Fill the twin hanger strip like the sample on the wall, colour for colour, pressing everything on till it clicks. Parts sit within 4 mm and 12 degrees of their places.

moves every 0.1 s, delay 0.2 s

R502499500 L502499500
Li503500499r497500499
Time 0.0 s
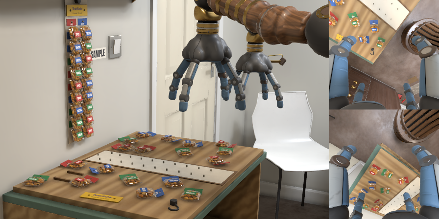C513 R580592722500600500441500419195t500390679i609500679m500609679r391500679e679529756 L526568600500600500559500581195t500610679i610500679m500390679r390500679e584515515

Li513500495r487500495
Li523500489r477500489
Li529500483r471500483
Li523500484r477500484
Li514500489r486500489
Li507500494r493500494
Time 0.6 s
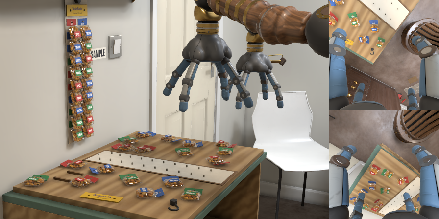C513 R580592722500600500441500419195t500390679i609500679m500609679r391500679e679529756 L527568600500600500559500581195t500610679i639500664m500390679r361500664e584515515

hold
hold
Ri503500499r497500499 Lr499500499
Ri513500494r487500494
Ri523500489r477500489
Ri526500486r474500486
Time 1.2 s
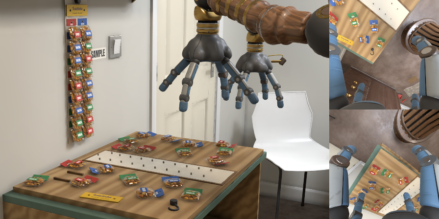C513 R580592722500600500441500419195t500390679i611500679m500609679r389500679e679529756 L527568600500600500559500581195t500610679i645500658m500390679r354500658e584515515

Ri522500486r478500486
Ri516500488r484500488
hold
hold
R502499501t500501500
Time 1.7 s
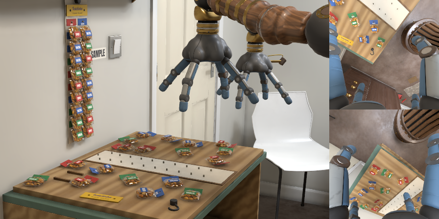C513 R580592722500600500441500419195t500390679i643500660m500609679r357500660e679529756 L527568600500600500559500581195t500610679i645500658m500390679r354500657e584515515

R507494502500502500500t500506500m500494500
R513488503500505500500t500511500m500489500
R523478505500509501500t500511500m500489500e517501505
R531470508500513500500t500509500m500489500e521489519
R535466509500515500500t500506500m500489500e519474532
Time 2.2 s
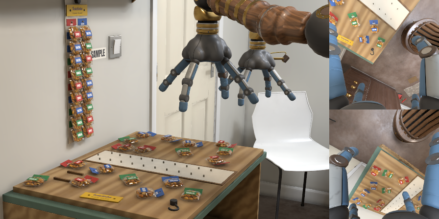C513 R584588723500600500437500422183t500399679i646500658m500601679r354500658e681529757 L526568600500600500559500581195t500610679i645500658m500390679r354500657e584515515

R536465509500515499500t500505500m500489500e518464538
R536466509499514499500t500505500m500489500e517458539
R536466509499514499500t500507500m500489500e518452539
R536465509499515499500t500508500m500489500e519451535 L501499500
R536464509499515499500t500508500m500489500e521454529
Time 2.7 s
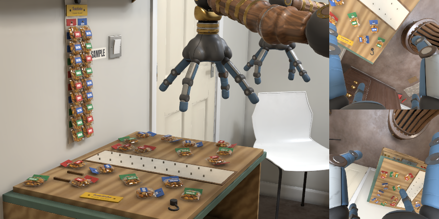C513 R603570727499600501418499443156t500409679i646500658m500585679r354500658e694515773 L527568600500600500559500581195t500610679i645500658m500390679r354500657e584515515

R536465509499514499500t500508500m500489500e523461522
R534468508499513498500t500508500m500489500e523465518
R526476506499510499500t500508500m500488500e517468514
R516484504499507499500t500508500m500488500e510478509
R508492502t500508500m500488500
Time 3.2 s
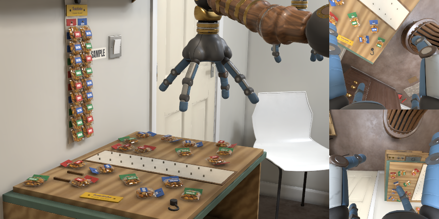C513 R622551732499600501405499468124t500423679i646500658m500567679r354500658e709489788 L527568600500600500559500581195t500610679i645500658m500390679r354500657e584515515

Rt500510500m500487500
Rt500511500m500487500
Rt500512500m500487500
Rt500512500m500489500
Rt500513500m500494500
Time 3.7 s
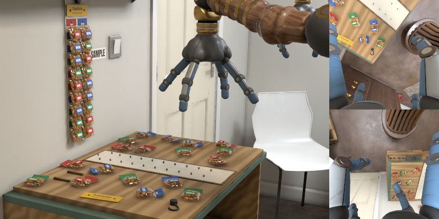C513 R624549732500600500404500471094t500436679i646500658m500550679r354500658e711487789 L526568600500600500559500581195t500610679i645500658m500390679r354500657e584515515

R503499500t500513500m500496500
Rt500513500
R502499500t500508497i499500501m500486495r501500501
Rt500502500i499500500m500499500r501500500
Rt500502500
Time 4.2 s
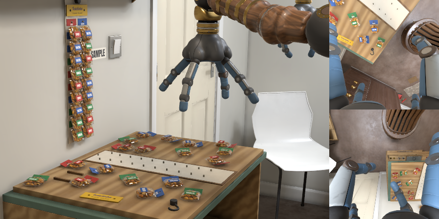C513 R624549732500600500404500471065t500456679i646500658m500541679r354500658e711487789 L527568600500600500559500581195t500610679i645500658m500390679r354500657e584515515

Ri501500499m500506502r499500499
Ri505500496r495500496
Ri505500496r495500496
hold
L501500501
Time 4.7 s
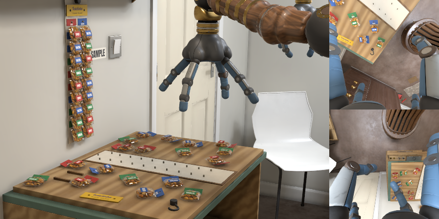C513 R624549732500600500404500471061t500459679i646500658m500540679r354500658e711487789 L527568600500600500559500581195t500610679i645500658m500390679r354500657e584515515

L502500502501499500500
L502500502502499501500
L502500502e504506503
L502500502502499500500e503507505
L502501503502499500500e503507504
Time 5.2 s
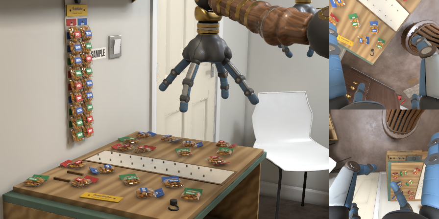C513 R624549732500600500404500471061t500459679i645500659m500541679r355500659e711487789 L527568601499600502558499582195t500610679i645500658m500390679r354500657e585516515

L502501503502499501500e503507504
L502501503502499501500e505507504
L502501503503499500500e505508505
L502501504503498500500e506509505
L501501505503498501500e506509506
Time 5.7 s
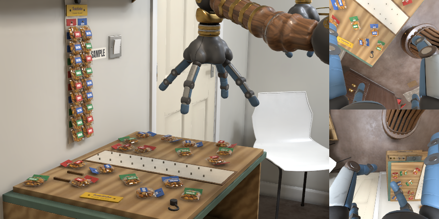C513 R624549732500600500404500471061t500459679i645500659m500541679r355500659e711487789 L527569603499600506556495583195t500610679i645500658m500390679r354500657e589521517

L501501505503498501500e507510506
L502501505503498501500e508511506
L502500505504498501500e509511507
L501500505504498501500e509511508
L501501506504497501500e509512509
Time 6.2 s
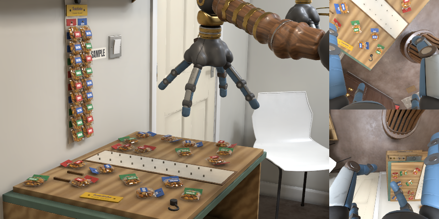C513 R624549732500600500404500471061t500459679i645500659m500541679r355500659e711487789 L527570606498599512553491584195t500610679i645500658m500390679r354500657e593525519

L501501506504497502500e510513509
L500500507505497502500e510513510
L500500507505497501500e510513511
L500500507505497501500e511513512
L499499507505497502500e512514513
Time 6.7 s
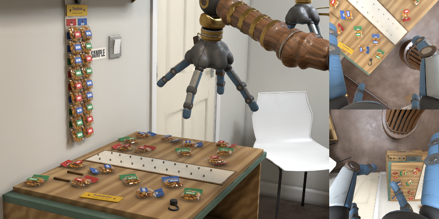C513 R624549732500600500404500471061t500459679i645500659m500541679r355500659e711487789 L527571610495598521548484586195t500610679i645500658m500390679r354500657e600534524

L498498506505496502500e512514514
L498498507505496502500e512514515
L498498507505496502500e512514516
L498498507505495502500e513514517
L497497507506495503500e513514518
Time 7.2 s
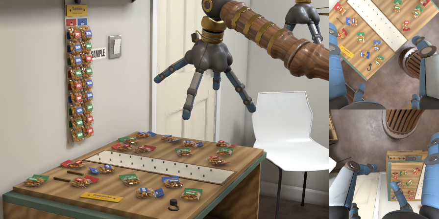C513 R624549732500600500404500471061t500459679i645500659m500541679r355500659e711487789 L525570614490595530543477587195t500610679i645500658m500390679r354500657e608541532

L496496507506495503500e512513518
L496495507506495503500e511513520
L495495506506495503500e512513522
L494495505506495503500e512512523
L495495505506494503500e512511524
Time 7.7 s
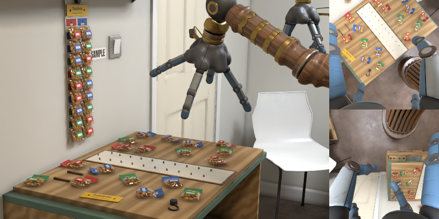C513 R624549732500600500404500471061t500459679i645500659m500541679r355500659e711487789 L522568619482590540536469588195t500610679i645500658m500390679r354500657e616549542

L495495506506495502500e511512526
L496495507506495502500e510511527
L497495508506496502500e511510527
L499496511506498503500e511509529
L502497515506500502500e511509529
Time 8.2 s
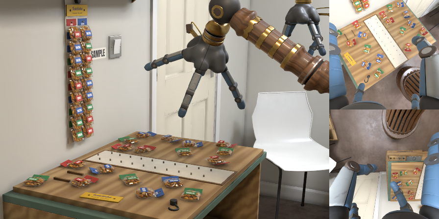C513 R624549732500600500404500471061t500459679i645500659m500541679r355500659e711487789 L519566622475584547529460587195t500610679i645500658m500390679r354500657e622554553

L506498519506502501500e509507528
L510499522506505501500e508506525
L513499524505508501500e506505522
L515499526504510501500e504504520
L517499528505511501500e504503520
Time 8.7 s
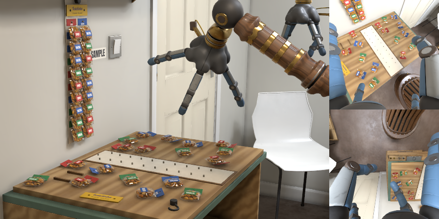C513 R624549733500600500404500471061t500459679i645500659m500541679r355500659e711487789 L521564633475578558534451580195t500610679i645500658m500390679r354500657e628558568

L518499529505512501500e504502520
L519497529505513502500e502502521
L519495529505513502500e500502521
L518493529505513503500e499502521
L517490530506514504500
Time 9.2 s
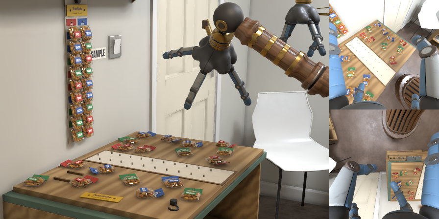C513 R624549733500600500404500471061t500459679i645500659m500541679r355500659e711487789 L531563650487571569552446566195t500610679i645500658m500390679r354500657e630559576

L516489528506514504500
L515488527506513504500
L514486526507513505500
L514484525507513505500
L514484524506513506500
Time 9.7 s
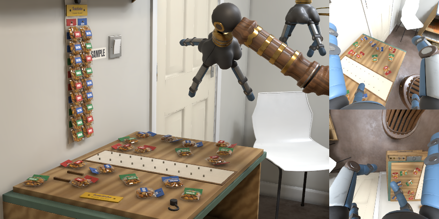C513 R624549733500600500404500471061t500459679i645500659m500541679r355500659e711487789 L541556668501562579573446541195t500610679i645500658m500390679r354500657e629560586

L513483523507513507500e492498516
L513482522507513507500e490498514
L514478524508515509500e487498514
L515474526509517510500e484497516
L515473525509518511500e483496515
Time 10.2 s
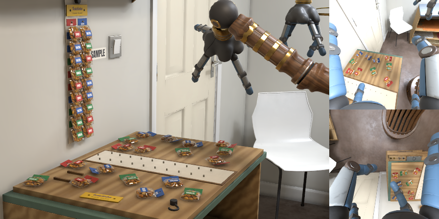C513 R624549733500600500404500471061t500459679i645500659m500541679r355500659e711487789 L547550679511555583584450522195t500610679i645500658m500390679r354500657e627560591

L513477520508516511500e484496512
L511481515507513509500e486497509
L510482512506512509500e485497508
L510483510506513509500e484497507
L510484508506513509500e484496505
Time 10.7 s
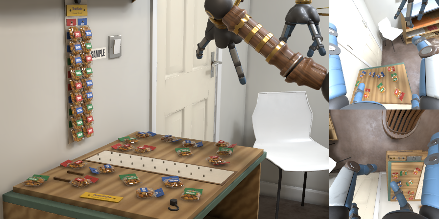C513 R624549733500600500404500471061t500459679i645500659m500541679r355500659e711487789 L554537690525547585594467490195t500610679i645500658m500390679r354500657e620558598

L509485507506512509500e484496503
L509485505506512509500e483496502
L509487504505512509500e483496502
L509489502505512509500e483495500
L508490501505512509500e483495498
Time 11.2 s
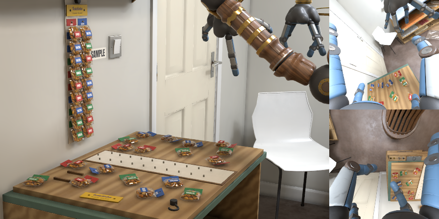C513 R624549733500600500404500471061t500459679i645500659m500541679r355500659e711487789 L560528695538544581592489463195t500610679i645500658m500390679r354500657e610556600

L508492499504512509500e483495497
L508493497504512509500e483495496
L509495496504512509500e483495495
L509496495504512509500e483495493
L508496494503512509500e482494492
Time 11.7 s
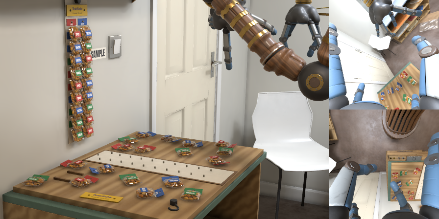C513 R624549733500600500404500471061t500459679i645500659m500541679r355500659e711487789 L564525695547545576583507444195t500610679i645500658m500390679r354500657e604554598

L507496494503513509500e480493492
L506495493504513511500e478492490
L506493493505514514500e475491488
L506490493506515517500e471488487
L506489493506516519500e468484486
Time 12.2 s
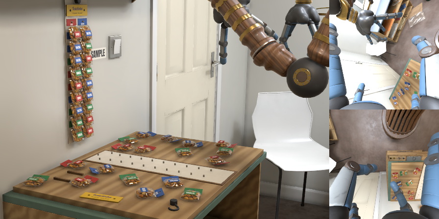C513 R624549733500600500404500471061t500459679i645500659m500541679r355500659e711487789 L569523693555550567563527427195t500610679i645500658m500390679r354500657e594551593

L506488493506516519500e468482485
L506489493505515518500e468481485
L506491493504514517500e469481486
L506494494503513516500e471480486
L506496494501512515500e473479486
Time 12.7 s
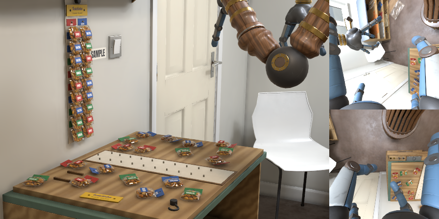C513 R624549733500600500404500471061t500459679i645500659m500541679r355500659e711487789 L572518689553564556525551418195t500610679i645500658m500390679r354500657e579543585

L506498494500510513500e474479487
L505500494499508511500e476479487
L505502494498507510500e477478488
L504505494496505509500e478478488
L504506494495504508500e479478489
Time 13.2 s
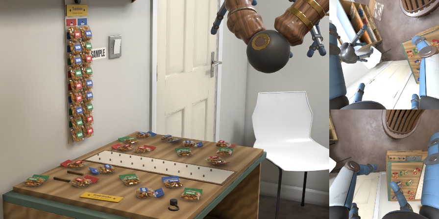C513 R624549733500600500404500471061t500459679i645500659m500541679r355500659e711487789 L574518686544577546493554416195t500610679i645500658m500390679r354500657e562530576

L503507494495502507500e481478490
L502508494495500506500e482478490
L502509493494500505500e483478490
L502510492494499505500e484478491
L501510493494498505500e485478492
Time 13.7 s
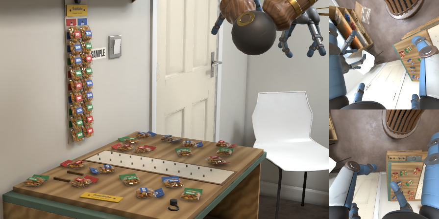C513 R624549733500600500404500471061t500459679i645500659m500541679r355500659e711487789 L575522683535586537484545412195t500610679i645500658m500390679r354500657e554520571

L500511492494498505500e486478493
L499511491494497504500e487479493
L499511490494497504500e487479492
L499510490495497504500e488478492
L498510490495497504500e490480494
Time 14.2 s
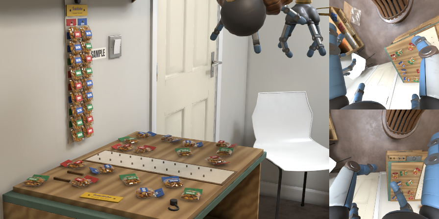C513 R624549733500600500404500471061t500459679i645500659m500541679r355500659e711487789 L574529679526593528484532407195t500610679i645500658m500390679r354500657e546509566

L497511489495497504500e491481495
L497511488495497504500e491480495
L498510488495497503500e492482495
L498509488495497503500e492481496
L497509487495497503500e493481496
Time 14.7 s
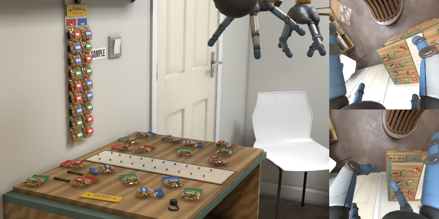C513 R624549732500600500404500471061t500459679i645500659m500541679r355500659e711487789 L572536672517597519488521403195t500610679i645500658m500390679r354500657e539496561

L497509487496497503500e494483495
L497509488496498503500e494484496
L497508487496498503500e495484497
L497507488496497503500e495485497
L497507488497497503500e496486497
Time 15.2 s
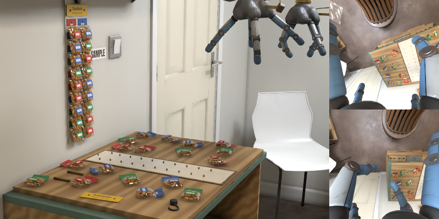C513 R624549732500600500404500471061t500459679i645500659m500541679r355500659e711487789 L570541666511599512492513401195t500610679i645500658m500390679r354500657e537488558

L497506488497498503500e496486497
L498505488497498502500e497487497
L498505489497498502500e497488498
L498505490497498502500e497490500
L498505490e498489499
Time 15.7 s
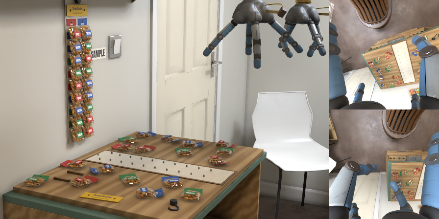C513 R624549732500600500404500471061t500459679i645500659m500541679r355500659e711487789 L567545659505600506497506400195t500610679i645500658m500390679r354500657e535479555

L497504491498499501500e498490498
L498503491498498502500e498492500
L498503492498498502500e498493500
L499502493e499493500
L499502494499499501500e499494500
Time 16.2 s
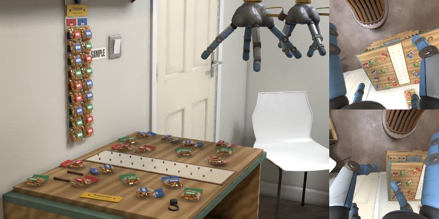C513 R624549732500600500404500471061t500459679i645500659m500541679r355500659e711487789 L566548654501600502500502400195t500610679i645500658m500390679r354500657e534474553

L500502495499499501500e499496501
L500501496e499496500
L500500496499499500500
hold
L501500498
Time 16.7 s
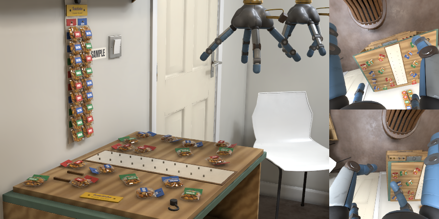C513 R624549732500600500404500471061t500459679i645500659m500541679r355500659e711487789 L565549652501600500502500400195t500610679i645500658m500390679r354500657e533471553

hold
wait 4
L502499499
hold
hold
hold
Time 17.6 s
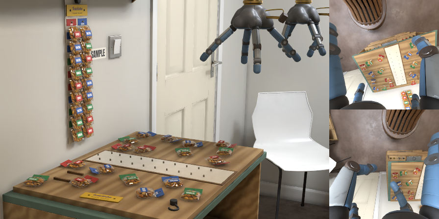C513 R624549732500600500404500471061t500459679i645500659m500541679r355500659e711487789 L565549652501600500502500400195t500610679i645500658m500390679r354500657e533471552

B502502501
B508509504
B516519509
L497501498500500500500 B524529514
L494502496 B530537517
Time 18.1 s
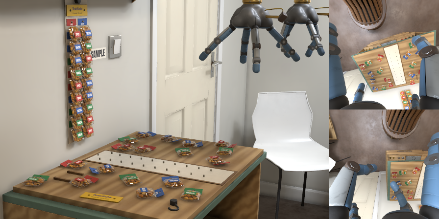C513 R621549732499600500405499470061t500459679i645500659m500541679r355500659e708487789 L563549650500600500503500400195t500610679i645500658m500390679r354500657e532471551

B535544520
B538547522
B538548522
B537546522
B534542520
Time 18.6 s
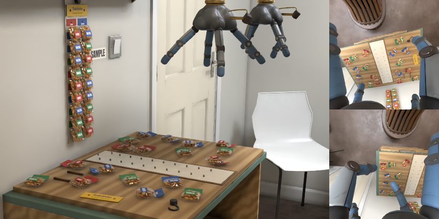C513 R583549717500600500407500463061t500459679i645500659m500541679r355500659e670487782 L531550632500600500510500401195t500610679i645500658m500390679r354500657e511471533

B530537518
B524530514
B517521510
B509511506
hold
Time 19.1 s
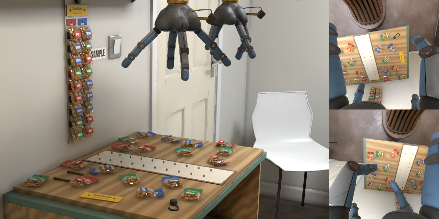C513 R551549702500600500410501456061t500459679i645500659m500541679r355500659e629487772 L504550613501600500517500401195t500610679i645500658m500390679r354500657e489471511

hold
hold
hold
hold
hold
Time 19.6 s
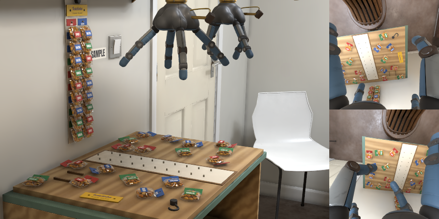C513 R552549702500600500410500456061t500459679i645500659m500541679r355500659e628487771 L506549613500600500517500401195t500610679i645500658m500390679r354500657e488471510

hold
hold
hold
hold
R501501500 L501501500
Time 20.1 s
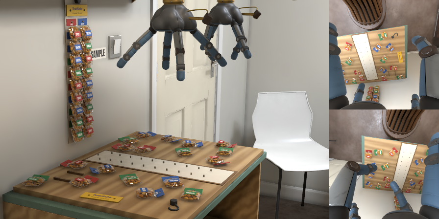C513 R550549701500600500410500456061t500459679i645500659m500541679r355500659e627487771 L504549612500600500517500402195t500610679i645500658m500390679r354500657e488471510

R500505500e498506500 L500505500e499506502
R500511499e498512500 L501511499e499512502
R501516499e498517500 L501516499e499518501
R501521499e499521500 L501521499e500522501
R502525499e500524499 L501525500e500525501
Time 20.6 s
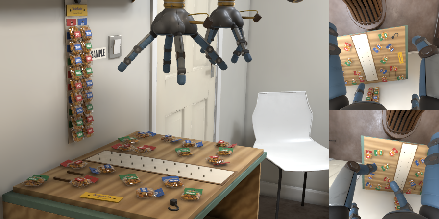C513 R550554702500600500410500456061t500459679i645500659m500541679r355500659e627492771 L504554612500600500517500402195t500610679i645500658m500390679r354500657e488476510

R502525500e500524499 L501526500e500524502
R501522500e499522499 L501522499e500522501
R501520499e498521499 L501519499e500520501
R501518499e498519500 L501518500e499519501
R501519499e498519500 L501519500e499520502
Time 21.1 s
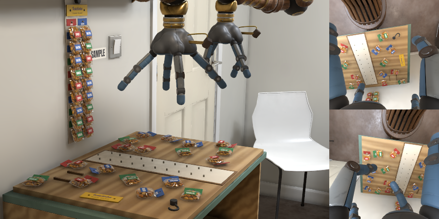C513 R550566702500600500410500456061t500459679i645500659m500541679r355500659e627502771 L504566612500600500517500402195t500610679i645500658m500390679r354500657e489486510

R501518499e498519500 L501518500e499519501
R501518500e499520500 L501518499e499520501
R502520500e499521500 L501520499e500521501
R502520499e499521500 L501520500e500521501
R501518499e498520500 L501518500e499520501
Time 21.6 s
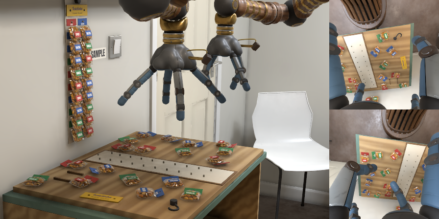C513 R550578702500600500410500456061t500459679i645500659m500541679r355500659e627515771 L504578612500600500517500402195t500610679i645500658m500390679r354500657e489500510

R501520500e498521500 L501520499e499521501
R501522500e499522500 L501522499e500522501
R501520500e499521500 L501520500e500521501
R501516499e498519500 L501516500e499519501
R501510499e497514501 L501510499e499514501
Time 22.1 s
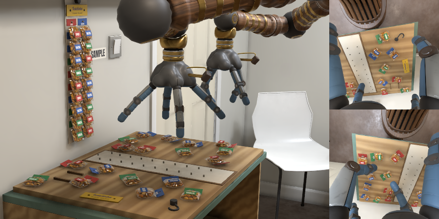C513 R550589702500600500410500456061t500459679i645500659m500541679r355500659e627525771 L504589612500600500517500402195t500610679i645500658m500390679r354500657e489509510

R501504499e498507501 L501504499
hold
R501500500 L502500500
hold
hold
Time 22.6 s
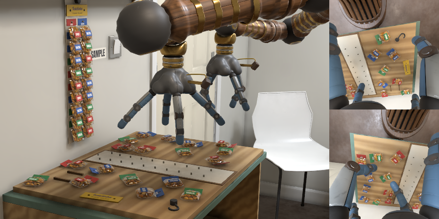C513 R550592701500600500410500456061t500459679i645500659m500541679r355500659e627531771 L504593612500600500517500402195t500610679i645500658m500390679r354500657e488515510

hold
R501504500e498504500 L501504499e500504501
R501511499e498512500 L501511499e500512501
R501519499e499520499 L501519500e500520501
R500523500e500522499 L501523500e500523501
R500523500e500522499 L501523500e500522501
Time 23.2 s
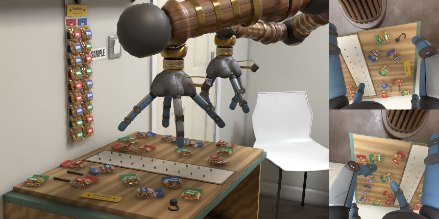C513 R550596701500600500410500456061t500459679i645500659m500541679r355500659e627535771 L504597612500600500517500402195t500610679i645500658m500390679r354500657e488520510

R501519499e499520500 L501519499e500519501
R502512499e498516501 L501512499e499516501
Le499508501
hold
hold
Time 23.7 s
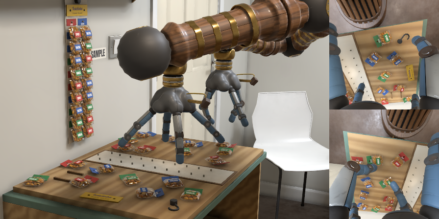C513 R550606701500600500410500456061t500459679i645500659m500541679r355500659e627544771 L504607612500600500517500402195t500610679i645500658m500390679r354500657e488529510

L501501500
hold
R497501501500502500500 L499500500t500495500m500504500
R487504502500506500500 L496499500500501499500t500490500m500510500
R473508504501511500500 L490499500500503499500t500488500m500512500
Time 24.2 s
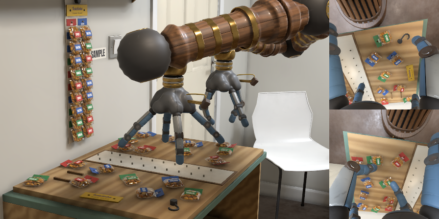C513 R550606701500600500410500456061t500459679i645500659m500541679r355500659e627544771 L504607612500600500517500402195t500610679i645500658m500390679r354500657e488528510

R456512507501518499500 L481500500499504498500t500490500m500511500
R444515508502523499500 L473500500499506497500t500493500m500511500
R440517509502525500500e455509483 L464500500499508496500t500495500m500511500
R440516510502526501500e457507482 L457500500498509496500t500495500m500511500
R441515510503526502500e457507479 L451499500498511495500t500494500m500511500
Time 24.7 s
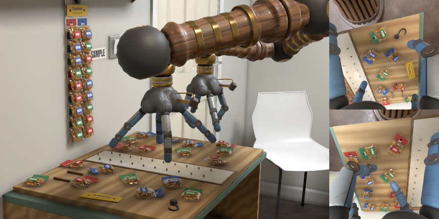C513 R528612705503600501401503486061t500459679i645500659m500541679r355500659e608550765 L494607613505600498509498400167t500594679i645500658m500408679r354500657e488526511

R441516510503525502500e457506476 L447499501499512495500t500493500m500511500
R440516510503525502500e456504474 L445499501499512495500t500492500m500511500
R441516510503525502500e457501473 L445499501499512494500t500492500m500511500
R447516509503523502500e460500472 L446499501499512494500t500492500m500512500
R459513507502518502500e468500476 L446500501499511495500t500492500m500512500
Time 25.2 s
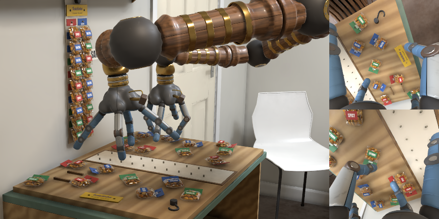C513 R498621711504600504405503531061t500460679i645500659m500541679r355500659e588552755 L468607613514599494489495401143t500585679i645500658m500422679r354500657e484522517

R477508504502510503500 L447499502500511495500t500492500m500512500
R491504503502504503500 L450499502500511495500t500492500m500512500e489501543
L456502501500510496500t500491500m500512500e491501543
R501499501500500501500 L464507501500508497500t500489500m500513500e493503542
L472512501500506498500t500488500m500513500
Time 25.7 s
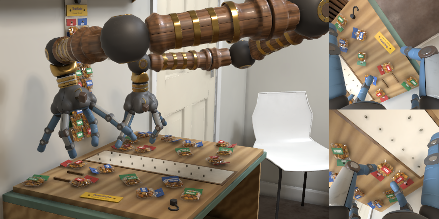C513 R479627714505600506417501556061t500460679i645500659m500541679r355500659e575552745 L438607614526596489467498406113t500573679i645500658m500440679r354500657e478521536

L480516501499505500500t500488500m500512500
L489519500499503501500t500487500m500506500
L496519500t500487500m500505500
L500518500t500487500
L501516500500500501500t500497499m500506498r500500501
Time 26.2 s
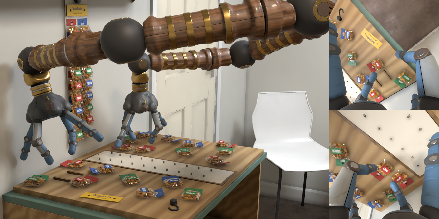C513 R479627714504600506417500556061t500460679i645500659m500541679r355500659e575552745 L423614614530594486456501410078t500555679i645500658m500457679r354500657e476525552

L502512500t500489495i496500504m500519492r505500504
L502507500t500496500i501500500m500499500r500500501
Lt500490498i497500502m500509497r502500502
Lt500486495i496500503m500516493r501500501
Lt500502501i503500498m500493502r496500497
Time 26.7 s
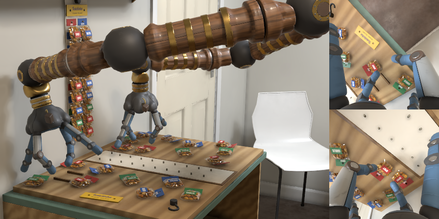C513 R479627714504600506417500556061t500460679i645500659m500541679r355500659e575552745 L423622614530594486456500410050t500539676i644500659m500469675r359500662e477530554

Li503500497
Li504500497
Li505500496
Li505500496m500498501
R501499499 Li505500496
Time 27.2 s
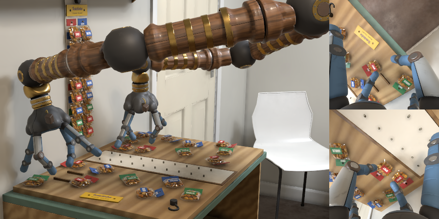C513 R479627714504600506417500556061t500460679i645500659m500541679r355500659e575552745 L423622614529595486456500410059t500540678i640500663m500461678r356500659e477530554

Li502500498
hold
hold
R501504501 L502506500
R502510501 L502513501e500506514
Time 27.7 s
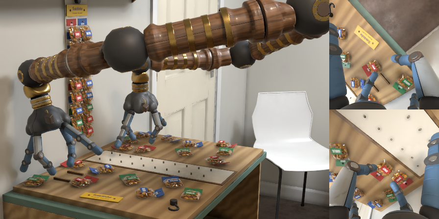C513 R479627714504600506417500556061t500460679i645500659m500541679r355500659e575552745 L423622614529595486456500410062t500541679i645500658m500459679r355500659e477530554

R502516500 L502516501
R502519500 L503513499
R503517500 L512507495
R503511500 L521501490
R502507500 L526499488500501500500r502500501
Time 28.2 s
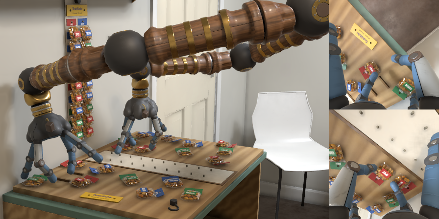C513 R479634714504600506417500556061t500460679i645500659m500541679r355500659e575555743 L423628614530594486456500410062t500541679i646500658m500459679r355500659e477532556

Rm500505502 L526499488r499500499e503500478
Rm501506502 L522499490
R501502501m501507502 L518497492r497500498
Rt500499500m501508502 L511486496r496500496
L503475499500501499500r498500498
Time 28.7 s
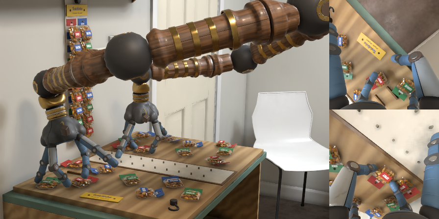C513 R479637714504600506417500556058t500460679i645500659m500537678r355500659e576556742 L436629608528595486455500411062t500541679i646500658m500459679r357500660e480533539

Rt500499501m501508503 L496475503503507500500
Rm501509503 L491482506506516501500e496491506
L484490509509527502500e497492508
Rt500498501m501509503 L479496512512535504500e497496509
Rm501510503 L477499513513539505500e498500508
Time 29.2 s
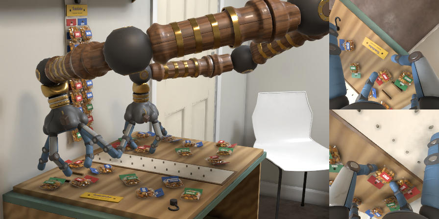C513 R479637714504600506417500556059t500460679i645500659m500538678r355500659e576556743 L434619609525596487440505420062t500541679i646500658m500459679r354500657e478527537

L476499513512540506500e498500508
L476499513510540507500e498499508
Rm501511503 L477500513508540508500e498501509
L479507512507536508500e499505509
Rt500497501m501511503 L482515509505530507500e500509509
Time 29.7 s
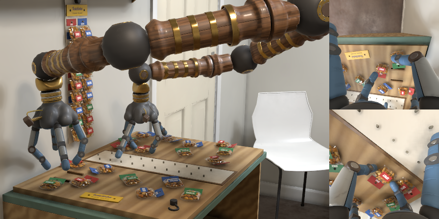C513 R479637714504600506417500556059t500460679i645500659m500539678r355500659e576556743 L422619615511599494403510478062t500541679i646500658m500459679r354500657e478526539

L490518505503519505500e501511507
L497516503501508503500
L500509502
hold
L501499500
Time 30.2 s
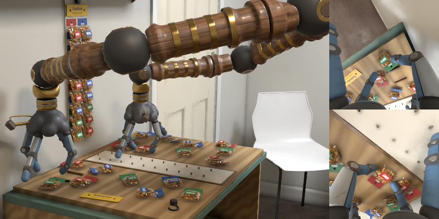C513 R479637714504600506417500556062t500459679i645500659m500541679r355500659e576556743 L413626619501600499403501525061t500541679i646500658m500459679r354500657e478530542

hold
Rt500502500m501502501 L501500500501500500500
R501501501t500505500m500496500 L501504500502500500500
R501500501m500495500 L502509499503500499500
Rt500506500m500494500 L502516499505500499500
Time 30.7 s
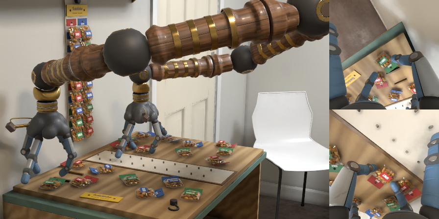C513 R479637714504600506417500556062t500460679i645500659m500541679r355500659e576556743 L413627620500600500403500525061t500541679i646500658m500459679r354500657e478530542

R502500500t500506500m500494500 L502519499507500499500
Rt500506500m500494500 L502516498506501499500
Rt500506499m500493499 L502512499505501499500
Rt500507499m500497499 L502506500
Rt500503499i500500499m500495498r500500499
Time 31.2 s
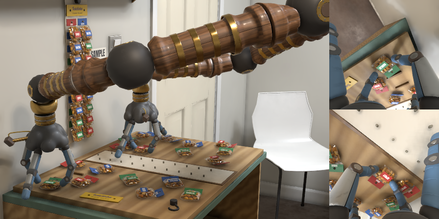C513 R479636714504600506417500556049t500468680i645500659m500536680r355500659e576556743 L413636619503599510403500526061t500541679i646500658m500459679r354500657e481539538

Rt500501499i499500501r501500501
R501500500i498500502r502500502
hold
R501499500 L502502501
R501494500t500502499i499500501r501500501 Lt500500501
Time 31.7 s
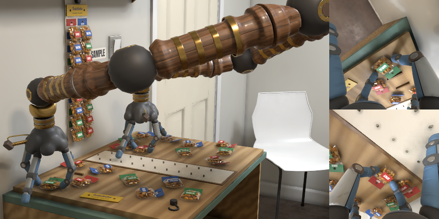C513 R479636714504600506417500556047t500469679i642500661m500535679r358500661e576556743 L413637619503599511403500526061t500541679i646500658m500460679r354500657e481539538

R501488500
R501481501e497489504 Lm500499501
R501477500
R501479500
R501486500
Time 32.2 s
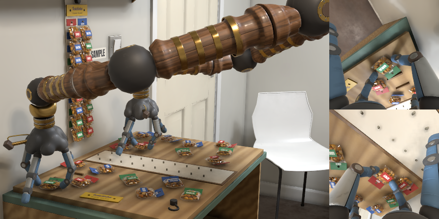C513 R479630714504600506417500556046t500469679i641500662m500534679r359500662e575553745 L413636619503599511403500526061t500540679i646500658m500459679r354500657e481539538

R501493501
R501497500
R501499500 Lt500501500
hold
R502500499499498500500 L502502501t500497500m500502500
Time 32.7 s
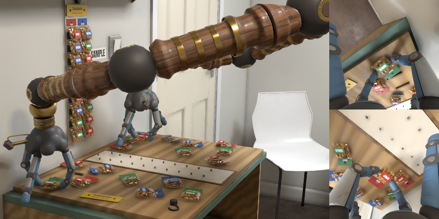C513 R479625714504600506417500556046t500469679i641500662m500534679r359500662e575552745 L413636619503599511403500526061t500540679i646500658m500459679r354500657e481539538

R509499493499493500500 L502501501t500495500m500505500
R519499485498487499500 L502499501
R533499474497477498500e511502508 Lt500494500m500506500e498498506
R544500465496468497500e514502510 Lt500495500m500506500
R548499460495465496500e514503508 Lt500495500m500506500
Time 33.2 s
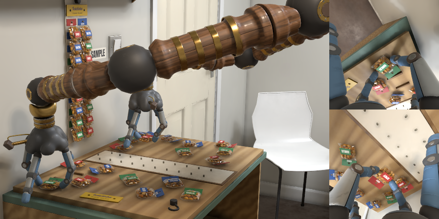C513 R487625707504600504407503537046t500469679i641500662m500534679r359500662e579553748 L413636619503599511403500526054t500536679i646500658m500462679r354500657e481538538

R550499459495464496500e512503506 Lt500494500m500506500
R550500460495463497500e511503506 Lt500498499m500502499
R549500459494464497500e509503505 Lt500497498i497500502m500504498r503500503
R549500459493464497500e506502503 Li495500504r506500505
R549500459493464497500e504501502 Lt500497499i494500505m500505498
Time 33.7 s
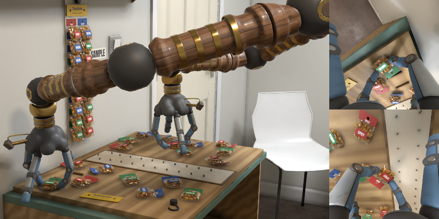C513 R511625687507600500403507475046t500469679i641500662m500534679r359500662e586554752 L413636619503599512403500526047t500532680i646500658m500465680r354500657e481538538

R550500460493464498500e502501500 L501499500i495500504r503500502
R549500460493464498500e500501499 L501498500i496500503r504500503
R545501463493467499500e497502497 L501494500
R539502468494472499500 L501488500
R525502480496482499500 L502480500
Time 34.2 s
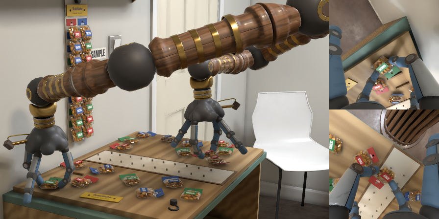C513 R537625664511599495442502419046t500469679i641500662m500534679r359500662e589554754 L413636619503599511403500526046t500532679i638500664m500466679r361500663e481538538

R511502491498492499500 L501475500i499500501
R504502497 L501479500
R502501500499500500500 L501486501
R501500500499500500500 L501492501
hold
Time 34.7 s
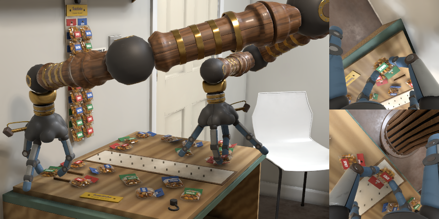C513 R546627656513599493462498407046t500469679i641500662m500534679r359500662e588556752 L413626619503599511403500526046t500532679i637500665m500466679r363500665e480533535

hold
hold
R501504501
R501508501
R502512501
R502514500
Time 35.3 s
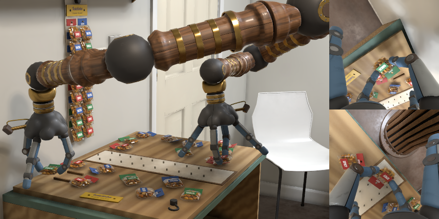C513 R546627656514599492462498407046t500469679i641500662m500534679r359500662e588556752 L413625619503599511403500526045t500532679i637500665m500466679r363500665e480533535

R501513500
R501509501
R501505501
R501501500501500501500
hold
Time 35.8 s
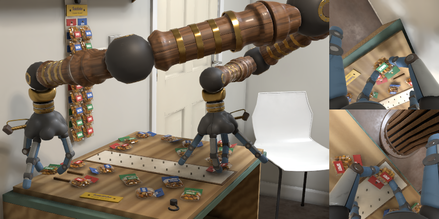C513 R546634656514599492462498407047t500468679i641500662m500534679r359500662e590559751 L413625619503599511403500526045t500532679i637500665m500466679r363500665e480533535

hold
R502500501t500502499m499497499
Rt500501500m500499500
Rt500499500m500501500
R501499500m500501500
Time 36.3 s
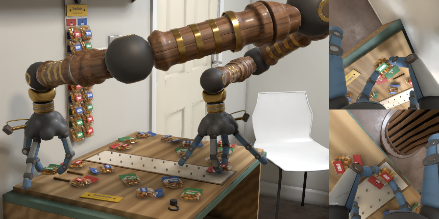C513 R546635657513599493462498407047t500468679i641500662m500535679r359500662e590559751 L413625619503599511403500526045t500532679i637500665m500466679r363500665e480533535

Rt500498500m500502500
Rt500497500m500503500
Rt500497500
Rt500497500i502500498m500500499r498500498
Ri504500497r496500497
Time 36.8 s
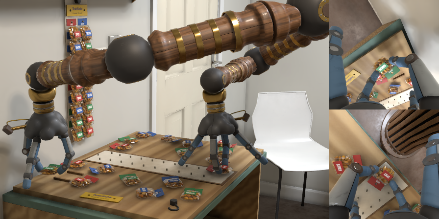C513 R546634656513599493462498407053t500465679i641500662m500538680r359500662e589559751 L413625619503599511403500526045t500532679i637500665m500466679r363500665e480533535

Ri504500496r496500496
hold
Ri503500497r497500497
R501499500
R501495500
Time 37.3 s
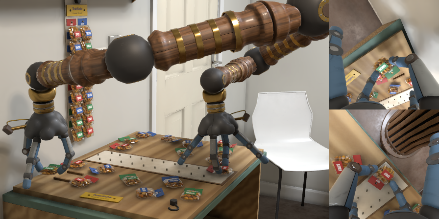C513 R546634656513599493462498407055t500463679i644500659m500537679r356500659e589559751 L413625619503599511403500526045t500532679i637500665m500466679r363500665e480533535

R501490501
R501488501
R501489500
hold
R502498500
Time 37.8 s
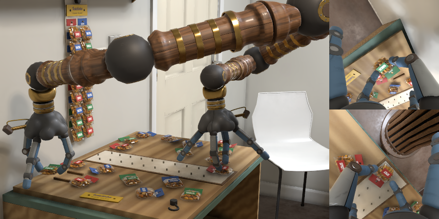C513 R546631657513599493462498407055t500463679i646500658m500537679r354500658e589558752 L413625619503599511403500526045t500532679i637500665m500466679r363500665e480533535

hold
hold
R498500502500501500500t500504499m500498500
R494500503500501501500t500510499m500492500
R491499503501501501500t500513499m500489500
R489499504501502502500t500512500m500488500
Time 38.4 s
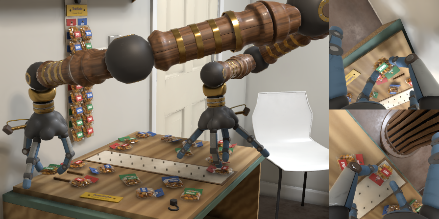C513 R546630657513599493462498408054t500463679i646500658m500537679r354500658e589557752 L413625619503599511403500526045t500532679i637500665m500466679r363500665e480533535

R489500505501502502500t500501500m500495500
R489500504501502502500t500508496i497500502m500487494r503500502
R491500503501501502500t500502500i501500500m500498500r499500500
R494501503501501501500t500504499i501500500m500494498r499500500
R497502502t500513493i497500503m500480489r503500503
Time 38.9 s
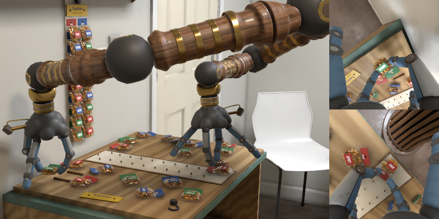C513 R539630659510599494458499409023t500478677i644500659m500521677r356500659e587556751 L413625619503599511403500526045t500532679i637500665m500466679r363500665e480533535

R500503500t500499501i500500501m500501501r500500501e498498500
R502503500t500502499i499500501m500496498r501500501
R502503501t500509495i499500500m500487492r501500500
R501505500500500501500t500498501i502500498m500503502r498500498
R501506500t500506497i498500502m500491495r502500502
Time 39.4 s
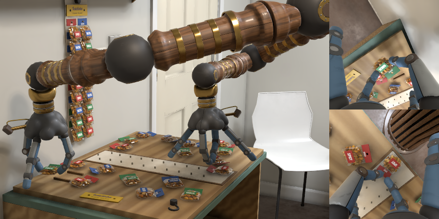C513 R537631660509599495458500409013t500483676i644500660m500515675r356500660e586556751 L413625619503599511403500526045t500532679i637500665m500466679r363500665e480533535

R501507500t500489506i504500497m500515508r496500497
R501507501t500500501i499500501m500500501r501500501
R501506501500504500500t500492505i502500498m500512507r498500498
R502503501501507500500
R502504500
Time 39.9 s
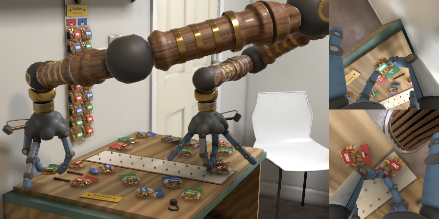C513 R537635659509599495458499409012t500483676i645500659m500514675r355500659e587557751 L413625619503599511403500526045t500532679i637500665m500466679r363500665e480533535

R502508500500501500500t500495502i504500496m500504502r496500496
R502511500t500495503m500505503
R502513500t500494503
Rt500493504m500506504r496500496
R502512501i504500496m500507504
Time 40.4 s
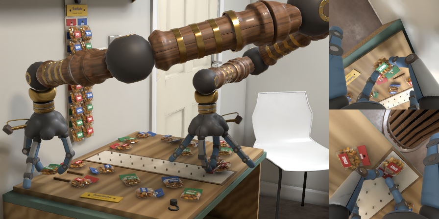C513 R537636659508600495452500412015t500483676i643500660m500517676r357500660e588559750 L413625619503599512403500526045t500532679i637500665m500466679r363500665e480533535

R502503501t500492505m500508505
R502493501t500497502i502500498m500501501r498500498
R502483500t500503499i499500501m500494497r501500501
R502477500t500501500i504500496m500501500r496500496
R502484500m500503501
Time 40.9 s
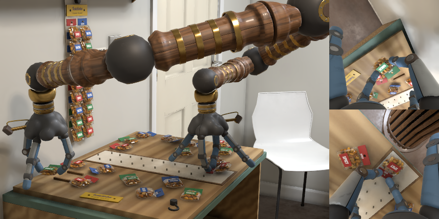C513 R537635660509600496452500412022t500478679i643500660m500520679r357500660e587559750 L413626619503599511403500526045t500532679i637500665m500466679r363500665e480533536

Ri504500496r496500496
R501499500i505500496m500502501r496500496
Rt500499500r495500496
R500499502500501500500t500497499i504500497m500503500 L503499501500499500500
R498493508501505500500t500492499i501500499m500508500r496500497 L512499502499497500500
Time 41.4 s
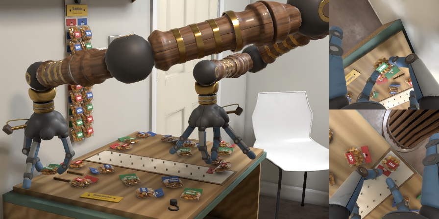C513 R537629660509600495452500412021t500480679i644500659m500521679r357500661e587557751 L413625619503599511403500526045t500532679i637500665m500466679r363500665e480533535

R494488517502510501500t500487500m500513500r500500499 L524499504499494499500e501499495
R489492531503517502500t500483500i499500501m500517500e512492512 L540498507498488498500e503499491
R484498544505524502500i501500499m500514500r501500500 L553498509497484497500e504502488
R481499550505527503500 L561499512497483496500e505504488
R479499551505528503500i501500499r497500497 L562499511497482496500e504506492
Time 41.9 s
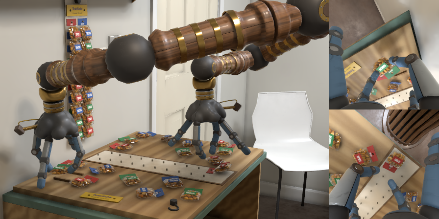C513 R533626670506600498435502424051t500464679i645500659m500534678r358500661e592554756 L426625621503599510401502512045t500532679i637500665m500467679r363500665e482532529

R479500552505529504500r497500497 L562499511497482495500e503506495
R480500550505528504500r497500497 L561500511497482495500e502507499
R483501544504524504500i502500498r494500495 L562499512497482496500
R486502535503519504500 L562499511496482496500
R492503521503512503500 L562500511496483496500
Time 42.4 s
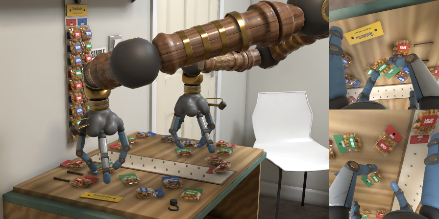C513 R522626696502600504407503464061t500460678i645500659m500541678r361500663e601554760 L457625627507600506402508480045t500532679i637500665m500467679r363500665e484534524

R498502508 L562500511496483496500e500511511
R500501501501501501500 L562499511496482496500
L561499511496482497500
L562500511496482497500
L562500511495482497500
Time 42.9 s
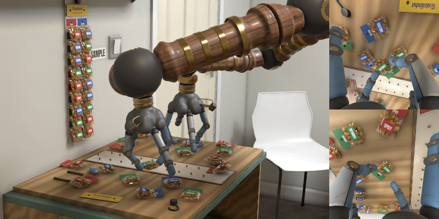C513 R518627707499600507401500484061t500460678i644500659m500541678r354500658e605555761 L491625632510599502416510447045t500532679i637500665m500467679r363500665e485541527

L561499511495483497500
L559499511495483498500e502520528
L555500509496484498500e504520527
L547502507496487498500e505519524
L529502504498492498500
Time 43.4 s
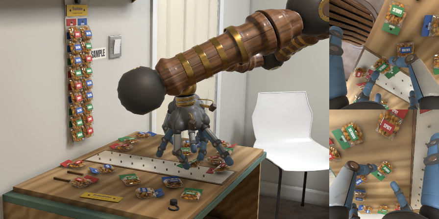C513 R518627707499600507401500484061t500460678i644500659m500541678r354500658e605555761 L527625639514599498442506419045t500532679i637500665m500467679r363500665e487554542

L513502502499496499500
L504501500
hold
hold
hold
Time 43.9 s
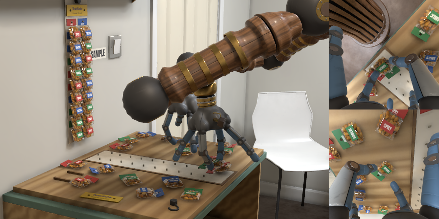C513 R518627707499600507401500484061t500460678i644500659m500541678r354500658e605555761 L538626640516599496451505413045t500532679i637500665m500467679r363500665e488558547

hold
L500499499
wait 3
R501504499 L501504499
R501510499 L501508499
R500516499 L500512499
R499519499500500500500 L500515499501500500500
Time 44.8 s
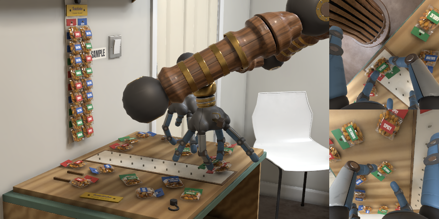C513 R518628706499600507401500483061t500460678i644500659m500541678r354500658e605556760 L538627640516599496451505413045t500532679i637500665m500467679r363500665e489559546

R500516498 L501514498
R501512498 L501510498
R501506499
L501501500500501500500
Rt500501500i501500499m500498500r501500500 L500500500
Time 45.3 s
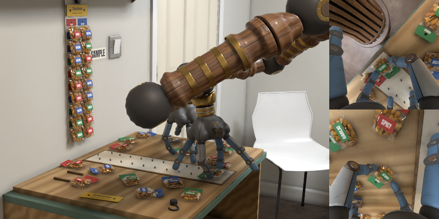C513 R518637706499600507401500483061t500460678i644500659m500541678r354500658e605560758 L538633640516599497451506413045t500532679i637500665m500467679r363500665e490561545

Ri499500501r502500502
Ri498500501r503500503
Ri498500501r506500505 L501499499
Ri499500501r503500503 Lt500498499m500502499
Ri496500503r502500502 Lt500499500m500501500
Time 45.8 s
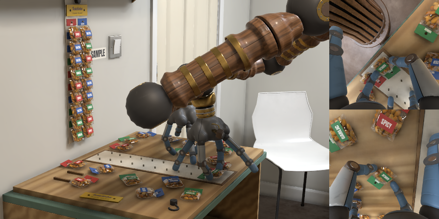C513 R518637706499600507401500483061t500460678i642500661m500540678r356500660e605560758 L538634640517599497450506413046t500532679i637500665m500466679r363500665e490561545

Rr502500502 Lt500501500m500499500
Ri497500502r501500500 Lt500502500m500499500
Ri498500501 Lt500503500m500498500
hold
Rr502500502 Li503500498m500499500r498500498
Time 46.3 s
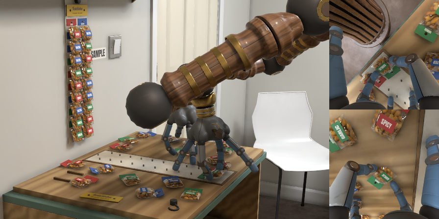C513 R518637706499600507401500483061t500460678i638500664m500540678r361500664e605560758 L538634640517599497450506413050t500534680i637500665m500465679r363500665e490561545

Lt500501499i506500496m500500499r495500496
Lt500500499i507500495r493500495
Rr501500500 Li505500495m500501500r494500495
Rr498500499 Li503500497r496500497
Rr499500499 Li503500497r498500498
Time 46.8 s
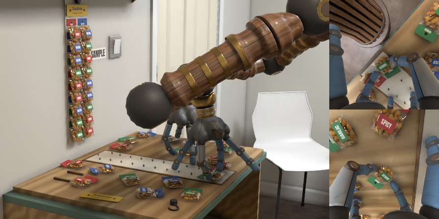C513 R518637706499600507401500483061t500460678i636500665m500540678r362500665e605560758 L538634640517599497450506413052t500536679i642500661m500464679r359500661e490561545

Rr501500500 L501497500
L501492499
L500489499i505500496r497500497
L500488500
L501491500
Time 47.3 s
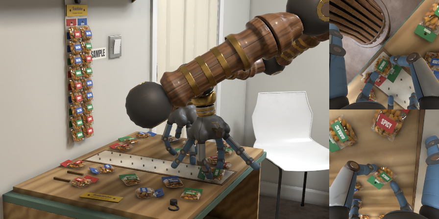C513 R518637706499600507401500483061t500460678i636500665m500540678r364500665e605560758 L538632640517599497450505413052t500536679i643500661m500464679r358500661e490561545

Li501500499
hold
Lr496500496
hold
R501500500 L497499501499496501500t500505500m500495500
L491500505498490503500r497500497
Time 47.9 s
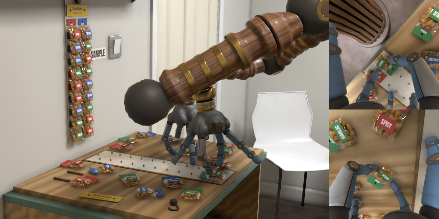C513 R518637706499600507401500483061t500460678i636500665m500540678r364500665e605560758 L538629640517599497450506413051t500536679i646500657m500465679r357500660e489560545

R501499500 L486501508498486505500
Rt500501500 L484502509498485506500
Rt500501500m500498500 L487505507498488505500r497500497
Rt500501500 L495510503499494503500
Rt500501500 L500511500
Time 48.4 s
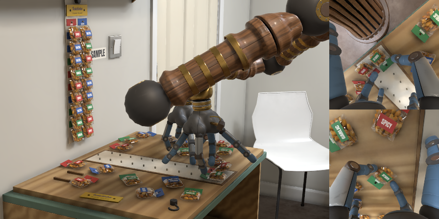C513 R518637706499600507401500483059t500461678i636500665m500539678r364500665e605560758 L531630643510599496470499405061t500541679i646500657m500460679r358500661e490561549

Rt500501500m500499500 L501510499r497500497
Rt500501500m500499500 L500507499
Rt500501500m500499500 Lr497500497
Rt500504501i510500492m500497501r490500493 L501500499r497500497
Rm500496501 Lr497500497
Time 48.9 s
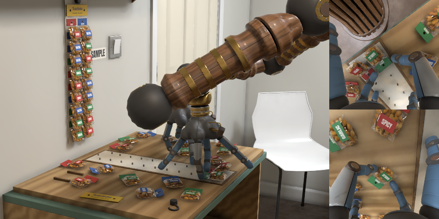C513 R518637706499600507401500483056t500462678i636500665m500537678r364500665e606560758 L530635644509600496473498404061t500541679i646500657m500460679r359500662e491563549

R500496499t500504500 Lr497500497
R500492499t500506500m500494500e496494502 Lr497500497
R501485499t500506500m500494500
R501477499t500505500m500494500
R501477499t500506500m500494500
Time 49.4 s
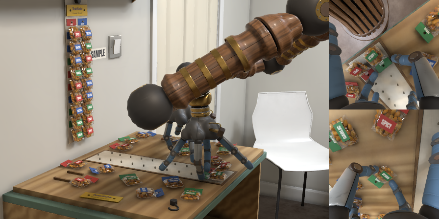C513 R518635706499600507401500483047t500467679i646500657m500533679r355500658e605559759 L531635644509600496473498404061t500541679i646500657m500460679r362500665e491563549

R501485500t500506500m500494500 Lr494500495
Rt500506500m500494500
R501499499t500506499m500494499
R501499499t500506499m500493499 Lr495500496
Rt500501500m500500499r499500499 Lt500499500m500502500r493500494
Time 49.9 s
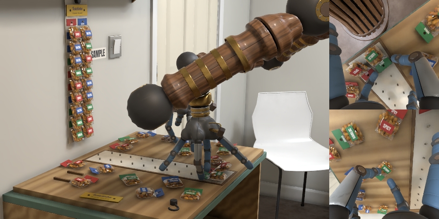C513 R518627706499600507401500483027t500477679i646500657m500524680r355500659e604555761 L531635644509600496472498404061t500541679i646500657m500460679r361500664e491563549

R500500500t500491500m500507500 Lt500495500m500506500
Rt500485500m500514500
R500500499t500482500m500518500r498500498 Lt500495500m500506500
R500500499t500486500m500515500 Lt500495500m500506500
Rt500492500 Lt500495500m500506500
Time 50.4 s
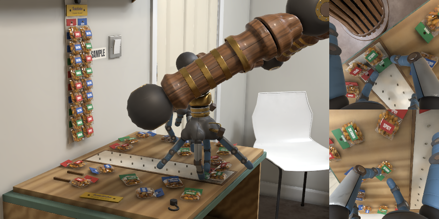C513 R518627706499600507401500483034t500473679i646500657m500526678r356500659e604555761 L531635644509600496473498404053t500537679i646500657m500464679r354500658e491563549

Lt500499500m500502499
Lt500499499i497500503m500504498r502500502
Li495500504r503500503
Lt500496499m499505499r504500503
Li497500503r503500503
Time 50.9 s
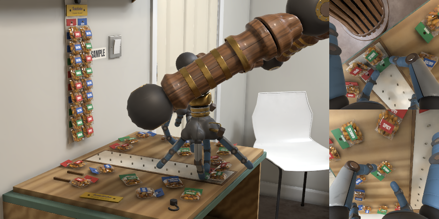C513 R518627706499600507401500483062t500459679i646500657m500541679r356500659e604555760 L531635644509600496472498404047t500534679i645500658m500468679r355500658e491563549

Li496500503r502500502
Lt500497499i495500504r504500503
L501500500500502500500i497500502m500504498r502500502
L501500500501506500500i498500501r501500500
L500500500501508500500
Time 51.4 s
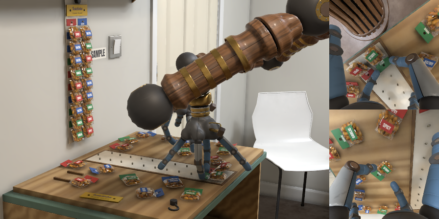C513 R518627706499600507401500483062t500459679i646500657m500541679r356500659e604555760 L531635644509600496472498404045t500533679i639500664m500468680r359500662e491563549

L501500501501509500500
L501500501501509499500
L501500500501509499500
L501500500500506500500
L501500500m500502500
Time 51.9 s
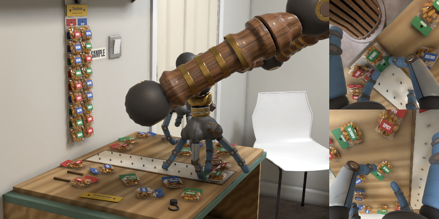C513 R518627706499600507401500483062t500459679i646500657m500541679r356500659e604555760 L531635645509600496457500410040t500531678i637500665m500471678r365501667e489560550

hold
hold
R501504499 Lr503499502
R501510499 Lm500501500r498500499
R501515499 Lt500501500m500499500r499500499
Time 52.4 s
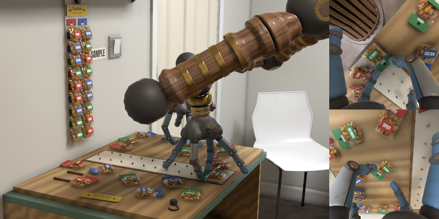C513 R518627706499600507401500483062t500459679i646500657m500541679r356500659e604555760 L531635645508600496454500411040t500531678i637500665m500472678r364501666e489560550

R501518499 Lr498500499
R501516499 Lt500502500m500497500
R501512499 L501499499t500503500m500497500
L501495499m500497500
L501490499r499500499
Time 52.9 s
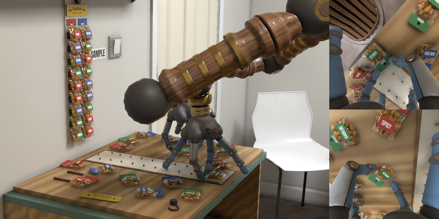C513 R518635706499600507401500483062t500459679i646500657m500541679r356500659e605559759 L531635645508600496454500411042t500532678i637500665m501471678r364502666e489560550

L501488499r501500500
R501500500 L501489500i504500497m500498500r496499497
L500493500i506500495r493499495
R501499499 Li507500495m500498500r492499493
Li506500496r495499495
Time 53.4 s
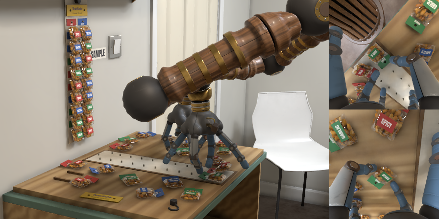C513 R518637706499600507401500483062t500459679i646500657m500541678r356500659e606560758 L531630645509600496454500411047t500535678i638500663m501467678r362501664e488558551

Lr495500496
L501500499t500504500i501500499m499496500r495500496
L501500498500499500500t500506500m499493500
L501499496500498500500i502500498r496500496
L502499495500498500500i504500497
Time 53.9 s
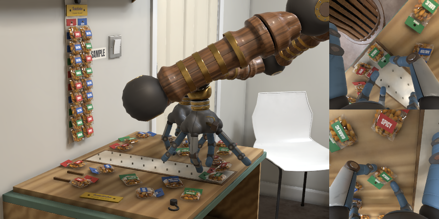C513 R518637706499600507401500483062t500459679i646500657m500541678r356500659e606560758 L531630645509600495454500411050t500535678i644500659m500465678r358500661e488558551

L502501495500498500500
L501506497i502500498
L500510499
L500511499
L501509499
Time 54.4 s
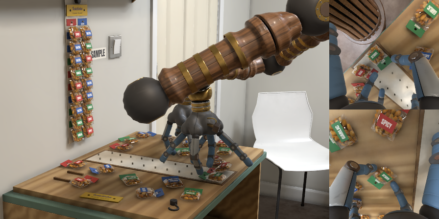C513 R518637706499600507401500483062t500459679i646500657m500541678r356500659e606560758 L531631643509600496457500410062t500540678i646500657m500459678r354500657e489559549

L501505499
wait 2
Rt500502500m500498500r498500498 Lt500498500m500502500
Rt500504500m500496500 Lt500496500m500504500
Rt500504500
Rt500504500m500496500 Lt500496500m500504500
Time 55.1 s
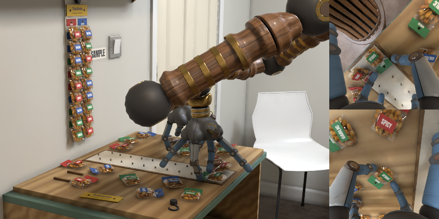C513 R518637706499600507401500483060t500460679i646500657m500540678r356500660e605560758 L531635643509599496457500410060t500540678i646500658m500460678r354500657e489561548

Rt500504500m500496500 Lt500496500m500504500
Rt500504500m500496500 Lm500504500
Rt500504500m500496500 Lt500496500m500504500
Rt500504500m500496500 Lt500496500m500504500
Rt500501499i498500502m500497499r498500498 Lt500501500m501500500
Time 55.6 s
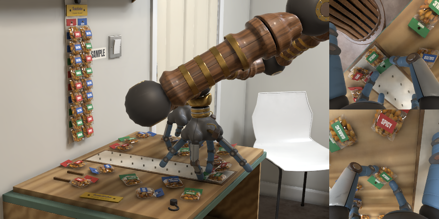C513 R518637706499600507401500483049t500466679i646500657m500535679r357500660e605560758 L531635643509600496457500410049t500534678i646500658m500465679r354500657e489561548

Ri496500504r501500500 Lt500500499i497500502m500503499r503500503
Ri495500505r501500501 Li495500505r505500505
Rt500503499i494500505m500497499 Lt500497500i494500505m500504499r506500505
R501498500i497500503r499500499 Li495500505
R501494500 Lr502500501
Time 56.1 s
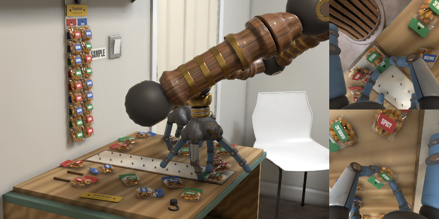C513 R518637706499600507401500483047t500467678i642500662m500534679r360500663e606560758 L531635643509600496457500410046t500533678i642500661m500467679r358500661e489561548

R501488499i499500501 Lt500498499i497500502r503500502
R501481499t500502500i499500500m500496499r502500501e495490504 L501500502i500500499
R500476499i500500499r503500502 L501500504501502500500i501500499
R500479499 L500500504i499500500m499502499
R500486500i498500501r502500502 L500500504500502500500
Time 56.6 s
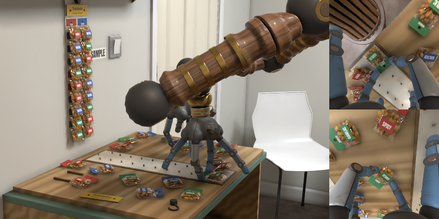C513 R518630706499600507401500483046t500467679i638500664m500534679r361500663e605558760 L531635644509600496457500410045t500533679i638500664m501468678r362500664e489561549

R501493500
hold
Lr501500501
Rm500497499r499500499 Lm500501500
hold
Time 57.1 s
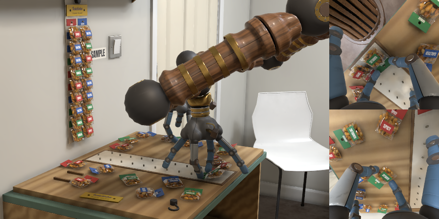C513 R518625706499600507401500483046t500467679i637500664m500533679r363500665e604555761 L531635645509600496454500411042t500531678i636500665m500469678r362500664e489561550

hold
Rr501500500 Li501500500r500499500
Lt500503501i504500497m500497501r496500497
Lt500505501i507500495m500495501r495500496
Lt500506501i508500493m500494501r492500493
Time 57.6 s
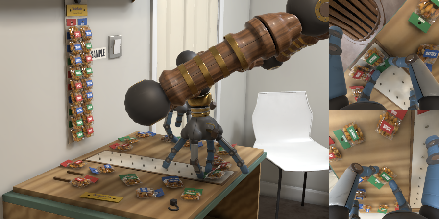C513 R518625706499600507401500483046t500467679i637500664m500533679r364500665e604555761 L531635645509600496454500411041t500531678i638500664m500470678r362500664e489561550

Lr494500495
hold
Li502500499
hold
hold
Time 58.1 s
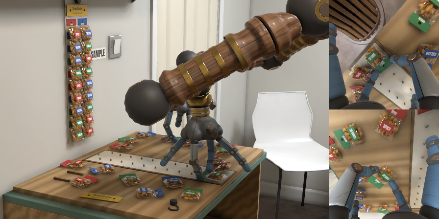C513 R518625706499600507401500483046t500467679i637500664m500533679r364500665e604555761 L531635645509600496454500411053t500537679i646500657m500464679r354500657e489561550

hold
L501497499
L501492499
L500489499
L501488500
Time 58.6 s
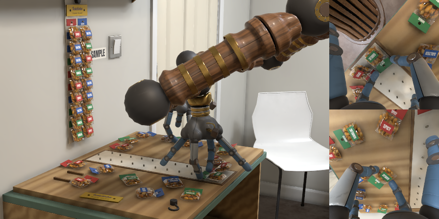C513 R518625706499600507401500483046t500467679i637500664m500533679r364500665e604555761 L531634645509600496454500411053t500537679i646500657m500464679r354500657e489560550

L501491500e496493502
Le497495501
L501499499
hold
hold
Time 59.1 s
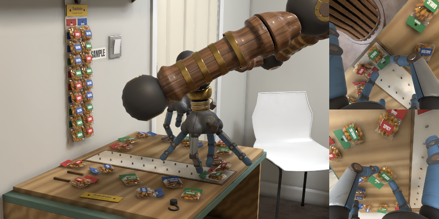C513 R518625706499600507401500483046t500467679i637500664m500533679r364500665e604555761 L531630645509600496454500411053t500537679i646500657m500464679r354500657e488558551

L500499499t500494500m500506500
L500499500t500488500m500511500
L500498500t500488500m500512500
L500498500500499501500t500496499m500503499
Lt500490495i498500502m500515493r502500502
L500499499t500497500i499500500m500503500r501500500
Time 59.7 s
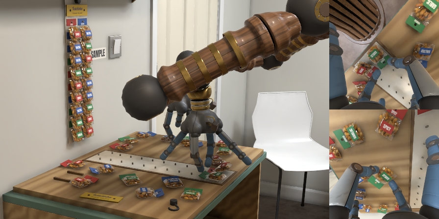C513 R518625706499600507401500483046t500467679i637500664m500533679r364500665e604555761 L531630645509600496454500411032t500526679i646500657m500474679r354500657e487558551

L500500499m500502501
L500501499t500500502i501500499m500499503r499500499
L500503499t500490495i502500498m500515492r498500499
L501503500t500499500i505500496m500501500r495500496
L501503500t500493497i503500498m500510495r498500498
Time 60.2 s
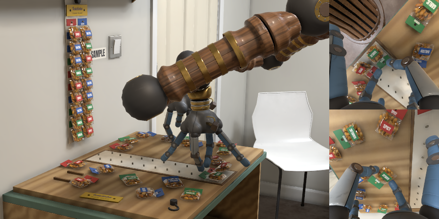C513 R518625706499600507401500483046t500467679i637500664m500533679r364500665e604555761 L530630645508600496455500411019t500519678i642500661m500481677r357500661e488558551

L501504499t500488493i499500501m500517490r504500503
L501506499t500503502i503500497m500495503r499500499
L501507499
L501510499
L501512499t500504502i504500496
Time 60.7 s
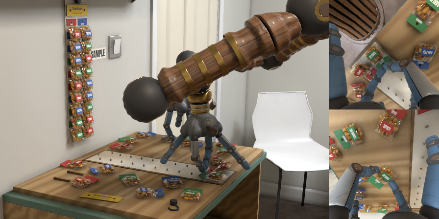C513 R518625706499600507401500483046t500467679i637500664m500533679r364500665e604555761 L530634645508600496455500411011t500517677i643500660m500486676r356500659e488559551

L500512499
L500513499
L500513500t500502502m500498502
L500512500t500502501i503500497m500498501
L500503499t500497499i501500499m500505498r503500502
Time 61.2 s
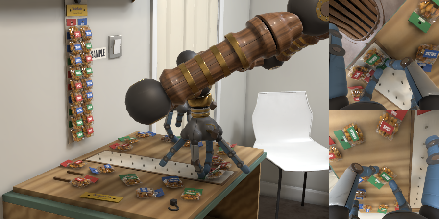C513 R518625706499600507401500483046t500467679i637500664m500533679r364500665e604555761 L530636645508600496455500411018t500519677i643500660m500481677r354500658e489560551

L500493499t500493496i497500502m500511494r508500506
L500482499t500489494i494500505m500516491
L501476499t500504502i505500496m500495503r496500497
L502484499t500508505i510500491r494500496
L502494499i509500492r494500495
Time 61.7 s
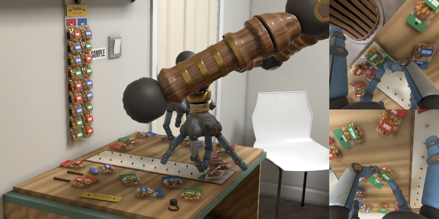C513 R518626706499600507401500483046t500467679i637500664m500533679r364500665e604555761 L530631645508600496455500411000t500511673i636500666m500492671r361500663e488559551

hold
Li505500496m500498501r499500499
L499499499t500503500m500497501r496500496
L495494493501504500500t500508500m500491501
R501499497500499500500 L488490485502511501500t500513500i501500499m500486500r496500497
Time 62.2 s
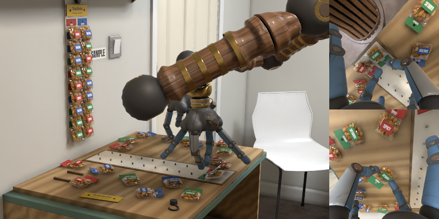C513 R518625706499600507401500483046t500467679i637500664m500533679r364500665e604555761 L530628645508600496455500411021t500520679i644500659m500480678r357500660e487558551

R503499487500495499500 L478492474503520502500t500517500m500483500e493475471
R505499475499489498500 L468496465503526502500t500513500m500486500r498500498e494469458
R508499458497482497500 L463498460503530502500e497467452
R510499444496477495500 L463499459503531502500e501467451
R512500437495474495500 L464499459503531502500e504465454
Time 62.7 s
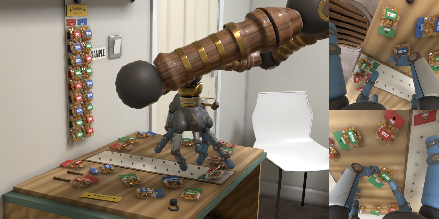C513 R520625696501600504406502467046t500467679i637500664m500533679r364500665e599555759 L516625631504600499424502436059t500540679i646500657m500461679r354500657e485544532

R513500437494473495500 L466499462502529503500
R513499438493473495500 L474499472501522503500
R512499439493473496500e466502475 L484498483501514502500
R512501443493475497500e469502475 L493499492500506501500
R510502451494479498500e476504477
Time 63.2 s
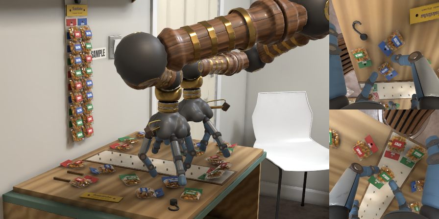C513 R525625664509600497431504428046t500467679i637500664m500533679r364500665e585556750 L500625614500600502403501475061t500541679i646500657m500459679r354500657e487531514

R507502470495487499500e486504485
R504502488497495500500 L502499501500500500500
R502501497499499500500
R501500500499500500500
hold
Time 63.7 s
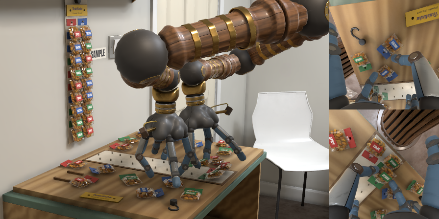C513 R529626645513599493453500412046t500467679i637500664m500533679r364500665e573557740 L499625613500600502402500479061t500541679i646500657m500459679r354500657e488529512

hold
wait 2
L502499501
R502500501 L502499502
hold
hold
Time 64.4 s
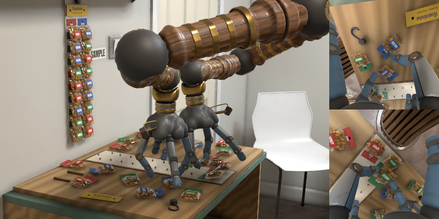C513 R529627645513599492453499412046t500467679i637500664m500533679r364500665e573558740 L499625613500600502402500478061t500541679i646500657m500459679r354500657e488529512

hold
R501503501
R502507501
R502512501t500503499m500498500
R502514501
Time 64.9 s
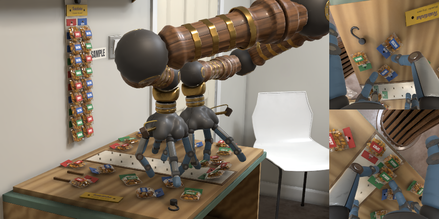C513 R529628646513599492453499412046t500467679i637500664m500533679r364500665e574558740 L499625613500600502402500478061t500541679i646500657m500459679r354500657e487529512

R502513501501500500500
R502509501
R501504501m499496498
R501501501
hold
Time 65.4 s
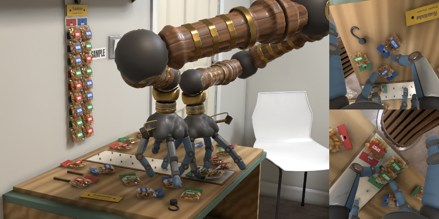C513 R529634646514599493453500412046t500468679i637500664m500534680r364500665e575561739 L499625613500600502402500478061t500541679i646500657m500459679r354500657e487529512

hold
Rt500501499m500497499
Rt500501500m500499500
Rt500499500m500501500
Rt500499500
Rt500498500m500502500
Rt500497500m500503500
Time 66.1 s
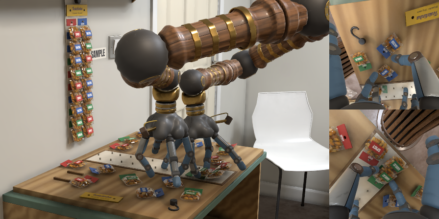C513 R529634646513599493453500412048t500467679i637500664m500535679r364500665e575561739 L499625613500600502402500478061t500541679i646500657m500459679r354500657e487529512

hold
Rt500498500i503500498m500501500r497500498
Ri506500496r494500496
Rt500499500i507500495r493500495
R501499500i505500496m500499500r494500495
Ri503500497
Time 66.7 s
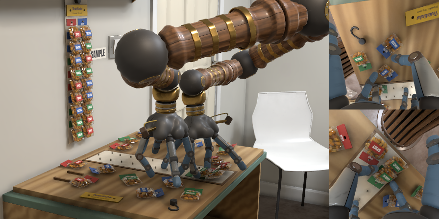C513 R529634646513599493453500412055t500464679i639500663m500538679r361500663e575561739 L499625613500600502402500478061t500541679i646500657m500459679r354500657e487529512

R501498500r497500498
R501494501i502500498
R502490501
R501489501
R501489500
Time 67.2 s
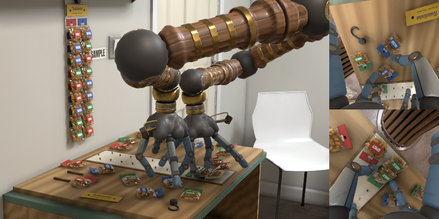C513 R529633646513599493453500412054t500463679i645500658m500537679r354500658e575561739 L499625613500600502402500478061t500541679i646500657m500459679r354500657e487529512

hold
hold
hold
R498499502t500506500m500493500
R494499504500500501500t500512500m500487500
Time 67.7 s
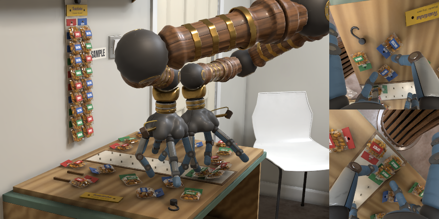C513 R529630646513599493453500412054t500463679i646500657m500537679r354500658e574559740 L499625613500600502402500478061t500541679i646500657m500459679r354500657e487529512

R491499506501499502500t500512500m500486499
R489500507501499502500t500504499m500496498
R488500507501499502500t500510495i497500503m500484492r503500503e496493501
R489499506501499503500t500503500i501500500m500497500r500500499
R492500504
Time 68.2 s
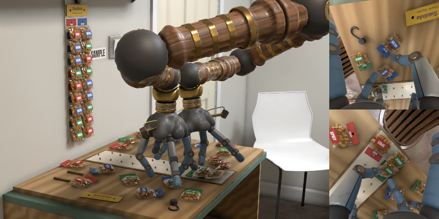C513 R524630649511599494454500411031t500474679i646500657m500525678r354500658e573557740 L499625613500600502402500478061t500541679i646500657m500459679r354500657e487529512

R496502503500499501500t500500503i501500499m500503504r499500499
R499503502t500510495i498500502m500486493r499500499
R501503501t500501500i501500499m500499500r496500496
R501503500i503500497r495500496
R501504500i502500498
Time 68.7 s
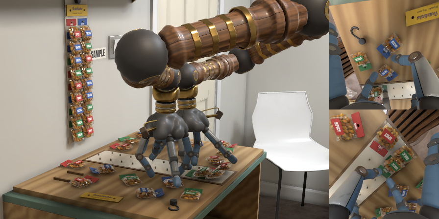C513 R521631650509599495455500411019t500481678i644500659m500519678r358500661e573556740 L499625613500600502402500478061t500541679i646500657m500459679r354500657e487529512

R501505500i503500497
R502507501r499500499
R502511501
R501513500
R501512500
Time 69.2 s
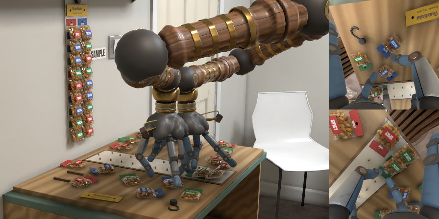C513 R521634650509599495455500411021t500479679i644500660m500520678r354500657e573558739 L499625613500600502402500478061t500541679i646500657m500459679r354500657e487529512

R502514500m500501501
R501514500500500500500
R501513500t500502499i502500498m500496498r501500501
R501504500t500508496i498500501m500487494r506500505
R502494500t500514492i495500504m500479488r507500506e499495503
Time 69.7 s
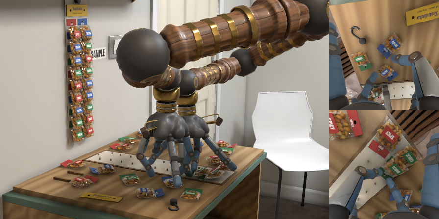C513 R521636650509600496455500411021t500479678i644500660m500520678r354500658e573559739 L500625613500600502402500478061t500541679i646500657m500459679r354500657e487529512

R501482499t500517490i493500506m500477485r508500506
R502475500t500493504i503500497m500511506r496500496
R503484500t500489507i507500494
R502494501
Ri507500494
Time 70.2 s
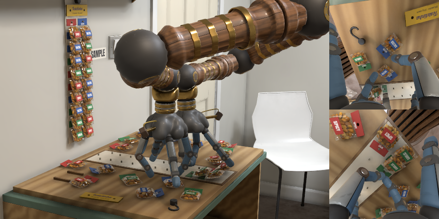C513 R521630650509599496455500411000t500489673i636500666m500506670r361500663e572556740 L499625613500600502402501478061t500541679i646500657m500459679r354500657e487529512

hold
R501500500
hold
hold
R503493504499494501500t500495500m500505501 L499499502500493500500
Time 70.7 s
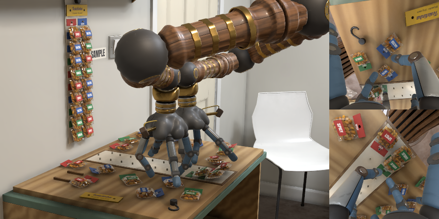C513 R521629650509599495455500411022t500479679i645500658m500520678r355500658e572555740 L499625613500600502402500478061t500541679i646500657m500459679r354500657e487529512

R506488508498486501500t500490500m500511501 L496499503500484500500
R509492513497475502500t500485500m500516500 L492499505500473500500
R512497517497466502500t500485500m500517500 L489499507500464500500
R513499519496462502500m500512500e511482519 L487499507500460500500
R514500520496461503500e512481519 L487500507499461500500
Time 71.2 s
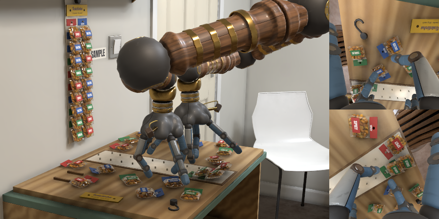C513 R523626654508600495483496402045t500467679i645500658m500532679r355500658e574552744 L496625615500600502414501449061t500541679i646500657m500459679r354500657e489533512

R514500520496461503500e513482519 L490500505499469500500
R514499520496460503500e514482518 L494499504500480500500
R514499519496460503500e514482517 L498499502500491500500
R514500519496461503500e515483516 L501499501500498501500
R514499520496461503500e515481516
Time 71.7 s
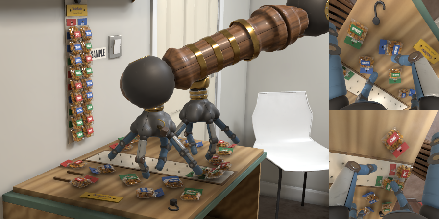C513 R531626666507600493562490422061t500460679i645500658m500541679r355500658e583540757 L490625618500600501456501410061t500541679i646500657m500459679r354500657e491543513

R513499520497461504500
R513500520497461504500 L501500500500500500500
R513500520497461504500
R514499519497460504500
R514499519497461504500
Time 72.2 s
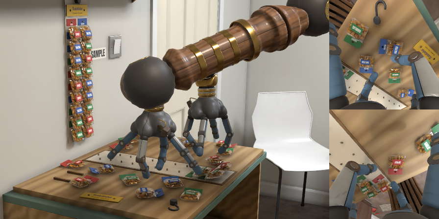C513 R537626676506599492598493480062t500460679i645500658m500541679r355500658e590531764 L490625618500600501456501410061t500541679i646500657m500459679r354500657e491543513

R512501517497466503500
R510502514498472503500
R507503509499482502500
R503502503499493501500
R501501500500498500500
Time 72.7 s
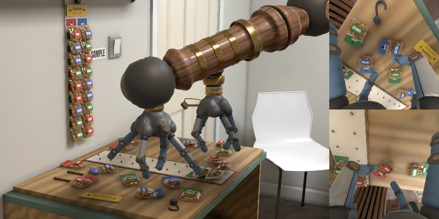C513 R544626685505599490590500543062t500460679i645500658m500541679r355500658e599522770 L490625618500600501456501410061t500541679i646500657m500459679r354500657e491543513

L501499499
hold
hold
hold
hold
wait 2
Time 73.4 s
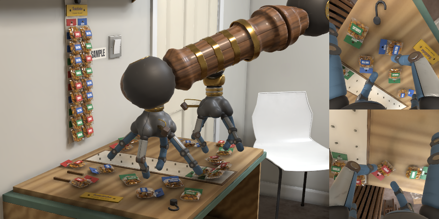C513 R544627685505599490588500547062t500460679i645500658m500541679r355500658e600522770 L490625618500600501456501410061t500541679i646500657m500459679r354500657e491543513

hold
R501504499 L504499502500506500500
R501510499 L509500505500513500500
R501516500500501500500e497509497 L515500509500523500500
R501519500e497510497 L520500511500532501500
R501516499 L523500512500537501500
R501511499 L523500513500537500500e486483521
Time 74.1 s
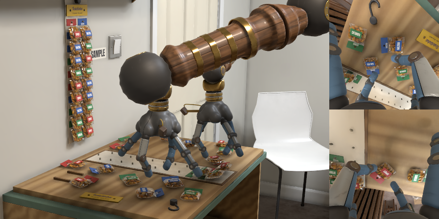C513 R544632685505599490589500546062t500460679i645500658m500541679r355500658e599524769 L495625620500600501433501426061t500541679i646500657m500459679r354500657e489541516

R501505500500500500500 L521501512500533500500e488486520
L517502509500526500500
L510503505500515500500
L504502502500506500500
L502501500
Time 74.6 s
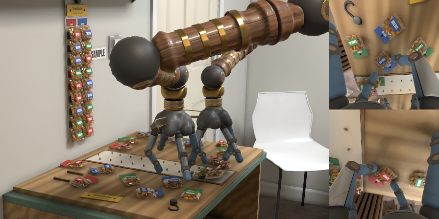C513 R544637685505599490589500546061t500460679i645500658m500541679r355500658e598527769 L506626626500600501403500477061t500541679i646500657m500459679r354500657e483534526

Rt500499500
L501500500501500500500
hold
hold
hold
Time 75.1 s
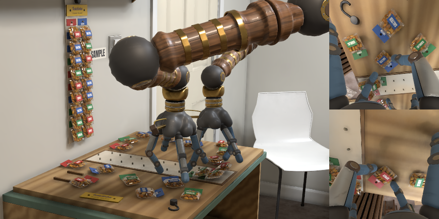C513 R544637685505599490589500546062t500459679i645500658m500541679r355500658e599527769 L506627627500600502402500480061t500541679i646500657m500459679r354500657e483534527

hold
L501499499
Rm499500500
hold
Rm499501500
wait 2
Rt500505500m500496500 L500504499
L500510499
Rm500495500 L501517499
Rt500506500m500495500 L501520500499500500500
Rm500495500 L500517500
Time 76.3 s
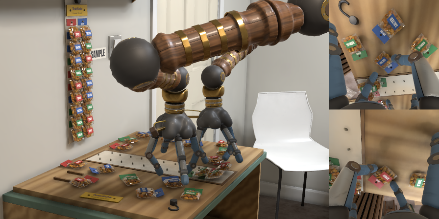C513 R544637685505599490589500546057t500462679i645500658m500539679r355500658e599527769 L506629626500600502402500480061t500541679i646500657m500459679r354500657e483535527

Rt500506500m500495500 L501512500500499500500
Rt500507499m500495500 L501505500
Rt500503499m500499500
Rt500503498i497500502m500497498r502500502
R502500500i495500504r503500503
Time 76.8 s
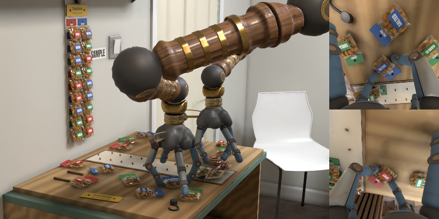C513 R544636685505599490589501546048t500466680i645500658m500533679r355500658e599527769 L506637626500600501402500479061t500540679i646500657m500459679r354500657e484539528

R502495500i494500505r504500504
R501489500t500503499m500496499r505500504
R500481500i496500503r506500505 Lt500501500
R501476499
R501479499
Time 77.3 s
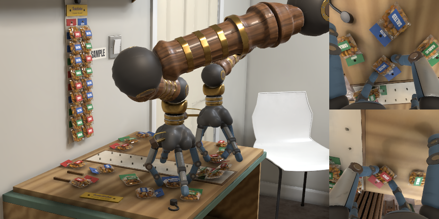C513 R544634685505599490589500546047t500467679i640500662m500533679r358500661e599526769 L506637626500600501402500479061t500540679i646500657m500459679r354500657e484539528

R500486500
R501493500
hold
hold
Lt500501501
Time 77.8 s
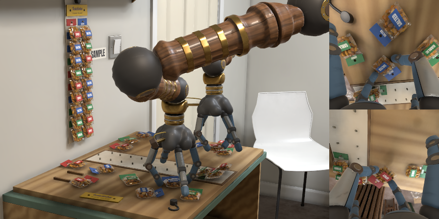C513 R544625685505599490589500546046t500467679i637500664m500532679r363500665e599520770 L506637626500600501402500479061t500541678i646500657m500460679r354500657e484539528

Lt500498500m500502500
Lt500496500m500504500
Lt500495500m500505500
Lt500495500m500505500
Lt500495500m500506500
Lt500495500
Lt500495500m500507499
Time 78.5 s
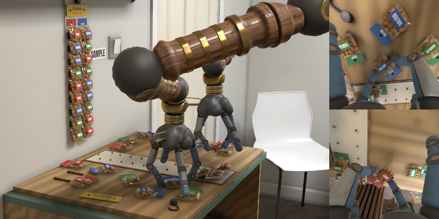C513 R544625685505599490589500546046t500467679i637500664m500532679r363500665e599520770 L506637627500600501402501479055t500536679i646500657m500461679r354500657e484539528

Lt500495500m500507499
Lt500495500m500507499
Lt500498499i498500501m500505498r501500501
Li496500504r505500504
Li494500505r506500505
L499500499i494500505m500506498r506500505
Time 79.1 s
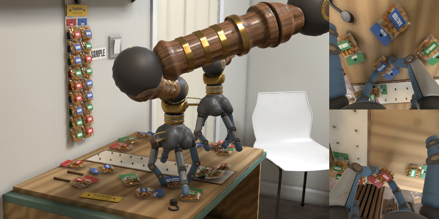C513 R544625685505599490589500546046t500467679i637500664m500532679r363500665e599520770 L506636627501600501402501479047t500530679i645500658m500463680r354500658e484539527

L500495499r505500504
L500489499i496500503
L501480500
L501475500
L501479499m499503499r501500501
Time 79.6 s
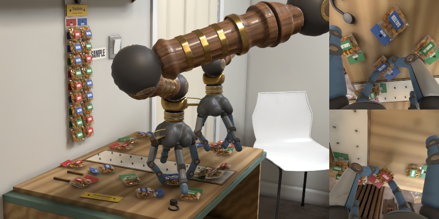C513 R544625685506599490589500546046t500467679i637500664m500532679r363500665e599520770 L506632627500600501402500479046t500531679i638500664m500465679r362500664e484537527

L501486499
L501493500
hold
hold
L501499499
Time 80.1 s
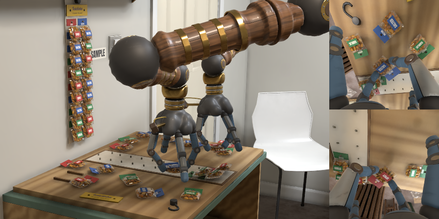C513 R544625685506599490589500546046t500467679i637500664m500532679r363500665e599520770 L506625627500600501402500479046t500531679i637500665m500465679r363500665e483533527

R501499499500501500500 L500499500
R500499497500507499500 L492499504t500497499m501503499
R499500494501516498500 L484500508
R497500490502528496500 L481500509e496495509
R496499486502538495500 L482499509
R497499485502542495500 L489498505
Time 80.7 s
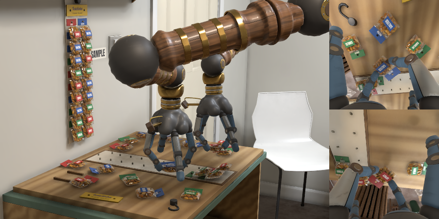C513 R544625684506599490594498534046t500467679i637500664m500532679r363500665e599522770 L502625628500600501402500479046t500531679i637500665m500465679r363500665e482533528

R497499485503543495500e492519492 L498499501
R497499484503543494500e490517491
R496499484503543494500
R496499484504543494500
R496500485504543494500
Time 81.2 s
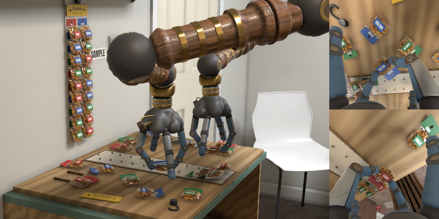C513 R541625676508599489590488457046t500467679i637500664m500532679r363500665e595532766 L497625631500600501402500479045t500531679i637500665m500465679r363500665e481532530

R496499485504543494500
R496499484504543494500e492519489
R496499485504543494500e492518488
R496500485504542494500e493519487
R497501486504538494500
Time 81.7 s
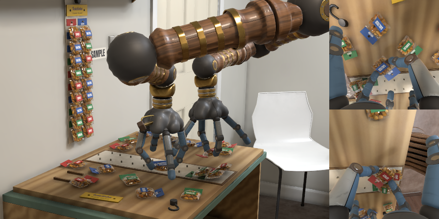C513 R538625667510599488526486404046t500467679i637500664m500532679r363500665e591544760 L497625631500600501402500479045t500530679i637500665m500465679r363500665e481532530

R498501488504533495500
R499502492503521497500
R500502497501510499500
hold
L501499500
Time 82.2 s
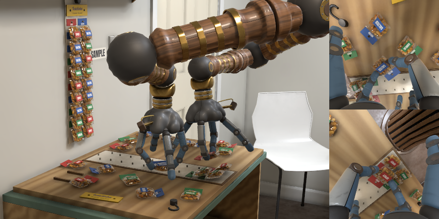C513 R536626661513598488461494408046t500467679i637500664m500532679r363500665e588553754 L497625631500600501402500479045t500530679i637500665m500465679r363500665e481532530

R501500500
R501500500500500500500
R501500500
R501503500
R502508500
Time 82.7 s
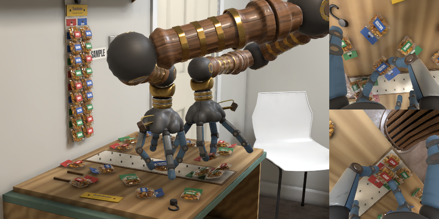C513 R536626661512598488458494409046t500467679i637500664m500532679r363500665e589554753 L497625631500600501402500479045t500530679i637500665m500465679r363500665e481532530

R502512500
R502514500500501500500
R502513500
R501510500
R501505500500500501500
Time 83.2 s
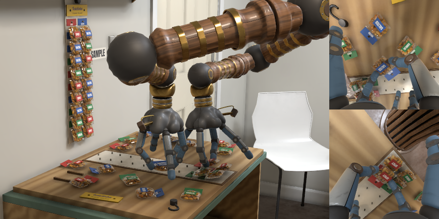C513 R537632661513598487458494410046t500467679i637500664m500532679r363500665e590556753 L497625631500600501402500479045t500530679i637500665m500465679r363500665e481532530

hold
hold
Rt500502499m500498499
Rt500501500m501500500
Rt500499500m500501500
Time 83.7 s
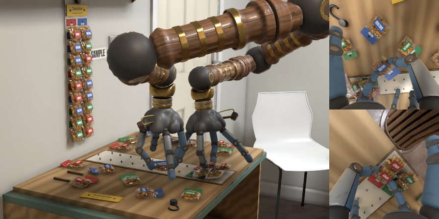C513 R536634661512598487458493410046t500466679i637500664m499532679r363500665e591558752 L497625631500600501402500479045t500530679i637500665m500465679r363500665e481532530

Rt500499500m500502500
Rt500498499m500503500
hold
hold
Rm500503501
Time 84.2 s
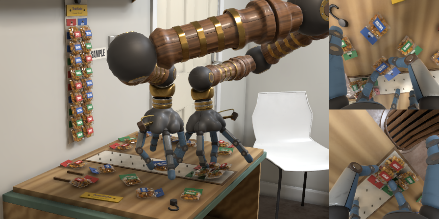C513 R537634661512598487458494410049t500464679i637500664m500533678r363500665e591558752 L497625631500600501402500479045t500530679i637500665m500465679r363500665e481532530

Rm500504501
hold
Rm500504501
Rm500504501
R501497500
R501492500m501505502
R501489500
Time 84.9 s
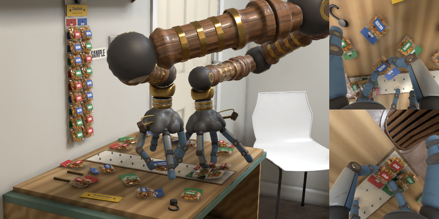C513 R537634661512598487458494410051t500463679i637500664m499534678r363500665e591558752 L497625631500600501402500479045t500530679i637500665m500465679r363500665e481532530

R501489500t500501500i504500497m501500500r496500497e495493502
R501491500i506500495m500498499r494500495
Ri507500495r493500494
Ri505500496
Ri503500498r497500497
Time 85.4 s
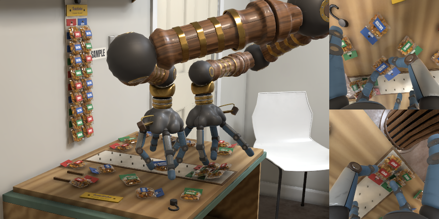C513 R536629661512599487458494410053t500464679i641500661m500537679r359500662e589555754 L497625631500600501402500479045t500530679i637500665m500465679r363500665e481532530

Rr498500498
R499500500t500505500i502500498m500495500
R496500502501500500500t500511500m500489500
R493500503502500501500t500512500m500488500
R490500504503500502500t500510500m500488500
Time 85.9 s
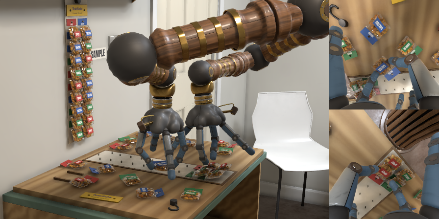C513 R536629661512598488458494410048t500467679i645500659m500534679r355500658e589555753 L497625631500600501402500479045t500530679i637500665m500465679r363500665e481532530

R489500505504500502500t500508496i501500499m500487494r502500502
R489500505504500501500t500501500i503500497m500498500r499500500
R490500503503500501500t500505498i502500498m500492497r501500501
R492501503502500501500t500515493i499500500m500480489r505500505
R496502502501500501500t500499501i503500497m500501501r499500500
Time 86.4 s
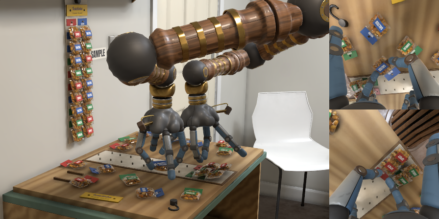C513 R530630663510599494458498409020t500479677i643500661m500519677r354500658e585553752 L497625631500600501402500479045t500530679i637500665m500465679r363500665e481532530

R499503501501500501500t500506497i502500498m500490495r503500502
R501503500t500491505i509500492m500513507r497500497
R502503500i508500493m500509505
R501504500t500493504i505500496r495500496
R501506500i502500498r495500496
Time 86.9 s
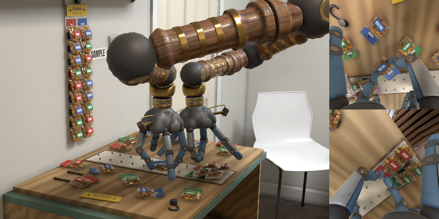C513 R528631664509599496458500409009t500484676i642500661m500513675r359500662e583553751 L497625631500600501402500479045t500530679i637500665m500465679r363500665e481532530

R501507500r496500496
R501507500
R501506500500502500500r498500498
R501504500500505500500r496500496
R501504500500505500500
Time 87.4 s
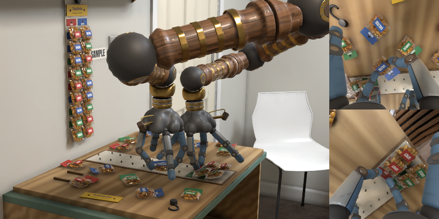C513 R528635664509599495457500410022t500479679i646500658m501521679r357500660e584555750 L497625631500600501402500479045t500530679i637500665m500465679r363500665e481532530

R501508500r496500496
R502511500m498500500
R502514500
R501515500m497500501
R501515500m497499500r497500497
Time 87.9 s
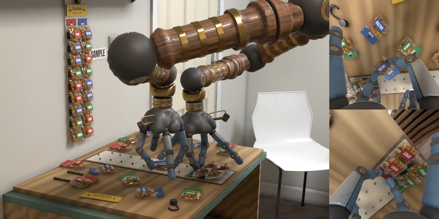C513 R528636664509600495453500412022t500480678i646500658m502521678r357500660e584556750 L497625631500600501402500479045t500530679i637500665m500465679r363500665e481532530

R501510500t500506497i496500503m498491496r499500499e500501499
R501500500t500512494i493500506m498483491r503500502
R501489500t500516491i492500506m499477486r506500505
R502477499t500510494i492500506m500485491r508500506
R503478499t500489506i506500495m500514508r490500491
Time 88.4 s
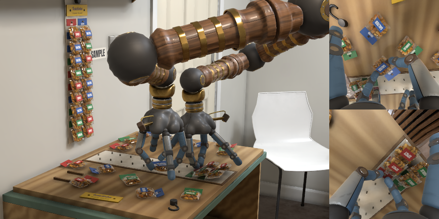C513 R527635664509599496453501412003t500487674i641500661m500510673r361500664e584555750 L496626631500600501402500479045t500530679i637500665m500465679r363500665e481532530

R502490500r488500490
R501497500m500514508r486500488
Rr492500493
Rr497500497
hold
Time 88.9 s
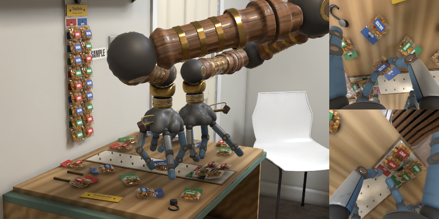C513 R528629664509599495453500412021t500479679i646500658m500520678r356500659e583553751 L497625631500600501402500479045t500530679i637500665m500465679r363500665e481532530

hold
R501488500t500499500m500502500
R500477501t500493500m500508500
R496476508t500487500m500513500
R491482518499500498500t500483500m500517500 L502499501500499500500
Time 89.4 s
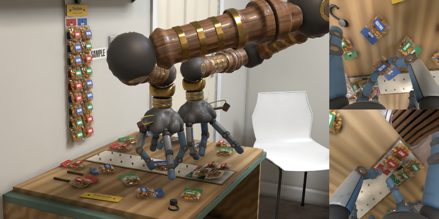C513 R527624664509599495453500412025t500477679i646500658m500522678r354500657e583551752 L497625631500600501402500479045t500530679i637500665m500465679r363500665e481531530

R483490533498500497500t500486500m500515500 L506499505499495499500
R476497544498500496500t500492500 L511500510499489498500
R473500550498499496500e504488508 L520500518498479497500
R473500551498499496500e500486506 L529500524496470496500
R473499551498500496500 L533499528495466496500
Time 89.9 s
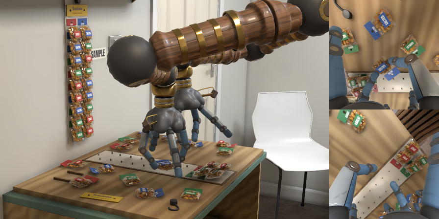C513 R519619680514599492453500412061t500459679i646500658m500540678r354500657e586546756 L500625634502600500406502466045t500530679i637500665m500465679r363500665e481534532

R472499550499500496500 L533500528494465496500
R472499550499499497500 L528501525494470497500
R473500550499499497500e487489495 L522502519496477498500e503515527
R472500550499500497500e481488492 L514502510498486498500
R473500548499500497500e476490488 L506502503499494499500
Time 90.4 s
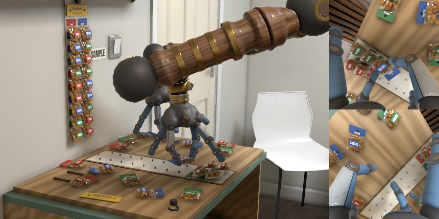C513 R503619709523597488455499411062t500459679i646500658m500541678r354500657e584540757 L516626648511599494442501418045t500530679i637500665m500465679r363500665e483547550

R476502542499500497500 L501501500
R480504534500500498500
R489505520501499499500
R496504508
R500502501
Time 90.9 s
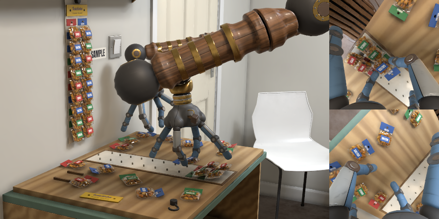C513 R490620732529594484455499411062t500459679i646500658m500541678r354500657e574536752 L519626650513599493450500413045t500530679i637500665m500465679r363500665e483549554

hold
hold
R501500499
hold
hold
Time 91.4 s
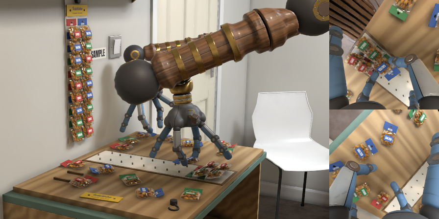C513 R490621734529595485456500410062t500459679i646500658m500541678r354500657e573536750 L519626650513599493450501413045t500530679i637500665m500465679r363500665e483549554

hold
R501499498
hold
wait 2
R501506499 L501504499
R500513499 L501508499
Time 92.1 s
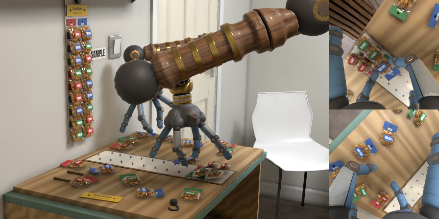C513 R490621733529595486456500410062t500459679i646500658m500541678r354500657e573536750 L519626650513599493450501413045t500530679i637500665m500465679r363500665e483549554

R501516498 L501512499501499500500
R503515498500501500500 L501514499
R511508494e503503502 L502513499500499500500
R519501490e512502509 L502510499500499500500
R525498488e517505512
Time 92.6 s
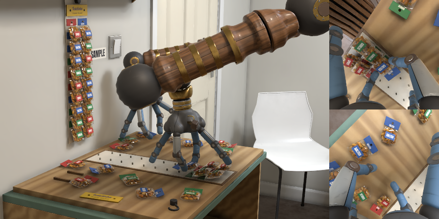C513 R490629732529594485455500411062t500459679i646500658m500541678r354500657e573540750 L519632650513599494451501413046t500531679i637500665m500465679r363500665e485553553

R527499487 L501501499
R527499487
R526500487
R522500489
R518497491r501500501
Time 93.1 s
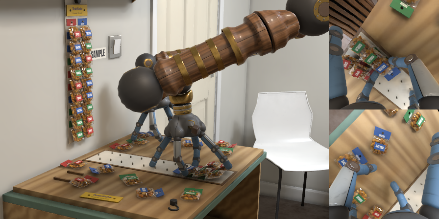C513 R504629726528595486455500411062t500459679i646500658m500541678r354500657e586543757 L519634650513599494452501412047t500531679i637500665m500464679r363500665e485553553

R510487495e502493504
R502477499
R492475504502504502500
R482481508505509505500
R468489515509516509500
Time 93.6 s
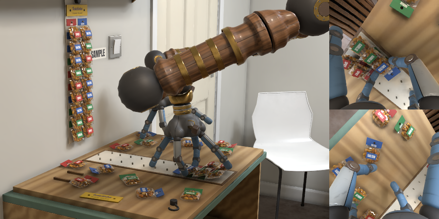C513 R509622723528595486454500411062t500459679i646500658m500541678r354500658e589539761 L519634650513599494452501412047t500531679i637500665m500464679r363500665e485553553

R458497520511521513500e489494496
R458508521510521514500e492500495
R465516517508518513500e493509493
R479518510505511509500e496511494
R492515504
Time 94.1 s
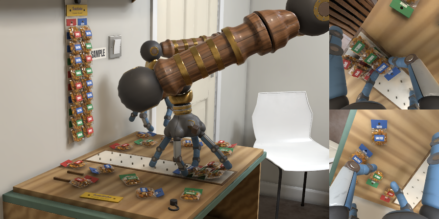C513 R491620732509600495430503429062t500459679i646500658m500541678r354500658e586537760 L519634650513599494452501412047t500531679i637500665m500464679r363500665e485553553

R499508501501501502500
hold
hold
hold
R499500501502490503500 Lt500499499m500502499
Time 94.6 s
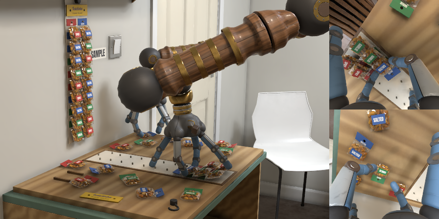C513 R485627736500600499423500437062t500459679i646500658m500541678r354500658e586541758 L519634650513599494452501413047t500531679i637500665m500464679r363500665e485553553

R498500503504481505500 Lt500501500m500501500
R498501503505477506500 Lm500499500
R498504503506477506500e505496504 Lt500502500m500498500
R500512502504486504500 Lt500502500m500497500
R500518500 L500498499t500503500m500497500
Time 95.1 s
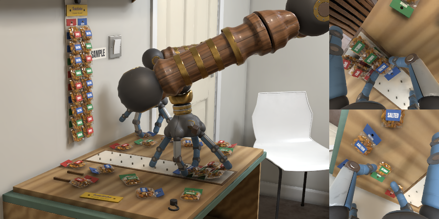C513 R484628737493600504444499417062t500459679i646500658m500541678r354500658e589539761 L519634650513599494452501413049t500532679i637500665m500463679r363500665e485554553

R501520499 L500494499t500503500m500497500
R501516499500500500500 L500490500t500504500i502500499m500499500r498500499
R501508499 L501489500i505500496m500501500r495500496
L502489499t500502500i506500495r494500495
Rt500501500m500499500 L501493499i505500496r494500495
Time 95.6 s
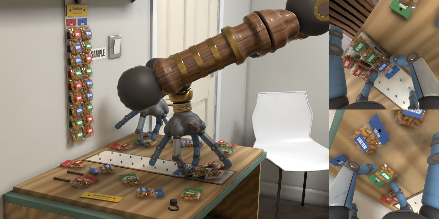C513 R483636738490599506451500413062t500459679i646500658m500541678r354500658e589543759 L519632650513599494452501413056t500536679i638500664m500460679r362500665e485553553

Rt500505498i497500503m500493498r503500503 Li503500497
Rt500510496i493500506m500487495r507500506 Li505500496r497500497
Rt500511496m500485494r507500506 Li504500497
Rt500495502i502500498m500505502r498500498 Lt500497500m500504500
Rt500492503m500510504 L499499501t500491500m500509500
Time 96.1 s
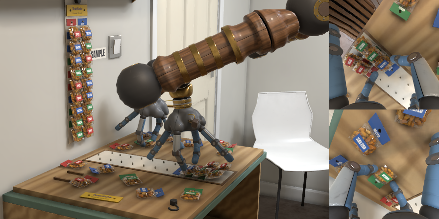C513 R483637738490599506451500413052t500464677i644500660m500535677r356500660e589544759 L519630650513599494452501413057t500538679i643500661m500461679r355500658e484551553

Rt500491503m500511504r494500495 L495499503501499501500t500488500m500513500
Rm500505502 L492500504501498501500t500488500m500513500
L490500505500498502500t500496498m500507497
Rt500497501m500502501 L490499506500498502500t500485493i498500501m500522489r498500499e497495507
L490499506501498502500t500496500i501500499m500504500r495500496
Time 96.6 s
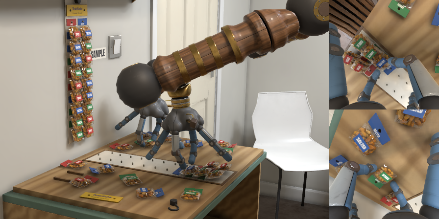C513 R483637738490599506451500413061t500459679i645500658m500540678r354500657e589544759 L517630651512599495453501412034t500527679i645500659m500472680r359500662e484551553

Rt500498501 L491500506501499502500t500491496i500500499m500513494r497500498
Rm500503501 L492500505t500484490i499500500m500523484r503500502
L496501502500499501500t500502501i504500496m500498501r499500499
L499502500t500497499i504500497m500506498r501500500
L501503499t500511507i508500493m500484510r494500494
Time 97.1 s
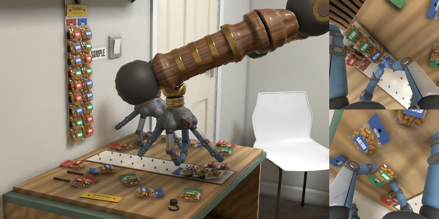C513 R483637738490599506451500413062t500459679i645500658m500540679r354500657e589544759 L511630655510599496455500411001t500513673i640500663m500492671r356500660e483550556

L501503499t500503502m500495503r495500496
Rt500499501 L501503499t500507505i504500496m500488507r497500497
L500504499t500503502m500494503r497500497
L500506499r495500496
L501508500r495500496
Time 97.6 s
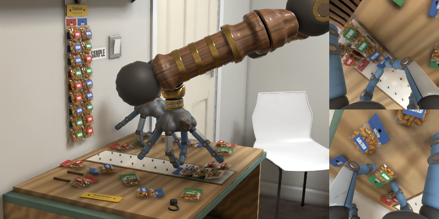C513 R483637738490599506451500413062t500459679i645500658m500540679r354500657e589544759 L511632655509599496456500410014t500518677i645500659m500484676r359500662e484551556

Rm499503501 L501510500
L501512499r495500496
Rt500499500 L501512499
Rm500502501 L501514499r498500498
L500515499m499500500
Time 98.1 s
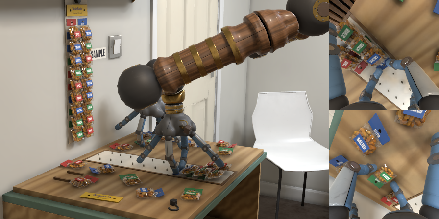C513 R484636738490599506451500413063t500459679i645500658m500541679r354500657e589544759 L511635655509600496456500410021t500521678i646500657m501480678r356500659e485553556

Rm501501501 L500513499t500495498i497500503m499508497r501500500
L500504499t500489495i493500506m499516492r503500503
L501493499t500482490i492500506m499526485r506500505e498495499
Rm501501501 L501482500t500484491i492500506m500521486r507500505e496490499
L501476499t500510506i506500495m500486508r494500495e495488499
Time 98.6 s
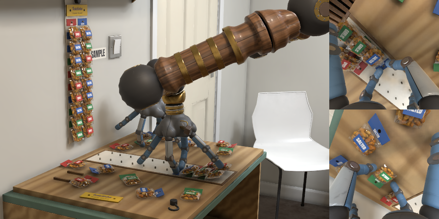C513 R484636738490599506451500413063t500458679i645500658m499541679r354500657e589544759 L511636655508600495456499410011t500517676i644500660m500486675r359500662e485553557

Rt500501500 L502484499i508500494
Rt500501499 Lr491500492
hold
Rm500501500 Lr497500497
R501499499500500500500 Lr497500497
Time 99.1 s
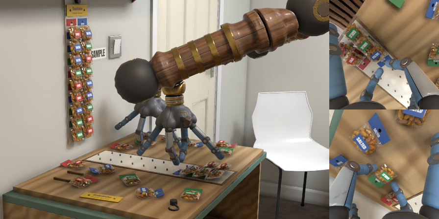C513 R483636738490599506451500413063t500459679i645500658m500541679r354500657e590544759 L511629655509600496456500410018t500519679i646500658m500482678r356500660e483549556

Lr497500497
L501499499r497500497
Rt500500501m500499500 Lr497500497
Lr497500497
Rt500504501m500494500 L495497499500498501500t500505499m500495500
Rt500505500 L485491500500494502500t500510499m500489500r497500497
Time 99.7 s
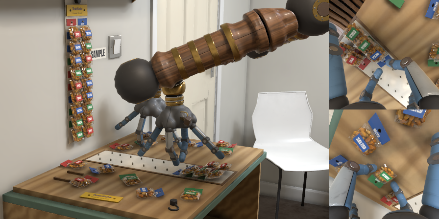C513 R483636738490599505451500413063t500459678i645500658m500541679r354500657e590544759 L511629655509600496456500410021t500521679i646500658m500480679r359500662e483549556

Rt500506500m500494500 L471489500500489503500t500515500m500485500r497500497
Rt500506500m500494500 L454494500499483504500t500516500m500483500r497500497
Rt500506500m500494500 L442498500499478505500r497500497e498494498
Rt500506500m500494500 L438499501500476506500t500506500r495500496e498495499
Rt500503498i499500501m500496498r501500501 L438499501501476506500e498495502
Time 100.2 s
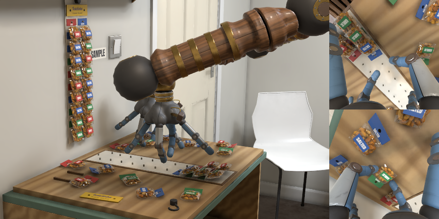C513 R484636738490599505451500413050t500465679i645500658m500535679r354500657e590544759 L498625655505600496471498404049t500535679i646500658m500466678r362500665e482547555

Ri496500503r503500502 L438499501501477506500e498496504
Ri494500505r504500503 L440500500501478506500r495500496e498496507
Ri494500505r503500503 L446501500502480506500r496500496
R501496500i496500504r505500504 L459502500502484505500
R501491500 L478502500501491504500r496500496
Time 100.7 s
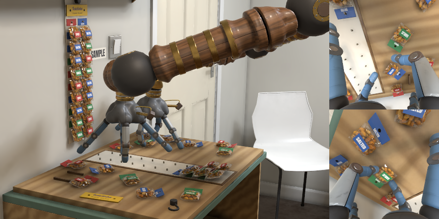C513 R483636737490599505451500413046t500467679i642500661m500533679r357500660e590544759 L463625656498600497516497401062t500541679i646500658m500459678r358500661e481544555

R501485499 L493502500
R501478499i502500499r503500502
R501476499 L501500500500500501500
R501482499
R500489499 Lr495500496
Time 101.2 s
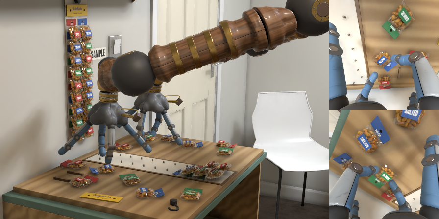C513 R483630738490599506451500413046t500467679i639500664m500533679r362500664e590541761 L451627657494600498531500405062t500541679i646500658m500459678r357500661e481544557

R500494500
L501499499r497500497
hold
hold
R506500491500500499500e498498499 L501504499
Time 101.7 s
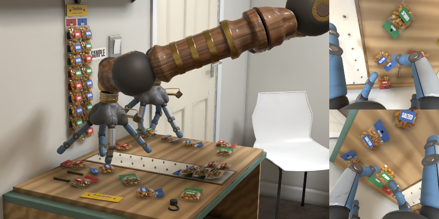C513 R483625738490599505451500413046t500467679i639500664m500533679r364500665e590539761 L451627657493600498532500405062t500541679i646500658m500459678r354500657e481544557

R513499480499499498500 L501509500
R521499466498499497500 L501515500
R528499454497499496500 L501518499
R531499449496499495500e499507497 L501517499
R532499448496498495500e497506496 L501512499501499500500
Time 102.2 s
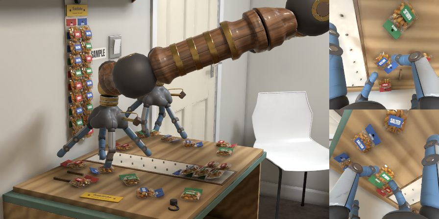C513 R488625729492600504451500413046t500467679i639500664m500533679r364500665e591539762 L451631657493600498532500405062t500541679i646500658m500459678r354500657e482546558

R532499447496498495500e496509494 L501505500
R532499447495499495500e495511493
R532500448495498494500e493511492
R532500448496498494500e491512490 L500499499
R532499447496498495500e490513488
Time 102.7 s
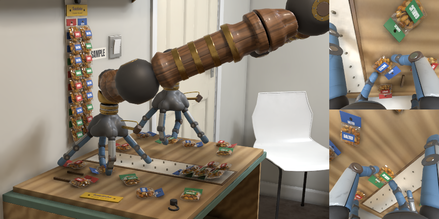C513 R506625700500600497453497412046t500467679i639500664m500533679r364500665e592544760 L451637657494600498532500405062t500541679i646500658m500459678r354500657e483549558

R531499448496498495500e490515487
R528500454496499495500e489513487
R524502460496499496500e491512488
R515502475497499497500
R507502490
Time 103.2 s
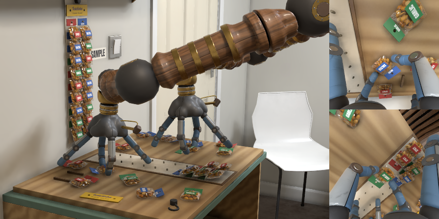C513 R524625670510599489456495410046t500467679i639500664m500533679r364500665e587551754 L451636657493600498532500405062t500541679i646500658m500459678r354500657e483549558

R503501497
hold
hold
hold
hold
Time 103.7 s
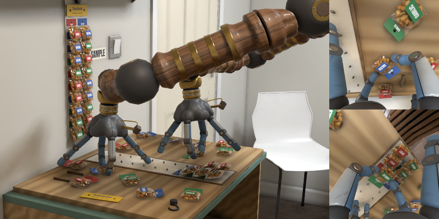C513 R527626665512598488456494410046t500467679i639500664m500533679r364500665e586553753 L451636657493600498532500405062t500541679i646500658m500459678r354500657e483549558

hold
R501500501
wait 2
R500499500
hold
R501500500 Lt500498500m500502500
R501503500 Lt500495500m500504500
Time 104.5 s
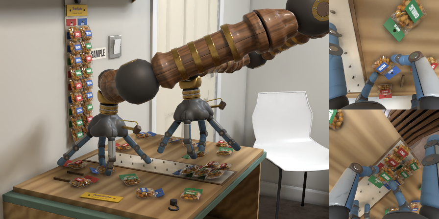C513 R526626666512598487456494410046t500467679i639500664m500533679r364500665e586553753 L451636657493600498532500405062t500541679i646500658m500459678r354500657e483549558

R501508499
R501512499 Lt500495500m500504500
R500514499 Lt500496500m500504500
R500513500 Lt500495500m500504500
R501510500 Lt500495500m500504500
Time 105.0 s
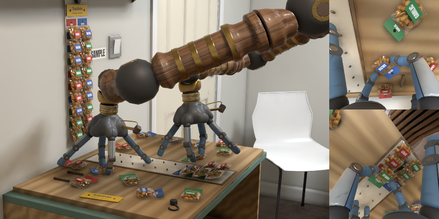C513 R526630666512598487456494410046t500467679i639500664m500533679r364500665e587555752 L451636657493600498532500405052t500536679i646500658m500463679r354500657e483549558

R501505500 Lt500499500m501500500
Lt500499499i499500501m500503499r503500503
Li497500502r506500505
L501498500t500497499i496500503m500504499r507500506
L501494500i497500503r504500504
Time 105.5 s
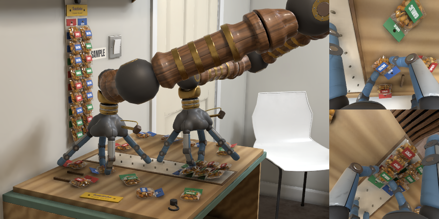C513 R526634666512598487456494410047t500467679i639500664m500533679r364500665e588557751 L451636657493600498532500405048t500533679i645500658m500465679r354500658e483549558

L501488500i495500504r504500503e497493502
L501481499i495500504e495489501
L501476499i496500503
L502479500
L501485500
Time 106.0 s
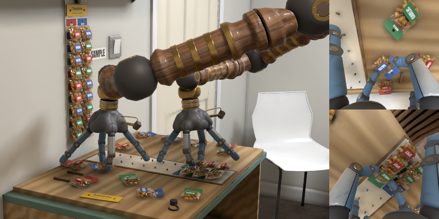C513 R526634666512598487456494410047t500467679i639500664m500533679r364500665e588557751 L451632657493600498532500405046t500532679i639500663m500466679r362500664e482546558

L501493499
hold
L501499500
hold
hold
hold
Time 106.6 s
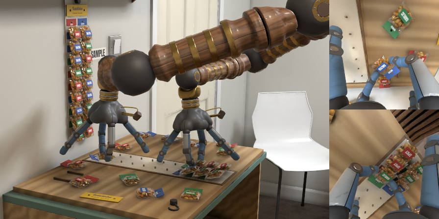C513 R526634666512598487456494410047t500467679i639500664m500533679r364500665e587557751 L451625657493600498532500405046t500532679i638500664m500466679r363500664e481544557

Rt500501500i501500499m500498499
Rt500501500i501500500m500499500
Rt500499500m500501500
Rt500498500m500502500
Rm500502500
Rt500498500m500502500
Rt500499500
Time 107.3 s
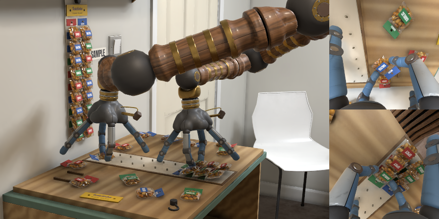C513 R526634666512598487456494410050t500465679i639500663m500535679r364500665e587557751 L451625657493600498532500405046t500532679i638500664m500466679r363500664e481544557

hold
Rm500502500
hold
Rm500502500
hold
R501497499m500502501
R501492499
R501489500i501500499r498500498
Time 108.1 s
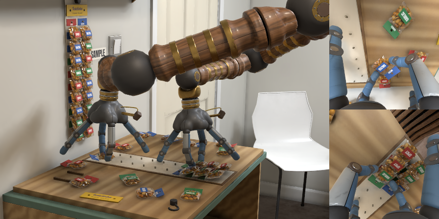C513 R526634666512598487456494410053t500464679i640500663m500536678r364500665e587557751 L451625657493600498532500405046t500532679i638500664m500466679r363500664e481544557

R501488500i504500497m500499500r494500496
R501491500i505500496r493500494
Ri505500496r494500495e497495501
R501499499r497500497
Rr495500496
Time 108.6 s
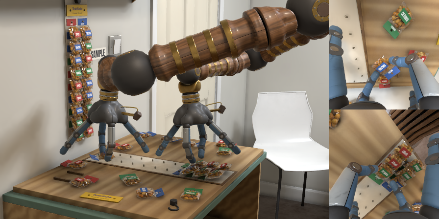C513 R526629666512598488456494410054t500464679i643500660m500537679r357500661e587555752 L451625657493600498532500405046t500532679i638500664m500466679r363500664e481544557

Ri501500499r495500496
R499499501t500506500m500494500r496500496 Li499500501m499504498r501500501
R496500502502500501500t500512500m500488500
R493500503503501501500t500513500m500487500
R490500504503501501500t500504498i501500499m500494497
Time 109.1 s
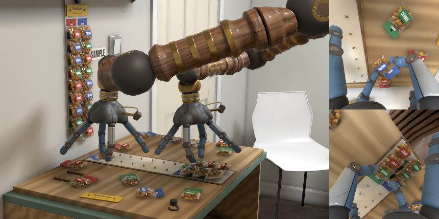C513 R526629666512599488456494410048t500467679i645500659m500534679r356500660e586553752 L451625657493600498532500405046t500532679i638500665m500466679r363500665e481544557

R488500505504501502500t500515493i499500501m500478489r498500499
R488501505504501502500t500503500i501500498m500496500r495500496
R491501504503500502500t500511495i499500500m500485493r498500498
R495502503502500501500t500517489i497500503m500476483r503500502 Lm501503499
R498503501t500499501i504500496m500501501r499500499
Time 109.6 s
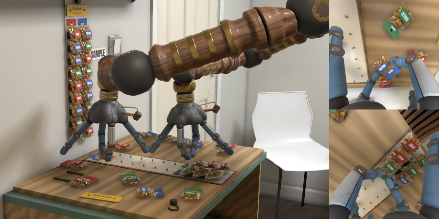C513 R519630669509599494455499411014t500482676i643500660m500516675r356500660e581552750 L451625657493600498532500405045t500532679i637500665m499467678r364500665e481544557

R500503500t500504499i503500497m500494498r502500502
R501503500t500489507i506500495m500515510r496500496
R501504500m500512507
R501505499
R501506499t500498502
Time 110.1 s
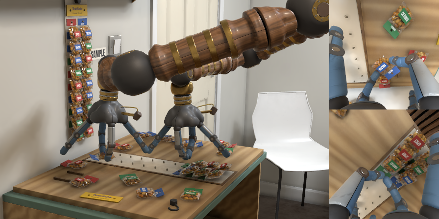C513 R518631669509599495455500411000t500488674i643500660m500508672r357500660e581552750 L451625657493600498532500405045t500532679i637500665m500467678r364500665e481544557

R501509500t500500501
R501512500
R501512500
R502514500t500499500
R502515500
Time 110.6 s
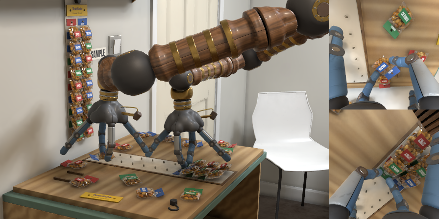C513 R518635669509599495455500411021t500480679i646500657m500520678r354500657e582554749 L451625657493600498532500405045t500532679i637500665m500467678r364500665e481544557

R501515500
R501509500m499500500
R501499500t500506497i498500502m499492496r502500502e499497501
R501488500t500512494i494500505m499483491r504500504
R502478500t500515491i492500507m500479487r507500506
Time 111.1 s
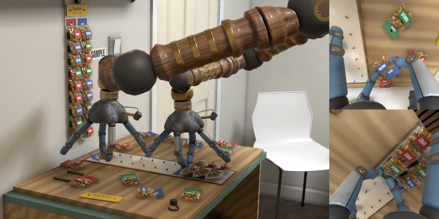C513 R518636669509600496455500411021t500480678i646500657m500520678r354500657e581554749 L451625657493600498532500405045t500532679i637500665m500467678r364500665e481544557

R503479500t500509495i492500506m500486492r508500506
R502489499t500489506i504500496m500514508r496500497
hold
hold
hold
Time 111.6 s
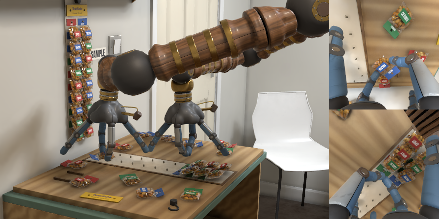C513 R518628669509600496455500411000t500489673i638500664m500507671r361500663e581551750 L451625657493600498532501405045t500532679i637500665m500467678r364500665e481544557

R504494506501507500500t500495500m500507501
R508489513502517500500t500490500m500511501
R513492521502528499500t500485500m500516500e521505512
R517498528503537498500t500484500m500517500e529510513
R519500532504542498500e534513512
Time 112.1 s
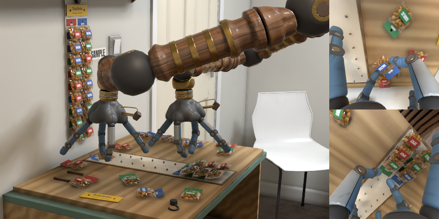C513 R520626673508600496440502420034t500473678i645500658m500526679r354500657e587552754 L451625657493600498532500405045t500532679i637500665m500467678r364500665e481544557

R519500533504543498500e536514511
R519500532504543497500e535515509
R518500532504543497500e535515506 L502499500500501500500m499502500
R518500531504542498500e535514504 L509499501499503499500
R519500532504542498500e533510504 L521500504499506498500
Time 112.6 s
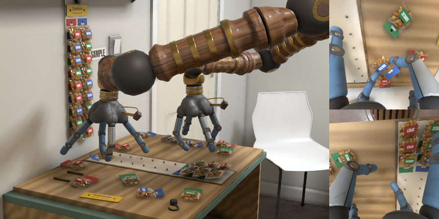C513 R530626691509600495401508490062t500459678i645500658m500541678r354500657e608560759 L451625657493600498532500405045t500532679i637500665m500467678r364500665e481544557

R519500532504542497500e528497510 L537500507499512497500
R519499532504543497500e527495509 L549499510499516495500m501504499
R518499532505543497500e527491511 L555499511499518494500
R518500531505542498500e527492509 L557499512499519494500
R518499532504542498500e529502502 L558499512500519493500
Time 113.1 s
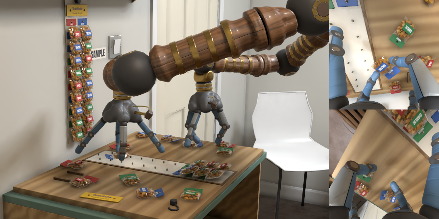C513 R540626709509599495427510567062t500459678i646500658m500541678r354500657e626560764 L469625661499600497512497401046t500532679i637500665m499466679r364500665e481545559

R519499532504543497500e528499503 L557500511500519493500
R519500531504543497500e525493505 L557500511500518493500
R518500531505542498500e525499501 L556499511501518493500
R517501528505538498500e523505497 L550501510501516494500
R514501523504532498500e517493503 L541502508501513495500
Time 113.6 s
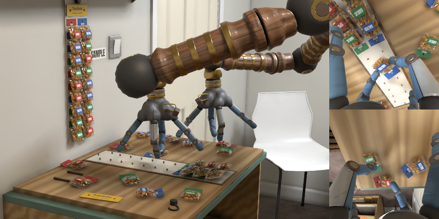C513 R550626725510599495493506600062t500459678i646500658m500541678r354500657e640559766 L498625666508600496479497402045t500532679i637500665m500467679r364500665e483548566

R509502514502521499500e508488506 L525503504501508496500
R504502506501509499500 L510502500501504498500
L503501499
R500499499501500500500
hold
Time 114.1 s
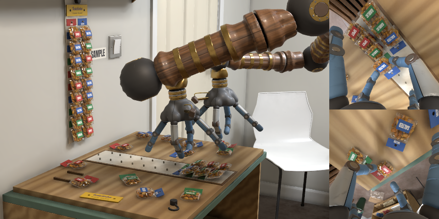C513 R556628736510599495542500591062t500459678i646500658m500541678r354500657e650557766 L516626670514599495459501409045t500532679i637500665m500467679r364500665e484551572

hold
hold
hold
R500499498 L500500498
hold
R500499498 L500499498
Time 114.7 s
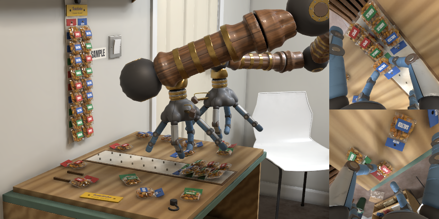C513 R556628736510599496542500591062t500459678i646500658m500541678r354500657e650557766 L516627670515599495459501409045t500532679i637500665m500467679r364500665e484551572

hold
hold
hold
R500507498 L500503499
R501516498 L500508498
R501520497499500500500 L501513498
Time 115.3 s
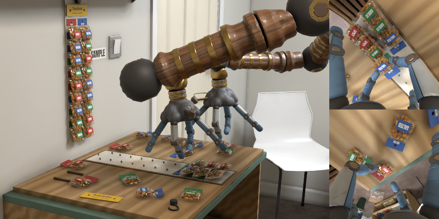C513 R556628736510599496542500591062t500459678i646500658m500541678r354500657e649557766 L516627670515599495459501409045t500532679i637500665m500467679r364500665e484551572

R501519497 L501514498501499500500
R501511498 L501512499
L500509499e501501501
R501499499 L500505498
hold
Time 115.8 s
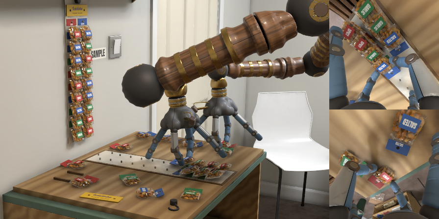C513 R556637735510599495542501591062t500459678i646500658m500541678r354500657e650562764 L516634670515599496460502409046t500532679i637500665m500466679r364500665e486554571

hold
Rm500500501 L501500499
Lm499503498
Lt500499500m500501500
Lt500501500m500499500
Lt500502500m500499500
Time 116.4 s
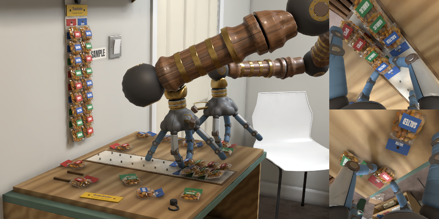C513 R556636736510599495542500591062t500459678i646500658m500540679r354500657e650562764 L516634670515599496460502409047t500532679i637500665m500465679r364500665e486554571

Lt500502500m500498500
Rm501501500 Lt500502500m500498500
hold
hold
hold
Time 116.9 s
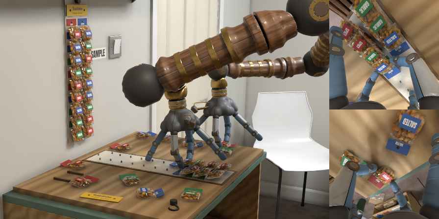C513 R556637736510599495542500591062t500459678i646500658m500541679r354500657e650562764 L516635670515599496460502409052t500535679i637500665m500463680r363500665e486554571

hold
L500498499
Rm501501501 L500494499
L500490498i502500498m500501500r498500498
L501489498i505500496r494500496
L500489499i507500494r493500494
L500493499i507500495m500501499r493500495
Li505500496r495500496
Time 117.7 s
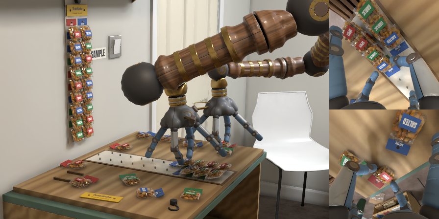C513 R556636736510599495542500591062t500459678i646500658m500541679r354500657e650562764 L516631670515599496460502408052t500535679i638500664m500463680r362500664e485553571

hold
hold
Rt500502500m501497500 L497499501t500497500m500502500
Rt500504500m500495500 L493499503500501501500t500491500m500508500
Rm500494500 L490499504500502502500t500488500m500511500
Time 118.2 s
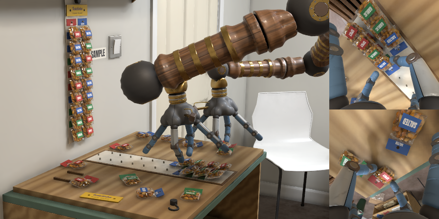C513 R556636736510599495542500591062t500459678i646500658m500540679r354500657e650562764 L516630670515599496460502409051t500535679i646500658m500464679r354500658e485552571

Rt500504500m500494499 L489499505501502503500t500489500m500512500
Rt500504500m500493499 L488499505501502503500t500494500m500505500
Rt500504500m500494499 L488500504500502503500t500497500m500505500
Rt500504501m500495500 L492501503t500496498m500505498
Rt500499500m500499499 L496502501500501501500t500490495i497500502m500514493r503500503
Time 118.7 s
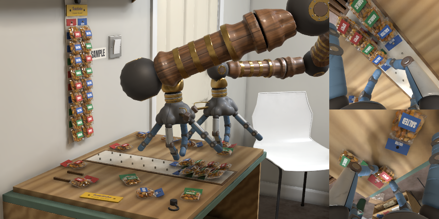C513 R556636736510599495542500591051t500465678i646500658m500536679r354500657e650561764 L511629673511599496457501410026t500522679i646500658m500476679r354500658e484550573

Rt500501499i497500503m500497498r502500502 L498502500t500498499i500500499m500503499r500500499
Ri496500504r504500503 L500503499t500503502i501500499m500498502r499500499
Rt500503499i495500505m500495499r504500504 L501504499t500506503r498500498
Ri494500505m500496500 L501504499m500497502
Ri497500502r505500504 L500505499
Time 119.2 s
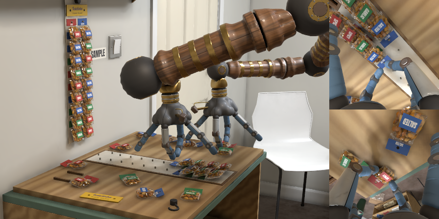C513 R556637736510599495542500591048t500466678i644500659m500533678r356500659e650562764 L508631674509599495455500411015t500517677i644500658m500482677r355500659e484550575

Ri499500500r503500503 L500507498e501501501
Ri499500501 L501510498e501502501
R500499499i498500502r502500501 L501513499
R500494499r501500500 L501512499
R500489499i499500500 L501514499m500499501
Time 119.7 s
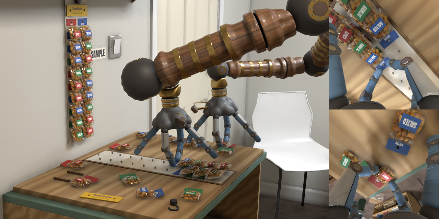C513 R556636736510599495542500591046t500467679i639500663m500533679r360500663e650561764 L508635674509599495455500411021t500521679i646500658m500480679r354500658e485551575

R500481499i501500499r501500501e497490506 L500514499
R499476499i500500499 L500513499t500498499i499500501m500503499r501500501
R499479500 L500504499t500493497i495500504m500510495r506500505
R500487499 L500493498t500488494i493500506m500517491r508500506
R500492499 L501482499t500486493i492500506m500519489r508500506
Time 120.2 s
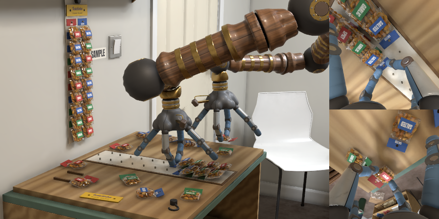C513 R556629735510599495542500591046t500467678i638500664m500532679r362500664e650558766 L508635674508600495456499410021t500521678i646500658m500480678r354500658e485551576

L502476498501500500500t500506504i504500496m500491505r495500496
L502484498e497492500
Lt500510505i507500494e498494502
L500499499m500494503
hold
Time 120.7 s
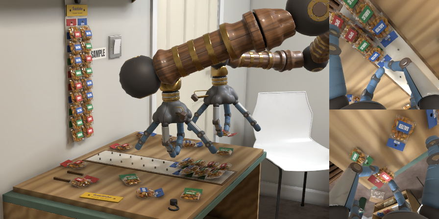C513 R556625735510599495542501591046t500467678i637500664m500532679r363500665e650557766 L508629674509600496455500410012t500517678i643500660m500485676r356500659e484549575

hold
R497499492499493500500 L491493494501500501500t500501500m500499500
R492499483498483501500 L480488489501499502500t500506500m500493500
R485498473498472501500 L464491482501499503500t500512500m500488500
R480499464497463501500e460489505 L452497476502499505500t500516500m500483500e494490473
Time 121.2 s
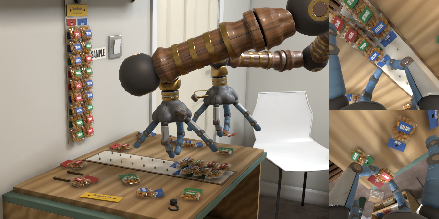C513 R555625734510599494538501593046t500467678i637500664m500532679r363500665e648557767 L506627673508600496455500411022t500521679i646500657m500479679r354500657e483547574

R478499460496458501500e456488504 L446499473503498505500t500514500m500485500e495490469
R478499460495457501500e455490501 L445499473503498505500t500509500e497492471
R478499460494458502500e454491498 L445498474502498506500e498492473
R478499461494458502500e454491495 L446498474502498506500e499493476
R479499461494458502500e453491492 L447498474503498506500e500494477
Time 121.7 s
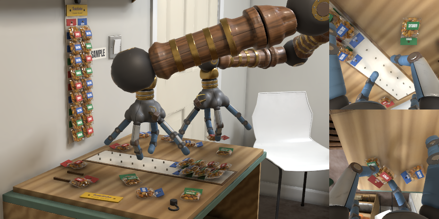C513 R545625716512599496469508595046t500467678i637500664m500532679r363500665e628552768 L480625662501600500458500409058t500539679i646500657m500461679r354500657e480542558

R479499460494458502500 L449499475502498506500e500494481
R478499460494458501500 L461499480502498505500
R478498460495457501500 L475498487
R479499461494457502500 L488499494
R479499461493458502500e457492480
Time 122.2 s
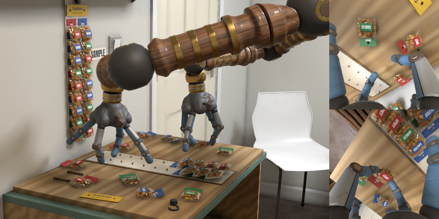C513 R532625694514599495410515540046t500467678i637500664m500532679r363500665e602546764 L452625649491600504461500408061t500541679i646500657m500460679r354500657e480539545

R479499461493458502500e457491477 L502499500500500501500
R479499461494458502500e459492475
R479499461493458502500e461495472
R479499461493458501500e463495471
R480500465494462501500e467495472
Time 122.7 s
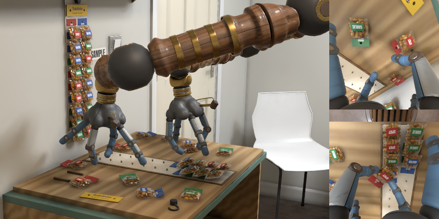C513 R519625673515599496410512459046t500467678i637500664m500532679r363500665e578542752 L448625648490599504461500408061t500541679i646500657m500460679r354500657e480539544

R483501470495468502500e474497475
R490502481496479502500e485500484
R497502492498491501500
hold
hold
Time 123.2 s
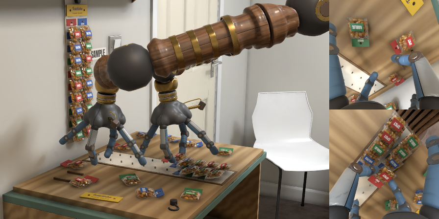C513 R509626655517599496454504411046t500467678i637500664m500532679r363500665e561539738 L448625647490599504461500408061t500541679i646500657m500460679r354500657e480539544

hold
hold
hold
hold
R502500501 L502499501
R502500502500499500500 L502498502
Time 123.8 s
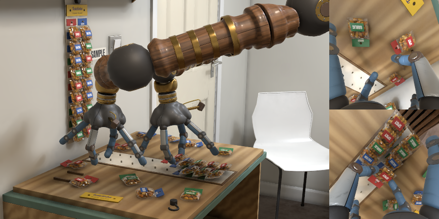C513 R509626655516599496455504411046t500467678i637500664m500532679r363500665e561539738 L448625647490599504461500408061t500541679i646500657m500460679r354500657e480539544

hold
hold
hold
R502503500
R502507501
R501512501
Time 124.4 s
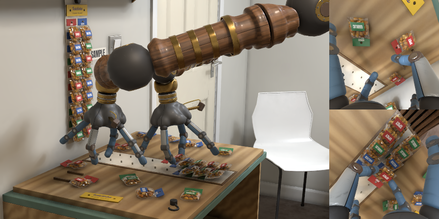C513 R509627655517599496455504411046t500467678i637500664m500532679r363500665e562540738 L449625648490599504461500408061t500541679i646500657m500460679r354500657e480539544

R501514501499500501500
R501512500
R502509500
R502505500
hold
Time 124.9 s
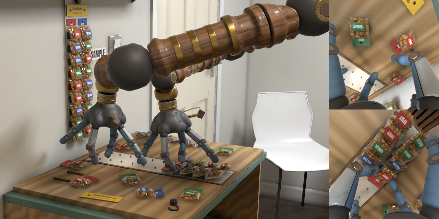C513 R509633655516599495455503411046t500467678i637500664m500532679r363500665e563543738 L449625648490599504461500408061t500541679i646500657m500460679r354500657e480539544

Ri500500501m501496498
hold
Rt500501500m501496498
Ri499500500m500499500
R501499501t500499500i501500499m500501500
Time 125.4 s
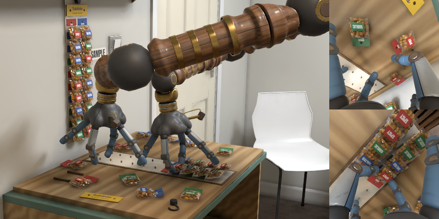C513 R509634655516599495455503411046t500467678i637500665m500533679r363500665e563544738 L449625648490599504461500408061t500541679i646500657m500460679r354500657e480539544

Rt500498500i500500499m500502500
Rt500497500m500502500
Rt500497500m500502500
Rt500496500
Rt500496501
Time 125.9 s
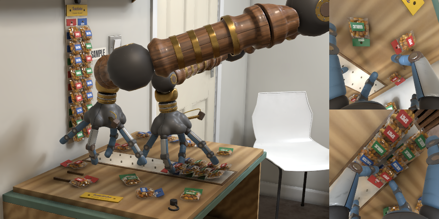C513 R509634655516599495455503411049t500466678i637500665m500535679r363500665e563544738 L449625648490599504461500408061t500541679i646500657m500460679r354500657e480539544

Rt500496501
Rt500496501
hold
Rt500496502
Rt500496502
R502495501t500495502
R502490501
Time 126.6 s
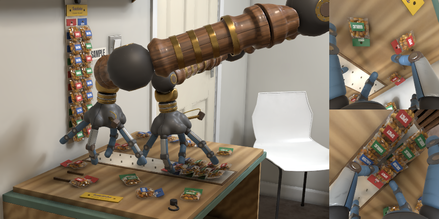C513 R509634655516599495455503411052t500465678i637500664m500536679r363500665e563544738 L449625648490599504461500408061t500541679i646500657m500460679r354500657e480539544

R501488500
R501489500t500501500i502500499m500501500r498500499e497492501
R501493500t500503500i505500496r495500496
Ri506500496r493500494
Ri506500495r494500495
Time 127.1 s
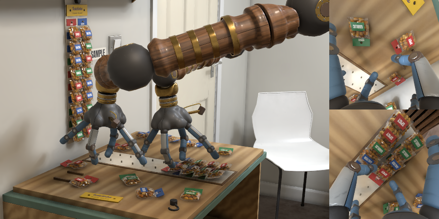C513 R509629656516599495455503411056t500461679i638500664m500536679r362500664e563541739 L449625648490599504461500408061t500541679i646500657m500460679r354500657e480539544

Ri505500497r495500496
Rt500504499m500496499r497500497
R498499502500500501500t500509499m500490499
R494500504500500502500t500513500i501500499m500487500
R491500506500500503500t500511500m500488500
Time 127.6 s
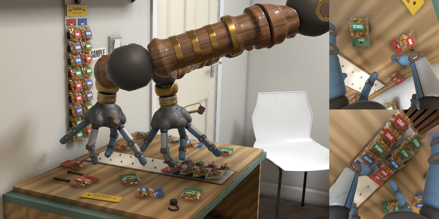C513 R509629656516599495455503411051t500465679i645500658m500535679r356500659e562541739 L449625648490599504461500408061t500541679i646500657m500460679r354500657e480539544

R490500507500500504500t500503499i499500500m500494498
R489500507501500504500t500514492i495500504m500478488r499500499
R490500506500500503500t500502499i501500500m500496498r495500496
R493501504500500502500t500513494i498500502m500482491r498500498
R496503503500500502500t500518489i494500505m500475482r501500500
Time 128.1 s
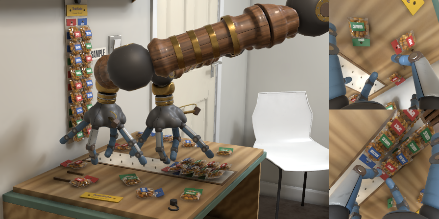C513 R503629659510599496455501411014t500482675i643500659m500515674r360500662e563540739 L449625648490599504461500408061t500541679i646500657m500460679r354500657e480539544

R499503501t500526482m500465472r506500505
R501503501t500489506i503500497m500513508r494500495
R502503500i501500499r494500495
R502504500t500488507i507500495m500518511r491500492
R501505500t500495503
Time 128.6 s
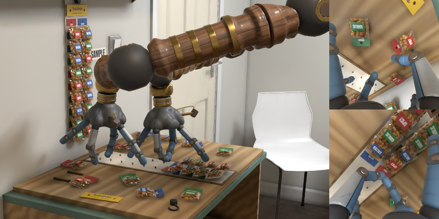C513 R501631660508600496455500411007t500484675i642500660m500510673r359500662e563542739 L449625648490599504461500408061t500541679i646500657m500460679r354500657e480539544

R501507500
R502511500
R502513500m501500500e499505496
R501512501
R501515501m500499500
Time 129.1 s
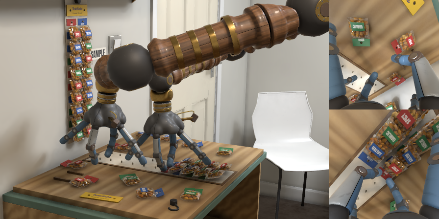C513 R501635660508600495455500411022t500479678i646500657m500521678r355500658e564544739 L449625648490599504461500408061t500541679i646500657m500460679r354500657e480539544

Rt500506498i496500503m500491496r503500503
R501513502t500512494i493500506m500482490r508500506
R501504501t500519489i492500506m500472483
R500491498t500516491i492500506m500477485r508500506
R501478499t500507496i492500506m500486491r508500506
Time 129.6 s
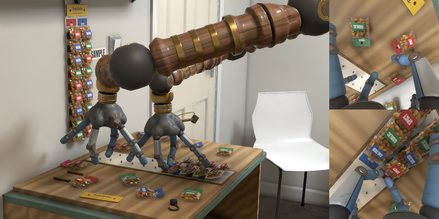C513 R501637660509600496455501411000t500490672i640500662m500508672r361500663e563544738 L449625648490599504461500408061t500541679i646500657m500460679r354500657e480539545

R502474500t500488508i508500493m500516509r493500494e498487504
R503484500i510500492m500516508r490500492 L503498500
hold
hold
Rm500502501
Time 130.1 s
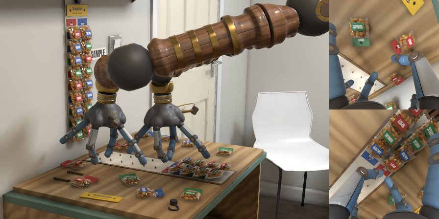C513 R501629660508600496455500411016t500481678i643500659m500517677r357500660e563540740 L449625648490599504461500408061t500541679i646500657m500460679r354500657e480539544

R502498502500502500500t500498500m500502501 L501497500
R504493508501508500500t500492500m500507501 L501487502499500498500
R506489516502515500500t500487499m500513500 L501480504497501495500
R508492525502524499500t500483500m500517500 L500486510494502488500
R510498533503532498500t500487500m500515500e520503518 L498495516491503481500
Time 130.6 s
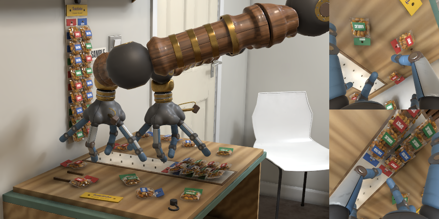C513 R502627662508600496448501415029t500475679i645500658m500524679r354500658e564539741 L448621648492600503461500408061t500541679i646500657m500460679r354500657e480538545

R511500536503534498500e521502518 L498500518491503480500
R511500535503533498500 L499503516492503482500
R511499534504534498500 L500504511493503486500
R512499537505537498500 L501504505496501493500
R513499539505540498500e527506516 L501503501499500498500
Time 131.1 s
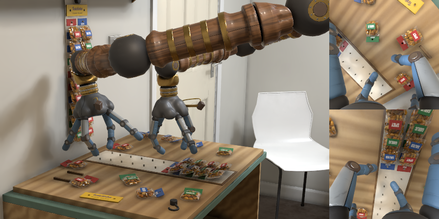C513 R507626682509600497406507467062t500460679i645500658m500541679r354500658e579542753 L449620656527595487455500411061t500541679i646500657m500460679r354500657e479535575

R513499540505541499500e527505515
R512499541505541499500e527506513
R512500541505541498500e526507511
R512500541505541498500e526507510
R512500541505541499500e526506509
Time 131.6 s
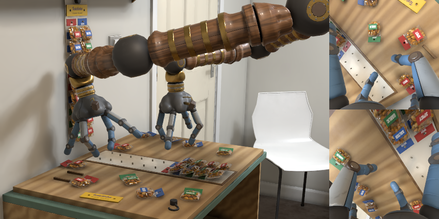C513 R514625705510599498411510545062t500460679i645500658m500541679r354500658e596545762 L449621657529595486455500411061t500541679i646500657m500460679r354500657e480536577

R513499541506541499500
R513499541506541499500
R512500539505539499500e521508504
R510502534505535499500e517506503 L501499499
R508502527505527500500e512505501
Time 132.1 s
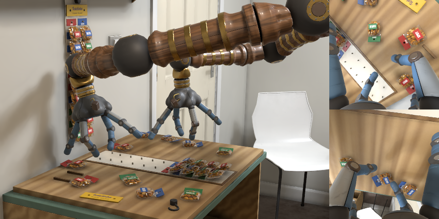C513 R521626728511599499470504595062t500460679i645500658m500541679r354500658e611550766 L449621657529595486455500411061t500541679i646500657m500460679r354500657e480536577

R505502515503515500500
R503501505501506500500
hold
hold
hold
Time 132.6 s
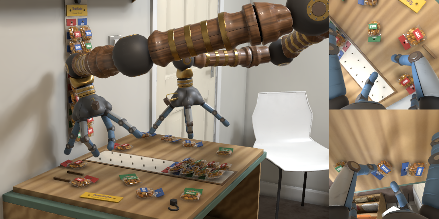C513 R524627737511599500498501600062t500460679i645500658m500541679r354500658e616551766 L449621657529595486455500411061t500541679i646500657m500460679r354500657e480536577

hold
R500499498 L501499498
R500499497
L500499498
R500499498
hold
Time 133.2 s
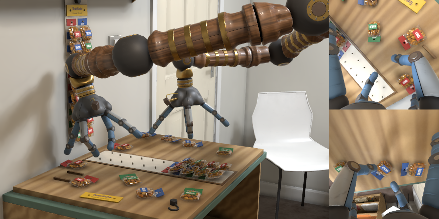C513 R523627736511599500497500600062t500460679i645500658m500541679r354500658e616551766 L449621657529595486455500411061t500541679i646500657m500460679r354500657e480536577

hold
R501504499 L501506498
R501510498 L502512498
R502515498 L502516499
R502518498 L502516499
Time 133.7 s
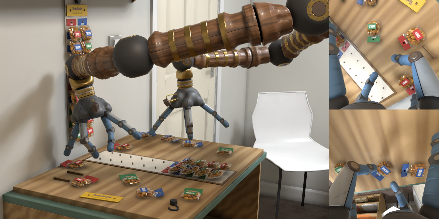C513 R523629736511599500497500600062t500460679i645500658m500541679r354500658e616553765 L449624656529595486455500411061t500541679i646500657m500460679r354500657e480537577

R502516498e496505497 L508510495e501504501
R501511498501500500500 L515503492500500500500
R501504499 L520499489
L523499487
L524499487
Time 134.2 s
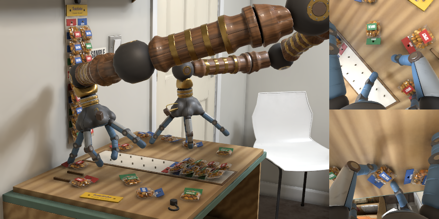C513 R524637735511599501497500600062t500460679i645500658m500541679r354500658e616555764 L453629654529595485455500410061t500541679i646500657m500460679r354500657e481539575

Rt500499500m500499500 L525499488e500504484
L524499488e500503485
R501500499 L523499488e501504485
L520499489
Rm499499500 L515497491r499500499
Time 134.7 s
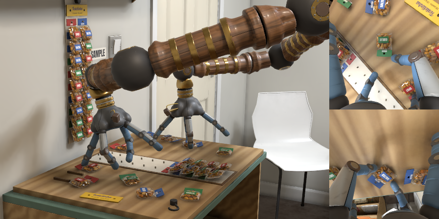C513 R524637735511599501497500600062t500460679i645500658m500541679r354500658e616555764 L467629647528595486455500410061t500541679i646500657m500460679r354500657e480543560

L509487495r501500500
L502478499
Rt500499501 L492476504501500502500
L482481509502499506500
L468489515505497512500r499500500e495485507
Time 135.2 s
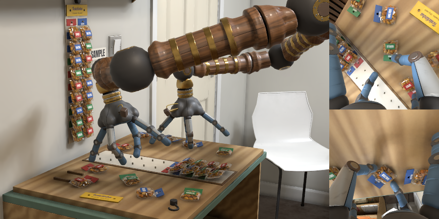C513 R524637735511599501497500600061t500460679i645500658m500541679r354500658e616555764 L470621646527595486456500410061t500541679i646500657m500460679r355500658e480540556

L458498520507497516500
Rt500498500m500501500 L458508520507497516500
L465516517507497513500
Rt500497500 L479518510505498509500
Rm501501500 L491515503
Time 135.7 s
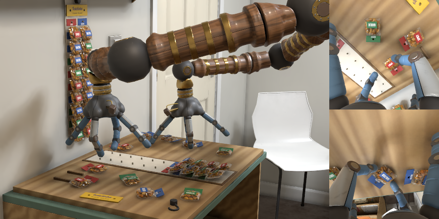C513 R524637735511599500497500600060t500460679i645500658m500540679r354500658e616555764 L451621655506600497460499408061t500541679i646500657m500460679r354500657e478536559

Rt500498501 L498508500
hold
Rt500501500i499500501m500498500r501500501 L501500499
Ri496500504r504500504
Rt500500501i501500500m500500501r499500500
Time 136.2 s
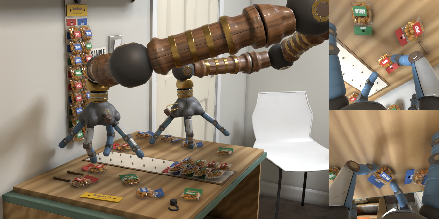C513 R524637735511599501497500600062t500459679i645500658m500541678r354500658e616555764 L446627658501600500461500408061t500541679i646500657m500460679r354500658e479540560

hold
Rt500504500m500496500 L499501499501503501500e499498503
Rt500505500m500495500 L495505500501508502500
Rt500506500 L494511500501508502500
Rt500505500m500495500 L498518500
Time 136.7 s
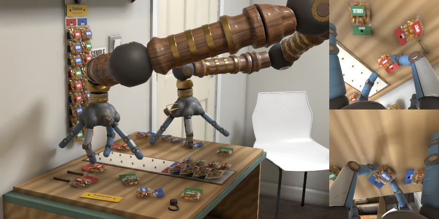C513 R524636735511599500497500600058t500461679i645500659m500539679r355500659e616555764 L446627658500600500458500409061t500541679i646500657m500460679r354500658e479539559

Rt500506500m500495500 L500519499
Rt500507499m500495500 L501515499
Rt500507499m500494500 L501508499
Rt500504498i500500499m500496498r500500499 L501503500
Ri499500501r501500501
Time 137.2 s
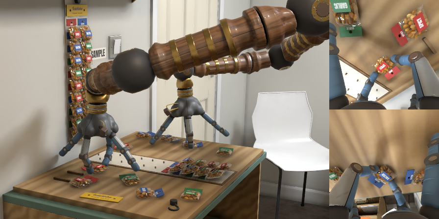C513 R524636735511599500497500600047t500466680i645500659m500532680r355500659e616555764 L444636658499600501453500412061t500541679i646500657m500460679r354500658e481544561

Ri498500502r502500502
R500498500
R500492500
R501484500i499500501r501500501
R501477499
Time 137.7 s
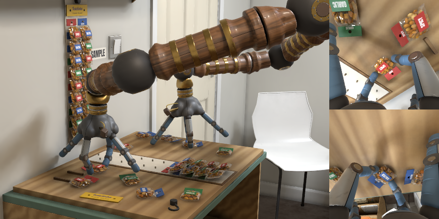C513 R524635735511599500497500600046t500466679i642500661m500532679r358500661e616555764 L444637658498600501453500412061t500541679i646500657m500460679r354500658e481544561

R501477499
R501482499
R500489499
hold
hold
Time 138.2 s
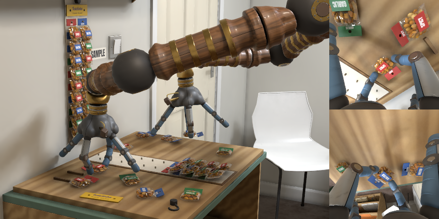C513 R524626735511599501497500600046t500467679i641500662m500532679r359500662e616552766 L444637658498600501453500412061t500541679i646500657m500460679r354500658e481544561

Lt500499500
hold
Lt500495500m500504500
L501499499
Lt500495500m500504500
Lt500495500m500504500
Lt500495500m500504500
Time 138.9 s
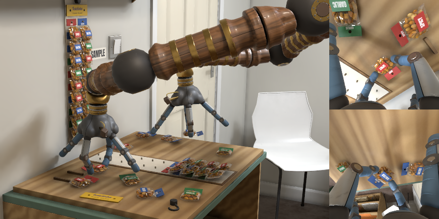C513 R524626735511599501497500600046t500467679i641500662m500532679r359500662e616552766 L444637658498600501453500412056t500538679i646500657m500462679r354500658e481544561

Lt500495500m500504500
Lt500499500m499500500
Lt500498499i497500503m500503499r502500501
Li496500504r503500503
Lt500496499i495500505m500504499r503500503
L501497499i494500505r506500505
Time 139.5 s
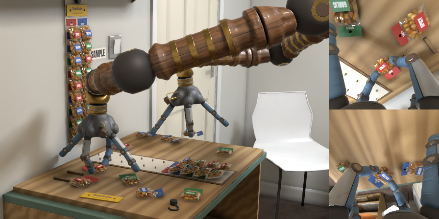C513 R524626735511599501497500600046t500467679i641500662m500532679r359500662e616552766 L444636658498600501453500412048t500533679i646500658m500465679r355500658e481544561

L501492499i497500503r503500503
L500484499i499500500e497491502
L500477499t500498499i499500501e495486502
L500476499
L501482499i497500502m500504498
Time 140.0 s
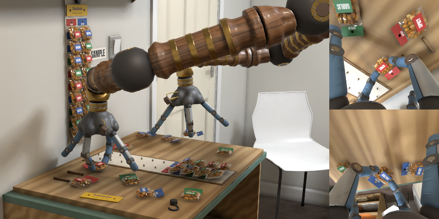C513 R524626735511599501497500600046t500467679i641500662m500532679r359500662e616552766 L444633658498600501453500412046t500532679i639500663m500466679r362500665e480542560

L501489499i501500499
hold
Li499500500m500503499
hold
hold
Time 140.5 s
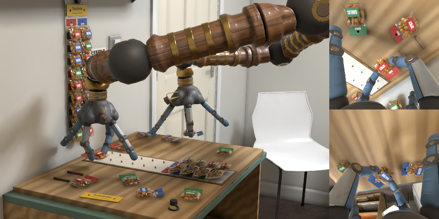C513 R524626735511599501497500600046t500467679i641500662m500532679r359500662e616552766 L444625658498600501453500412046t500532679i639500663m500466678r361500664e479537559

L510499500499501499500
L522499500499501498500
L538499501499500497500
L551499501498500496500e502506500
L558499502497501496500e502505503
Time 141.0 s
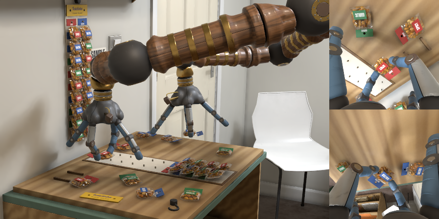C513 R524626735511599501497500600046t500467679i641500662m500532679r359500662e616552766 L451625658500600500453500412046t500532679i636500665m500466679r361500664e479538559

L559499502498501495500e502507504
Re496497501 L560500502498501494500e503509506
L558500502497501495500e503510508
L552501502498501495500e504511510
L544502501498500495500e504510509
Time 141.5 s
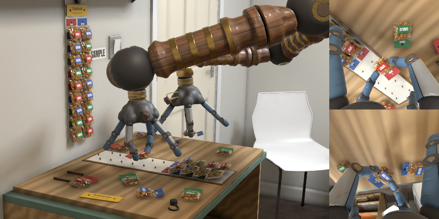C513 R524626735511599501497500600046t500467679i641500662m500532679r359500662e615551766 L483625659508600496451500413046t500532679i636500665m500466679r361500664e480542558

L528501500
L512502500
L503501499
hold
hold
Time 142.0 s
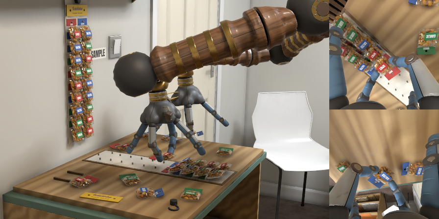C513 R524626735511599501497500600046t500467679i641500662m500532679r359500662e615551766 L499626660513599494451500413046t500532679i636500665m500466679r361500664e482546561

hold
L501503499
L501508499
L501512499
L500515499
L500513499501500500500
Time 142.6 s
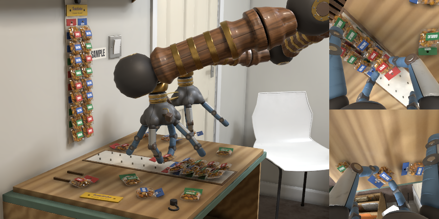C513 R524626735511599501497500600046t500467679i641500662m500532679r359500662e615551766 L499628660513599493451501413046t500532679i636500665m500466679r361500664e482547561

L501509499
L501504499
hold
hold
L500500499t500498499m501502499r499500499
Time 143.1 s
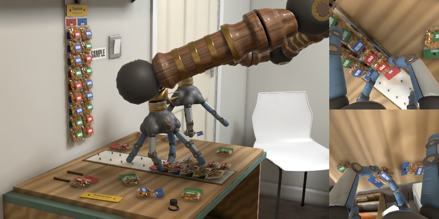C513 R524626735511599501497500600046t500467679i641500662m500532679r359500662e615551766 L499634660513599494451501413046t500532679i636500665m500466679r361500664e483550561

Lt500499500m500501500
Lt500501500m500499500r499500500
Lr499500499
Lt500502500m500498500
Lt500502500m500498500
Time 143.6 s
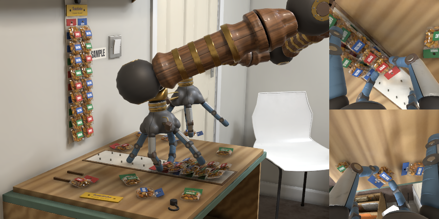C513 R524626735511599501497500600046t500467679i641500662m500532679r359500662e615551766 L499634660513599494451501413048t500533679i636500665m501465679r362500665e483550561

Lt500502500
Lt500502500i503500498r498500498
Li506500496m499500500r495500496
Li507500495r494500495
Li506500495r495500496
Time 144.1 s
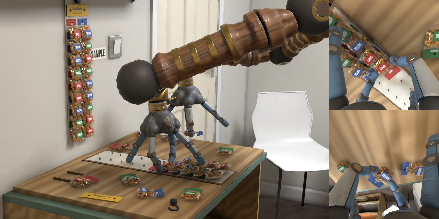C513 R524626735511599501497500600046t500467679i641500662m500532679r359500662e615551766 L499635660513599494451501413053t500536679i638500664m501463679r361500663e483550561

Lr498500498
L501498499i503500498
L501494499
L500490499r497500497
L500488498
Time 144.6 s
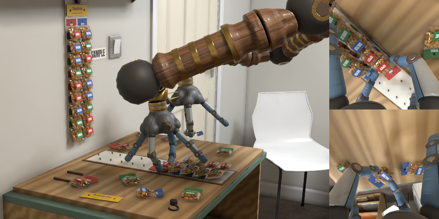C513 R524626735511599501497500600046t500467679i641500662m500532679r359500662e615551766 L499634660513599494451501413053t500536679i645500658m500463679r357500660e483550561

L501489498r496500496
L501493499
Lr496500496
Lr497500497
hold
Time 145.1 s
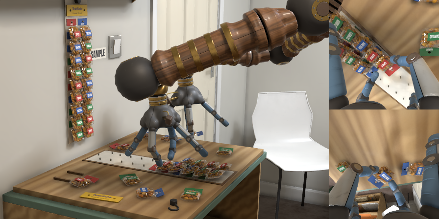C513 R524626735511599501497500600046t500467679i641500662m500532679r359500662e615551766 L499629660513599494451501413053t500536679i646500658m500463679r357500660e483548560

L500500499t500496499m500503500
L497500501t500490499m500509500e499498504
L494500503500499501500t500487500m500512500e498496505
L490499505500498502500t500488500m500513500
L488499506501498502500t500497498m500507497
L488499506501498502500t500486492i496500504m500522488r499500499
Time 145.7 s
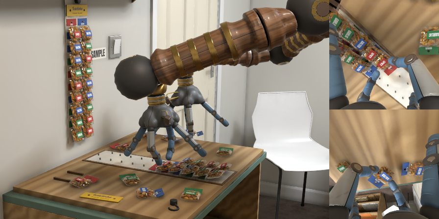C513 R524626735511599501497500600046t500467679i641500662m500532679r359500662e615551766 L498630661513599494452501412038t500528679i646500658m500470679r358500661e482547561

L489500505501498502500t500499500i500500499m500502499r496500496
L492501504t500489496i497500502m500515493r498500498
L496502502500499501500t500483490i495500504m500523485r501500501
L499502500500499501500t500474481i492500506m500535472r505500504
L500503499t500508505i503500498m500489507r494500495
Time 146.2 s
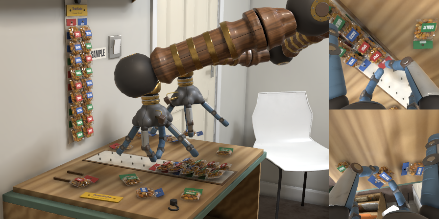C513 R524626735511599501497500600046t500467679i641500662m500532679r359500662e615551766 L492630664510599496455501411012t500517676i644500659m500485674r359500662e482547564

L500503499i500500501r497500497
L500504499t500513507i507500494m500483510r493500493
L501505499t500507504r496500496
L501507499r497500497
L501511499i502500498m500499501
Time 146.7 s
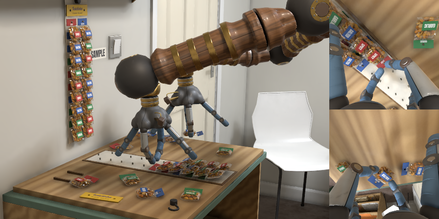C513 R524626735511599501497500600046t500467679i641500662m500532679r359500662e615551766 L491632665509599495456500410018t500520678i643500660m500482677r360500663e483548564

L501513499e502504503
L501512499r497500497
L501515498m500500501r497500497
L501516498r496500497
L500514499t500497499i499500501m500503499r492500493
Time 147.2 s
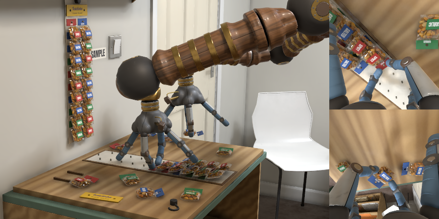C513 R524625735511599501497500600046t500467679i641500662m500532679r359500662e615551766 L491635665509600496456500410021t500521679i646500657m500479678r362500664e483549565

L501505498t500493496i495500504m500510495r495500496
L501494498t500488494i492500506m500517491r501500501
L501483500t500488493i492500506m500517490r506500505
L501476499t500493497i492500506m500510495r509500507
L502483498t500510506i507500495m500486508r495500495
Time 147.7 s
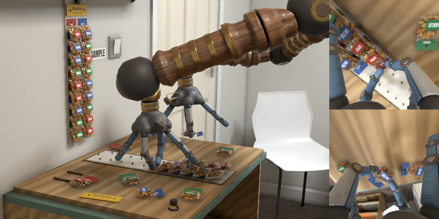C513 R523626735511599501497500600046t500467679i641500662m500532679r359500662e615551766 L491635665509599495456500410007t500514675i642500661m500487674r359500662e483549565

Lt500511506r495500495
Li508500494r493500494
Li503500497r493500494
Li501500499r495500496
hold
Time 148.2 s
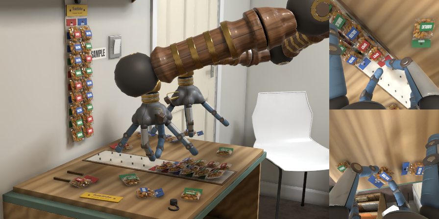C513 R524626735511599501497500600046t500467679i641500662m500532679r359500662e615551766 L491629665509599496456500410020t500520679i645500658m500480678r358500661e482546564

hold
R499499493499493500500 L505493489501505500500t500505500m500494500
R497499487498484500500 L509488478503512500500t500511500m500489500
R495498477496474500500 L515490463505521501500t500516500m500484500
R493498470494465500500e480492497 L521496450506529501500t500515500m500484500e502494449
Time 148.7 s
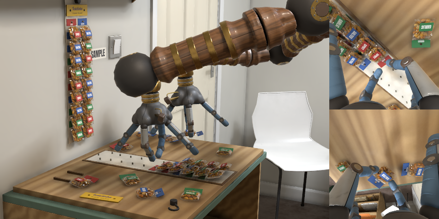C513 R524626734511599500493501600046t500467679i641500662m500532679r359500662e615551766 L492628663509599496453500412023t500522679i646500657m500479679r354500658e482546562

R491498467494460500500e476490497 L524500444506532501500t500510500e505491444
R491498466493459501500e476492495 L525500443505533501500
R492499466493459501500e477494494 L525500444505533502500
R492499468493459501500e476494493 L524500444505533502500
R491499468493459502500e477495492 L524500444504533503500
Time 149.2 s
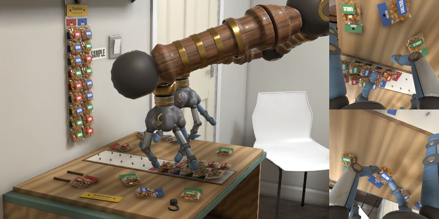C513 R519625719512599497433510574046t500467679i641500662m500532679r359500662e605547765 L502625637506600503414506449060t500540679i646500657m500460678r354500658e483541533

R492499467492459502500e477495491 L524500445504533503500
R492499467492459502500e477496490 L523501450504530503500
R492499467493459503500e476496489 L519502458503524503500
R492499468493459503500e477497488 L512503474501515501500
R492499468493459503500e477498487 L505503489500506500500
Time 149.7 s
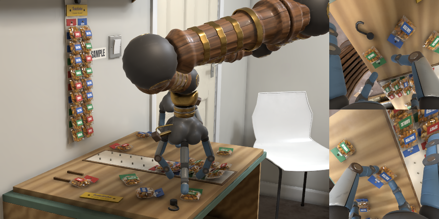C513 R513625699512599493401512493046t500467679i641500662m500532679r359500662e590543760 L516626605502599511401501514061t500541679i646500657m500459678r354500658e495527498

R491500468492459504500e478498487
R492500469492460504500e479498487
R494500472493464504500e481499487 L501499501500500500500
R495501475494470504500e484500488
R497501484496481503500e490501492
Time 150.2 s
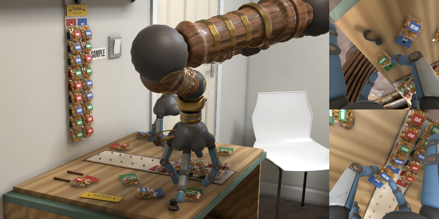C513 R509625682513599490430502429046t500467679i641500662m500532679r359500662e580541754 L518627601503599511403500523061t500541679i646500657m500459678r354500658e497526495

R500501494498492502500
R501501500499498501500
R501500501
R501499500500500500500
R501499500
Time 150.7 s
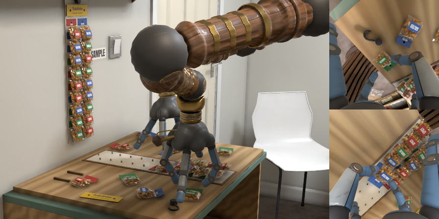C513 R507626675512598488456494410046t500467679i641500662m500532679r359500662e576541751 L518627601503599511403500524061t500541679i646500657m500459678r354500658e497526495

hold
hold
R502500501 L502499501
R502500502 L502499502
hold
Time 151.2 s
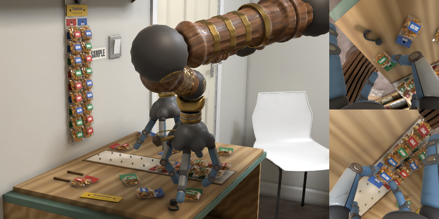C513 R507626675513598488456494410046t500467679i641500662m500532679r359500662e576541751 L518627601503599511403500523061t500541679i646500657m500459678r354500658e497526495

hold
hold
R502503501 L501505500
R502507501 L501510500
R501512500 L501515501
R501515500 L501519501
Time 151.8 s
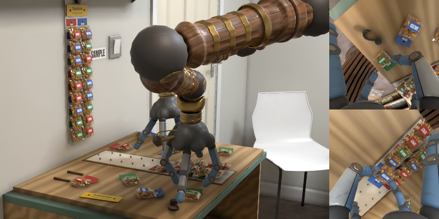C513 R507627675513598488456494410046t500467679i641500662m500532679r359500662e576542751 L518628601503599511403500523061t500541679i646500657m500459678r354500658e496527496

R502513500 L502517501
R502508501 L502511500
R502504501 L501505500
L501501500499500500500
Lm500500501
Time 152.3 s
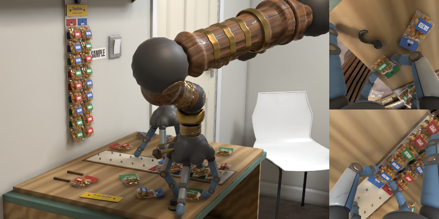C513 R507633675513598488456494410046t500467679i641500662m500533679r359500662e577545750 L518636601503599511403500524061t500541679i646500657m500459678r354500658e497532497

hold
Rt500501500m500497499 Lt500501501
Rm500499500
Rt500499500m500501500
hold
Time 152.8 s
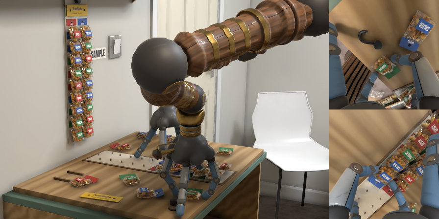C513 R507634675513598488456494410047t500466679i641500662m500533679r359500662e577546750 L518636601503599511403500524061t500540679i646500657m500460679r354500658e497532497

Rt500498500m500502500
Rt500498500m500502500
Lm500499500
Rm500502500
Rm500502500
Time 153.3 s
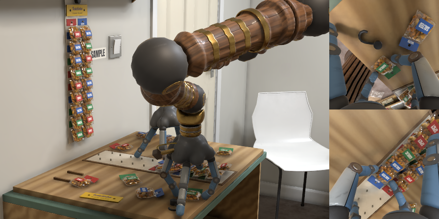C513 R507634675513598488456494410051t500464679i641500662m500535679r359500662e577546750 L518636601503599511403500524061t500540679i646500657m500460679r354500658e497532497

hold
Rm500502500
Rm500502500 Lt500502500
R501498500
R501494500m500503501
R501490500m500502501 Lt500502501
R501489500i502500498m500500501r498500498
R501489500i503500497m500499500r497500497
Ri504500496r496500496
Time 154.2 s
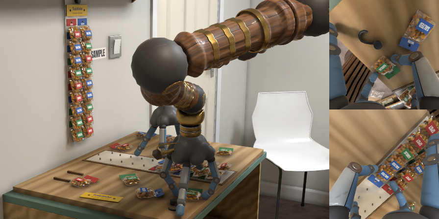C513 R507632675513598488456494410055t500463679i641500662m500538679r359500662e577545750 L518637601503599511403500524061t500541678i646500657m500460679r354500658e497532497

hold
hold
R498499502501500501500t500507500i506500495m500493500r495500495 Lt500496500m500504500
R494499504502500501500t500513500m500488500
R490500505503500501500t500513500m500487500e490493495 Lt500495500m500505500
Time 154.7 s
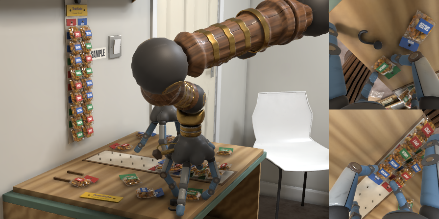C513 R506629676512599488456495410052t500465679i641500662m500536679r359500662e577543751 L518637601503599511403500524061t500540679i646500657m500460679r354500658e497532497

R489500505504500502500t500503499m500497499 Lt500495500m500505500
R488500506504501502500t500511495i499500500m500484493r496500497 Lt500495500m500505500
R489501505503501502500t500503500i501500499m500497500r494500495 Lt500494500m500505500
R492501504502500502500t500507497i500500499m500491496r496500496 Lt500493499m500505500
R496502503502500501500t500515491i499500500m500478486r501500501 Lt500492499m500505500
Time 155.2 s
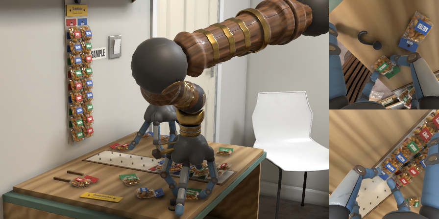C513 R500630679510599494456499410019t500481677i642500661m500519676r357500660e572541748 L517636601502599511403499524051t500537680i646500657m500467679r354500658e497532497

R499503501t500499501i504500497m500501502r499500499 Lt500496499m500501500
R501503500t500502500i504500496m500496499r498500498 Lt500495498i497500503m500503498r503500503
R502503501t500508496i502500498m500489494r501500500 Li494500505r505500505
R501503501t500495503i505500496m500508504r496500496 Lt500494498m500504499
R501505500i505500496r495500496 Li497500503m500504499r503500502
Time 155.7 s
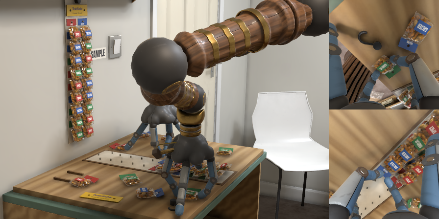C513 R498632679509600496456500410002t500488674i640500663m500510673r359500662e571541747 L517636601502599511403499524047t500535680i644500659m500469679r356500659e497532497

R501508500t500490505i505500496m500514508r497500497 Li496500503
R502511500t500496502i505500496r495500496 Lr501500501
R502512500 L503500500i498500502r503500503
R501511500e499504497 L503496500i499500501r504500503
R502514501i502500498e499505497 L502490500i499500501r500500499
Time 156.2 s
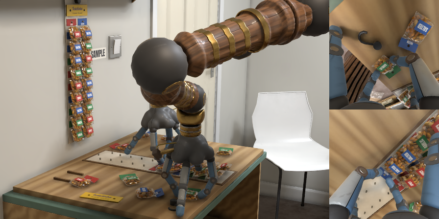C513 R498635679509600496456500410020t500480678i644500659m500520678r355500659e571544746 L518636601502599511403500524045t500534680i638500664m500469679r359500662e497532497

R501515501t500499501e500507497 L500481501500500500500i501500499r498500498
R501513501t500498501e501507497 L499476501t500497499i501500499r501500500
R501504501t500499501e501502500 L500480501
R502494501t500504498i500500499m500494497r502500502e501498502 L501486501i499500500m500505498
R502483501t500509496i496500503m500488494r506500505e500492504
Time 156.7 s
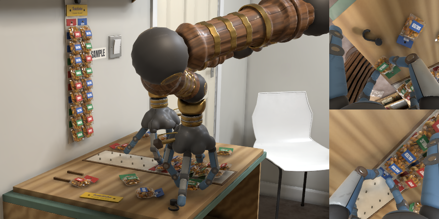C513 R498636679509600496455501410020t500480678i644500660m500520678r354500658e571543746 L518627601502599511403500524045t500533679i638500664m500469679r363500664e496526497

R502476499t500499501i504500496m500501501r499500499 L502496500i498500501
R502483499i503500497r498500498
Ri504500496
Ri503500497
Ri503500497
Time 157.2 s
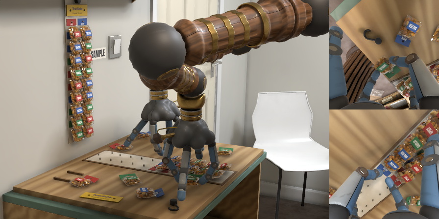C513 R498628679509600496456500410018t500481679i639500663m500518678r355500658e571539748 L518625601503599511403500524045t500533680i637500665m500469679r364500665e496525496

Ri505500496
hold
R506496502500503501500t500495500m500506500 L499499505500497499500
R514490506501508501500t500489500i505500496m500511500 L495499514499492498500
R525490514503517500500t500484500i505500496m500516500 L489499529497484497500
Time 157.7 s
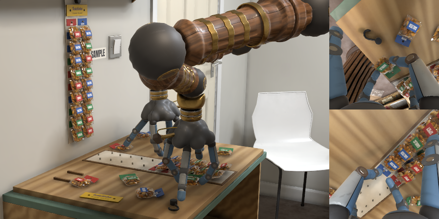C513 R498628679509600496455500411021t500479679i640500663m500520679r354500658e571539748 L518625601503599511403500523045t500533680i636500665m500469679r364500665e496525496

R538495521505526500500t500484500i504500496m500517500e529501521 L481499545495476496500
R547500525506532501500e538505524 L478499554494471495500
R550500527506535501500i503500497e544508524 L477499556494469496500
R552500526505535501500e547510522 L476499556494468496500
R552499526505535502500e550509520 L476498556494468497500
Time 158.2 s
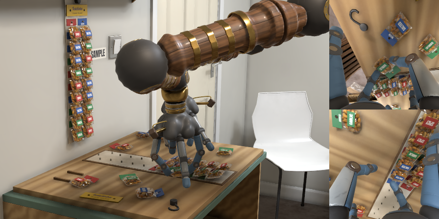C513 R517626689506600501421505439060t500460679i642500661m500540679r354500658e585540758 L509625622508600505402508481045t500533679i636500665m500469679r364500665e487534515

R552500526506535502500 L476498555493468498500
R551500526506535502500 L476499555493469498500
R547501524505533503500 L477500552493471498500e495505560
R540502520504528503500 L479501546494474499500e498501555
R529503514503520501500 L484501534496481500500e500500540
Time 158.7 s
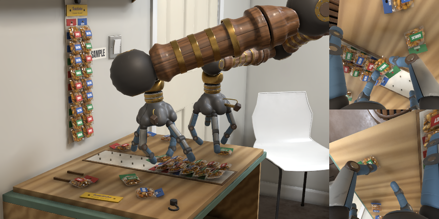C513 R547626705503600508400502509062t500459679i644500660m500541679r354500658e622547769 L494625656515599496436507424045t500533680i636500665m500469679r364500665e481543555

R515503506502510500500 L492502516498490501500
R505502501501503500500 L496502503500496501500
L498501499
hold
hold
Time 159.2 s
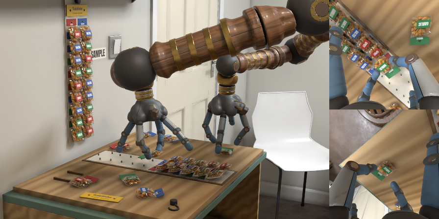C513 R555627709502599511404499529062t500459679i644500660m500541679r354500658e632550770 L490626666517598494452503412045t500533679i636500665m500469679r364500665e481543566

hold
hold
R500499498
R500499497 L500499497
R500499497
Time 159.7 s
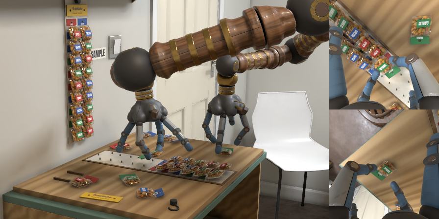C513 R555627709503599511404499528062t500459679i644500660m500541679r354500658e632550770 L490626666516599494452503412045t500533679i636500665m500469679r364500665e481543566

hold
hold
hold
R500504499 L500503499
R500510500 L500508499
R500515500 L501513499500500501500
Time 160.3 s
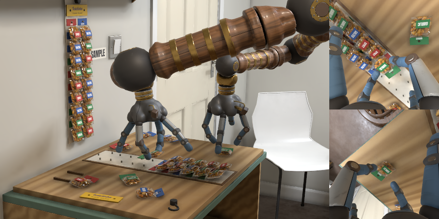C513 R555627709503599511404499528062t500459679i644500660m500541679r354500658e631550770 L489626666516599495452503412045t500533679i636500665m500469679r364500665e481543566

R500518500500499499500 L501515499
R500516500 L501513499
R500511499 L500509499
R500505499 L500504498
L501501498
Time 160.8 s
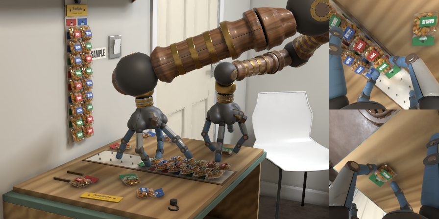C513 R555635709504599511404501527062t500459679i644500660m500541679r354500658e631553768 L489633666516599494452502412045t500534680i636500665m500468679r364500665e482547566

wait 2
Lt500497499m500504498
Rm499500501 Lt500499500m500501500
Lt500501500m500499500
Lt500501500m500499500
Lt500502500m500498500
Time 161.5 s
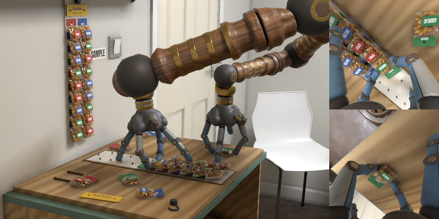C513 R554637709503599511404500527062t500459679i644500660m500541679r354500658e631554768 L489634665515599494452503412048t500535680i636500665m500467680r364500665e482547566

Lt500503500m500498500
Lm500498500
Lt500500499i503500498r497500498
Rt500501500
Li503500498r497500498
Rt500501499 Lt500499500i504500497r495500497
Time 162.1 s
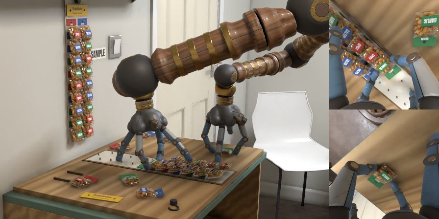C513 R554637709503599511404500527062t500459679i644500660m500540679r354500658e631554768 L489634665515599494452503412053t500538680i637500665m500465679r364500665e482548566

Lt500499500i505500496r494500496
L500498499i505500496r495500496
Rt500499500 L500494499i504500497
Rt500499501 L501490499r498500498
L501488499i501500499r496500497
Rm499501501 L500489499
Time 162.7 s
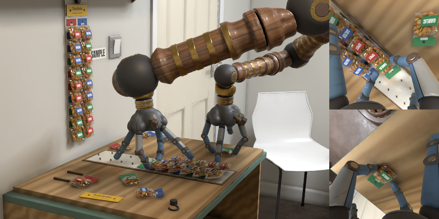C513 R554637709503599511404500527061t500460678i644500660m500540679r354500658e631554768 L489633665515599494452503412051t500536679i645500659m500464679r357500660e482547566

L500493499r498500498
Lr499500499e499496503
hold
Rm499502501
hold
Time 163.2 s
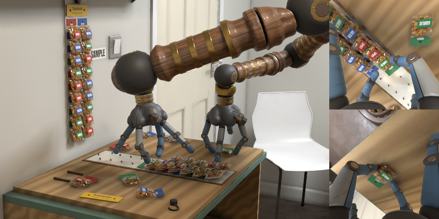C513 R554636709503599511404500527061t500459679i644500660m500540679r354500658e631554768 L489629665515599494452503412051t500536679i646500658m500464679r354500658e481545566

L501499500
hold
L501499500
L501499500
hold
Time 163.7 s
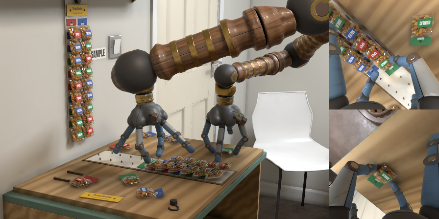C513 R554636709503599511404500527061t500459679i644500660m500540679r354500658e632554768 L489629666515599494452503412051t500536679i646500658m500464679r354500657e481545566

hold
hold
Rt500506500i502500498m500495500 L496500501500499501500t500494500m500507500
L492500503500499502500t500488500m500513500
Rt500506500m500494500 L489500505500498503500t500487499m500514499
Rt500506500m500494500 L487500506501498504500t500495498m500508497r501500501
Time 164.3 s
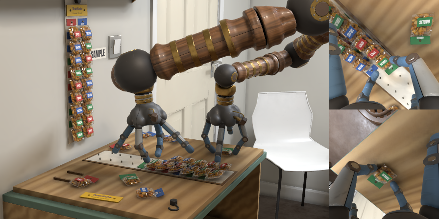C513 R554636709503599511404500527056t500463679i643500660m500539679r354500658e632554768 L488629667514599494453502412041t500530679i646500658m500469680r354500657e481544567

Rt500506500m500493500 L487500505501498504500t500485492i495500504m500523488r505500504
Rt500506500m500493499 L489501504500498503500t500498499i500500499m500504498r501500500
Rt500506500m500492499 L494502502500499502500t500488495i497500503m500517491r503500503
Rt500502499m500494498 L499503500t500483489i494500505m500524482r506500505
Rt500502498i501500499m500493497r504500503 L500504499t500476483i492500506m500533473r508500506
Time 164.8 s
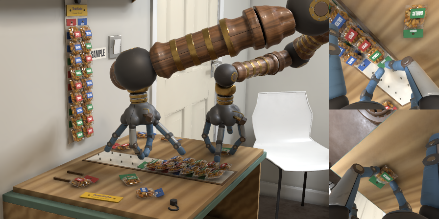C513 R554636709502599511404499527048t500471680i643500661m500538681r354500658e632554768 L481630670509599495456500410010t500517675i644500659m500487674r356500659e481544570

Ri499500500r506500505 L500505499t500510506i503500497m500486509r497500497
Rr506500505 L501505499i502500498r498500498
Ri500500499r505500504 L501507499t500511507i508500494m500482511r492500493
L500510499e501503503
L500513499e502504503
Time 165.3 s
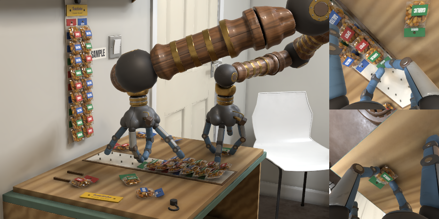C513 R554636709503599511404500528046t500470679i638500665m500536679r360500662e632554768 L481633670509600495456500410012t500518677i642500661m500486675r358500661e482545570

L500512499e502505503
R501500499 L501514499t500501500r499500500
R500495499i505500496m500495499r501500501e496496502 L500514499t500502501m499498502
R499489499 L500512498t500499500m499502500r501500501
R499481499 L500503498t500493497i496500503m499510495r505500504
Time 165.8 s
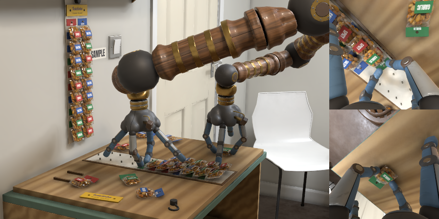C513 R555636709503599511404500528046t500470679i636500666m500535679r362500664e632554768 L481636670508600495456499410019t500520677i646500658m501481677r353500657e482546571

R499476500 L500493498t500486493i493500506m499520489r507500506
R500479500 L501482499t500485491i492500507m500522486r508500506
R502485498 L501475498t500508505i504500497m500490506r497500497
R503491498 L502483498r494500495
Lt500510506
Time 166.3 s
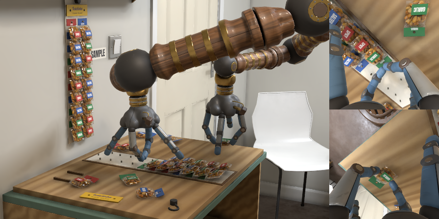C513 R554626709504599511404500527045t500470679i638500665m500535679r363500665e630549770 L481630670508600495456500410000t500511673i640500663m500494671r361500663e481543570

Lm500493503
hold
hold
hold
L501493494500493500500t500502500m500497500
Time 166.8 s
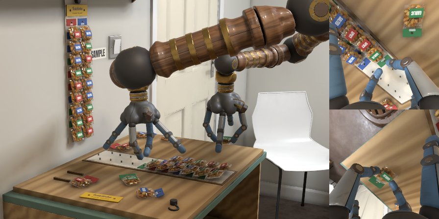C513 R555625709504599511404501527045t500470679i638500665m500535679r363500665e630549770 L481629670509600495456500410021t500521679i646500658m500480679r354500657e481543570

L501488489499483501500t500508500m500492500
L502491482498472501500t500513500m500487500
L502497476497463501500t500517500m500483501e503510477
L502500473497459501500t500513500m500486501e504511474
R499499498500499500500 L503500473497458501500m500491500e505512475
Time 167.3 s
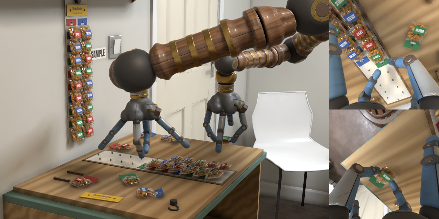C513 R555625709504599511404501527045t500470679i638500665m500535679r363500665e631549770 L482625664509600496487497401040t500530679i646500658m500471679r354500657e481544564

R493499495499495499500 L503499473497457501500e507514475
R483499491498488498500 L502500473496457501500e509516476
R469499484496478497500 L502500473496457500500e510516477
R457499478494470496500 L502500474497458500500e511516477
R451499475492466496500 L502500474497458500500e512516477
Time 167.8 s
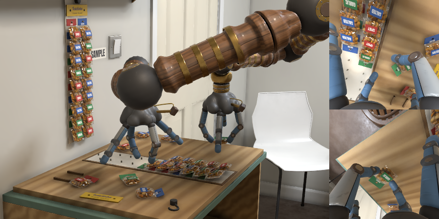C513 R549625707505600508401503514045t500470679i638500665m500535679r363500665e626548770 L483625650509600497564492424061t500541679i646500658m500460679r354500657e484551549

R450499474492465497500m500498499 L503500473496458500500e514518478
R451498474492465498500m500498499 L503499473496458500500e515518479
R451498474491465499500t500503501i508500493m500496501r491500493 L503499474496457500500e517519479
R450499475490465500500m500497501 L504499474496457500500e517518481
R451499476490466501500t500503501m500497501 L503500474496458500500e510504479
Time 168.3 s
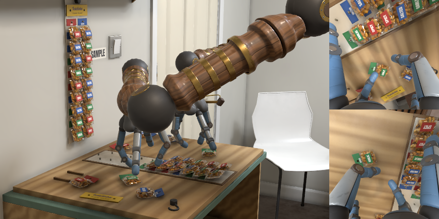C513 R522625693510599498414508449039t500472678i638500665m500531678r363500665e596542763 L483625635510599499599490496061t500541679i646500658m500459679r354500657e492561534

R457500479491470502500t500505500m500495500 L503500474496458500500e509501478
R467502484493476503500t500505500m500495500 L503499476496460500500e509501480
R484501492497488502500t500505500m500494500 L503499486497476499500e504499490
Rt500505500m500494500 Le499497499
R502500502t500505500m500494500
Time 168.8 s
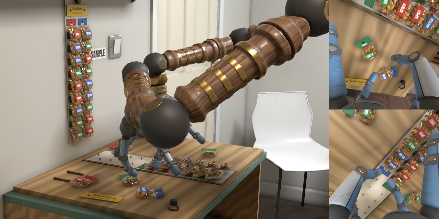C513 R499625681513598488454496411026t500479679i643500660m500525679r355500658e574540750 L484625622510599501573492568061t500541679i646500658m500459679r354500657e500566521

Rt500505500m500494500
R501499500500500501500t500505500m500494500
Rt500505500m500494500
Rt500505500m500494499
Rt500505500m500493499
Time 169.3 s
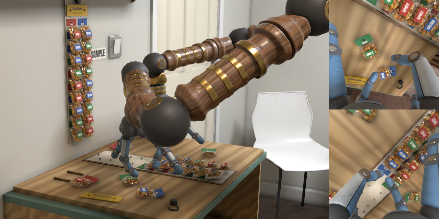C513 R498625681512599489454496411009t500487679i643500660m500516680r355500658e573540750 L484625621511599500572492569061t500541679i646500658m500459679r354500657e500565520

Rt500500499i504500496m500500499
R507496501t500491500m500507500 L501499497499495500500
R515492503501500501500t500484500m500514500 L502499493499488500500
R528486507502500502500t500481500m500518500 L503498487498478500500
R541480509502500503500t500481500m500519500 L503498481497468500500e517514488
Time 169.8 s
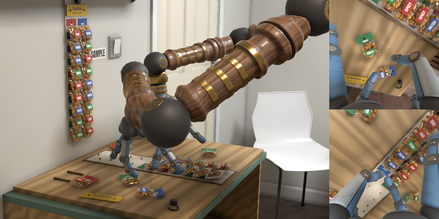C513 R501624682512599489454496411015t500483679i643500660m500517678r355500658e576539752 L484625620511599500566493575061t500541679i646500658m500459679r354500657e501566519

R548477510503500503500t500483500m500519501 L503498478496462500500e520516487
R550476510503499503500m500513501 L504499477496461500500e522518489
R550476511503499503500 L503501479496465500500e521518491
R550476511503500502500 L502503483497470499500e518515494
R549476511503500502500 L501504489498481499500e512510498
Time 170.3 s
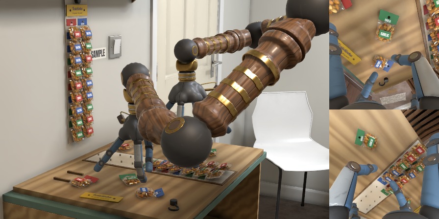C513 R526612687504600495455497411060t500460679i643500660m500540679r355500658e595533765 L486625608511599502504498600061t500541679i646500658m500459679r354500657e513576511

R548477510503500502500 L501504495498492500500e505506501
R538482509502500501500
R525488506501499500500
R512494503 L500499500500500500500
hold
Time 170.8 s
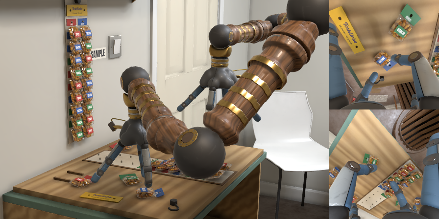C513 R546601692499600499455499411061t500460679i643500660m500541679r355500658e611527773 L486627605511599502485500599061t500541679i646500658m500459679r354500657e517579510

R501500499
hold
hold
hold
hold
R501499501
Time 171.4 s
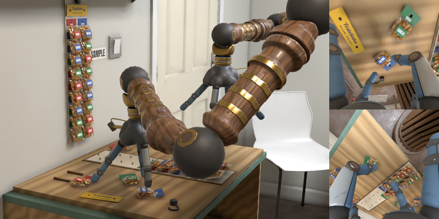C513 R548601692500600500456500410061t500460679i643500660m500541679r355500658e613526774 L486627605511599502485500599061t500541679i646500658m500459679r354500657e517579511

hold
hold
hold
R500504501501506500500e498502499 L501505499
R498509504501514500500e500506499 L501510499
R495517508502523501500e503514498 L501516499
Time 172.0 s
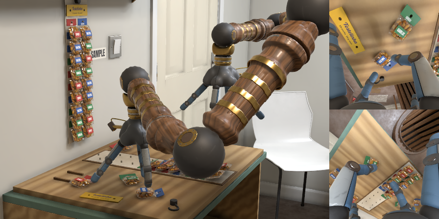C513 R548601692500600500454500411061t500460679i643500660m500541679r355500658e613526774 L486627605511599502485500599061t500541679i646500658m500459679r354500657e517579511

R493523512502531501500e505522496 L502519499
R493526513502536501500 L501516499500499501500
R492526513502538501500 L501511500
R492527512503537502500 L501505500
R492527512503536502500
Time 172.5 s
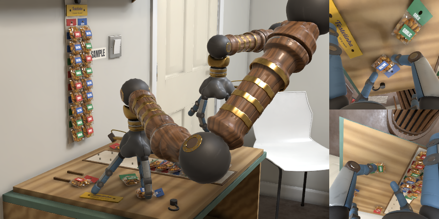C513 R544613698500600503415502448061t500460679i643500660m500541679r355500658e615536772 L486636605511599502484500599061t500541679i646500658m500459679r354500657e520582510

R493524511503532502500e506525492
R495521509502526502500e504519493
R497514505502515502500e503513495
R500506501501506501500e501507497
R501501500
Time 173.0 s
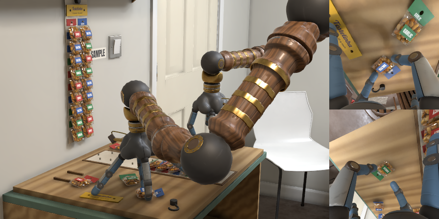C513 R540627705501600507400500506061t500460679i643500660m500541679r355500658e619552767 L486636605511599502484500599061t500541679i646500658m500459679r354500657e521582510

hold
hold
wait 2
R500509500 Lt500495500m500504500
R500518500
R500521500 Lt500494500m500505500
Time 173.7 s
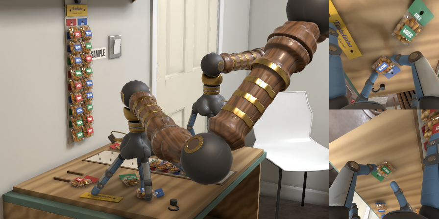C513 R540627705501600507400500508061t500460679i643500660m500541679r355500658e619552767 L486636605511599502484500599061t500541679i646500658m500460679r354500657e521582510

R500519500 Lt500494499m500505500
R500512500 Lt500494499m500505500
Ri503501497 Lt500494499m500505500
Lt500499500m500501500
R501501499501500500500 Lt500498499i498500501m500503499r502500502
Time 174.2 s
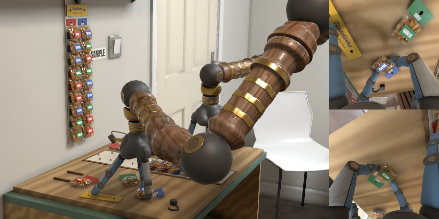C513 R540636705501600506400500507061t500460679i644499659m500541679r355500658e621556765 L486636605511599502484500599049t500534679i646500658m500466679r354500657e521582510

Ri503501497 Li497500503r504500503
Lt500497499i495500504m500504499r504500504
Ri504501496 L500495500i494500505r504500503
L500489500i497500503r505500504
Ri504501495m501500500 L501481500
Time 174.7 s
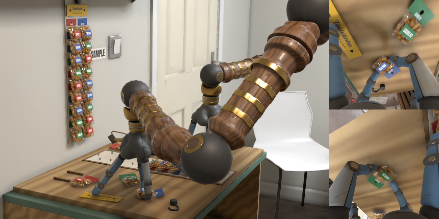C513 R540637705500600506400500507061t500460679i644499659m500541679r355500658e621556765 L486636605511599502484500599047t500533679i644500659m500466679r357500660e521582510

Ri504502495 L501476500e491492501
Ri505502494 L501479500e491493502
Rt500499500 L500485499t500498499i502500498r502500501e495498503
Ri505501493 L501493499
Ri505501493
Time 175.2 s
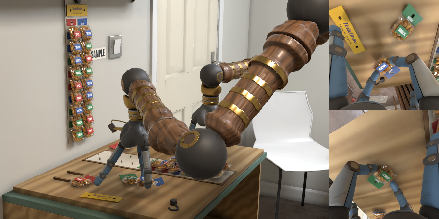C513 R540637705500600506400500507061t500460679i644500659m500541679r355500658e621556765 L486627605510599502484500599046t500533679i639500664m500467679r362500664e518580510

Ri506501492
Ri507501491
Rt500502500i505501495m500497500 L501499500
R501500499t500504500i502500498m500495500
Ri501500499
Rt500505500m500494500
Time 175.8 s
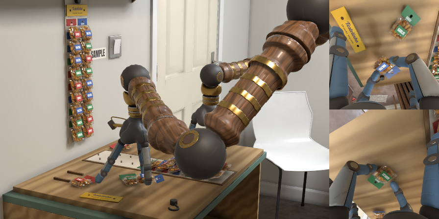C513 R540637705500600506400500507061t500460679i645500658m500540679r355500658e621556765 L486625605511599502484500599046t500533679i636500666m500467679r364500665e518580511

Rt500504500m500494499
Rt500504500m500494500
R502500499t500505500m500494499
Rt500501500m500499500
Rt500501499i500501500m500497498r501500501
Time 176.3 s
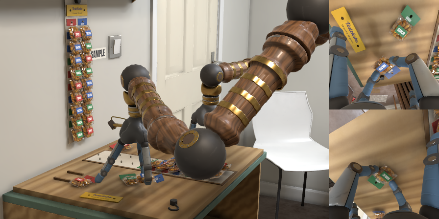C513 R540637705500600506400500507049t500466679i644500659m500534679r355500658e621556765 L486625605511599502484500599046t500533679i636500666m500467679r364500665e518580511

Ri499500501r502500502
R501499499t500503499i498500502m500495498r503500503
R501495499m500496499
R501489499i498500502r502500502
R501481500
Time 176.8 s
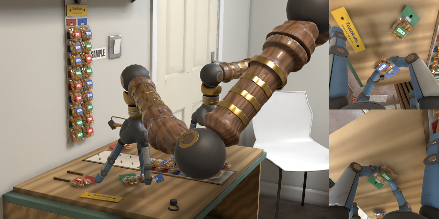C513 R540636705500600506400500507047t500467679i643500661m500533679r358500661e621556765 L486625605511599502484500599046t500533679i636500666m500467679r364500665e518580511

R501476500e494487505
R501479500
R501486499
R500493500
hold
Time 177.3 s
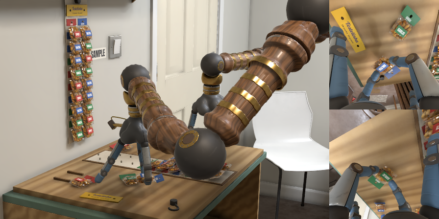C513 R540626705500600507400500507046t500467679i641500662m500533679r359500662e620552767 L486625605511599502484500599046t500533679i636500666m500467679r364500665e518580511

hold
hold
R494499495499494499500
R485499490498486498500
R471500483496476497500
R460500477495468497500
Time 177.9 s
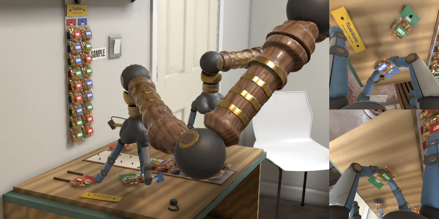C513 R539625704501600506400501504046t500467679i641500662m500533679r359500663e617551767 L486625605511599502484500599046t500533679i636500666m500467679r364500665e518580511

R455499473494464497500
R454498473493463497500e447486481
R454498473492462498500e451488479
R456499473491463500500e456492476
R461500477492468501500e463494477
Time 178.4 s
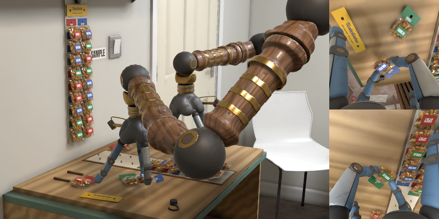C513 R517626692507600498416505446046t500467679i641500662m500533679r360500663e592545760 L485625605511599502484500599046t500533679i636500666m500467679r364500665e518580511

R468500482493474501500
R482501489496484501500
R494501496498493501500
R500500500
hold
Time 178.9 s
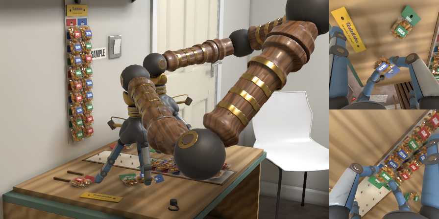C513 R498626680512599490456496410046t500467679i641500662m500533679r360500663e573541749 L485626605511599502484500599046t500533679i636500666m500467679r364500665e518580511

R501500500500501501500
R501500500
hold
R502503500
R501508500
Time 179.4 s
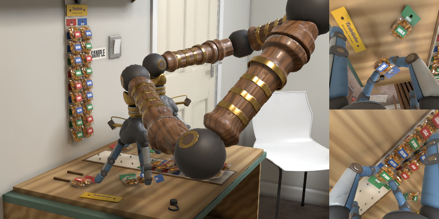C513 R497626680511599489458495410046t500467679i641500662m500533679r360500663e573542749 L486625605511599502484500599046t500533679i636500666m500467679r364500665e518580511

R501512501
R501514501
R501513501500501501500
R501510500
R501505500
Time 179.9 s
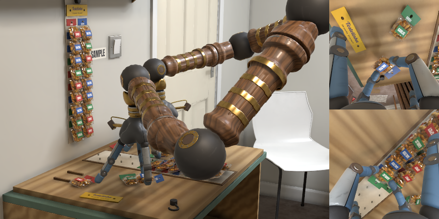C513 R497632680511599489457495410046t500467679i641500662m500533679r360500663e574546747 L486625605511599502484500599046t500533679i636500666m500467679r364500665e518580511

hold
hold
Rm500499500r500500499
Rt500501500
Rt500499500m500501500
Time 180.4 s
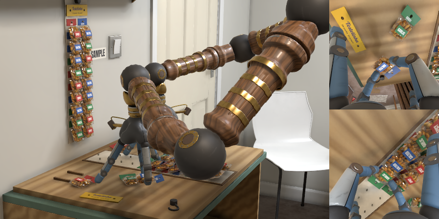C513 R497634680510599489457494410045t500467679i641500662m500532678r360500663e574546747 L486625605511599502484500599046t500533679i636500666m500467679r364500665e518580511

Rt500498500m500502500r497500498
Rt500498500m500503500
hold
hold
Rm500503501
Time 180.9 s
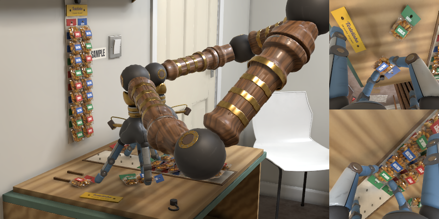C513 R497634680510599489457494410048t500464679i641500662m500532678r362500665e574547747 L486625605511599502484500599046t500533679i636500666m500467679r364500665e518580511

hold
Rm500504501
R501499500
R501495500
R502490500m500505502
R502488500m500503501r498500498
R501489500i503500498m500500501r495500496e497493501
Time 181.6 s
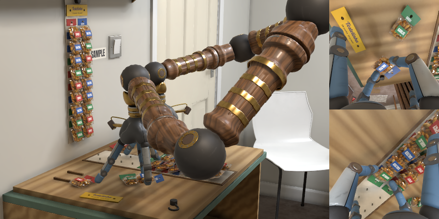C513 R497633680510599489457494410051t500464679i641500662m500535678r361500664e574546747 L486625605511599502484500599046t500533679i636500666m500467679r364500665e518580511

R501493500i504500497m500499500
hold
Ri503500498r495500496
Rr496500496
R500499501t500504500m500496500
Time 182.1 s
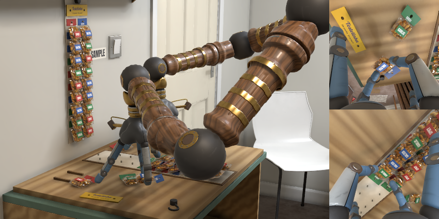C513 R497629680510599489457494410052t500464679i645500659m500536679r357500661e574544748 L486625605511599502484500599046t500533679i636500666m500467679r364500665e518580511

R497499502501500500500t500510500m500491500
R492500504502500500500t500513500m500487500
R488500506503501501500t500509499i501500499m500490499
R486500507503501501500t500510495i499500500m500485493r502500502
R487500507503501501500t500503500i501500499m500497500r499500500
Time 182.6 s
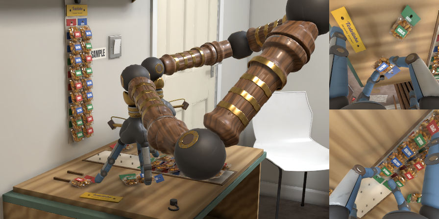C513 R494629681510599491457496410033t500475680i645500659m500527680r354500658e572543747 L486625605511599502484500599046t500533679i636500666m500467679r364500665e518580511

R489501506503501501500t500505498i501500499m500493497r501500501
R494502504t500515492i500500499m500480488r505500504
R499503501t500499501i504500497m500501502r501500500
R501504500t500503499i503500498m500495498r498500498
R502504500t500508495i501500499m500489493r498500498
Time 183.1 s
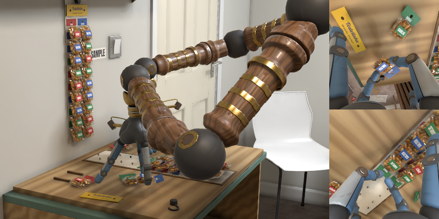C513 R488631684509599495455500411000t500489673i640500663m500508671r361500664e568542744 L486625605511599502484500599046t500533679i636500666m500467679r364500665e518580511

R502505500t500495503i504500496m500507504r491500492e498500498
R501507500i503500497
R501510500r491500492
R501513501r496500496
R501512501
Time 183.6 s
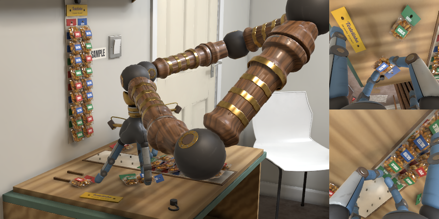C513 R488634684509599495455500411016t500482678i645500658m500517677r356500659e568543743 L486625605511599502484500599046t500533679i636500666m500467679r364500665e518580511

R501515501t500498501m499502501
R501515501r497500497
R501513501t500497502m499503502r496500496
R501504501
R501494501t500496502
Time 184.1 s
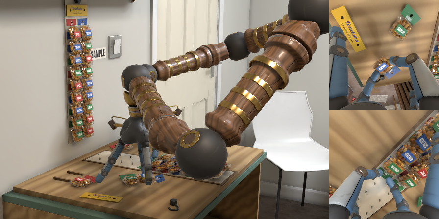C513 R488636684509600496455500411018t500481678i646500658m501519677r357500660e568544742 L486625605511599502484500599046t500533679i636500666m500467679r364500665e518580511

R501483501t500496502m498504502e499490504
R502476500t500498501m499502501
R503483500t500501500m500499500
R503494500t500502499
hold
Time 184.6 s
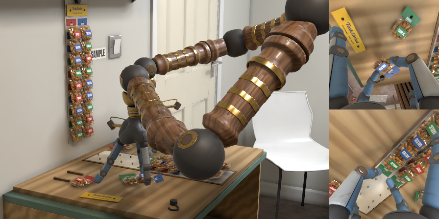C513 R488629684509600495455500411025t500477680i646500658m499522680r357500660e568541744 L485625605511599502484500599046t500533679i636500666m500467679r364500665e518580511

hold
hold
hold
R500493510501500502500t500495500m500505500 L501499505501508500500
R499487522502501504500t500489500m500511500 L501499510502517500500
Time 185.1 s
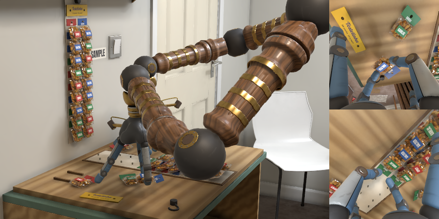C513 R488629684509599495455500411022t500479679i646500658m500521679r357500660e568540744 L486625605511599502484500599046t500533679i636500666m500467679r364500665e518580511

R497490539503502506500t500484500m500516500 L500499518502528500500e477484510
R495497553504502508500t500484500m500517500 L499499524503538500500e471479514
R494499559504502508500t500490500 L498499526504542500500e471478517
R494498556505502508500 L498498526505542500500e473478518
R495498543504501507500m500502500 L498498526505543500500e474479519
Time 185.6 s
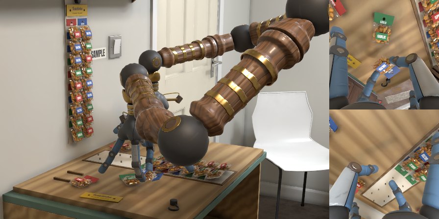C513 R485625707497600501453500412058t500461679i646500658m500538679r357500660e578537754 L485626615512599500541495591046t500533679i636500666m500467679r364500665e506571516

R498499528503501505500 L499499525505543499500e476480521
R500499513 L498499525505542499500e478481523
L497499525506542499500e480482524
L498499526506543499500e481483525
L499498526506543499500e483483526
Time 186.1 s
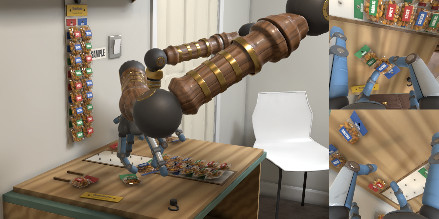C513 R483625721490599506451500413061t500460679i646500658m500541679r357500660e584535759 L484625628513599498592489538046t500533679i636500666m500467679r364500665e496562526

R501499500 L498498525505543499500e485485527
L498499525505543499500e486485528
L499499526506542498500e487485528
L499498526506542498500
L498499525506543498500
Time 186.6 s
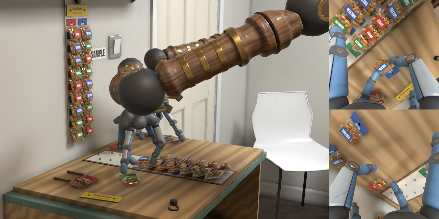C513 R483625721490599506451500413061t500460679i646500658m500541679r357500660e584535759 L482625643514599497589486456046t500533679i636500666m500467679r364500665e486552540

L498499525506543498500e492488529
L498498525506542498500e493487530
L498499525506542498500e495490530
L498499525506543498500e497492529
L498499524507542498500e498493529
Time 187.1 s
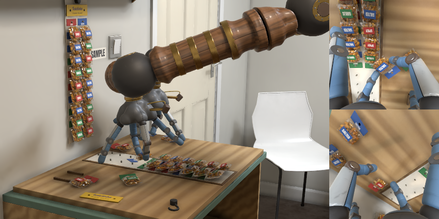C513 R483625721490599506451500413061t500460679i646500658m500541679r357500660e584535759 L481625659516599495518492402046t500533679i636500666m500467679r364500665e481544559

L499500523506538498500e499493528
L499501519505533499500e500495525
L500502512504521499500
L500502505502509499500
L500501500501503500500
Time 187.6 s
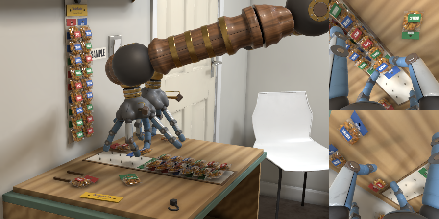C513 R483625721490599506451500413061t500460679i646500658m500541679r357500660e584535759 L480625670516599494456501410046t500533679i636500666m500467679r364500665e480541570

hold
hold
hold
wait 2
R500499498
L501499498
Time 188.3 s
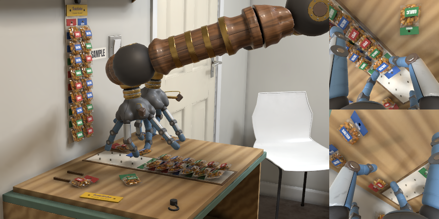C513 R483625721490599506451500413061t500460679i646500658m500541679r357500660e584535759 L479626670516599494452503412046t500533679i636500666m500467679r364500665e481541572

hold
hold
hold
L501504499
L501508499
L501512499
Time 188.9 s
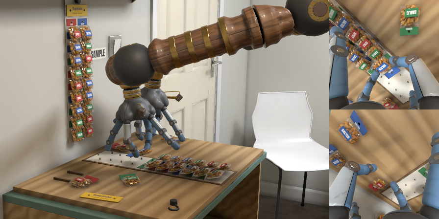C513 R483625721490599506451500413061t500460679i646500658m500541679r357500660e584535759 L479626670516599494452503412046t500533679i636500666m500467679r364500665e481541571

L500514499
L500513499
L500509499
L501504499
L501501499
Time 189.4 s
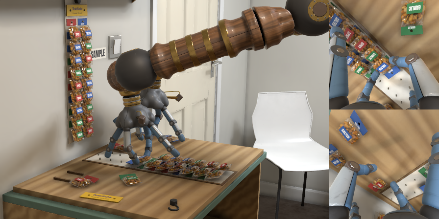C513 R483625721490599506451500413061t500460679i646500658m500541679r357500660e584535759 L479633670516598494452503412046t500533679i636500666m500467679r364500665e482545572

hold
hold
Lt500499500i503500497
Li501500499m500501500
Lt500501500i501500500m500499500
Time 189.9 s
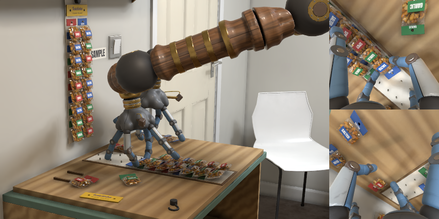C513 R483625721490599506451500413061t500460679i646500658m500541679r357500660e584535759 L479634670516599494452503412046t500533679i636500666m500467679r364500665e482545572

hold
Lt500502500m500498500
Li501500500
Lt500501500i501500500
hold
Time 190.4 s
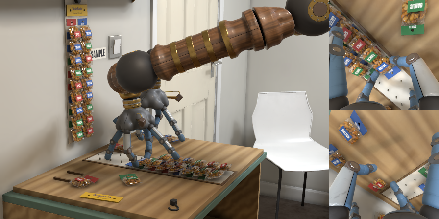C513 R483625721490599506451500413061t500460679i646500658m500541679r357500660e584535759 L479634670516599494452503412051t500535679i636500666m500465680r364500665e482545572

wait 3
Li499500501
L501498500
L501494500i500500501
L501490499i502500499m500499500r499500499e498493502
L500488499i506500495r495500496
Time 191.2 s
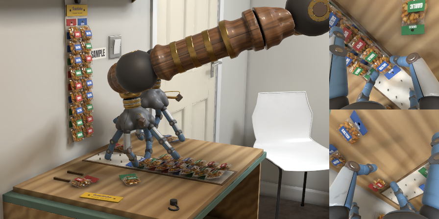C513 R483625721490599506451500413061t500460679i646500658m500541679r357500660e584535759 L479634670516599494452503412051t500535679i636500666m500464680r364500665e482545572

L501489499i510500492m500500499r493500495
L501493499i509500493r493500495
Li509500492r495500496
Li505500496
Li504500496
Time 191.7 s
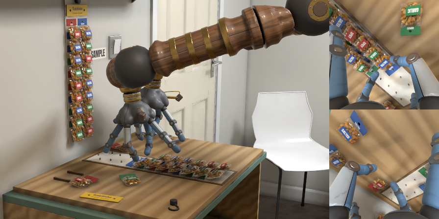C513 R483625721490599506451500413061t500460679i646500658m500541679r357500660e584535759 L479629670516599494452503412051t500535679i642500661m500464679r356500659e481542571

Lt500497500m500502500r499500499
L498499501500500501500t500491500m500508500
L494499503500499502500t500487500m500512500
L491500505501498503500t500488500m500512500
L489500506501498504500t500494500m500505500
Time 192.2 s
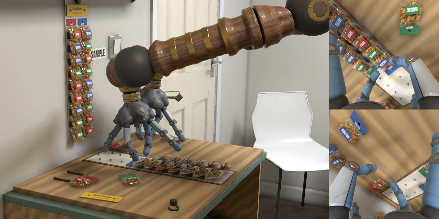C513 R483625721490599506451500413061t500460679i646500658m500541679r357500660e584535759 L478629671515599494453502412038t500528679i646500658m500470679r354500658e481542572

L489500506500499504500t500497500m500505500
L489500505500499504500t500493497i498500502m500509496r502500502
L492501503501499503500t500499500i501500500m500503500r499500500
L496502502t500501500
L499503500
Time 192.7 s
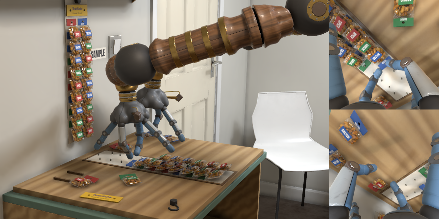C513 R483625721490599506451500413061t500460679i646500658m500541679r357500660e584535759 L472630674509600495455500411016t500517678i646500658m500481677r355500658e481541575

L501503500
L501503499
L501503499
L501505499e501501504
L501508499e501502505
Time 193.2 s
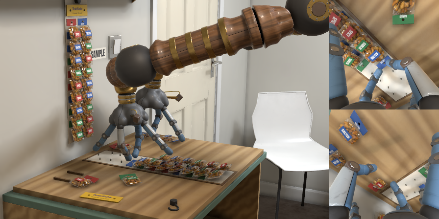C513 R483625721490599506451500413061t500460679i646500658m500541679r357500660e584535759 L471632674509600496455500411021t500521679i645500659m500479679r355500658e482542576

L501510499
L501512499
L500512499
L501515499
L500515499
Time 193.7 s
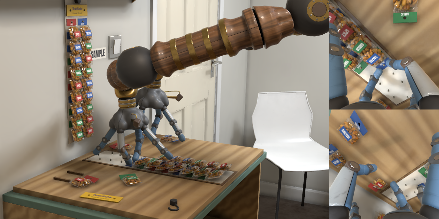C513 R483625721490599506451500413061t500460679i646500658m500541679r357500660e584535759 L471635675508600496455500411021t500521679i645500659m500480678r355500658e482543576

L500513499i501500499r499500499
L500504498t500495498i499500501m499507497r501500501
L500494498t500490495i496500504m499514493r505500504
L501483499t500487493i492500507m500518490r508500507e497491499
L502475499t500504502i503500497m500494503r497500497e496487499
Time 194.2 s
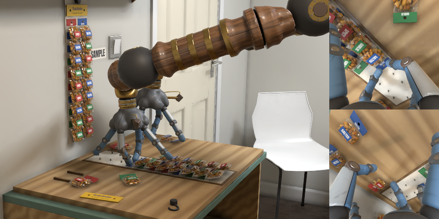C513 R483625721490599506451500413061t500460679i646500658m500541679r357500660e584536758 L471635674508600496455500411016t500519678i644500660m500482677r356500659e482544577

L502482498t500509505
hold
hold
hold
hold
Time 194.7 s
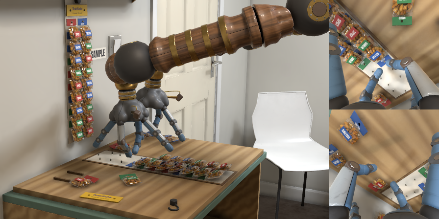C513 R483625721490599506451500413061t500460679i646500658m500541679r357500660e584535759 L471628674508600496455500411020t500520679i646500658m500480678r354500658e481540575

hold
R502488498499499499500 L502493489501505501500t500506500m500494500
R502479497498497495500 L503488476503511502500t500511500m500488500
R503483494496492486500 L503490458506519503500t500516500m500484500e495495452
R503493489493487479500 L504497444507526504500t500515500m500484501e498495436
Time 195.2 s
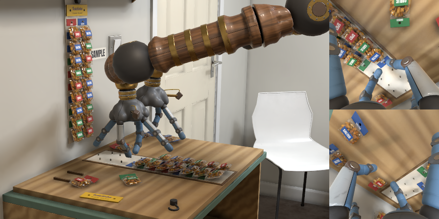C513 R484621721493600504453500412061t500460679i646500658m500541679r357500660e583533759 L472626670506600497448501415031t500526679i646500657m500475678r354500657e480539569

R503501487491486477500 L504500437506529504500
R503505489491488478500 L505501438506529505500
R503505493494492486500 L505501444505526505500
R503504497498496494500 L505502453503522505500e511490451
R503502501 L504502472501514503500e507493472
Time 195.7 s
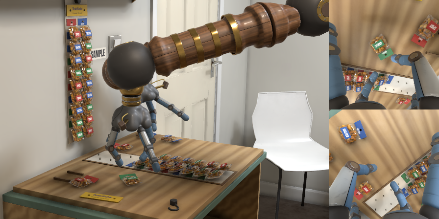C513 R486621715529595492473500404061t500460679i646500657m500541679r357500660e567532747 L473626641499600508414503448061t500541679i646500657m500460679r354500657e481537537

L503502489500506501500e503499490
L501501498
hold
hold
L501499500
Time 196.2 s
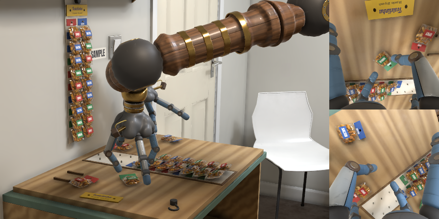C513 R486621715532595492475500403061t500460679i646500657m500541679r357500660e564533744 L474627631496599511406500465062t500541679i646500657m500459679r354500657e485534521

hold
hold
R502500501 L501499501
hold
R502499501 L501499501
hold
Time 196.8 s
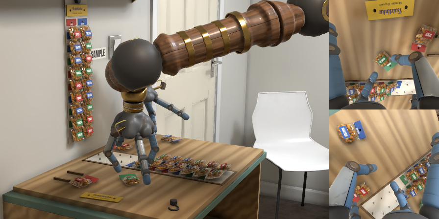C513 R486621715531595492475500403061t500460679i646500657m500541679r357500660e564533744 L474627631496599510406500465062t500541679i646500657m500459679r354500657e485534522

hold
hold
R501507499e497502495 L501504500
R501515499e495507492 L502510500
R502517499e496509492 L502516500500501501500
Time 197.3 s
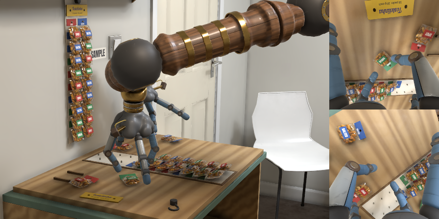C513 R487622715531595492475500403061t500460679i646500657m500541679r357500660e565533744 L474627631496599510406500465062t500541679i646500657m500459679r354500657e485534522

R504514499e499508495 L501519500
R514508497e507507504 L501516501
R524502495e516505513 L502511501
R529499494499501500500r494500495e519503516 L502505500
R530499493r495500496
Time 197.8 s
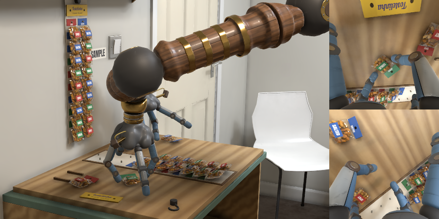C513 R490629714531595492475500403061t500460679i646500657m500541679r357500660e566536744 L473636631496599511406500466062t500541679i646500657m500459679r354500657e486539523

R526499494r497500497
R520498495r501500501
R511488497r501500501
R503477499500500500500r499500499 Lm501499500
R492475503502502503500r499500499e496486502
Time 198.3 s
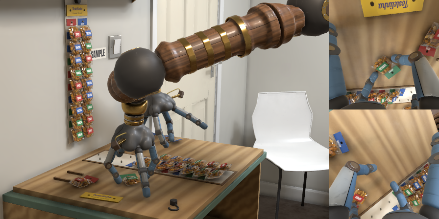C513 R503628711531595491474500403061t500460679i646500657m500541679r355500658e577538753 L474636631496599511406500466061t500541679i646500657m500460679r354500657e486539523

R481481505503505506500e492486499 Lm501499500
R466489508505509511500e493491497
R454497512506513516500e492497495 Lm501499500
R455508512506513516500e493504493
R463516510505511514500e494510492
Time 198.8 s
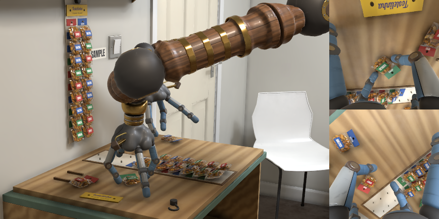C513 R491619714518598495464502407061t500460679i646500657m500541679r355500659e576532754 L474636631496599511406500465061t500541679i646500657m500460678r354500657e486539523

R478518506503507510500e497512494 Lm501499501
R491515503e500509496
R499509501
R501503500500500501500
Lm501498501
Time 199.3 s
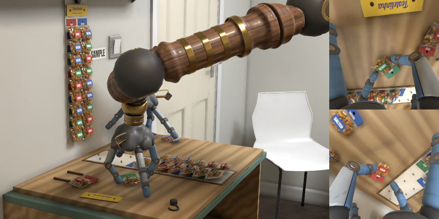C513 R477627718501600499451500413061t500460679i646500657m500541679r355500659e573535751 L474636631496599511406500465061t500541679i646500657m500460679r354500657e486539523

hold
R501499500500499501500 Lt500497500m501502500
R501499502501491504500 Lt500495500m500504500
R501500504502483506500 Lm500505500
R501501504503480507500 Lt500495500
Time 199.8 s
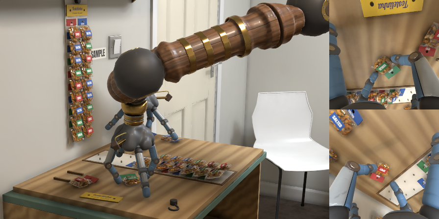C513 R476627718499600500454499411061t500460679i646500657m500541679r355500659e574536752 L474636631496599511406500465061t500540679i646500657m500460679r354500657e486539523

R500504504503481507500 Lt500495500m500506500
R500512502502489504500e503503501 Lt500495500m500506500
R501520500 Lt500495500
R500519500 Lt500495500m500507499
R501515500500500500500 Lt500495500m500508499
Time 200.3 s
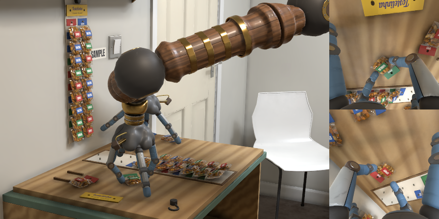C513 R476631720489599502481500402061t500460679i646500657m500541679r355500659e579536755 L474636631496599511406500466050t500532679i646500657m500462680r354500657e486539523

R501508500 L500501499500500501500t500498499i499500501m500506498r501500501
L500501499i496500504r504500504
L500496499i494500505m500506497r506500506
L500490499
Rm500501500 L501481500i497500502r502500502
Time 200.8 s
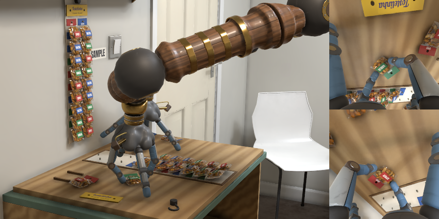C513 R476637720489599502481500402061t500459679i646500657m500540679r355500659e579540754 L474636631496599511406500466046t500530679i643500660m500464680r357500660e486539523

L501476500i496500503m500503499r501500501
L501478501
L501486500
Rm500501501 L501493500
Rt500499501
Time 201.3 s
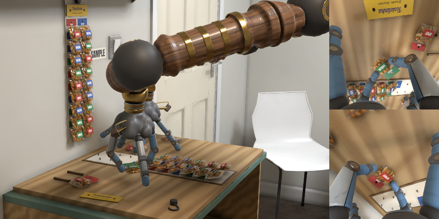C513 R476637720489599502481500402061t500460679i646500657m500540678r355500659e579540754 L474626631496599511406500466046t500531679i638500664m500465679r359500662e485535522

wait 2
Rt500502500m500498500
Rt500505500m500495500
Rt500506500
Rt500506500m500495500
Rt500506500m500494500
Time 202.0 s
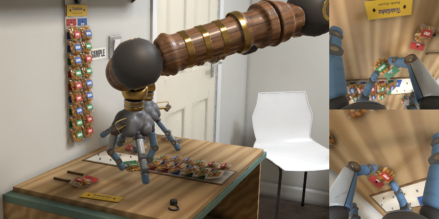C513 R476636720489599502481500402056t500463679i646500657m500539679r355500659e579540754 L474626631496599511406500466046t500530679i637500665m500465679r360500663e485534521

Rt500506500m500494500
Rt500506499m500493499 Lt500497498
R502501501t500506500m500492499
Rt500503499i499500501m500494498r500500499
Ri495500504r501500501
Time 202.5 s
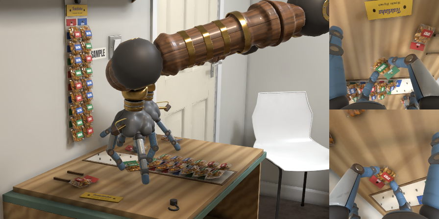C513 R476636719489599502481499402047t500470679i646500657m500537680r355500659e579540754 L474626631496599511406500466045t500530678i637500665m500465679r360500663e485534521

Rt500501498i494500505m500494497r502500502
Ri494500505
R502500501i495500504r501500501
R502495501
R501489501
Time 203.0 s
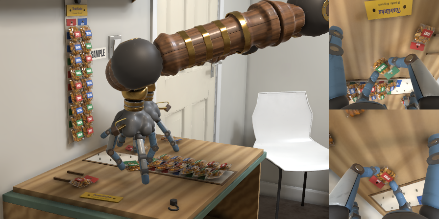C513 R476636720489599502481500402046t500470679i639500663m500536679r358500661e579540754 L474626631496599511406500466045t500530678i637500665m500465679r360500663e485534522

R501480500
R501476500
R501479500
R501485500e497490501 L501499500
R501492500e498494500
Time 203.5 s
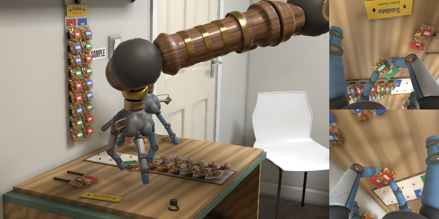C513 R476628720489599502481500402046t500470679i638500664m500535679r359500662e579536755 L474626631496599511406500466045t500530678i637500665m500465679r360500663e485534522

hold
hold
hold
R504499493499501499500
R507499483498504497500
R511499469496507494500t500503499i499500501m501497499
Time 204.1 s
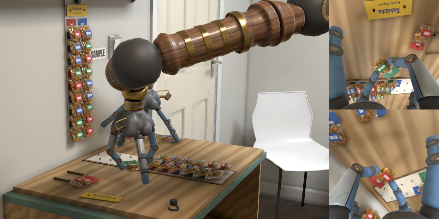C513 R476625720489599502481500402046t500470679i637500664m500535679r359500662e579534756 L474626631496599511406500466045t500530678i637500665m500465679r360500663e485534521

R514499458494509491500
R516499451494510489500e480506482
R516499451495510489500e479504481
R515500458495508490500
R512501467496507492500
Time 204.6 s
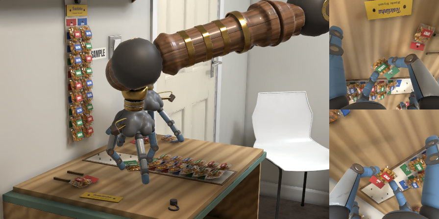C513 R482625701501600495467495406045t500470679i637500665m501535679r359500662e573536751 L474626631496599511406500466045t500530678i637500665m500465679r360500663e485534521

R508502481497504495500
R504502493
R502500499m499497499
R501499500500500500500
hold
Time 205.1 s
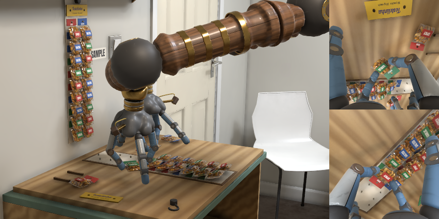C513 R487626686512599488457495410045t500470679i637500665m501535679r359500662e568540745 L474626631496599511406500466045t500530678i637500665m500465679r360500663e485534522

hold
R501503500
R501508500500501500500
R502512500
R502514501
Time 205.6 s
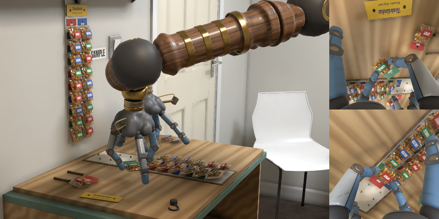C513 R487627686513599488457495410045t500470679i637500665m500535679r359500662e568540745 L474626631496599511406500466045t500530678i637500665m500465679r360500663e485534521

R502513501
R501509500
R501504500
hold
hold
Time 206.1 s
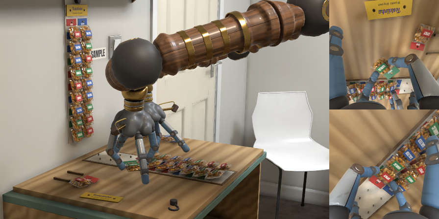C513 R487634686513598488456495410046t500470679i637500665m500536679r359500662e568544743 L474626631496599511406500466045t500530678i637500665m500465679r360500663e485534521

hold
Rt500501499m500498499
Rt500501500m500499500
Rt500499500m500501500
Rt500498500m500502500
Rt500498500m500503500
Rt500497500m500504500
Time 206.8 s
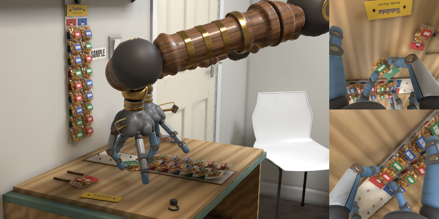C513 R487634686513599488456495410048t500468679i637500665m500536679r359500662e568544743 L474626631496599511406500466045t500530678i637500665m500465679r360500663e485534521

Rt500497500m500506500
Rm500507501
Rm500507501
Rm500507502
Rm500507502
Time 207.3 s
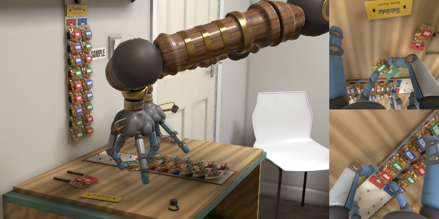C513 R487634686513599488456495410054t500465679i637500665m500539678r359500662e568544743 L474626631496599511406500466045t500530678i637500665m500465679r360500663e485534522

Rm500507502
hold
Rm500508502
R501497499
R501492499e497496499
R501488499m500508502e497493500
R501488500t500499500i501500500m500503501e497494500
R501491501t500497499i505500496m500495499r498500498e498496500
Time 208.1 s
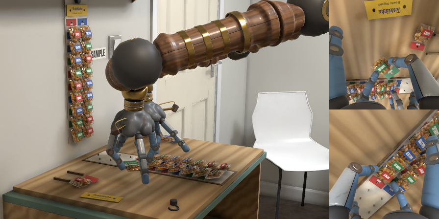C513 R487633686513599488456495410060t500464679i637500665m500544679r359500662e568543744 L474626631496599511406500466045t500530678i637500665m500465679r360500663e485534522

Rt500497500i506500495m500491499r496500497
Rt500498500i506500494r496500496
Ri505500496m500495499
Ri504500497r497500497
R500499500t500506500m500494500
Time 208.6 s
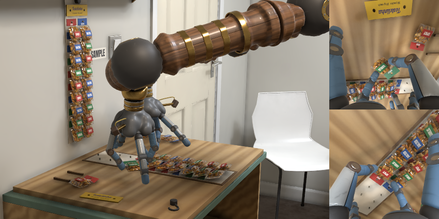C513 R487629686513599488456495410059t500462679i642500661m500541679r357500660e568541745 L474626631496599511406500466045t500530678i637500665m500465679r360500663e485534521

R497499501501501500500t500511500m500489500
R494499502502501501500t500512500m500488500
R492500503502500502500t500513500m500487500
R491500503503500502500t500505498m500493497r500500501 Lt500498500m501503499
R490500503503500502500t500515492i497500503m500477488r505500504
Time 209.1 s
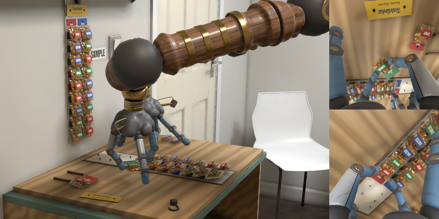C513 R485629686512599490455496411040t500471679i646500658m500531679r354500658e567540744 L474626631496599511406500466045t500530678i637500665m500465679r360500663e485534522

R490500503503500502500t500502500i500500499m500496500r501500500
R491500503t500510496i498500501m500486494r502500501
R494500503502501501500t500517490i496500503m500478485r500501500
R498501501t500499501i502500499m500501501r494500495
R501503500t500490506m500513508r495500496
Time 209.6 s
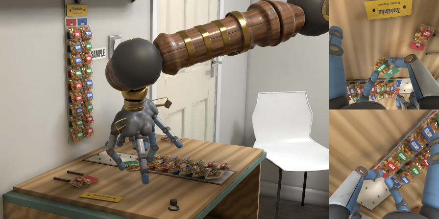C513 R479630688510599494455499410012t500483676i644500659m500515675r360500663e563539741 L474626631496599511406500466045t500530679i637500665m500465679r360500663e485534522

R502503500m500515509
R501503501i501500499r496500496
R501503501
R502504500
R502505500r496500496e498501497
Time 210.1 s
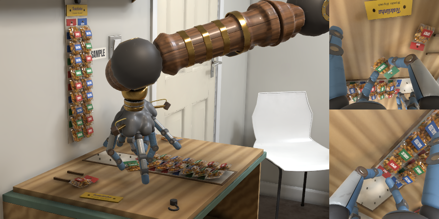C513 R478632689509599495455500411020t500480679i646500658m500520678r356500660e563540740 L474626631496599511406500466045t500530679i637500665m500465679r360500663e485534521

R501509500e497502496
R501512500
R501512500
R502513501
R502515501
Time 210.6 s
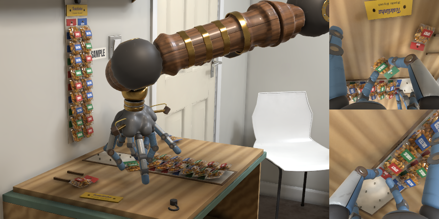C513 R478635688509599496455500411021t500479679i646500658m500520678r357500661e562541739 L474625631496599511406500466045t500530679i637500665m500465679r360500663e485534521

Rt500502499i499500501m500496499r497500497
R501509500t500507497i494500505m500489495r501500500
R502499500t500513493i493500506m500480489r504500503
R501488500t500517491i492500506m500477486r506500505
R501477500t500494504i504500496m500509505r496500496
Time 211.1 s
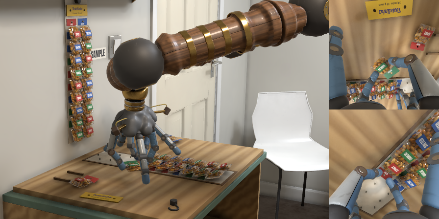C513 R479636689509600496454501411013t500483676i643500660m500515675r360500663e562542738 L474626631496599511406500466045t500530679i637500665m501465679r360500663e485534522

R503477500t500489506r493500494e500488504
hold
Lm499503499
hold
hold
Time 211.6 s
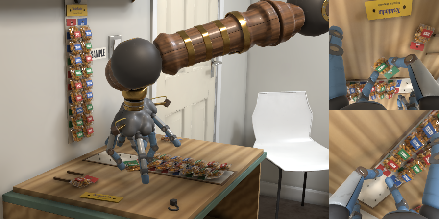C513 R479628689509600496455500411018t500480678i645500658m500518678r363500665e563538741 L474625631496599511406500466045t500530679i637500665m501465679r360500663e485534521

R501499500
Rt500499500m500502500
R502495507501505500500t500493500m500508500
R501489517502512500500t500488500m500513500
R501490532503522500500t500483500m500517500
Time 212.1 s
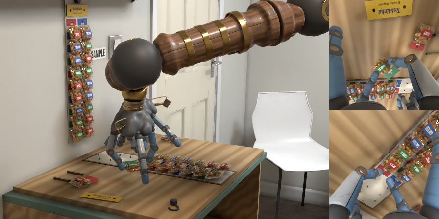C513 R478629689509599495455500411021t500479679i645500657m500520678r362500665e563538740 L474626631496599511406500466045t500530679i637500665m500465679r360500663e485534521

R501495547504533499500t500486500m500515501e511498512
R500499555505539499500e510498511 L502499508499497499500
R500499557506541499500e511499510 L502499519498493498500
R500499557506541500500e508500508 L502499536497487496500
R500500557507540500500e508501506 L502499552496481494500
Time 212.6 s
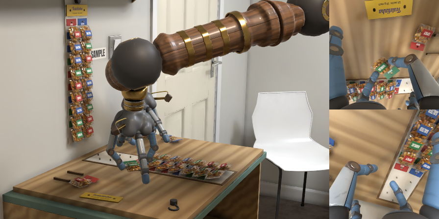C513 R478626711509600498414507450060t500460679i645500657m500540679r362500665e570536748 L474625633497599510407501463045t500530679i637500665m500465679r360500663e483535526

R501500557507540501500e505501505 L503498561494477493500
R501499556506541502500e505500505 L503498563493476494500
R500498556506541502500e502499502 L504498562493477495500
R501499556507540502500e497500499 L504498561494477495500
R500500550507537502500e496501496 L503499557494478496500
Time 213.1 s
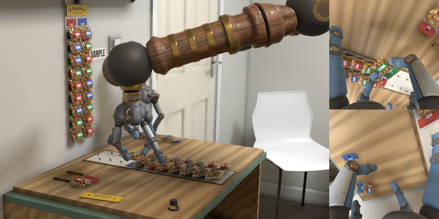C513 R478626740509600502402508520062t500459679i645500657m500541679r362500665e574536752 L475625660506600501426505433045t500530679i637500665m500465679r360500663e479538556

R500501543506532502500e494501494 L502500551494481497500
R500501529504522502500e493500494 L501501534496487499500
R500501513503511501500 L500502515499494500500
R500500502502503501500 L500501503501498501500
L500499498
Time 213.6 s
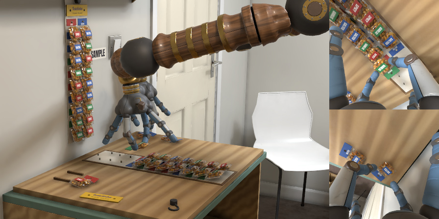C513 R478627766509599506434502575062t500459679i645500657m500541679r362500665e574536752 L477626689515598492457499410045t500530679i637500665m500465679r360500663e484539592

hold
hold
hold
hold
L500499498
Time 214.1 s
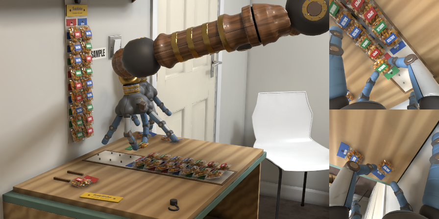C513 R478627767508599507436500577062t500459679i645500657m500541679r362500665e575536752 L477626690515599493458499409045t500530679i637500665m500465679r360500663e485539593

R500498496 L499499497
L500499497
hold
hold
R501504499 L501503499
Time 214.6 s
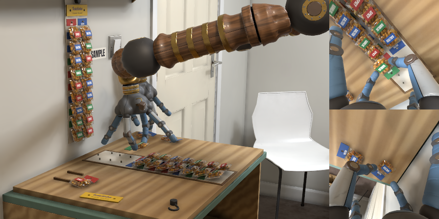C513 R478627767508599507436500577062t500459679i645500657m500541679r362500665e574536752 L476626689515599493458499409045t500530679i637500665m500465679r360500663e485539593

R501509499 L500508498
R501515498 L500513498
R501518498500501500500 L501515498500500499500
R502516498 L501513498
R501510498 L500509498
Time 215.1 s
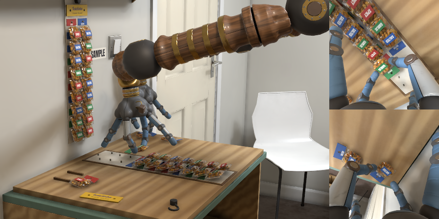C513 R477631767508599507436500577062t500459679i645500657m500541679r362500665e574538750 L476629689515599492458499409046t500530679i637500665m500465679r360500663e485541593

R501505498
hold
Rm500501500 L501499499
hold
Lt500498499m501503499
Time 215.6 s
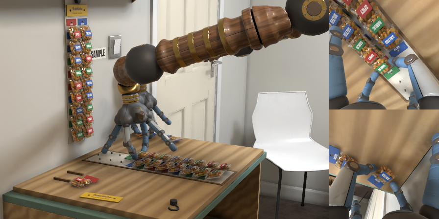C513 R478637767508599507437500578061t500459678i645500657m500540679r362500665e573541749 L476634689515599492458500409046t500530679i637500665m499464679r360500663e486543594

Lt500499500m500501500
Rt500499501 Lt500501500m500499500
Rm500501501 Lt500501500m500499500
Lt500502500m500498500
Lt500503500m500497500
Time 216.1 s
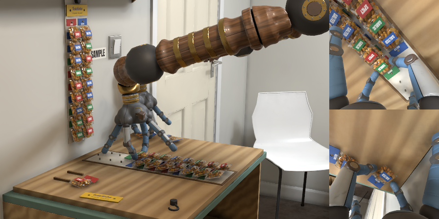C513 R478637767508599507437500578061t500460678i645500657m500541678r362500665e573541749 L476634689515599492458500409048t500531679i637500665m500463680r360500663e486543594

Lt500504500m500496500
Lt500505500i504500497m500499500r498500498
Li506500495m500502499r496500496
Li507500494r495500496
Li506500495
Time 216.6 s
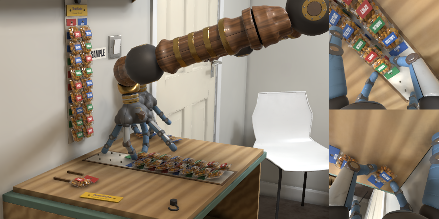C513 R478637767508599507437500578061t500460679i645500657m500541679r362500665e573541749 L477634689515599492458500409056t500536679i637500665m500460680r360500663e486543594

hold
Lt500500499r495500496
Rt500498501
L500498499
L500494499r499500499
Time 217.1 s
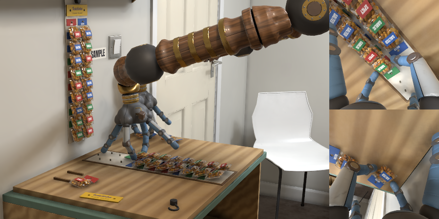C513 R478637767508599507437500578061t500460679i645500657m500541679r362500665e573541749 L476634689515599492458500409056t500538679i646500658m500462679r356500660e486543594

L501490499
L501488499e498493501
L500489499e498493502
L500493499e500496503
hold
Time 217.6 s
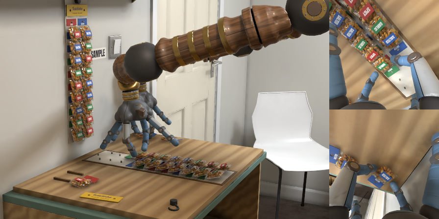C513 R478637767508599507437500578061t500460679i645500657m500540679r362500665e573541749 L476630689515599493458500409056t500538678i646500658m500462679r354500658e485541593

hold
hold
Rt500505500m500496500r492500493 L498499500501501501500t500495500m500506500
Rm500495500 L495499502t500490500m500511500
Rt500506500 L493499503501501502500t500489500m500512500
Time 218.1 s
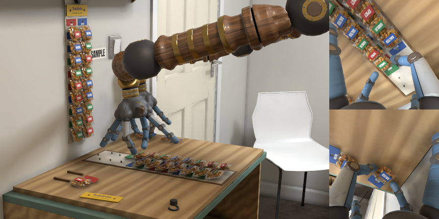C513 R478637767509599507437500578061t500460679i645500657m500540679r362500665e573541749 L476629689515599493458500409056t500538678i646500658m500462679r354500658e485540593

Rt500507499m500495500 L491500504501501503500t500489500m500512500
Rt500507499m500495500 L490500504502501503500t500497498m500506497r501500501
R500500500501500500500t500507499m500495500 L491500504502501502500t500486493i495500504m500522489r504500504
R501500499t500501500m500498500 L491500504501501502500t500497500i500500499m500503500r500500499
Rt500502499i499500502m500497499r498500498 L493500504501501502500t500494498i498500501m500510496r501500501
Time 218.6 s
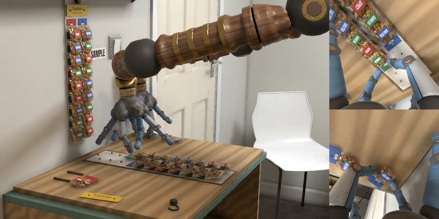C513 R478636767509599507437500578048t500466679i645500657m500534679r358500661e573541748 L471629692511599495456500410027t500524677i646500658m500477678r354500658e485540594

Ri497500503r499500499 L496501502501500502500t500486492i495500504m500520487r502500502
Rt500504499i495500504m500496499r501500500 L499502499t500502502i502500499m500495503r496500497
Ri493500505 L501503498t500497499i500500501m500505498r499500499
L501503499t500510507i505500496m500485510r497500497
Ri497500503r497500497 L501503499t500502501i501500499m500497502
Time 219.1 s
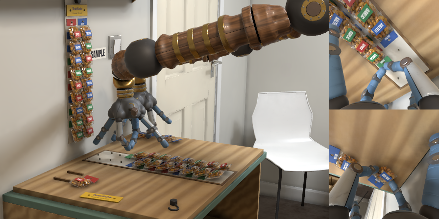C513 R478636767509599507437500578047t500467679i641500662m500534679r362500665e573541749 L468631693509600496456500410007t500515675i644500659m500489673r357500660e486540596

L500503499t500506504i501500499m500490506r496500496
L500505499i502500498
R501499498 L501507499i504500496m500495502
R501495498 L501510499r497500497
R502489499 L500512499
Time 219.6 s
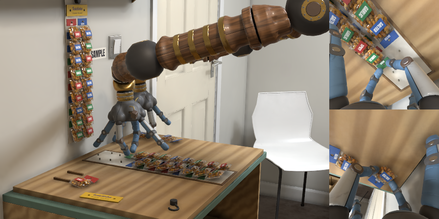C513 R477636767509599507437500578046t500468679i638500664m500534679r365500666e573541749 L469634693509600496455500410021t500521679i643500660m500480679r358500661e487542597

R501480499e497489502 L500511498e504504506
R500476499e496486503 L501514498i504500496m500499501r497500497e504505506
R500479499 L500515498e505507505
R500487500 L500513498i503500497r495500496e504506505
R499494500 L500504498t500495498i501500499m500506497r496500497
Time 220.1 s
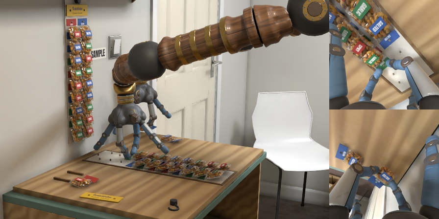C513 R478628766508599508437499578046t500468679i638500665m500533679r365500667e574537751 L468635693508600496456500410021t500521678i643500660m500480678r359500662e487542597

L501494498t500491495i497500502m500513493r501500500
L501483499t500489494i493500505m500516491r506500505
R502496498 L502475498t500504502i505500496m500495503r496500497
L502482497t500508505i506500495
hold
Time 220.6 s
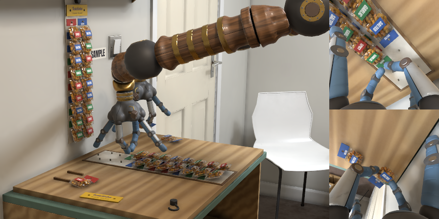C513 R477626767509599507437500578046t500468679i638500665m500533679r365500667e574535752 L468631694508600496456500410000t500511673i635500667m500492671r360500663e486541597

Li505500496
Li505500496
hold
L501499499i504500496
R501498493500497500500 L501495493
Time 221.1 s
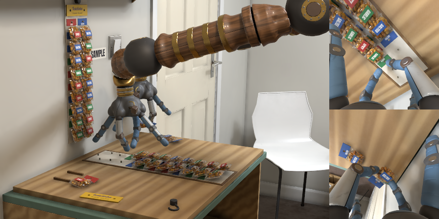C513 R478626767509599507437500578046t500468679i638500665m500533679r365500667e574535752 L468629693509600496456500410021t500521679i643500661m500480678r356500659e485539596

R500498485499491499500 L501489483
R498498471497483498500 L500487468501499501500e489495468
R497498455496474497500 L499491451501498502500e487496451
R496498444495467497500t500502499i499500500m500495498r495500496 L498495440501497502500e490502441
R496498441494465497500 L499496436501497501500e494504439
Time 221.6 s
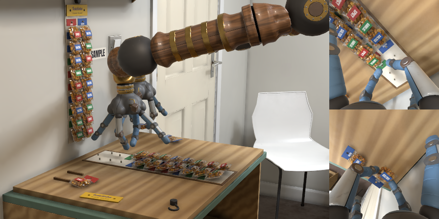C513 R477625758510599506423504564046t500468679i638500665m500533679r365500667e574535752 L468625684507600497456500410021t500521679i646500658m500480678r356500659e482537587

R496499441493465497500 L500496436500498501500e498502440
R496499442493465498500 L500495437500498501500e502501441
R496499442493465498500 L500496438500497501500e505499442
R497499443493465498500 L499496438500497501500e509499442
R497498443493465499500 L499496438500498501500e512497443
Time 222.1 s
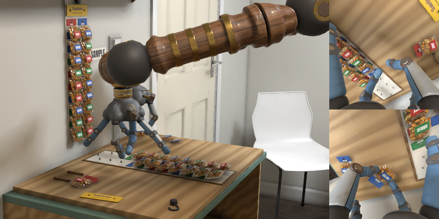C513 R474625725512599502401512500045t500468679i636500665m500533679r363500665e568535746 L467622649503600499461500408021t500521679i646500658m500480678r356500659e479537551

R496498442492465499500 L500496438500498501500e515496445
R496499442492465499500 L500496447500498501500e515496454
R496499443492465500500 L500497463
R497500448493467500500 L501498480499499500500
R498501455493472500500e483502474 L501499493
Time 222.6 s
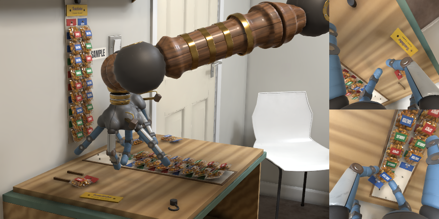C513 R471625693515599497424509436045t500468679i637500665m500533679r363500665e557536735 L466620618500600501465501406021t500521679i646500658m500480678r356500659e487535518

R499502468495480501500e488501481
R500502484497490501500
R501501495498497500500
hold
hold
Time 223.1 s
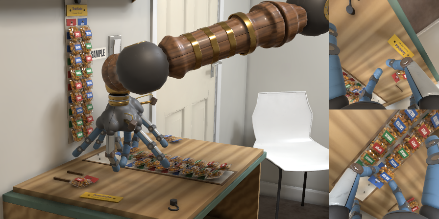C513 R469626675516599494455502411045t500468679i637500665m500533679r363500665e550537725 L466620614500600500465500406021t500521679i646500658m500480678r356500659e488535513

hold
hold
R502499501 L502499501
R502499502 L502499502
hold
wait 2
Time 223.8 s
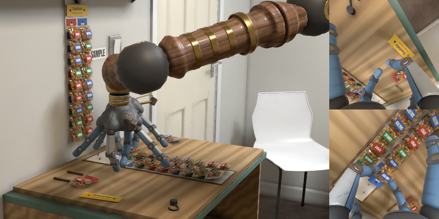C513 R470626675516598494454502411045t500468679i637500665m500533679r363500665e551537725 L466620615500600500465500406021t500521679i646500658m500480678r356500659e488535514

Lt500505501m500495502
Lt500526507m500474507
Lt500554508m500442508
Lt500574501m500424501
Lt500558495m500434494
Lt500540491
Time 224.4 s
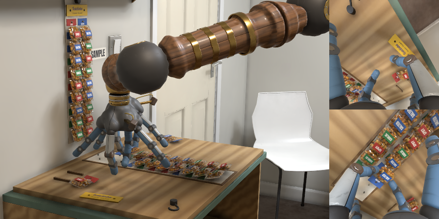C513 R470626675516598494454502411045t500468679i637500665m500533679r363500665e551537725 L466620615500600500465500406095t500558688i646500658m500444687r356500659e488535514

hold
hold
hold
Lt500500499
R502502500 Lt500486500m500505499
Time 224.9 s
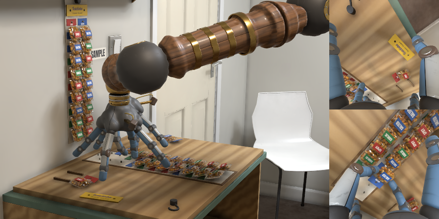C513 R470626675516598494454502411045t500468679i637500665m500533679r363500665e551537725 L466620615500600500465500406195t500611679i646500658m500392680r356500659e488535514

R502506500501499501500 L502499499m500510499
R502510500 L502499498t500488500m500510499
R502513500 L501499496t500493500m500511500
R501514500501500500500 L501499495500499500500t500495500m500512500
R501512500 L501499494t500495500m500512500
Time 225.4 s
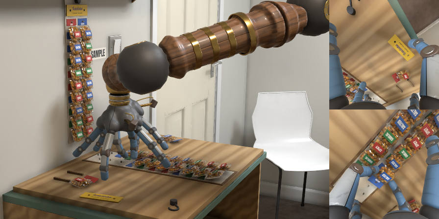C513 R470629675516599495455502411046t500467679i637500665m500533679r363500665e551540724 L466620614500600500465500406175t500597679i646500658m500402679r356500659e489535513

R502507500 L501499492t500495500m500511500
R502502501 L501499490t500493500m500512500
L501499490t500493500m500512500
L501499490500499500500t500492500m500512500
L501499490t500492500m500512500
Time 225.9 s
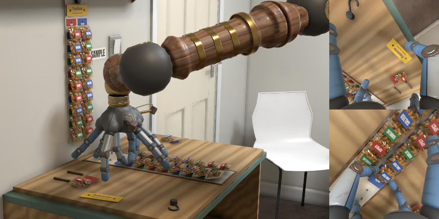C513 R470634675516599496455503411046t500468679i637500665m500533679r363500665e551541723 L466620610500600500466500406152t500589679i646500658m500417679r356500659e490535509

L501499490t500492500m500512500
L501499490t500492500m500512500
L501499490t500492500m500512500
L501499490500499500500t500492500m500512500
L501499490t500489500m500512500
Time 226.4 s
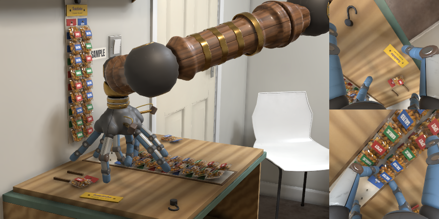C513 R470634675516599496455504411046t500468679i637500665m500534679r363500665e550541723 L466620604500600501467501406122t500576679i646500658m500435679r356500659e493535504

L500499490t500488500m500512500
L500499490t500488500m500512495e502496495
L501501492499499500500t500488500m500512491
L501504493t500488500m500510489
L501508495t500487497m500505493
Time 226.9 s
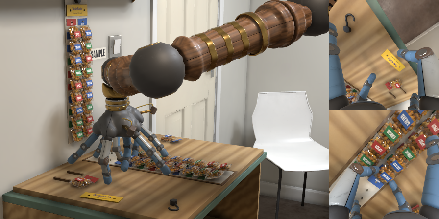C513 R470634675516599496455504411046t500468679i637500665m500534679r363500665e550541723 L465620598500600501468501405084t500559679i646500658m500455677r356500659e496533499

L501512496t500487492m500505493
L501514498t500488489m500504494
L501513499t500490489m500503496
L502511500t500495493
L502508501t500497496
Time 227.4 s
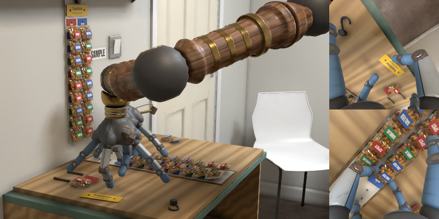C513 R470634675516599496455504411046t500468679i637500665m500534679r363500665e551541723 L465627595501600500469500405053t500538670i646500658m500466664r356500659e498537498

L501504501t500499498
Lt500498500m500503499
Lt500496500i495500504m500510495r501500501
Lt500501500i501500500m499500500r498500498
Lt500501498m500497501
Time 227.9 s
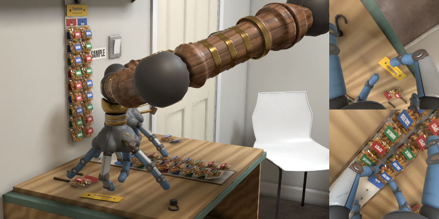C513 R470634675516599496455504411046t500468679i637500665m500534679r363500665e551541723 L465630595501600500469500405047t500534664i646500658m500467663r356500659e498538499

Rt500501500m501498499r498500499 L501504500r498500498
Rt500501500m500499500r499500500 L501513500500500501500r497500498
Rt500499500m500501500 L502519501
Rt500498500m500501500 L502520501r498500498
Rt500496500m500502499r501500501 L501516500r499500499
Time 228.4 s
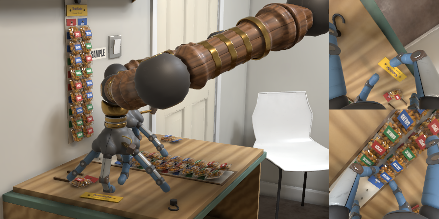C513 R470634675516599496455504411047t500468679i637500665m500535680r362500664e551541723 L465634595500600500469500405047t500534663i646500657m500467663r355500659e499541499

Rt500496500m500502499 L501512500e500505503
R502497501t500495501 L502507500e499502503
R502492501t500495501
R502489501t500495501
R501488500i501500499r499500499e496492499
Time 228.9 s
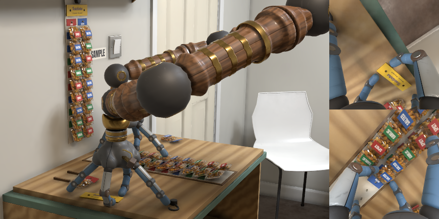C513 R470634675516599496455503411051t500466678i637500665m499537679r363500665e551541723 L465641595500600500469500405047t500534662i646500657m500466662r354500657e499544500

R501490500t500501500i505500496m501499500r495500496 L501500501
Ri507500495r493500494 Lt500500501
Rr493500494
Ri505500496r496500496 Lm499499501
Rr496500496
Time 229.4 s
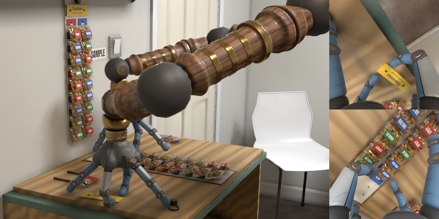C513 R470629675516599496455503411054t500463679i642500661m500537679r358500661e550538724 L465641595500600500469500405047t500534662i646500657m500467662r354500657e499544500

R500499501t500505500i502500498m500494500
R497499502500500501500t500511500m500489500
R494500504500501502500t500512500m500488500
R491500506500501503500t500509500m500491500 Lm499499502
R490500507500501503500t500509496i498500502m500486494r497500497
R490500507500501503500t500502500i501500500m500497500r496500496
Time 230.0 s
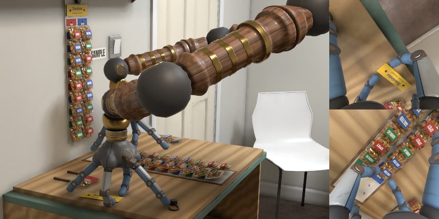C513 R468629676514599496455503411036t500473679i646500658m500529679r358500661e550538724 L465641595500600500469500405047t500533663i646500657m500466662r354500657e499544500

R491500506500501503500t500505498i499500501m500492496
R493500505501501503500t500515492i495500505m500479487r499500499
R496501503501501502500t500501500i499500500m500499500r495500495
R499502501t500507496i500500499m500488494r497500498
R501503500t500491506i505500496m500513509r494500494
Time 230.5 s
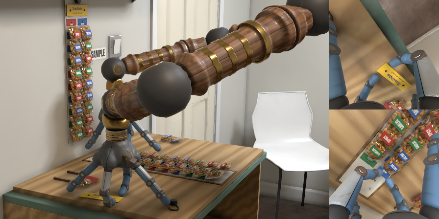C513 R462630679509599496453501412011t500484676i643500660m500514674r360500662e550539723 L465641595500600500469500405047t500534663i646500657m500467663r354500657e499544500

R501503500t500501500i501500500m500499500r496500496
R501504501t500493504i503500498m500512506r496500496 Lm499498501
R501505501t500496502m500507503
R502507500
R502507500
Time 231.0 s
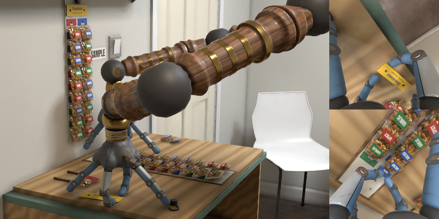C513 R461632679509600496452501412013t500483677i645500658m500516676r355500658e550540722 L465641595500600500469500405047t500534663i646500657m500467663r354500657e499544500

R502506500499498500500 Lt500501501
R501504500499494500500
R501503500499494501500
R502507500500497501500e496501495
R502510500500499500500t500499501 Lt500501502
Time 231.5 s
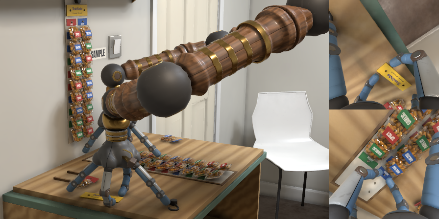C513 R461635679509600496457500410021t500480678i646500658m500520678r354500657e550541721 L465641595500600500469500405047t500534663i646500657m500467663r354500657e499544500

R501514500m500501501
R502515501m500500501 Lm499498501
R502515501t500504498i498500502m499494498r503500503
R502509501t500508496i494500505m499488494r506500505 Lt500502502
R502499501t500512494i490500508m499483491r508500506 Lm500499501
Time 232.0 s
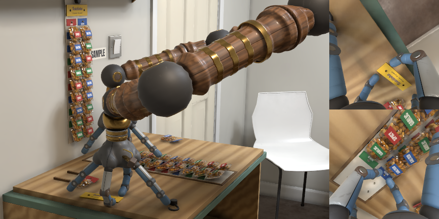C513 R461636679509600496458500409021t500480678i646500658m501520678r354500657e549541721 L466641595499600500468500405048t500534664i646500657m499466663r354500657e499544501

R501487499t500510495i491500507r508500506
R501476499t500493504i505500495m500510506r495500496
R502478500m500514508r493500495
Rr492500494 Lm500499501
R501497501i504500497 L501501500t500502502
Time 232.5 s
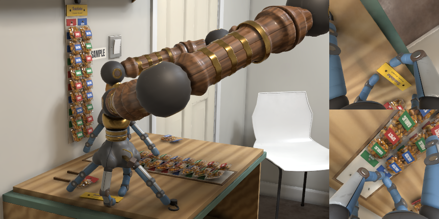C513 R461631679509600496459500409000t500489674i638500664m500508672r362500663e549539723 L465641595500600500469500405048t500533663i646500657m500466663r354500657e499544500

hold
hold
Lt500501502m500499500
L501499500
hold
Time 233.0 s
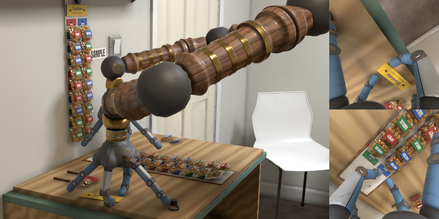C513 R461629679509600496459500409021t500480679i646500657m500520679r354500657e550538723 L465641595500600500469500405048t500533664i646500657m500465663r354500657e499544500

Lm500501500
hold
Lt500502501
R502499501t500498500m500502500 Lt500501501m500502500
R507495504500506500500t500492500m500508500 Lt500497499m500505499
R514489508501514500500t500487500m500513500
R519491517502526499500t500484500m500517500 Lt500497499m500505500
R522496526503536498500t500487500m500515500e519504523 Lm500505500
R523499531503541498500t500492500e519505523 Lm500505500
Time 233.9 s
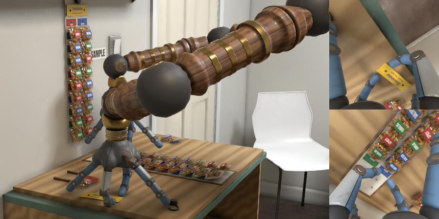C513 R464626681508600496449501414034t500473679i646500657m500526678r354500657e552538727 L465641595500600500469500405042t500531664i646500657m500470663r354500657e499544500

R522499532503543498500e521507522 Lt500495500m500505500
R521500532502543497500e521508520 Lm500505500
R521500532502543497500e521507519 Lt500495500m500505500
R521500533503543497500e522508517 Lt500499499i499500501m500502499r501500501
R520500533504543497500e523507516 Lt500497497i494500505m500505496r505500505
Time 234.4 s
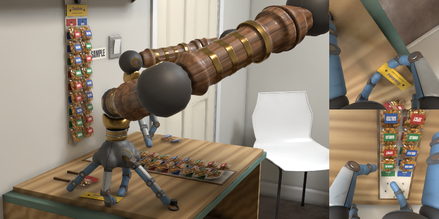C513 R477626699508600495402507482062t500460679i646500657m500541678r354500657e568542744 L465641595500600500469500405031t500527664i646500657m500475664r354500657e499544500

R520500533504543497500e522509514 L501498501i493500506m500506495r507500506
R520499533503543497500e523509514 L501494501t500496497i492500506m500507496r508500506
R519499534503543497500e523507513 L501490500t500496498i492500506m500506497r508500506
R519499534503543497500e522507511 L502486500i492500506r508500506
R519500533503543497500e522508510 L502479500i492500505r508500505
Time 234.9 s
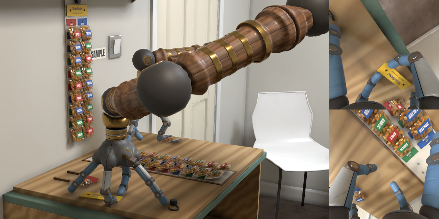C513 R486626715509599494417510555062t500459679i646500657m500541678r354500657e580546752 L465640596500600500469500405031t500527663i640500663m500476663r360500663e499543500

R519500533504543497500e521510508 L501473500i492500505r508500505
R518499534504542497500e520508507 L501473500i492500505r508500505
R518500534503542497500e519507507 L501479500i492500504r508500505
R518500534503543497500e518507506 L501487501i493500504r507500504
R516499534504543497500e516507504
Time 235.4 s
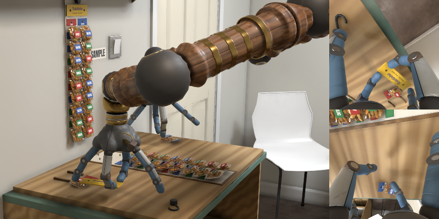C513 R496626734508599493486508599062t500459679i646500657m500541678r354500657e593550758 L466628595499600500469500405031t500527663i628500670m500476663r372500671e498537498

R514500532503539497500e512506502
R512502529503535497500e509506501
R506503521502524498500e502504499
R500503510501511499500
R499501503501503500500
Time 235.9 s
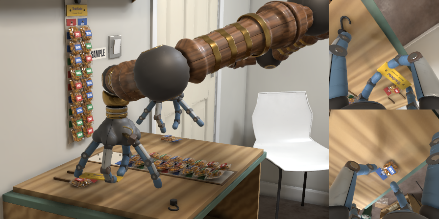C513 R505626753508599492564501577062t500460679i646500657m500541678r354500657e604555761 L466625596500600500469500405031t500527663i621500674m500476663r379500674e498536498

R500500500
hold
hold
R501508499 L500500510500496501500
R500518499 L498500522500492501500
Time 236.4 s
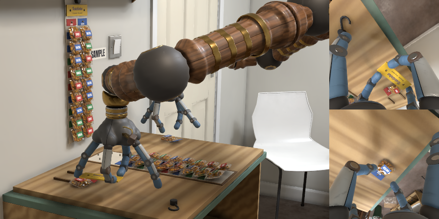C513 R504627755508599492568500573062t500459679i646500657m500541678r354500657e603555760 L466625596500600500469500405031t500527663i621500674m500476663r379500674e498536498

R500522499 L496501539500486501500
R501520500501500500500 L494501553501481501500
R501512500 L494501560501478502500e479515554
L494501560501477502500e481512556
L494501560502478502500e485514557
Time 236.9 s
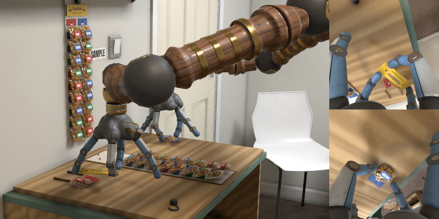C513 R504637754508599493568500573061t500460679i646500657m500541678r354500657e603559758 L463626615499600500493500400031t500527663i621500674m500476663r379500674e491541512

L494501560502478502500e488513558
Rt500499501m500500501 L494501560502478503500e490509559
L493501560502478503500e493506559
L493501560503478502500
L493501560503478502500
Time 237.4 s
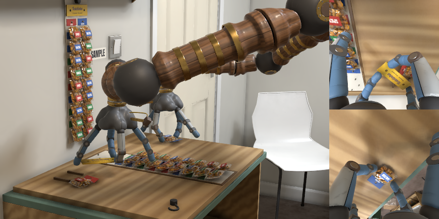C513 R504637754508599493568500574061t500460679i646500657m500541679r354500657e603559758 L459627652495600501540502408031t500527663i621500674m500476663r379500674e483548550

Rt500498500 L493501560503478503500
Rm501501500 L493501560503478503500e505497562
L493501559503478502500
L492501558503479502500
Rt500499501 L493504553503481503500
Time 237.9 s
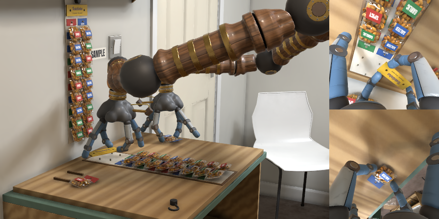C513 R504637755508599493568500574061t500459679i646500657m500540679r354500657e603559758 L455629686493600501575506434031t500527663i621500674m500476663r379500674e486548584

L494506544504483503500
Rm501502501 L496505527503490502500
L498504510502496502500
L498502501
hold
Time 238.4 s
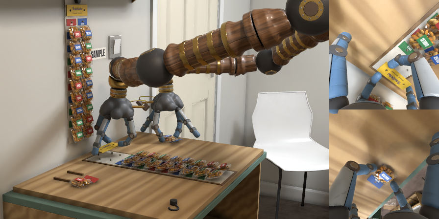C513 R504637755508599492568500574062t500459679i646500657m500540679r354500657e603559758 L453632706491600502589509455031t500527663i621500674m500476663r379500674e493547605

Rm500502501
hold
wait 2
L500499498
L499499497
hold
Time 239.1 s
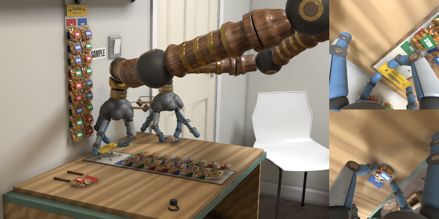C513 R504637755508599493568500574061t500459679i646500657m500540679r354500657e603559758 L453632706490599503589511455031t500527663i621500674m500476663r379500674e493548605

Rm500503501
Rt500499500
hold
L501502499e502497506
L501509499
L501512499
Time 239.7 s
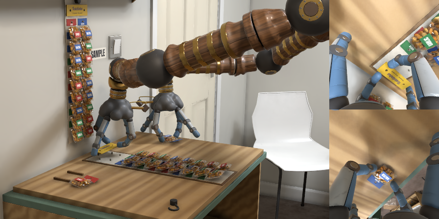C513 R504637755508599493568500574062t500459679i646500657m500540679r354500657e603559758 L452633706490599503589511455031t500527663i621500674m500476663r379500674e493548605

L502511498
L501509498
L500509499
L501507499
hold
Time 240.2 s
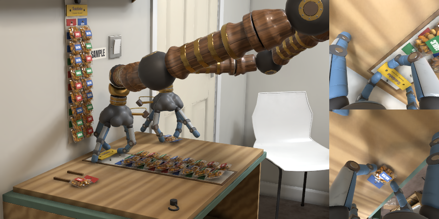C513 R504637755508599493568500574062t500459679i646500657m500540679r354500657e603559758 L452638706490599504589511455031t500527663i622500674m500476663r378500674e494549606

Rm499503501
Rt500500501 Lm501507496
hold
Lt500498499m500504498r502500501
Rm499503500 Lt500499500i500500501m499500500r501500500
L502503499t500501500i500500501m500499500
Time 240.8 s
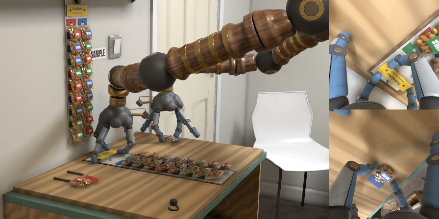C513 R504636754508599493568500574062t500459679i646500657m500541679r354500657e603559758 L452639706490599505589511455031t500526663i623500674m500476664r375500672e494550606

Rt500499500 Lt500502500i499500500m500498500r501500501
L501502499t500503500i502500499m500497500r501500501
Rm499500501 Lt500504500m500496500
L501498499i507500496m500493500r494500496
Rm499500501 L502491499i509500494m500493499r492500495
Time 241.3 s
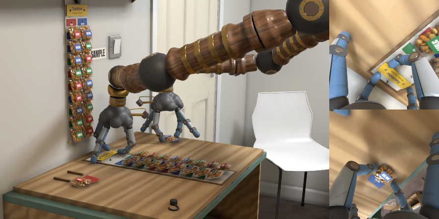C513 R504637754508599493568500574064t500459679i646500657m500543679r354500657e603559758 L452639706490599505589511455035t500529663i623500674m500474664r374500672e494550605

L501486499i519500486m500495499r484500489
Rt500500499m500500501 L500483499i517500487m500499500r487500490
L501487499i512500491m500501500r489500492
Rm501500500 Li506500495r494500495
hold
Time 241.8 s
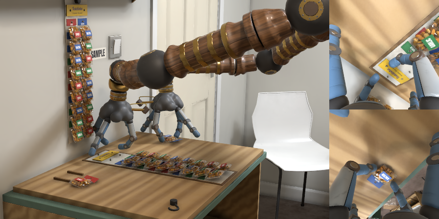C513 R504637755508599493568500574063t500459679i646500657m499541679r354500657e603559758 L452633706489599504589511455044t500531663i642500661m500467663r359500662e493548605

Rt500500501
Rm501500500
Rt500501500i499500501m501496499r501500501 Lt500489507i499500500m500508501r498500497
Rt500504498i495500504m501491497r505500504
Ri492500507m500492497r508500507 Lt500488505i498500501m500509502r499500498
Rt500499501i501500499m500502501r499500499 Lt500487500i496500502m500509501r504500503
Rm500506502 Lm500509501r506500504
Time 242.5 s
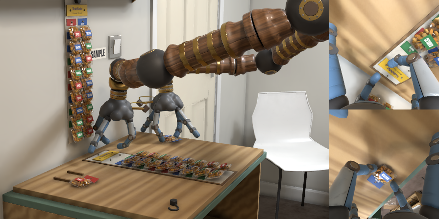C513 R504637755508599493568500573059t500460678i645500659m500538678r355500659e603559758 L452633706490599503589511455030t500523669i644500658m500473664r354500657e493548605

Rt500496502 Lt500494500m500509501
Rt500496502i503500497r497500497 Lt500499501m500509500
Ri503500497m500502501 Lm500509500
Rt500496502m500502501r497500497 Lm500506501
Ri504500496 Lt500501501m500502502
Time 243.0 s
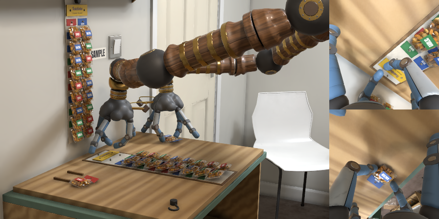C513 R504637755508599493568500573059t500461678i643500660m500540678r356500660e603559758 L452633706490599503589511455005t500511670i639500661m500487666r360500661e493548605

Rt500495501r496500496 Lm500499504
Lm500497505
Lm500497505
Rt500496501m500502500 L499499495500494498500m500496505
Rr497500497 L495499488501484497500t500500501m500495505e498498501
L492499481501474495500m500495505
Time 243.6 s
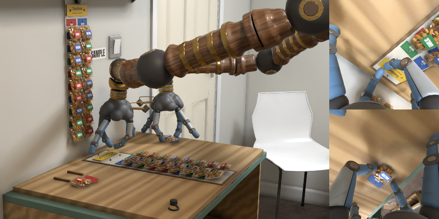C513 R504637755508599493568500573062t500459679i643500660m500540679r357500660e603559758 L452633706491600503590510459006t500512671i639500661m500487673r360500661e493548605

Rm500502501 L489499476500466494500t500502503m500495504
Rt500497501 L491502478499468494500t500504504
Rm500501501r497500497 L494506484499478496500t500505505
L497510491500488498500t500506505
Rt500498501 L499514496t500504503
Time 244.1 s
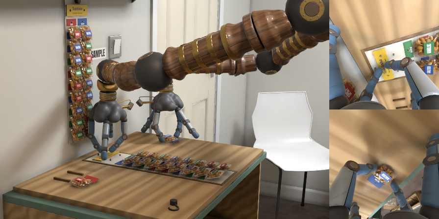C513 R504637755508599493568500573064t500458679i643500660m500542679r358500661e603559758 L448634696499600500600501507014t500515675i639500661m500481679r360500661e492549602

Rr497500497 L501518497t500503502m499497502
Rm500500501 L501522497t500505503m498495504
Rt500501500m500499500r497500497 L501524497t500507504m497495504
Rr497500497 Lt500509506m496496504
Rt500502500r497500497 Lt500510507
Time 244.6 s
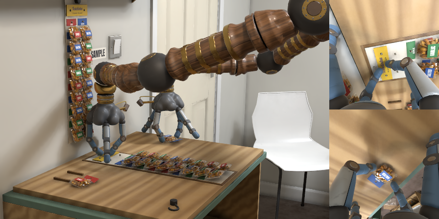C513 R505636754508599493568500573065t500457680i643500660m500542680r360500662e603559758 L447635695500600501599500513015t500517677i639500661m501482677r360500661e493551602

Rm500499499r494500494 Lt500512507m495494504
Rr493500494 Lt500514508m494493505
Rt500502499m500499499 L502517497
Rt500502499r497500497 L502502497499500501500e498498498
Rr497500497 L502490497
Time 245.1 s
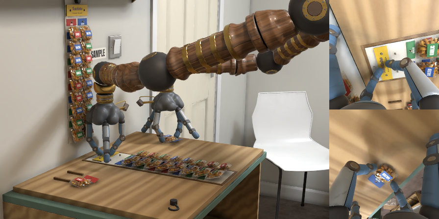C513 R504636754508599493568500574063t500458680i643500660m500541679r358500662e602559758 L447635695501600501599499513015t500517678i639500661m501483678r360500661e493550603

L503480498t500502498m503498499
Rm502500501r495500496 L503478499t500496494
L502487499t500492494m504503497
Rm502500501
Rr499500499
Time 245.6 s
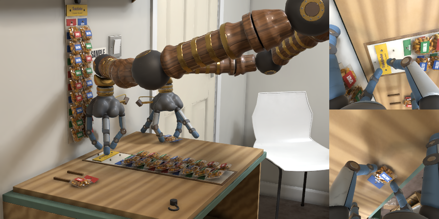C513 R504637754508599492568500574061t500460679i643500660m499540679r356500659e603559758 L447628695500600500599500513023t500522679i639500661m500479679r360500661e491548600

Lt500499501
hold
Rm502502500
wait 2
Rt500505500i503500497m500496500 L512497494
R501499499 L523495487
L523494476e494510470
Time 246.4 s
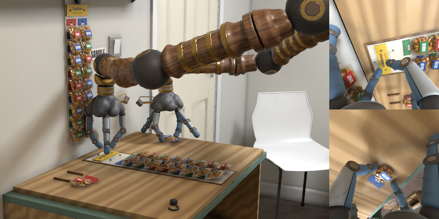C513 R504637755508599493568500574061t500459679i643500660m501541679r354500658e603559758 L448628695500600500599500513020t500520679i639500661m500480679r360500661e491548600

Rt500505500m500495500 L516494465
Rt500505500m500495500 L501495454
Rt500505500m500495500 L488495445e494506455
Rt500506500m500495500 L481495441e495503453
Rt500502499i502500498m500497499r502500502 L480495440e497502454
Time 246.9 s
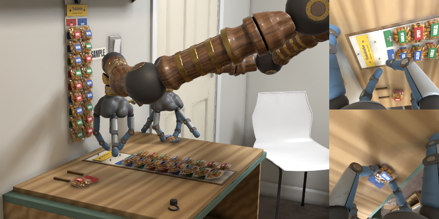C513 R504636754508599493568500574048t500467679i642500661m500535679r354500658e603559758 L453625674499600500599501513020t500520679i639500661m500480679r360500661e487554574

Ri501500499r504500503 L480495440e499501455
R501500500i500501500r504500504e494496500 L480495440e501500457
L480495441e503499459
R501498500t500503499i500500499m500496499r505500504 L482495445e504499464
R501494499r503500502 L486496457e504498474
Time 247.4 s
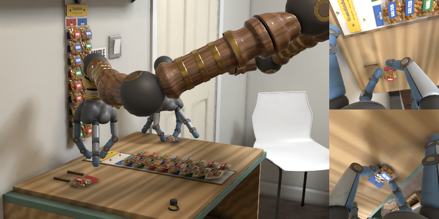C513 R504636755508599493568500574047t500467679i640500663m500534679r358500661e603558758 L443622645499600501599501513020t500520679i639500661m500480679r360500661e486556552

R501489499 L491497472
R501482500i503500497r502500501 L496498487
R501477500
R500479500 L501500500
R501486499
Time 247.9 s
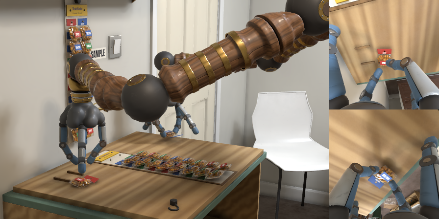C513 R504631754508599493568500573046t500468679i635500667m500533679r362500664e603557759 L437621628500600500599500513020t500520679i639500661m500480679r360500661e489555537

R501493499
hold
hold
hold
hold
hold
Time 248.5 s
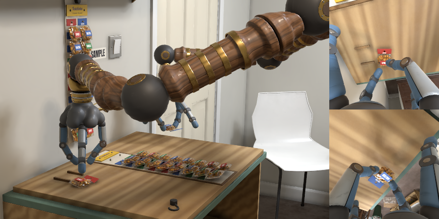C513 R504626755508599493568500573046t500468679i635500667m500533679r363500664e603554760 L437621628500600500599500513020t500520679i639500661m500480679r360500661e488555537

R501499498 L501498500
hold
L501499500
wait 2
Lt500505502m500496502
Lt500526507i503500499m500474507r498500499
Lt500556508i505500498m500442508r496500498
Lt500574500i501500501m500425501r499500500
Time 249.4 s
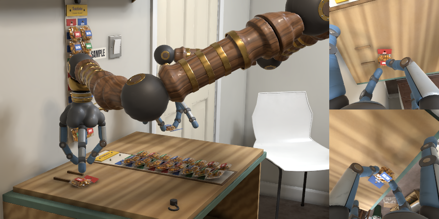C513 R504626754508599493568500573046t500468679i635500667m500533679r363500664e603554760 L437621629500600500599500513021t500521679i639500661m500479679r360500661e488555537

Lt500563493i503500498m500433493r496500498
Lt500538491
Lt500516495r498500499
hold
Lm500498499
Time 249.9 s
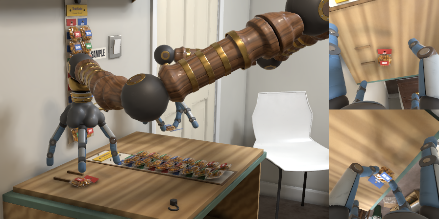C513 R504626754508599493568500573046t500468679i635500667m500533679r363500664e603554760 L437621629500600500599500513194t500607680i645500658m500394680r354500657e488555537

hold
R500500498500497500500
R497499494499490500500
R493499488498481501500e487493498
R489499480497470502500e483490498
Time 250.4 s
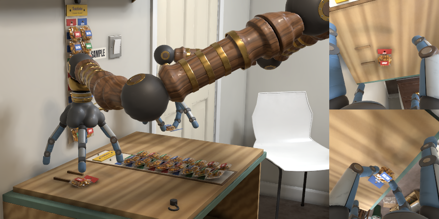C513 R504626754508599493566500575046t500468679i635500667m500533679r363500664e603554760 L437621629500600500599500513195t500610679i646500658m500390679r354500658e488555537

R486498475496461503500e479491495
R485498473496458503500e477491493
R485498474496458503500e476491492
R485499474496457503500e476492491
R485499473495457503500e475493489
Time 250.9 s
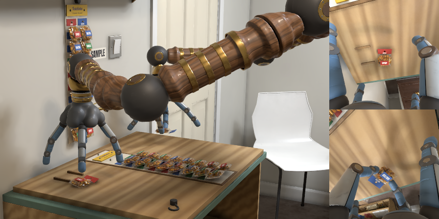C513 R497626743509599492512506599046t500468679i635500667m500533679r363500664e595550759 L437621629500600500599500513195t500610679i646500658m500390679r354500658e488555537

R485498474495458503500e475491489
R485498474495458503500
R486499473495458503500
R486499474495458503500
R485499474495457503500e475493484
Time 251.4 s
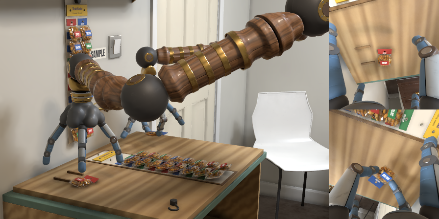C513 R487625727511599492429514569046t500468679i635500667m500533679r363500664e581545753 L437621629500600500599500513195t500610679i646500658m500390679r354500658e488555537

R485499474495457503500e475491484
R485498474495458503500e475493482
R485499473494458503500e477495481
R485499474494458504500e476496480
R486499474494458504500e478496480
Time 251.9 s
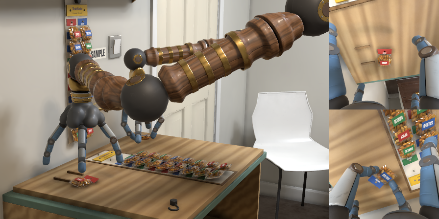C513 R478625713513599492401512493046t500468679i635500667m500533679r363500664e569541745 L437621629500600500599500513195t500610679i646500658m500390679r354500658e488555537

R486498474494457503500e478494478
R486499475494459503500
R487500477495463503500
R491501482496471503500
R496501490498483502500
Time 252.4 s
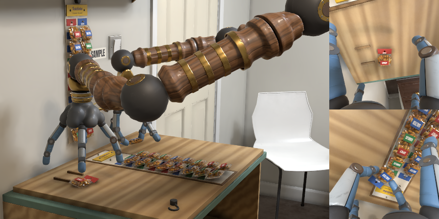C513 R470625700514599491431503427046t500468679i635500667m500533679r363500664e560539736 L437621628500600500599500513195t500610679i646500658m500390679r354500658e488555537

R499501497499493502500
hold
hold
R502499500500500500500
hold
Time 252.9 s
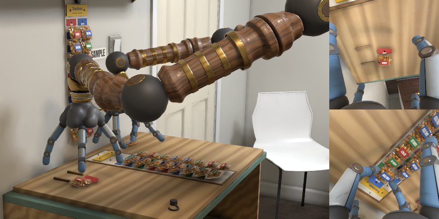C513 R467626695514599491456498410046t500468679i635500667m500533679r363500664e556539732 L437621628500600500599500513195t500610679i646500658m500390679r354500658e488555537

hold
hold
hold
R502499501
hold
R502499501
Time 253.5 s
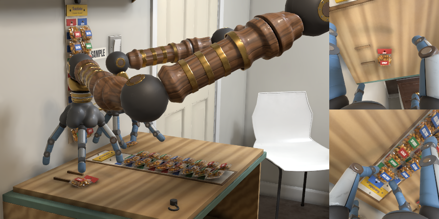C513 R467626695514599491456498410046t500468679i635500667m500533679r363500664e556539732 L437621628500600500599500513195t500610679i646500658m500390679r354500658e488555537

hold
hold
R502503500
R502508500
R502513500e495505492
R502514500e496503493
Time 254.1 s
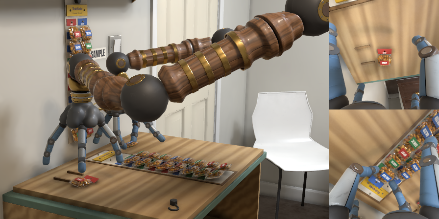C513 R467627695514599491456498410046t500468679i635500667m500533679r363500664e556540732 L437621628500600500599500513195t500610679i646500658m500390679r354500658e488555537

R501512500e496506492
R502509501e497506493
R502505500
hold
hold
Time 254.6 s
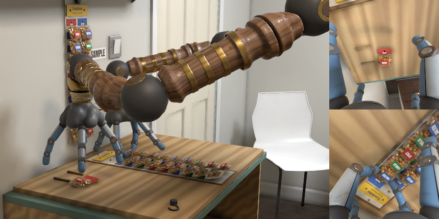C513 R467634695514599491456498410047t500468679i635500667m500534680r363500664e556542730 L437621628500600500599500513195t500610679i646500658m500390679r354500658e488555537

hold
Rt500501500i503500498m500498499 L501499500500503500500t500494500m500506500
R502499501499499500500t500501500i501500500m500499500 L501499500500507500500t500488500m500511500
Rt500499500m500501500 L501499500500512500500t500488500m500512500
R501499500500500500500t500498500m500502500 L502499500501518500500t500491500m500511500
R501499500i498500501m500502500 L502499499501525499500t500494500m500511500e495491500
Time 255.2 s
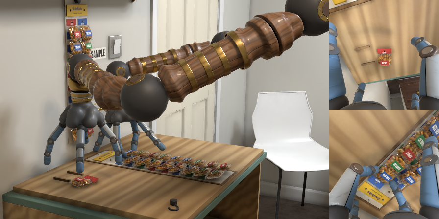C513 R467634695514599491457498410048t500467680i636500666m500534680r363500664e556542730 L437621628500600500600500508188t500604679i646500658m500396679r354500658e488555537

R502498500t500498500i497500503 L501499499501531499500t500495500m500511500
R502493500i501500500m500501500r498500499 L500498499501536500500t500495500m500511500
R501488501i507500495m500500499r495500496 L501499499501539500500t500493500m500511500e495488499
R501486501i510500492m500499499r493500495 L501498499502540500500t500492500m500511500
R502487500i509500492r494500495 L501498499502540500500t500492500m500511500
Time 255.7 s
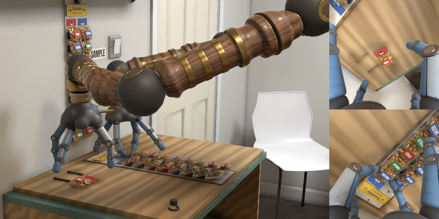C513 R467633695514599491457498410052t500464680i633500668m500536680r363500664e556542731 L437621628501600501590499457159t500592679i646500658m500413679r354500658e487551535

R502492500 L501499499502541500500t500492500m500512500e496489500
Rt500501499i505500496r499500499 L501499499502541501500t500492500m500512500
Ri503500497r496500496 L501498499502540501500t500492500m500512500
Rr495500496 L501499499502540501500t500492500m500512500e496491502
Ri505500496 L501499499502541501500t500492500m500512500
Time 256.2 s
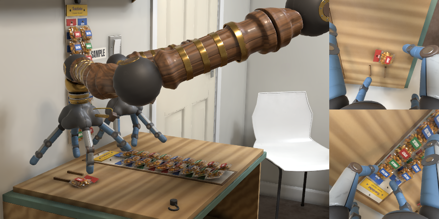C513 R467628695514599491457498410052t500464679i640500663m500536679r358500661e556540732 L437621627503600503532502405130t500580679i646500658m500430679r354500658e485545533

Ri503500497r497500497 L501498499502541501500t500491500m500512500
Ri503500497r499500499 L502498498502540501500t500489500m500512500e497493502
Ri505500496 L501499499503540502500t500488500m500513500
Ri505500496 L501499499503541502500t500488500m500512500
Ri505500496 L501499499503541501500t500487500m500506500e497493502
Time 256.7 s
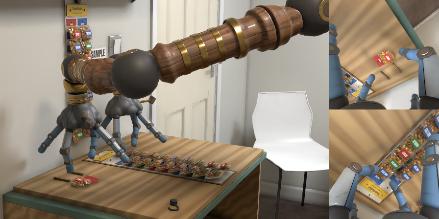C513 R467628695514599491457498410051t500465679i639500664m500536679r354500657e556540732 L437621626504600505449506414095t500564679i646500658m500449679r354500658e483540531

Ri505500496 L501499499503540502500t500487500m500504500
L501498499503540502500t500487500
L501498499503541502500t500496498i499500501m500508497e498495503
L501499499503541503500t500487494i495500504m500522491r506500505
L501499499503539503500t500497499i501500500m500503499r499500500
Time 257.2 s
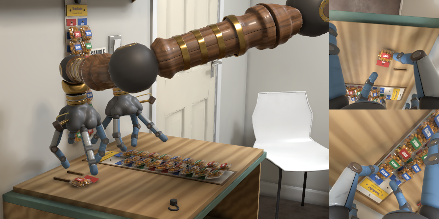C513 R467628695514599491457498410051t500465679i644500659m500536679r353500657e556540732 L436621626506600507403507477066t500544679i646500658m500459679r354500658e483536530

L501499499503537502500t500489497i497500503m500510496r503500503e499497502
L501500499503532502500t500506503i503500498m500487505r497500497
L501503499503526502500t500503502
L502506500502520501500
L502507500501514501500r495500496e499502505
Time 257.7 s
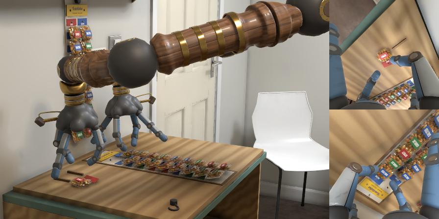C513 R467628695514599491457498410051t500465679i644500659m500536679r353500657e556540732 L436621625507599508409503541046t500536676i644500659m500470675r356500659e482534529

L501508501501507501500r495500496e499502505
L501507500
L502505500500500500500r497500497
L501503500
hold
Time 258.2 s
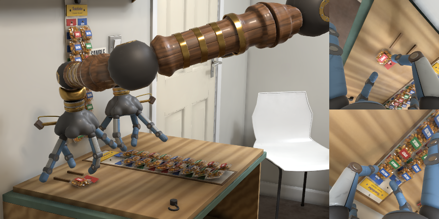C513 R467628695514599491457498410051t500465679i644500659m500536679r353500657e556540732 L436626625507599509421500561062t500541679i646500657m500459679r355500659e483536529

hold
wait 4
L502499501
hold
hold
hold
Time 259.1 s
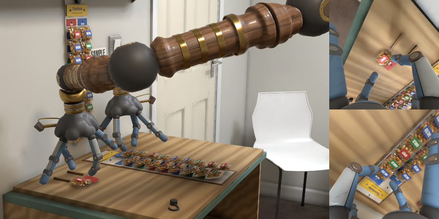C513 R467628695514599491457498410051t500465679i644500659m500536679r353500657e556540732 L436627625507599509421500561062t500541679i646500657m500459679r354500657e483537530

Rt500513500m500491501r499500498
Rr515500512
Rt500510500m500491500r518500514
Rm500492499r518500513
Rr519500512
Rr520500510
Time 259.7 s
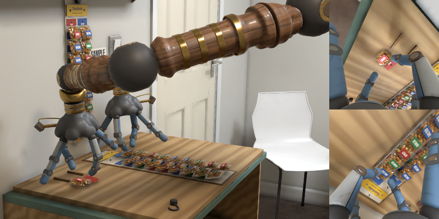C513 R467628695514599491457498410030t500477679i644500659m500527680r366500667e556540732 L436627625507599509421500561062t500541679i646500657m500459679r354500657e483537530

Rr518500509
Rr513500505
Rr510500503
Rr507500502
Rr507500501
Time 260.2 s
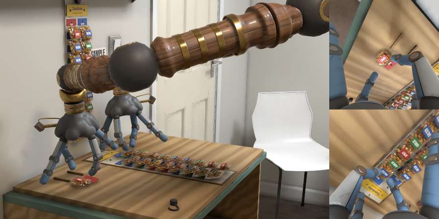C513 R467628695514599491457498410026t500477679i644500659m500523679r391500680e556540732 L436627625507599509421500561062t500541679i646500657m500459679r354500657e483537530

Rr507500501
R500499500500499501500r507500501
R496500502501495504500r507500501 L501506500
R491501505503490507500r507500500 L502514500500501501500
R486501507505486510500r506500500 L502517500
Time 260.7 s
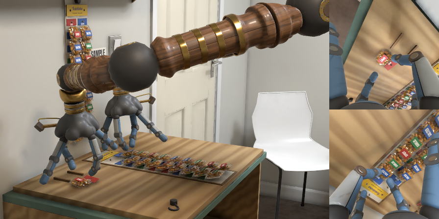C513 R467628695513599491459497409026t500477679i644500659m500523679r402500682e556540732 L436627625507599509421500561062t500541679i646500657m500459679r354500657e483537530

R483502508506484512500r506500500 L502516500
R488505506505487509500r507500500e499498499 L504509498
R494508504503493505500r507500499e497500496 L506502497
R498509502r506500499 L506498496
R501510500r506500499 L506499497
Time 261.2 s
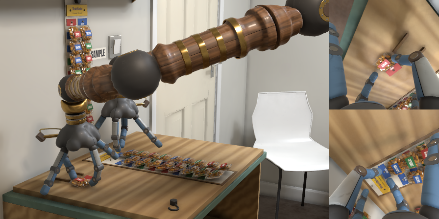C513 R458631699498600501483501402026t500477679i644500659m500523679r414500682e557539733 L437635624507599509421500561062t500541679i646500657m500459679r354500657e484541530

R502511500r507500499 L503500500
R502513500r507500499 L499501502
R502512500r506500498 L499503502
R502515501t500501500m499501501r506500498 L500504502
R502515501t500502501m498501502 L500503502
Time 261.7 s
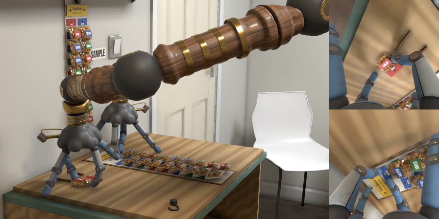C513 R458635698497600502483501402025t500477679i644500659m501522678r424500680e557541731 L438636624507599509421500561062t500541679i646500657m500459679r354500657e485542529

R502513501
R502505501m497501503
R502494501m496500503 Lt500500501
R502484501e500491505 L501500500
R502477500t500499499m501500498
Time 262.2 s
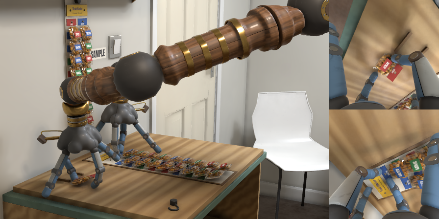C513 R458635699497600502483501401024t500479680i644500659m499522680r428500679e557541732 L438636624507599509421500561063t500541679i646500657m500458679r354500657e484542530

R502483499
R502493500 Lm501502500
hold
hold
hold
hold
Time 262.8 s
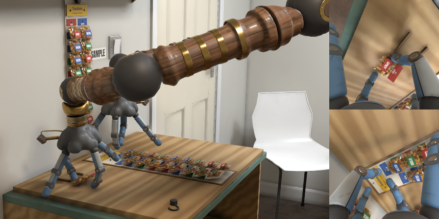C513 R458629699497600502483501402025t500478679i644500659m500522678r428500679e557538734 L438636624507599509421500561062t500541679i646500657m500459679r354500657e485542530

R512497495t500494500m500506500r438500488 L501491500t500499499e497494503
R525495490t500488500m500512500r428500480 L501481500e496489501
R537492491500502500500t500483500m500517500r446500484 L502475501e496488501
R545489495499505500500t500482500m500519501r480500488 L503477501t500501500
R551487505499510500500t500482500m500519501r490500492 L502486500m500499500
R554486513499513499500t500482500m500519500e536500532
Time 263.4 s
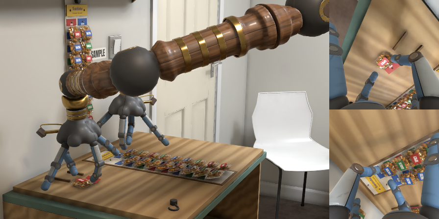C513 R467627695497600502481501402045t500467679i644500659m500532678r364500665e562538740 L438630624507599509421500561060t500540678i646500657m501460679r354500657e484538528

R555485517499515498500t500482500m500519500e539499531
R556484518498516498500t500486500m500516500e542501529
R558485518498516498500e545502527
R558485518499516498500e546502524
R557484518499515498500e546500521
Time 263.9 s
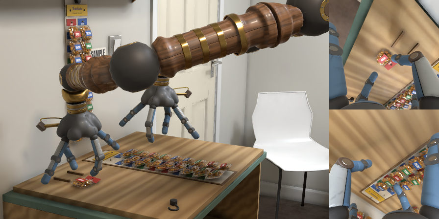C513 R496619701496600501458500409101t500439679i644500659m500560679r354500658e585538759 L438627624507599509421500561062t500541679i646500657m500459679r354500657e483537528

R557484518499515498500t500499500e548499519
R557484518499516498500e550500516
R556485518499516498500e552499514
R556485517499516498500
R553485516499515497500
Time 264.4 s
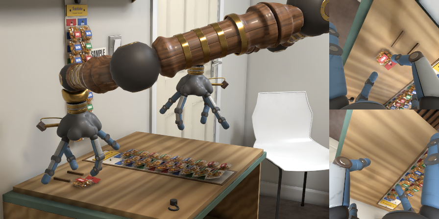C513 R531609711497600500430498428109t500435679i644500659m500564679r354500658e621538772 L438627624507599509421500561062t500541679i646500657m500459679r354500657e483537528

R541489513500511497500
R527493509500507498500
R513497504
R504499501500501499500
hold
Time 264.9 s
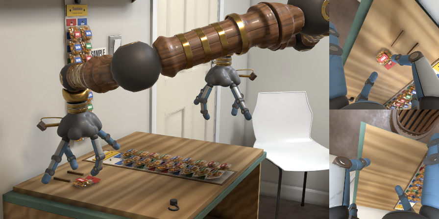C513 R552604718499600500417499444109t500435679i644500659m500564679r354500658e640538774 L438627624507599509421500561062t500541679i646500657m500459679r354500657e483537528

hold
R501499499
hold
R500499499
hold
hold
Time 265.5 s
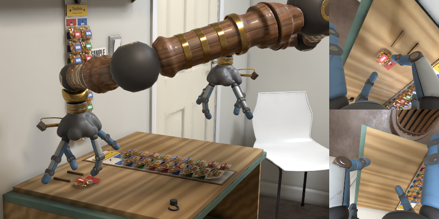C513 R553604718500600500417500445109t500435679i644500659m500564679r354500658e641538774 L438627624507599509421500561062t500541679i646500657m500459679r354500657e483537528

R501499499
L501499499
hold
R501500499 L501502499
L500507499
L500512499
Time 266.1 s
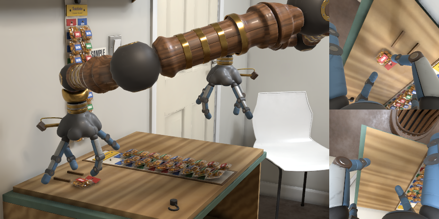C513 R553603718500600500417500445109t500435679i644500659m500564679r354500658e640538775 L438627624507599509421500561062t500541679i646500657m500459679r354500657e483537528

L501518499
L501519499
L501514500
L501508500
hold
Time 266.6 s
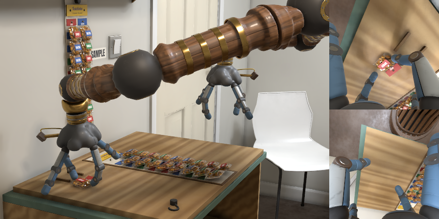C513 R553604718500600500417500445109t500435679i644500659m500564679r354500658e640538774 L438635624507599509421500561062t500541679i646500657m500459679r354500657e484541529

hold
Lm499500500
hold
Lt500496500m500505500
hold
Lt500495500
L500500500t500495500m500506500
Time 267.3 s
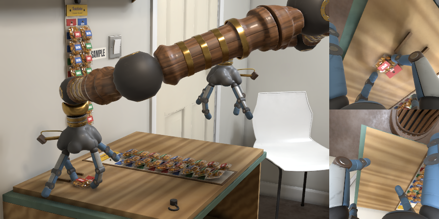C513 R553604718500600500417500445109t500435679i644500659m500564679r354500658e640538774 L438636624507599509421500562062t500541679i646500657m500459679r354500657e485542530

Lt500496500
Lt500495500m500506499
Lt500495500m500508499
Lt500495500m500507499
Lt500501500
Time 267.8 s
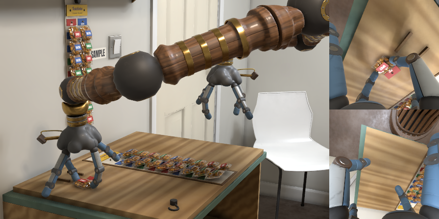C513 R553604718500600500417500445109t500435679i644500659m500564679r354500658e640538774 L438636624507599508421501561050t500532679i646500657m500463679r354500657e484542530

Lt500499499i499500501m500505498r502500502
Li497500503r505500504
Lt500496499i496500503m500505498r507500506
L500497499i496500503r506500505
L500492499i497500502r505500504
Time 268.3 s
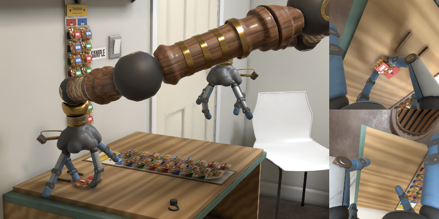C513 R553604718500600500417500445109t500435679i644500659m500564679r354500658e640538774 L438636624507599508421500561047t500531679i643500660m500464679r358500661e484542530

L501485500i495500504e497491500
L501477500e496487499
L501476499e496488500
L501482499
L501490500
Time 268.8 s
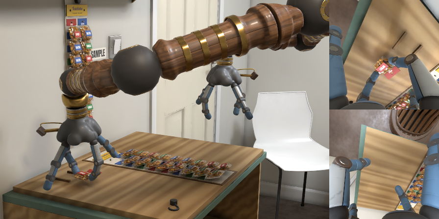C513 R553604718500600500417500445109t500435679i644500659m500564679r354500658e640538774 L438629624506599509421499561046t500531679i638500664m500465679r363500664e484538529

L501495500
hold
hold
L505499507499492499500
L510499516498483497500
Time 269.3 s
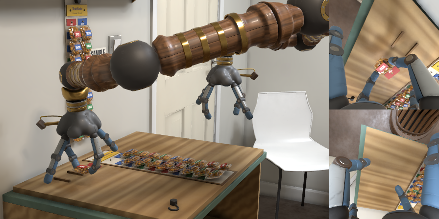C513 R553604718500600500417500445109t500435679i644500659m500564679r354500658e640538774 L438625624507599509421500561045t500531679i637500665m500465679r363500664e483536528

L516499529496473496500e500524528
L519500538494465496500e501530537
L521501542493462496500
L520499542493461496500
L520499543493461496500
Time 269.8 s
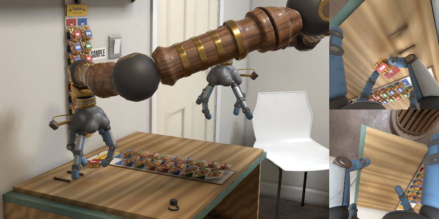C513 R553604718500600500417500445109t500435679i644500659m500564679r354500658e640538774 L445625638510599506402508519045t500530679i637500665m500465679r363500665e483544538

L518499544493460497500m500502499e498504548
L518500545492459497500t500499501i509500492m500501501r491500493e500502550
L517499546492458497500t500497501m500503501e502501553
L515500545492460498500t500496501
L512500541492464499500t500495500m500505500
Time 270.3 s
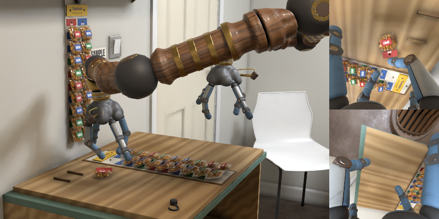C513 R553604718500600500417500445109t500435679i644500659m500564679r354500658e640538774 L455625663515599500419512443039t500528679i640500662m500469678r358500661e482547562

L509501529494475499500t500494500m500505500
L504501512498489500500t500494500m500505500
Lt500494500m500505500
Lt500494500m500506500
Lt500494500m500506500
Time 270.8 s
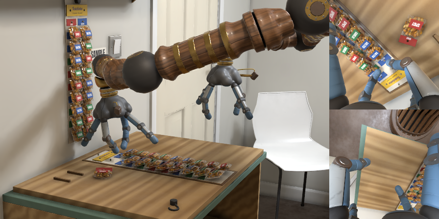C513 R553604718500600500417500445109t500435679i644500659m500564679r354500658e640538774 L460626679517598497454505411023t500519679i646500657m500476679r354500658e485547583

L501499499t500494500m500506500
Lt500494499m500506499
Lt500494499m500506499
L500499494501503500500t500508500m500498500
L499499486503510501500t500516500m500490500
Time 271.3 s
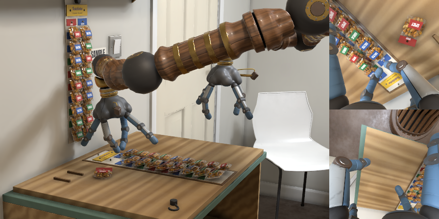C513 R553604718500600500417500445109t500435679i644500659m500564679r354500658e640538774 L460626678517598497453505412005t500510679i646500657m500484679r354500658e485548583

L498498475506519503500t500522500m500484500
L495498463509530506500t500520500m500481500
L492497455510538507500t500517500m500482500e496500445
L489497453509541508500e498496445
L487498456507540508500e501496450
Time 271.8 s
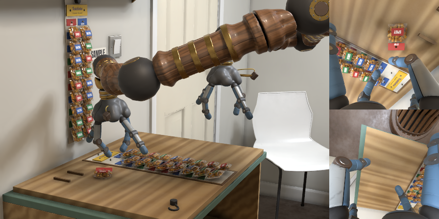C513 R553604718500600500417499445109t500435679i644500659m500564679r354500658e640538774 L458626666510599503424509436045t500533679i646500657m500469678r354500658e484550568

L487502462506536508500e503497458
L489503471504527506500
L493503484502515504500
L496503494501506502500
hold
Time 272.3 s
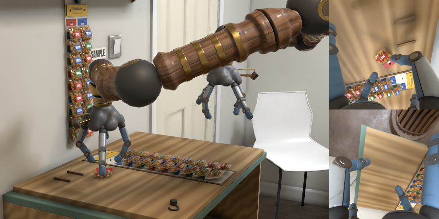C513 R553604718500600500417500445109t500435679i644500659m500564679r354500658e640538774 L450626647500599511400501495062t500541679i646500657m500459678r354500658e484548541

hold
hold
hold
L501504499
L501510499
L501515499
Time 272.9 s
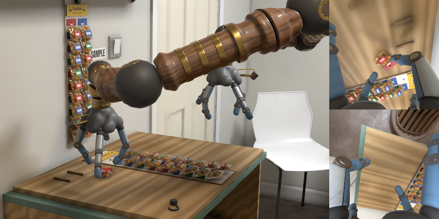C513 R553604718500600500417500445109t500435679i644500659m500564679r354500658e640538774 L450627646500599512400500498062t500541679i646500657m500459678r354500658e485548539

L501518499
L501517499499500500500
L501511500
L501505500
L501501499
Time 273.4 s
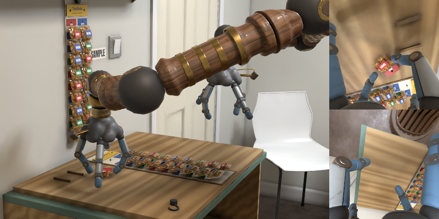C513 R553604718500600500417500445109t500435679i644500659m500564679r354500658e640538774 L450636646500599511400500498062t500541679i646500657m500459678r354500658e486552541

hold
hold
Lt500495500m500504500
hold
hold
Lt500495500m500504501
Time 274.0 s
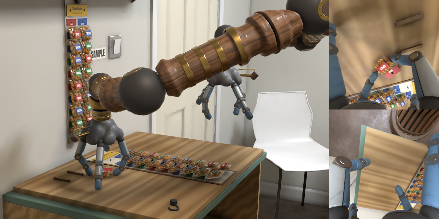C513 R553604718500600500417500445109t500435679i644500659m500564679r354500658e640538774 L450636646500599511400500498061t500541679i646500657m500460678r354500658e486552541

Lt500495500m500504501
Lt500494500m500504500
Lt500494500m500506500
Lt500499499i500500501m500502499
Lt500498498i498500502m500504498r502500501
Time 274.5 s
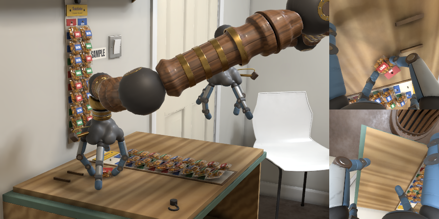C513 R553604718500600500417500445109t500435679i644500659m500564679r354500658e640538774 L450636646500599511400500498049t500533679i646500657m500465679r354500658e486552541

Li496500504r503500503
Lt500496499i493500506m500506498r503500503
Li493500505
L500497499
L501492499i497500502m500505499r501500500
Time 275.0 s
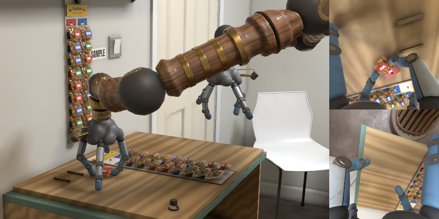C513 R553604718500600500417500445109t500435679i644500659m500564679r354500658e640538774 L450636646500599511400500498047t500533678i643500660m500466679r359500662e486552541

L501484499
L500477499i499500501r502500501e494487500
L500476499r503500503
L501482500
L501490500
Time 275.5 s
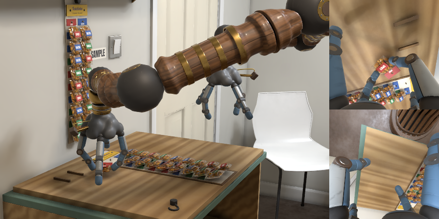C513 R553604718500600500417500445109t500435679i644500659m500564679r354500658e640538774 L450630646500599511400500498045t500532679i637500664m500467679r360500662e485549540

Lr499500499
hold
L501499499
hold
L502499503500496499500
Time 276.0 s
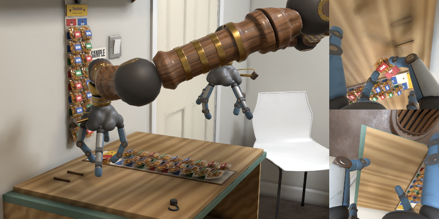C513 R553604718500600500417500445109t500435679i644500659m500564679r354500658e640538774 L450626646500599511400500498045t500532679i637500665m500467679r363500665e484547540

L504499511499489497500
L507499524497478494500
L509498536495467492500
L512498543493460491500e497502558
L514498546491458491500e499497561
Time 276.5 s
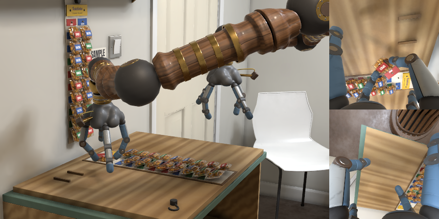C513 R553604718500600500417500445109t500435679i644500659m500564679r354500658e640538774 L452625654504600508404506473045t500532679i637500665m500467679r363500666e483548547

L514499543491461493500e502497560
L512500539491464494500e506498555
L509501529494473496500
L505501514497486499500
L501501503499495500500
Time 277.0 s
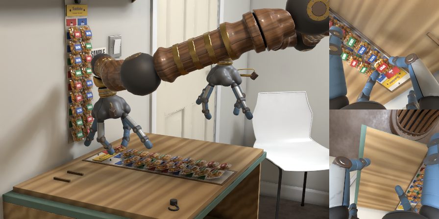C513 R553604718500600500417500445109t500435679i644500659m500564679r354500658e640538774 L460625678517598499452507413045t500532679i637500665m500467679r363500666e485548581

hold
L501499499501500500500
L501499499
hold
L500499499500500500500
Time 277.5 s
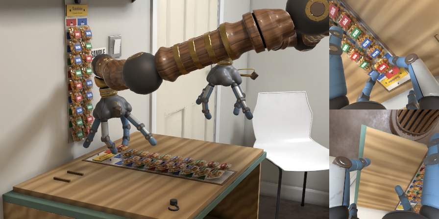C513 R553604718500600500417500445109t500435679i644500659m500564679r354500658e640538774 L460626680518598499456507410045t500532679i637500665m500467679r363500666e485548583

L500500498
L500503498
L501508498
L501512499500499500500
L500515499
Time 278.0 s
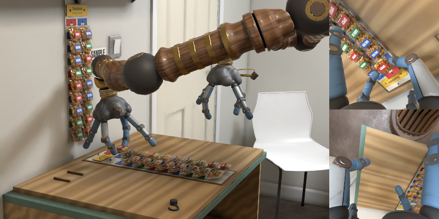C513 R553604718500600500417500445109t500435679i644500659m500564679r354500658e640538774 L460627680518598499456507410045t500532679i637500665m500467679r363500666e485548583

L500513499
L501509499
L501504499
hold
hold
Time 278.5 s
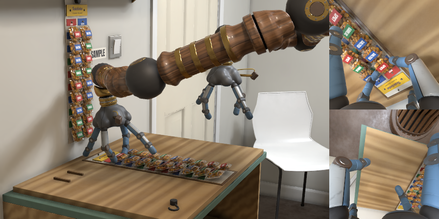C513 R553604718500600500417500445109t500435679i644500659m500564679r354500658e640538774 L460634680518598499457507410046t500533679i637500665m500467679r363500666e487551584

Lt500498499m500503499
Lt500499500m500501500r499500499
Lt500501500m500499500r499500500
Lt500501500m500498500r499500500
Lt500502500m500497500
hold
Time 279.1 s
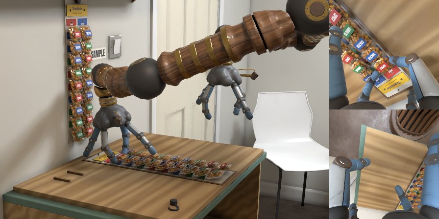C513 R553604718500600500417500445109t500435679i644500659m500564679r354500658e640538774 L460634680518598499457507410047t500534680i637500665m500467679r364500666e487552584

Lm500497501
Lm500496501
hold
Lm500495501
hold
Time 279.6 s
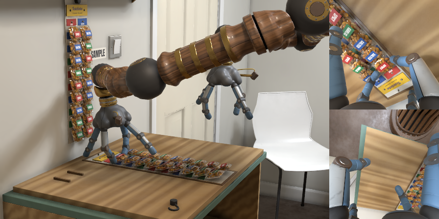C513 R553604718500600500417500445109t500435679i644500659m500564679r354500658e640538774 L460634680518598499457507410049t500536680i637500665m500466678r365500667e487552584

Lm500494502
L501498499
L501494499m500493502
L501489499m501494502
L501486499
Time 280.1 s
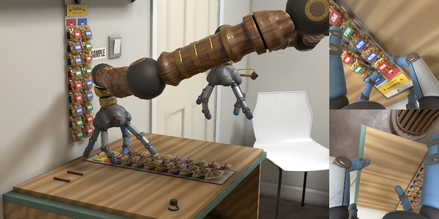C513 R553604718500600500417500445109t500435679i644500659m500564679r354500658e640538774 L460634679518598499457506410051t500536680i637500665m500465679r365500667e487551584

L500487498t500500499i504500497m500502499r494500496
L500492498i507500495m500504499r493500495
Li507500494m499505499r494500495
L500499499i505500496r494500494
Li503500497r496500496
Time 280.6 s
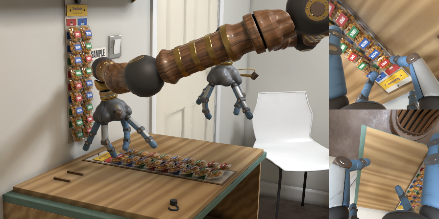C513 R553604718500600500417500445109t500435679i644500659m500564679r354500658e640538774 L460628680518598499457507410054t500535679i640500663m501462679r361500664e486550583

hold
Lr497500497
L500499498i501500499
Lr497500497e499495504
Lr493500494
hold
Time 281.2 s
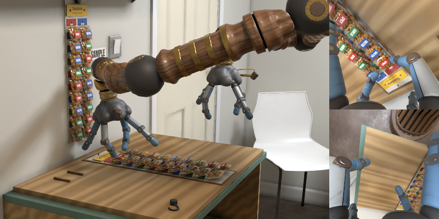C513 R553604718500600500417500445109t500435679i644500659m500564679r354500658e640538774 L460628680518598499457507410051t500536679i645500658m500465679r361500663e486550584

L501500498
hold
Lt500487500m500509501r494500494
Lr510500508
Lm500510500r515500512
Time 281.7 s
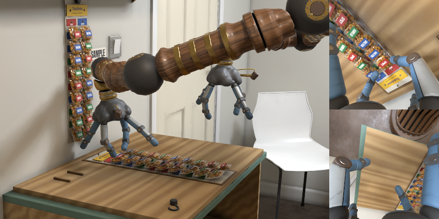C513 R553604718500600500417500445109t500435679i644500659m500564679r354500658e640538774 L460628679518598499457507410051t500536679i646500657m500465679r354500658e486549583

Lm500508499r518500514
Lr513500509
Lm500503499r508500505
Lr505500503
Lr504500502
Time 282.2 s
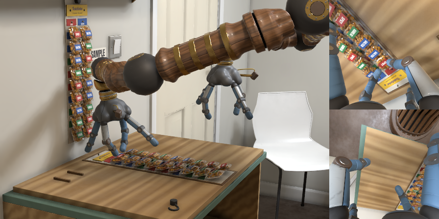C513 R553604718500600500417500445109t500435679i644500659m500564679r354500658e640537774 L460628679518598499457507410026t500523679i646500657m500477680r373500672e486549583

Lr504500502
Lr505500502
Lr506500502
Lr506500502
Lr507500503
L498499500500504502500r509500503
L493500504502510506500
L488501507503516510500r506500501
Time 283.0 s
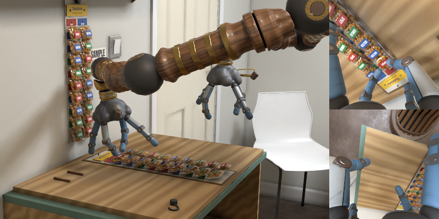C513 R553604718500600500417500445109t500435679i644500659m500564679r354500658e640537774 L460628679518598499457507410025t500523679i646500657m500478679r387500679e486549583

L485502509504520513500r506500501
L487505508503518512500r506500501
L492509504501511508500r507500501
L497511501501505504500r507500501
L500511500r506500500
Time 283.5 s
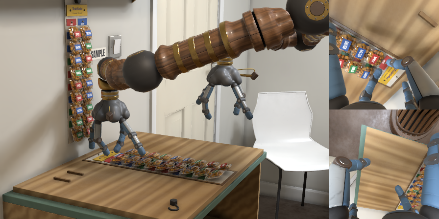C513 R553604718500600500417500445109t500435679i644500659m500564679r354500658e640537774 L452630684500600500433500426025t500523679i646500657m500478679r398500682e485547585

L501508499500498500500r506500500
L501504499500495500500r506500500
L500504498501496500500r507500500
L500507498501498500500t500499500m500498501r507500500
L501510498m499498501r507500499
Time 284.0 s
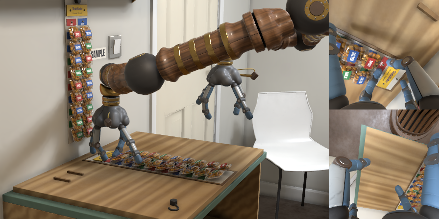C513 R553604718500600500417500445109t500435679i644500659m500564679r354500658e640537774 L451635685497600501432499427024t500523679i646500657m500479678r408500682e486549586

L501514498m498497502r506500499
L501515498t500499501m497497503r506500499e502503506
Lm496497503r506500499
L501509499t500500502m495498503r506500498
L501500498
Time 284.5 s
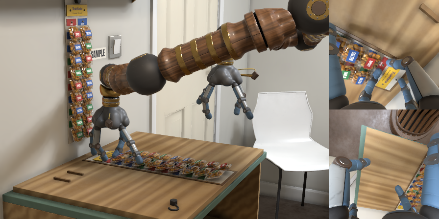C513 R553604718500600500417499445109t500435679i644500659m500564679r354500658e640538774 L451635684497600501433499426024t500522679i646500657m501478678r419500681e486548586

L501489498
L501479499t500502498m500499499r504500499
L502478499t500501498
hold
L501497498m501500500
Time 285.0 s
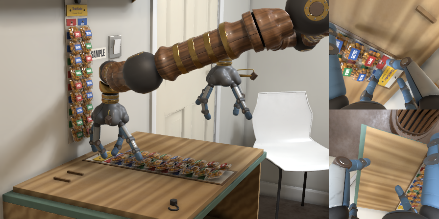C513 R552604718500600500417500445109t500435679i644500659m500564679r354500658e640538774 L451631685497600501433499426025t500522680i646500657m497477680r425500679e485547585

hold
hold
Lt500500501
L503499498
L512497493
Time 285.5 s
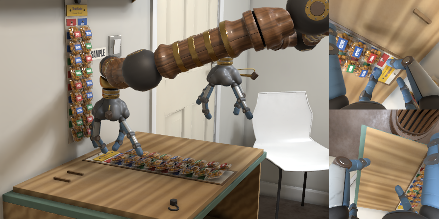C513 R553604718500600500417500445109t500435679i644500659m500564679r354500658e640537774 L451629684497600501433499426026t500523678i646500657m500477679r427500679e485546584

L521495487500499500500e497501486
L525493482500495500500e497504481
L524491479500489499500e499507479
L515491476500479498500
L505490475500471498500
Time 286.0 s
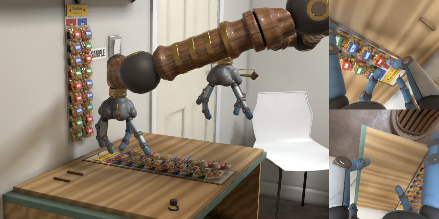C513 R553604718500600500417499445109t500435679i644500659m500564679r354500658e640538774 L460626679497600501437499422026t500523679i646500657m500477679r427500679e484548574

L501490474499468498500
L500489475499469498500
L500492481499476498500e502504488
L501495488500485499500e500501494
L501497494500493500500
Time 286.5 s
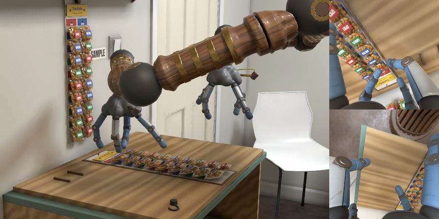C513 R553604718500600500417500445109t500435679i644500659m500564679r354500658e640538774 L463621666499600500486500401025t500523679i646500657m500477679r427500679e485553563

hold
hold
hold
Lt500504501i498500501m500496501r498500500
Lt500525507i490500508m500475507r489500502
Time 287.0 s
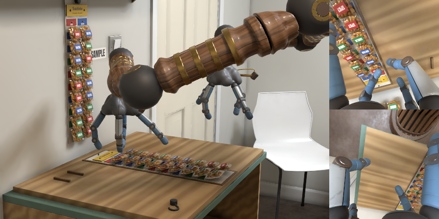C513 R553604718500600500417500445109t500435679i644500659m500564679r354500658e640538774 L463620664499600500496500400025t500523679i646500657m500477679r427500679e485553561

Lt500552507i478500515m500444507r476500502
Lt500570501i470500518m500425500r468500500
Lt500559495i473500515m500435494r473500498
Lt500538492i483500508m500460492
Lt500518495
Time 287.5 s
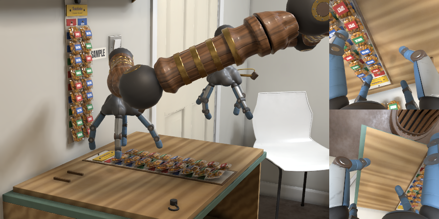C513 R553604718500600500417500445109t500435679i644500659m500564679r354500658e640538774 L463620664499600500496500400146t500583686i622500673m500417686r400500681e485553561

hold
Lt500502499
hold
L501499497500499500500t500491500i494500501m500505500r505500500
L502499495500496500500t500488500i488500501m500511500r511500500
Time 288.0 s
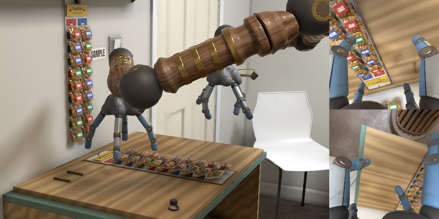C513 R553604718500600500417500445109t500435679i644500659m500564679r354500658e640538774 L463620664499600500496500400195t500610679i610500679m500390679r390500679e485553561

L505500490500492500500t500489500i488500500m500511500r511500500
L508500485500487500500t500492499i490500499m500510499r511500499
L512499480500482500500t500495499i490500499m500510499r511500499
L515499474500476499500t500495500i489500500m500510500r511500500
L517500469500471499500t500495500i488500500m500511500r512500500e513519475
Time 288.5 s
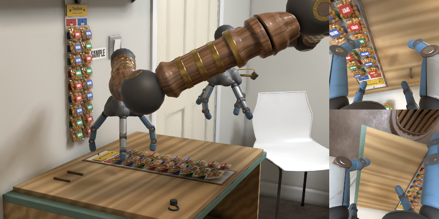C513 R553604718500600500417500445109t500435679i644500659m500564679r354500658e640538774 L466620658499600500516500401169t500595679i594500679m500406679r407500679e487558555

L519500466500469500500t500493500i488500500m500512500r513500500e510511470
L520500465499467500500t500492500i488500500m500511500r512500500e507502467
L520499464499466499500t500492500i488500500m500512500r512500500e505496466
L520499464500467499500t500492500i488500500m500512500r512500500e504492465
L520500464500467499500t500491500i488500500m500512500r512500500e507496466
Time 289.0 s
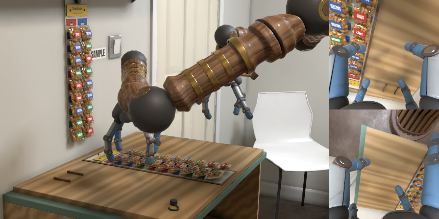C513 R553604718500600500417500445109t500435679i644500659m500564679r354500658e640538774 L475620642499600500565501424145t500586679i578500679m500421679r423500679e492563541

L520500464499467499500t500491500i488500500m500512500r512500500e509497467
L520500464499467499500t500491500i488500500m500512500r512500500e511498468
L519499464499466499500t500490500i488500500m500512500r512500500e512496467
L520499464499466499500t500489500i488500500m500512500r512500500e514497467
L520500464500467499500t500488500i488500500m500512500r512500500e515494467
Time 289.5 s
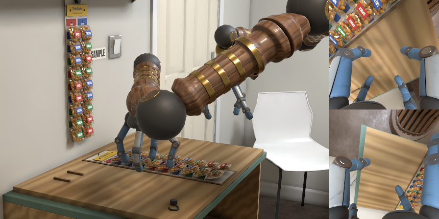C513 R553604718500600500417500445109t500435679i644500659m500564679r354500658e640538774 L486620622499600500598501479114t500572679i560500679m500438679r440500679e497562521

L520500464500467499500t500488500i488500500m500512500r512500500e517495467
L520499464499467499500t500488500i488500500m500512500r512500500e517493468
L520500464499466499500t500488500i488500500m500513500r512500500e519493469
L520500465499467499500t500488500i488500500m500513500r512500500e527503470
L520499466499468500500t500488500i487500500m500513500r512500500e527501471
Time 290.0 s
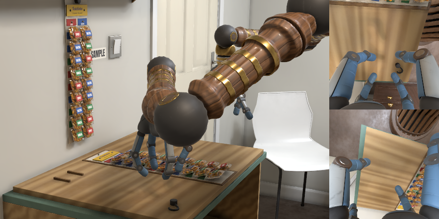C513 R553604718500600500417500445109t500435679i644500659m500564679r354500658e640538774 L497620602500600500591500542078t500554679i543500679m500456679r458500679e507559501

L518500469499470500500t500488500i489500500m500512500r511500500e522493472
L515502473500474499500t500488500i494500500m500506500r506500500e524498477
L513504478500479499500t500488500i496500500m500505500r504500500
L510506484499485500500t500497499i494500498m500506498r506500498
L507507490499491500500t500488494i478500489m500522489r521500489
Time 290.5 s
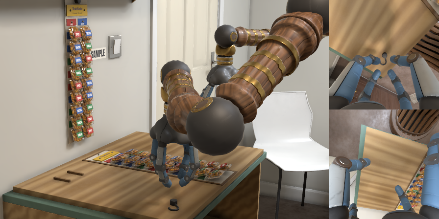C513 R553604718500600500417500445109t500435679i644500659m500564679r354500658e640538774 L506621585500600500553500585044t500535679i528500679m500472679r472500679e522558484

L503507495499495500500t500496500i499500500m500501500r501500500
L501506498t500492497i491500495m500509495r509500495
L501504499t500485493i483500489m500517489r517500489
L501502500t500501502i508500503m500492503r492500503
hold
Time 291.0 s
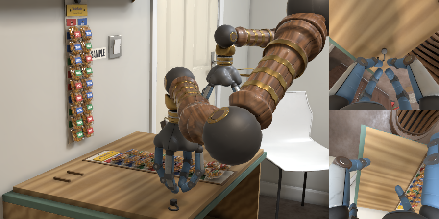C513 R553604718500600500417500445109t500435679i644500659m500564679r354500658e640538774 L508625581500600499542501591014t500521674i513500672m500487672r487500672e530562481

hold
hold
hold
hold
L501500500
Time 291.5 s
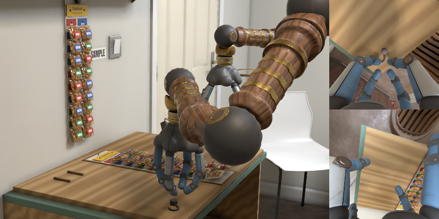C513 R553604718500600500417500445109t500435679i644500659m500564679r354500658e640538774 L508625582500600499542501591033t500526679i526500678m500474679r474500678e530562481

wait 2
L501499500
hold
L501498500
L501490500
L501478500501500500500
L501462500e489488501
L501452500e481482502
L501459500500499500500e479475500
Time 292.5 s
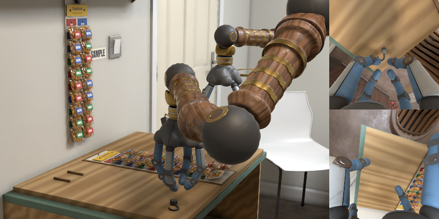C513 R553604718500600500417500445109t500435679i644500659m500564679r354500658e640538774 L508620582500600500542500591033t500526679i526500678m500474679r474500678e529561481

L501473500e480471498
L501486500e486479498
hold
hold
hold
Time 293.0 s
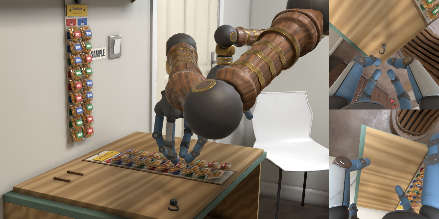C513 R553604718500600500417500445109t500435679i644500659m500564679r354500658e640538774 L508602582500600500541500591033t500526679i526500678m500474679r474500678e520549480

L501510499
L500522499
L500536499
L501546499e514516499
L501540499e511513500
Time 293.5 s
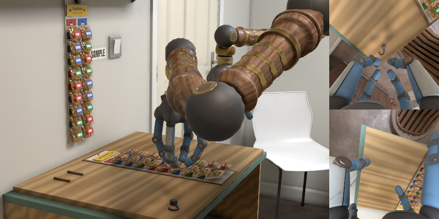C513 R553604718500600500417500445109t500435679i644500659m500564679r354500658e640538774 L508609582500600500541500591033t500526679i526500679m500474679r474500678e524553480

L500526499e507508500
L501512500
L501503500
hold
hold
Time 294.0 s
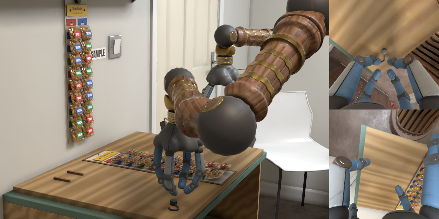C513 R553604718500600500417500445109t500435679i644500659m500564679r354500658e640538774 L508625582501600500541500591033t500526679i526500679m500474679r474500678e527557480

L501489499
L501477499
L501462500
L502453500e483483502
L502459500
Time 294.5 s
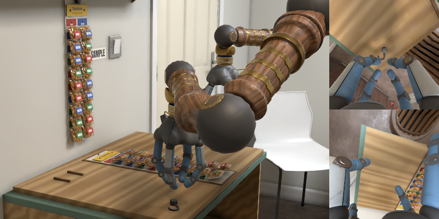C513 R553604718500600500417500445109t500435679i644500659m500564679r354500658e640538774 L508615582500600500541500591033t500526679i526500679m500474679r474500678e525555479

L501472500
L501486500500500500500
hold
hold
hold
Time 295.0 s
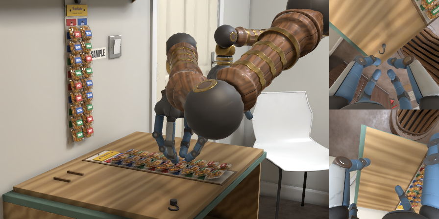C513 R553604718500600500417500445109t500435679i644500659m500564679r354500658e640538774 L508602582500600500541500591033t500526679i526500679m500474679r474500678e521550480

hold
L500509500
L500521500
L500537499e511513500
L501547500e512515500
L501540500
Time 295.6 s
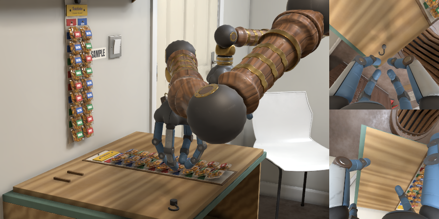C513 R553604718500600500417500445109t500435679i644500659m500564679r354500658e640538774 L508612582500600500541500591033t500526679i526500679m500474679r474500678e524553480

L501526500
L501512499
hold
hold
L501499500
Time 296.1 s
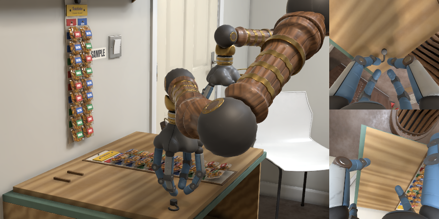C513 R553604718500600500417500445109t500435679i644500659m500564679r354500658e640538774 L508625582500600500541500591033t500526679i526500679m500474679r474500678e528558479

L501500501
L498504507499499500500
L496509514
L495512517500498500500
L495514516
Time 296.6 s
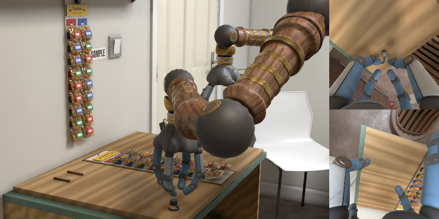C513 R553604718500600500417500445109t500435679i644500659m500564679r354500658e640538774 L507627585500600499541501591033t500526679i526500679m500474679r474500678e525560483

L497514510
L500514503e499504504
L501512500e501501501
R501499499 L501509499
hold
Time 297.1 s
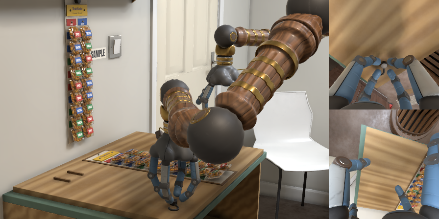C513 R553604718500600500417500445109t500435679i644500659m500564679r354500658e640538774 L505634590500600499539501592033t500526679i526500679m500474679r474500678e523564487

L500501499
hold
hold
Lt500497500i498500500m500502500r502500500
Lt500495500i496500500m500505500r504500500
Lt500495500
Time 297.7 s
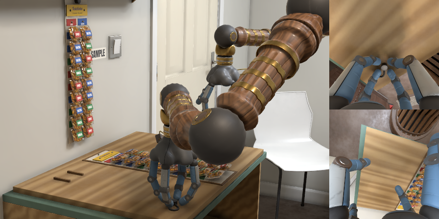C513 R553604718500600500417500445109t500435679i644500659m500564679r354500658e640538774 L505636590500600500539500592033t500526679i526500679m500474679r474500678e524564487

Lt500495500i495500500m500505500r504500500
Lt500495500i495500500m500505500r504500500
Lt500495500i495500500m500505500r504500500
Lt500495500i495500500m500505500r505500500
Lt500500499i495500500m500500499r505500500
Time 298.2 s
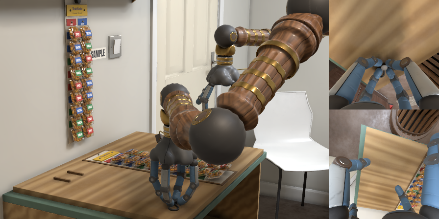C513 R553604718500600500417500445109t500435679i644500659m500564679r354500658e640538774 L505636589500600500539500592019t500519679i520500679m500480679r479500679e524564487

L501500500t500498499i499500500m500503499r501500500
Lt500494497i495500497m500507496r505500497
Lt500491496i491500494m500512494r509500494
Lt500490495i488500493m500515493r513500493
hold
Lm500514493r512500494
hold
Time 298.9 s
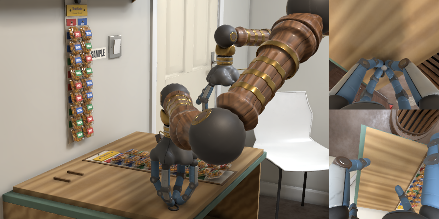C513 R553604718500600500417500445109t500435679i644500659m500564679r354500658e640538774 L505636590500600500539500592015t500517679i517500678m500481679r481500679e524564487

hold
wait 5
L501495500
L501489500
L501482499
L501477499
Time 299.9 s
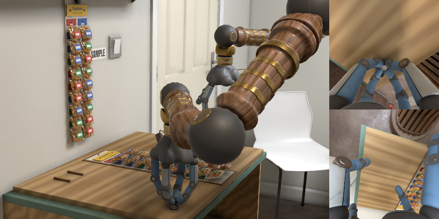C513 R553604718500600500417500445109t500435679i644500659m500564679r354500658e640538774 L505634590500600500539500592015t500517679i517500678m500482679r482500679e524564487

L501480500
L501487501
L501494500
L500498499
hold
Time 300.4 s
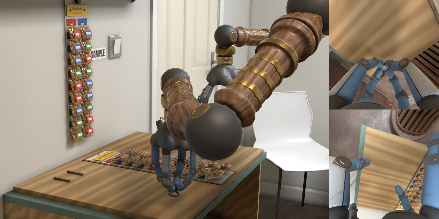C513 R553604718500600500417500445109t500435679i644500659m500564679r354500658e640538774 L505626590500600500539500592015t500517679i517500678m500482679r482500679e522562487

hold
L496499509500505501500e486496509
L489499520500512501500e474493518
L480500534500522502500e463491531
L473499546501530503500e456487541
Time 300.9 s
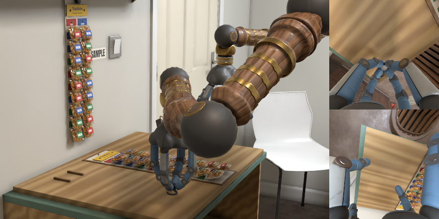C513 R553603717500600500417500445109t500435679i644500659m500564679r354500658e640538774 L503626594499600500547501588015t500517679i517500678m500482679r482500679e516560491

L470499552501533503500e455483546
L469499552501533503500e458481548
L469498552501534504500e463480549
L469498552501534504500e467480550
L470498552500534504500e472481550
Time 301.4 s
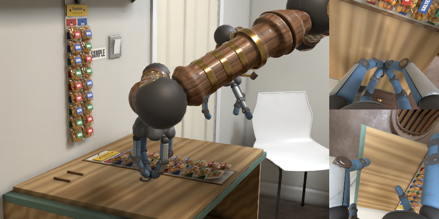C513 R552604718500600500417500445109t500435679i644500659m500564679r354500658e640538774 L488626619496600501586503551015t500517679i517500678m500482679r482500679e497553511

L469499552500534504500e476480551
L468499552500534505500e479478551
L468498552499534505500
L469498552499534505500
L469498552499534505500e491484554
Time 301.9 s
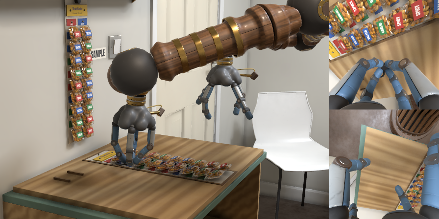C513 R553604718500600500417500445109t500435679i644500659m500564679r354500658e640538774 L470626648491599504599510488015t500517679i517500678m500482679r482500679e482541540

L468499551498534506500e495486554
L468498551498533506500e499488555
L468499551498533506500e503491555
L468499550497533506500e507493556
L471500545497530506500e510496553
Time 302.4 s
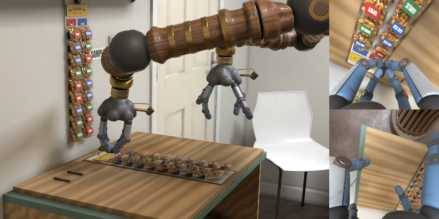C513 R553604718500600500417500445109t500435679i644500659m500564679r354500658e640537774 L453625678486599506570515430015t500517679i517500678m500482679r482500679e478533570

L476501538498526505500m499514493r512501494e512499546
L484502523499516504500e510501530
L493502508500507503500e505502515
L497502500
hold
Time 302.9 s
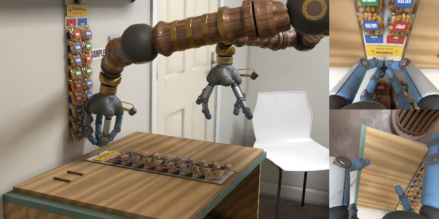C513 R553604718500600500417500445109t500435679i644500659m500564679r354500658e640538774 L441627699482598508531514406015t500517679i517500678m500482679r481500679e483530596

hold
L501499498
hold
hold
L500503499
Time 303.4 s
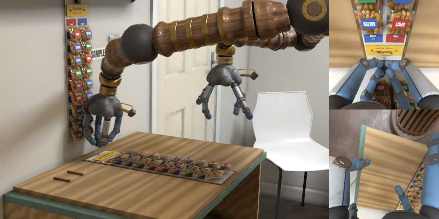C513 R553604718500600500417500445109t500435679i644500659m500564679r354500658e640538774 L440627699481598509531515406015t500517679i517500678m500482679r481500679e483530596

L500508498
L501512498500501500500
L501513498
L501512498
L501509498
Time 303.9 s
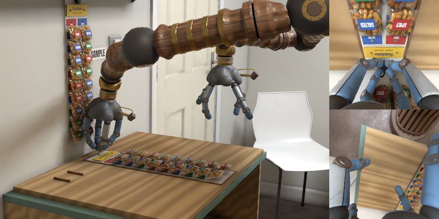C513 R553604718500600500417500445109t500435679i644500659m500564679r354500658e640538774 L440631699481598509530514406015t500517679i517500678m500482679r481500679e484532596

hold
hold
hold
Lt500496498i495500497m500507496r506500497
Lt500501500i500500501m500501500r501500500
Li501500500m500499500r499500500
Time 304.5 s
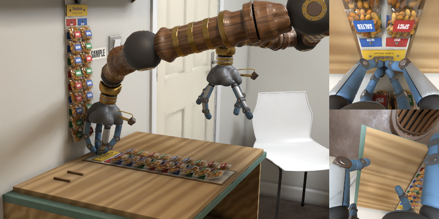C513 R553604718500600500417500445109t500435679i644500659m500564679r354500658e640538774 L440634699481598509530514406015t500516679i517500678m500482680r481500679e485535597

Lt500502500i502500500m500499500r498500500
Lt500503500i502500499m500498499r498500499
Lt500504500i503500499m500498499r497500499
Lt500506501i504500500m500497499r497500500
Lt500506501i503500500r496500500
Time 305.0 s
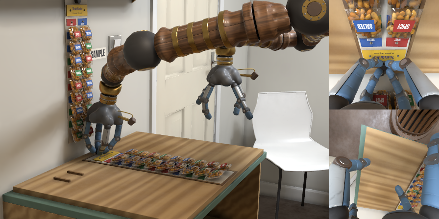C513 R553604718500600500417500445109t500435679i644500659m500564679r354500658e640538774 L440634699481598509530514406018t500517678i519500678m500479680r479500679e485535597

Lt500506502i501500501r496500501
Lt500506502
Lr497500501
Lt500505502
hold
Lt500504503
L500498498i501500500
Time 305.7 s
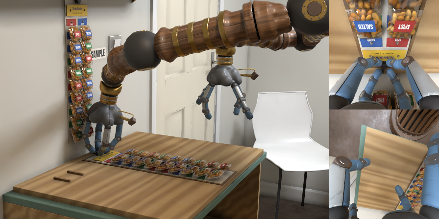C513 R553604718500600500417500445109t500435679i644500659m500564679r354500658e640538774 L441634699481598509530515406026t500522678i521500679m500476679r476501679e485535597

L500493498r498499501
L500489498
L500487499t500499499r499498500
L501490499t500498499r500499500e500494503
L501494499t500498498r502500499
Lm500501500r503501500
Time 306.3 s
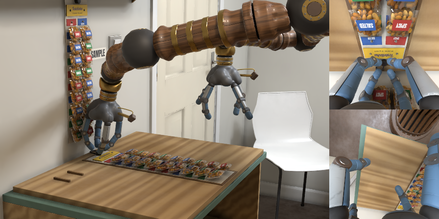C513 R553604718500600500417500445109t500435679i644500659m500564679r354500658e640538774 L440630699481598509530515406029t500525681i522500679m500476679r474500679e484533596

Lt500499499
Lr502500500
Li501500500
hold
L501499498
L500499497
hold
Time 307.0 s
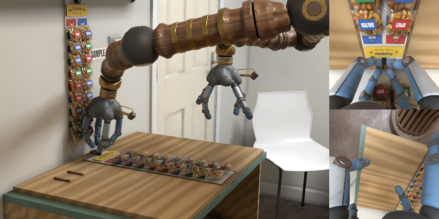C513 R553604718500600500417500445109t500435679i644500659m500564679r354500658e640538774 L440629699481598509530514406026t500523679i522500679m500477679r477500679e484532596

hold
hold
L502499499500500499500t500496500i496500500m500506500r505500500
L503499499500500498500
L503500499499500497500t500495500i496500500r505500499
L502500498498500496500t500497499i495500498m500506497r506500497
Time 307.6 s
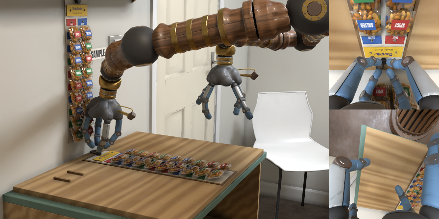C513 R553604718500600500417500445109t500435679i644500659m500564679r354500658e640538774 L440629699482598509530514406025t500522679i522500679m500478679r478500679e483532596

L503500498498500496500t500488494i483500491m500518490r518500490
L502501498499500497500t500498499i497500499m500504498r503500499
L503502498499500497500t500493496i489500494m500511494r510500494
L502504498499500498500t500493496i489500493m500512493r511499493
L502508499499500499500t500502501i501500501m500499501r498499501
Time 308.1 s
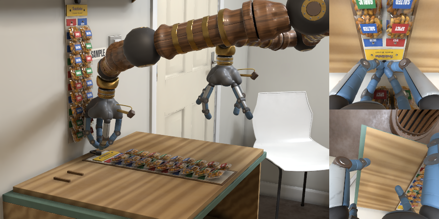C513 R553604718500600500417500445109t500435679i644500659m500564679r354500658e640538774 L442630698489599506531509405005t500514677i513500676m500489676r488501676e485533599

L502513498t500503502
L503515497r498499502
L503517496t500498499i498499498m500502499r502499499
L503521496t500502501i503499502m500493504r494499504
L504524496m499492505r493499505
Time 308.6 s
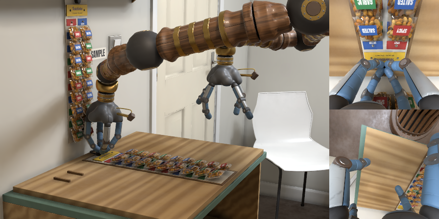C513 R553603718500600500417500445109t500435679i644500659m500564679r354500658e640537774 L443634698490599505531508405006t500515677i514501677m500489676r488501675e486535600

L505525496m499490507r492498507
Lm499489507r491498507
Lm499488508r489498508
Lm498486508r488498508
L504522496m498485509r487497509e505507508
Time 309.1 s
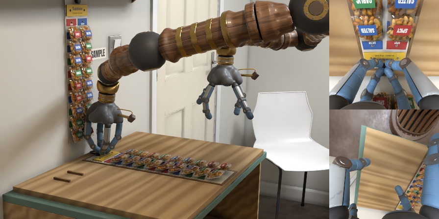C513 R553604718500600500417499445109t500435679i644500659m500564679r354500658e640538774 L442634698488599506531509405008t500517678i516500679m501489675r489501675e487536601

L503510497m498484509r485497510
L501496498m498483509r484498510
L499484499m499483508r484499509
L499477499m500492504r486499506
L501480498m501506497r503501498
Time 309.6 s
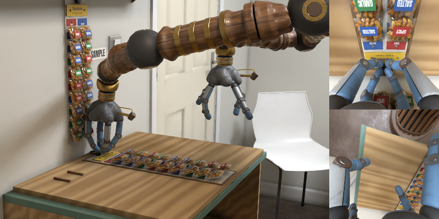C513 R552604718500600500417500445109t500435679i644500659m500564679r354500658e640538774 L443632698490599505531508405020t500517678i516500679m499477682r480499682e486534600

Lm501510495r509501495
L502498498m501509495
Lr506501496
Lm500502499r503501498
hold
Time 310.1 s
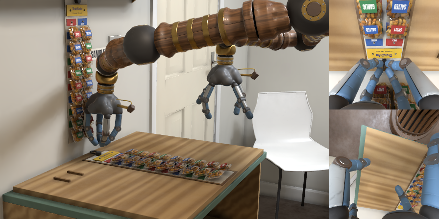C513 R553603718500600500417500445109t500435679i644500659m500564679r354500658e640538774 L442626698490599505531508405016t500517679i516500679m500481679r481499680e484531599

L506497496t500506500i507500500m500495500r494500500
L514493491500500499500t500512500i512500500m500489500r488500500e496496491
L526487484t500516500i517500500m500484500r483500500e491492480
L539481476500500498500t500517500i519500500m500481500r481500500e488490469
L547477472499500498500t500518500i520500500m500481500r481500500
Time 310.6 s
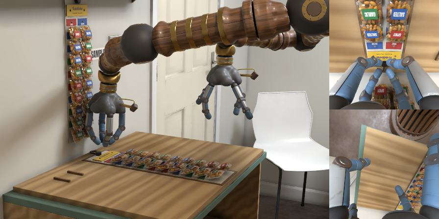C513 R553604718500600500417500445109t500435679i644500659m500564679r354500658e640538774 L447625696491599505531507405029t500525678i523500678m500476678r476500679e483530596

L551476470499500497500t500518500i520500500m500480500r481500500
L552475471499500497500t500518501i519500501m500481501r481500501e493490471
L550475471498500497500t500518500i519500500m500481500r481500500e494487474
L551476470498500497500t500518500i519500500m500481500r481500500e496491478
L551476470498500497500t500514500i515500500m500484500r484500500e497492480
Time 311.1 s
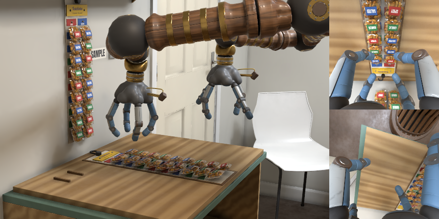C513 R553603718500600500417499445109t500435679i644500659m500564679r354500658e640538774 L473612681493600504532506405085t500553679i552500679m500448679r449500679e477524576

L551476470498500496500m500490500r490500500e498492484
L551476470e498491484
L551476471499500497500i502500500e499492488
L551476471498500497500e499492491
L543479475498500497500e499493493
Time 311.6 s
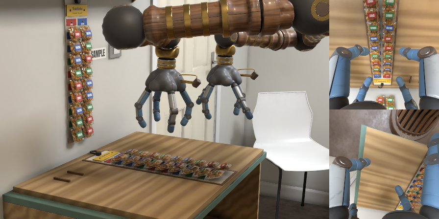C513 R553604718500600500417500445109t500435679i644500659m500564679r354500658e640538774 L501599665497600502532503405119t500569679i569500679m500431679r431500679e475518564

L531485482
L518491489499500498500
L507496495
hold
hold
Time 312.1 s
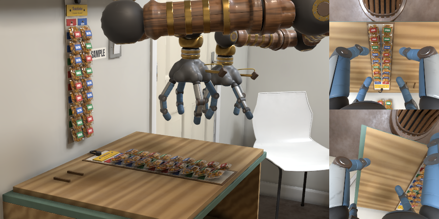C513 R553604718500600500417500445109t500435679i644500659m500564679r354500658e640538774 L518591655500600501532501405119t500570679i569500679m500431679r431500679e475514560

hold
hold
hold
hold
hold
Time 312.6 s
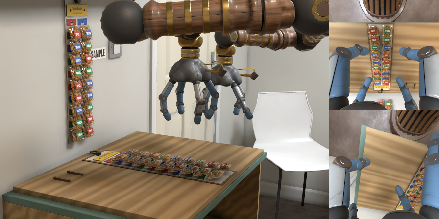C513 R553604718500600500417500445109t500435679i644500659m500564679r354500658e640538774 L518591655500600500532500405119t500570679i569500679m500430679r431500679e475514560

hold
hold
hold
hold
hold
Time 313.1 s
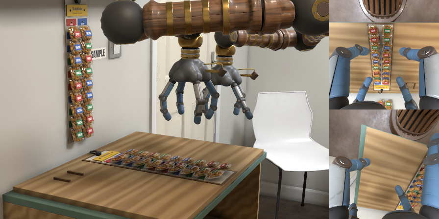C513 R553604718500600500417500445109t500435679i644500659m500564679r354500658e640538774 L518591655500600500532500405119t500570679i569500679m500430679r431500679e474514560

done
